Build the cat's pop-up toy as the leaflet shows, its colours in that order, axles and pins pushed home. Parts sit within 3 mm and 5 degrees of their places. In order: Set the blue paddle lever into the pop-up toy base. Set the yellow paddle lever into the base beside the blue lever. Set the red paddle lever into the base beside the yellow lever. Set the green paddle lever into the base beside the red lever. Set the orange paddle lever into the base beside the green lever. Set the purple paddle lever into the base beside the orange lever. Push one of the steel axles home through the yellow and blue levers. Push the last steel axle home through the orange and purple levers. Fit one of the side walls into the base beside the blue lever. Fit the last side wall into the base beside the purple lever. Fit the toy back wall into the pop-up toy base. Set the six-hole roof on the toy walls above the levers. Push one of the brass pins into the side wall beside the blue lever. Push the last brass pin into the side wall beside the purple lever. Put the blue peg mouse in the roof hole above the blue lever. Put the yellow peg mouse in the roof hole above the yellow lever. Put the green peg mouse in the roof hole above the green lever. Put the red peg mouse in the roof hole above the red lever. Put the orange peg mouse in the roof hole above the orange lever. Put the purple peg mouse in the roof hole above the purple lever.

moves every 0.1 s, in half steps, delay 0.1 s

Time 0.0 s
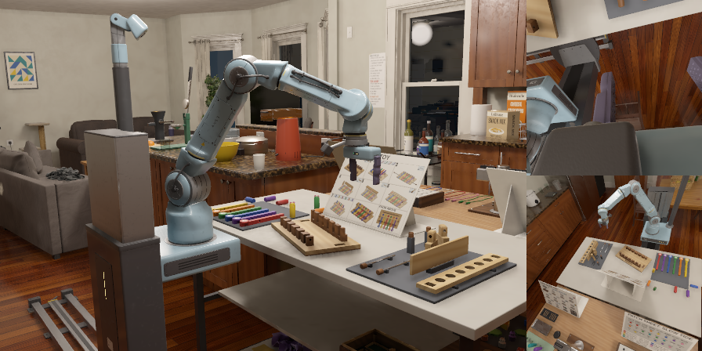C510 R564565595500600500559500420072e489490611

hold
R494498510
R483496526500500500463
R469502554
R456516579
R445528594
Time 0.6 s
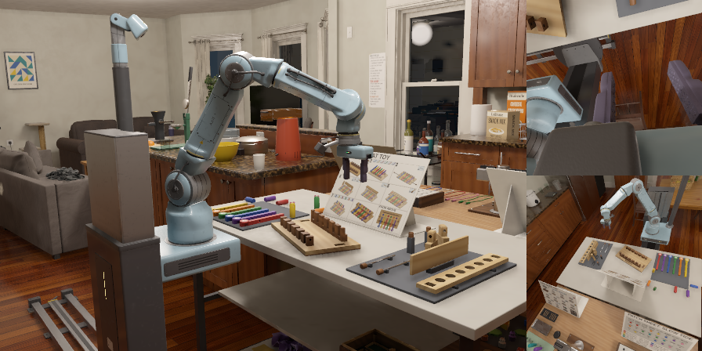C510 R558566607500600500559500420039e483485616

R440534599
R438538603
R439538605
R440536601
R438538603
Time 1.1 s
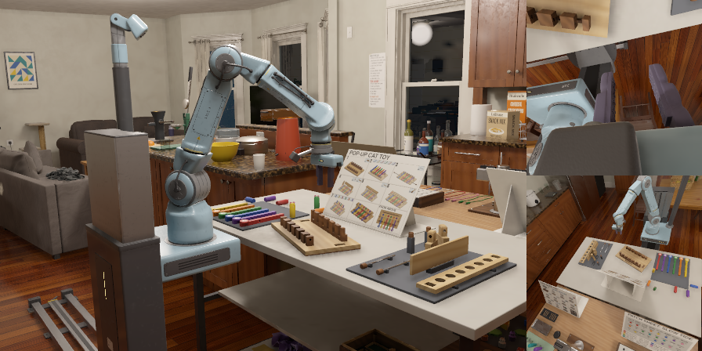C510 R541577634500600500559500420035e474479628

R438538603
R440538603
R438536603
R438538603e504500528
R438538603
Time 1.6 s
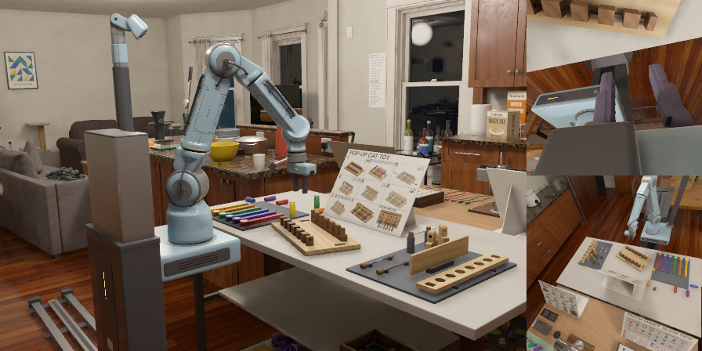C510 R523587663500600500559500420035e472478638

R438538603
R439538605
R438538603
R440538601
R438538601
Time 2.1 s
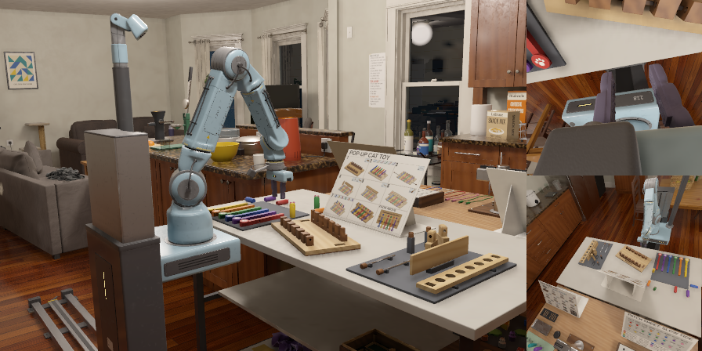C510 R506598691500600500559500420035e478481653

R439540605
R439538605
R438538603
R438538601500498500500
R438538601e496538587
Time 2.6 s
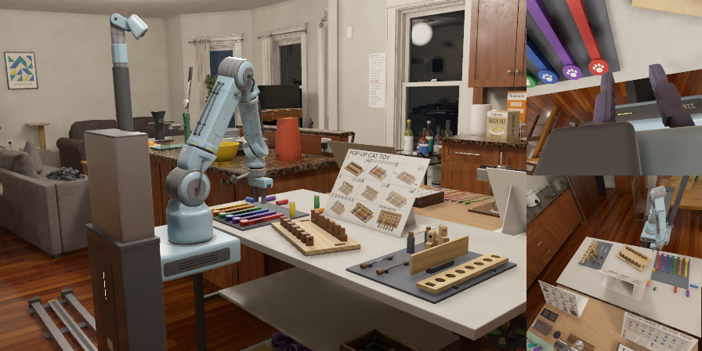C510 R489609719500600500560500420035e479489677

R437538604
R440540601
R445540594
R458538570
R473534545
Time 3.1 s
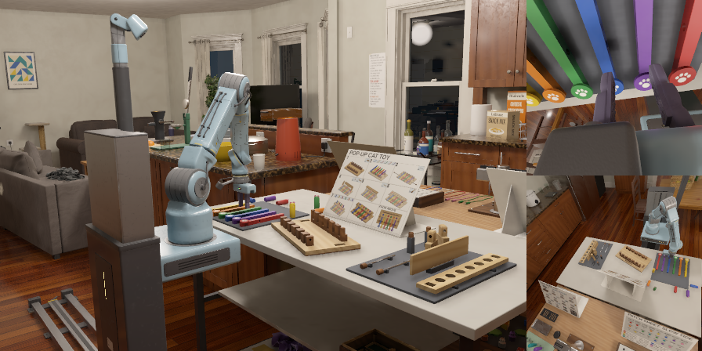C510 R474619744500600499560499420035e475501699

R487522523
hold
hold
hold
hold
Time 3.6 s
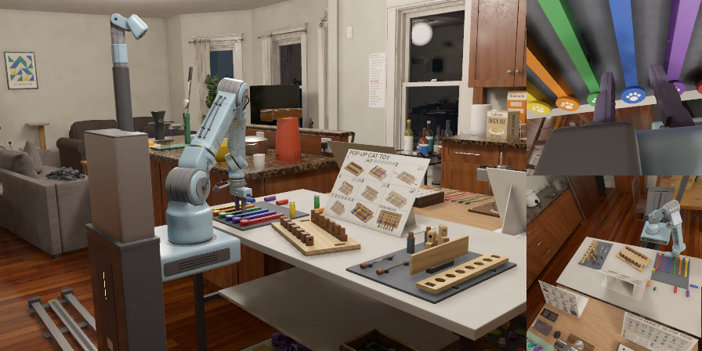C510 R472622747500600500560500420035e474504703

R514504507
R530510514
R539518520
R539522520
R528528514
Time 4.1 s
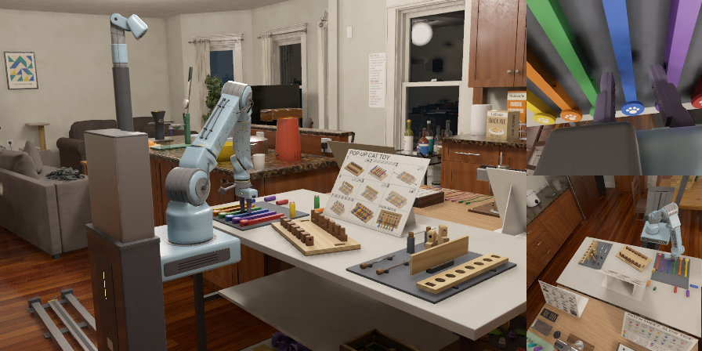C510 R479626751500600500560500420035e479508705

R513528505
R504516499
R503504495
hold
hold
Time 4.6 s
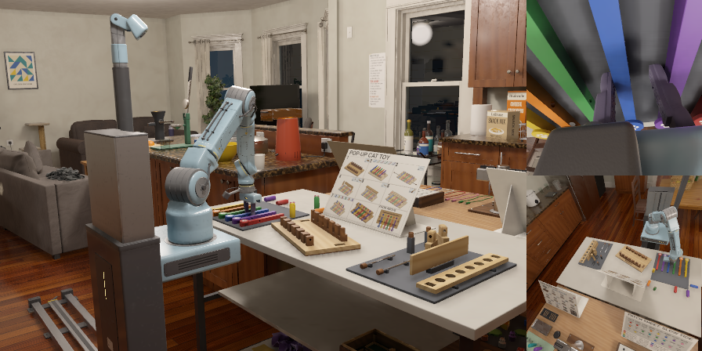C510 R481629752500600500560500420035e480511706

R500500500500500500465
hold
hold
hold
hold
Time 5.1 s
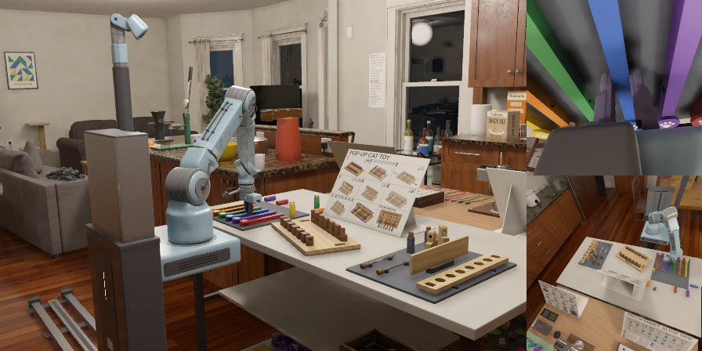C510 R481629752500600500560500420015e480511706

hold
hold
hold
R500478500
R503456497500502500500
R518444480501506496500
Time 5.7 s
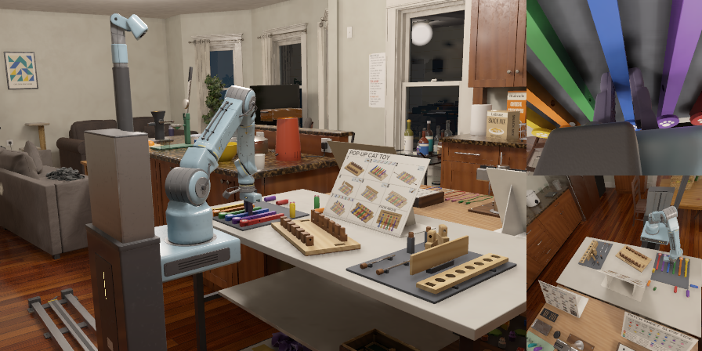C510 R481626752500600500560500420015e480508704

R536446459501508494500
R557456434498512492500
R577466414498518490500e510460441
R584472404497520488500e510462441
R583476402497520486500e505468446
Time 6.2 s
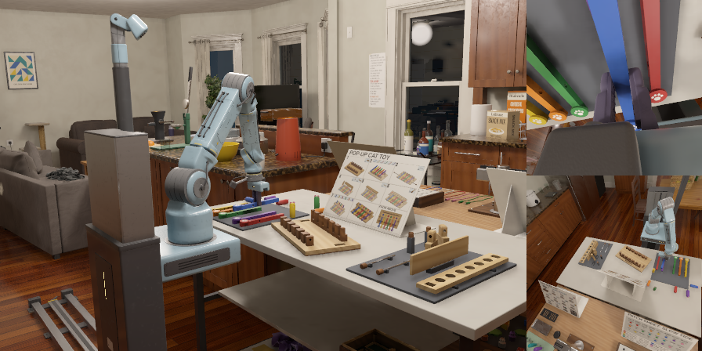C510 R496614735507600499549496413015e480496689

R582478407497520486500
R582478407497520486500
R580486407496520489500
R570498417496518489500
R547516445496512493500
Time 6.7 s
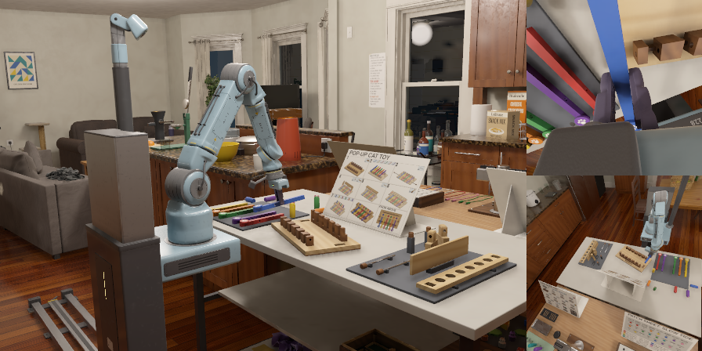C510 R518609709518598494531488406015e482491678

R524526470499508496500
R510520490
hold
hold
hold
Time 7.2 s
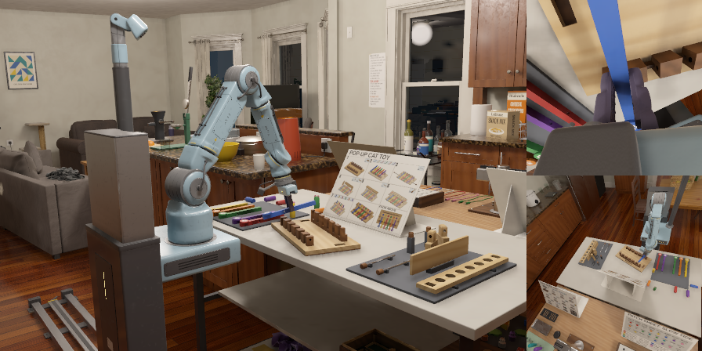C510 R523613703521598492526487404015e484493679

R498508502
R497516503
R498518500
R500514498
R500510500
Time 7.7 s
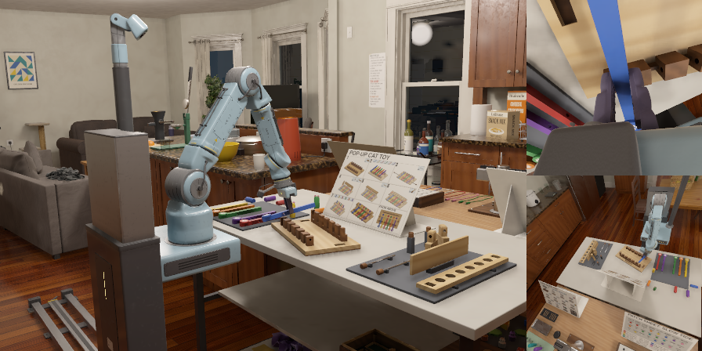C510 R523616704521598492526487404015e485495682

R500508502
R498504502500502500500
hold
R498502500509500502500
R500504500516496507500
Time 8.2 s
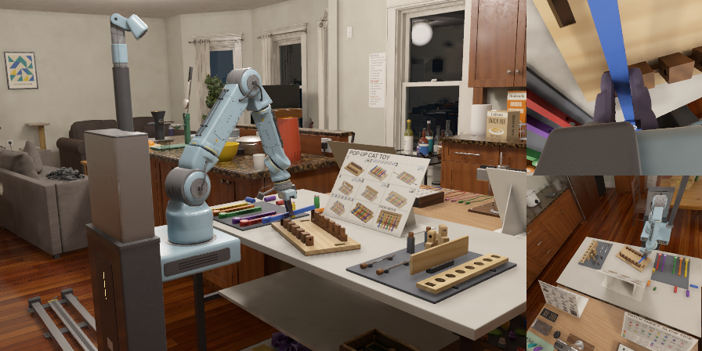C510 R523618704520598493526487404015e486495682

R500510500515496513500
R502518500511498520500
R502522500503498524500
R502520500497498523500
R502514502495500515500
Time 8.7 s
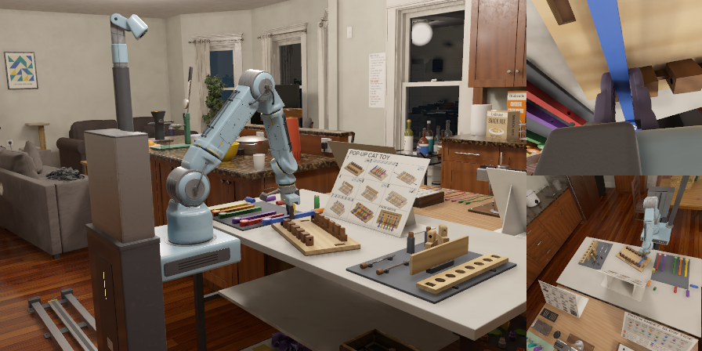C510 R523622704504600502529500404015e501500671

R504508501
hold
hold
R500502500500500500510
hold
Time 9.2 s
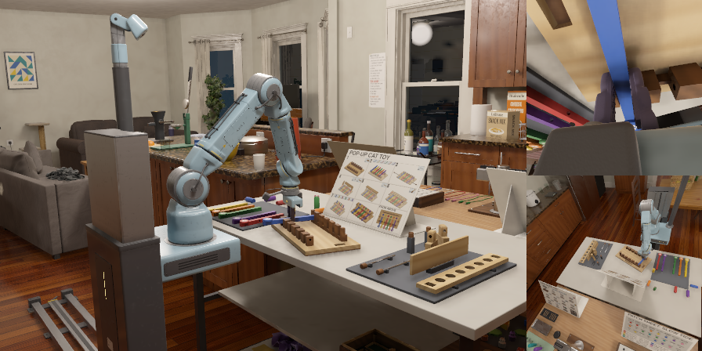C510 R524623704500600500529500404015e503501670

hold
hold
R500488502
R499466504
R490454512
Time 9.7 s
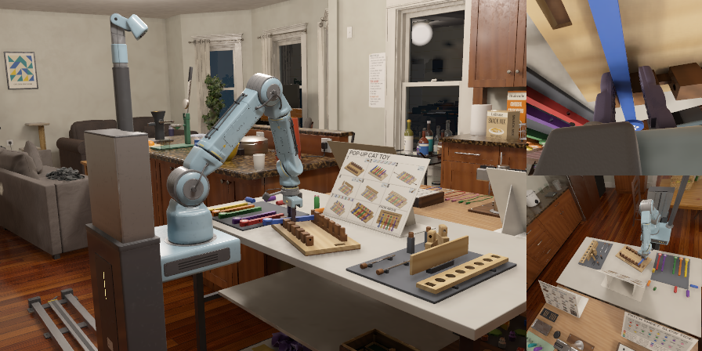C510 R524621704500600500529500404025e501499669

R477454525500498500500e475476487
R455466547500492502510e473482508
R433484568500490500500e468492540
R416500586500488500500
R411508589500488500500
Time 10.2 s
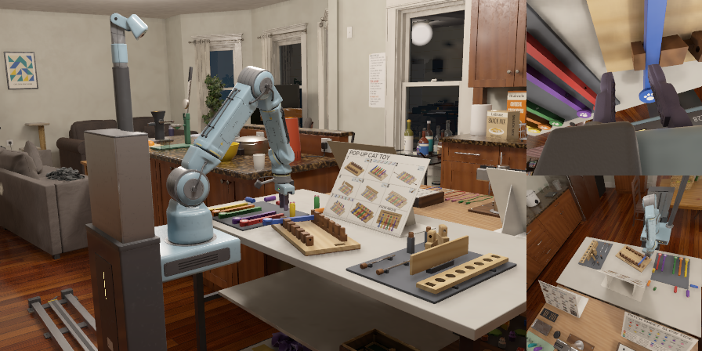C510 R512613717500600500534500406035e493496675

R411508589500488500500
R411510589500488500500
R409510591500488500500
R411510589500488500500
R409510589500488500500
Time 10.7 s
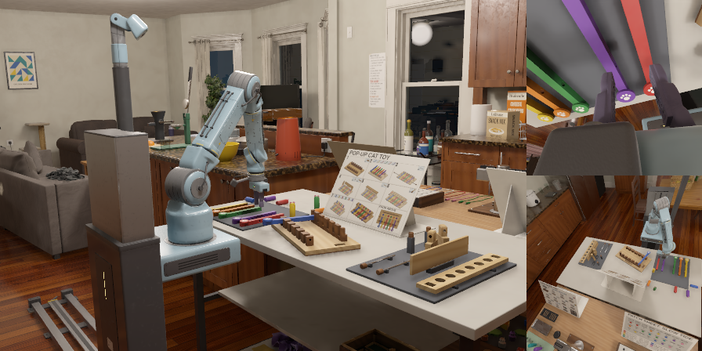C510 R487615741500600500545500411035e481500694

R413510588500488500500e464530559
R411510589500488500500
R413510588502488500500
R414512584502488500500
R416514584500490500500
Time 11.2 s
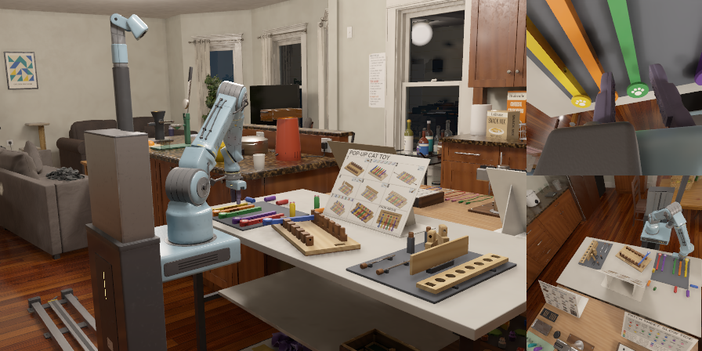C510 R462618765500600500555500416035e469510711

R435518567500492500500
R456520544502494500500
R478516523502496502500
R491508508
R498502500500500500500
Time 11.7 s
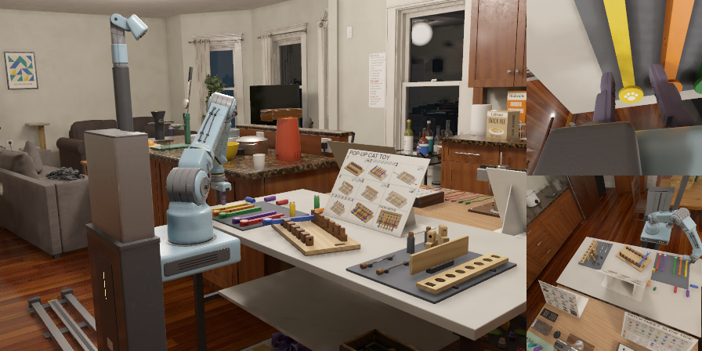C510 R449622779500600500560500420035e462518719

R500500498
hold
R509502504
R521506512
R532514518
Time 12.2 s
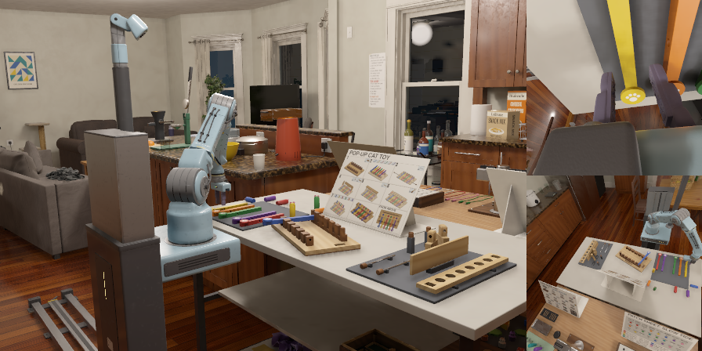C510 R450623779500600500560500420035e463519720

R540520522
R535522519
R521526510
R507522503
R503512497
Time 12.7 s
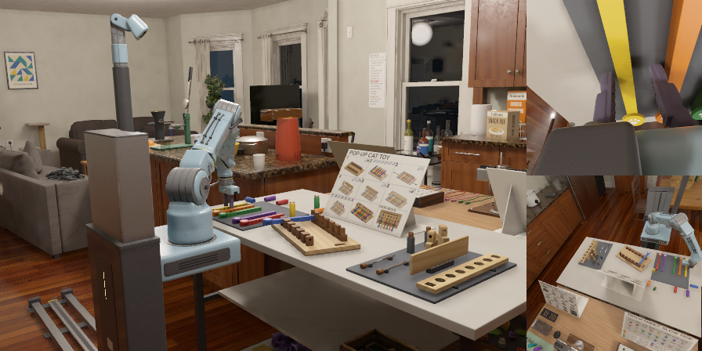C510 R457628783500600500560500420035e467525723

R503502495
hold
hold
R500500500500500500465
hold
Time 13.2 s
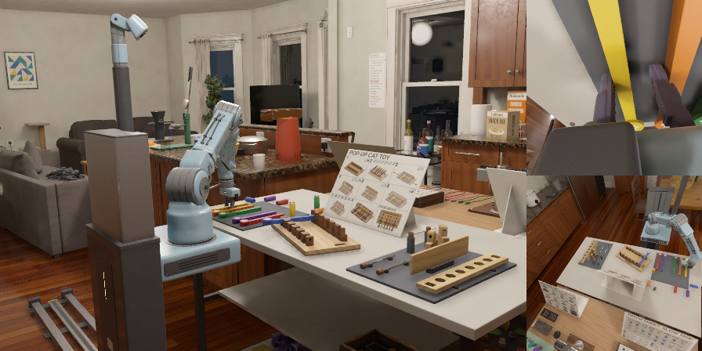C510 R458629783500600500560500420035e467525723

hold
hold
hold
hold
hold
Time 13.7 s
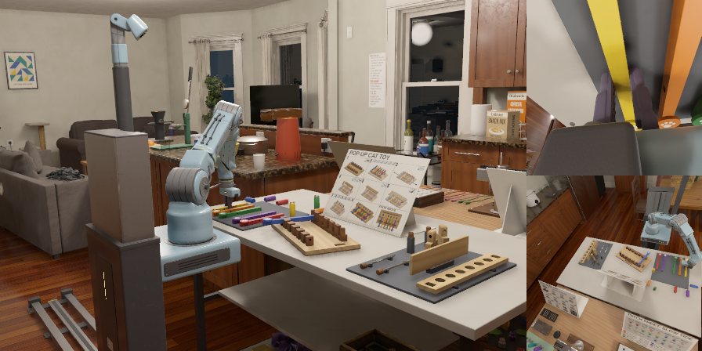C510 R458629783500600500560500420015e467525723

hold
R500478500e507490492
R503456497
R516448480500502498500
R530452461500504498500
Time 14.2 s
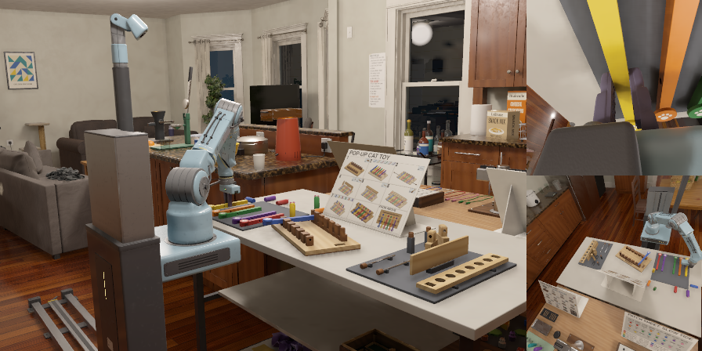C510 R458623782500600500559500420015e468520719

R551460434499508496500
R567472412499510494500
R573480404498510492500
R575484400498512492500
R573486402499512494500
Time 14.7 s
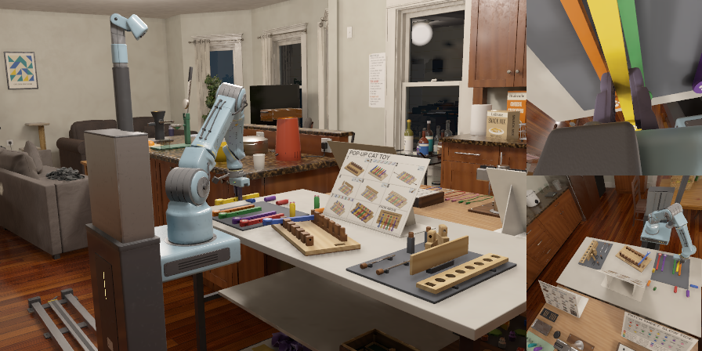C510 R475615761506600499553496415015e473504703

R575486400498512492500e523460438
R576484400498512492500e521462438
R575484400498510492500
R575484402498510492500
R576486400499512494500
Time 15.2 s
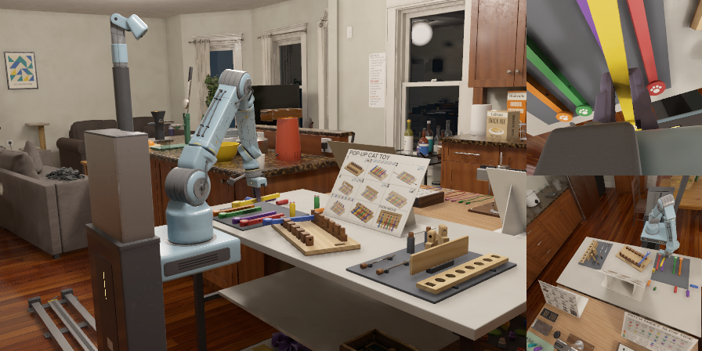C510 R496611734512599498543493410015e478494687

R575486402499512494500
R573486402496512493500
R575486400496512493500
R575490400498512492500
R567510412497510495500
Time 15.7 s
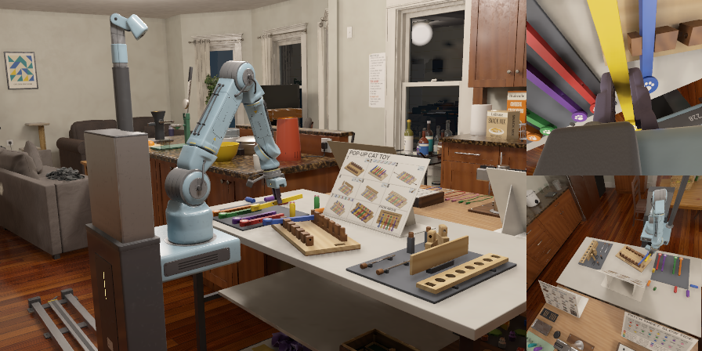C510 R516607706518598494531489406015e482488673

R556528427497508495500
R535540454e530520508
R512538481500502498500e522520518
R503524495
hold
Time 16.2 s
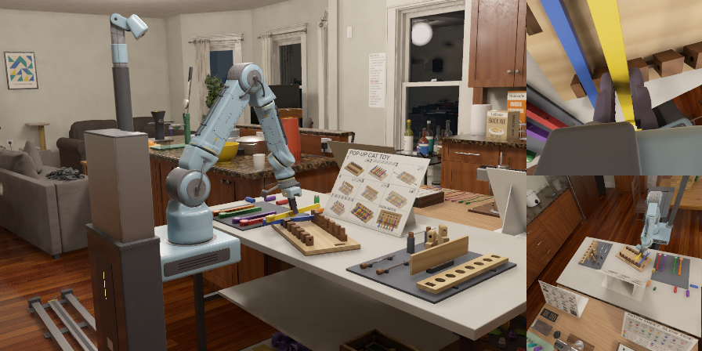C510 R527615693521598492526487404015e488493674

hold
hold
R500506502
R498512500500502498500
R498512500
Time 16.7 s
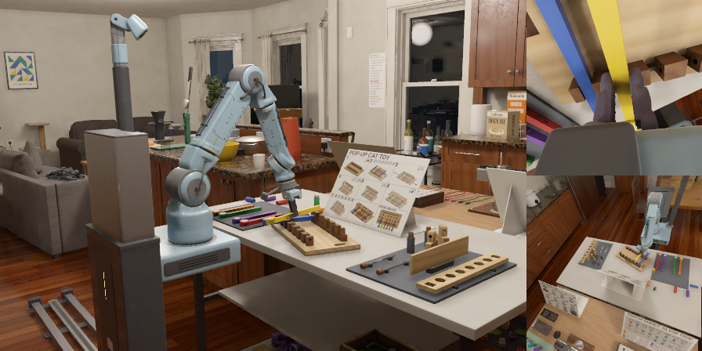C510 R527616693521597492526487404015e488493676

R498508500
R500504502
hold
R500500502509498502500
R500504500518498506500
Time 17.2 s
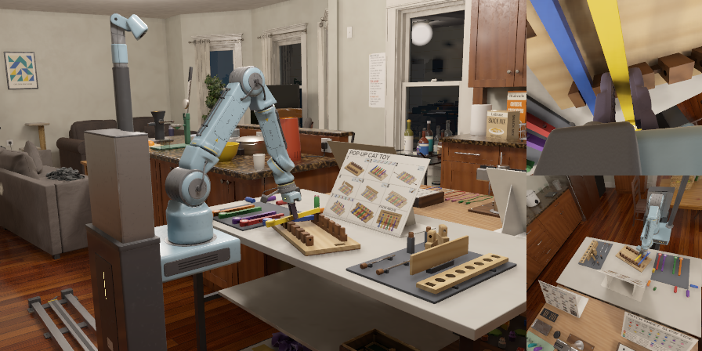C510 R527618693521597492526487404015e489494676

R500512500516498515500
R500518500509496521500
R502520500503498524500e559526450
R502520500497500523500e550528469
R502514502497500515500e535522482
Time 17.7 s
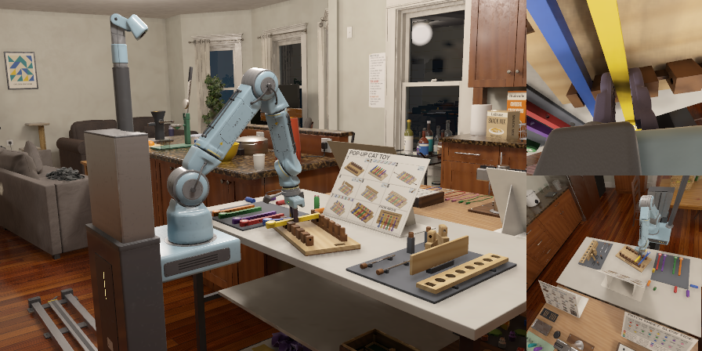C510 R527622693505600501528500404015e503499663

R502508502499500506500e519512492
Re506506499
hold
hold
hold
R500502500500500500510
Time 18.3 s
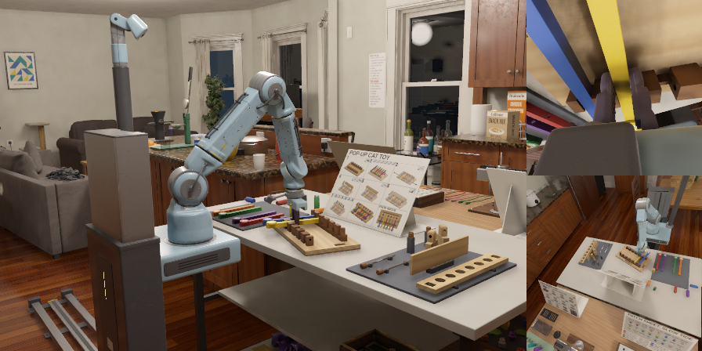C510 R527623693500600500528500404015e505500662

hold
hold
hold
R500490500
R499472504
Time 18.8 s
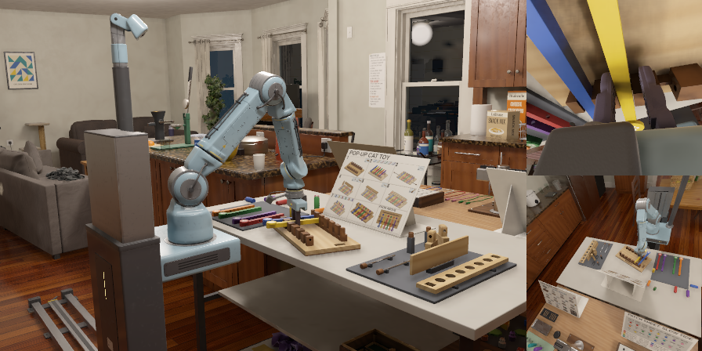C510 R527622693500600500528500404025e505500662

R494458510500498500500
R485454516500496500500
R466464530500490500510
R441480550500484500500
R424494566500480500500
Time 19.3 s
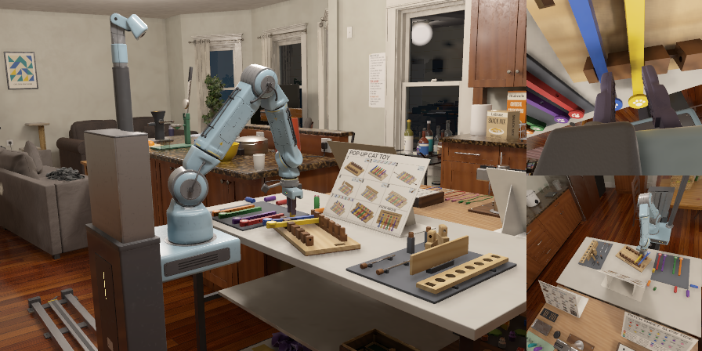C510 R519613700500600500535500406035e497494662

R415504572500478500500
R413510572500478500500e473504557
R412510574500478500500
R417516569500478502500
R427526561500480502500
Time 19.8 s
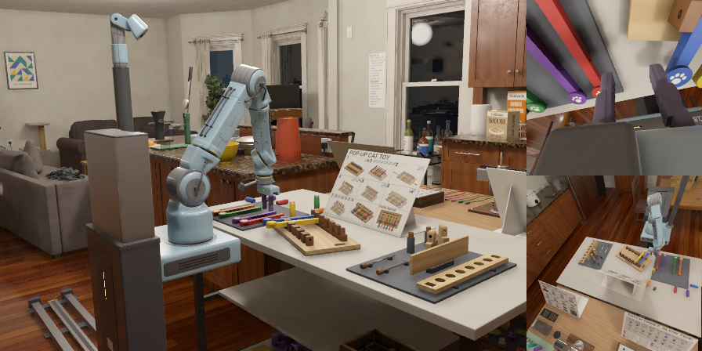C510 R495615720500600500554500416035e488495678

R447532546500486500500
R469532527500492500500
R488526509
hold
R500502500
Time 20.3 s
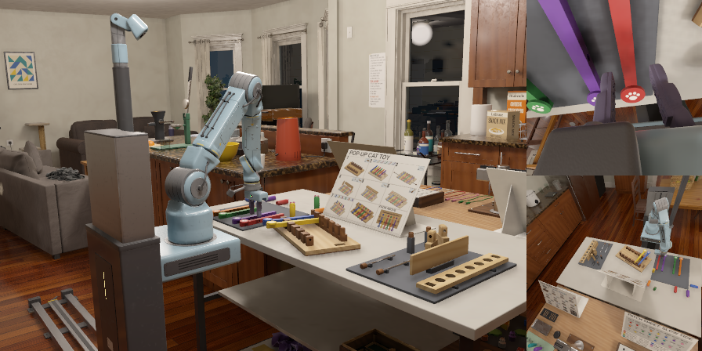C510 R487622726500600500560500420035e486499689

hold
R500500500
R507502503
R521508512
R535514519
R540520522
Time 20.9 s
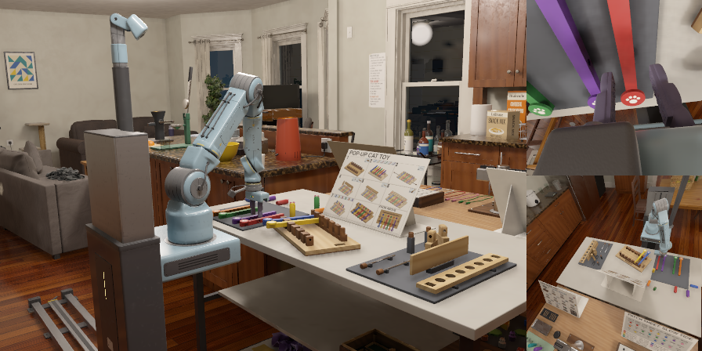C510 R491623728500600500560500420035e489502690

R534524517500502498500
R521528510
R507522505
R504510499
R503502495
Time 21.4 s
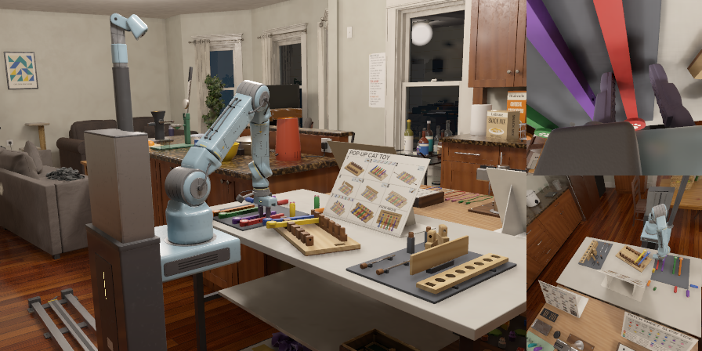C510 R497630731500600500559500419035e492507693

hold
R500500500
hold
R500498500500500500465
hold
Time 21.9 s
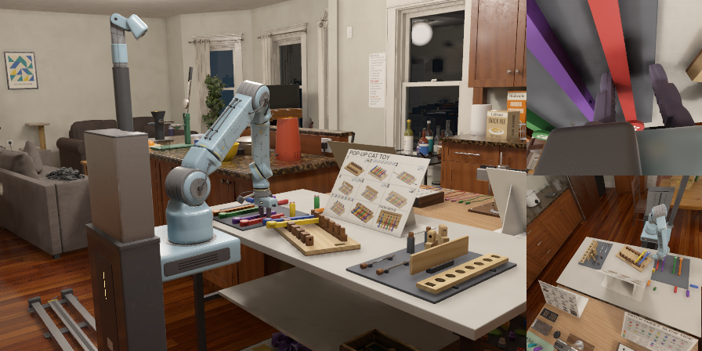C510 R497629731500600500559500419035e492507693

R500500500
hold
hold
hold
hold
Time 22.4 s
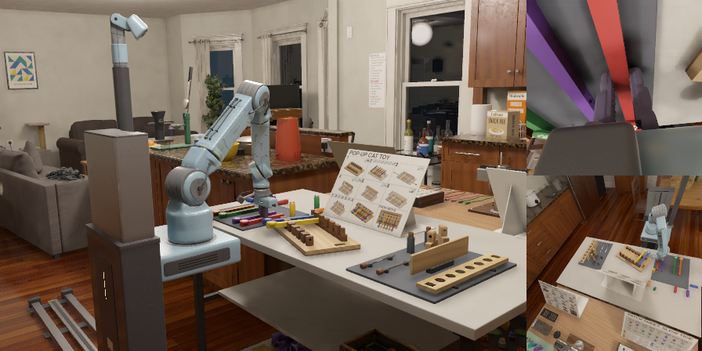C510 R497629731500600500559500419015e492507693

hold
R500478500
R502452498e498472464
R512434481500504498500
R528430459501508496500
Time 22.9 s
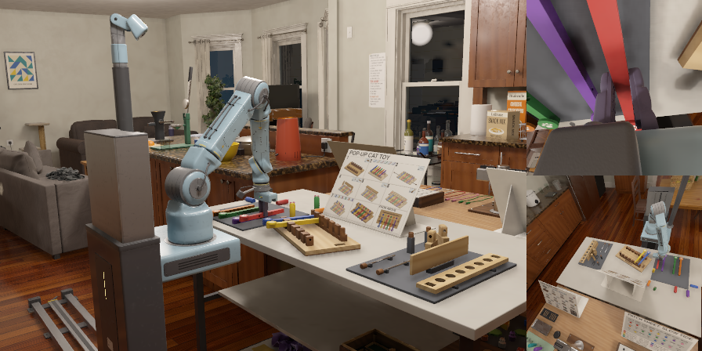C510 R498621729501600500558499419015e491501686

R546440431500514492500
R562458407497520488500
R570472397497522486500
R571478395497522486500
R573480392497522486500
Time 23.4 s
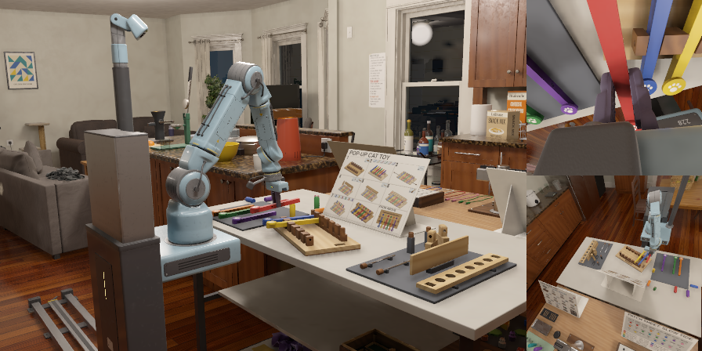C510 R515609705512599498543493410015e487490669

R569486395495522487500e497484458
R561504405495520487500e509496476
R551524422496516489500e516510499
R531536454497510495500e521518520
R514538479499506496500e519520531
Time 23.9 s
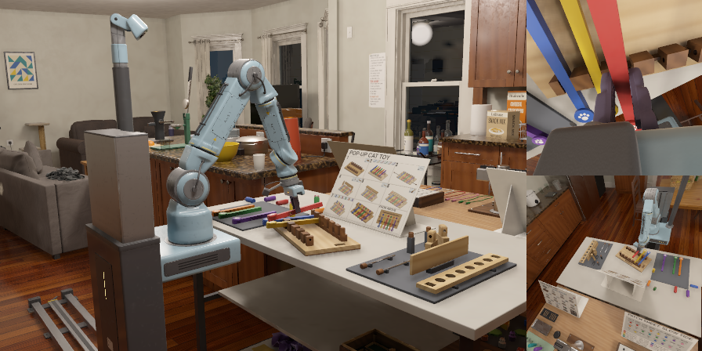C510 R529612683520598492527487405015e489490665

R505524495500502498500e511514524
R500508500
hold
hold
R500504500
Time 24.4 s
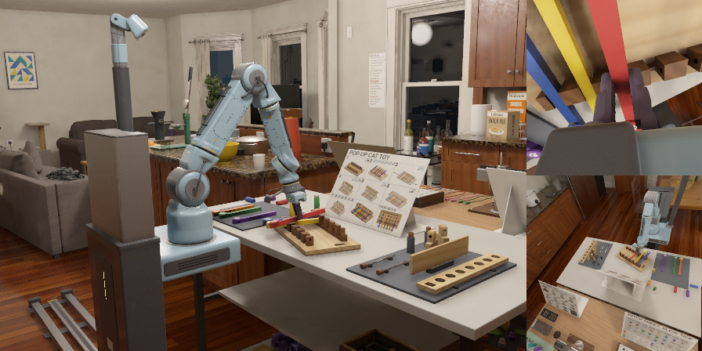C510 R530615682521597492526486404015e491492668

R500510500
R500510500
R498506500
R498504502500502498500
R499504504500502500500
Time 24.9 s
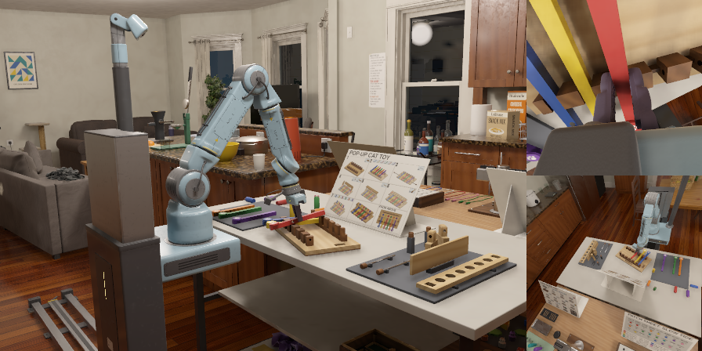C510 R530617682522597492525486404015e491493671

R500502502509500502500
R500504500518496506500
R500512500515496513500
R502518500509498521500
R502520500503498524500e556526439
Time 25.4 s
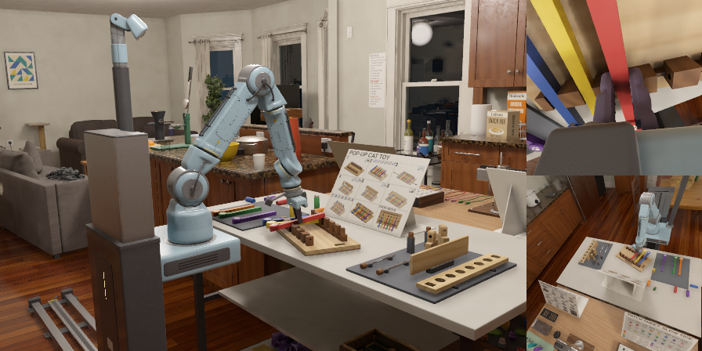C510 R530620682512599501528498404015e500495658

R502520500498500521500e545528464
R500516502497500515500
R502508500498500509500
R502502500
hold
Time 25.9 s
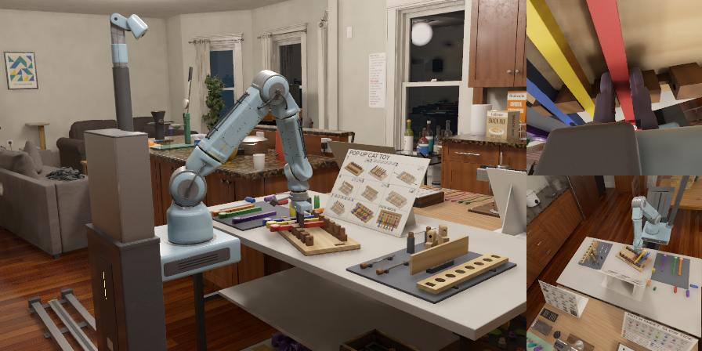C510 R531623682500600500528500404015e507500653

hold
R500502500500500500510
hold
hold
hold
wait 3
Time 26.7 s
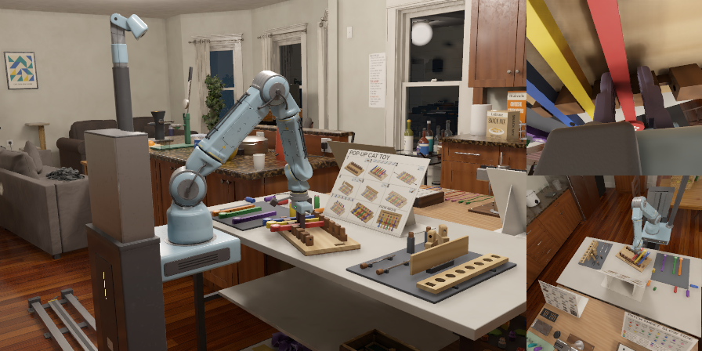C510 R531623682500600500528500404025e508500653

hold
R500496500
R498480502
R497462507
R489456517500498500500
R476458530500496500510
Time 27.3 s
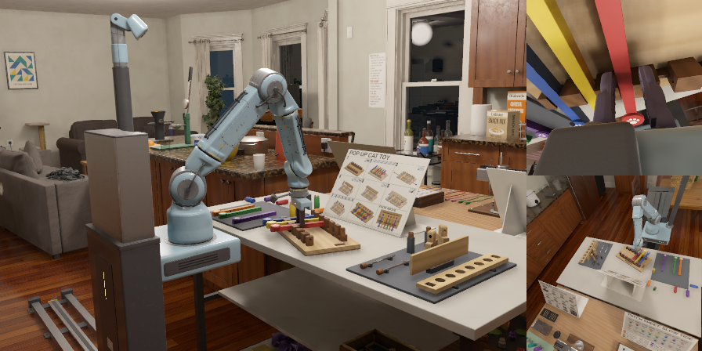C510 R530618683500600500528500404025e503496651

R454472553500492500500
R435490576500490500500
R423502590500488500500
R421506591500488500500
R418510592500488502500e478510570
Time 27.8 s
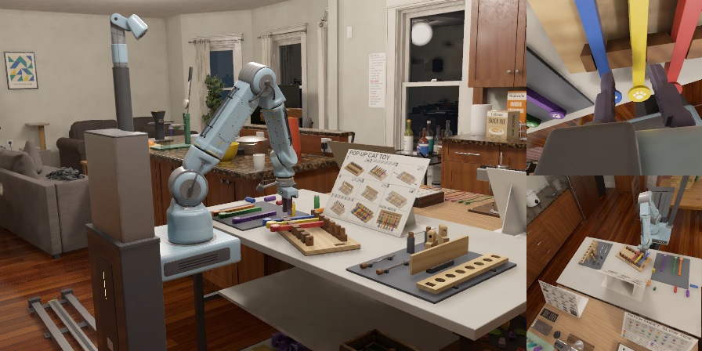C510 R514613701501600500537500407035e494493665

R420512593500488502500e480514568
R421510591500486500500e476514569
R420510593500486500500
R420510593500488500500
R421510591500488500500
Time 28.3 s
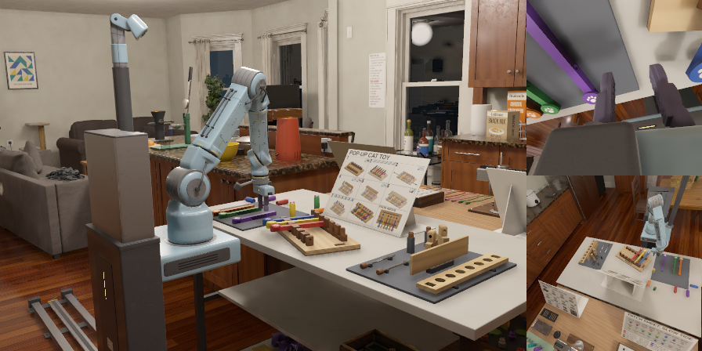C510 R492616727500600500547500412035e487497685

R419510591500488500500
R421510591500488502500
R424512586502488502500
R431516578502488500500e471534557
R449518558500492500500
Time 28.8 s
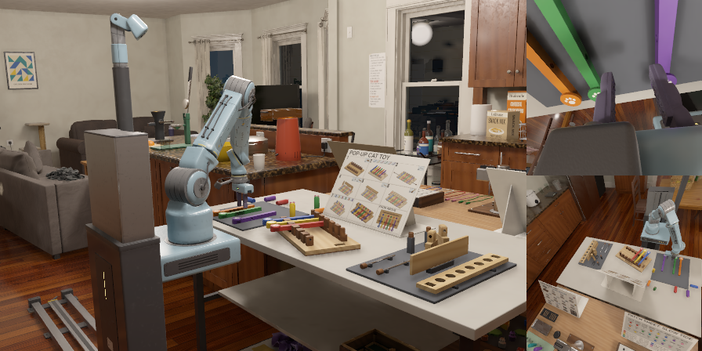C510 R470619751500600500557500418035e477505703

R469520535500496500500
R487514515
R497504505
hold
hold
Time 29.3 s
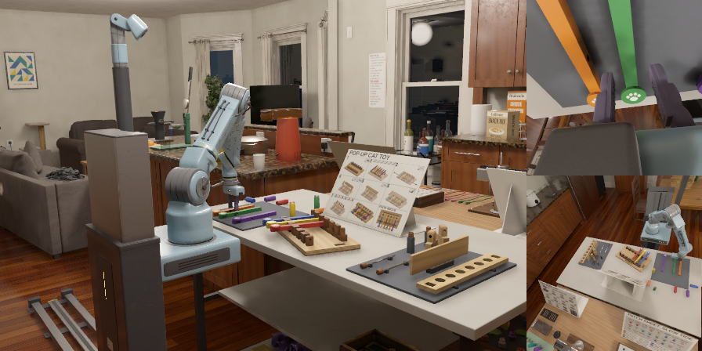C510 R464622758500600500560500420035e475509707

R514504507
R530510514
R539518520
R539522520
R528526514
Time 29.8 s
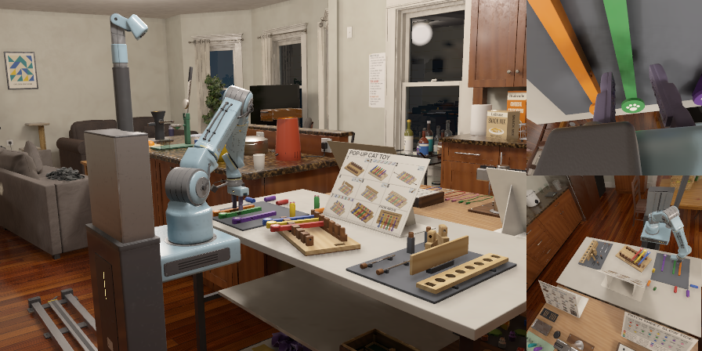C510 R470625761500600500560500420035e480513709

R513528505
R504516499
R503504497
R503500497
hold
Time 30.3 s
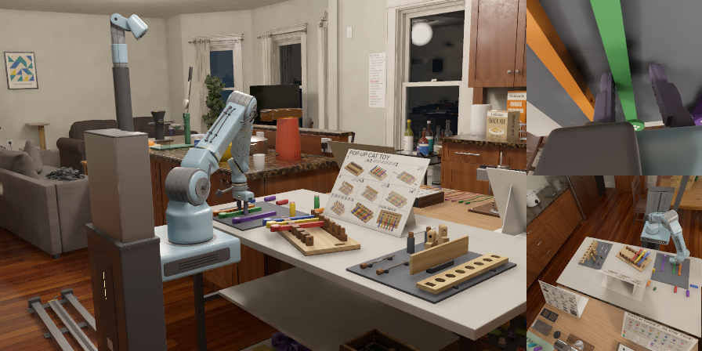C510 R473629762500600500560500420035e481516710

hold
R500500500500500500465
hold
hold
hold
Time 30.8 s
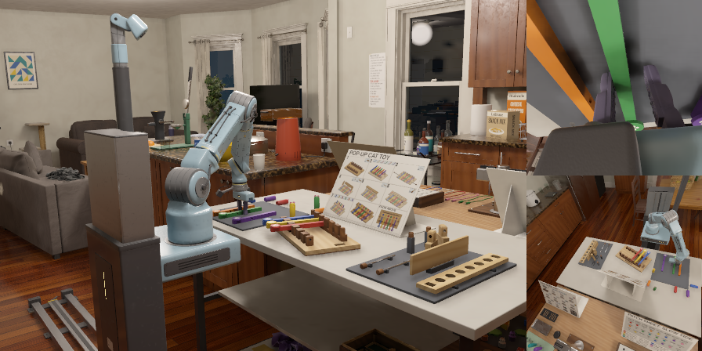C510 R474629762500600500560500420018e481516711

hold
hold
hold
hold
R500482500
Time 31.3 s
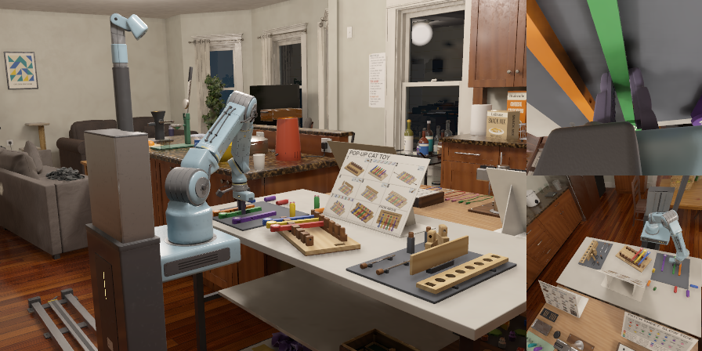C510 R474629762500600500560500420015e481516711

R502464498
R509462484500502498500
R521470467500504498500
R538474441501506496500e515462454
R554476417501508494500
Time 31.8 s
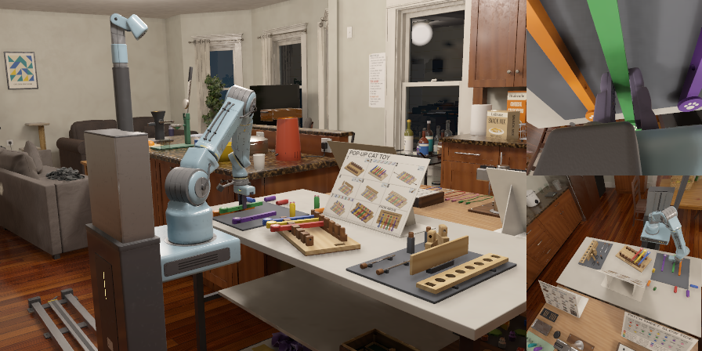C510 R477621757501600500558499418015e482508702

R561478405499510494500
R564480400499512494500
R568482397498512492500
R567480395498512492500
R568480397498512492500
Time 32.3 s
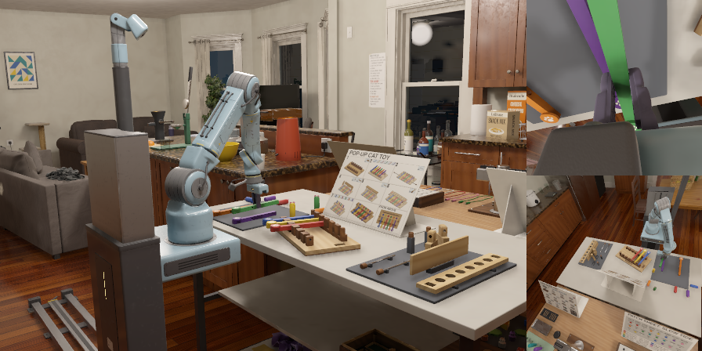C510 R494616730508600499549496413015e484496685

R567480395498512492500
R566482398497510495500e511476436
R567480395497512495500e512478434
R566480398498512492500e505480438
R566482398498512492500
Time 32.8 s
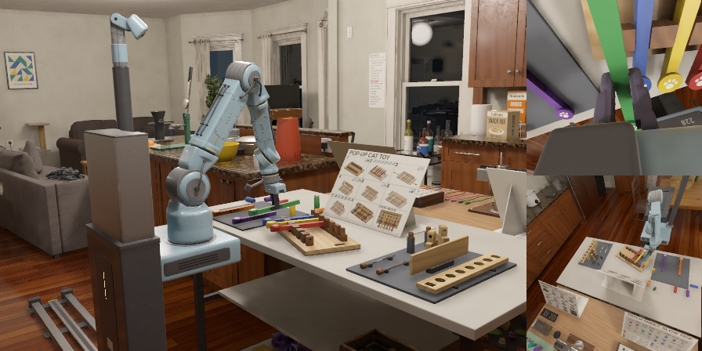C510 R513611702514599497538491408015e486489667

R567484395496512493500
R566486400496512493500
R556504410497510495500
R549526424499508494500
R531538454499506496500
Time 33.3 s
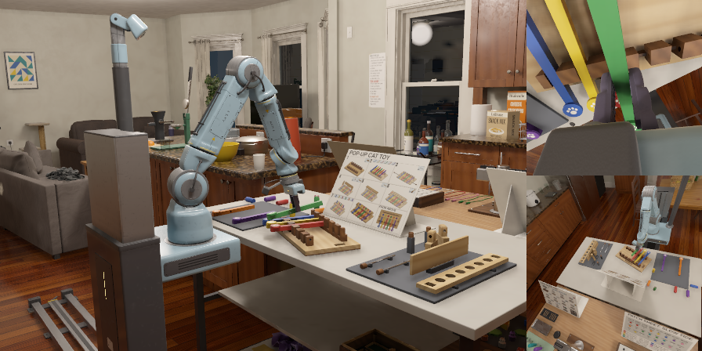C510 R531609675520598493528487405015e490488657

R512536481
R503522495
hold
R498500500
hold
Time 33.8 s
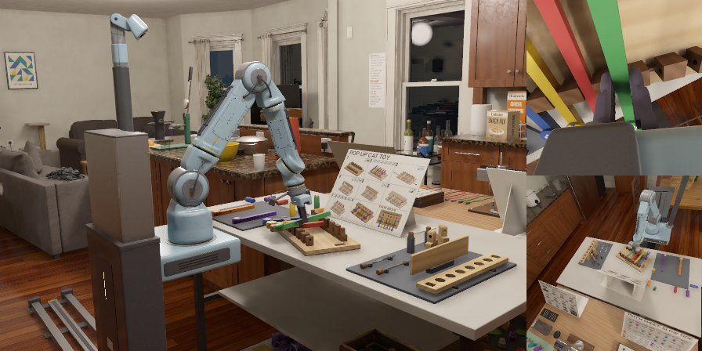C510 R533615671521598492526487404015e494491660

R500502500
R500506500
R498510502500500498500
R498510502
R498508502
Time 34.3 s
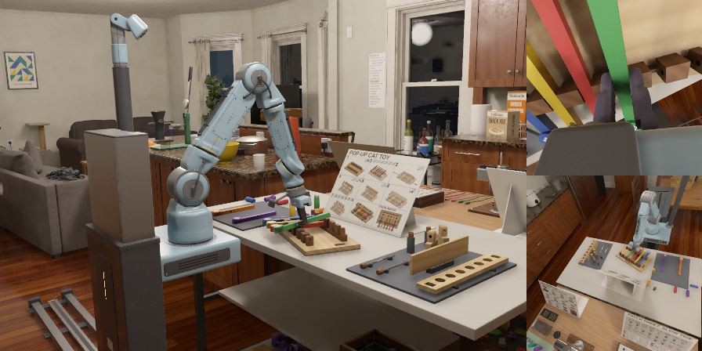C510 R533617671521597492526486404015e494492664

R500504500500502500500
R500502502
R500502502509498502500
R500504500516496507500
R500510500515498513500
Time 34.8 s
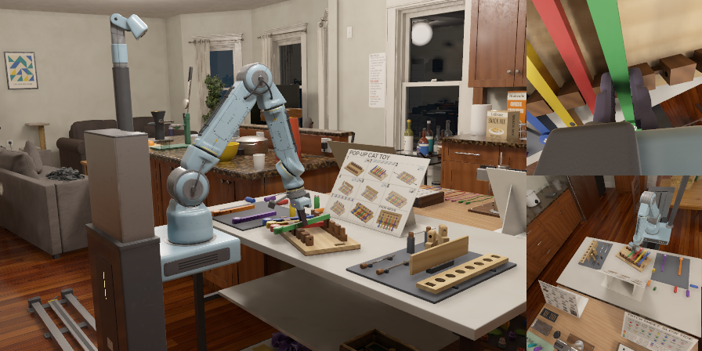C510 R533618671519598498527493404015e497493659

R502516500510498516500
R502520500504498520500
R502520500499498523500
R502516502496500519500
R502510502
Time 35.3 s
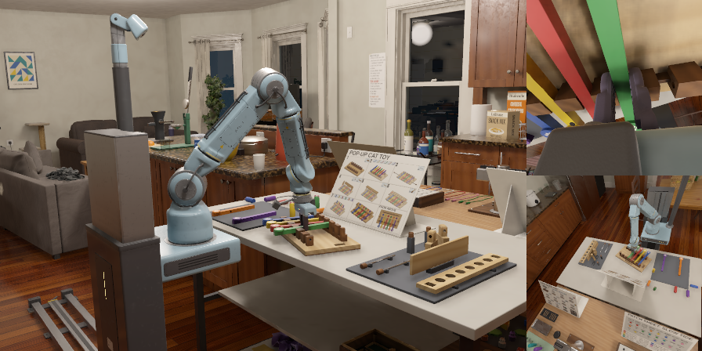C510 R534623671501600500529500404015e508500643

R500504502498500502500
hold
hold
R500502500500500500510
hold
hold
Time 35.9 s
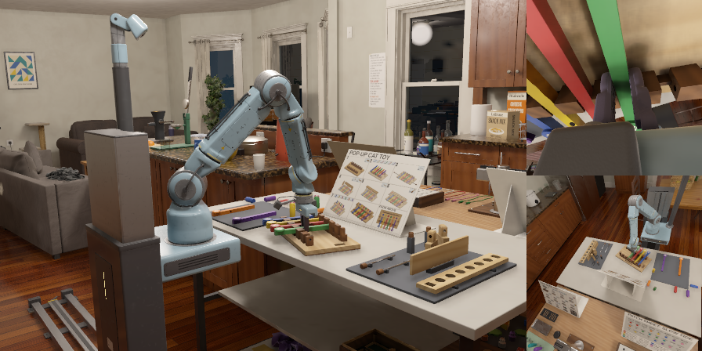C510 R534623671501600500529500404019e509500643

hold
hold
R500486502
R499466504
R491454514500498500500
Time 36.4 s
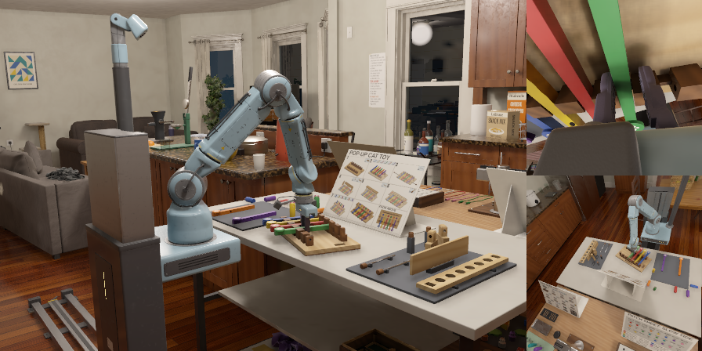C510 R534621672500600500529500404025e507498642

R481454525500498500510
R462466549500496500500
R440482574500492502500
R430494591500490502500
R426500594500490500500
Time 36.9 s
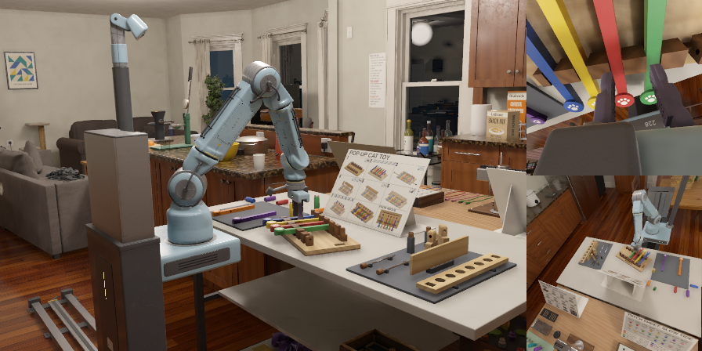C510 R524612685500600500533500406035e499492650

R423504597500490500500
R423504597500490500500
R426504594500490500500e480508568
R427504596500490500500
R425504596500490502500
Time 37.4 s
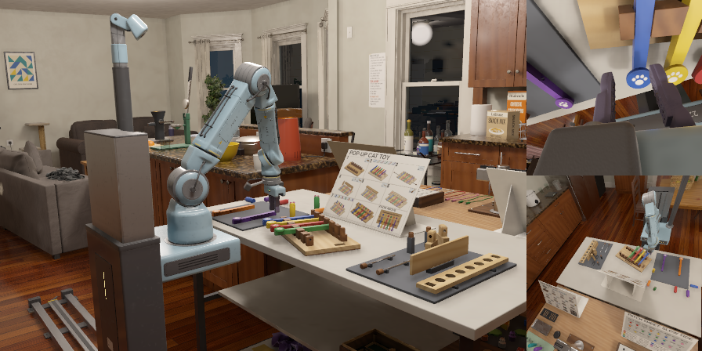C510 R503613710500600500542500409035e492494671

R425504596500490502500
R426504592500490500500
R425504596500490500500
R424504594502490500500e475526565
R427506596502490500500
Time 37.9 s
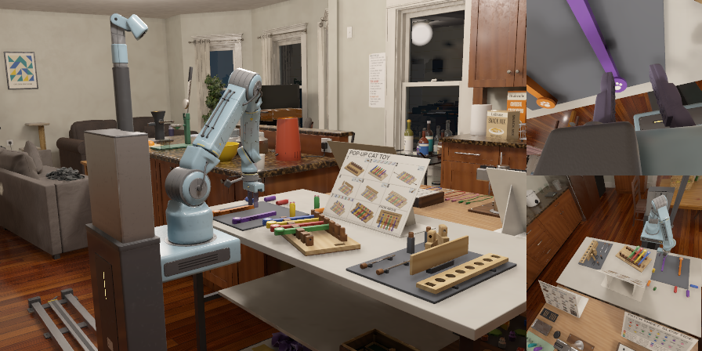C510 R482614736500600499550500413035e484499690

R425506596500490500500
R424506594500490500500
R429512589500490500500
R436522581500490500500
R455530557
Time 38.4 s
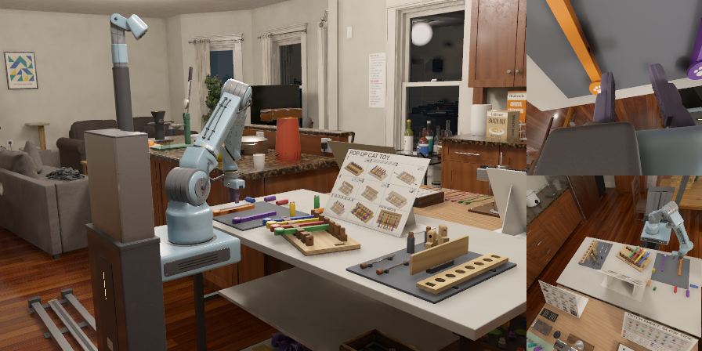C510 R461617762500600499558499419035e474509708

R476532532502496502500
R490524512
R498510502500500500500
R500500500
hold
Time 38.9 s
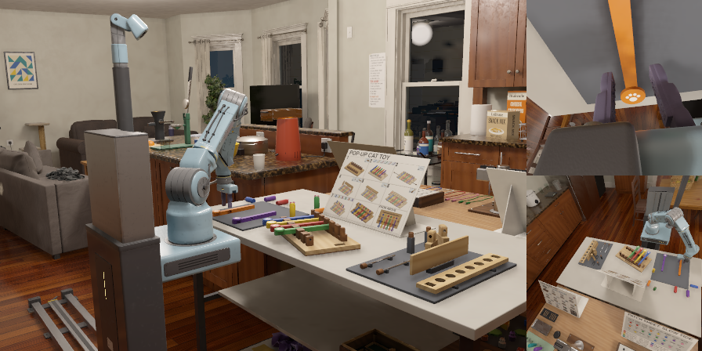C510 R456622768500600500560500420035e473514713

hold
R509504504
R523508513e519516504
R537516519
R542520522
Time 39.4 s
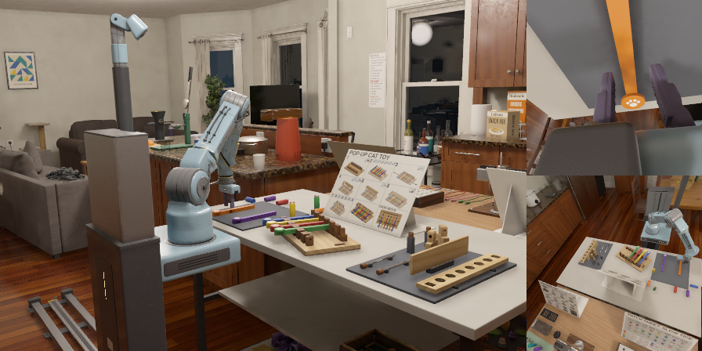C510 R461624771500600499560500420035e476517714

R530524518502500500500
R516528509
R506520501
R503508497
R503500495
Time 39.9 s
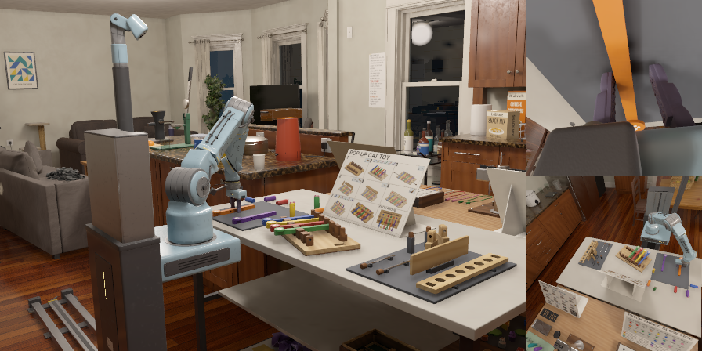C510 R466629773500600500560500420035e478522716

hold
hold
R500500500500502500465
hold
R500500500500500500500
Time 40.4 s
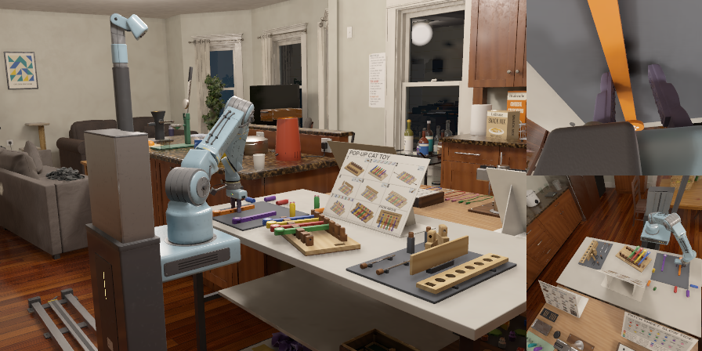C510 R466629772500600500559500419024e478521716

hold
hold
hold
hold
hold
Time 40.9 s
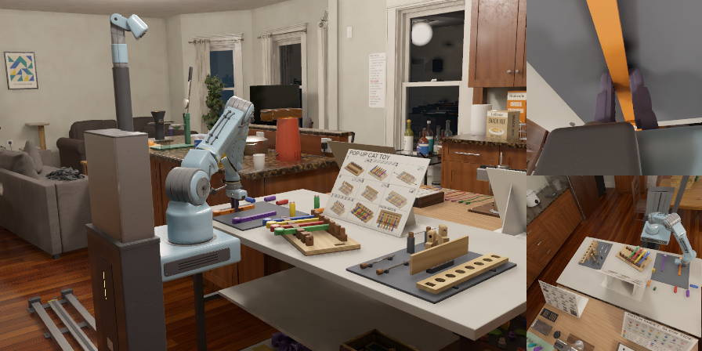C510 R466629772500600500559500420015e478521716

R500482500
R502466500
R509464486
R520470469500502498500
R535476443499506496500
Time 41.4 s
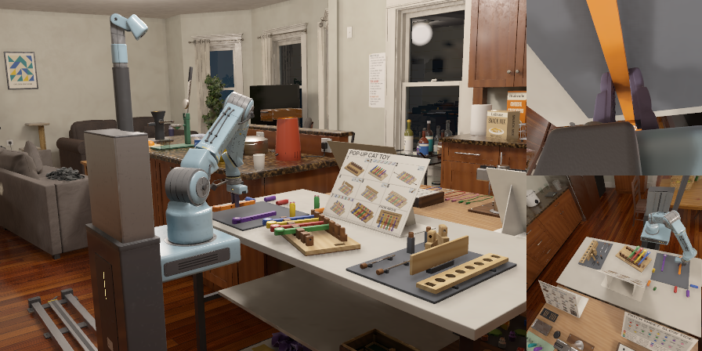C510 R468622769500600500559500419015e479515711

R550478420499508496500e521452444
R559482405499508496500e523452438
R562484401499508494500e517452437
R564484398499510494500e513454436
R563484396499510494500e511456436
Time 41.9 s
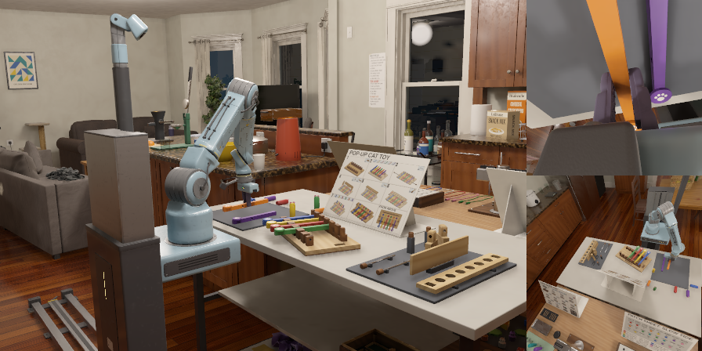C510 R484617744505600500552497415015e483502695

R563484396499510494500e511460436
R564484398499508494500e509464437
R564484398499508494500e505468438
R562484399499510494500e503472438
R562484399497510495500e503474440
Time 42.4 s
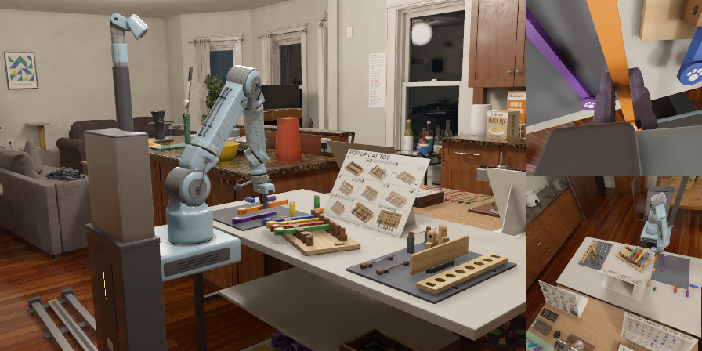C510 R502613716511599499544494410015e486492677

R564486398497510495500e505478440
R564486398499510494500e505480440
R563484396498510492500e503482440
R562484399498510492500
R563484396497510495500
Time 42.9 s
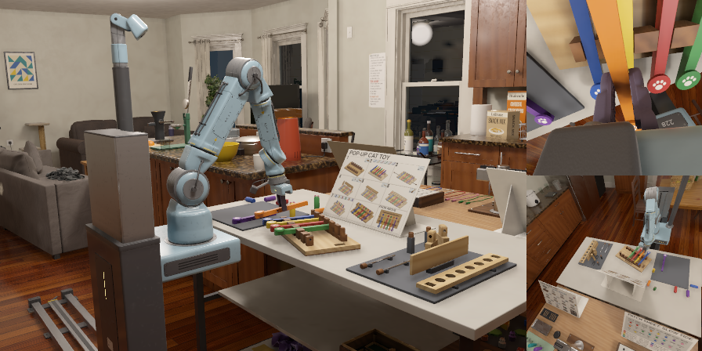C510 R519609687517599496535490407015e487487660

R563486396497510495500
R562492399499510494500
R555510412499508494500
R547528426497506497500
R529538455497504497500
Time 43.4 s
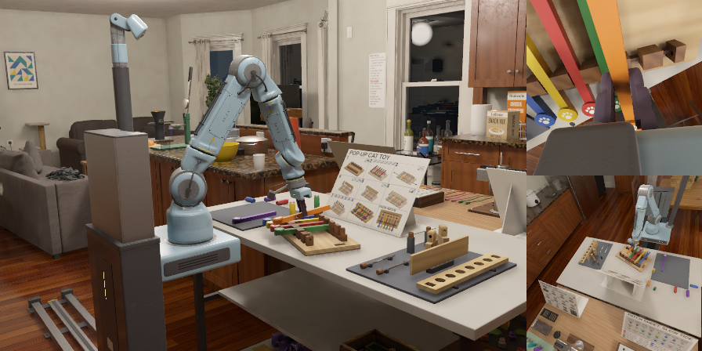C510 R535610662520598493527487405015e492488649

R510536481
R502522498
hold
hold
hold
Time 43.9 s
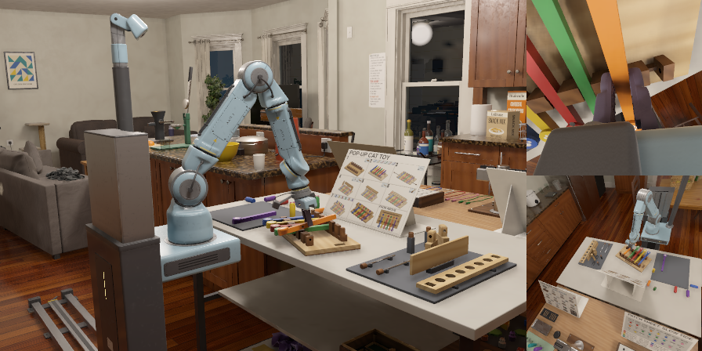C510 R537615660521597492526486404015e496491653

R498506502
R497510503
R498510502
R500508500500500498500
R500504502
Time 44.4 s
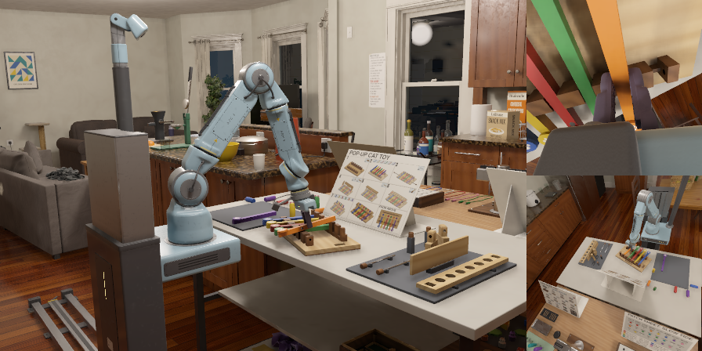C510 R537617660522597492526486404015e496492657

R499502504502502500500
R498502500511500504500
R498506500518498506500
R500510500515498511500
R502512502507496515500
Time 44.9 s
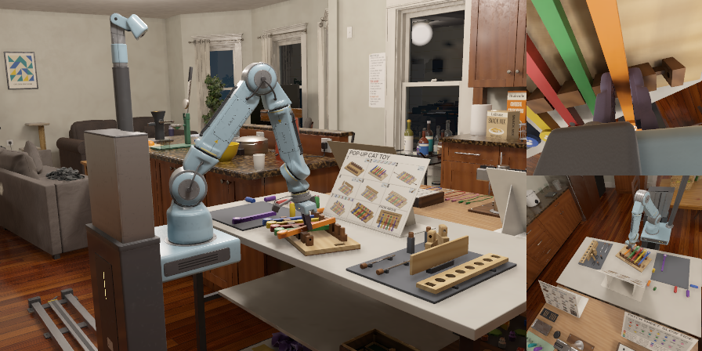C510 R536619660517598500527496404015e500493646

R502516502504498520500
R502520500501500522500
R502518500498500519500
R502512502496500511500
hold
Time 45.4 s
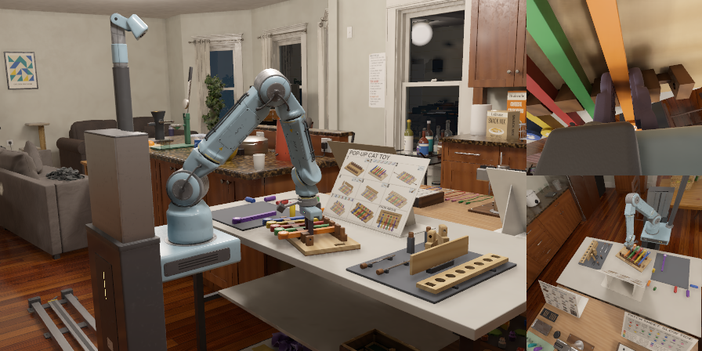C510 R537623660501600501528500404015e509500633

hold
R500502500500500500510
hold
hold
hold
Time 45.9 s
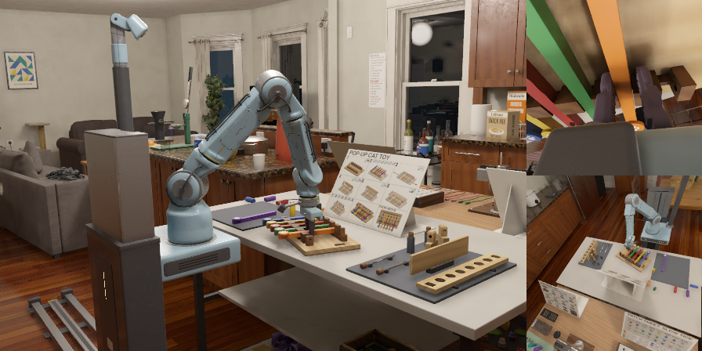C510 R537623660501600500528500404025e510501633

R500498500
R500482502
R499462506
R491454516500498500500
R480456529500496500510
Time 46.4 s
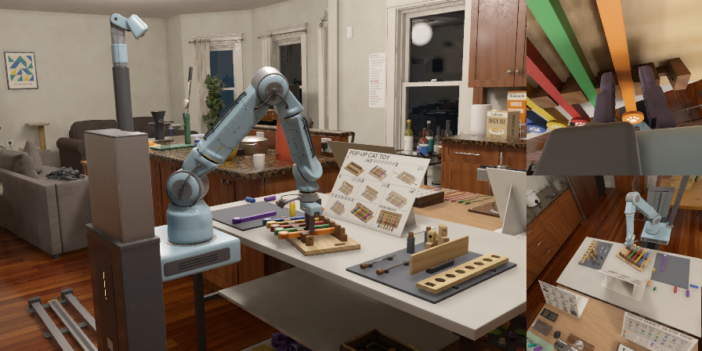C510 R536617662501600500529500404025e505497632

R460468554500492500500
R441484578500490500500
R432498592500488502500
R429502595500486502500
R429504595500488500500
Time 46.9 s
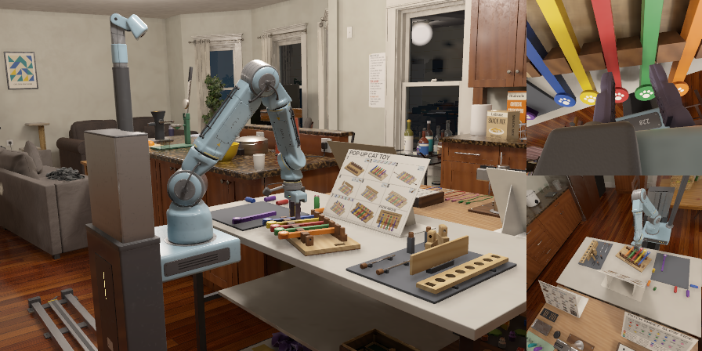C510 R521613682500600500538500407035e499492646

R429506597500488500500e487502574
R429506597500486500500e489508570
R429506595500486502500e485508573
R427506598500486502500e484510575
R431506595500488500500e483514571
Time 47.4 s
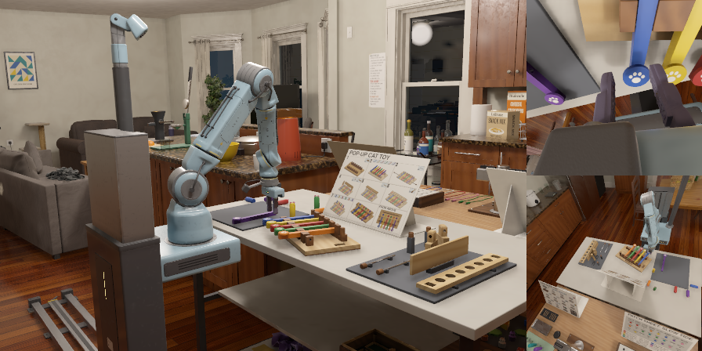C510 R501614709500600500549500413035e494494667

R431506595500488500500
R430508593500488500500
R435516586500488500500
R441526578500488500500
R462530551
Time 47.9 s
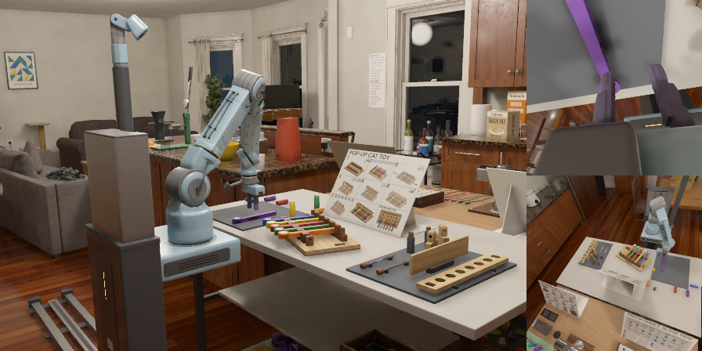C510 R482618733500600499559499419035e488500688

R481532527502496502500
R494522510
R498508502500500500500
hold
hold
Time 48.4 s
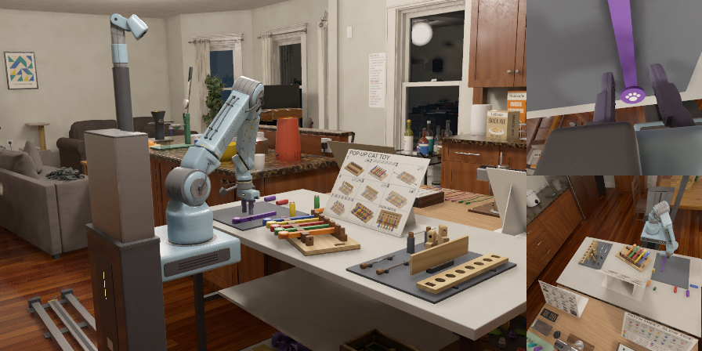C510 R479622737500600500560500420035e488504693

R516504507
R530510516
R540516522
R540522522
R528526514e523528511
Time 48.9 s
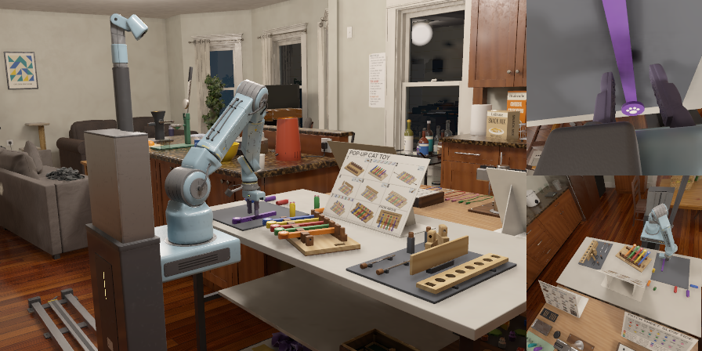C510 R487626741500600500560500420035e493509694

R511526506e515520511
R506516499e506510507
R503506497e502502502
Re500498498
R502500498
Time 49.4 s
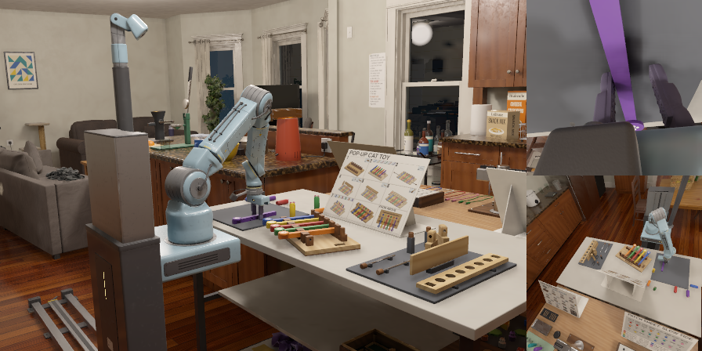C510 R489629741500600500560500420035e495511696

hold
R500500500502502500465
hold
R500498500500500500500
hold
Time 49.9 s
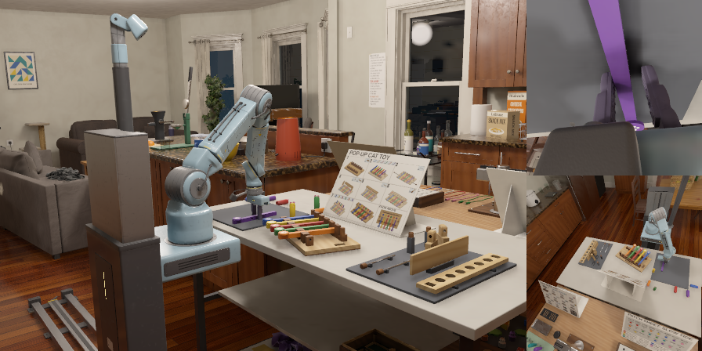C510 R489629741500600500559500419015e495511696

R500500500
hold
hold
hold
R500480500
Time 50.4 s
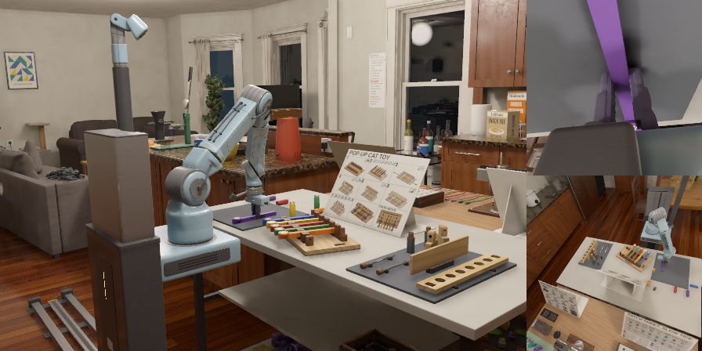C510 R489629741500600500559500420015e495511696

R502456498
R509440484500502498500
R518436468500504498500
R535446437499506496500
R548462412499508494500e498454427
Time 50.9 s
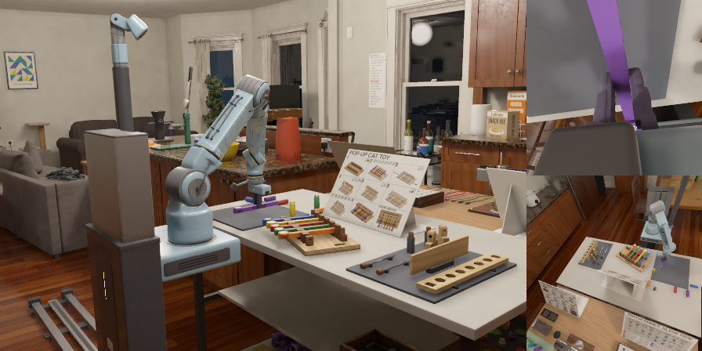C510 R493615734502600500557499418015e492500683

R556478400499512494500e500462426
R556486398499512494500e498468433
R555488396498512492500e494470436
R557488394498512492500
R556490398498510492500
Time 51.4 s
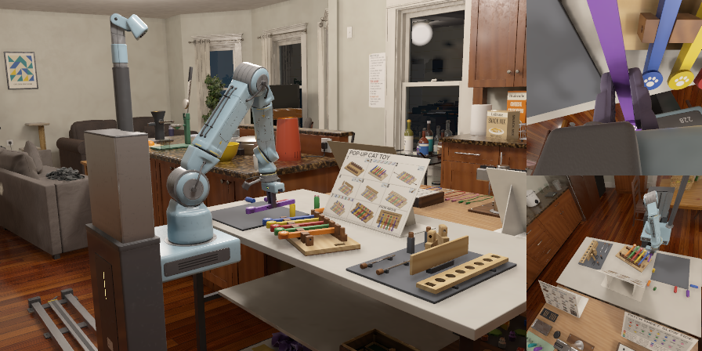C510 R509611705509600499547495412015e492491664

R556490398498510492500
R555488396498512492500
R557488394498512492500
R557488396498512492500
R556490398499512494500
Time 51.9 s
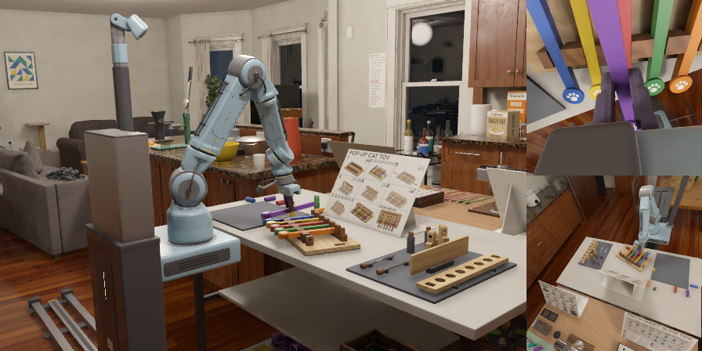C510 R525608677515599497537491408015e489486649

R558492397496512493500e504498444
R556496398496512493500e508502451
R548514410499512494500e520510469
R540532428499508494500e532520489
R525540454497506497500
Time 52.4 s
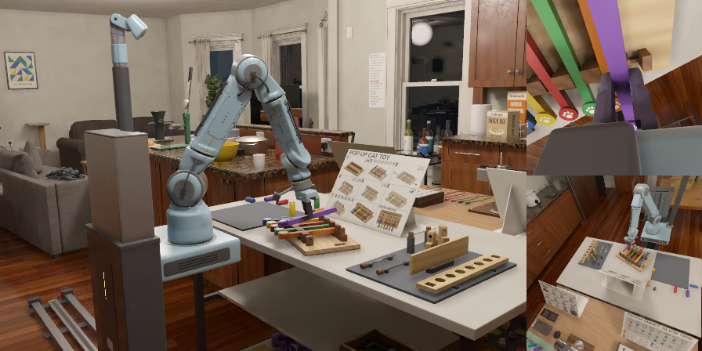C510 R539610651521598493527488405015e494488639

R508536482
R502522498
hold
hold
hold
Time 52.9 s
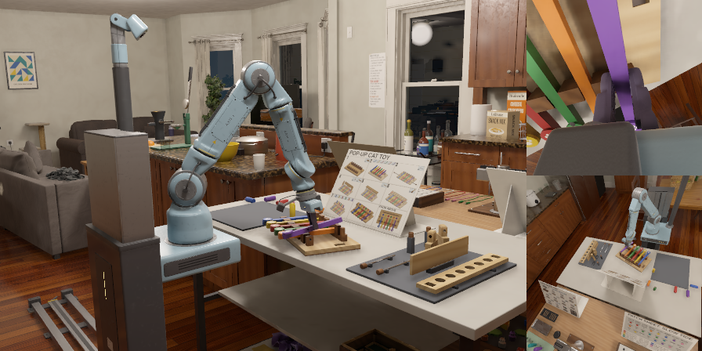C510 R540615649521597492526487404015e498491642

R498508502
R497512503500500498500
R498512502
hold
R500504500
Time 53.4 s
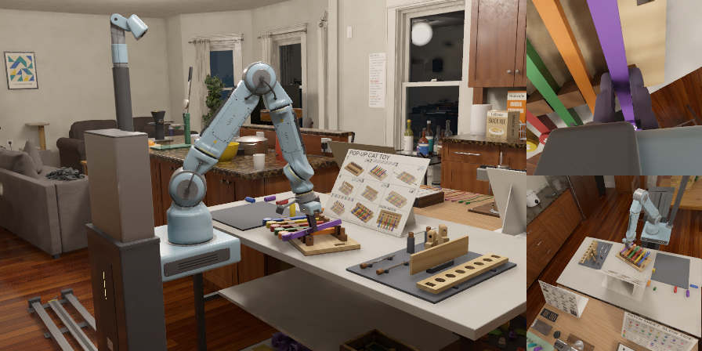C510 R540617649522597492525486404015e499492646

R499502504502500500500
R498504502511498502500
R500506500518498506500
R502510500515498511500
R502514500510498516500
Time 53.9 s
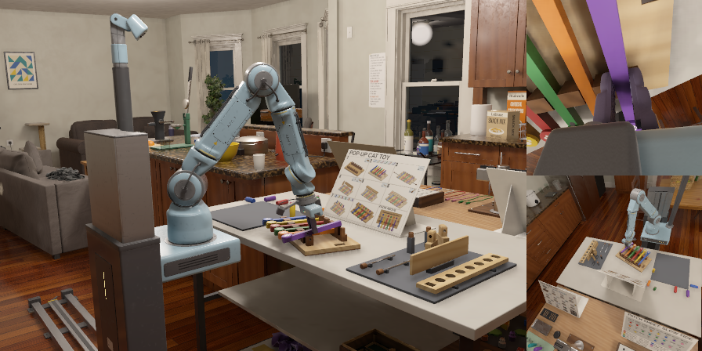C510 R540619649517598501527496404015e502494634

R500518500505498522500
R500520500499498523500
R502516502496500517500
R504510501
R502504502498500502500
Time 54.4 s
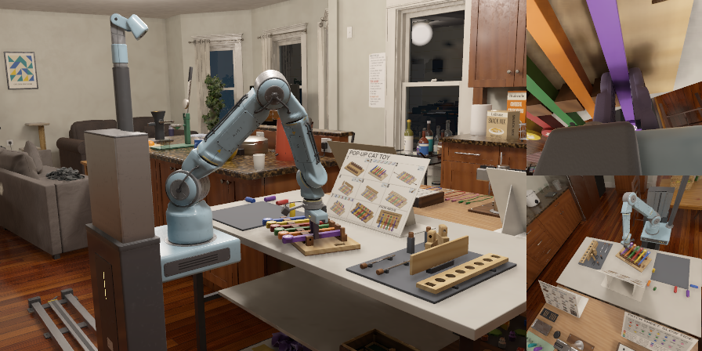C510 R540623649501600501528501404015e509502622

hold
hold
R500502500500500500510
hold
hold
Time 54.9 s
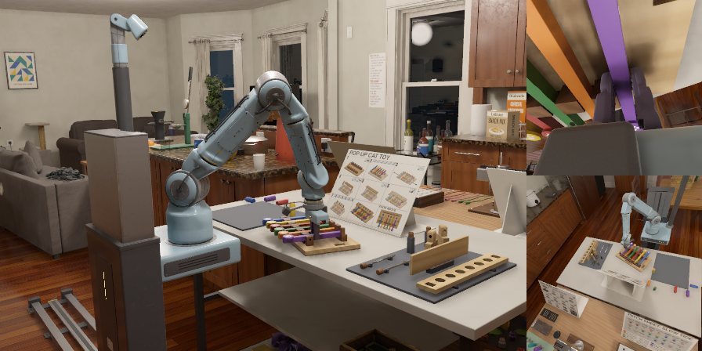C510 R540623649501600500528500404025e509502622

hold
R500492500
R499474504
R499450504
R503422495500498500500
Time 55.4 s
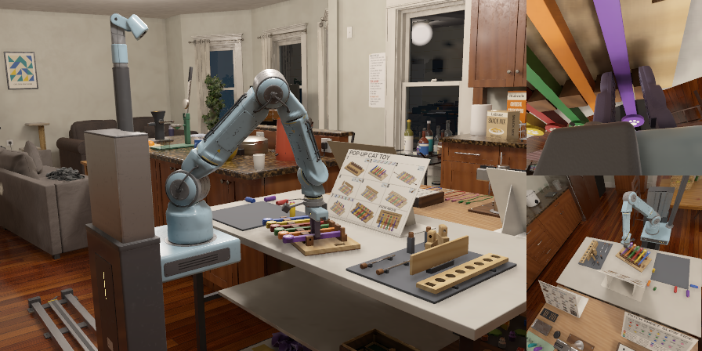C510 R540617650501600500528500404025e505499621

R510404481500494500510
R521410457500488500500
R532434432500480500500
R543464407500472502500
R550486391500468502500
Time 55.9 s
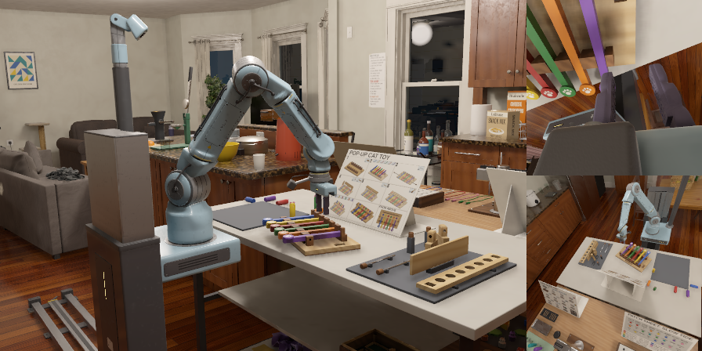C510 R547597636501600500542500409035e492492610

R554498388500468500500e507534427
R552502389500468500500
R550506391500468500500
R549516395498468500500
R543540405498472500500
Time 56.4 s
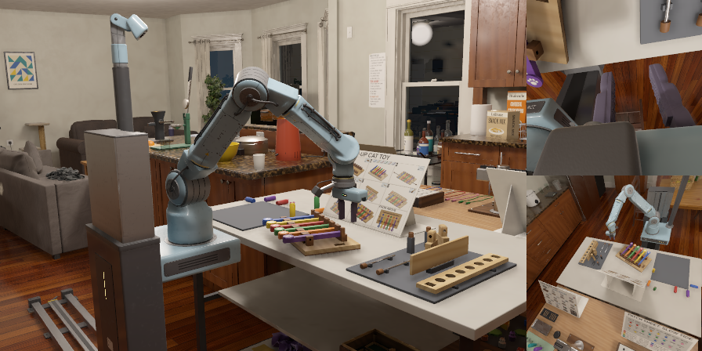C510 R561598606500600500568501426035e495502592

R532568430498480500500e532562450
R520590459500488500500
R509594484500494498500
R503574497
R500544502
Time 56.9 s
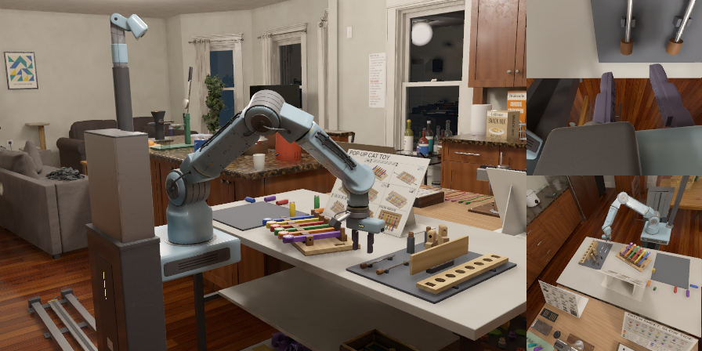C510 R567619595500600500575500434035e504518584

R498520500500500500500
hold
hold
hold
R504504501500510500500
R508510500500520500500
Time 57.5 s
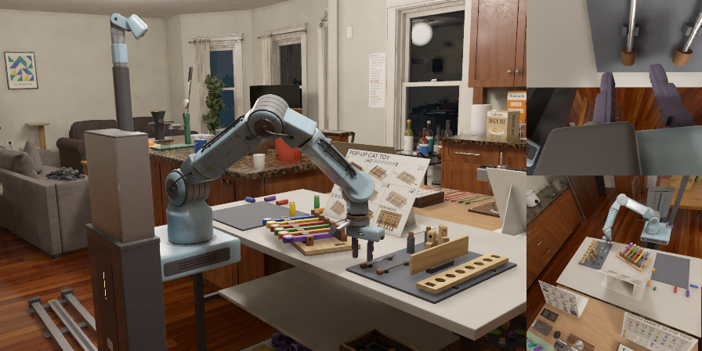C510 R566622595500600500575500433035e506519584

R511520502500526500500
R509526502500528500500
R506528501500518500500
R502524500
R502516498500502500500
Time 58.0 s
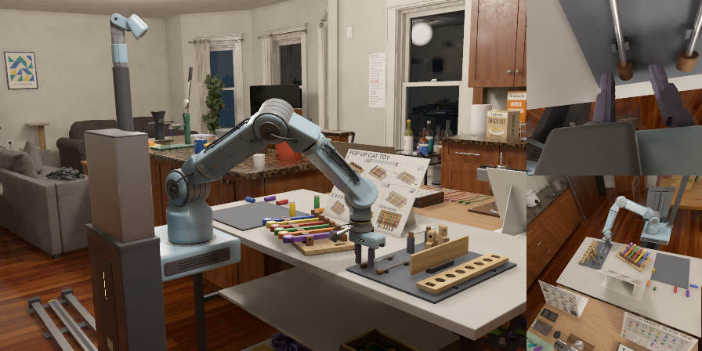C510 R569628595500600500560500420035e509523585

R503506497
hold
hold
R500498500500500500465
hold
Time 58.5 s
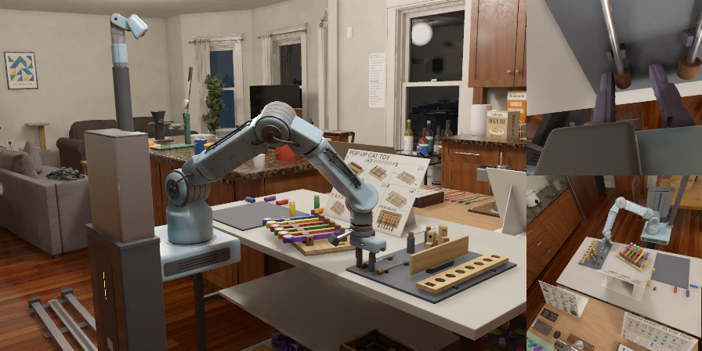C510 R569629595500600500559500420035e510524585

hold
hold
hold
hold
R500500500
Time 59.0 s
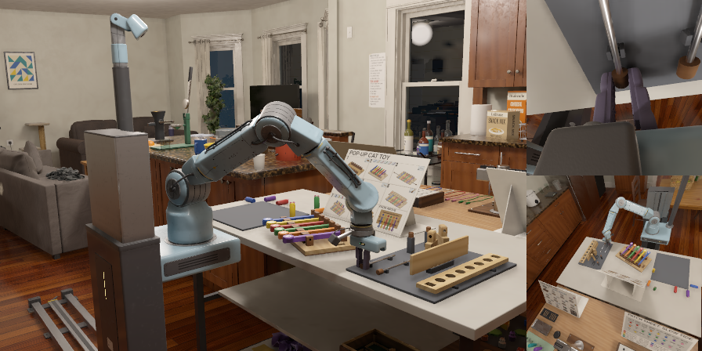C510 R569629595500600500559500420014e510524585

hold
hold
R500478500
R500452500e480474500
R497420505500502498500e469454507
R494402511500504500500e463440518
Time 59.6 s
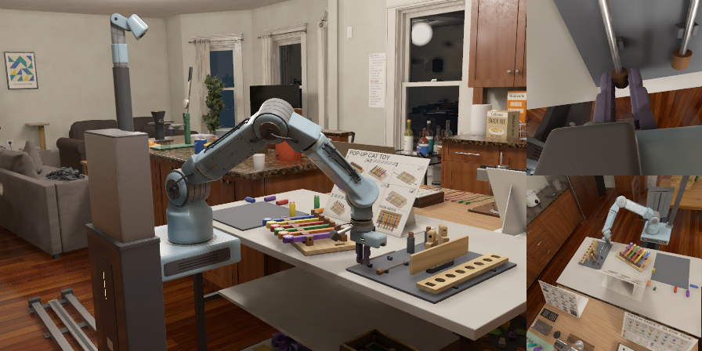C510 R569622595500600500559500419014e506518585

R486404538500514500500e464436532
R475424565500524500500
R465454592500534500500
R456482608500540502500
R455498614500540502500
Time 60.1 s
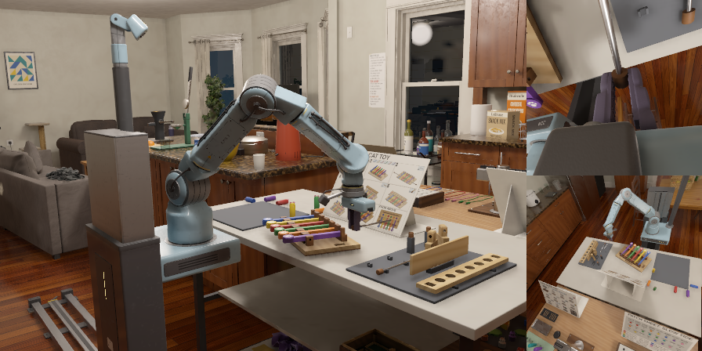C510 R562602611501600500541500409014e499502599

R454498616500542500500e498466566
R453498615500542500500
R453500615502544500500
R455500614502542500500
R455500614500542500500
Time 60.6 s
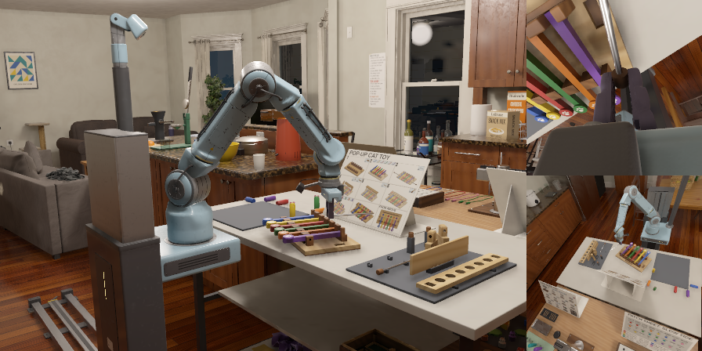C510 R549602643500600500502500400014e498493619

R455500614500544500500
R453500615500544500500e496490575
R453498615500542502500
R454498616500542502500
R455500614500542500500
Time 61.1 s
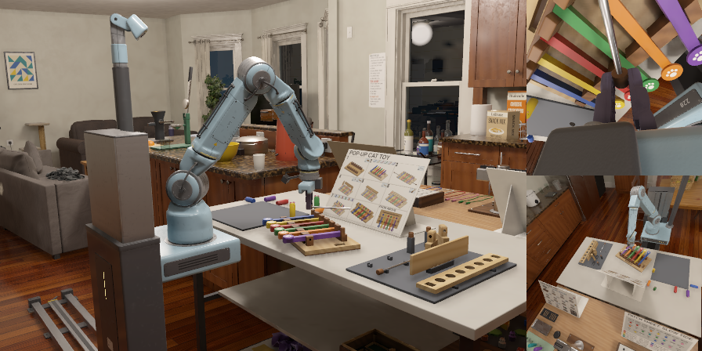C510 R536602674500600500462500408014e496490641

R455500612500542500500
R455500614502542500500e491504573
R455500612502542500500e491508572
R455500612500542500500e486510577
R453500615500544500500e482514580
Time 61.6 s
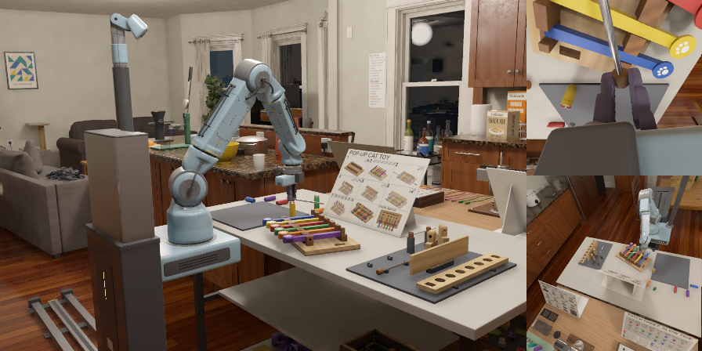C510 R523602705500600500429500430014e493491663

R453500615500544500500e482516578
R455504614500542500500
R457522605500538500500
R462542590502534500500
R473570565502524500500
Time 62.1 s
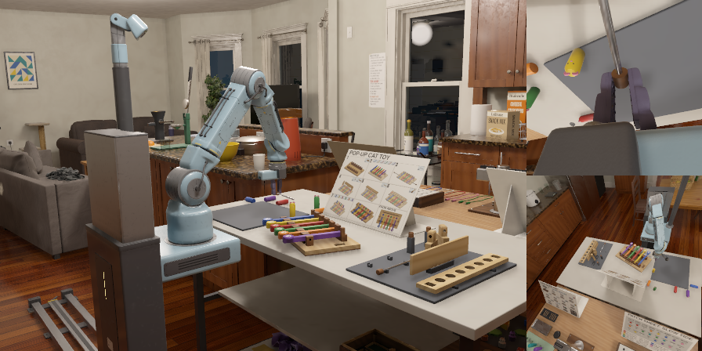C510 R510605736499600499407499463014e488498685

R487586536500514500500
R497576515e519546541
R498550502e517528521
R499524496e508512509
Re502504502
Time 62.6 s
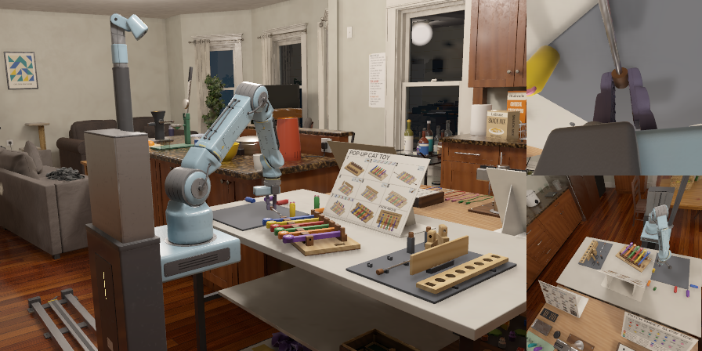C510 R508623743499600500404499472014e491508696

hold
hold
R501500494502500498500
R501500487
R503500485
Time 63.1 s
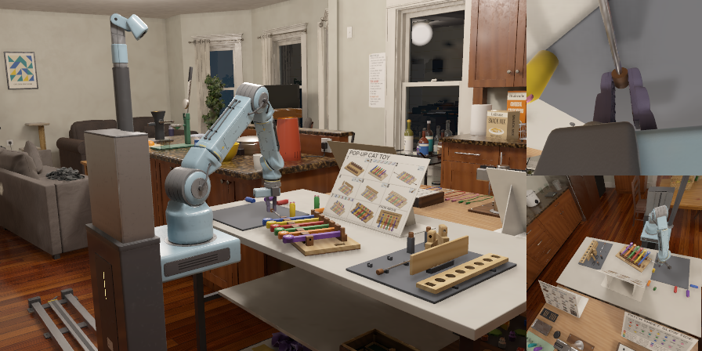C510 R508623742500600501404501471014e491508695

R506500482
R506500480
R506498478
R503500485
hold
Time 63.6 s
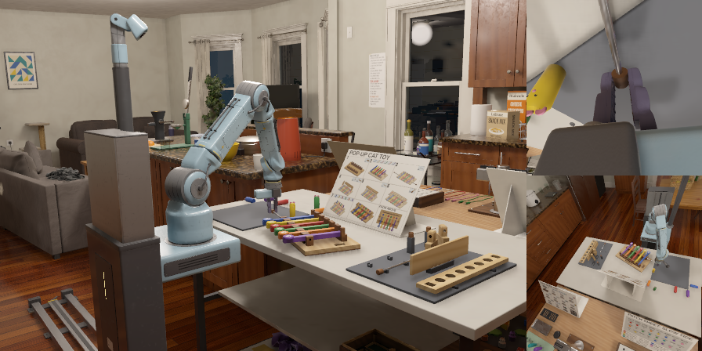C510 R509623737501600501404501471014e492506692

hold
hold
R506500482
R511500465
R513498454
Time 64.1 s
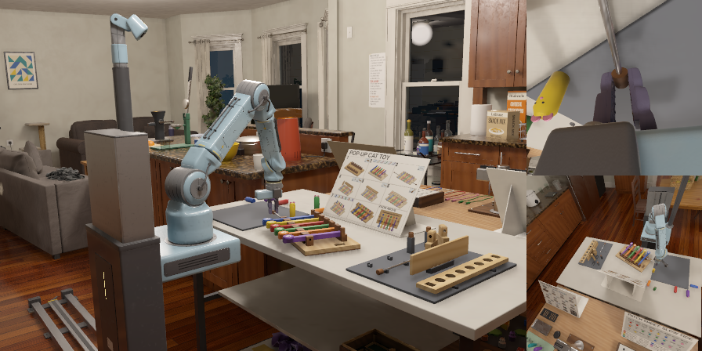C510 R510623733501600501404501472014e493505690

R513500454
R514500452
R514500452
R514500452e516492468
R514500452
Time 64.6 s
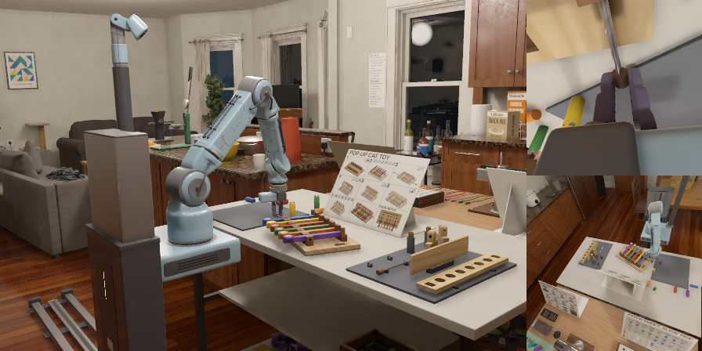C510 R514623720501600500404501471014e496502683

R514500452
R513500454
R510500463
R507500474
R503500487
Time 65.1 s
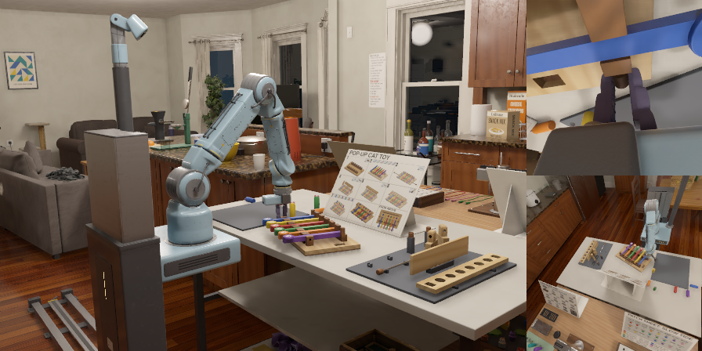C510 R517623709501600501404501471014e498500677

hold
hold
R500500500500500500511
hold
R500500500
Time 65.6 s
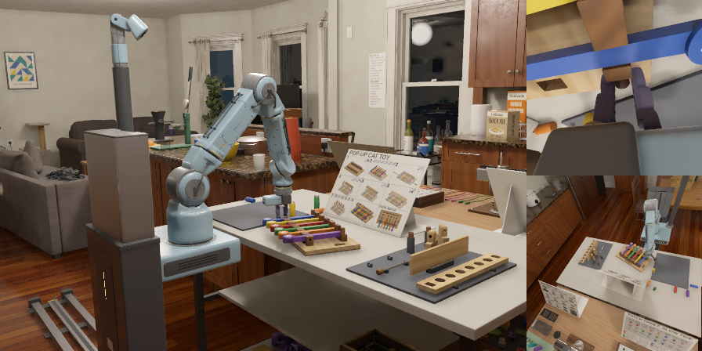C510 R518623709500600501404501471025e498500676

hold
R502488500
R504468501
R507448494500498500500
R511438483498492500500
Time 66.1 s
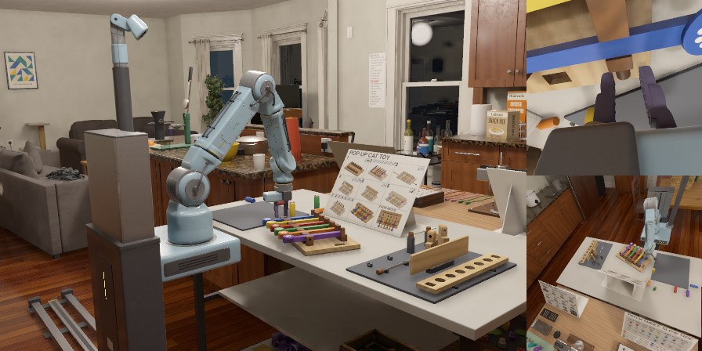C510 R518617708501600501404501471025e496497672

R519444457498480500510
R533466425498464498500e503478428
R544490400496452499500e518490424
R550502391496448499500e522498424
R549508387497446497500e520502424
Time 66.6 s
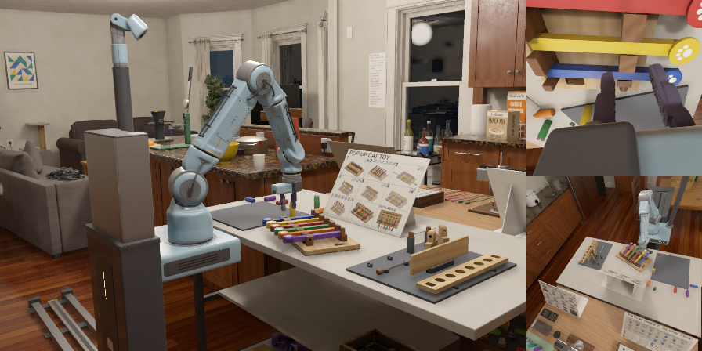C510 R528609687502600498420500440035e497492653

R549510387497446497500
R549510387495444497500
R551510385497444497500
R551510387497446497500
R549512387497446495500e513518409
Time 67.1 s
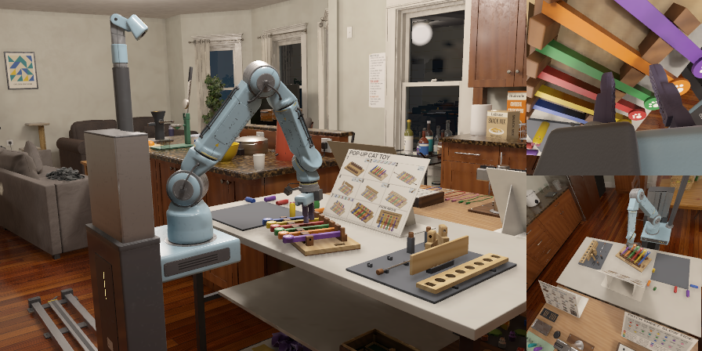C510 R542612656506600498461501408035e501494631

R551510387499444494500
R551510387499444496500
R551510387499444496500
R550510389499444494500
R549510387501446494500
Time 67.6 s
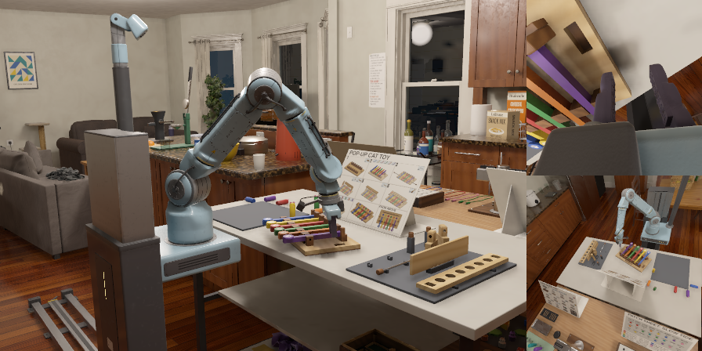C510 R556615625511599502513500401035e502502603

R550510391501446496500e489556392
R550512389501446496500e485564395
R545510396501448496500e486568405
R542510403501450496500e488570415
R539514408501454496500
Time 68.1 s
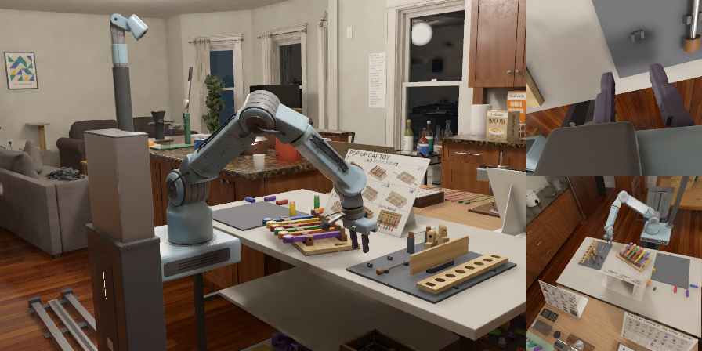C510 R569617596512599509559500419035e499520576

R534518421502460498500
R523520448502472498500
R513518473502486498500
hold
R502502500
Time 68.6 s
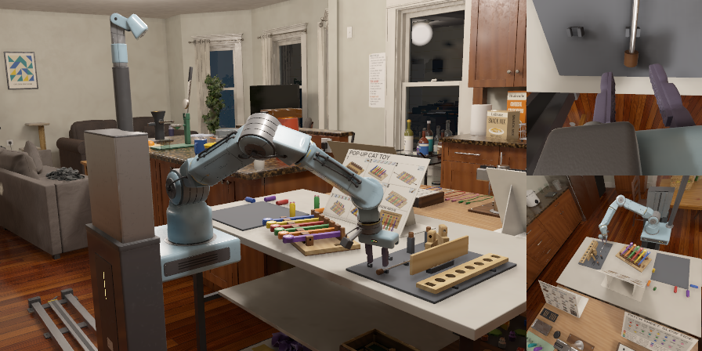C510 R575622583511598513575501434035e500531568

hold
hold
R504504501500510500500
R508510500500520500500
R512520499500526500500
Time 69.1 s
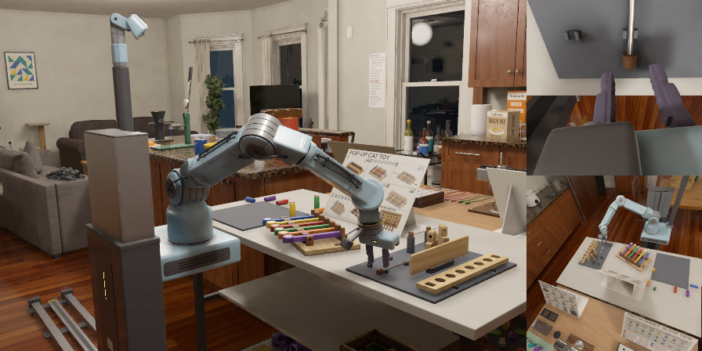C510 R576623583512598512570500428035e501531569

R512526499500526500500
R508528500500518500500
R504524499
R502516498
R501506496
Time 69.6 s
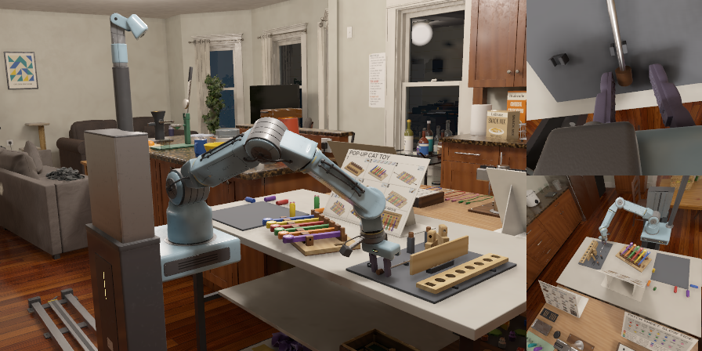C510 R578629583514598511560501420035e504534570

R502500498
R502500498
hold
R500500500500500500465
hold
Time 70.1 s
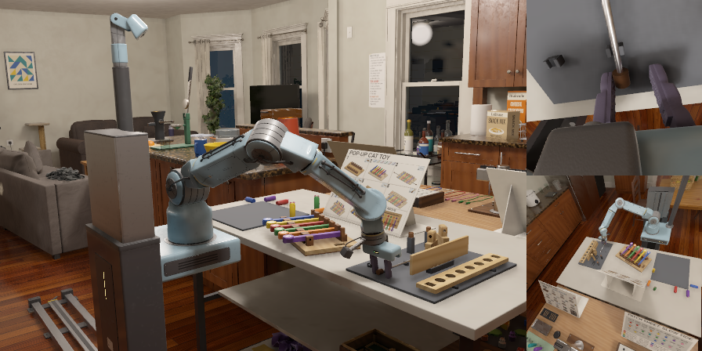C510 R578629583514598511560501420032e504534570

hold
hold
hold
hold
hold
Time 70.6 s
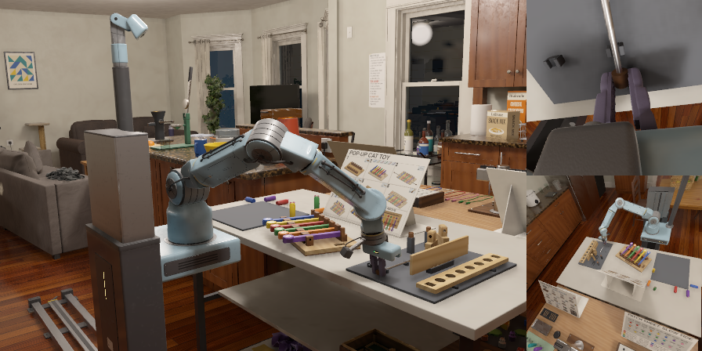C510 R578629583514598511560500420014e504534570

hold
R500482500e491492498
R498466500e490484500
R493466504500492500500e485480499
R484476512500482500500e485482497
R466484522500464500500e477484491
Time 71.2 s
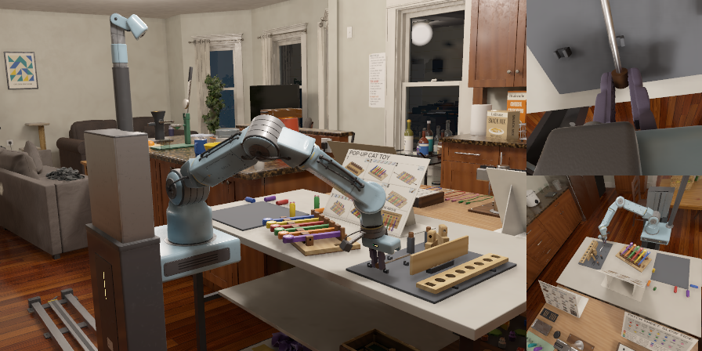C510 R577623583513599511563500422014e501530570

R450490533500448500500e470484486
R437494540500432500500e468486482
R428496546502422500500
R423498549502418500500
R423498549500420500500
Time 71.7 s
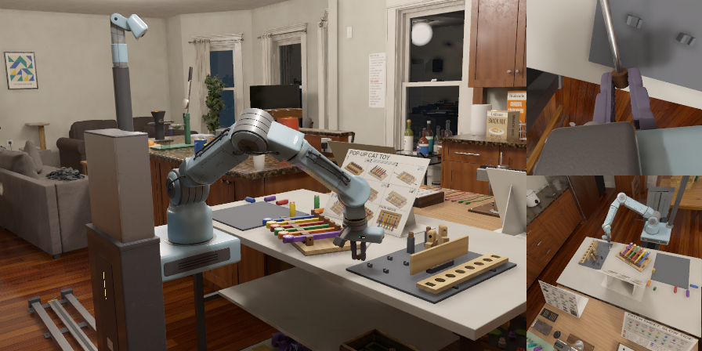C510 R561621593505598517596500471014e492526566

R432502543500428502500
R446506534502442502500e488500492
R462512523502458500500e492508491
R476514513500476500500e499508494
R491510506500490500500
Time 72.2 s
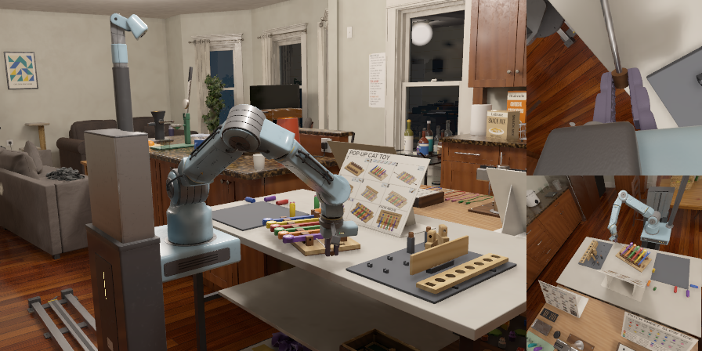C510 R546623603496598517596500526014e489525564

R498504502
hold
hold
R501500506500500502500
R501498512
R499498516
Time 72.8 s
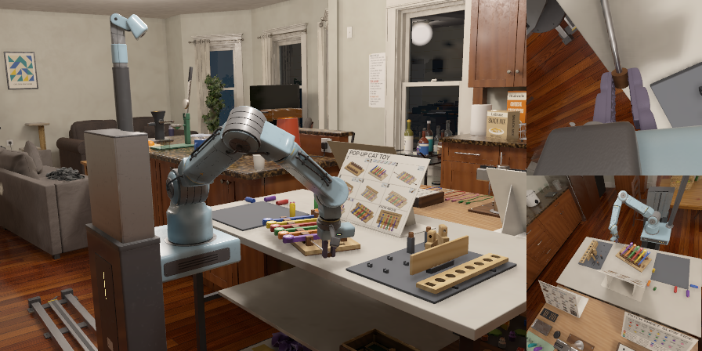C510 R545624604495598517596500529014e490525565

R496500517
R494500520
R494500522
R497500515
R499500504
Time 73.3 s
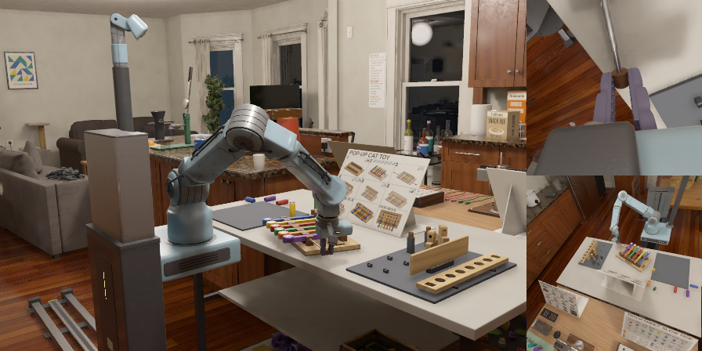C510 R544624609494598517596500529014e492524567

hold
hold
R496500517
R489500535
R487498546
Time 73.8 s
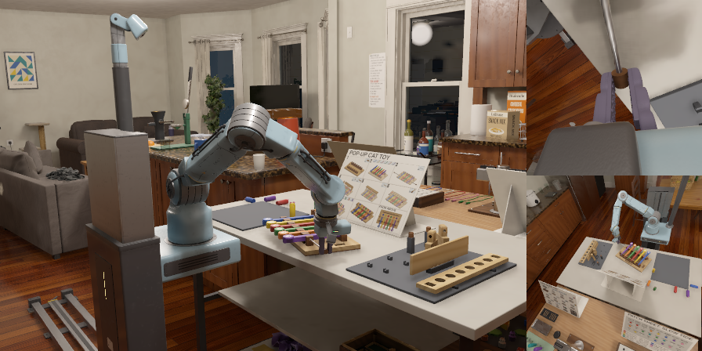C510 R543624613494598517596500529014e493523568

R487498546
R486500548
R486500548e516494519
R486500548e518496519
R485500546e519494522
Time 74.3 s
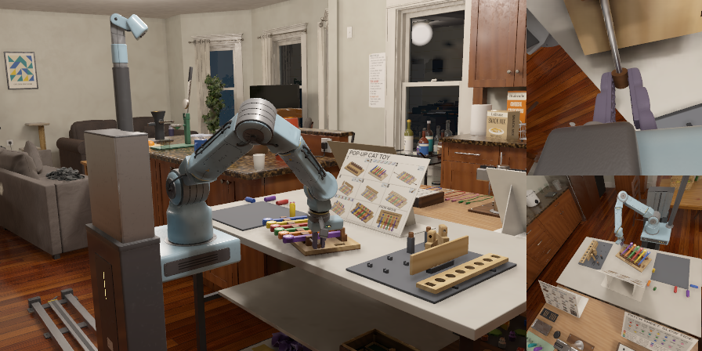C510 R539623626494598517596500529014e498521574

R486500548e520492524
R485500546e517494523
R489498535e514496519
R493498526500498500500e512496516
R497500513e506498509
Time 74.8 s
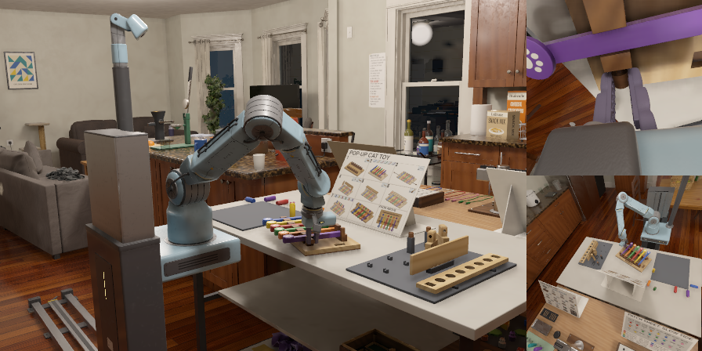C510 R536623637494598517596501529014e502519580

Re500500500
hold
hold
R500500500500500500511
hold
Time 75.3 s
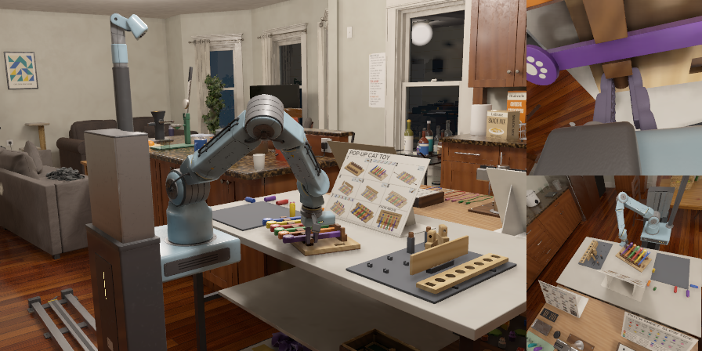C510 R535623637495598517596500529017e502519580

hold
hold
R500496500
R498480500
R498464498
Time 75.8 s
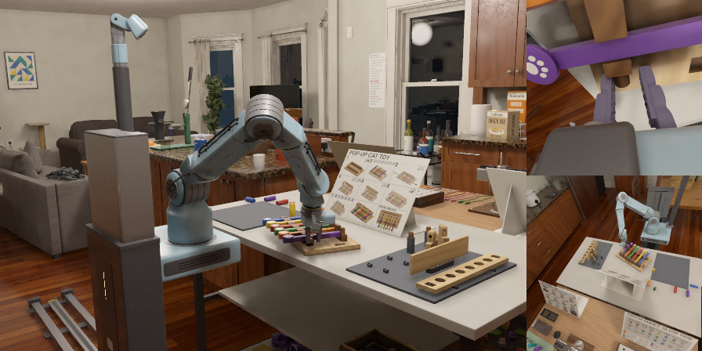C510 R535622637495598517596500529025e501517580

R508460498498502500500
R528464496498502500512
R562464493496504499500
R590464489494508499500
R610462488494510499500e533516521
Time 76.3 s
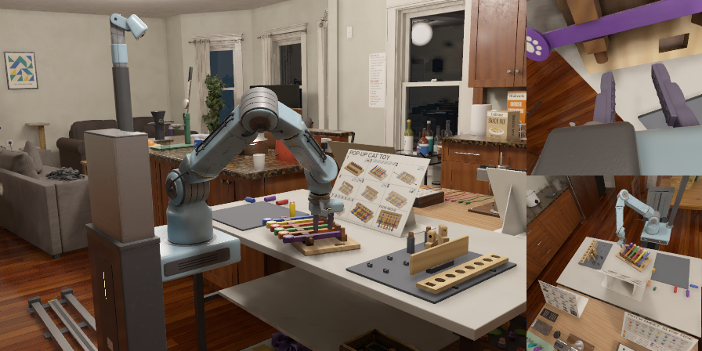C510 R547611636496599514597501526037e501514583

R616464489493510497500e542522526
R618464487493510497500
R618464487491510498500
R618464487491510498500
R616464487491510498500
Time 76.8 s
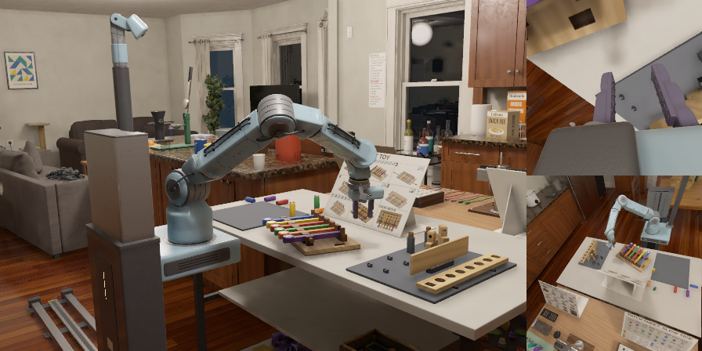C510 R579600633498600508599501516037e513520593

R608468489491510498500
R598472489491508498500
R586476490493506497500
R576486490494506499500
R568494491494506499500
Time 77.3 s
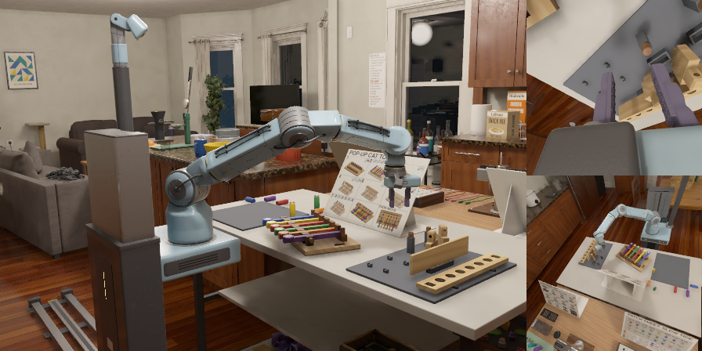C510 R605593630499600502600501508037e527531610

R560500495496506499500
R542514495
R524524497498502498500
R510516498
hold
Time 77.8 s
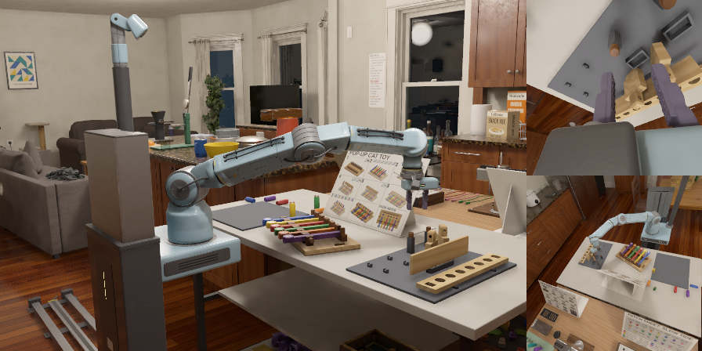C510 R615596629500600500600500505037e534542619

hold
hold
B500498500
B500488500
B500473500
B500459500
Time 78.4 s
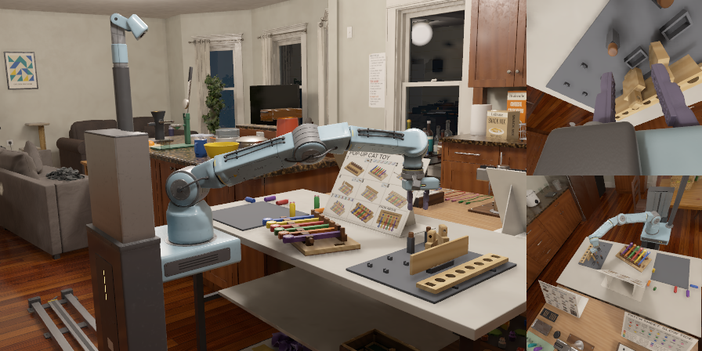C510 R617596627500600500600500505037e537542615

B500454500
R502500500 B500456501
B500467501
B500483500
hold
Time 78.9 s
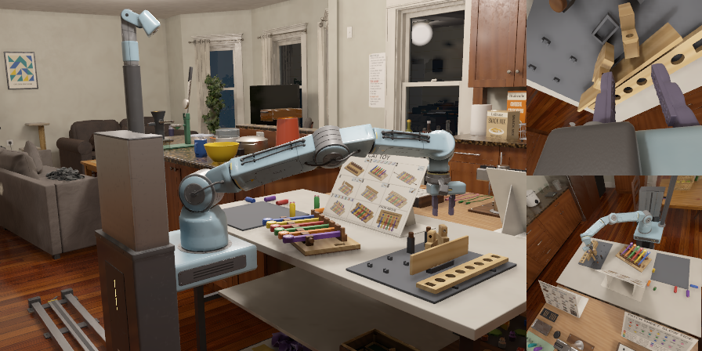C510 R630596609500600500600500505037e549542599

hold
hold
hold
hold
R500510502
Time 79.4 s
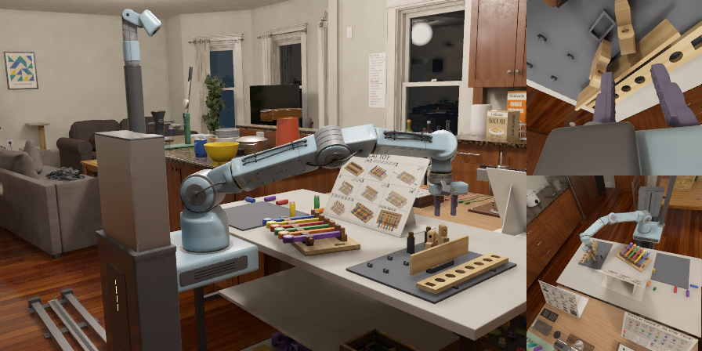C510 R630596610500600500600500505037e549542600

R500520502
R500524502
R500520500
R498510500
hold
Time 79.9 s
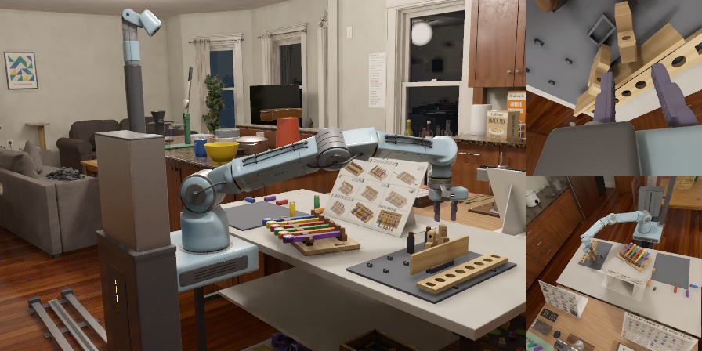C510 R630601610500600500600500505037e549544598

hold
hold
R507514513
R511530522502502500500
R510544518
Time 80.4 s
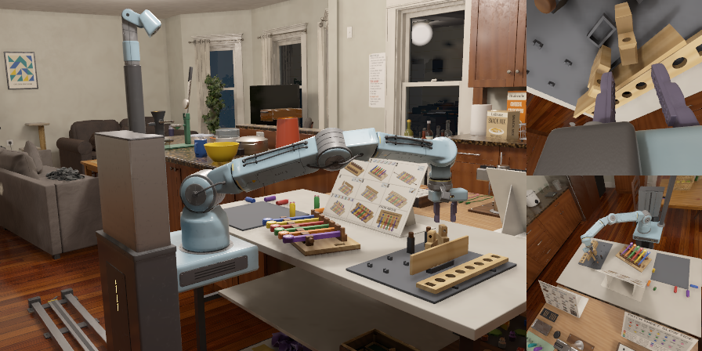C510 R631603612500600500600500505037e551546600

R503546505500502500500
R500544502
R500538500
R503522497
R504508501
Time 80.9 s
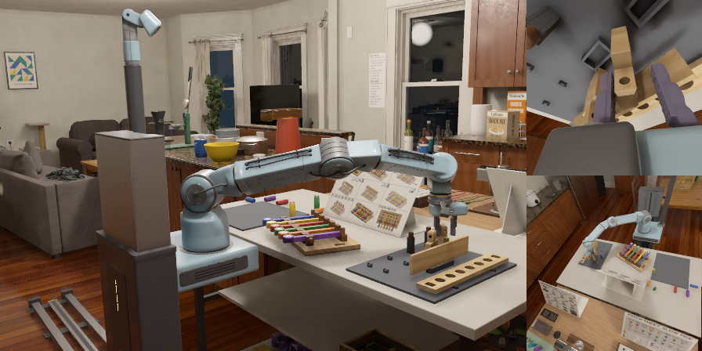C510 R631614613500600501600500504037e552552600

R504500501
R502498500
hold
R500500500500500500463
R500500500
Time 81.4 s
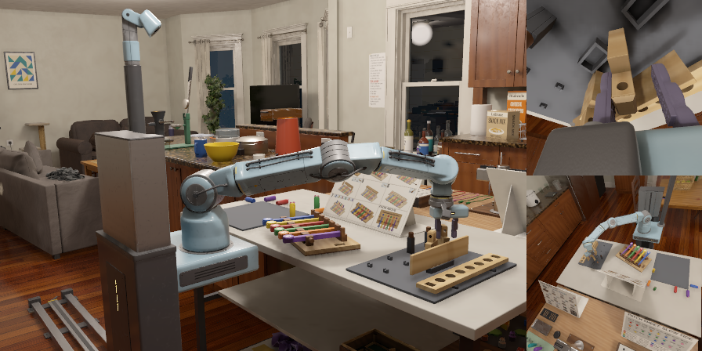C510 R632614613500600501600500504037e552552601

hold
hold
hold
hold
hold
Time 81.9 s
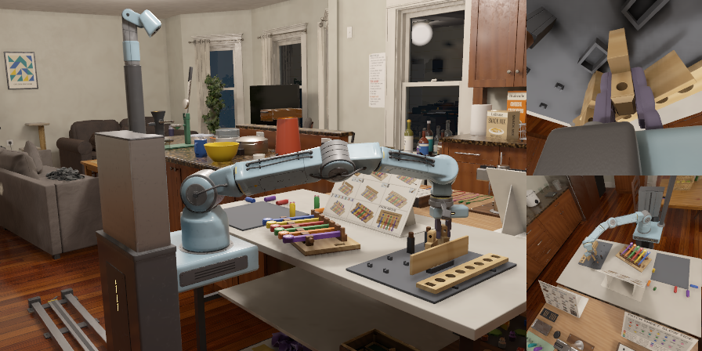C510 R632614613500600501600500504017e552552601

hold
R500476500
R500450500
R498416502
R495398507500502500500
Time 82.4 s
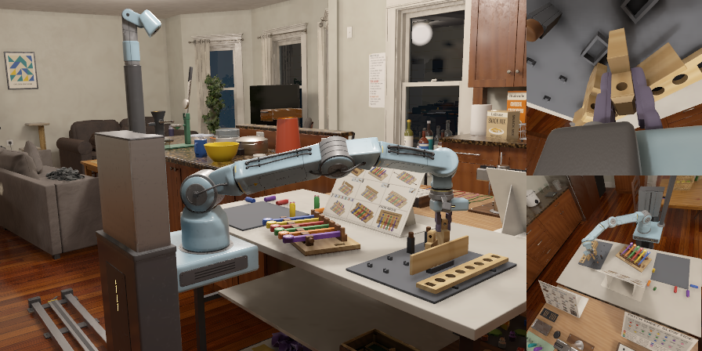C510 R632604613500600501600500504017e551548603

R479396525500510500500e480436504
R462414543500516500500
R451444556500520500500
R443472566500522500500
R438490573500524500500
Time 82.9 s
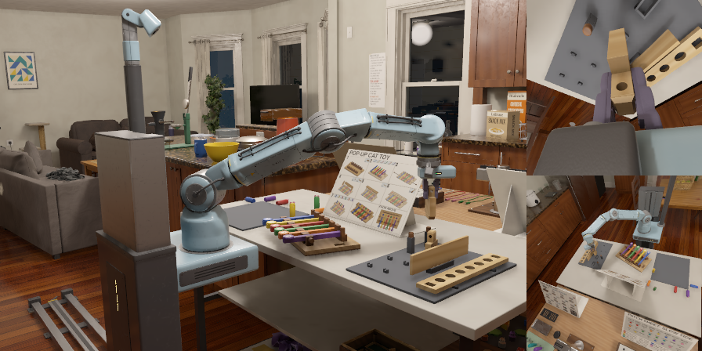C510 R621585626501600500599499489017e543528602

R428494583500530500500
R419498591500534500500e467446507
R416500594500534500500
R420500593502532502500
R419498597502534502500
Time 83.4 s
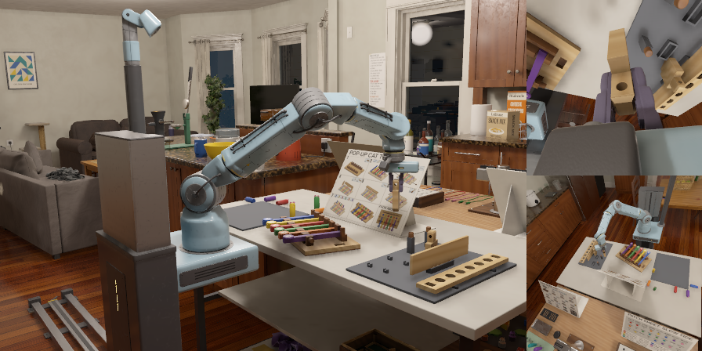C510 R600584650501600500592500460017e534513606

R418500593500534500500e477464536
R416500596500534500500e478468540
R418498593500534500500e478472548
R420498593500534502500e478476552
R418498593500532502500e479478556
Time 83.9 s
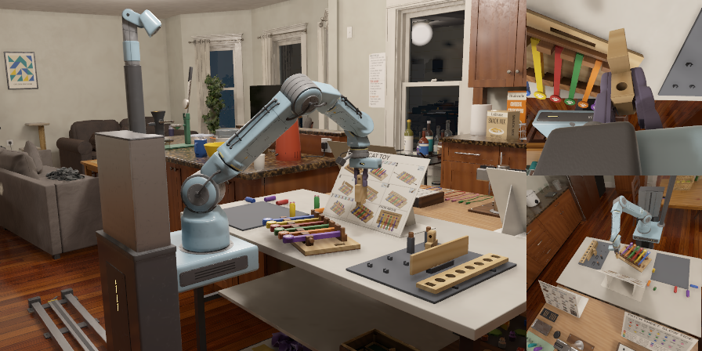C510 R577584676500600500574500433017e528504618

R418500595500532500500e480480560
R418500593498534500500e481486562
R418500595500534500500e479490564
R420500593500534500500e479492566
R418502595500534500500e478496570
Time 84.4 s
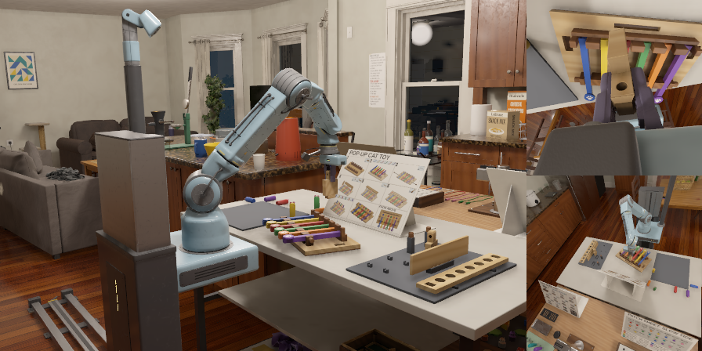C510 R554584701500600499550499413017e522500635

R421516591500532500500e484506569
R435544576500526502500
R453572555500520502500
R472594531500512500500
R486594511
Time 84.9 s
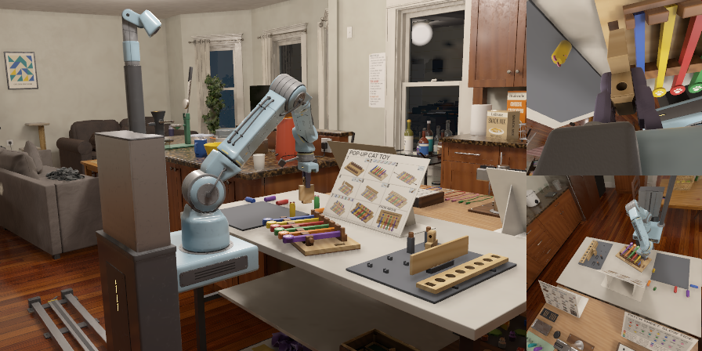C510 R538599719500600499529499404017e522506652

R497572503
R500542500
R500518498
hold
R500500500
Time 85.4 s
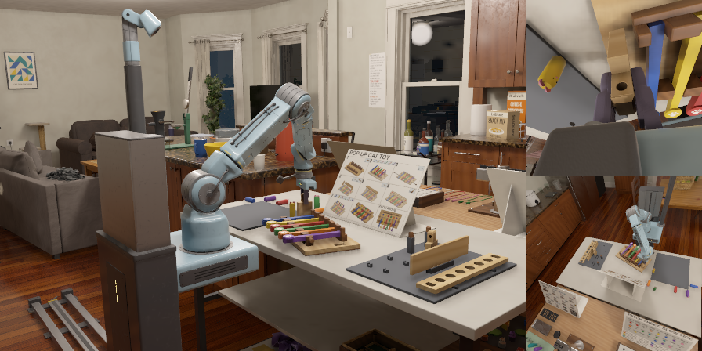C510 R537610720500600499529499404017e525511656

hold
R500502500
R500508500502502502500
R498516500502504502500e512512497
R498522500
R500520500
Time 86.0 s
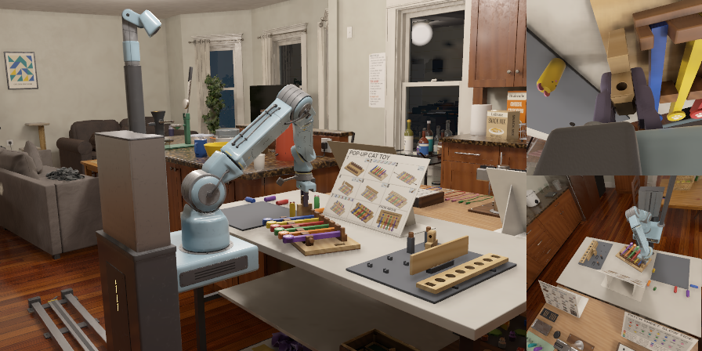C510 R537614720499600500527500404017e526513656

hold
hold
R500502500500500500511
hold
hold
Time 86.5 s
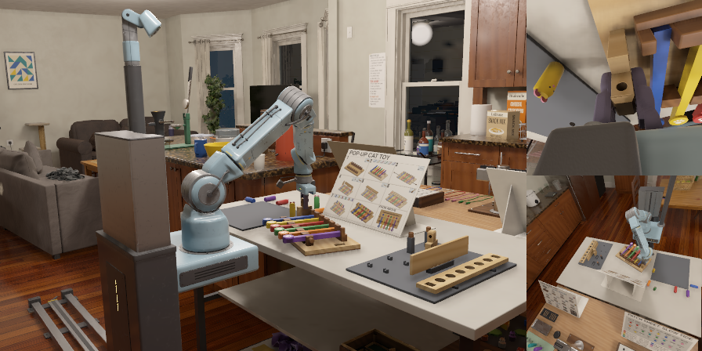C510 R537615720499600500527500404025e527514657

hold
R500498500
R498480502
R499458504
R500432502
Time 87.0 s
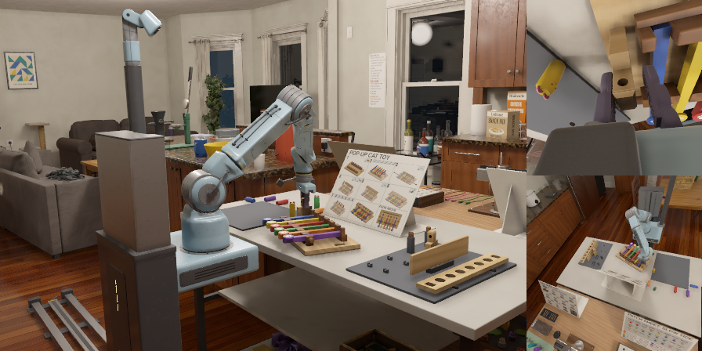C510 R537610720499600500528500404028e525512656

R505414495500504500500
R521424473500516500500
R538446449500530500508e491468449
R557472422500544500500
R569490403500556500500
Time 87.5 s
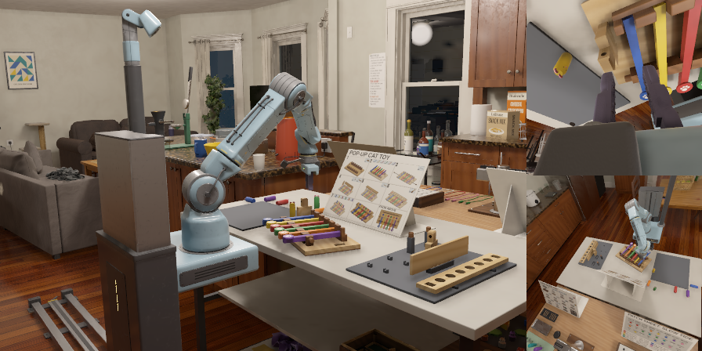C510 R545594710500600500507500400036e521502644

R574500396500562500500
R576504396500560500500e506492443
R574506396500560500500e510498445
R578504395500562500500e510500451
R576504396500562500500e509502455
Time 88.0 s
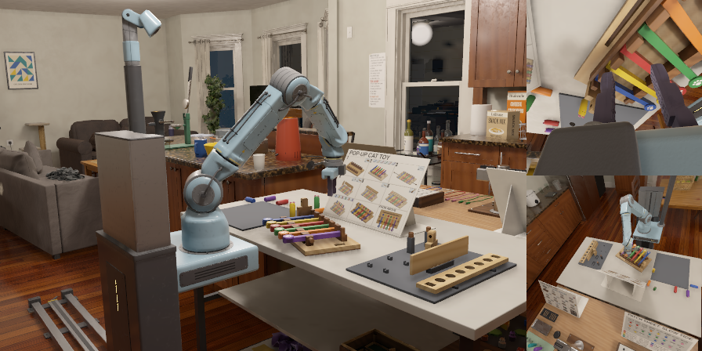C510 R566594682500600501450501413036e522499629

R576504396500560500500e512506459
R574504398498558500500e514510462
R574504396498560500500e519514463
R574506396500560498500e521518463
R575506394500562498500e523524464
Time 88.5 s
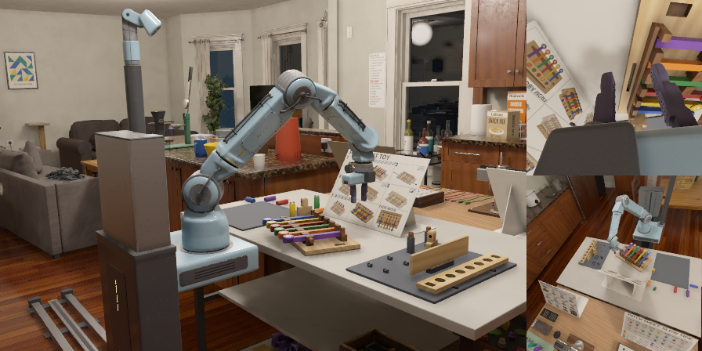C510 R587595653500600501411500455036e527502618

R574504398500560500500
R574504398500560500500
R574506396498560500500
R574506398498560500500
R574504398500560498500e536552468
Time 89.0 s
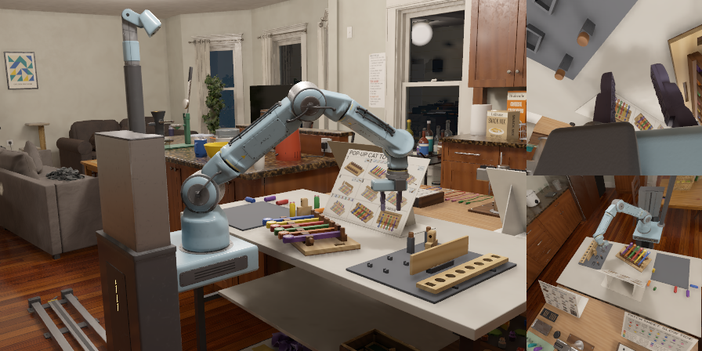C510 R607597625499600500401499511036e535513611

R573504394500560498500e539562465
R567508404500554500500e539570473
R560510419498548500500e539574479
R546514439498536498500e532564485
R527518463500522498500
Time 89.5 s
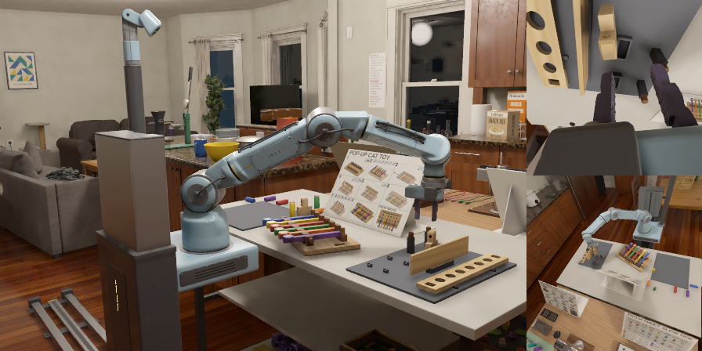C510 R625599601499600500417499556036e545531604

R513514483500510498500
hold
hold
R500500502500500500500
hold
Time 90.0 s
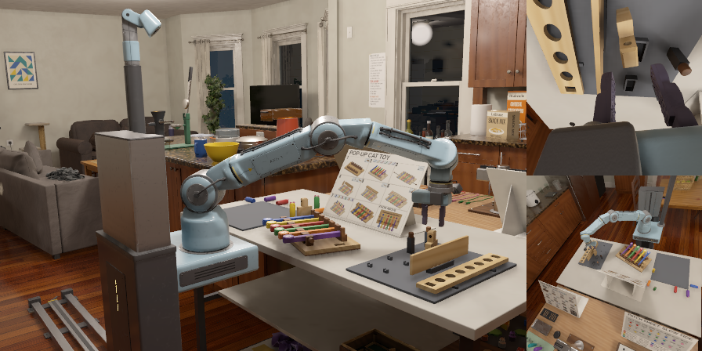C510 R626601599500600500420500560036e547534603

R498506498
R487520499
R483534498502500500500
R489544498
R496548499
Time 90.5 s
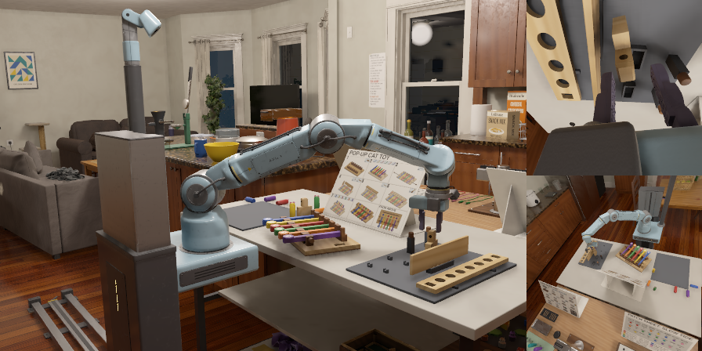C510 R624607598500600501420500560036e546533601

R500544500
R498532500
R497518503
R497504503
R498498502
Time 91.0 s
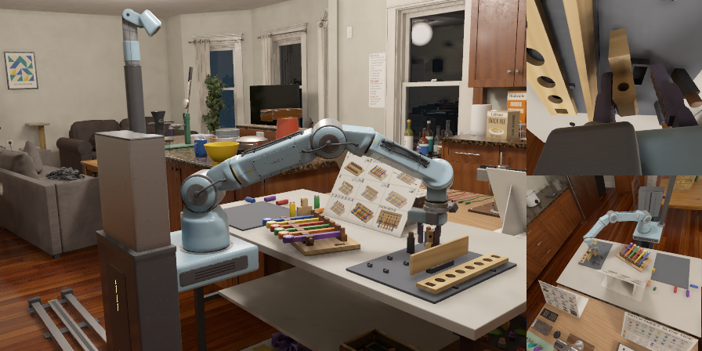C510 R623615599500600501420500560036e547536601

hold
hold
R500500500500500500463
hold
hold
hold
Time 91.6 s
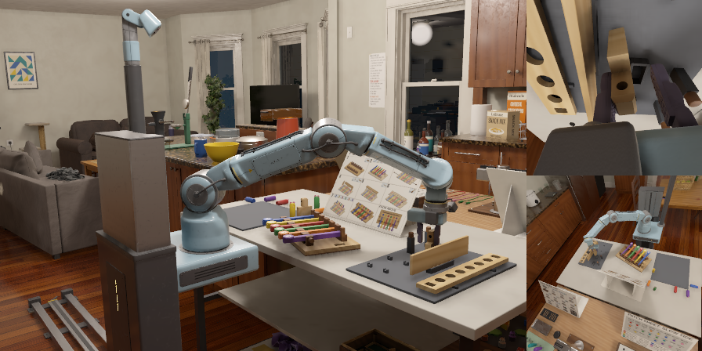C510 R623615599500600501420500560036e547536601

hold
hold
hold
hold
hold
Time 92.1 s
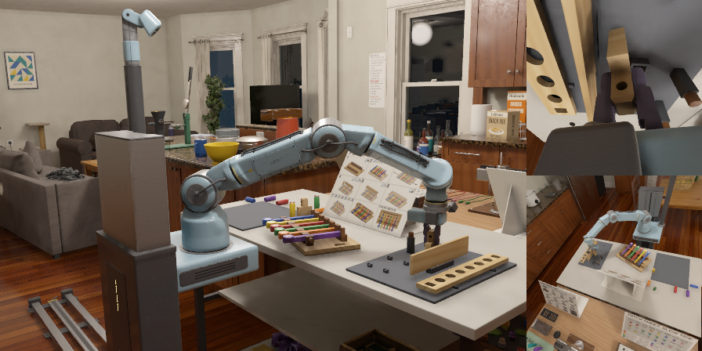C510 R623615599500600501420500560017e547536601

hold
R500478500
R498456500500498500500
R486450509500486498500
R474458520500470500500
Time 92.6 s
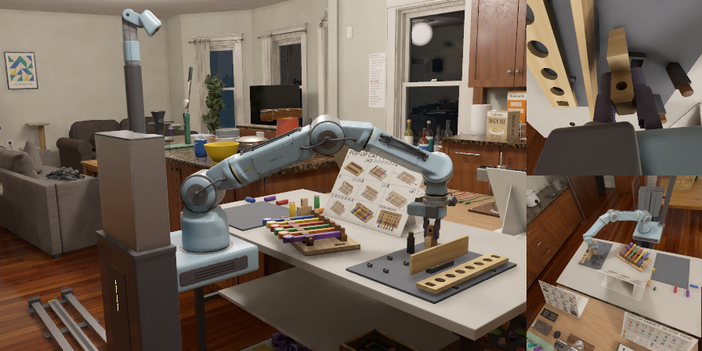C510 R622608599501600501418500557017e545530602

R454474533500448502500
R436488545500428502500e461436490
R426496553500416500500e459438488
R422502558500410500500e459444492
R421504560500410502500e462452496
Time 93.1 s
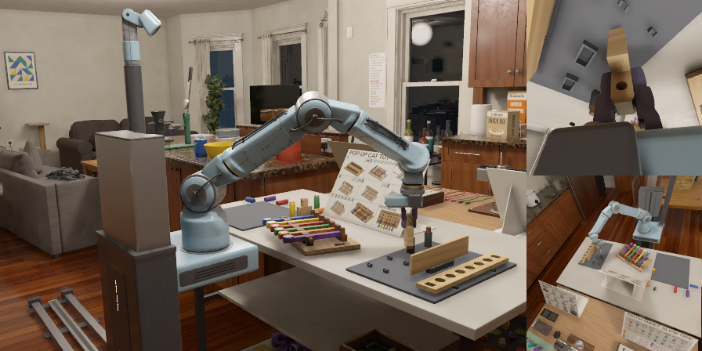C510 R605604612501600501400501492017e534514600

R421502558500410502500e464458495
R421502558500410502500e467462497
R421504558500410500500e469466499
R421504558500410500500e471470500
R421504558500410500500e474474502
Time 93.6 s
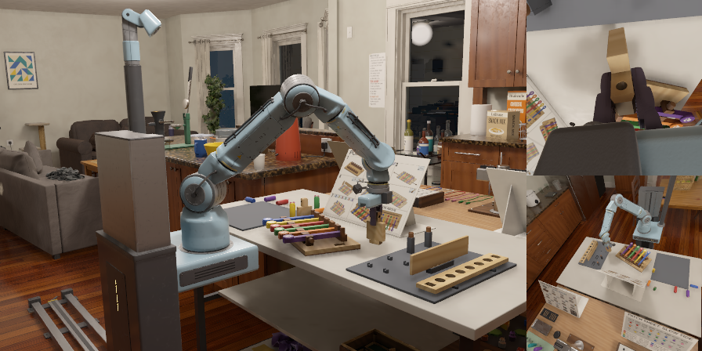C510 R582605628500600500442500418017e525504600

R422502556500412500500e478478505
R422504556500412502500e481482506
R431506552500420502500e487488507
R444508543500434500500e493492508
R459514529500454500500
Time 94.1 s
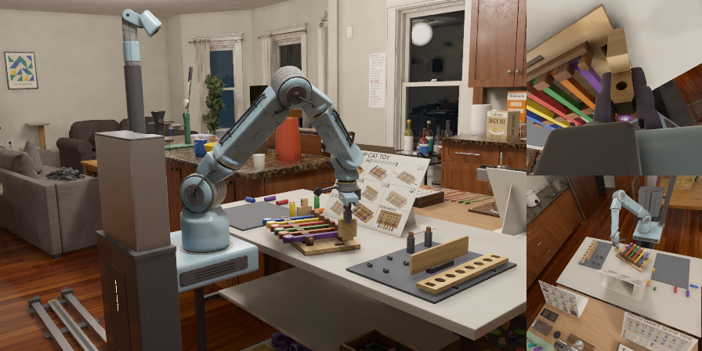C510 R563607642500600500516500401017e521499601

R475518518500474500500
R490512508500488500500
hold
R500500498500500500500
hold
R500502500
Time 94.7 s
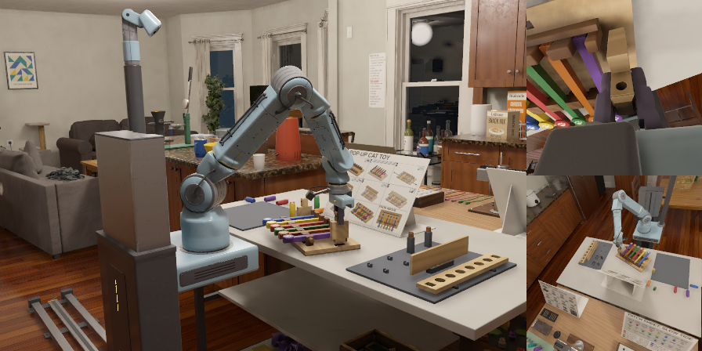C510 R559610644500600500528500404017e522500602

R502510500
R502522502
R502526502500502502500
R500522502
R500514500
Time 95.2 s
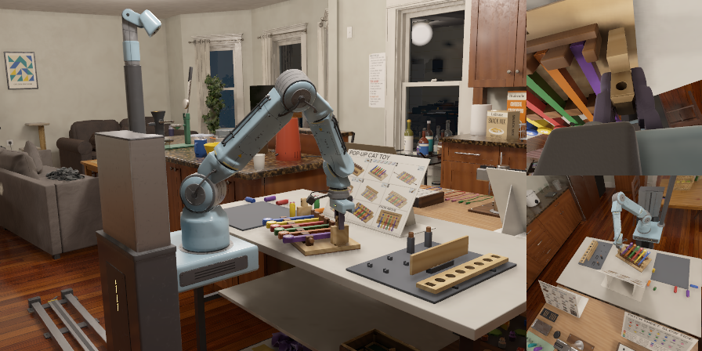C510 R560615644499600500528500404017e525503603

hold
hold
R500502500500498500511
hold
R500502500
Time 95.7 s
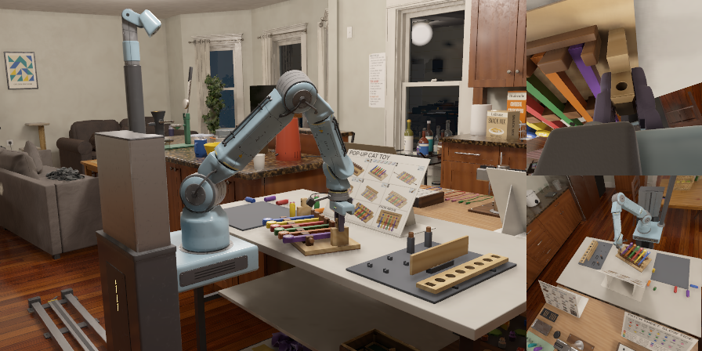C510 R560615644500600500528500404026e525503604

hold
R500488500
R499466504
R501440504
R504418499e456464485
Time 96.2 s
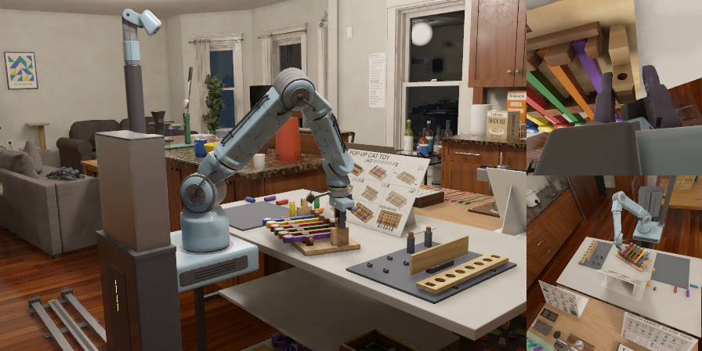C510 R560608645500600500528500404028e521499603

R519424484500498500500e464474475
R545446462500494500500e485496468
R571474442500488502500
R588500426500486500500
R595516420500484500500
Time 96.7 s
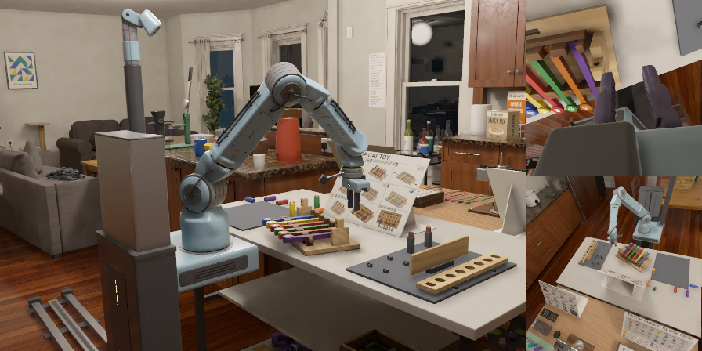C510 R574596633500600500536500407028e519500594

R595520420500484500500
R597522420500484500500e545562464
R597520420498484498500e546568466
R599520417498484498500
R597520420500486500500
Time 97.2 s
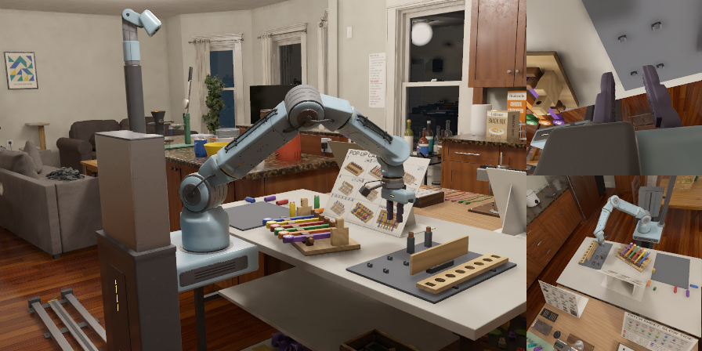C510 R601601611499600500550500413028e532517585

R594522422500486500500
R587524428500486498500
R570524444500488498500
R549526461498492498500
R528522480
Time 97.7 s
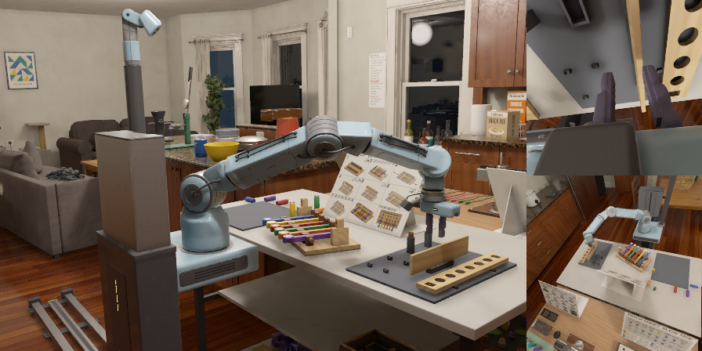C510 R622607594499600500559500419028e543537586

R511510494500498498500
hold
R500500502500500500500
hold
R500500500
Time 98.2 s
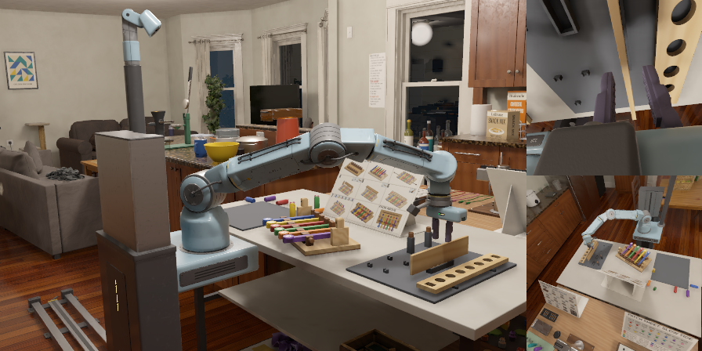C510 R623609593500600500560500420028e544539586

R502508498
R503524495
R505538495502500500500
R503542497e508530488
R502532498
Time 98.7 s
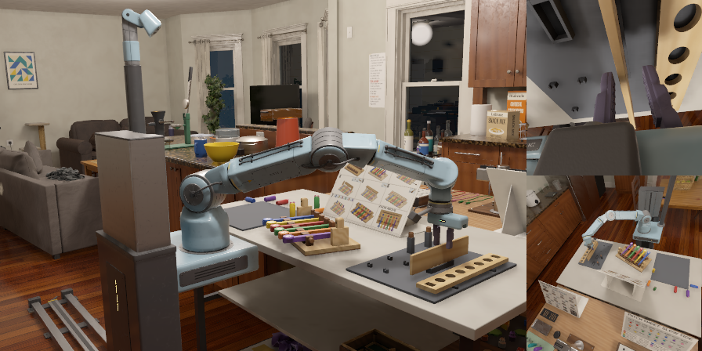C510 R624615592500600501560501420028e546544585

R501516496
R503502495
hold
hold
R500500500500500500471
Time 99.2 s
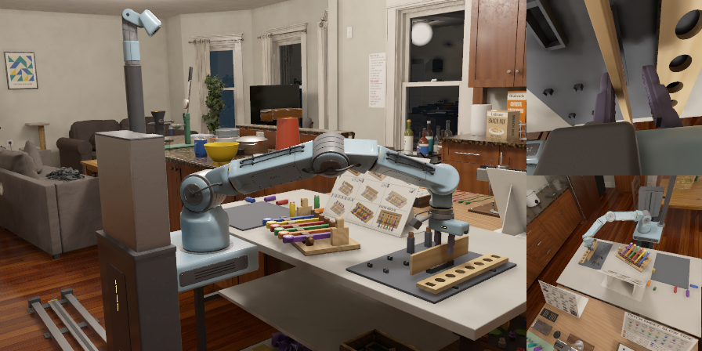C510 R625617591500600501560500420028e546545585

hold
hold
hold
hold
hold
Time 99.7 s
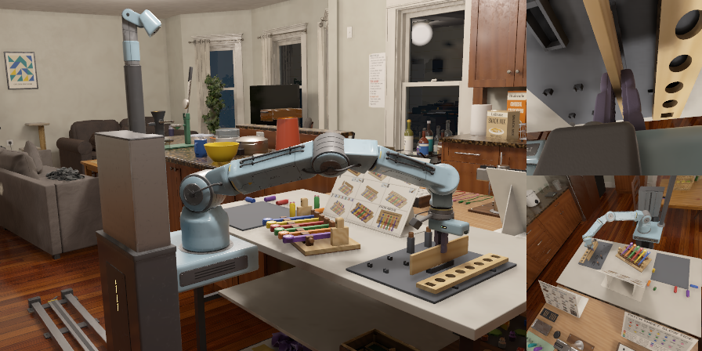C510 R625617591500600501560500420007e546546585

hold
hold
R500478500
R498452500
R493422508500498500500
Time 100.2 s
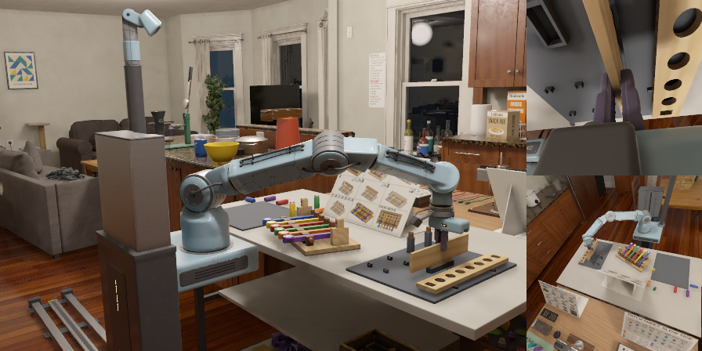C510 R624612591500600501560500420007e545543585

R486408519500492500500
R469418548500482500500
R452444572500474502500
R439472589500466502500e466436503
R433490598500462500500e468444503
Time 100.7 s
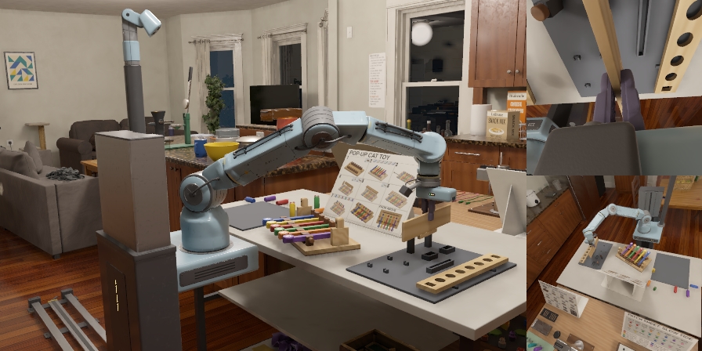C510 R614595606500600500574501433007e538524588

R430498601500462500500e472452510
R430500603500462500500
R430498603502462500500
R432498601502462502500
R430500601500462502500e490476529
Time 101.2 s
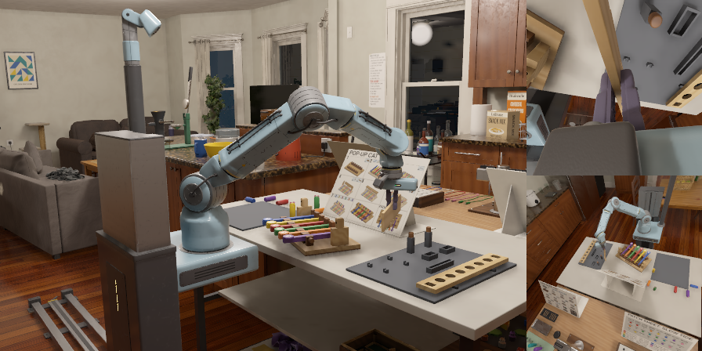C510 R594595634500600501593500464007e531513593

R430500601500462500500e493480532
R430498603500460500500e496482538
R430498603500460500500e499486541
R432500601502462500500
R430502601502462500500
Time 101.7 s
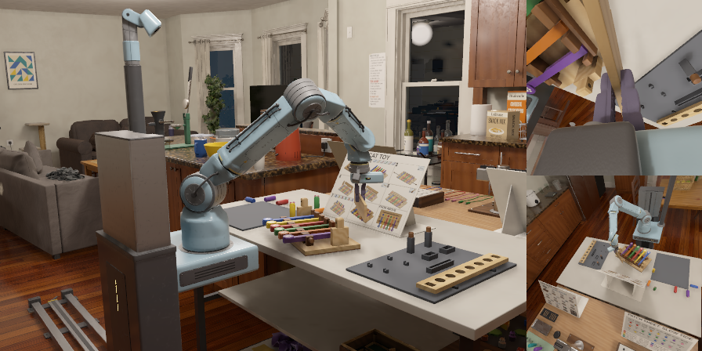C510 R575595662500600500600500501007e530508604

R433512598500464500500
R437530589500468502500e520516553
R453558567500476502500e530534545
R472576541500484500500e534542536
R486572521
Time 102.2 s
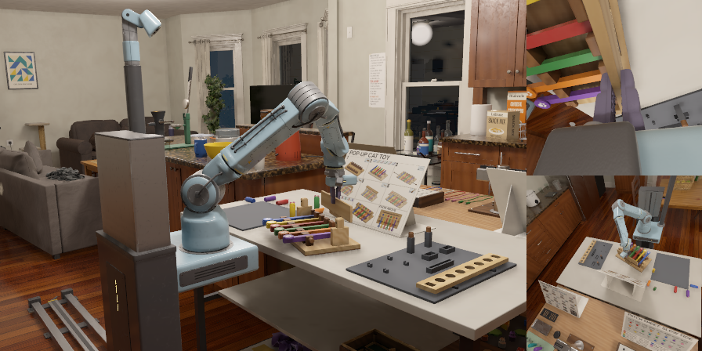C510 R560606682499600500596501527007e536514617

R495552507
R498524498502500500500
R500506500
hold
hold
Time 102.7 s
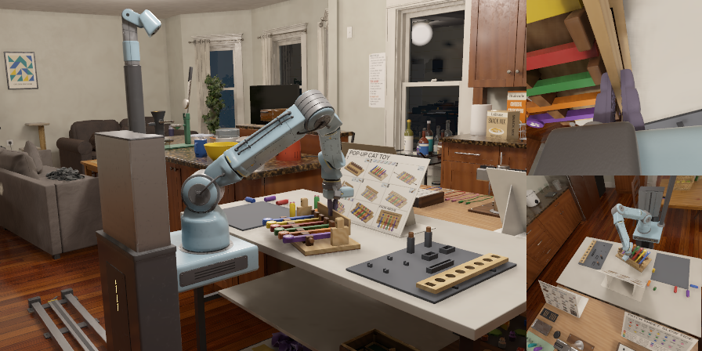C510 R560614683500600501596500528007e539517619

R500508498
R499518496
R502524498
R500522500
R500514500
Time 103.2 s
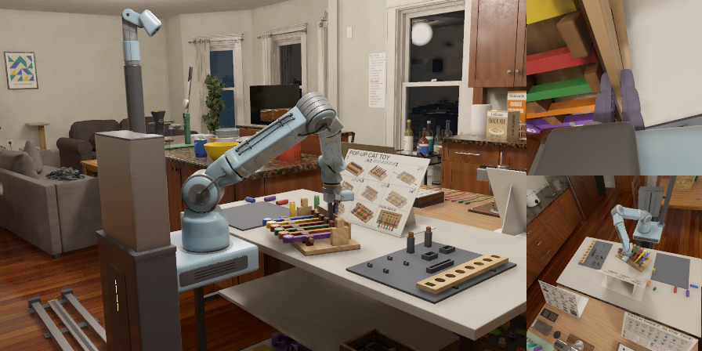C510 R560618683500600501596500528007e540520620

hold
hold
R500502500500500500513
hold
hold
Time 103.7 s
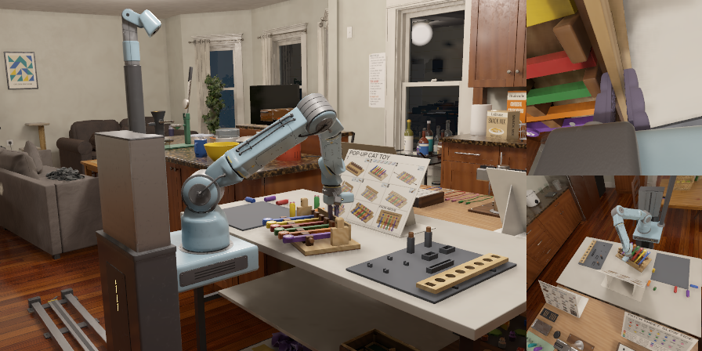C510 R560619683500600501596500528020e540520620

hold
R500488498
R498466498
R501444496
R508432488500504500500
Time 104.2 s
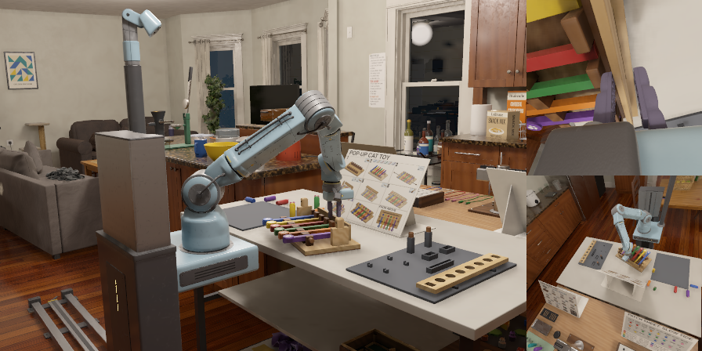C510 R560612682500600501596500528020e537516619

R523436466502512500500e477470458
R543458435504522501500
R559486412505530503540
R567504404504534501540
R569512401506534501540e500518433
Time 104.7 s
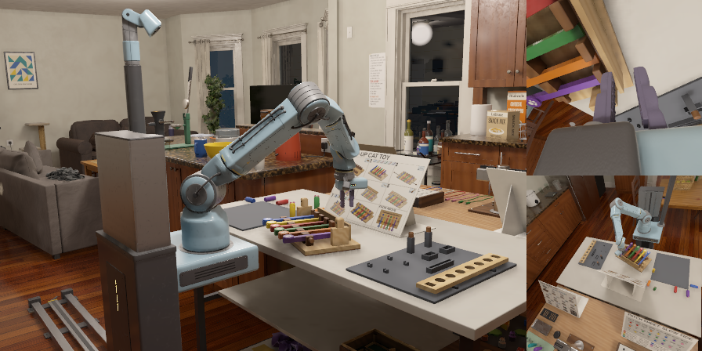C510 R572603665500600504600500507027e533512604

R572514396506536501540e501524430
R572516396506536499532e501526438
R570514399506534499500e500526445
R569514401506534499500e504528450
R572514396504536499500e504532452
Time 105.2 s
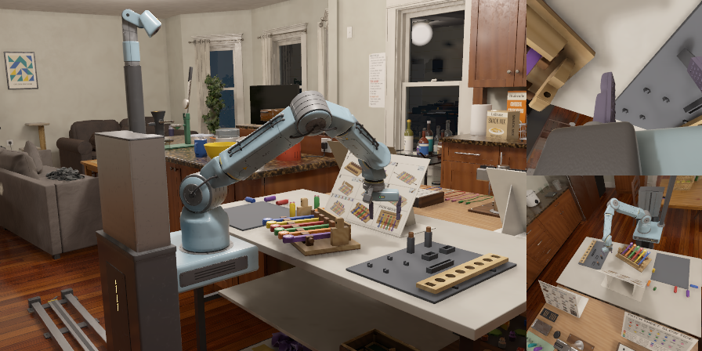C510 R592607637502599510596500473072e534519587

R572516396503536497500e505536456
R570514399505534497500
R572514398505536497500
R570514399505536497500
R572514396503536495500
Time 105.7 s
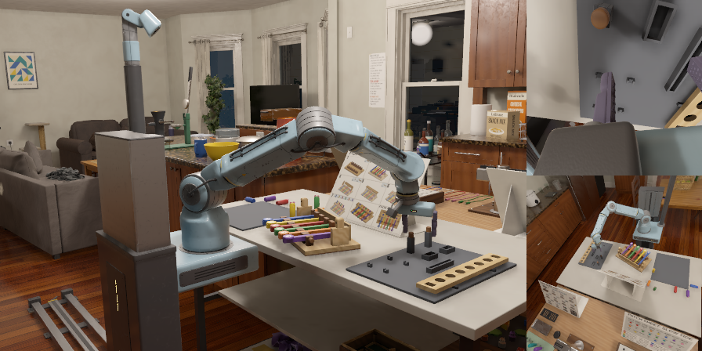C510 R612611609508599513582501442072e536530577

R570514399503534495500e518558480
R567520404503534495500e523566485
R563530411503532495500e527572492
R547534435502522498500e525566503
R527538463502512498500
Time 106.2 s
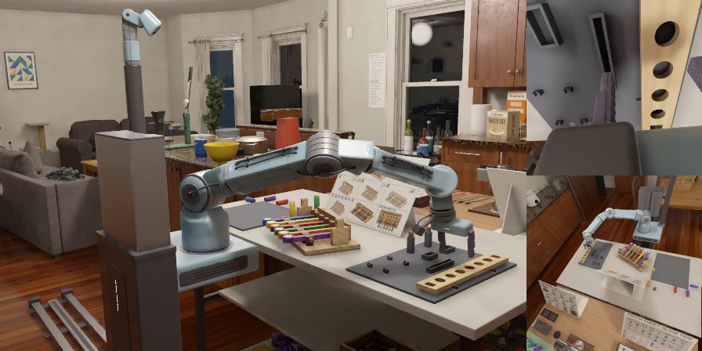C510 R629617584515598513562501421072e542548574

R513528485500506498500
R505512497
hold
hold
hold
hold
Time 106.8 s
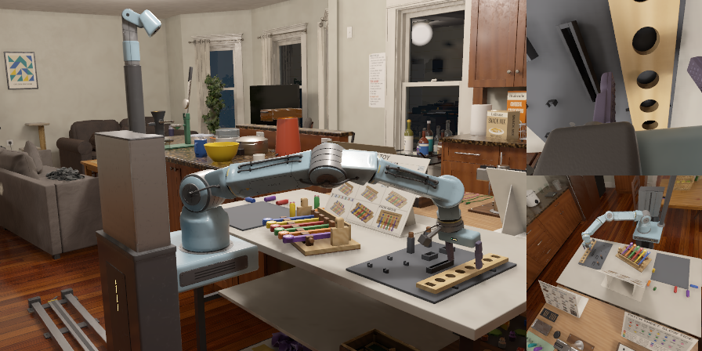C510 R631621582516598513560500420072e544551575

R502514498
R503528497502500500500
R503534497
R503526497
R503516497
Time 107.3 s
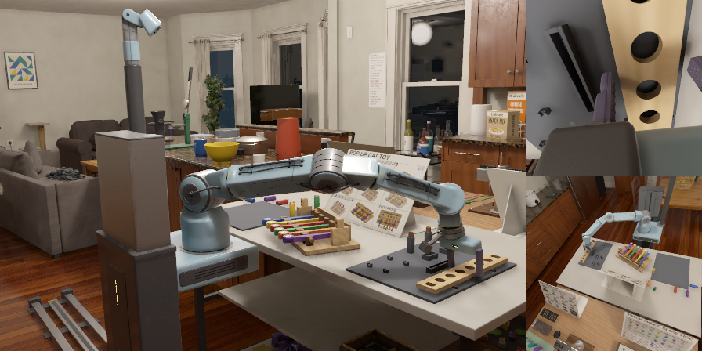C510 R632627581516598514560501420072e545556575

R505506495
hold
hold
hold
R500500500500500500460
R500500500500500500460
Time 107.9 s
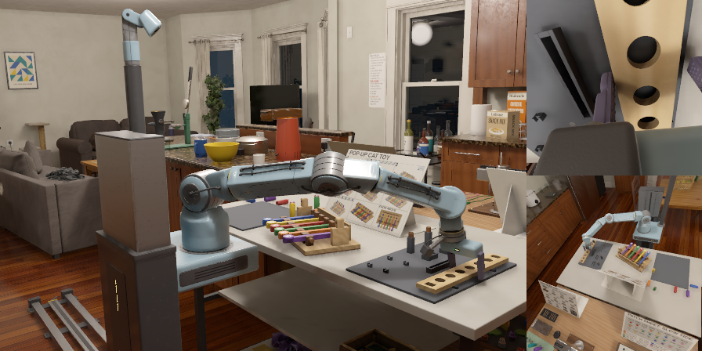C510 R632628581516598513560501420072e545557575

R500500500500500500460
R500500500500500500460
R500500500500500500490
R500500500500500500490
R500500500500500500490
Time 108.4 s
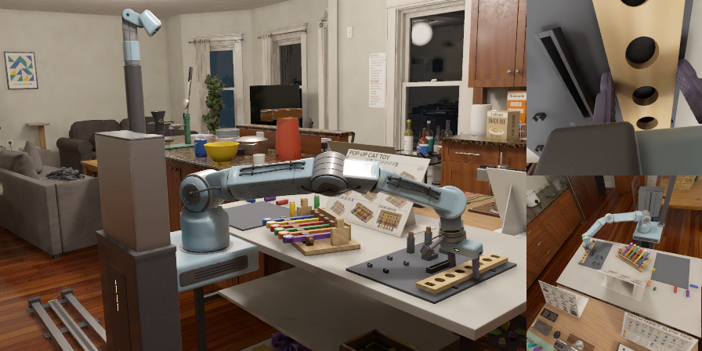C510 R632628581516598514560501420057e545557575

hold
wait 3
R500476498
R500450498
R500416500
R499394504
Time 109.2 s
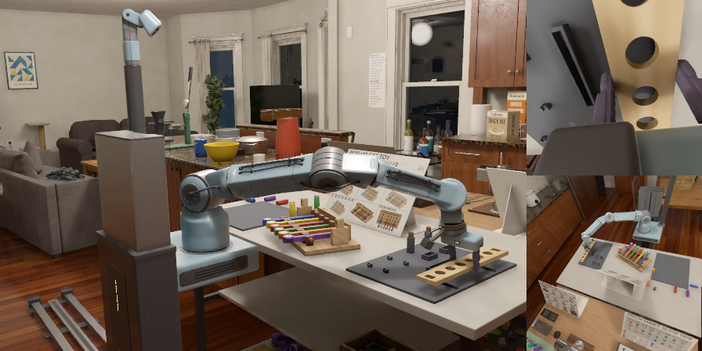C510 R632618581516598514560501420057e544551576

R489386517500508498500
R477400534500520500500e467416501
R462430551500528500500
R453466565500534500500
R447484577500540500500e464410534
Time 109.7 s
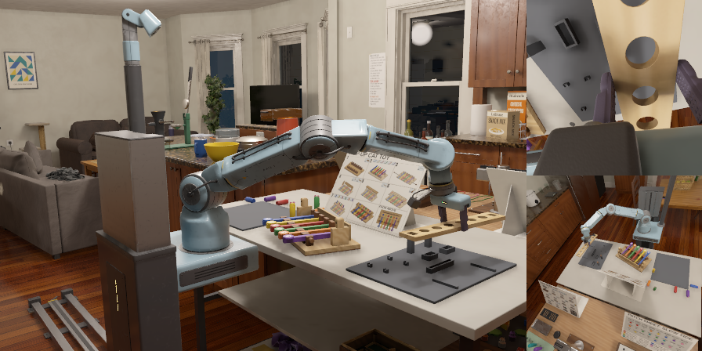C510 R624596592519598510542501409057e536528577

R439492585500546500500e467402564
R431494595500550500500e466408577
R429498595500552500500
R427500598500554502500
R426498602500556502500
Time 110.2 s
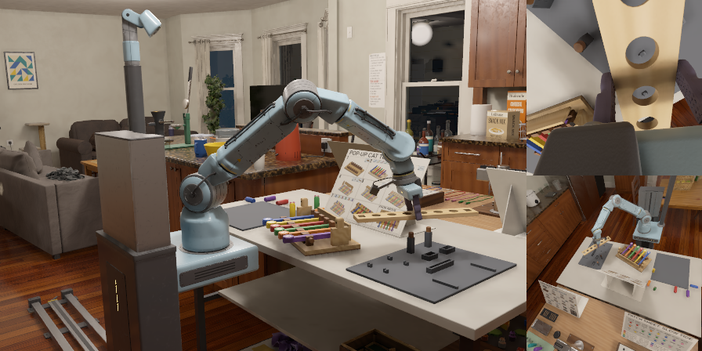C510 R605595617522598500495501400057e526505597

R425498600500554500500
R425498600500554500500e472462586
R425498600500554502500
R427500600500554502500
R426500602500556502500
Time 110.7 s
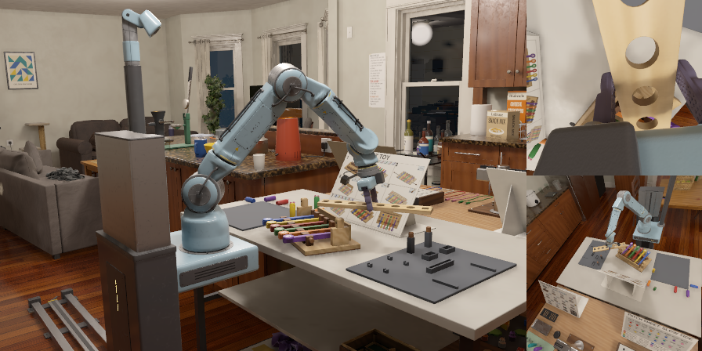C510 R584595644518598489446501416057e518495622

R425500600498554500500
R424500602500554500500e475492573
R426498602500554500500e479496564
R427504596500552502500
R435516588500546502500
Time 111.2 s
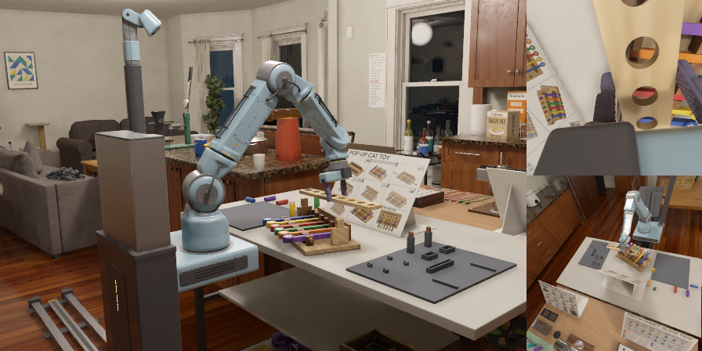C510 R564595672510598481411500454057e511493642

R449528568500536500500
R472534539500522500500
R487530515500510500500
R495518505
hold
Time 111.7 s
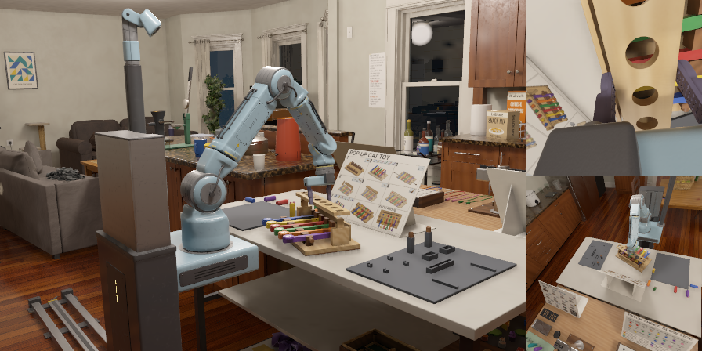C510 R556602682506598479404500472057e511496651

hold
hold
R502508502502500500500
R500518502
R500522500
R500520500
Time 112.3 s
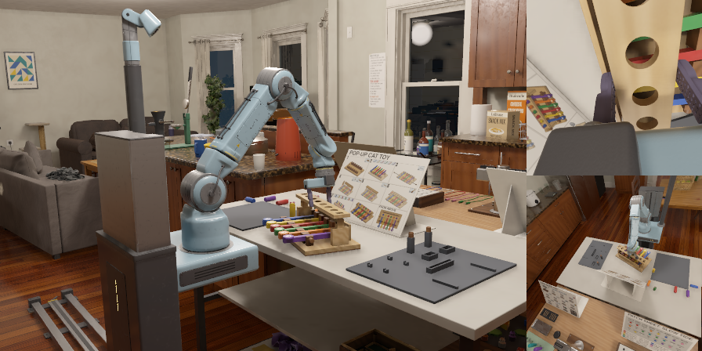C510 R556605682506598480404501472057e512498652

R500522500
R500526500
R500526500
R500524500
hold
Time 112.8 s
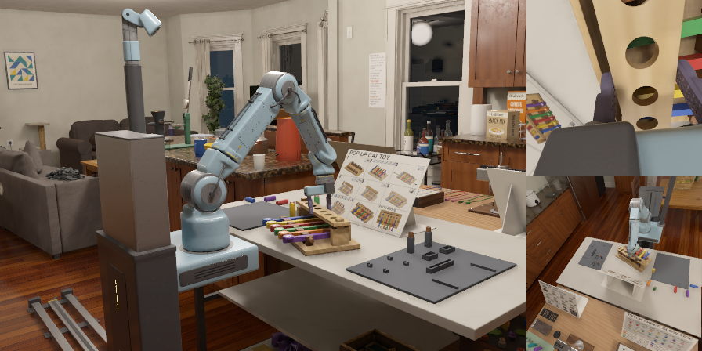C510 R556612682507598480404501472057e515501655

R498504500
hold
hold
R500502500502498500511
hold
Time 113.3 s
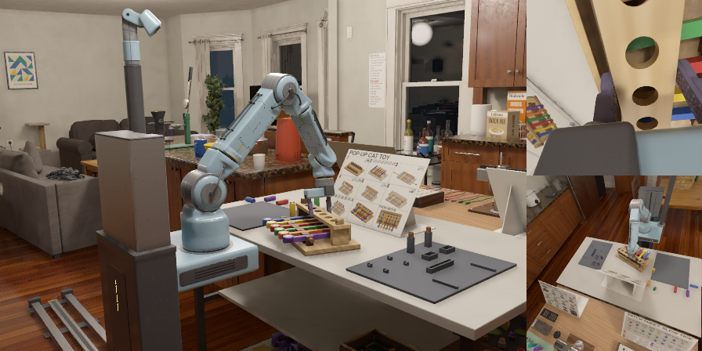C510 R556613682507598481404501472057e515501655

R500502500500500500500
R500500500
R502496500
R504480501
R507466503502498500500e494486481
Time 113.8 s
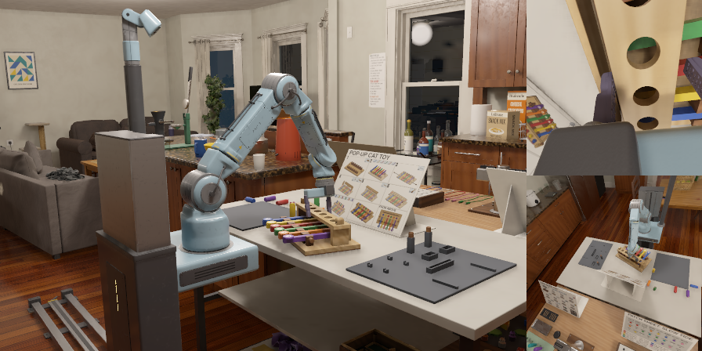C510 R556611682507598481404501472068e515500654

R510464498502492502500
R515472493507482503467
R524484487513460505500
R535492480519442510500
R542498475519434514500
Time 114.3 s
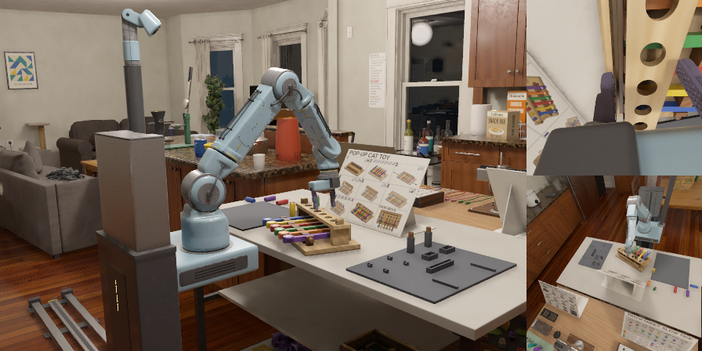C510 R562605680506600492416501445048e517498642

R540502475518432517500
R538504475514430519500e556538420
R538504475513432522500e559550424
R535504474511434522500e552552440
R533502472507434521500e547552461
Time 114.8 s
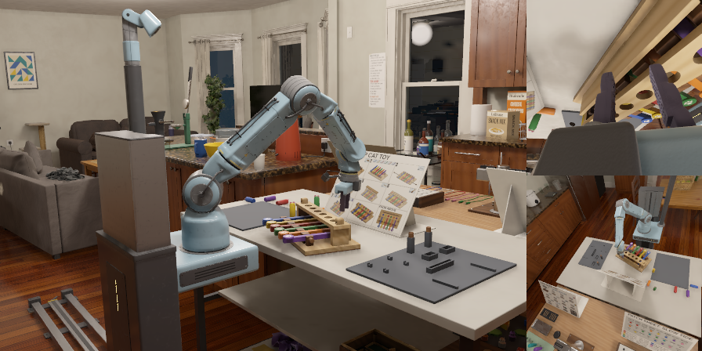C510 R572605673488599504466500406035e532509623

R535502472505434523500
R537504472503434524500
R536504470499432523500
R534502468495432524500
R536500468491432523500
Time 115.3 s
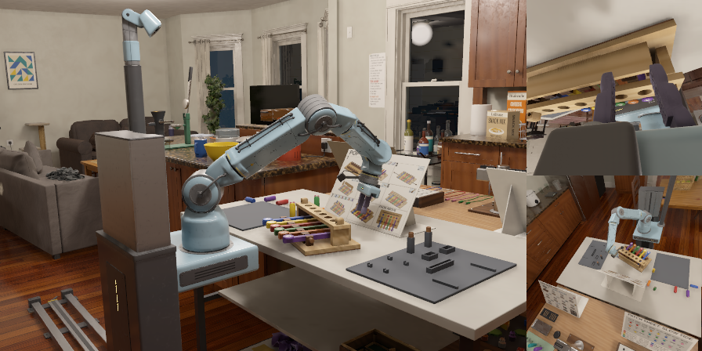C510 R582605664467594490529500404035e542523623

R536500468488434521500
R538500467486434521500
R541500464484430520500
R545500464481426516500
R549498461476422513500e502524547
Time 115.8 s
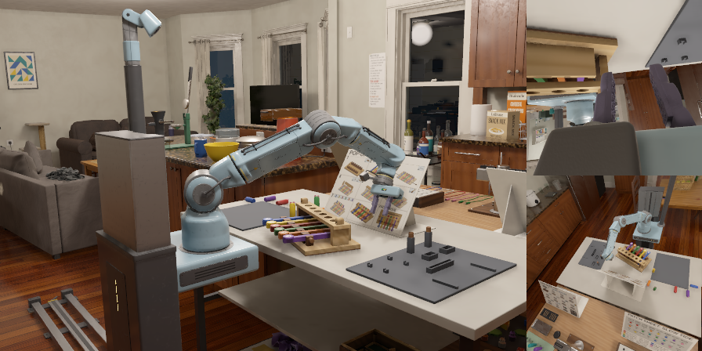C510 R594606655468584455581500441035e546534638

R556498457472416512500e500516537
R562498458469412509500
R563496460468412505500
R565496461469412499500
R568498463470410492500e489464480
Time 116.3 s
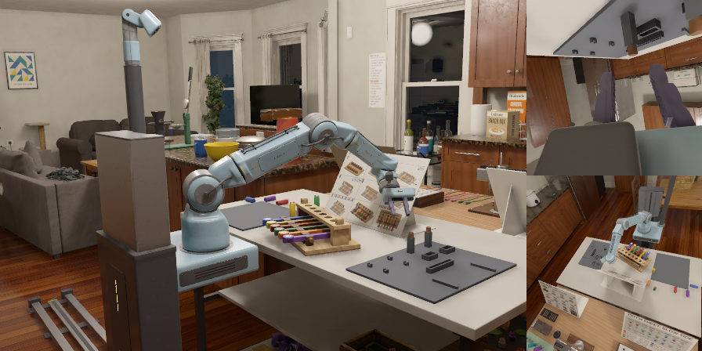C510 R611605644514564425598499518035e544533643

R569496467471410488500e488460466
R567498471474410483500e490462461
R562500474477414480500e491468459
R553504480482420481500e491476475
R538512488489438486500e496488489
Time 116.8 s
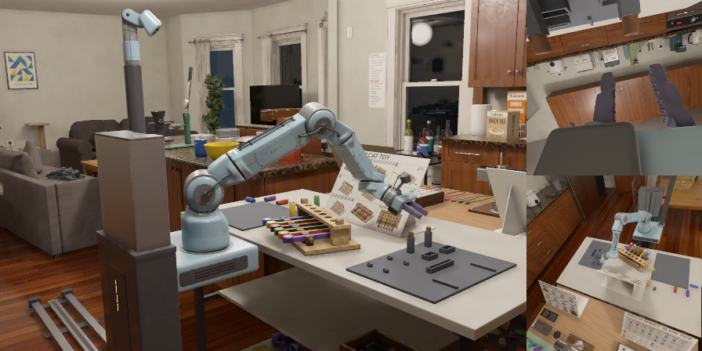C510 R629604635576539449556500583035e542525635

R521518493496462491500e504502489
R509516496499480496500
R503508497500492498500
hold
hold
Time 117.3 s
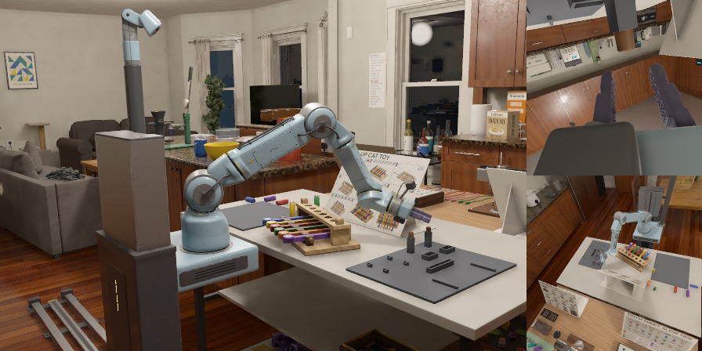C510 R632607635586534463540499592035e542526633

R501516504
R504532509
R504540507498502500500
R501532504
R501520504500500500500
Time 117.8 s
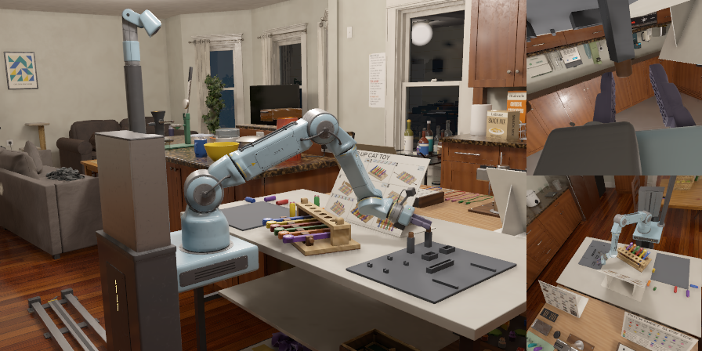C510 R632614636586534462541500591035e545531636

R503506505
hold
hold
hold
R500500500500500500465
hold
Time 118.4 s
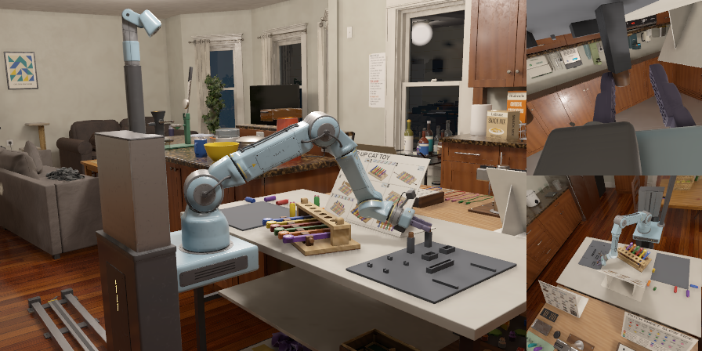C510 R633615637586534462540500592035e545532636

hold
hold
hold
hold
hold
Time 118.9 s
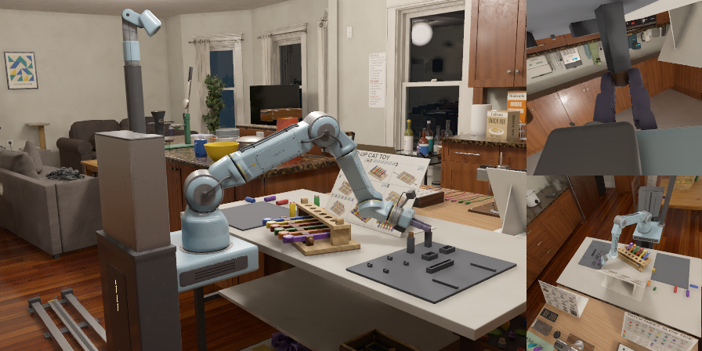C510 R633615637586534462540500592014e545532636

hold
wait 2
R500478500
R500452500
R500426500
R496418501500502502500e469442488
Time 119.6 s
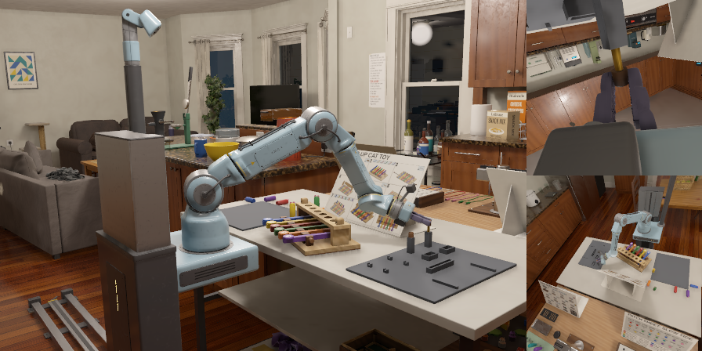C510 R633606637586534462540500592014e542525635

R481418508504512507500e464440495
R463428520507524513500e461444508
R437454540512538520500e470460513
R411480550520552526500e476476522
R394498558527562529500e481486533
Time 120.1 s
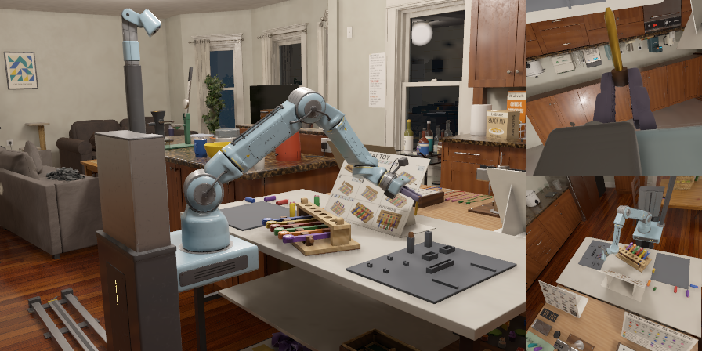C510 R619590644567550445563499577014e533513637

R384506568531566528500e485494534
R382508571534566525500e488494529
R381508573538568523500e487492523
R383506574540568516500e488490509
R384508578543568511500e490486492
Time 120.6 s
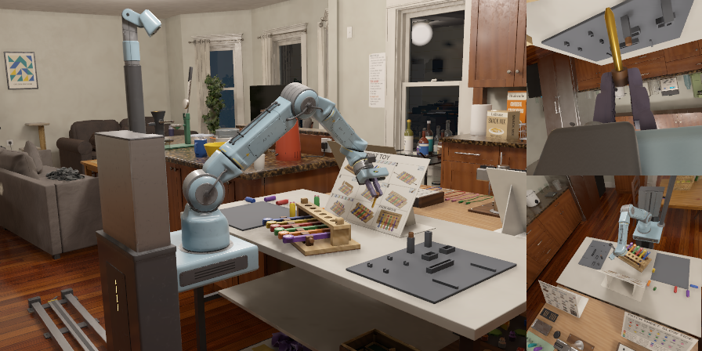C510 R587592663517580442596499526014e529510643

R384506578544568507500
R386504580543568501500
R390504579542568495500
R396504576541566491500
R398504575540564485500e447450493
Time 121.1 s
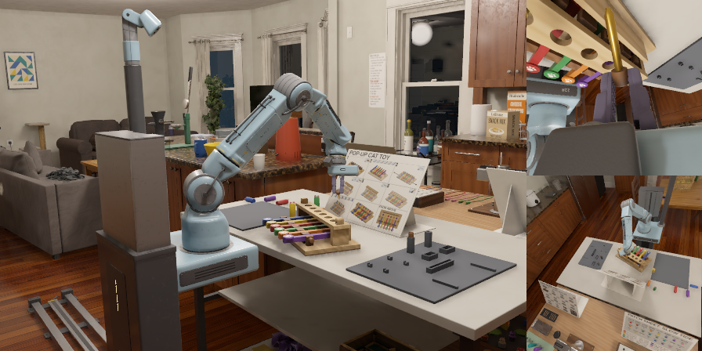C510 R557593684492597477594499465014e522501638

R400502577537564482500e419440524
R407500571532560479500e403440542
R423498560526552478500e408454540
R432498554522548479500
R440502546516540480500
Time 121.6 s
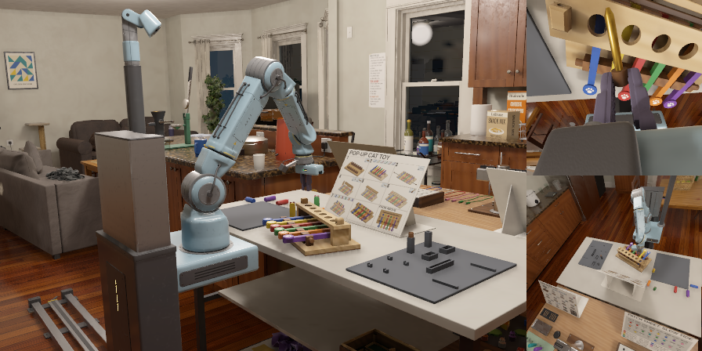C510 R533593702508599506562500422014e499488646

R449504538512534481500
R454506534511530483500
R454508534509530484500
R461526529507528484500
R468546523505522487500
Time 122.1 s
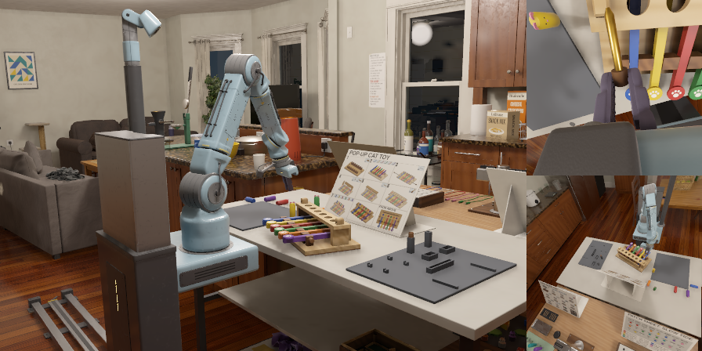C510 R521596711526596511537500407014e484486658

R475554518504518489500
R484550512503512493500
R493542504
R500522500
hold
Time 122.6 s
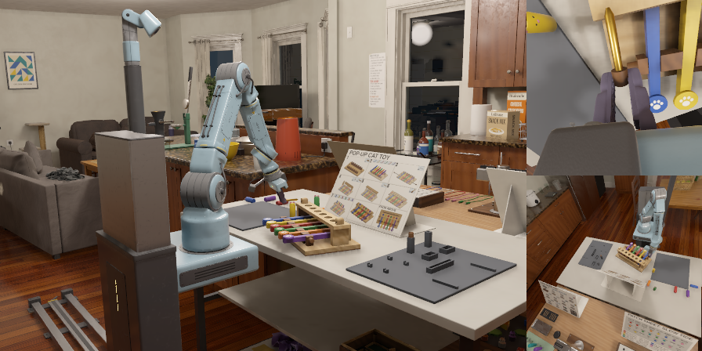C510 R517608714532594510529501404014e477491672

hold
R500500500
R502502500
R510510500498500502500
R519516502
R521510504500502502500
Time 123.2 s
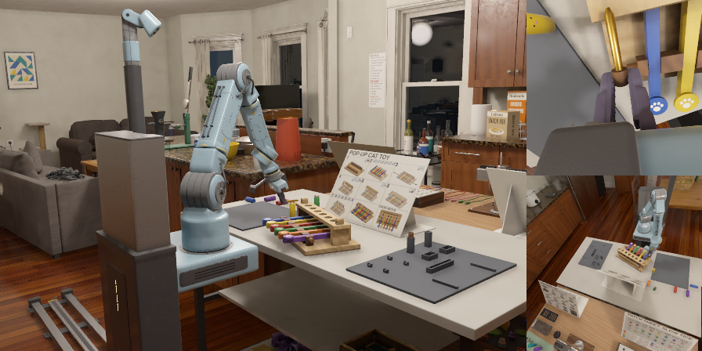C510 R519609714531594509529500404014e480493673

R515502505
R511500504500500500500
R507500503
hold
R502500500
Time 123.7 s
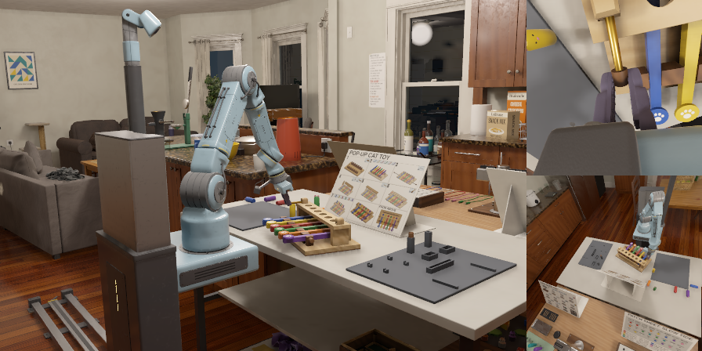C510 R522610715531595510528500404014e482493673

hold
hold
R513500505
R526500509
R530502508
R522500506
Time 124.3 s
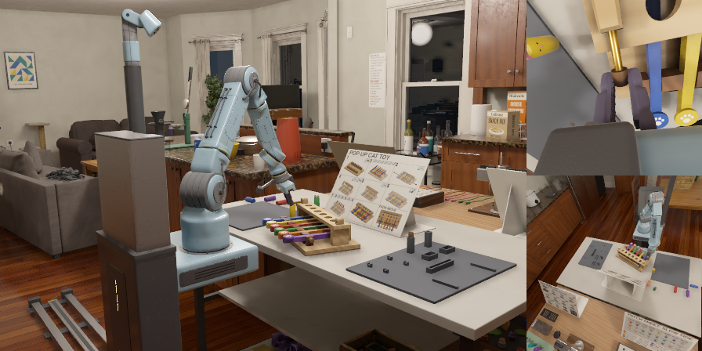C510 R526610716531595509528500404014e486495673

R513500503
hold
hold
R500500500500500500511
R500500500
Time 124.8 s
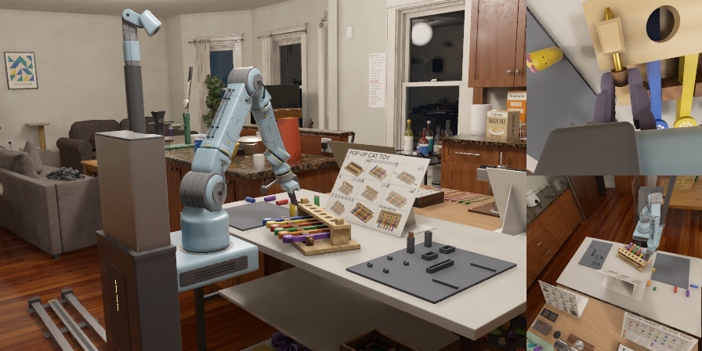C510 R528610716531595510528500404014e487495673

hold
hold
R500496500
R498480502
R499456504
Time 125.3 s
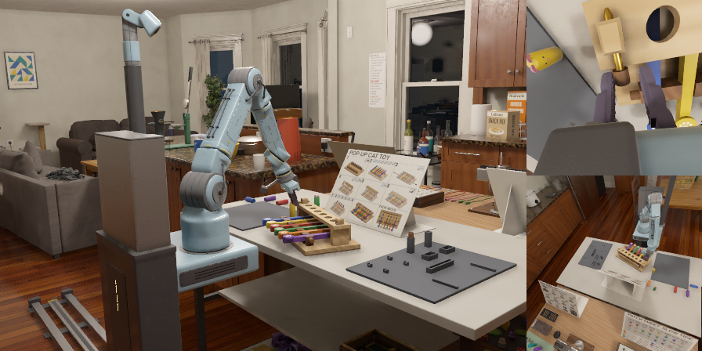C510 R528609716531595509528500404025e487494671

R502426502498498502500
R507406494499496504500
R520410477496490511500
R531428463494484518510
R544456449491478524500
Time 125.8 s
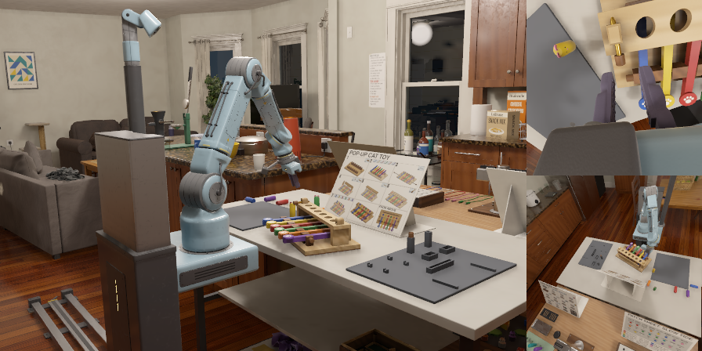C510 R531588714525596509533500406025e489486653

R548480438487474527500e560506446
R555494433486470530500
R563500423481466533500
R568500416477462534500
R575502410473460535500
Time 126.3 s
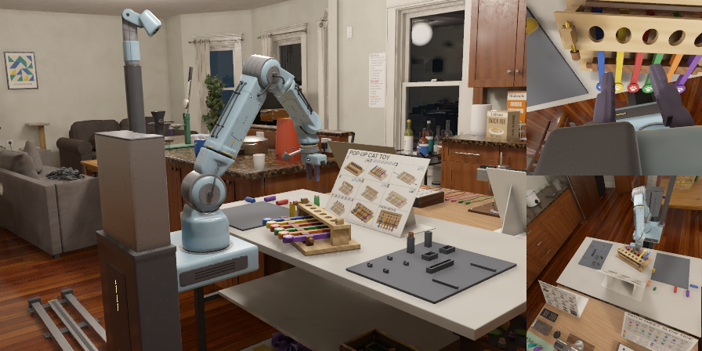C510 R546584695496600497558500418035e507491642

R577500403470460533500
R576500406468460530500
R577498403463458528500
R581498403460458525500
R582496405460460523500
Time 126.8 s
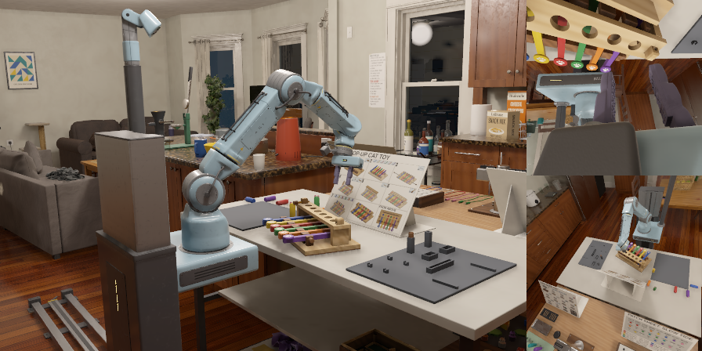C510 R568583669476589463584500446035e524504644

R583494402457458520500
R584494406456458516500
R586492404454456512500
R588492405453456508500e526542515
R589498409454458506500e526540507
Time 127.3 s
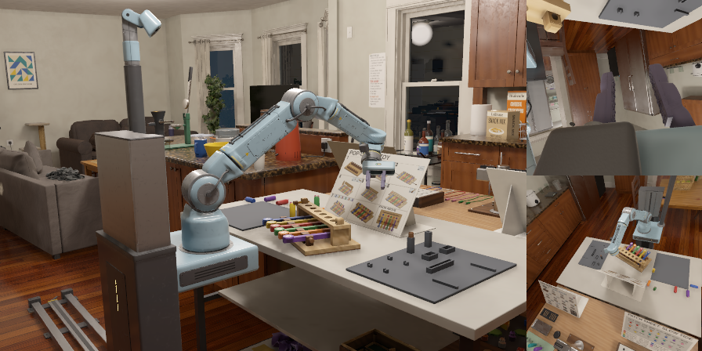C510 R591582643485563424598500481035e533517649

R586508414456460503500e527540502
R569538432463466500500
R549570453475474497500
R529592475485484499500
R512598491494492499500
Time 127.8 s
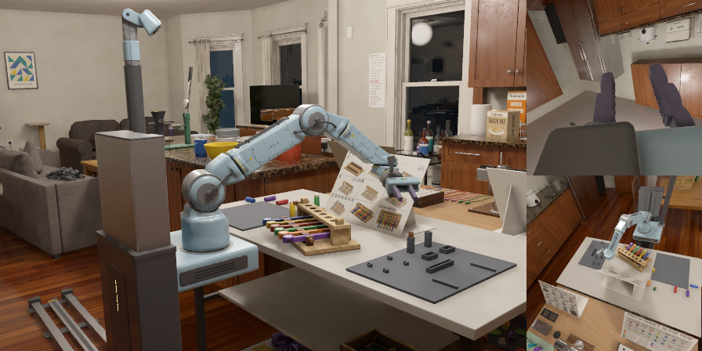C510 R609592624508536407600500509035e541532650

R502580502
R500554502
R500528502
hold
hold
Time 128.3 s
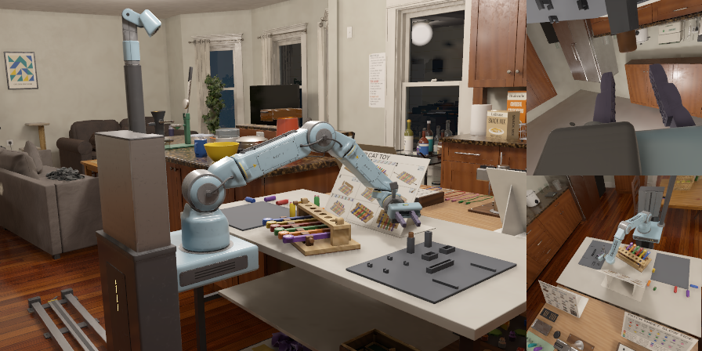C510 R610608624510534407599500511035e544540651

hold
hold
R506514501
R511530502
R508536500e513532495
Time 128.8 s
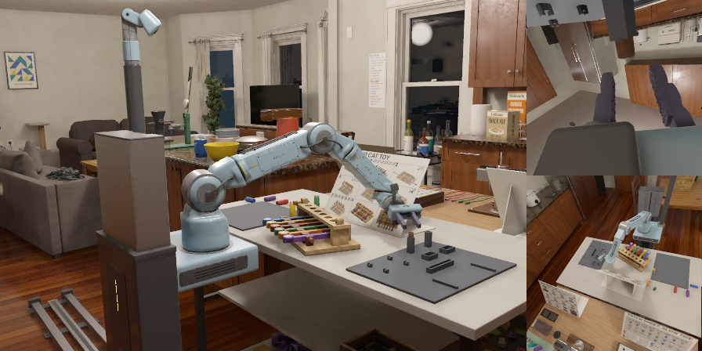C510 R611611624510535407599500511035e545543651

R504532499
R504520499
R506506501
hold
hold
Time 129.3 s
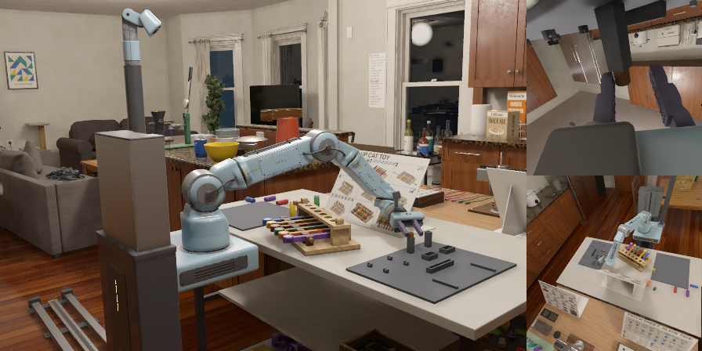C510 R612615624510535407599500511035e547547651

R500500500500500500465
hold
hold
hold
hold
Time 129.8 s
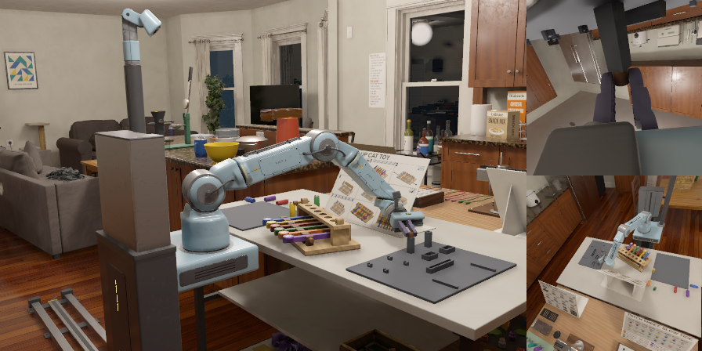C510 R612615624511535407599500511014e547547651

hold
hold
hold
R500478500
R500454500
R500434500
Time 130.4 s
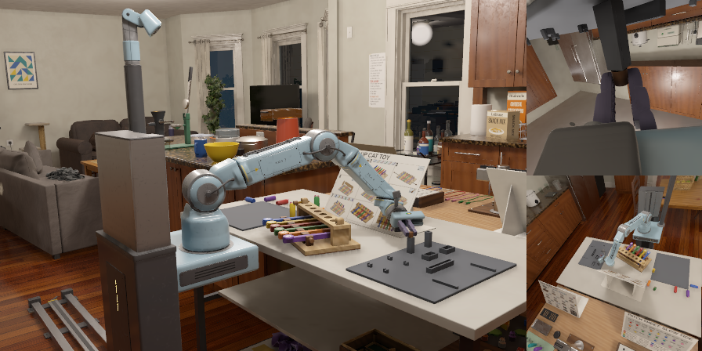C510 R612612624511534407599500511014e546543651

R498426498502502502500
R486430493513510501500
R472450484525522501500
R453470471541538499500e491442430
R437484465554550496500
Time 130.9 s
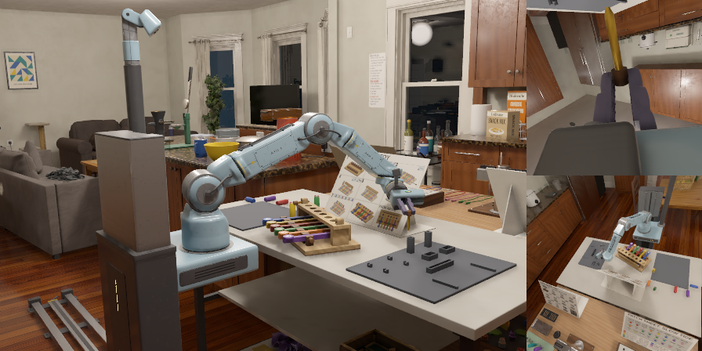C510 R608596622500547412600500500014e542528642

R430490462563556488500
R433494465563558480500
R433494463562560474500
R435492463561560468500
R437490465555560461500
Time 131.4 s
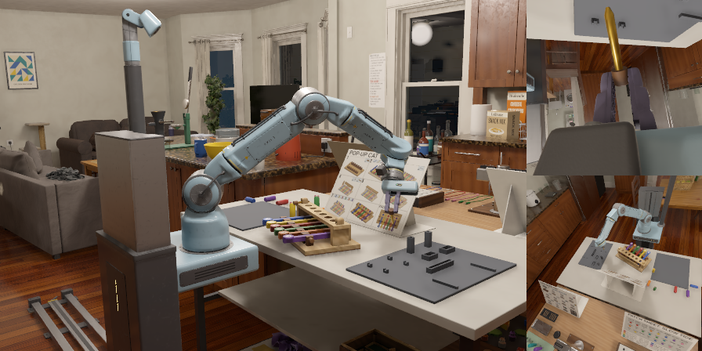C510 R590593612476588459586500449014e531507610

R441488466550560456500
R448488466543556454500
R452488465535552454500
R456494467529550455500
R460502468523544456500e419464464
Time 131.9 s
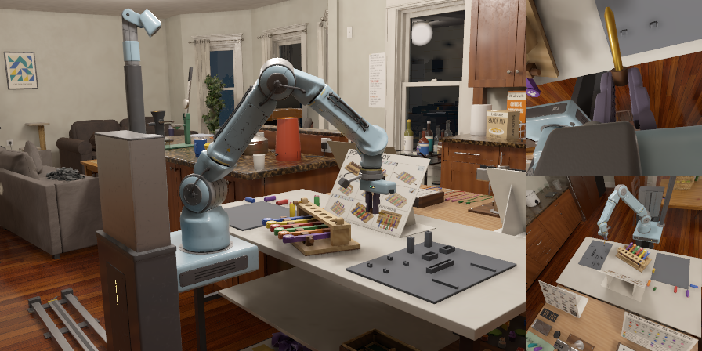C510 R575590602508600504549499413014e504490592

R470514474515534464500e445480471
R482524483509520477500e480496482
R495524495504508491500e502504491
R500514498
hold
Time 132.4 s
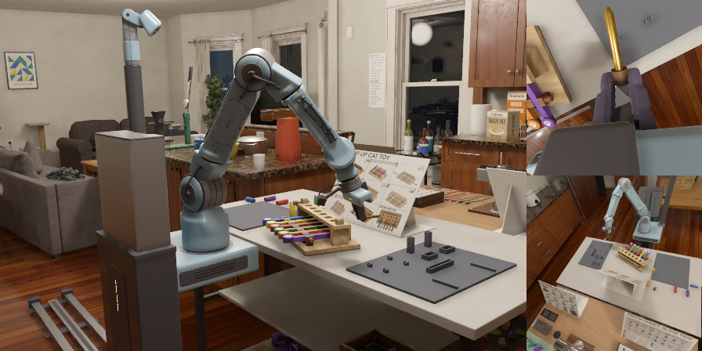C510 R569595597532594510528501404014e498488587

R500500500
hold
R500500500500500498500 B500503500
B500509500
R498498502500500500500 B500518500
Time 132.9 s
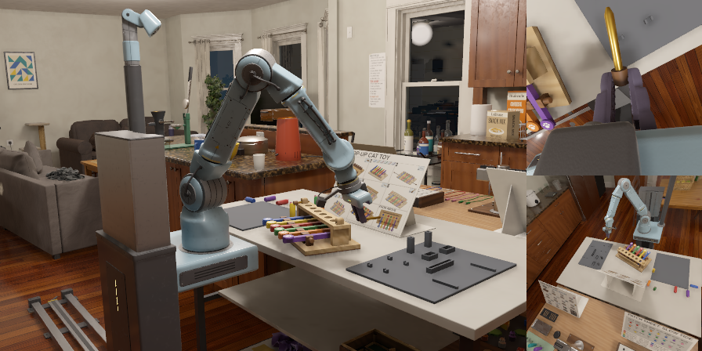C510 R568595598532594510528500404014e497488589

B500527500
B500537501
R500500500 B500545501
B500551500
B500556500
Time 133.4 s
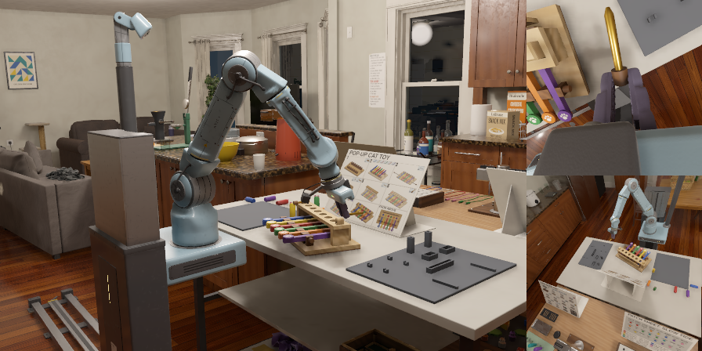C510 R556595616532594510528501404014e484488605

B500560501
B500564501
B501565501
B501565501
B500564501
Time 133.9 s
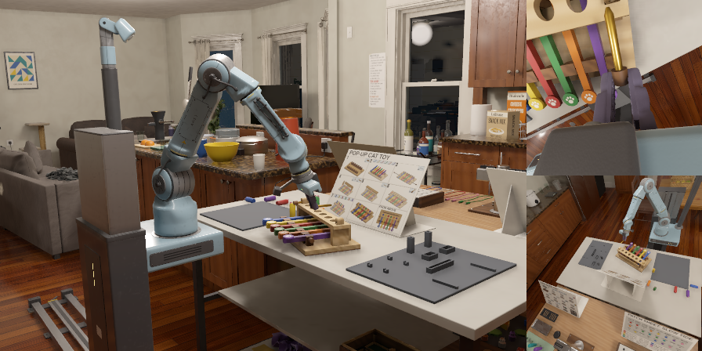C510 R535595644532594510529500404014e463488634

B500563500
B500559500
B500555501
B501548501
B501540500
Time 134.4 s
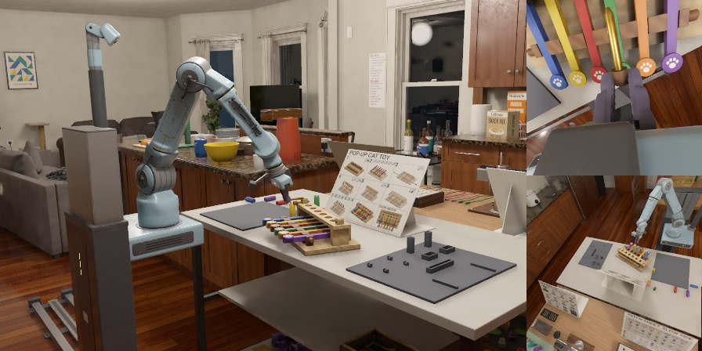C510 R516595670532594510529500404014e445488659

B500532500
B500524500
B500515500
B500507500
hold
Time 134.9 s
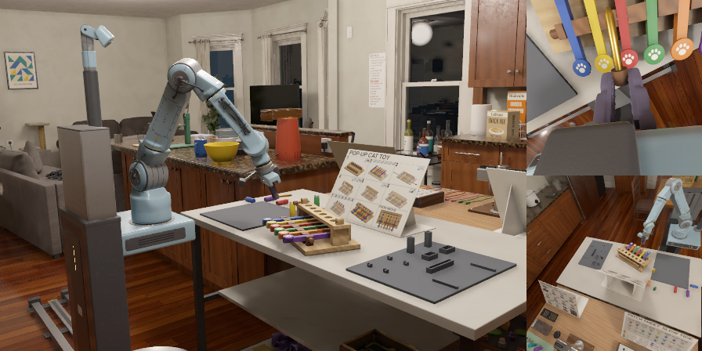C510 R509595679532594510529500404014e438488668

hold
hold
hold
R510496488
R520492471
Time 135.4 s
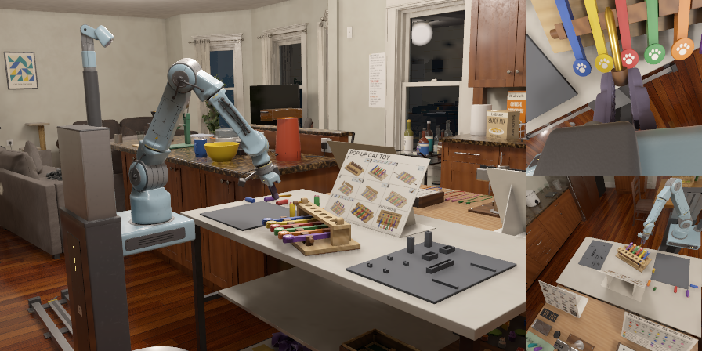C510 R510594678532594510529500404014e438488668

R536502447
R550514428
R559524415
R563528413
R563528413
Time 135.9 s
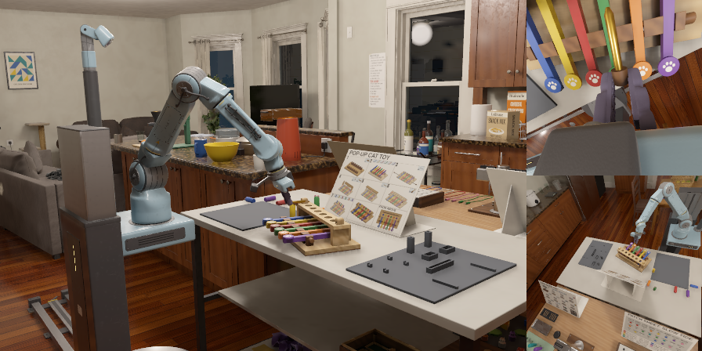C510 R524598659532594510529501404014e445498655

R563530411
R556530418
R550530430
R536528451498502500500
R521524473
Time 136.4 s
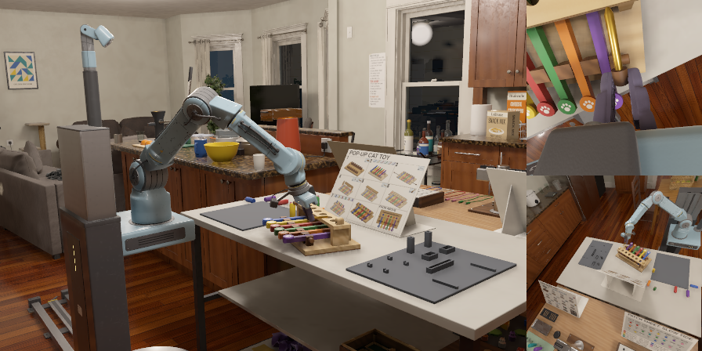C510 R539606639531594510528501404014e455514644

R508512490
hold
R500500500
hold
R502500502
R510504506
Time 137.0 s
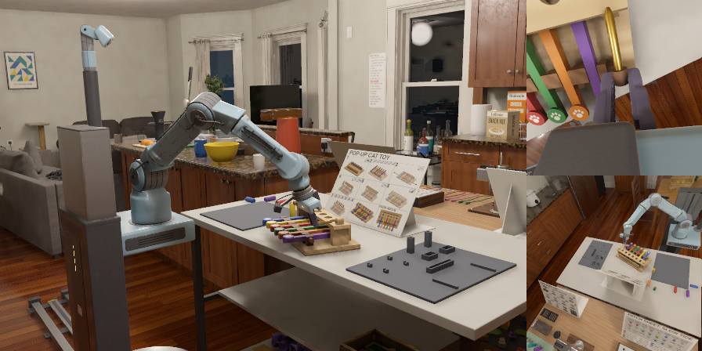C510 R540608637532594510528500404014e456516643

R519508510
R523508509
R520502508
R513500505
R509500502
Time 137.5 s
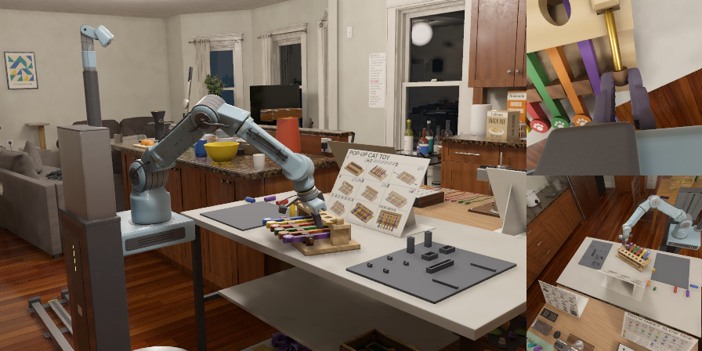C510 R544609640532594510528500404014e460519645

hold
hold
hold
R513500503
R528500508
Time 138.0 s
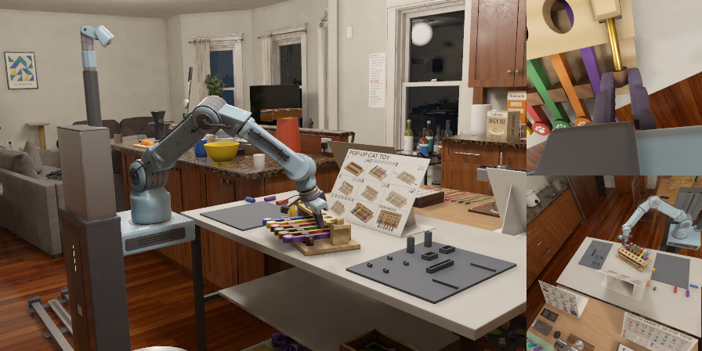C510 R546609640532594510528500404014e461520645

R529500510
R522500506
R511500502
R504500501
hold
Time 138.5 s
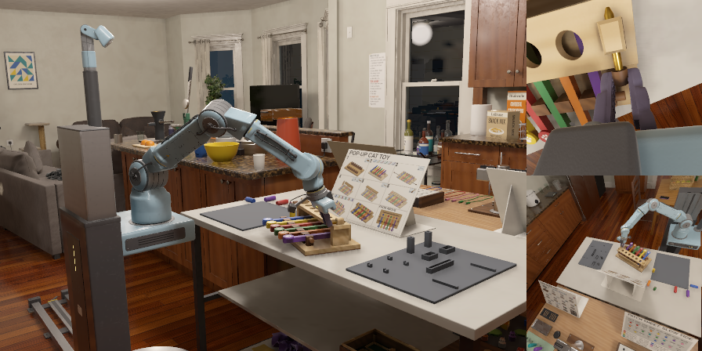C510 R551609641532594510528500404014e464522647

hold
R500500500500500500511
hold
hold
hold
R500496500
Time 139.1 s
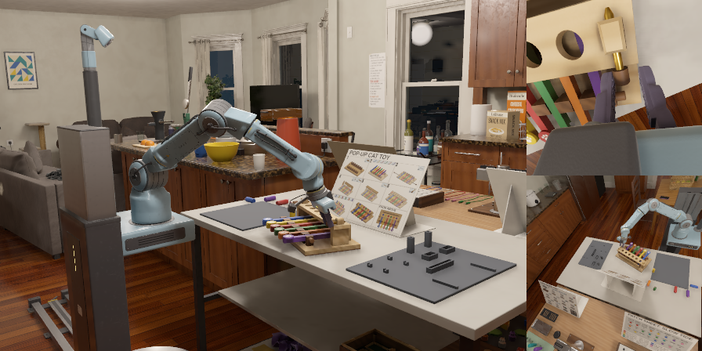C510 R551609642532594510528500404025e464522647

R498480502
R497458507500498500500
R493442516498496502500e484470510
R488438529497492507518
R474456559496482511500
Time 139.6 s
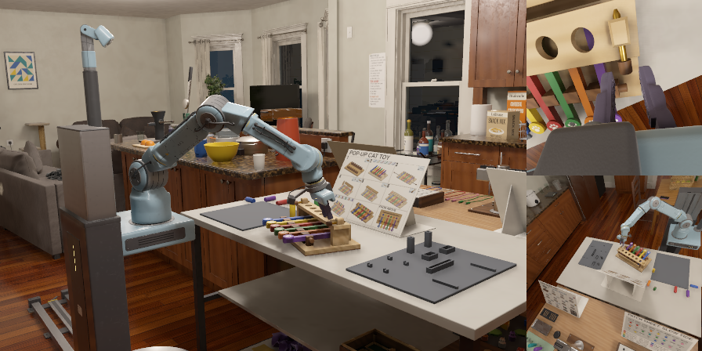C510 R550600644530595510530500405025e461516649

R462478590495472515500
R453498604492470520500
R450508611490468521500
R450510611488466519500
R450510611486466519500
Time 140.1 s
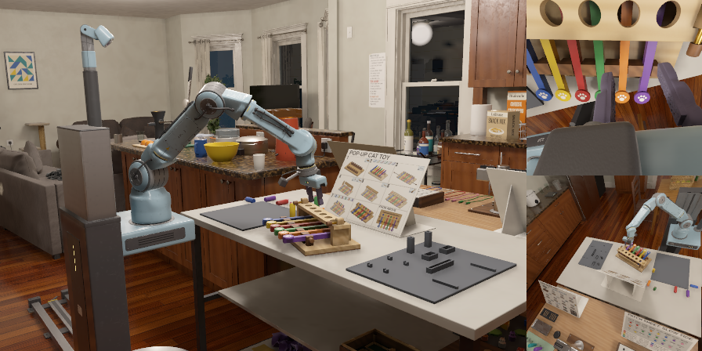C510 R538596670512599508554500416043e461506664

R452510611486466519500e511484561
R450512611485466517500
R451510607483468516500
R450510611483466516500
R454512608483466514500
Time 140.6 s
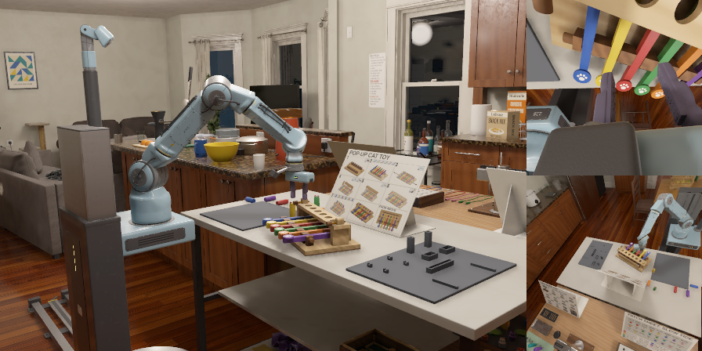C510 R524599700495600494578500438043e464502683

R452510609480466512500
R452510611480466511500e511504579
R454510608480468511500e511508579
R454510608479468509500e511512588
R454508610479466507500
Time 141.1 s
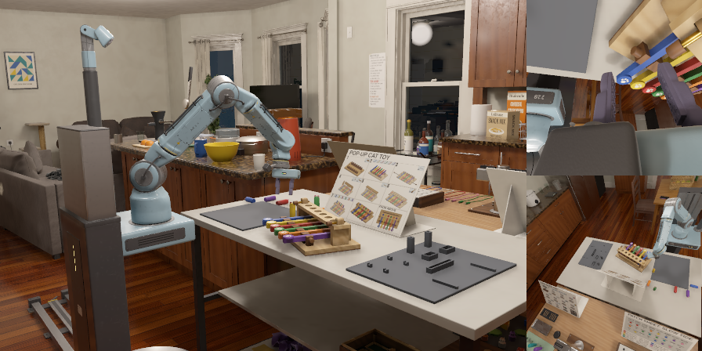C510 R511602730490596473594500466043e467503706

R455510606479466507500
R458510607478468505500
R458510607478468503500
R456508610476466501500
R458508607477466499500e481538602
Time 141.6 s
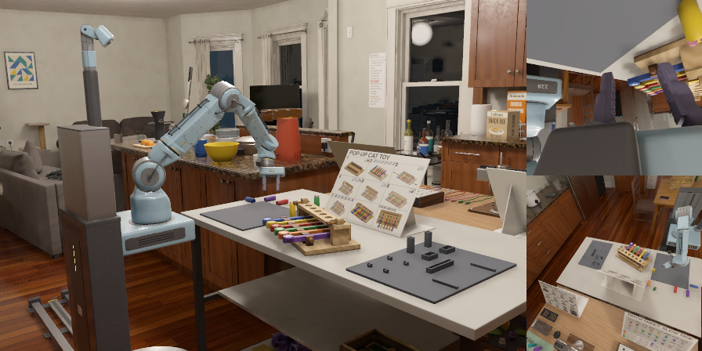C510 R498605759499587451600500497043e464510735

R458508609477466499500e476542599
R458508609477468497500
R458510609478468494500
R460510607478466494500
R460508609478466493500
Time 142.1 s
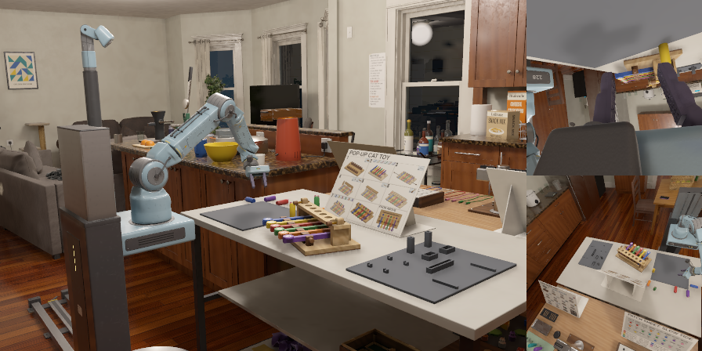C510 R487607789519575436596500529043e453522763

R459510611479466490500
R460514609481468490500
R467530595484472491500
R474546577486476493500e454582561
R483550545491486496500
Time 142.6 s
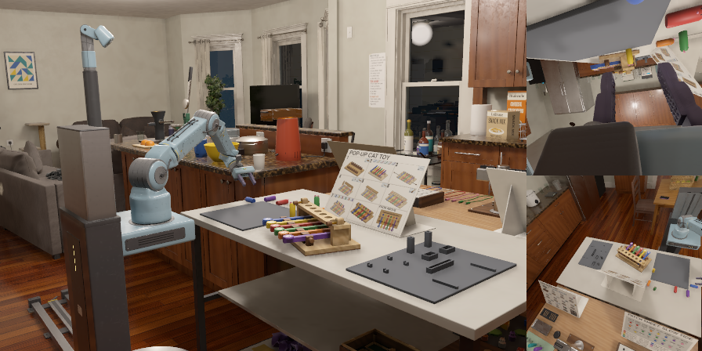C510 R476612818544560433583500555043e435542786

R495542515497494497500
R501524504
hold
hold
R502500498
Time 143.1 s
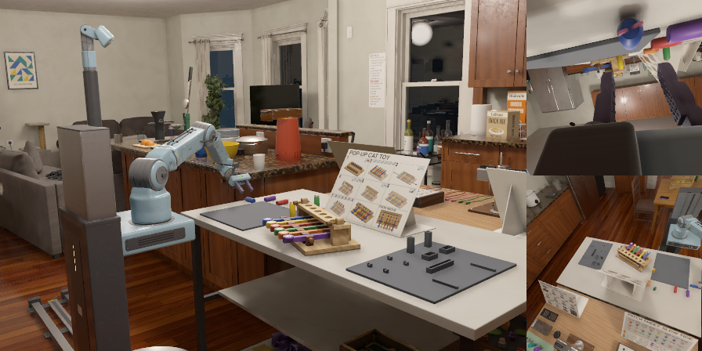C510 R475620822549557434581500559043e434547789

R502504500
R507520503500498502500
R511538506500496502500
R509544504
R502540502
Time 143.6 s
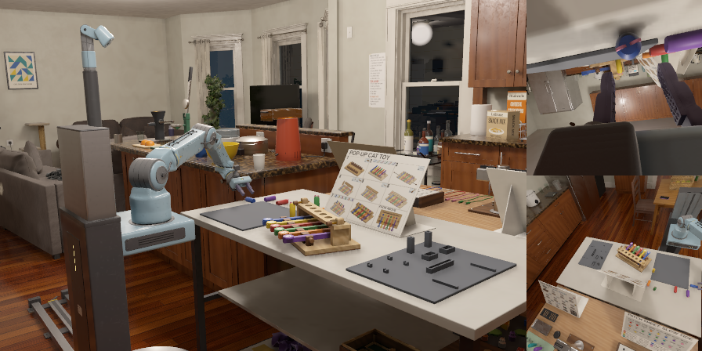C510 R476625823549558435580500560043e435553790

R502524502
R505508503
hold
hold
R500500500500500500460
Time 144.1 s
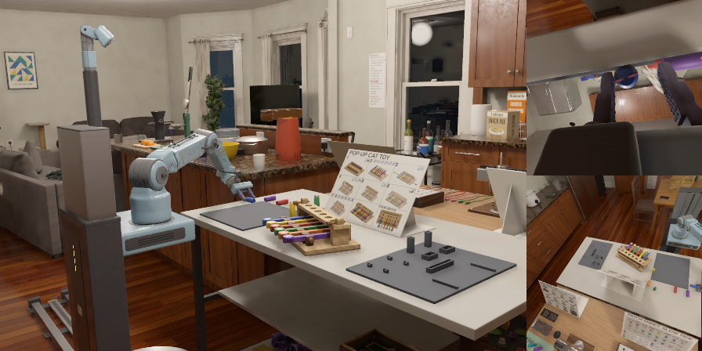C510 R477630823549558435580500560043e435556790

R500500500500500500460
R500500500500500500460
R500500500500500500465
hold
hold
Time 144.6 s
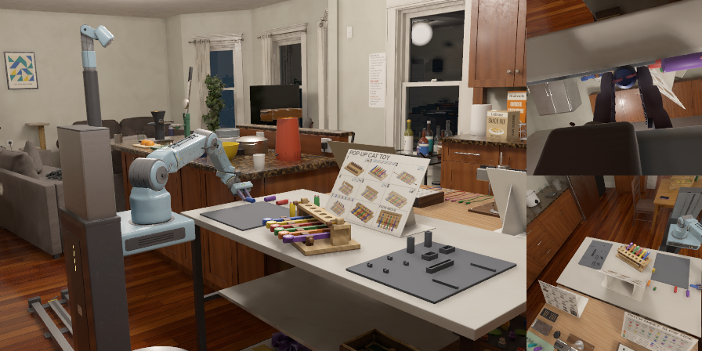C510 R477630823549558435580500560022e435556790

hold
hold
R500476500
R500450500
R500418500
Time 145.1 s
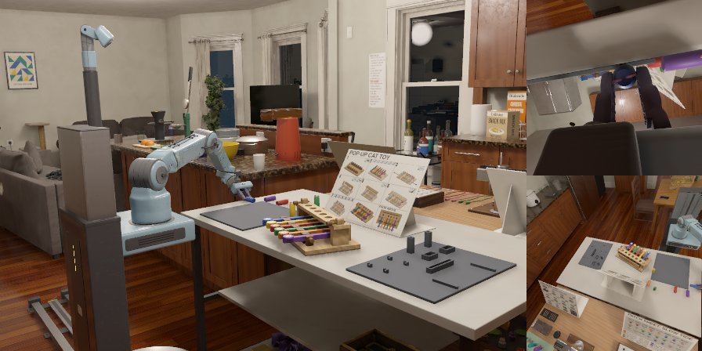C510 R477626823549558435580500560022e435552790

R500396500e490428482
R500380500e487424478
R502378498e485428477
R507384486503504503500e492424465
R515392466510508506500e508416451
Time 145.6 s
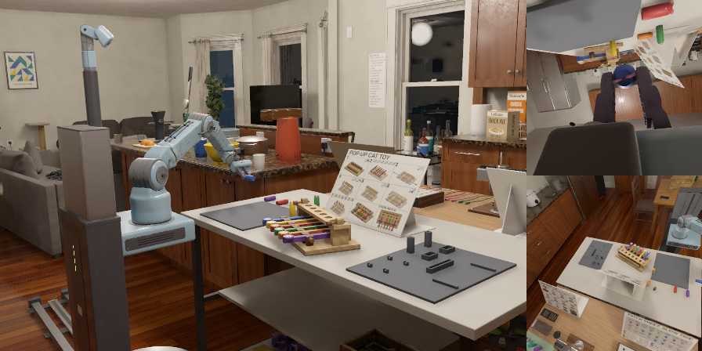C510 R477596823549559435580500560022e432531783

R531428436519514512500
R543462413527520519500
R551486397533522521500
R552500392537524521500
R551504395539524520500
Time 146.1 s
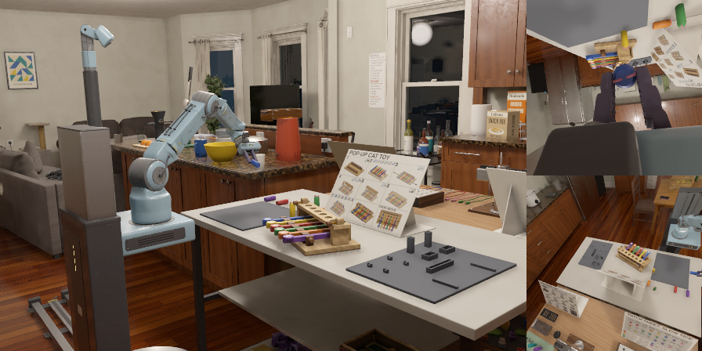C510 R488582801529578445588500547022e447509757

R551506397539524518500e553452374
R552504392538526516500e544458372
R555502394540524514500e533466376
R557502394541524512500e524470376
R555500396541524510500e517480382
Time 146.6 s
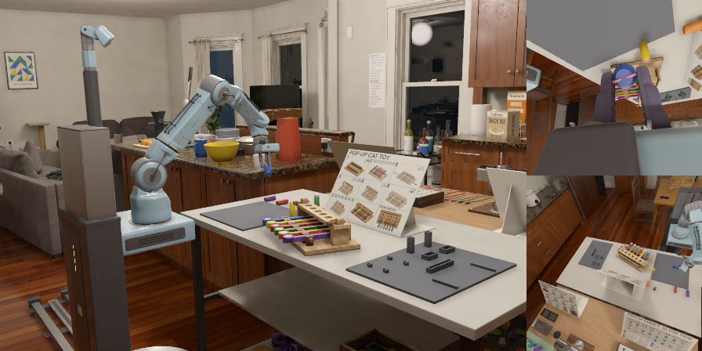C510 R502584772506596474597501526022e458498723

R555500396541524508500
R557500394541524508500
R557500396542524505500
R557500396542524503500
R559500393541524501500
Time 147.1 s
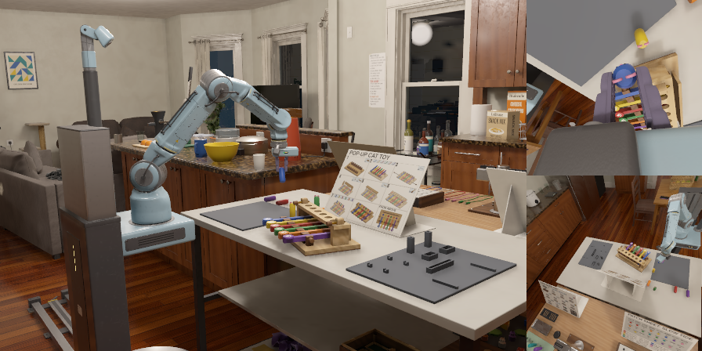C510 R518584744498599513600502504022e460498692

R559500395541524499500
R559502395542522497500e506540378
R558506397540522495500e504550378
R550526411534520495500
R540546432527516494500
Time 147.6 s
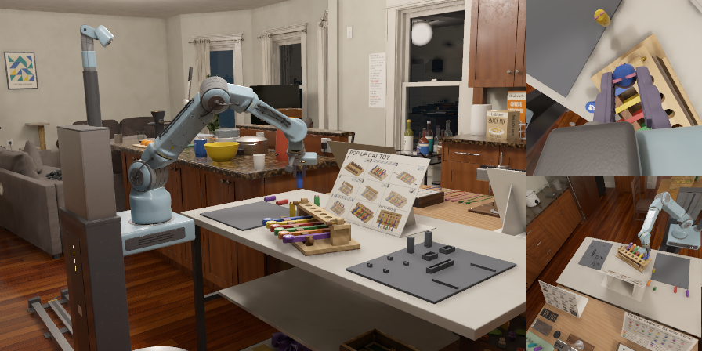C510 R534584716506587549599502483022e463509661

R524552460516510497500
R510544481506504499500
R502524498
hold
hold
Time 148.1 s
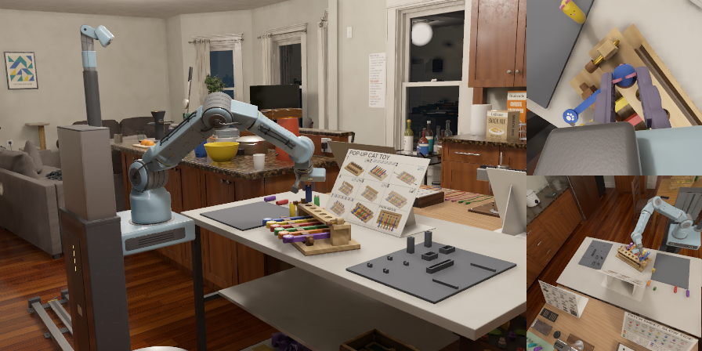C510 R539595709511581557597502478022e465517653

hold
R498514502500502498500
R497526503
R498528502
R500526502
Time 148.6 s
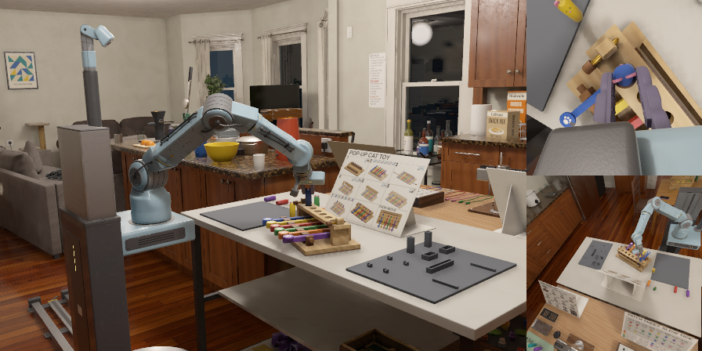C510 R538599709512581557597501477022e466519653

R500530500
R498532500
R500532500
R500530500
R500518500
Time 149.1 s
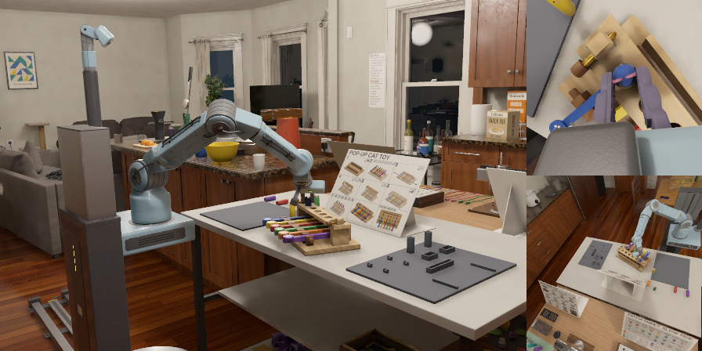C510 R538607709512581557597501477022e469524652

hold
hold
hold
R500500500500500500510
hold
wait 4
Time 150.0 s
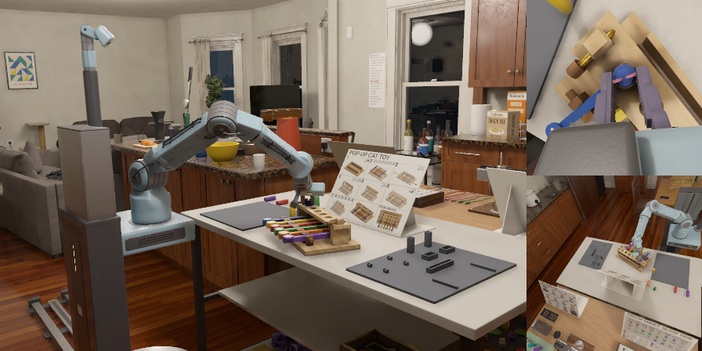C510 R538608709512581557597501477028e469524652

hold
hold
R498498500
R496482501
R496466501
R497462503498500500500
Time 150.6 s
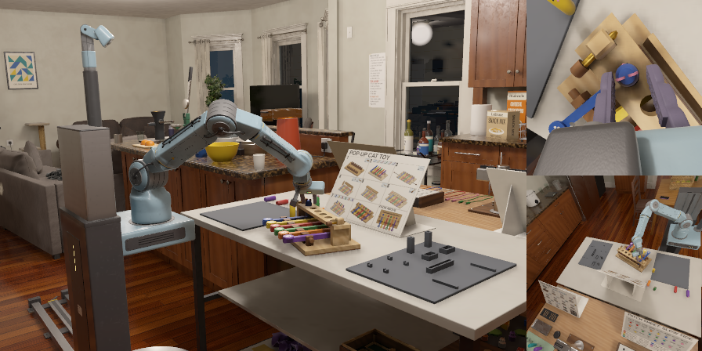C510 R538604709512581557597501477032e467521652

R495468507496500501500
R487478525486498503500
R479488545477496505511
R470496568465494508500
R460502580455492510500e505448628
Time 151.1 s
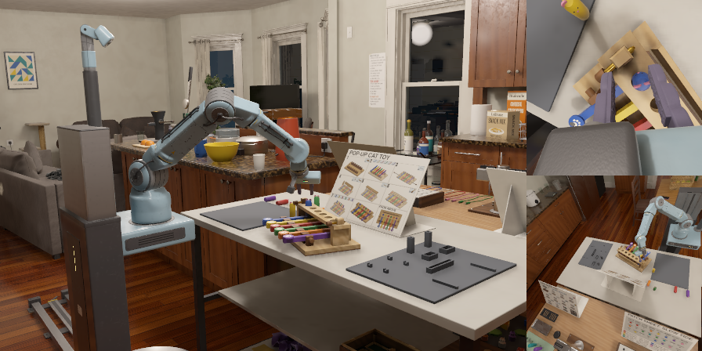C510 R533599718508590542598501479043e467510668

R454504590451492509500e507464625
R455512587450492507500e510482614
R463528574458494505500e518500602
R473544555468494505500
R484546530480496502500
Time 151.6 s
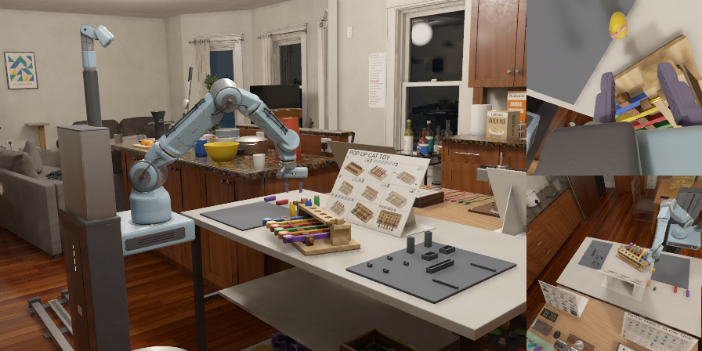C510 R522605739500600504599500485043e470506697

R495538513
R498522502498500500500
hold
hold
hold
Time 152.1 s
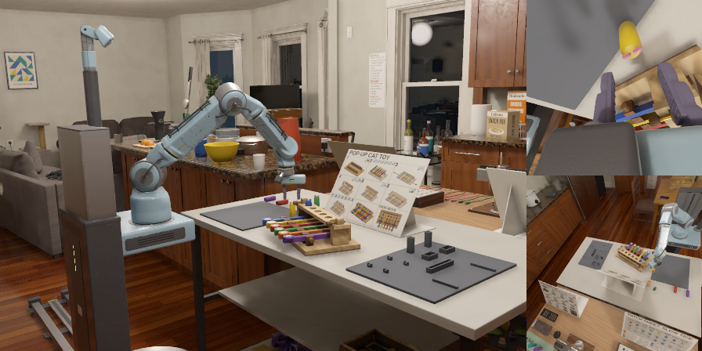C510 R522610741500600500599500485043e472509701

R506516509
R512532518
R512542516
R505536505502500500500
R502522500
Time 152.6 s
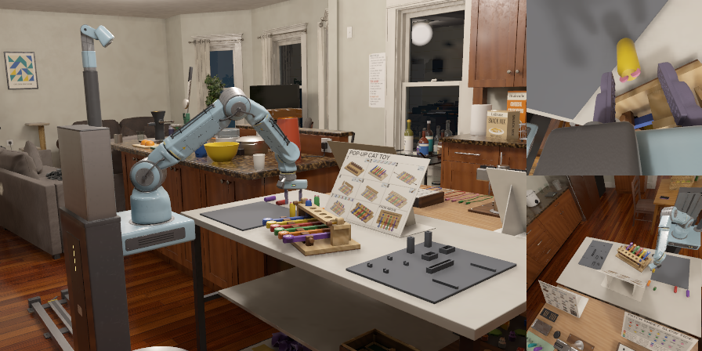C510 R523618743500600501599500486043e476514703

R504508499
R504500499
R502500500
hold
R500500500500500500460
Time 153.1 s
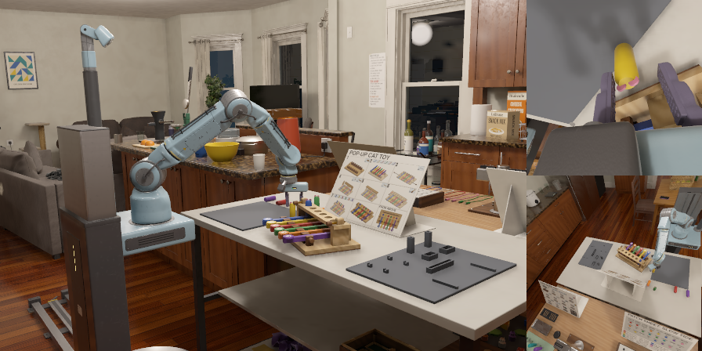C510 R524619743500600501599500485043e477515703

R500500500500500500460
R500500500500500500460
R500500500500500500466
hold
hold
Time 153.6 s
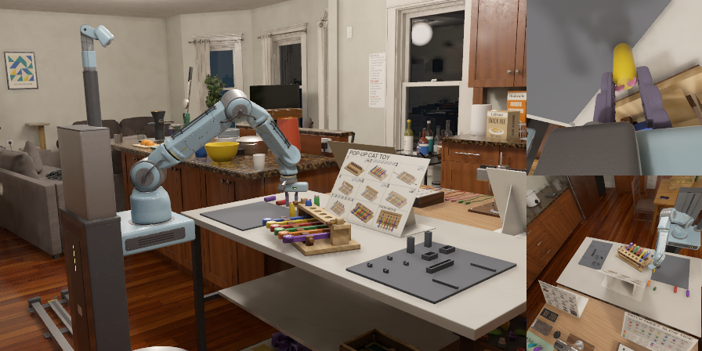C510 R524619743500600501599500485022e477515703

hold
hold
R500480500
R500454500
R500422500
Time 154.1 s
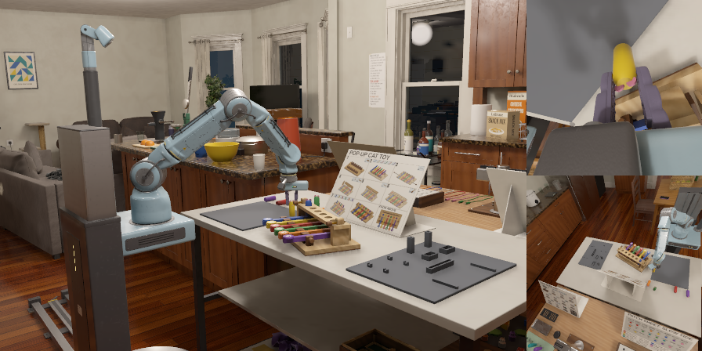C510 R524614743500600501599500485022e475512702

R502402498
R506392489
R511394473500502500500
R519414445500504500500
R529442418500504500500e486488454
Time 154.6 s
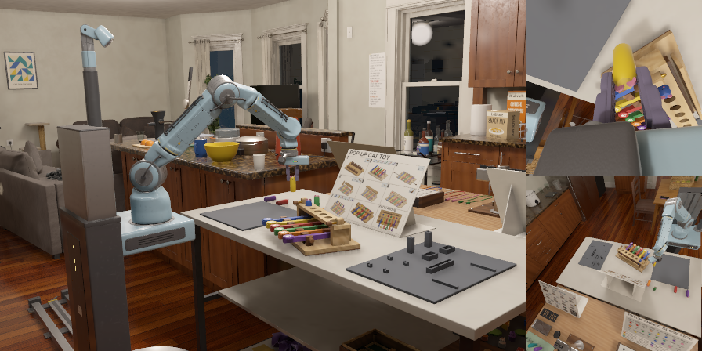C510 R526587737501600501599499484022e464500697

R538472402500506502500
R542492391500506502500
R541504389500506500500
R539512389498506500500
R533532407500506500500
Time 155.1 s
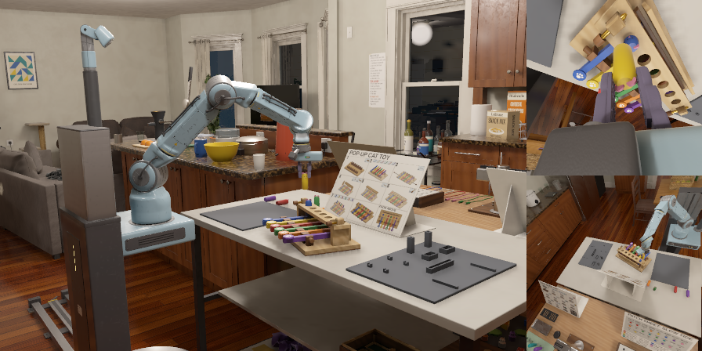C510 R538584707500600501598500479022e466504684

R528550431500504498500
R516552460
R506542482
R501522496500502500500
hold
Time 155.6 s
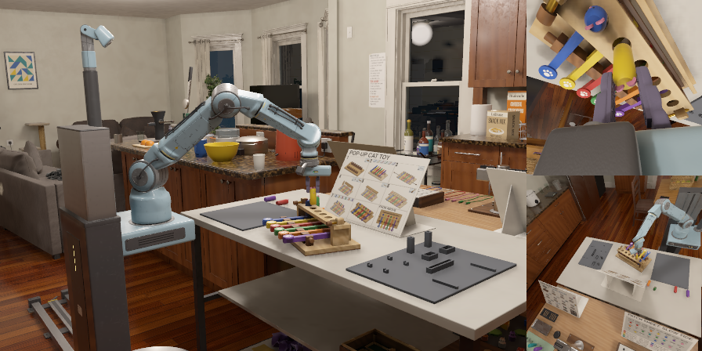C510 R542596697500600501597500476022e470510679

R498500502500500500500
hold
R500502500
R500512500
R500522500
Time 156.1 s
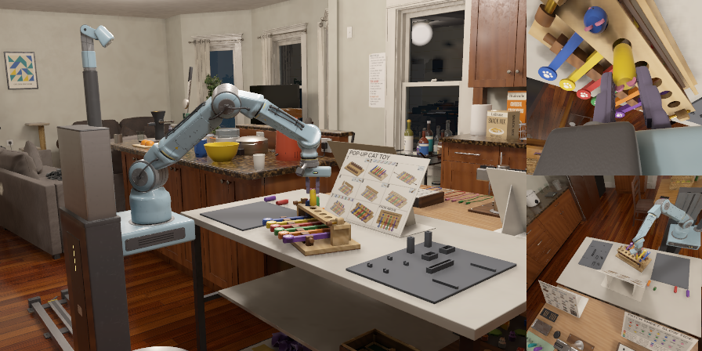C510 R542597697500600501597500476022e471510679

R500526500
R498526500
R500530500
R500532500e511516494
R500534500e510516492
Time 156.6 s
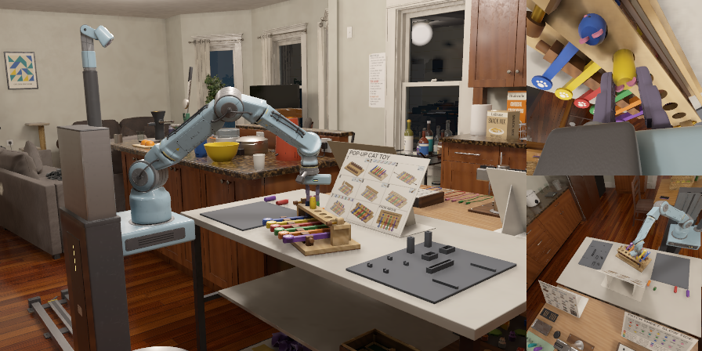C510 R541605697500600501597500476022e473514678

R500530500e509514496
R500518500e506508499
Re502502500
hold
hold
R500502500498498500510
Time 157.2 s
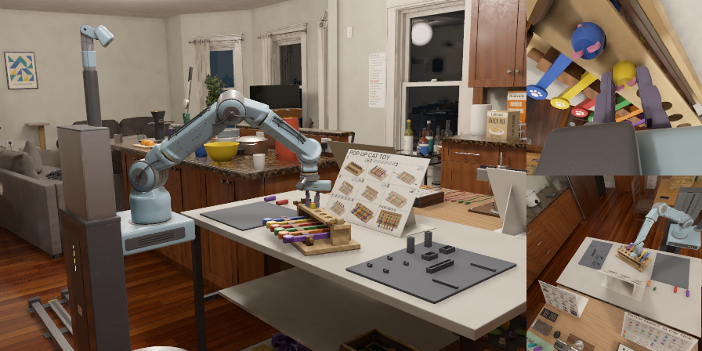C510 R542608697501600501597500476022e475515677

hold
R500500500500500500500
hold
R500496500
R496478501
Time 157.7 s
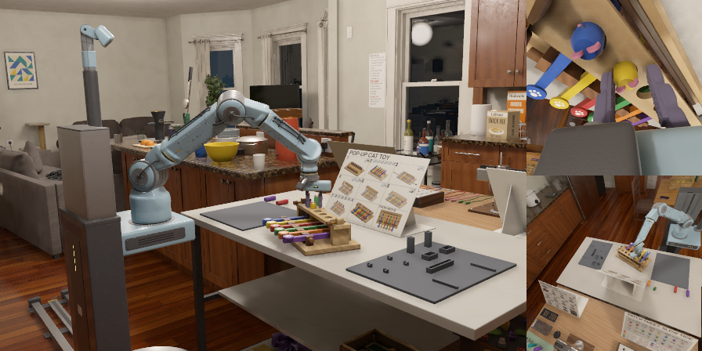C510 R542609697501600501597500477032e475515677

R495460503
R496450511502502500500
R504454526502504500500
R507472560506508499500
R510492592510514498511
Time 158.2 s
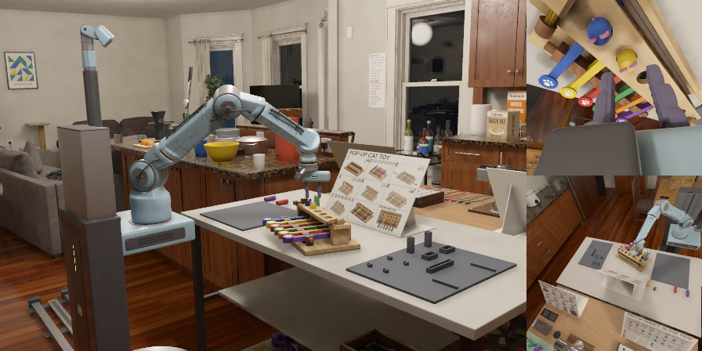C510 R541598702501600502597499475032e471510681

R514508614513516495500
R514518620513518495500
R514522622513518495500
R514522622515518493500
R516522621515520493500e522528553
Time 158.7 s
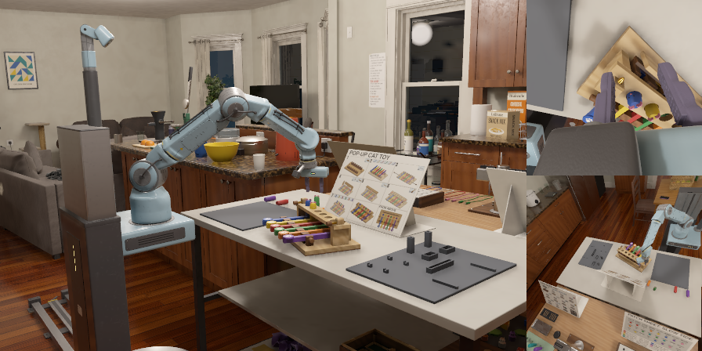C510 R545601733506599514591500459043e477515695

R514522620513520493500e521530557
R515522624513518493500
R514520620512516491500
R514522614512516491500
R513524597511516494500
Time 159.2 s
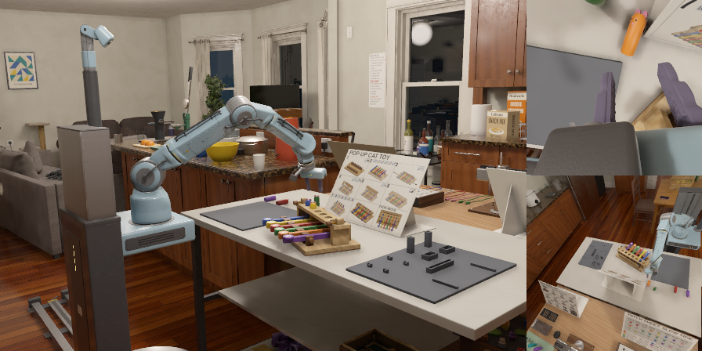C510 R548607767516596524583500444043e481524713

R509524570507512494500
R505524544503506495500
R502514518502502498500
hold
hold
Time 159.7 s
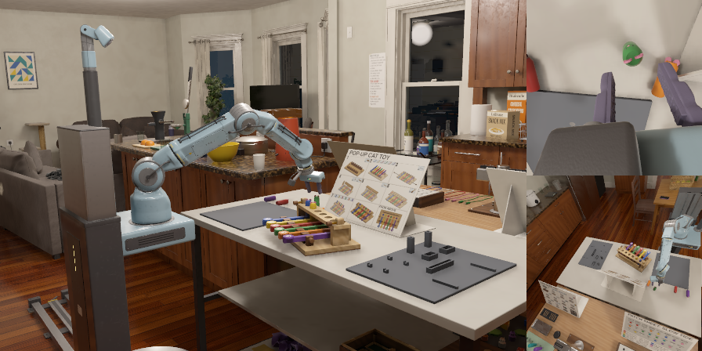C510 R550613780521594527578500438043e482528721

hold
R511514504
R522530507
R518540506
R507536503
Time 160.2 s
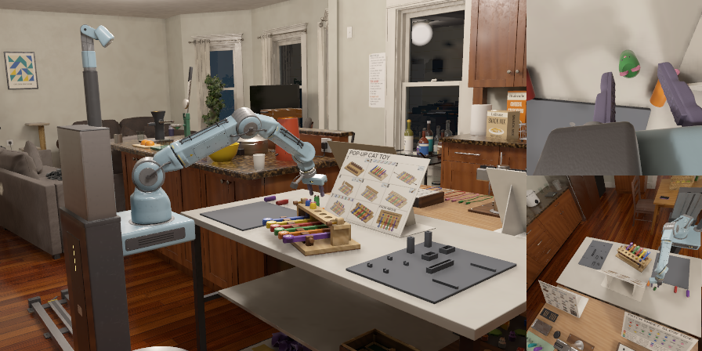C510 R553618781521594527579500438043e485534723

R504522499
R503508497
R503498495
hold
hold
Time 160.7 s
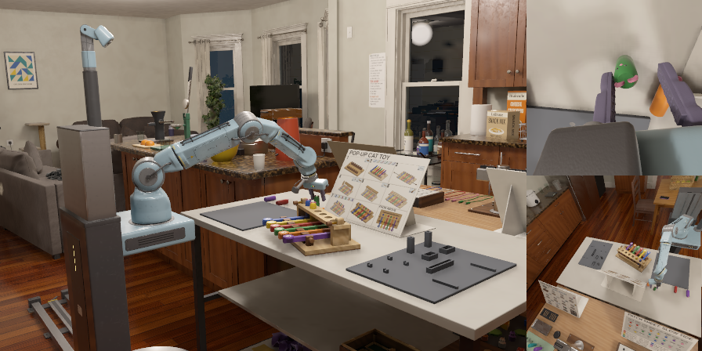C510 R554621781521594527579500438043e486536723

R498500502500500500460
R500500500500500500460
R500500500500500500460
R500500500500500500467
hold
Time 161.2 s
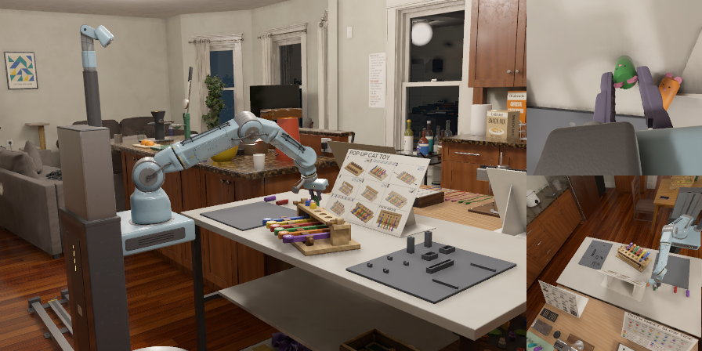C510 R554621781521594527579500438023e486536723

hold
hold
hold
R500476500
R500448500
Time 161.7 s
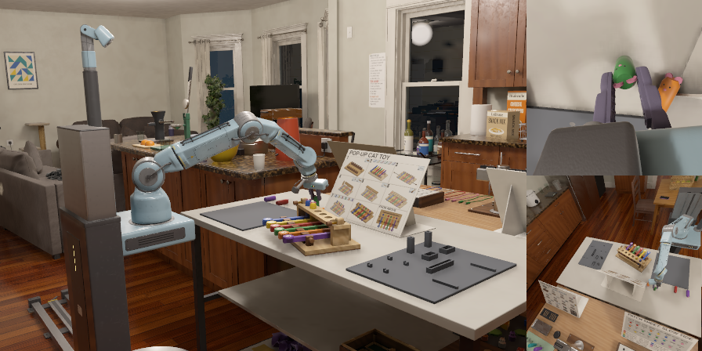C510 R554619781521594527579500438022e485535723

R500416498
R501396494
R500392473500502500500
R499402449
R496432415500502502500
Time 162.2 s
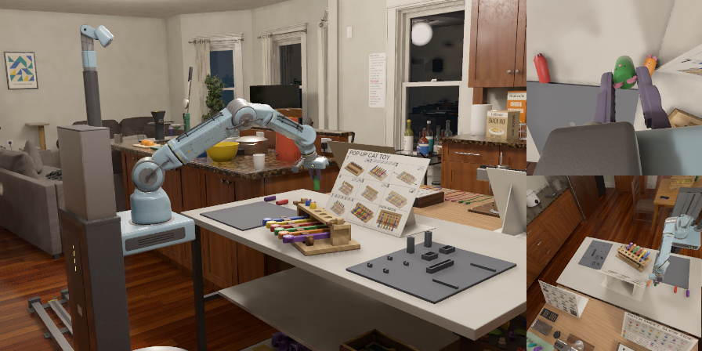C510 R554593775522594527578499437022e479520717

R494464389
R494486377500502500500e482464410
R493496373500504500500
R492500371
R492502371500502502500
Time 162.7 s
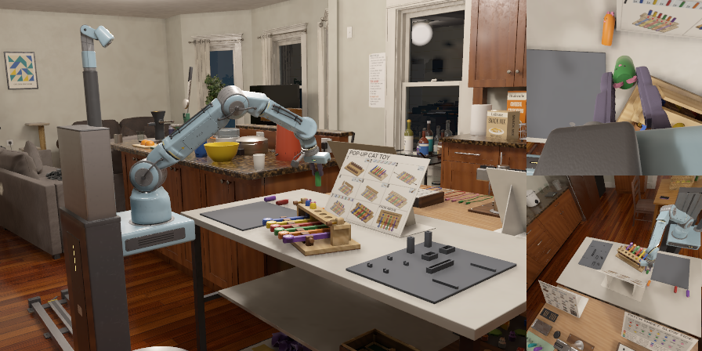C510 R552588742522594526576500436022e473510694

R493500373500504500500
R493500375500504500500
R493500373
R493500375500502500500
R493500373500504500500
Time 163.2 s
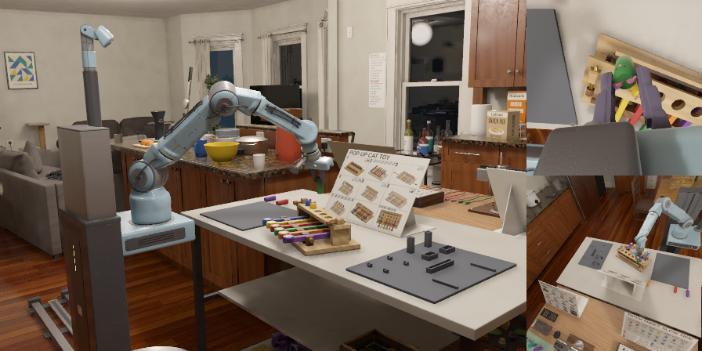C510 R550588707523594526575500433022e467508674

R493502375
R495514380498502502500
R494524399498504502500
R498532433
R499536466
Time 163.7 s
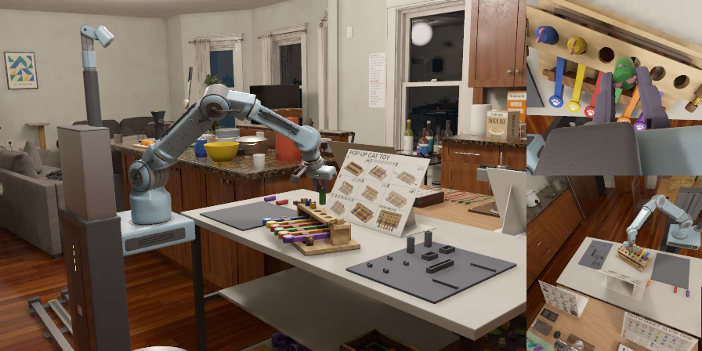C510 R549593678523594525573500431022e464511659

R499524488
hold
hold
hold
R500512502500500498500
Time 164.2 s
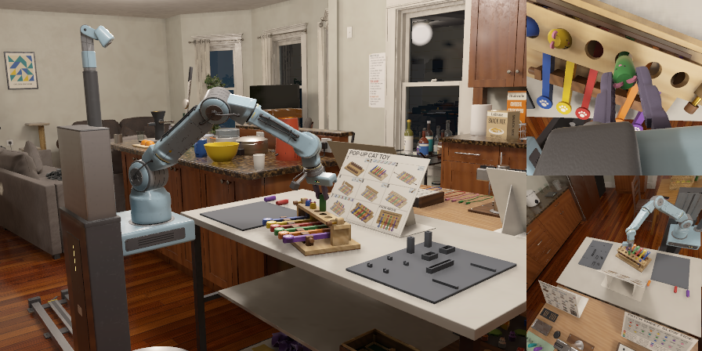C510 R549596677523594524573500431022e464513658

R503522503
R503526503
R500524502
R500530500e507518486
R500534500e509520486
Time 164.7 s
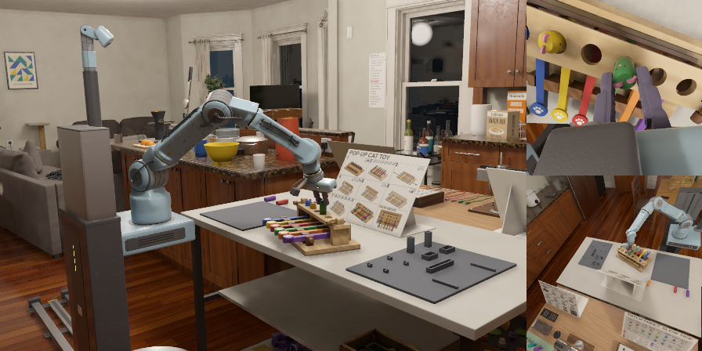C510 R549603677524594524573499431022e466516657

R500532498e509516492
R498528500e507514496
R500518500e506508499
Re502502500
hold
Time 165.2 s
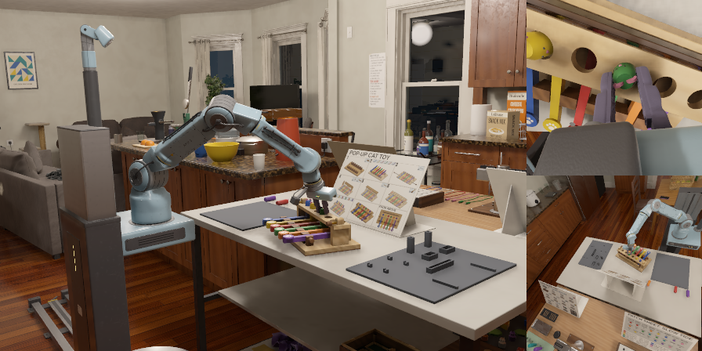C510 R549608677524594524573499431022e468519655

R500500500
R500500500500500500510
hold
hold
hold
R500496500
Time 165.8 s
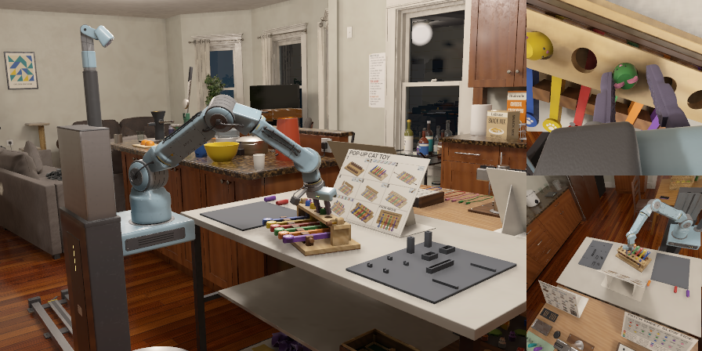C510 R549608677524594524573499431032e468519655

R498478502
R495456505
R493440514
R492436528
R487454562497502505500
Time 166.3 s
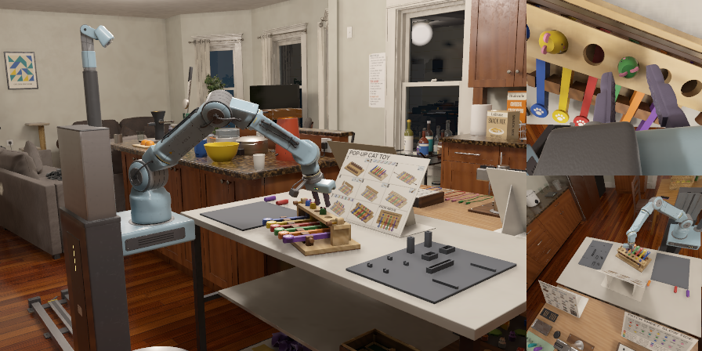C510 R548598679524594524572499431032e464512659

R478480595495504507511
R472500617493504506500
R470512615493504506500
R470518617493504508500
R470518617493506508500
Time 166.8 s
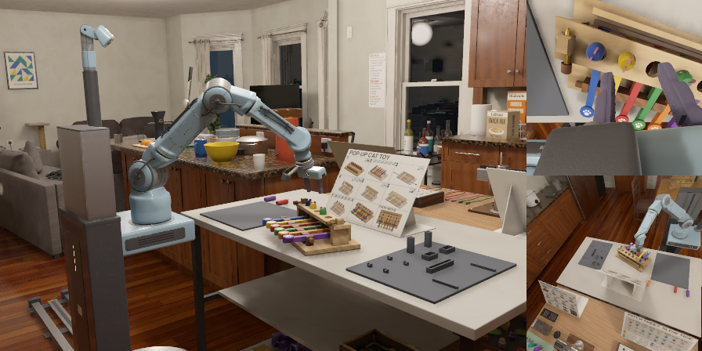C510 R541596707520596519570500429043e465504679

R467516620493506508500
R469516621493504506500
R470518617495504505500
R468518617495506507500
R469518619493506508500
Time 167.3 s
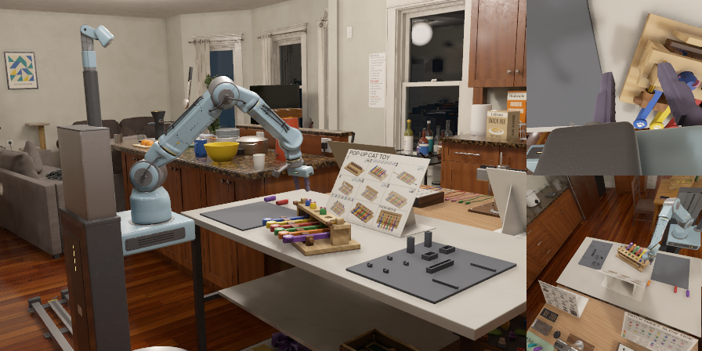C510 R532600739514598512566500425043e467503704

R471518621493504508500e510520582
R469518621493504508500
R469520619493504508500
R467518622495504507500
R468518617495506507500
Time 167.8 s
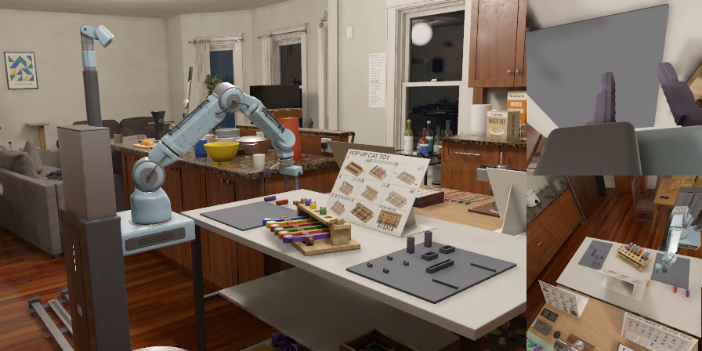C510 R523606772507600506563500422043e469511727

R469520619495506507500
R470524617495504507500
R473538602495504505500
R479554582495504505500
R487554552
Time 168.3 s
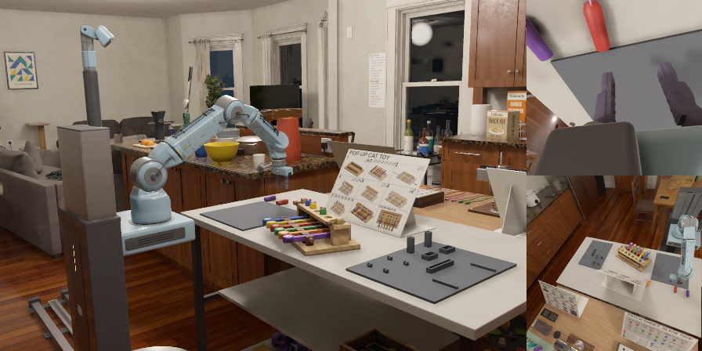C510 R515613803501600501559500419043e468526750

R494544522
R499522504
hold
hold
hold
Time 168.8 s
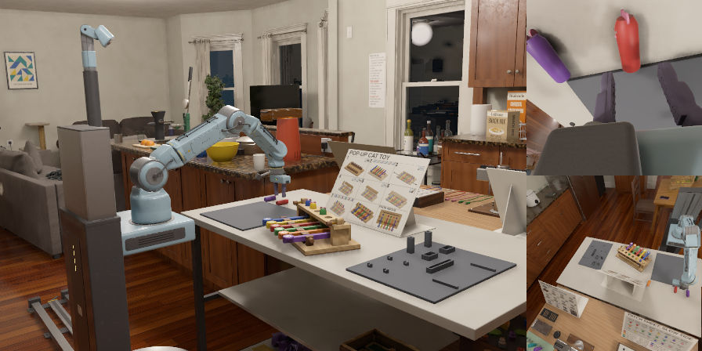C510 R514621808500600500559500419043e469530753

hold
hold
hold
R502500498
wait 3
R510516506
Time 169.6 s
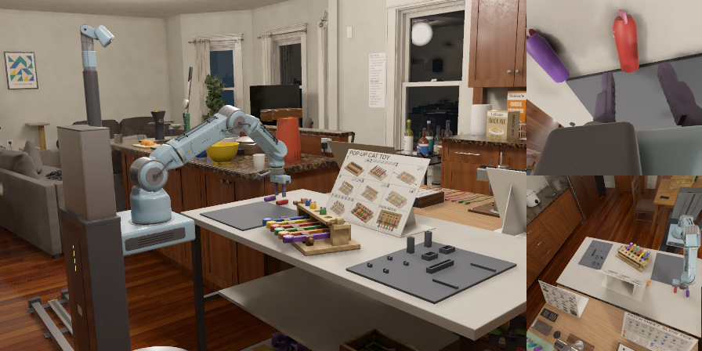C510 R514621807500600500559500419043e469530753

R518534508
R514544507
R506538501
R502524498500500500500
R503508495
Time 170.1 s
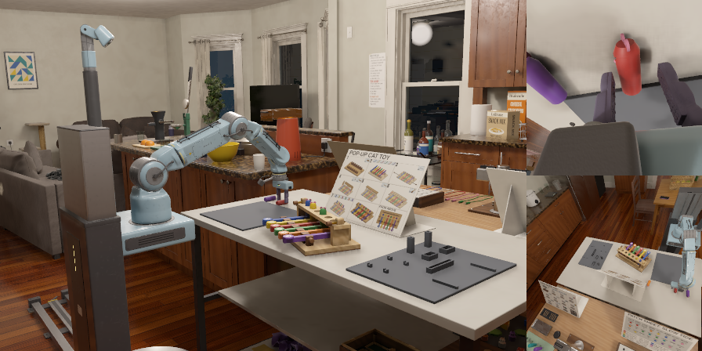C510 R517630808500600500559500419043e471538755

hold
hold
R500502500500500500460
R500500500500500500460
R500500500500500500460
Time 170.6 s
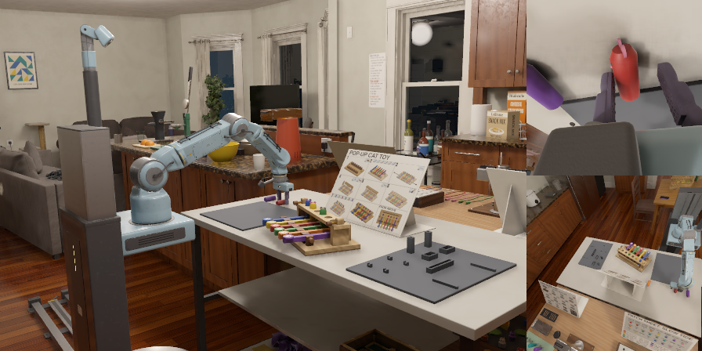C510 R517630808500600500559500419036e472538755

hold
hold
hold
hold
hold
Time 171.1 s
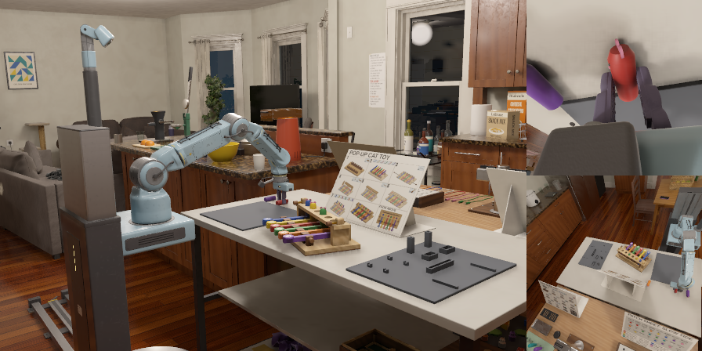C510 R517630808500600500559500419022e472538755

R500480500
R500462498500502500500e497478488
R495456485500510500500
R489464468500522500500
R480476445500538500500
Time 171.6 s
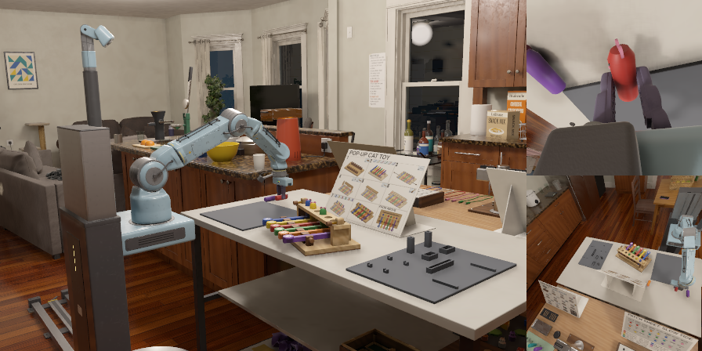C510 R516622805500600500551500414022e470530751

R472486420500554500500
R466494399500568500500
R460498392500572500500
R460500392500574498500
R464500399498568500500
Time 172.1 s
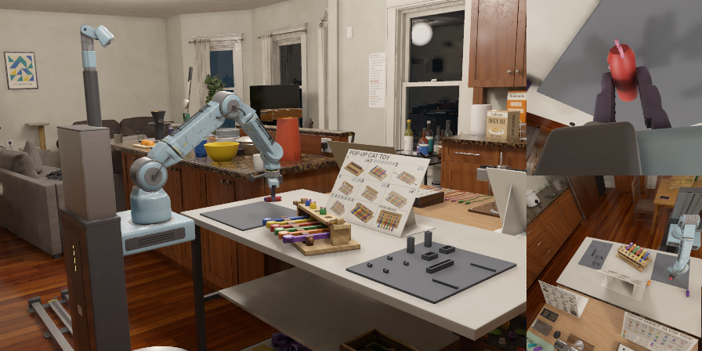C510 R507620778501600500492500400022e463512740

R470504418498556500500
R479512439500542500500
R487522468500524500500
R495528487
R499528496498502500500
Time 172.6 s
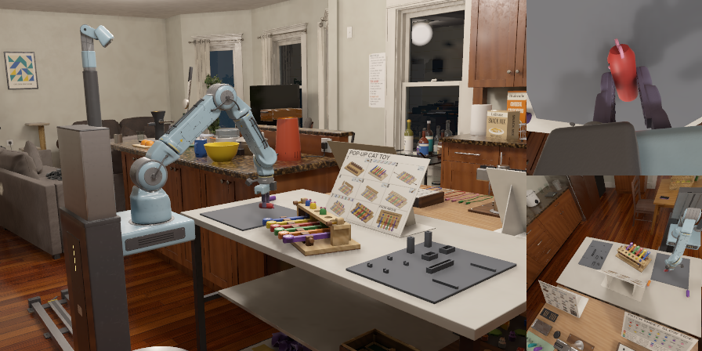C510 R502625764501600500460500408022e462508737

R500522498
R500512502
hold
hold
hold
R500500500500500500516
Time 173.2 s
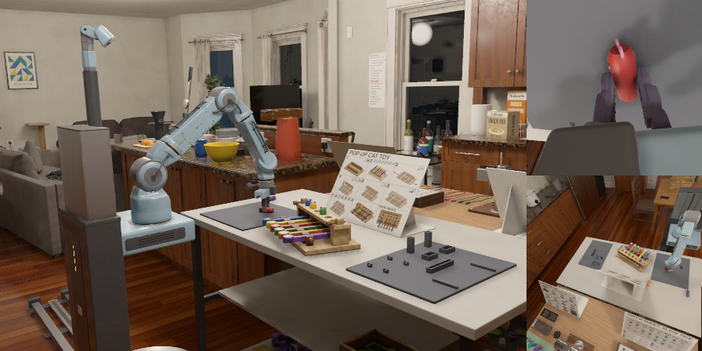C510 R502628764501600499459499409022e463510738

hold
hold
hold
R500490502
R501472506
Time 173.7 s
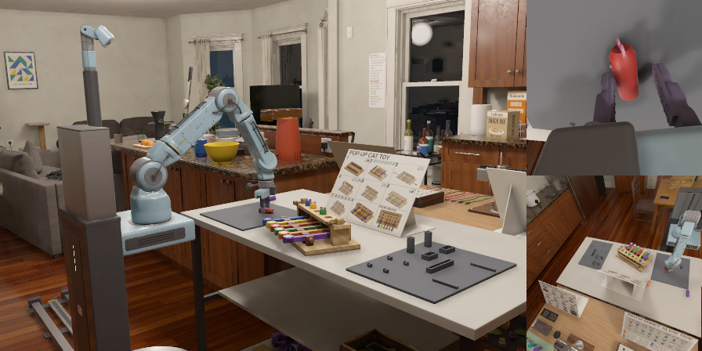C510 R502628764501600499459499409038e462510738

R503462505502500502500
R503462503503500505500
R504472499509500521500
R506480499517500539500
R511488496524500554505e576550418
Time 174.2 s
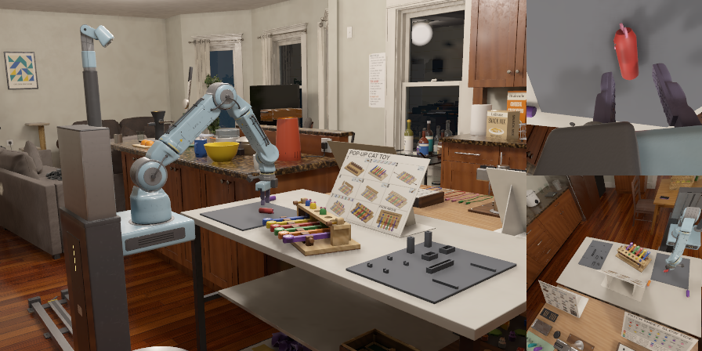C510 R502619765490599504459499409038e466508729

R512490497530502561500
R512490499533502567500e584590423
R512494499531502567500e578606436
R512498497530502563500
R508504498522500546500
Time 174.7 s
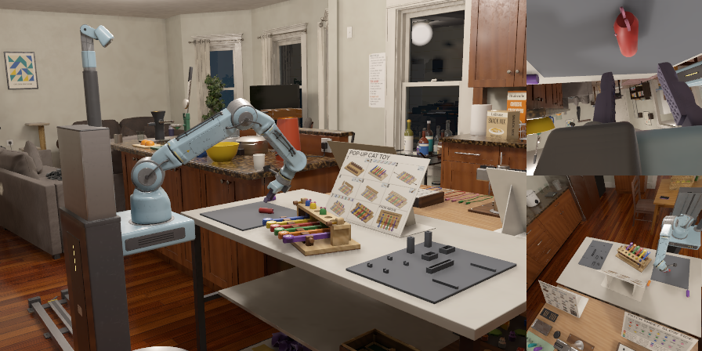C510 R506616765438574528459499409043e486532712

R506510499515500532500
R502510500
hold
hold
R500502500500500502500
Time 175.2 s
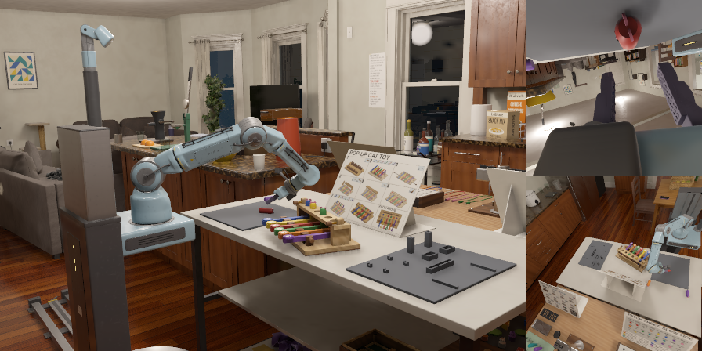C510 R507617764426558534459500409043e490541710

hold
hold
R499518496
R498538492500498498500
R498546492
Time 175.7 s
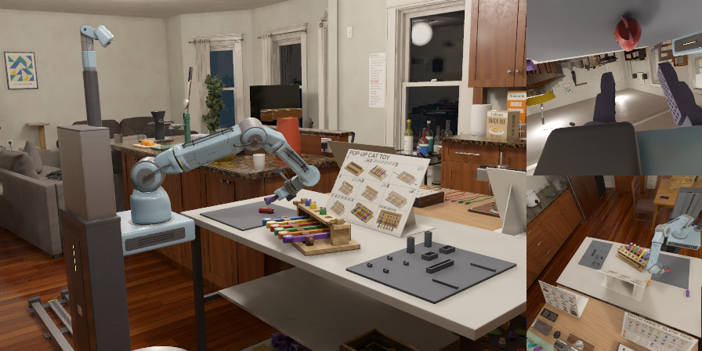C510 R507620764425557534459500409043e491544710

R497538497
R499522496
R499508496
hold
hold
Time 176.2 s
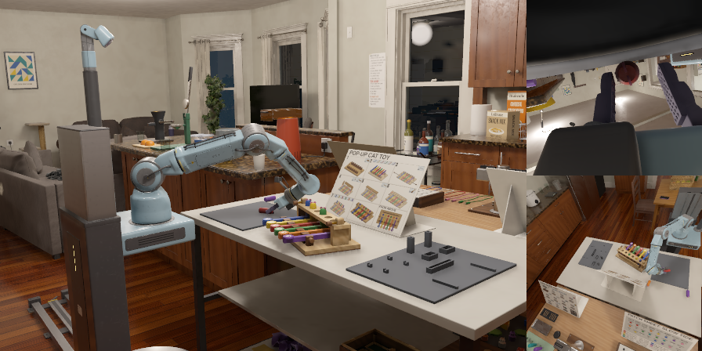C510 R506626763425557533459500409043e492547710

R500500500500500500460
R500500498500500500460
R500500500500500500460
R500500500500500500464
hold
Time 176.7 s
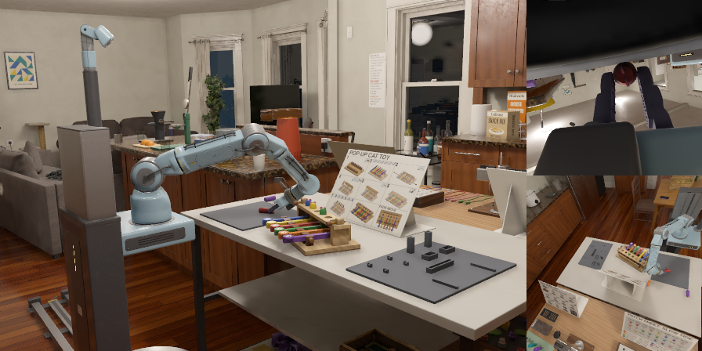C510 R506626763425558533459500409023e492547710

hold
hold
hold
R500476500
R500448500
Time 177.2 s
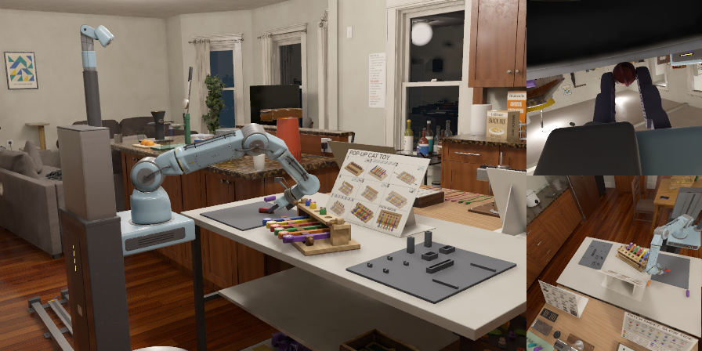C510 R506625763425557533459500409022e491545710

R500414500
R500392500
R502378500500500500500e470428484
R505378495500502498500
R514390481496510489500
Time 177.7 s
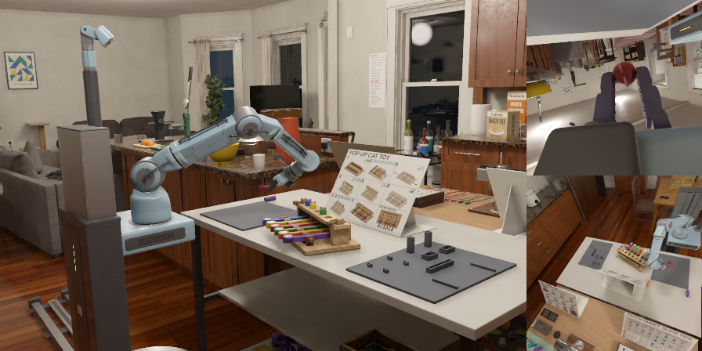C510 R507596762426559534459500409022e484527707

R526410462489518478500
R545444433478530464500
R560478409467540454500
R569496393460546449500
R572502386454548449500
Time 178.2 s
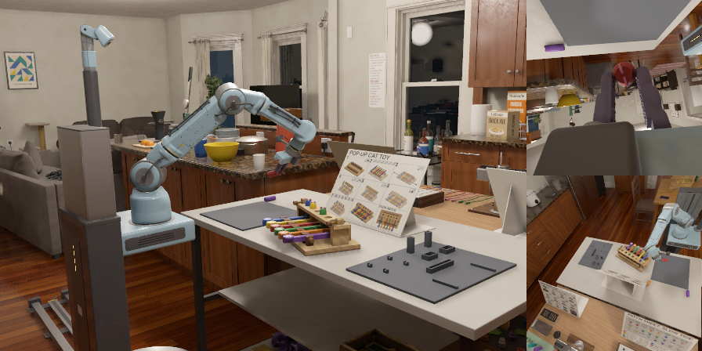C510 R520583742463587533433500426022e469505701

R573504382447550452500e455456510
R572504380442550457500
R571502376437550463500
R566500379434550469500
R564500380431548476500
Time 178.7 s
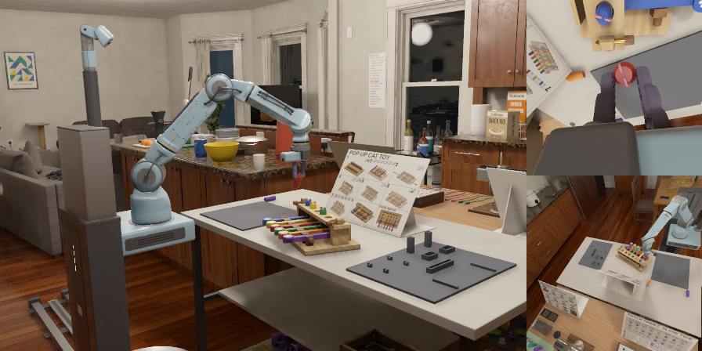C510 R539583709506599487406501465022e463499709

R561506383433546482500
R549524405442538488500
R534544431456528493500
R519552463475516497500e541556518
R507546486490506500500
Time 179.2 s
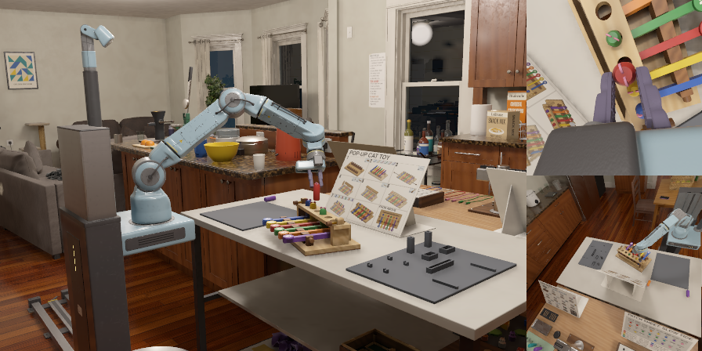C510 R550591686504582443400502496022e475515721

R501526496496502501500
R500510502
hold
hold
hold
hold
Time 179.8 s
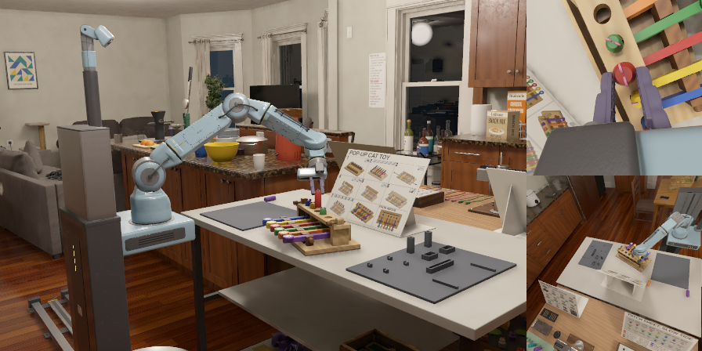C510 R551595686503581442400502497022e476518721

R500514500
R498528498502500500500
R498530498
R500526500
R500530502
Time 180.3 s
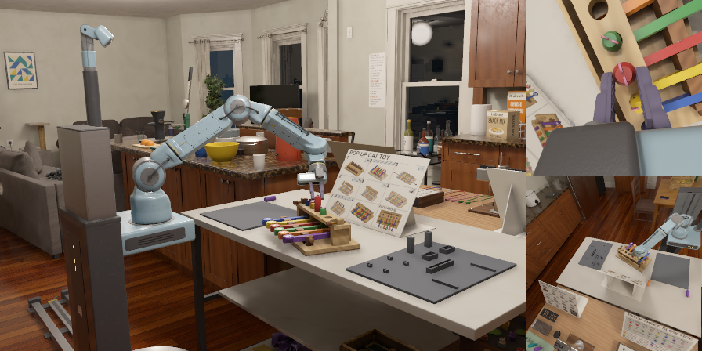C510 R550600686503582443400502497022e478520721

R500534502
R500534500
R500530500
R500518500
hold
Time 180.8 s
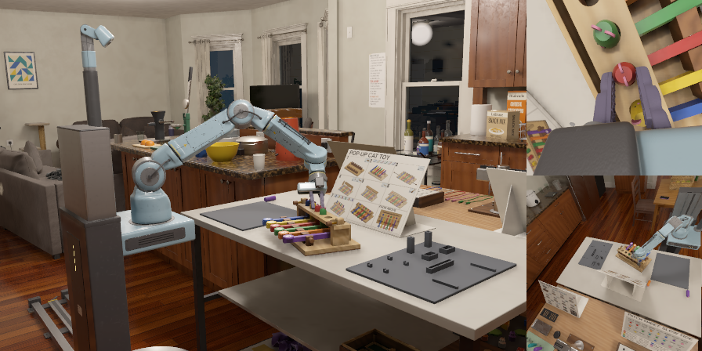C510 R550608686503582442400502497022e480524722

hold
R500502500500500500510
hold
hold
hold
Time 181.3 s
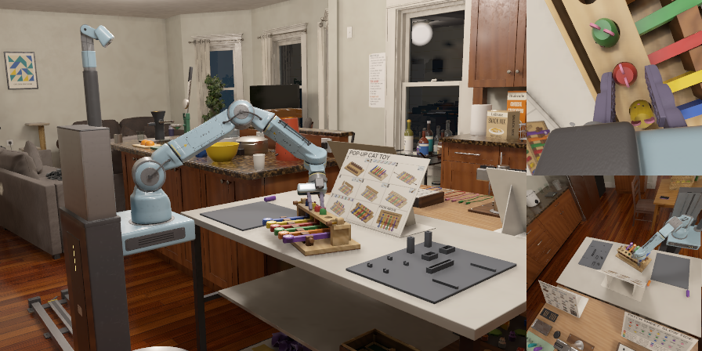C510 R550609686503582442400502497032e480524722

R500496500
R502480500
R504464501
R503460505502496500500
R503468512502490500500
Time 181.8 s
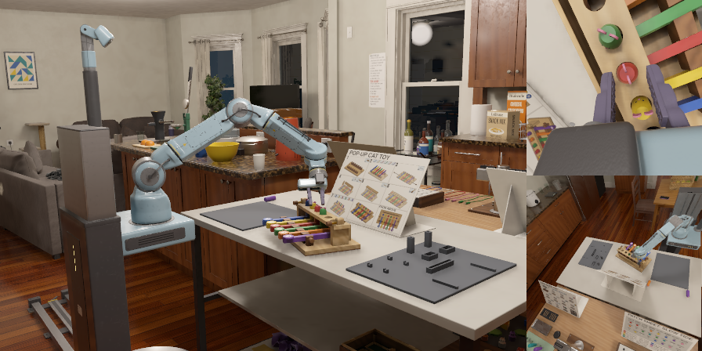C510 R551602686504582443400502496032e478521722

R503478532506476501500
R504488554513458503511
R502494577518442506500
R502500596521428510500
R503504608521420512500
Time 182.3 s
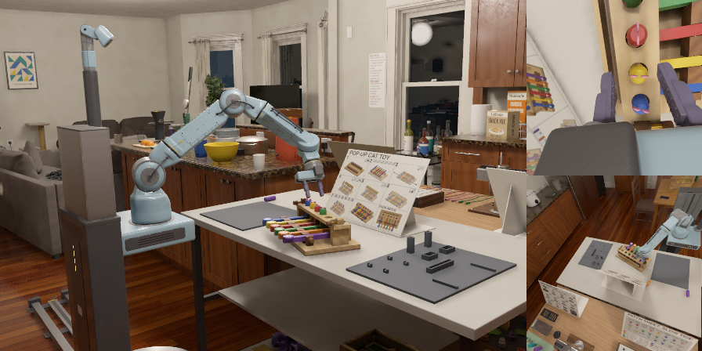C510 R552599703522589460412501453043e471511720

R501504608520418516500e491480459
R499502609516418519500e504494454
R499502607515418521500e514508462
R495502610511418524500e523522475
R495504608507418525500
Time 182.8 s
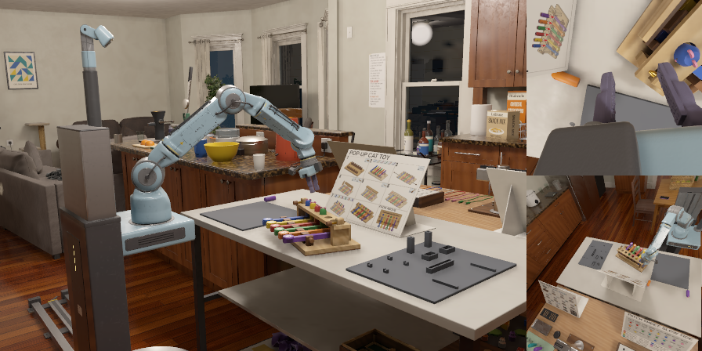C510 R551599733523597493471500404043e473511711

R494504604504418526500
R495508599499420525500
R494524587496428521500
R495548571495442515500
R496572546496462511500
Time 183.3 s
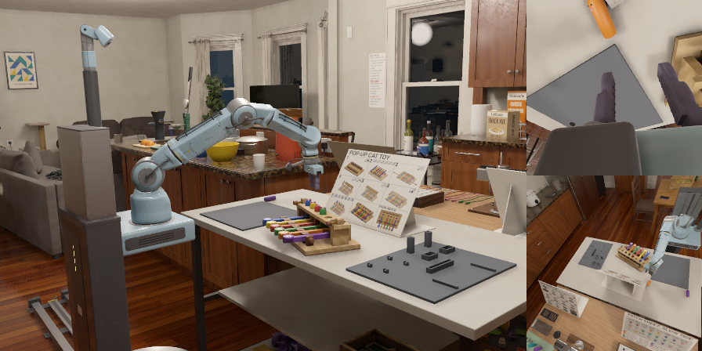C510 R549605758503600501539500408043e482527718

R497586525497478507500
R500574508
R500552502
R500522500500500498500
hold
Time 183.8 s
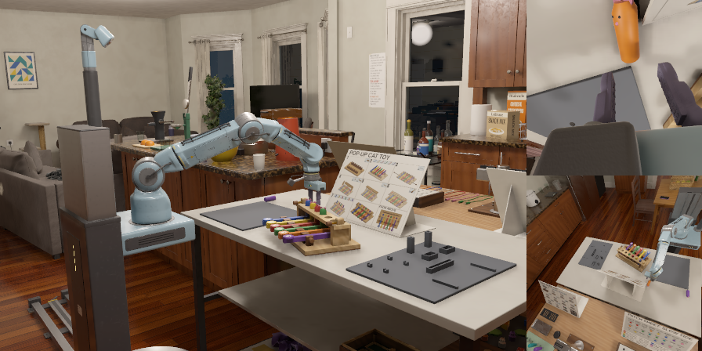C510 R549621762500600500548500412043e486537722

R500500500
hold
R502504500
R510516500
R519530502
R515540503
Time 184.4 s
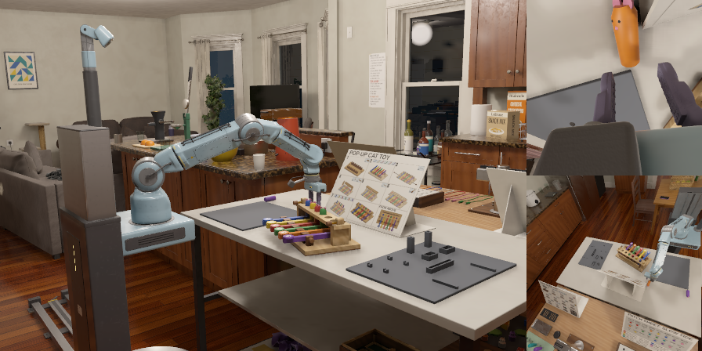C510 R550623762500600500548500412043e488541723

R506538501
R503522497500500500500
R503506495
hold
hold
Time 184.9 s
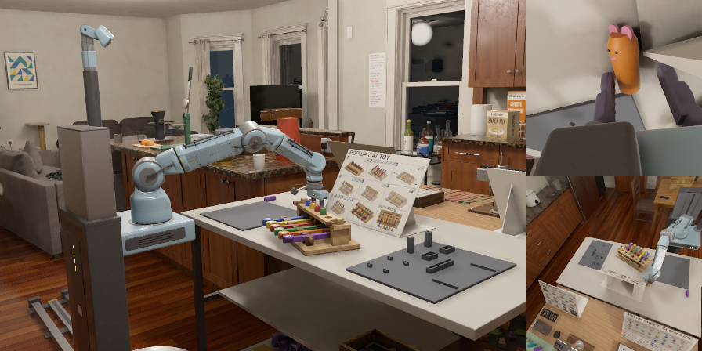C510 R552630762500600500548500412043e489545723

R500500500500500500460
R500500500500500500460
R500500500500500500460
R500500500500500500466
hold
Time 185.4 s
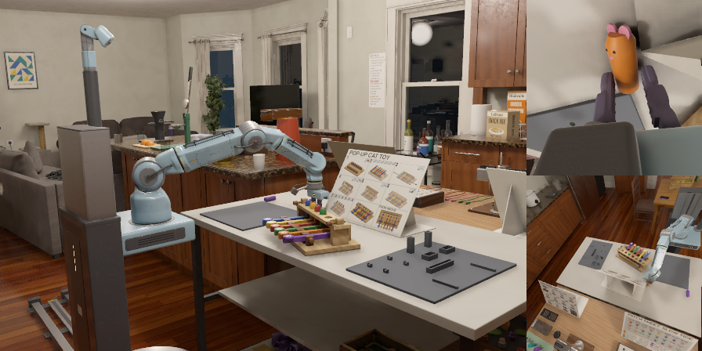C510 R552630762500600500548500412023e489545723

hold
hold
hold
R500478500
R500454500
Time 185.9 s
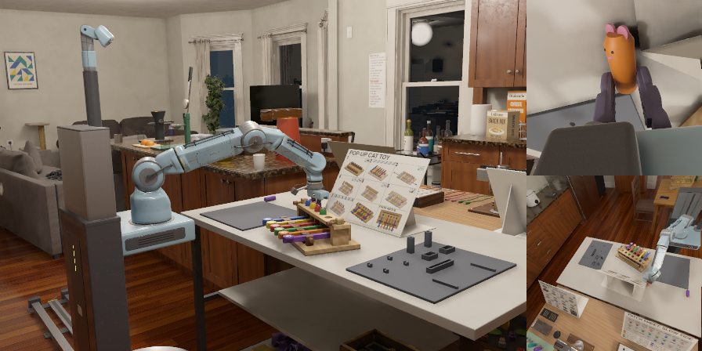C510 R552629762500600500548500412022e489544723

R498422498e487458488
R489406496
R468404486
R442418478
R421446468
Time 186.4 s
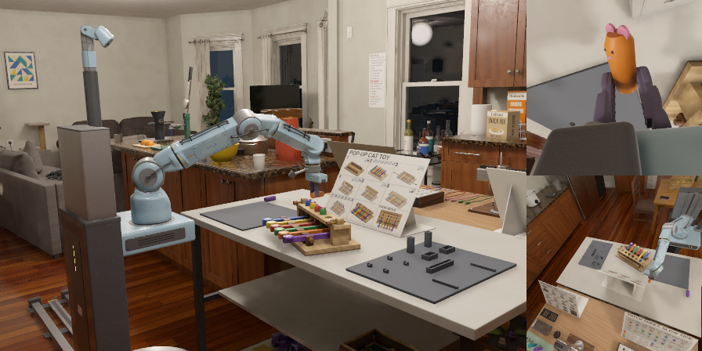C510 R547607760500600500548500412022e481525718

R410474462500498500500
R403492460
R395500457500498500500
R397520461e458446466
R410544464
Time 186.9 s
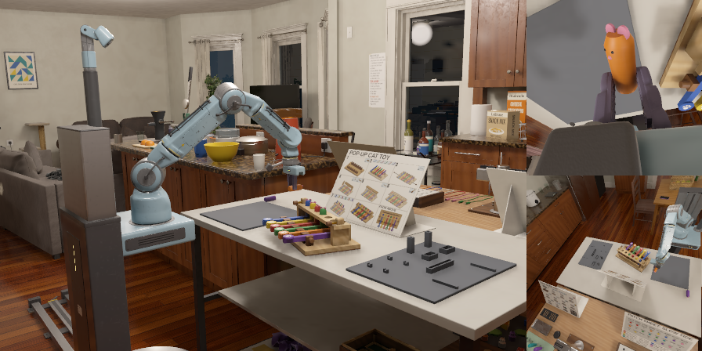C510 R521602749501600500549499413022e467504707

R435572473
R460588486500498500500
R484582493
R495562497
R500540500
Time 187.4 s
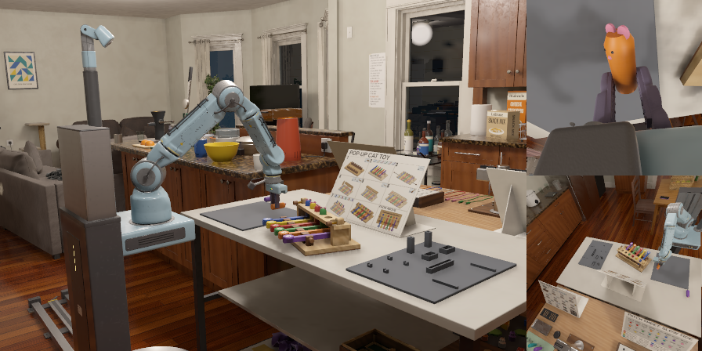C510 R508622743501600500550499413022e471509709

R500528502
R500514500
hold
hold
R500500500500500500516
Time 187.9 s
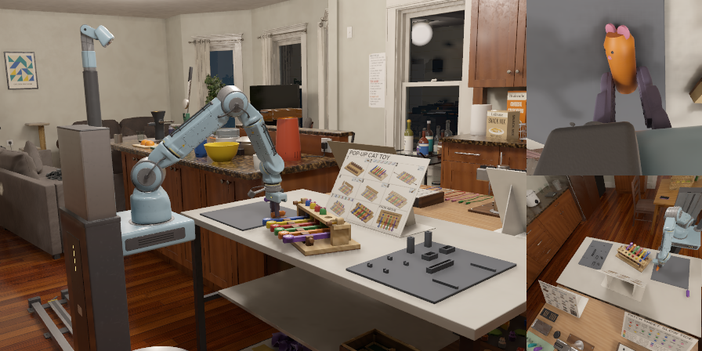C510 R508627743501600500550499413022e473511711

hold
hold
hold
R500498500
R498488502
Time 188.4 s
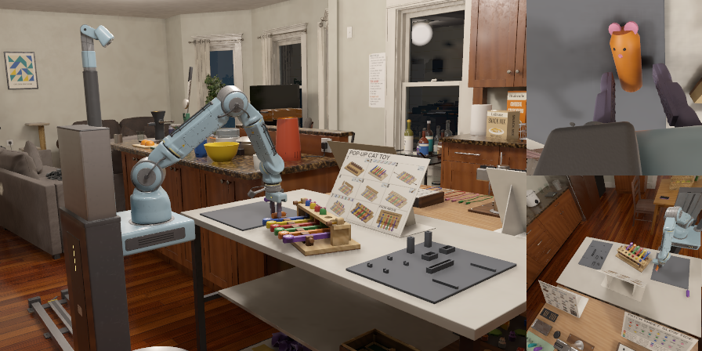C510 R508627743501600500550499413038e473511711

R497472507
R497464507498500502500
R501464504497500505500
R507472503491500514500
R509480504484502530504
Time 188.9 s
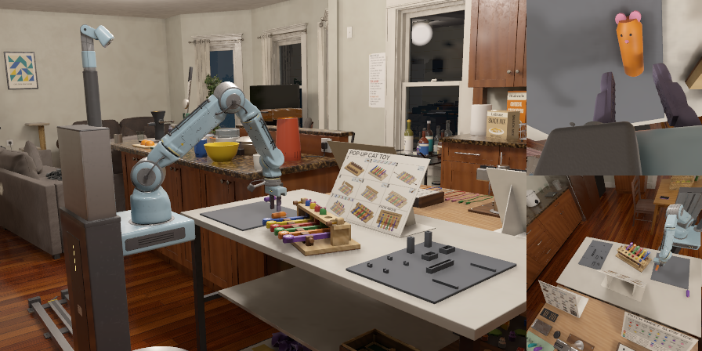C510 R508619745498600498550499413038e471508710

R512488510478502540500
R512490510476502542500e531554557
R510492510477500544500e525558576
R511492512476500542500e523566579
R512494510478502540500e523572569
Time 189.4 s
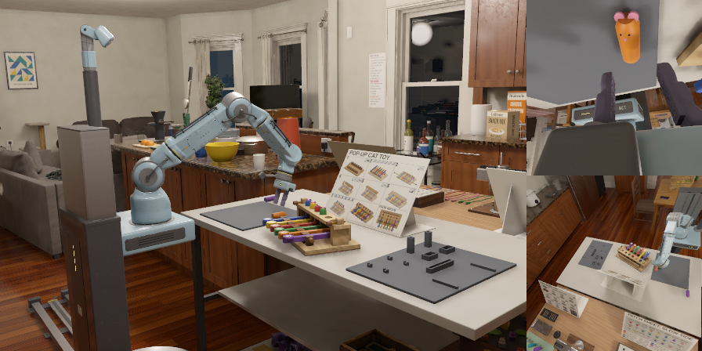C510 R511616747462590478549500413042e478522725

R510498508479502537500e523578560
R508504509484502530500e522574544
R506510507487502523500
R502510502491500514500
hold
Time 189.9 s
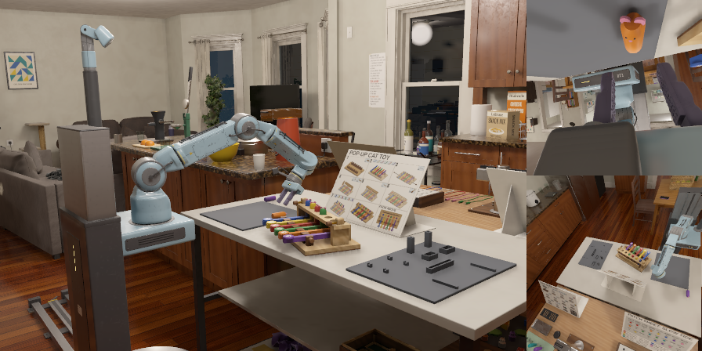C510 R514617750439571466548500412042e483540735

hold
hold
R509518492500498500500
R514536487500496500500
R510546490500496500500
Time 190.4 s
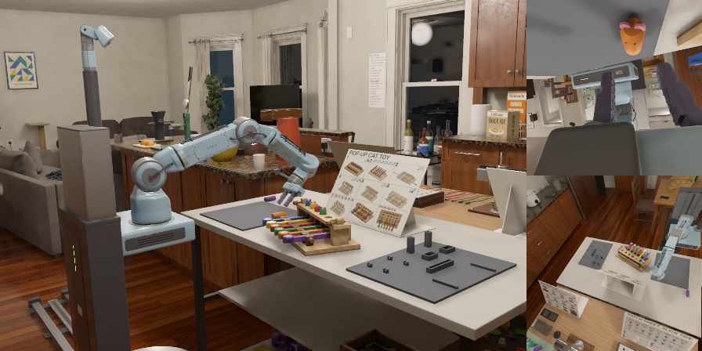C510 R515619748438570465549500413042e484543735

R503540495
R502524498
R503508495
hold
hold
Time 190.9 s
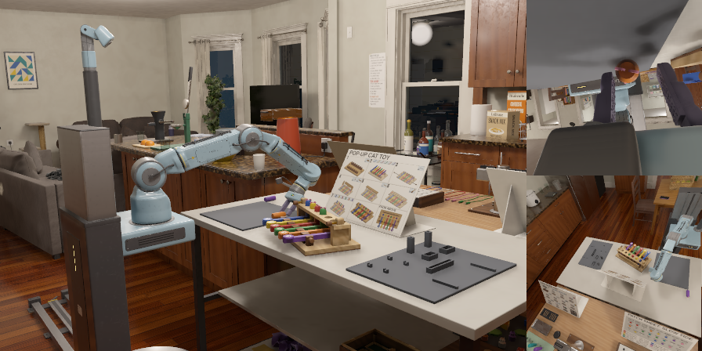C510 R516626747439571464550500414042e486547735

R500500500500500500460
R500500500500500500460
R500500500500500500460
hold
hold
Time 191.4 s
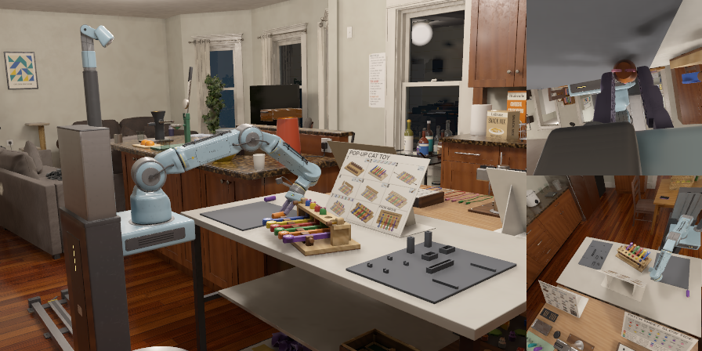C510 R516626747439571464550500414022e486547735

hold
hold
hold
R500480500
R500454500
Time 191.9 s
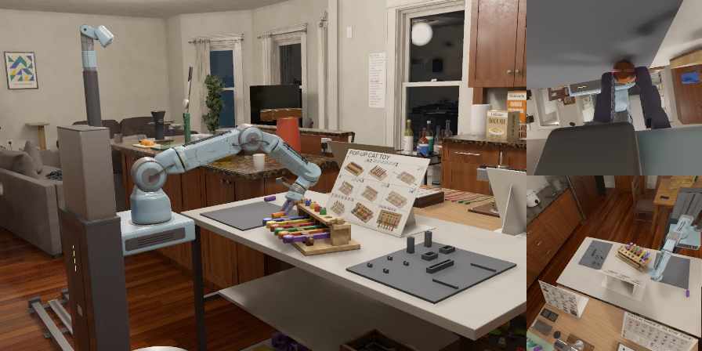C510 R516625747439570464550500414022e485546735

R500424500
R500402500
R500386500
R503384495502500500500
R508394482507500492500
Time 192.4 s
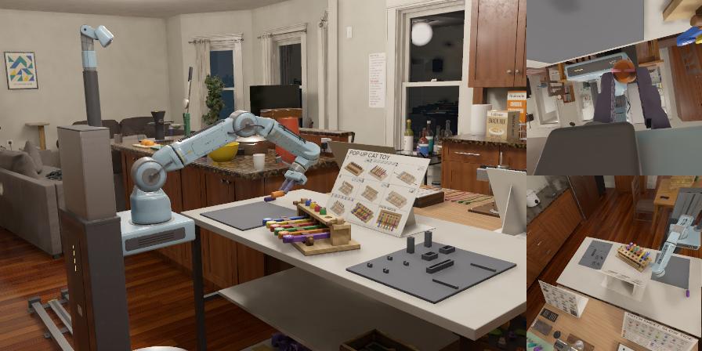C510 R517598746439571465550500414022e479530734

R516410462511502483500
R525440437517502474500e478424419
R533472423523502464500e481428394
R539490414528504459500e471432394
R538498412528504457500e466440407
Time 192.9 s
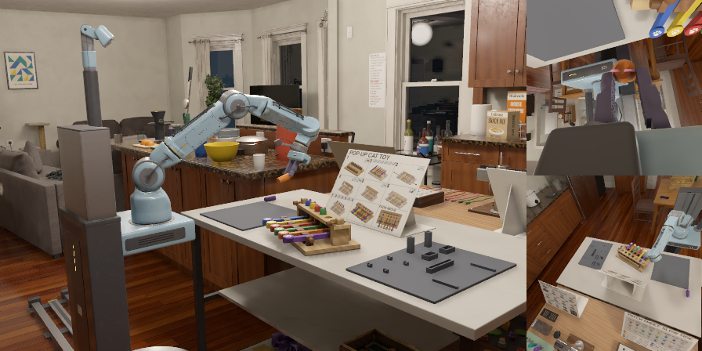C510 R524584729461590481549503413022e473511712

R542502409527502455500
R545502404529502453500
R546500400531502452500
R549500393532502448500
R549498393532500448500
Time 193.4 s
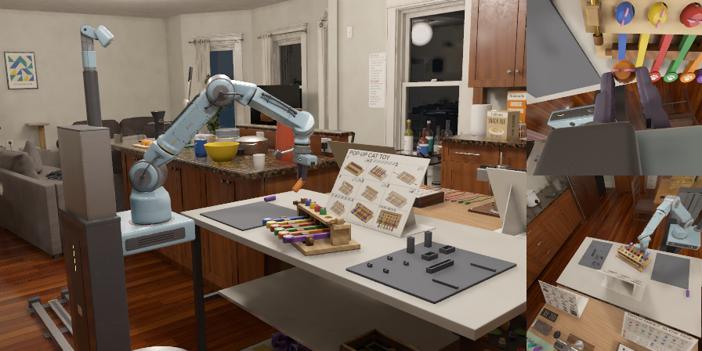C510 R536585703503600508549506413022e462499688

R549496393532500448500e465494397
R547498396532500450500e471506406
R545502396530500450500e479518404
R545508398528500451500e483536393
R537528414524500458500e489556384
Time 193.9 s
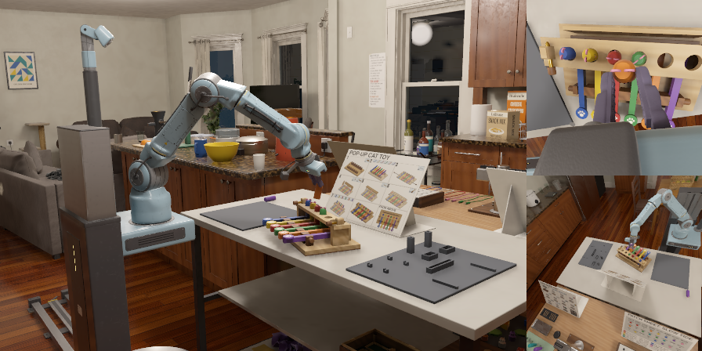C510 R549584675546582535552507415022e455502661

R527548435518500470500
R515550464510498481500
R505542487
R502524500502500498500
hold
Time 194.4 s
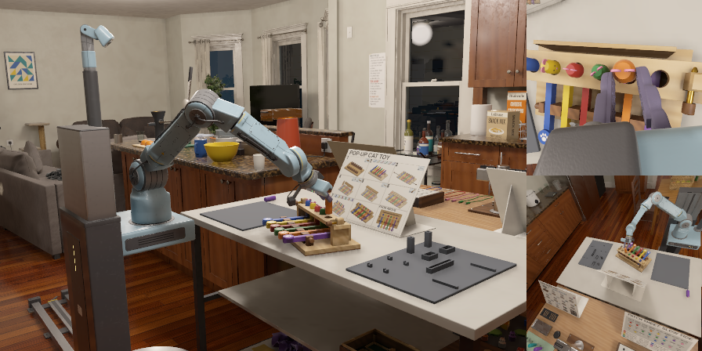C510 R553594666558570542553507415022e455515643

R500502500
hold
hold
hold
R498510498
R498520498500498502500
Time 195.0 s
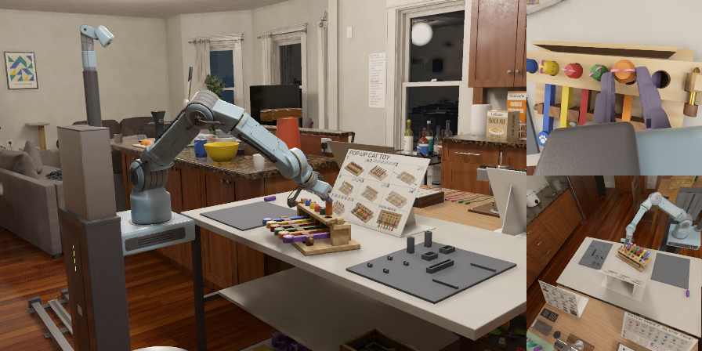C510 R552596666558570542553507415022e455515642

R498524498
R500526500500500500500
R500530500
R500532500
R500532500
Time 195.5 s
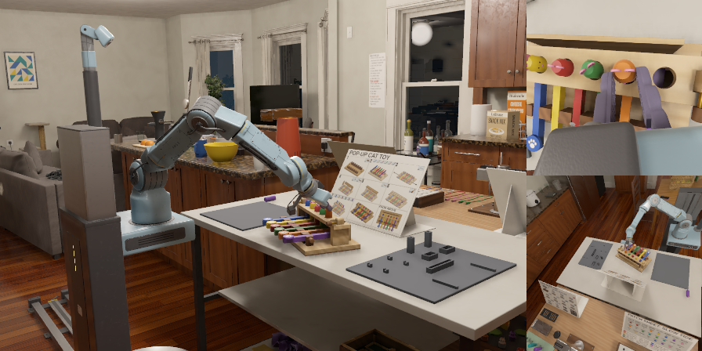C510 R552603666557570542553507416022e457521639

R500526500
R500516500
hold
hold
R500502500500500500510
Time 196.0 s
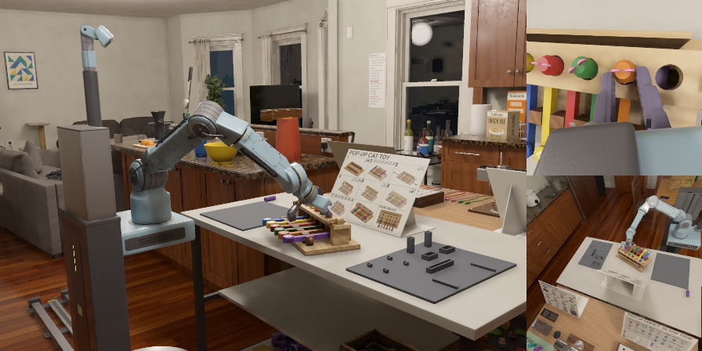C510 R552607666558570542553507416022e458523638

hold
hold
hold
R498486500
R498466502
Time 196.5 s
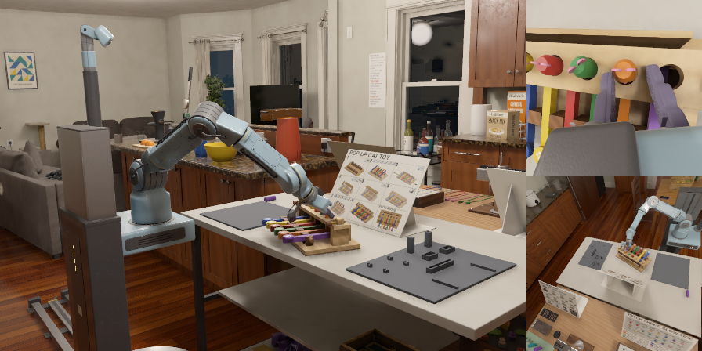C510 R552606666558570542553507416032e457523638

R497448507500500502500
R495436515498500502500
R488442539497498505500
R477462573494498510500
R473486600492498512511
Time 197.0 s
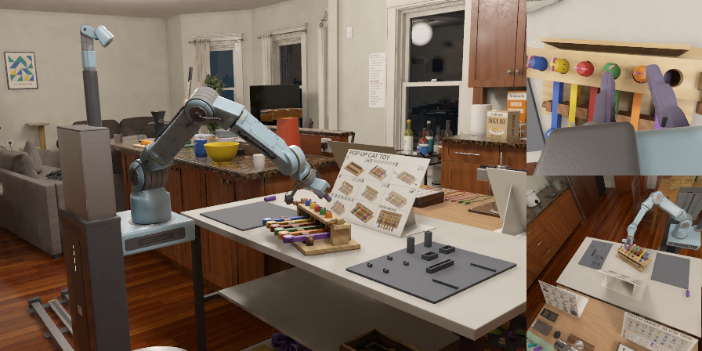C510 R549592675554573541554507416032e455509649

R467502613492498512500
R463512614490498512500
R463514614488496513500
R464514616491496514500
R465516614491498514500
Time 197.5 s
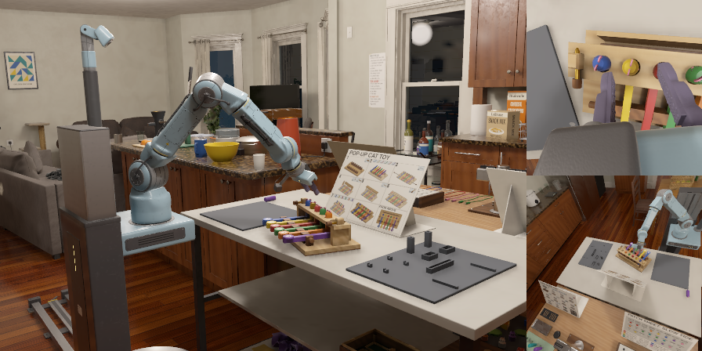C510 R539595706544583535555507417043e458499674

R465514612490498512500
R465512614490496512500
R464514610488496513500e501492600
R465514614488496513500e501498592
R464514616490498512500e500502592
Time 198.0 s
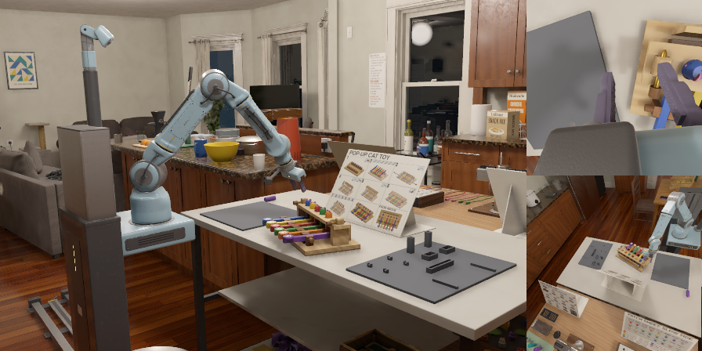C510 R529599737532590528557505418043e459496702

R463514614490498512500e495506599
R464514616488496513500e490512605
R465514614488496513500
R463514612490498512500
R463514614490498510500
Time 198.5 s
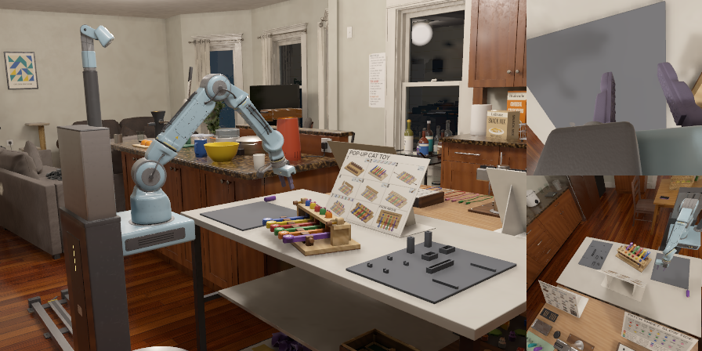C510 R519603768521596520558504419043e456499729

R463514614488496511500
R464514616488496513500
R464514616488496513500
R463514614490496510500
R463516614490496510500
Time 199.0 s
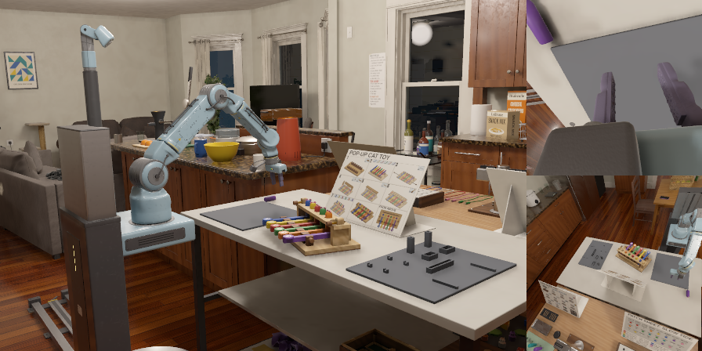C510 R509606800510599510560502420043e452510752

R463518612488496511500
R466526606490496510500
R471544592492498510500
R479552566493498508500
R489550535
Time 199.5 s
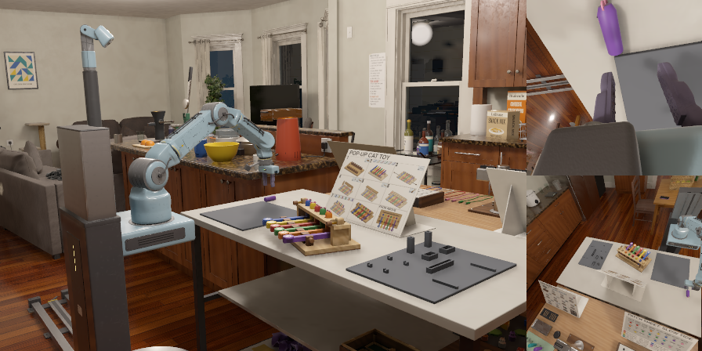C510 R500616826500600500563500422043e451530771

R496532511500500500500
R500514502
hold
hold
hold
R509510502
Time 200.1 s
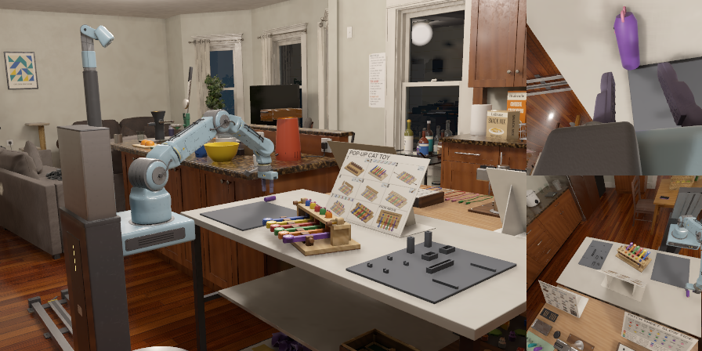C510 R500620828500600500563500422043e452533773

R515522505
R515534505
R511538504498498502500
R504534501
R502526500500500500500
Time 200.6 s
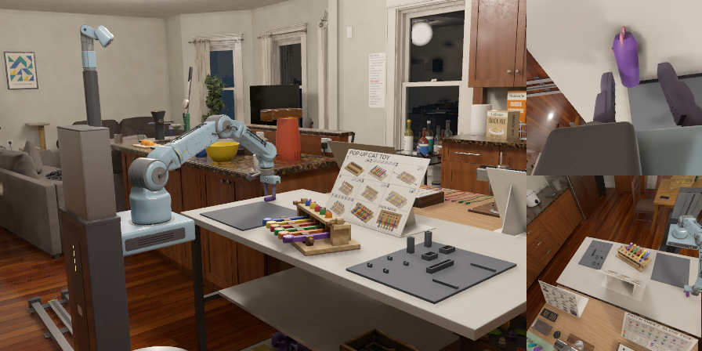C510 R503628829499600499563500423043e455542774

R502514498
R503506497
R502500498
R500498498
hold
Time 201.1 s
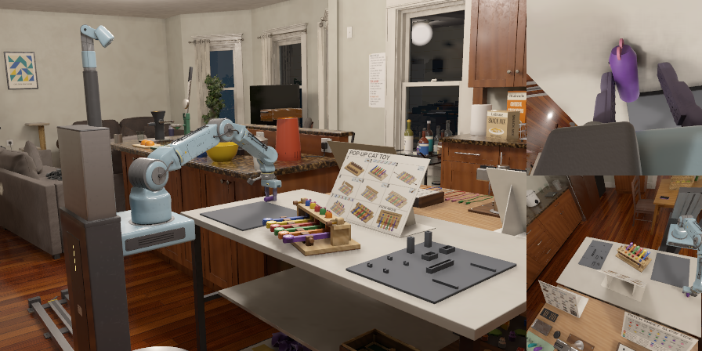C510 R503630828499600500563500423043e455542774

hold
R500500500500500500460
R500500500500500500460
R500500500500500500460
R500500500500500500464
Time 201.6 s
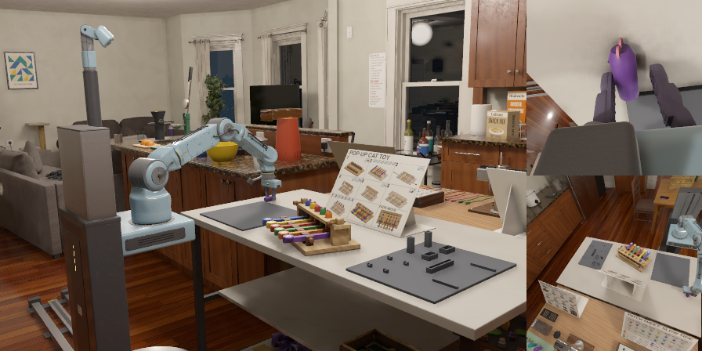C510 R503630828499600500563500423023e455542774

hold
hold
hold
hold
R500480500
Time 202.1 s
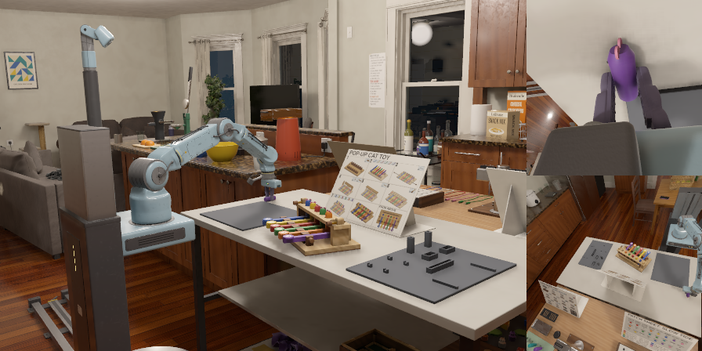C510 R503630828499600500563500423022e455542774

R500460498500502500500
R499452484500510500500
R497458466500522500500
R494470436500540500500
R493486411500556500500
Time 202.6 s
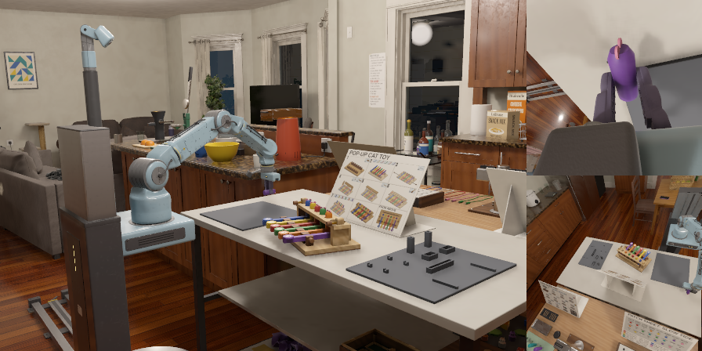C510 R502620820499600500548500413022e453530769

R491496393500566498500
R489502384500572498500
R490504388500572500500
R491504393500568500500
R492508414498556500500
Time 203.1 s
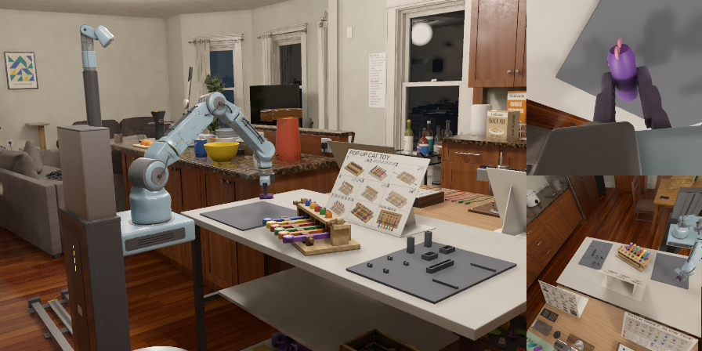C510 R500620790500600500485501401022e449514760

R494514436498542500500
R498524464498522500500
R499528484500508500500
R499528496
R500522500
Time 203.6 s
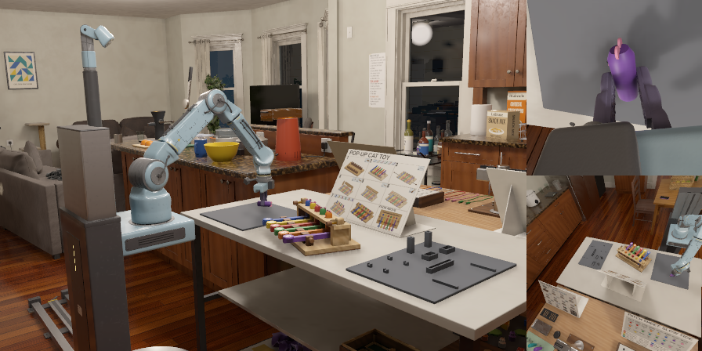C510 R499626781500600500465500406022e451514759

R500512500500500500500
hold
hold
hold
R500500502500500500516
hold
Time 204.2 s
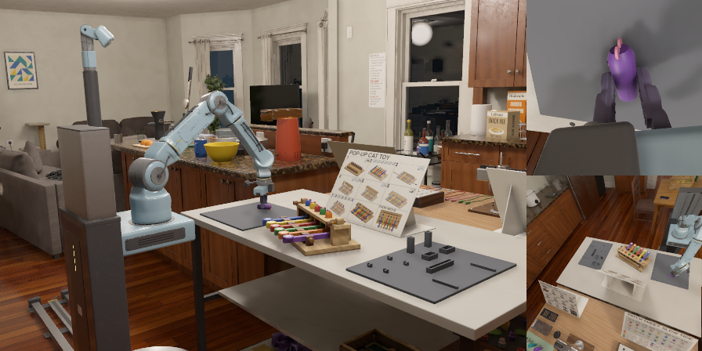C510 R499628781500600500465500406022e451515759

R500500500
hold
hold
hold
R500490502
R501472506
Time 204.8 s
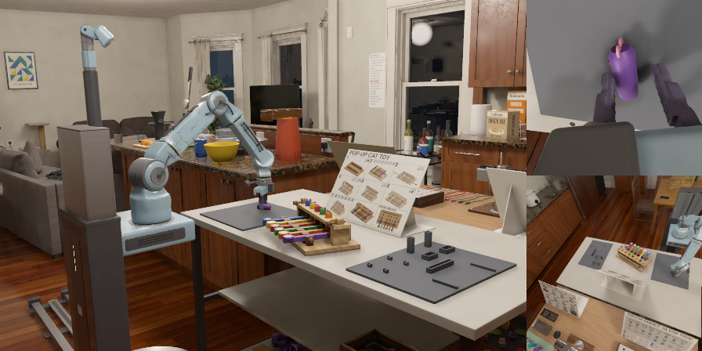C510 R499628781500600500465500406038e451515759

R503460505500500502500
R503462503503500505500
R504472501506500519500
R506480499515500540500
R510488498522502555505
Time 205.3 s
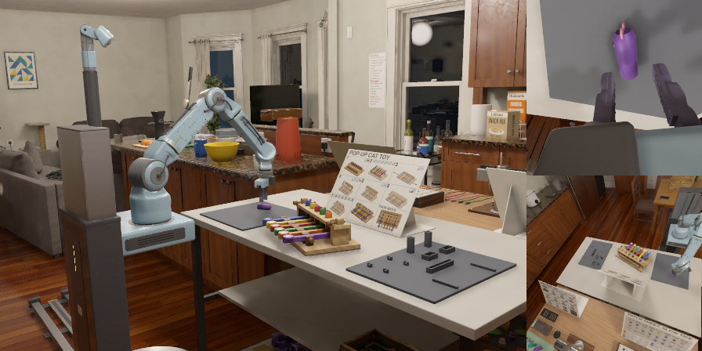C510 R500619782489599503465499406038e455513753

R512490497524502562500
R508492500524500564500
R510494500527500568500e604594424
R512496499529502565500e604610412
R515504495521502551500e574598435
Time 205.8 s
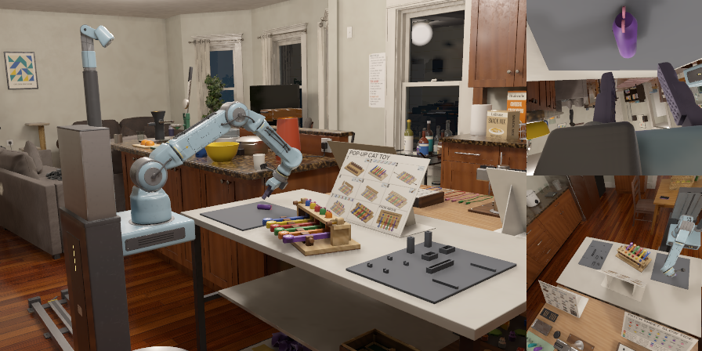C510 R503616782437574523465499406043e481534734

R508510498513500532500
R500508502507500515500
hold
hold
hold
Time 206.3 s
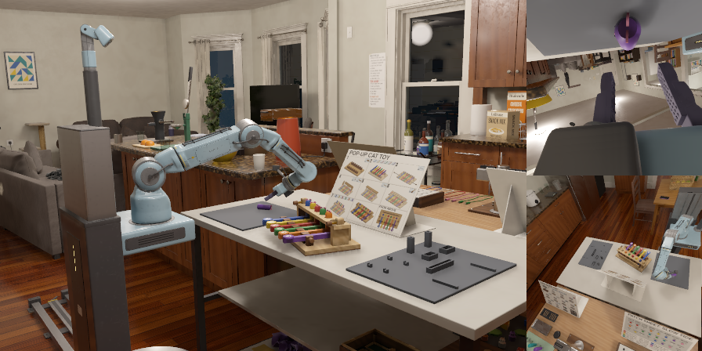C510 R504617781423557530464500407043e486543731

hold
hold
R499520496
R498538492
R498546492
R499540496500498500500
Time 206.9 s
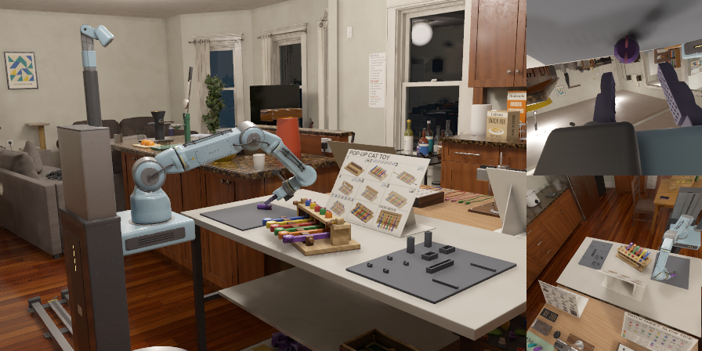C510 R504623780423557530464500407043e487547731

R499524496
R499508496
R499500496
hold
hold
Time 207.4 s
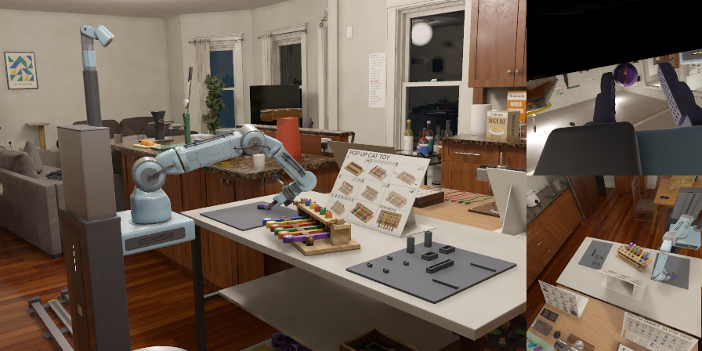C510 R504627779423557529465500406043e488549731

R500498500500500500460
R500500500500500500460
R500500500500500500460
hold
hold
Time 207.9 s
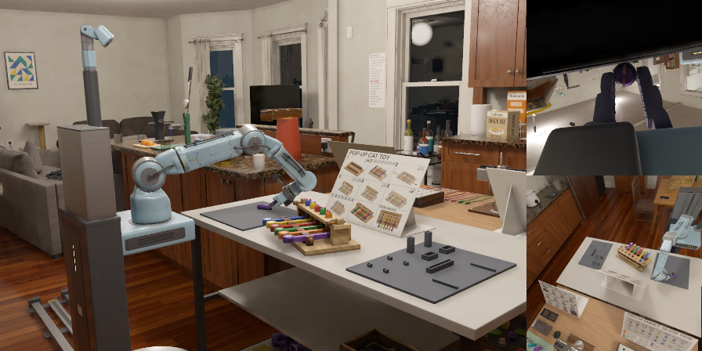C510 R504627779423557529465500406022e488549731

hold
hold
hold
R500478500
R500452500
R500420500
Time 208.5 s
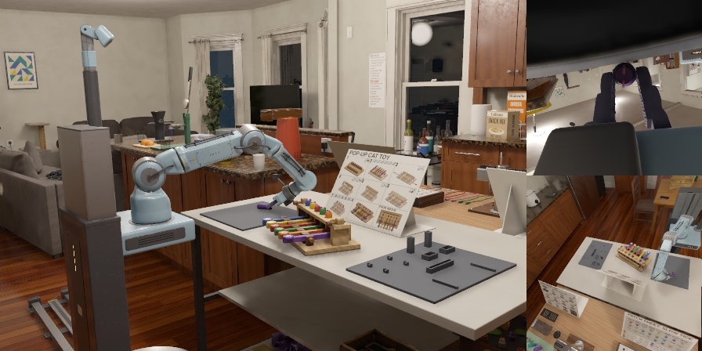C510 R504623779423557529465500406022e487545730

R500400500
R500386500
R503382497500502500500
R510392481497506495500
R518402461494510489500
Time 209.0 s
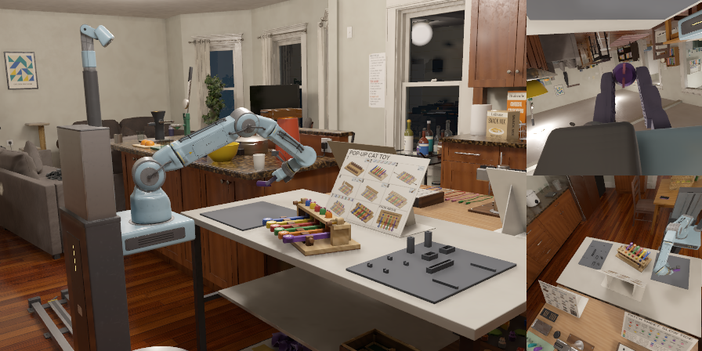C510 R505595779424558530464500407022e480526726

R533432434489518480500
R544466411485524470500
R551488395482528465500
R554498388478530464500
R557504385474532465500
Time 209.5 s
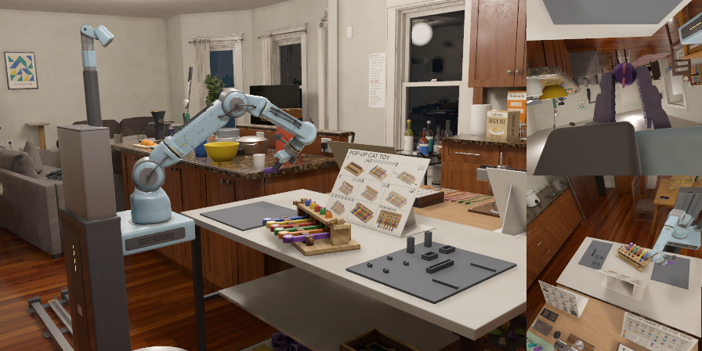C510 R515582757448578534445500416022e470508715

R555504386472530467500
R555504384471530469500
R553504384469532472500
R553502384467532472500
R554500382465530473500
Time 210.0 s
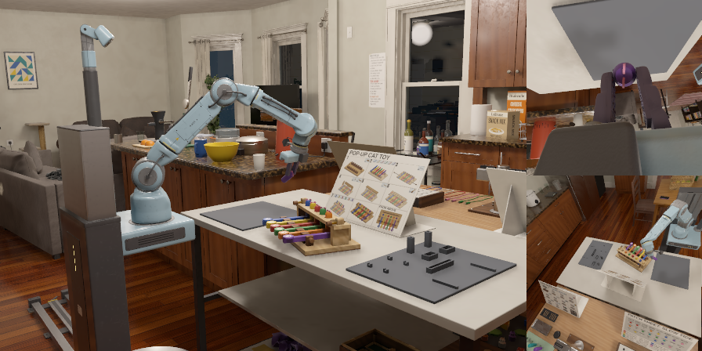C510 R530584725482596521423500436022e465502710

R554500382464530477500
R552502382463530479500
R550502381461532482500e517520502
R550498381459532482500e525528503
R550500383458530487500
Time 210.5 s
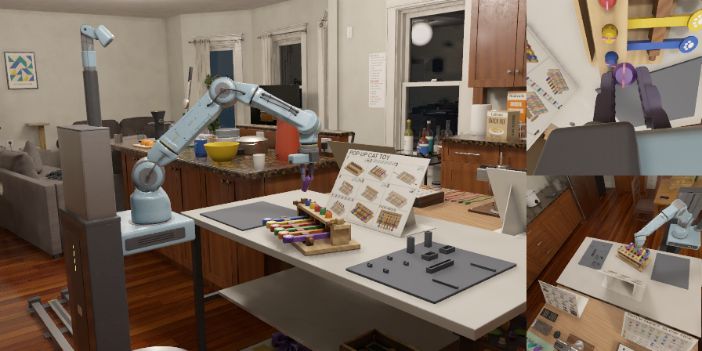C510 R545584692504599489407500462022e468505710

R550498383459530488500
R548502383459530490500
R545508386458530493500
R539530406464524495500
R528548432473518498500
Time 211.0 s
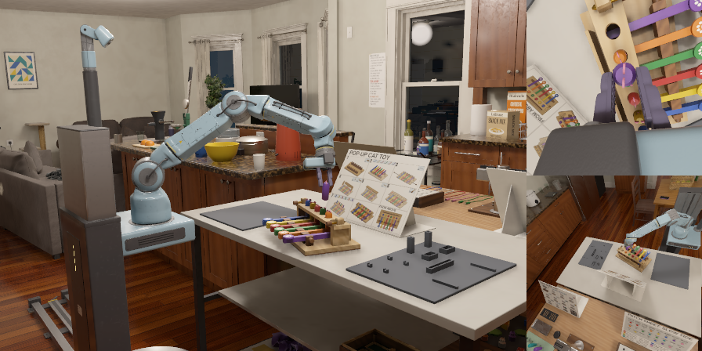C510 R558584660504587451400499490022e482523710

R516552460484510499500
R507544486494504499500
R502526498
hold
hold
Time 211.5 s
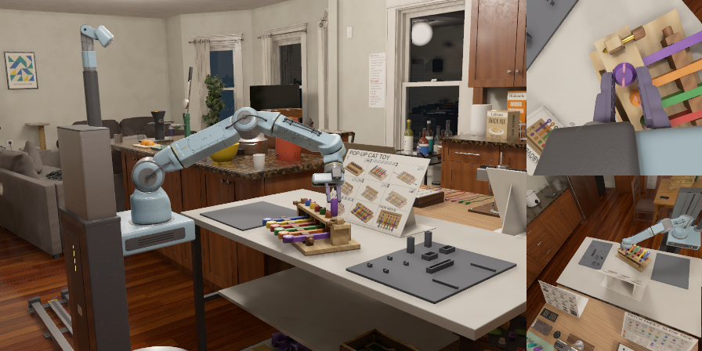C510 R561595652502582443400500497022e486532709

hold
hold
hold
R498500502
hold
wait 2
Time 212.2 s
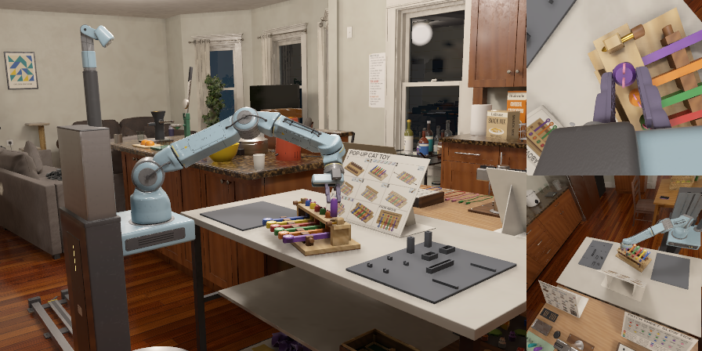C510 R560595653501582443400500497022e486532709

R500514500
R500528498500500498500
R500530498
R500526500
R500530500
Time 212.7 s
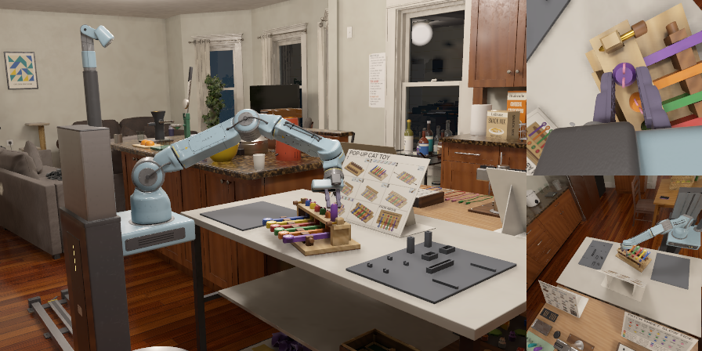C510 R560600653502582443400501497022e487534710

R500536500
R500536500
R500530502
R500518500
hold
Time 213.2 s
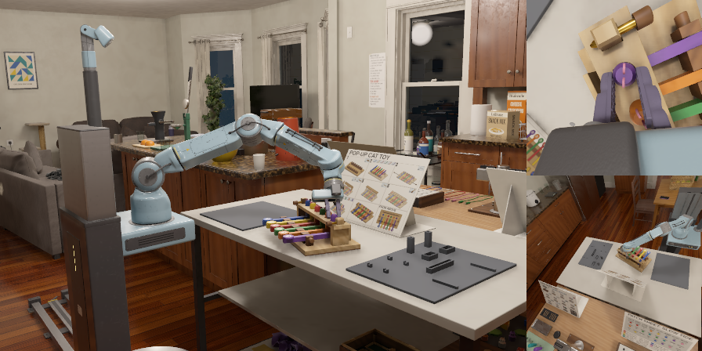C510 R560608653502582443400501497022e489538710

hold
R500502500500500500510
hold
hold
hold
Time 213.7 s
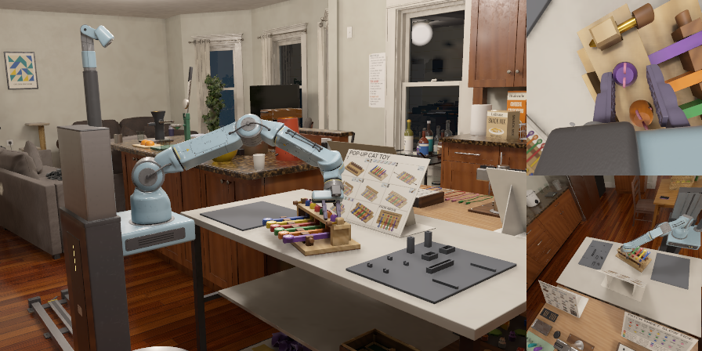C510 R560609653502582443400501497032e489538710

R502490500
R504472501
R504460501500502500500
R501462504504504499500
R495466515512508499500
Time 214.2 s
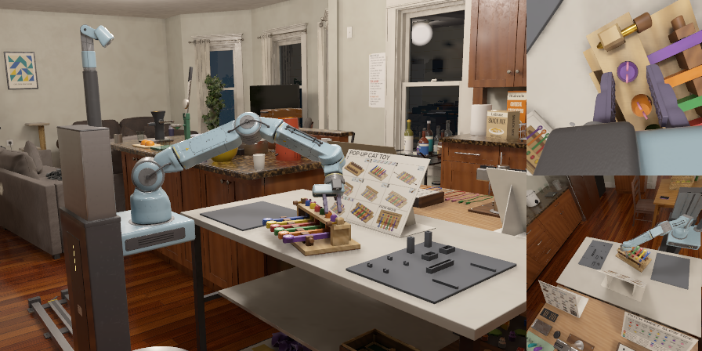C510 R561602653501583444400501499032e488535710

R486468532524516499500
R478472552538526498540
R472468569552536493500
R468466581561542487500
R467464585564544482500
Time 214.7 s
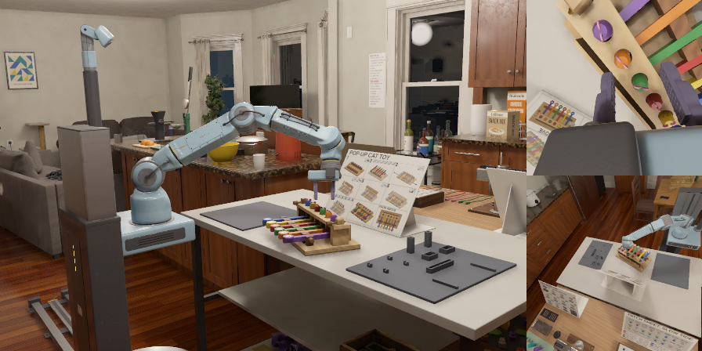C510 R555593669497598480403502526059e482523704

R472466580557542481500
R478472570549536481500
R483486555539528481500
R489500535526520486500
R494506520513510493500
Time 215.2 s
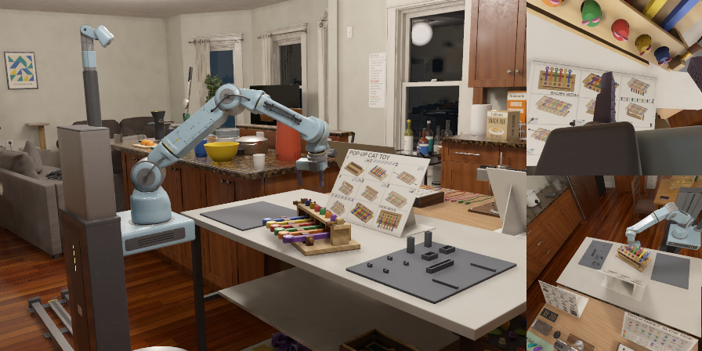C510 R549587685513597519416500554072e472508701

R497504507505504497500
hold
hold
hold
hold
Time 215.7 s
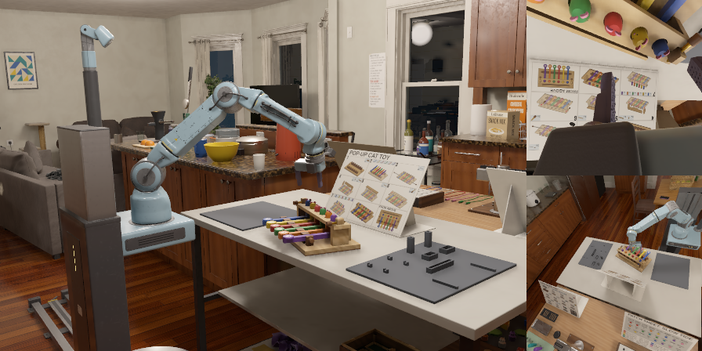C510 R549587686514597521417500555072e471507701

hold
hold
hold
hold
hold
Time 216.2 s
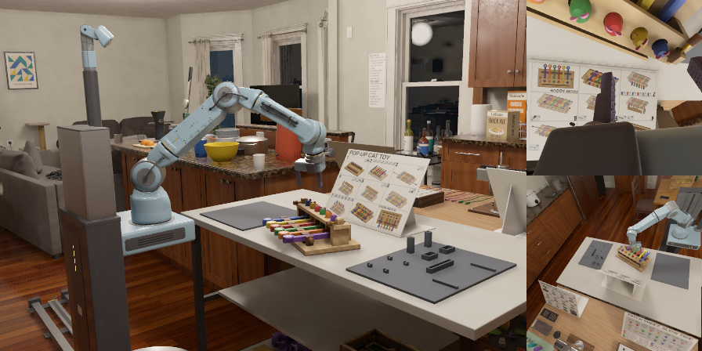C510 R549587686514597521417500555072e471507701

done
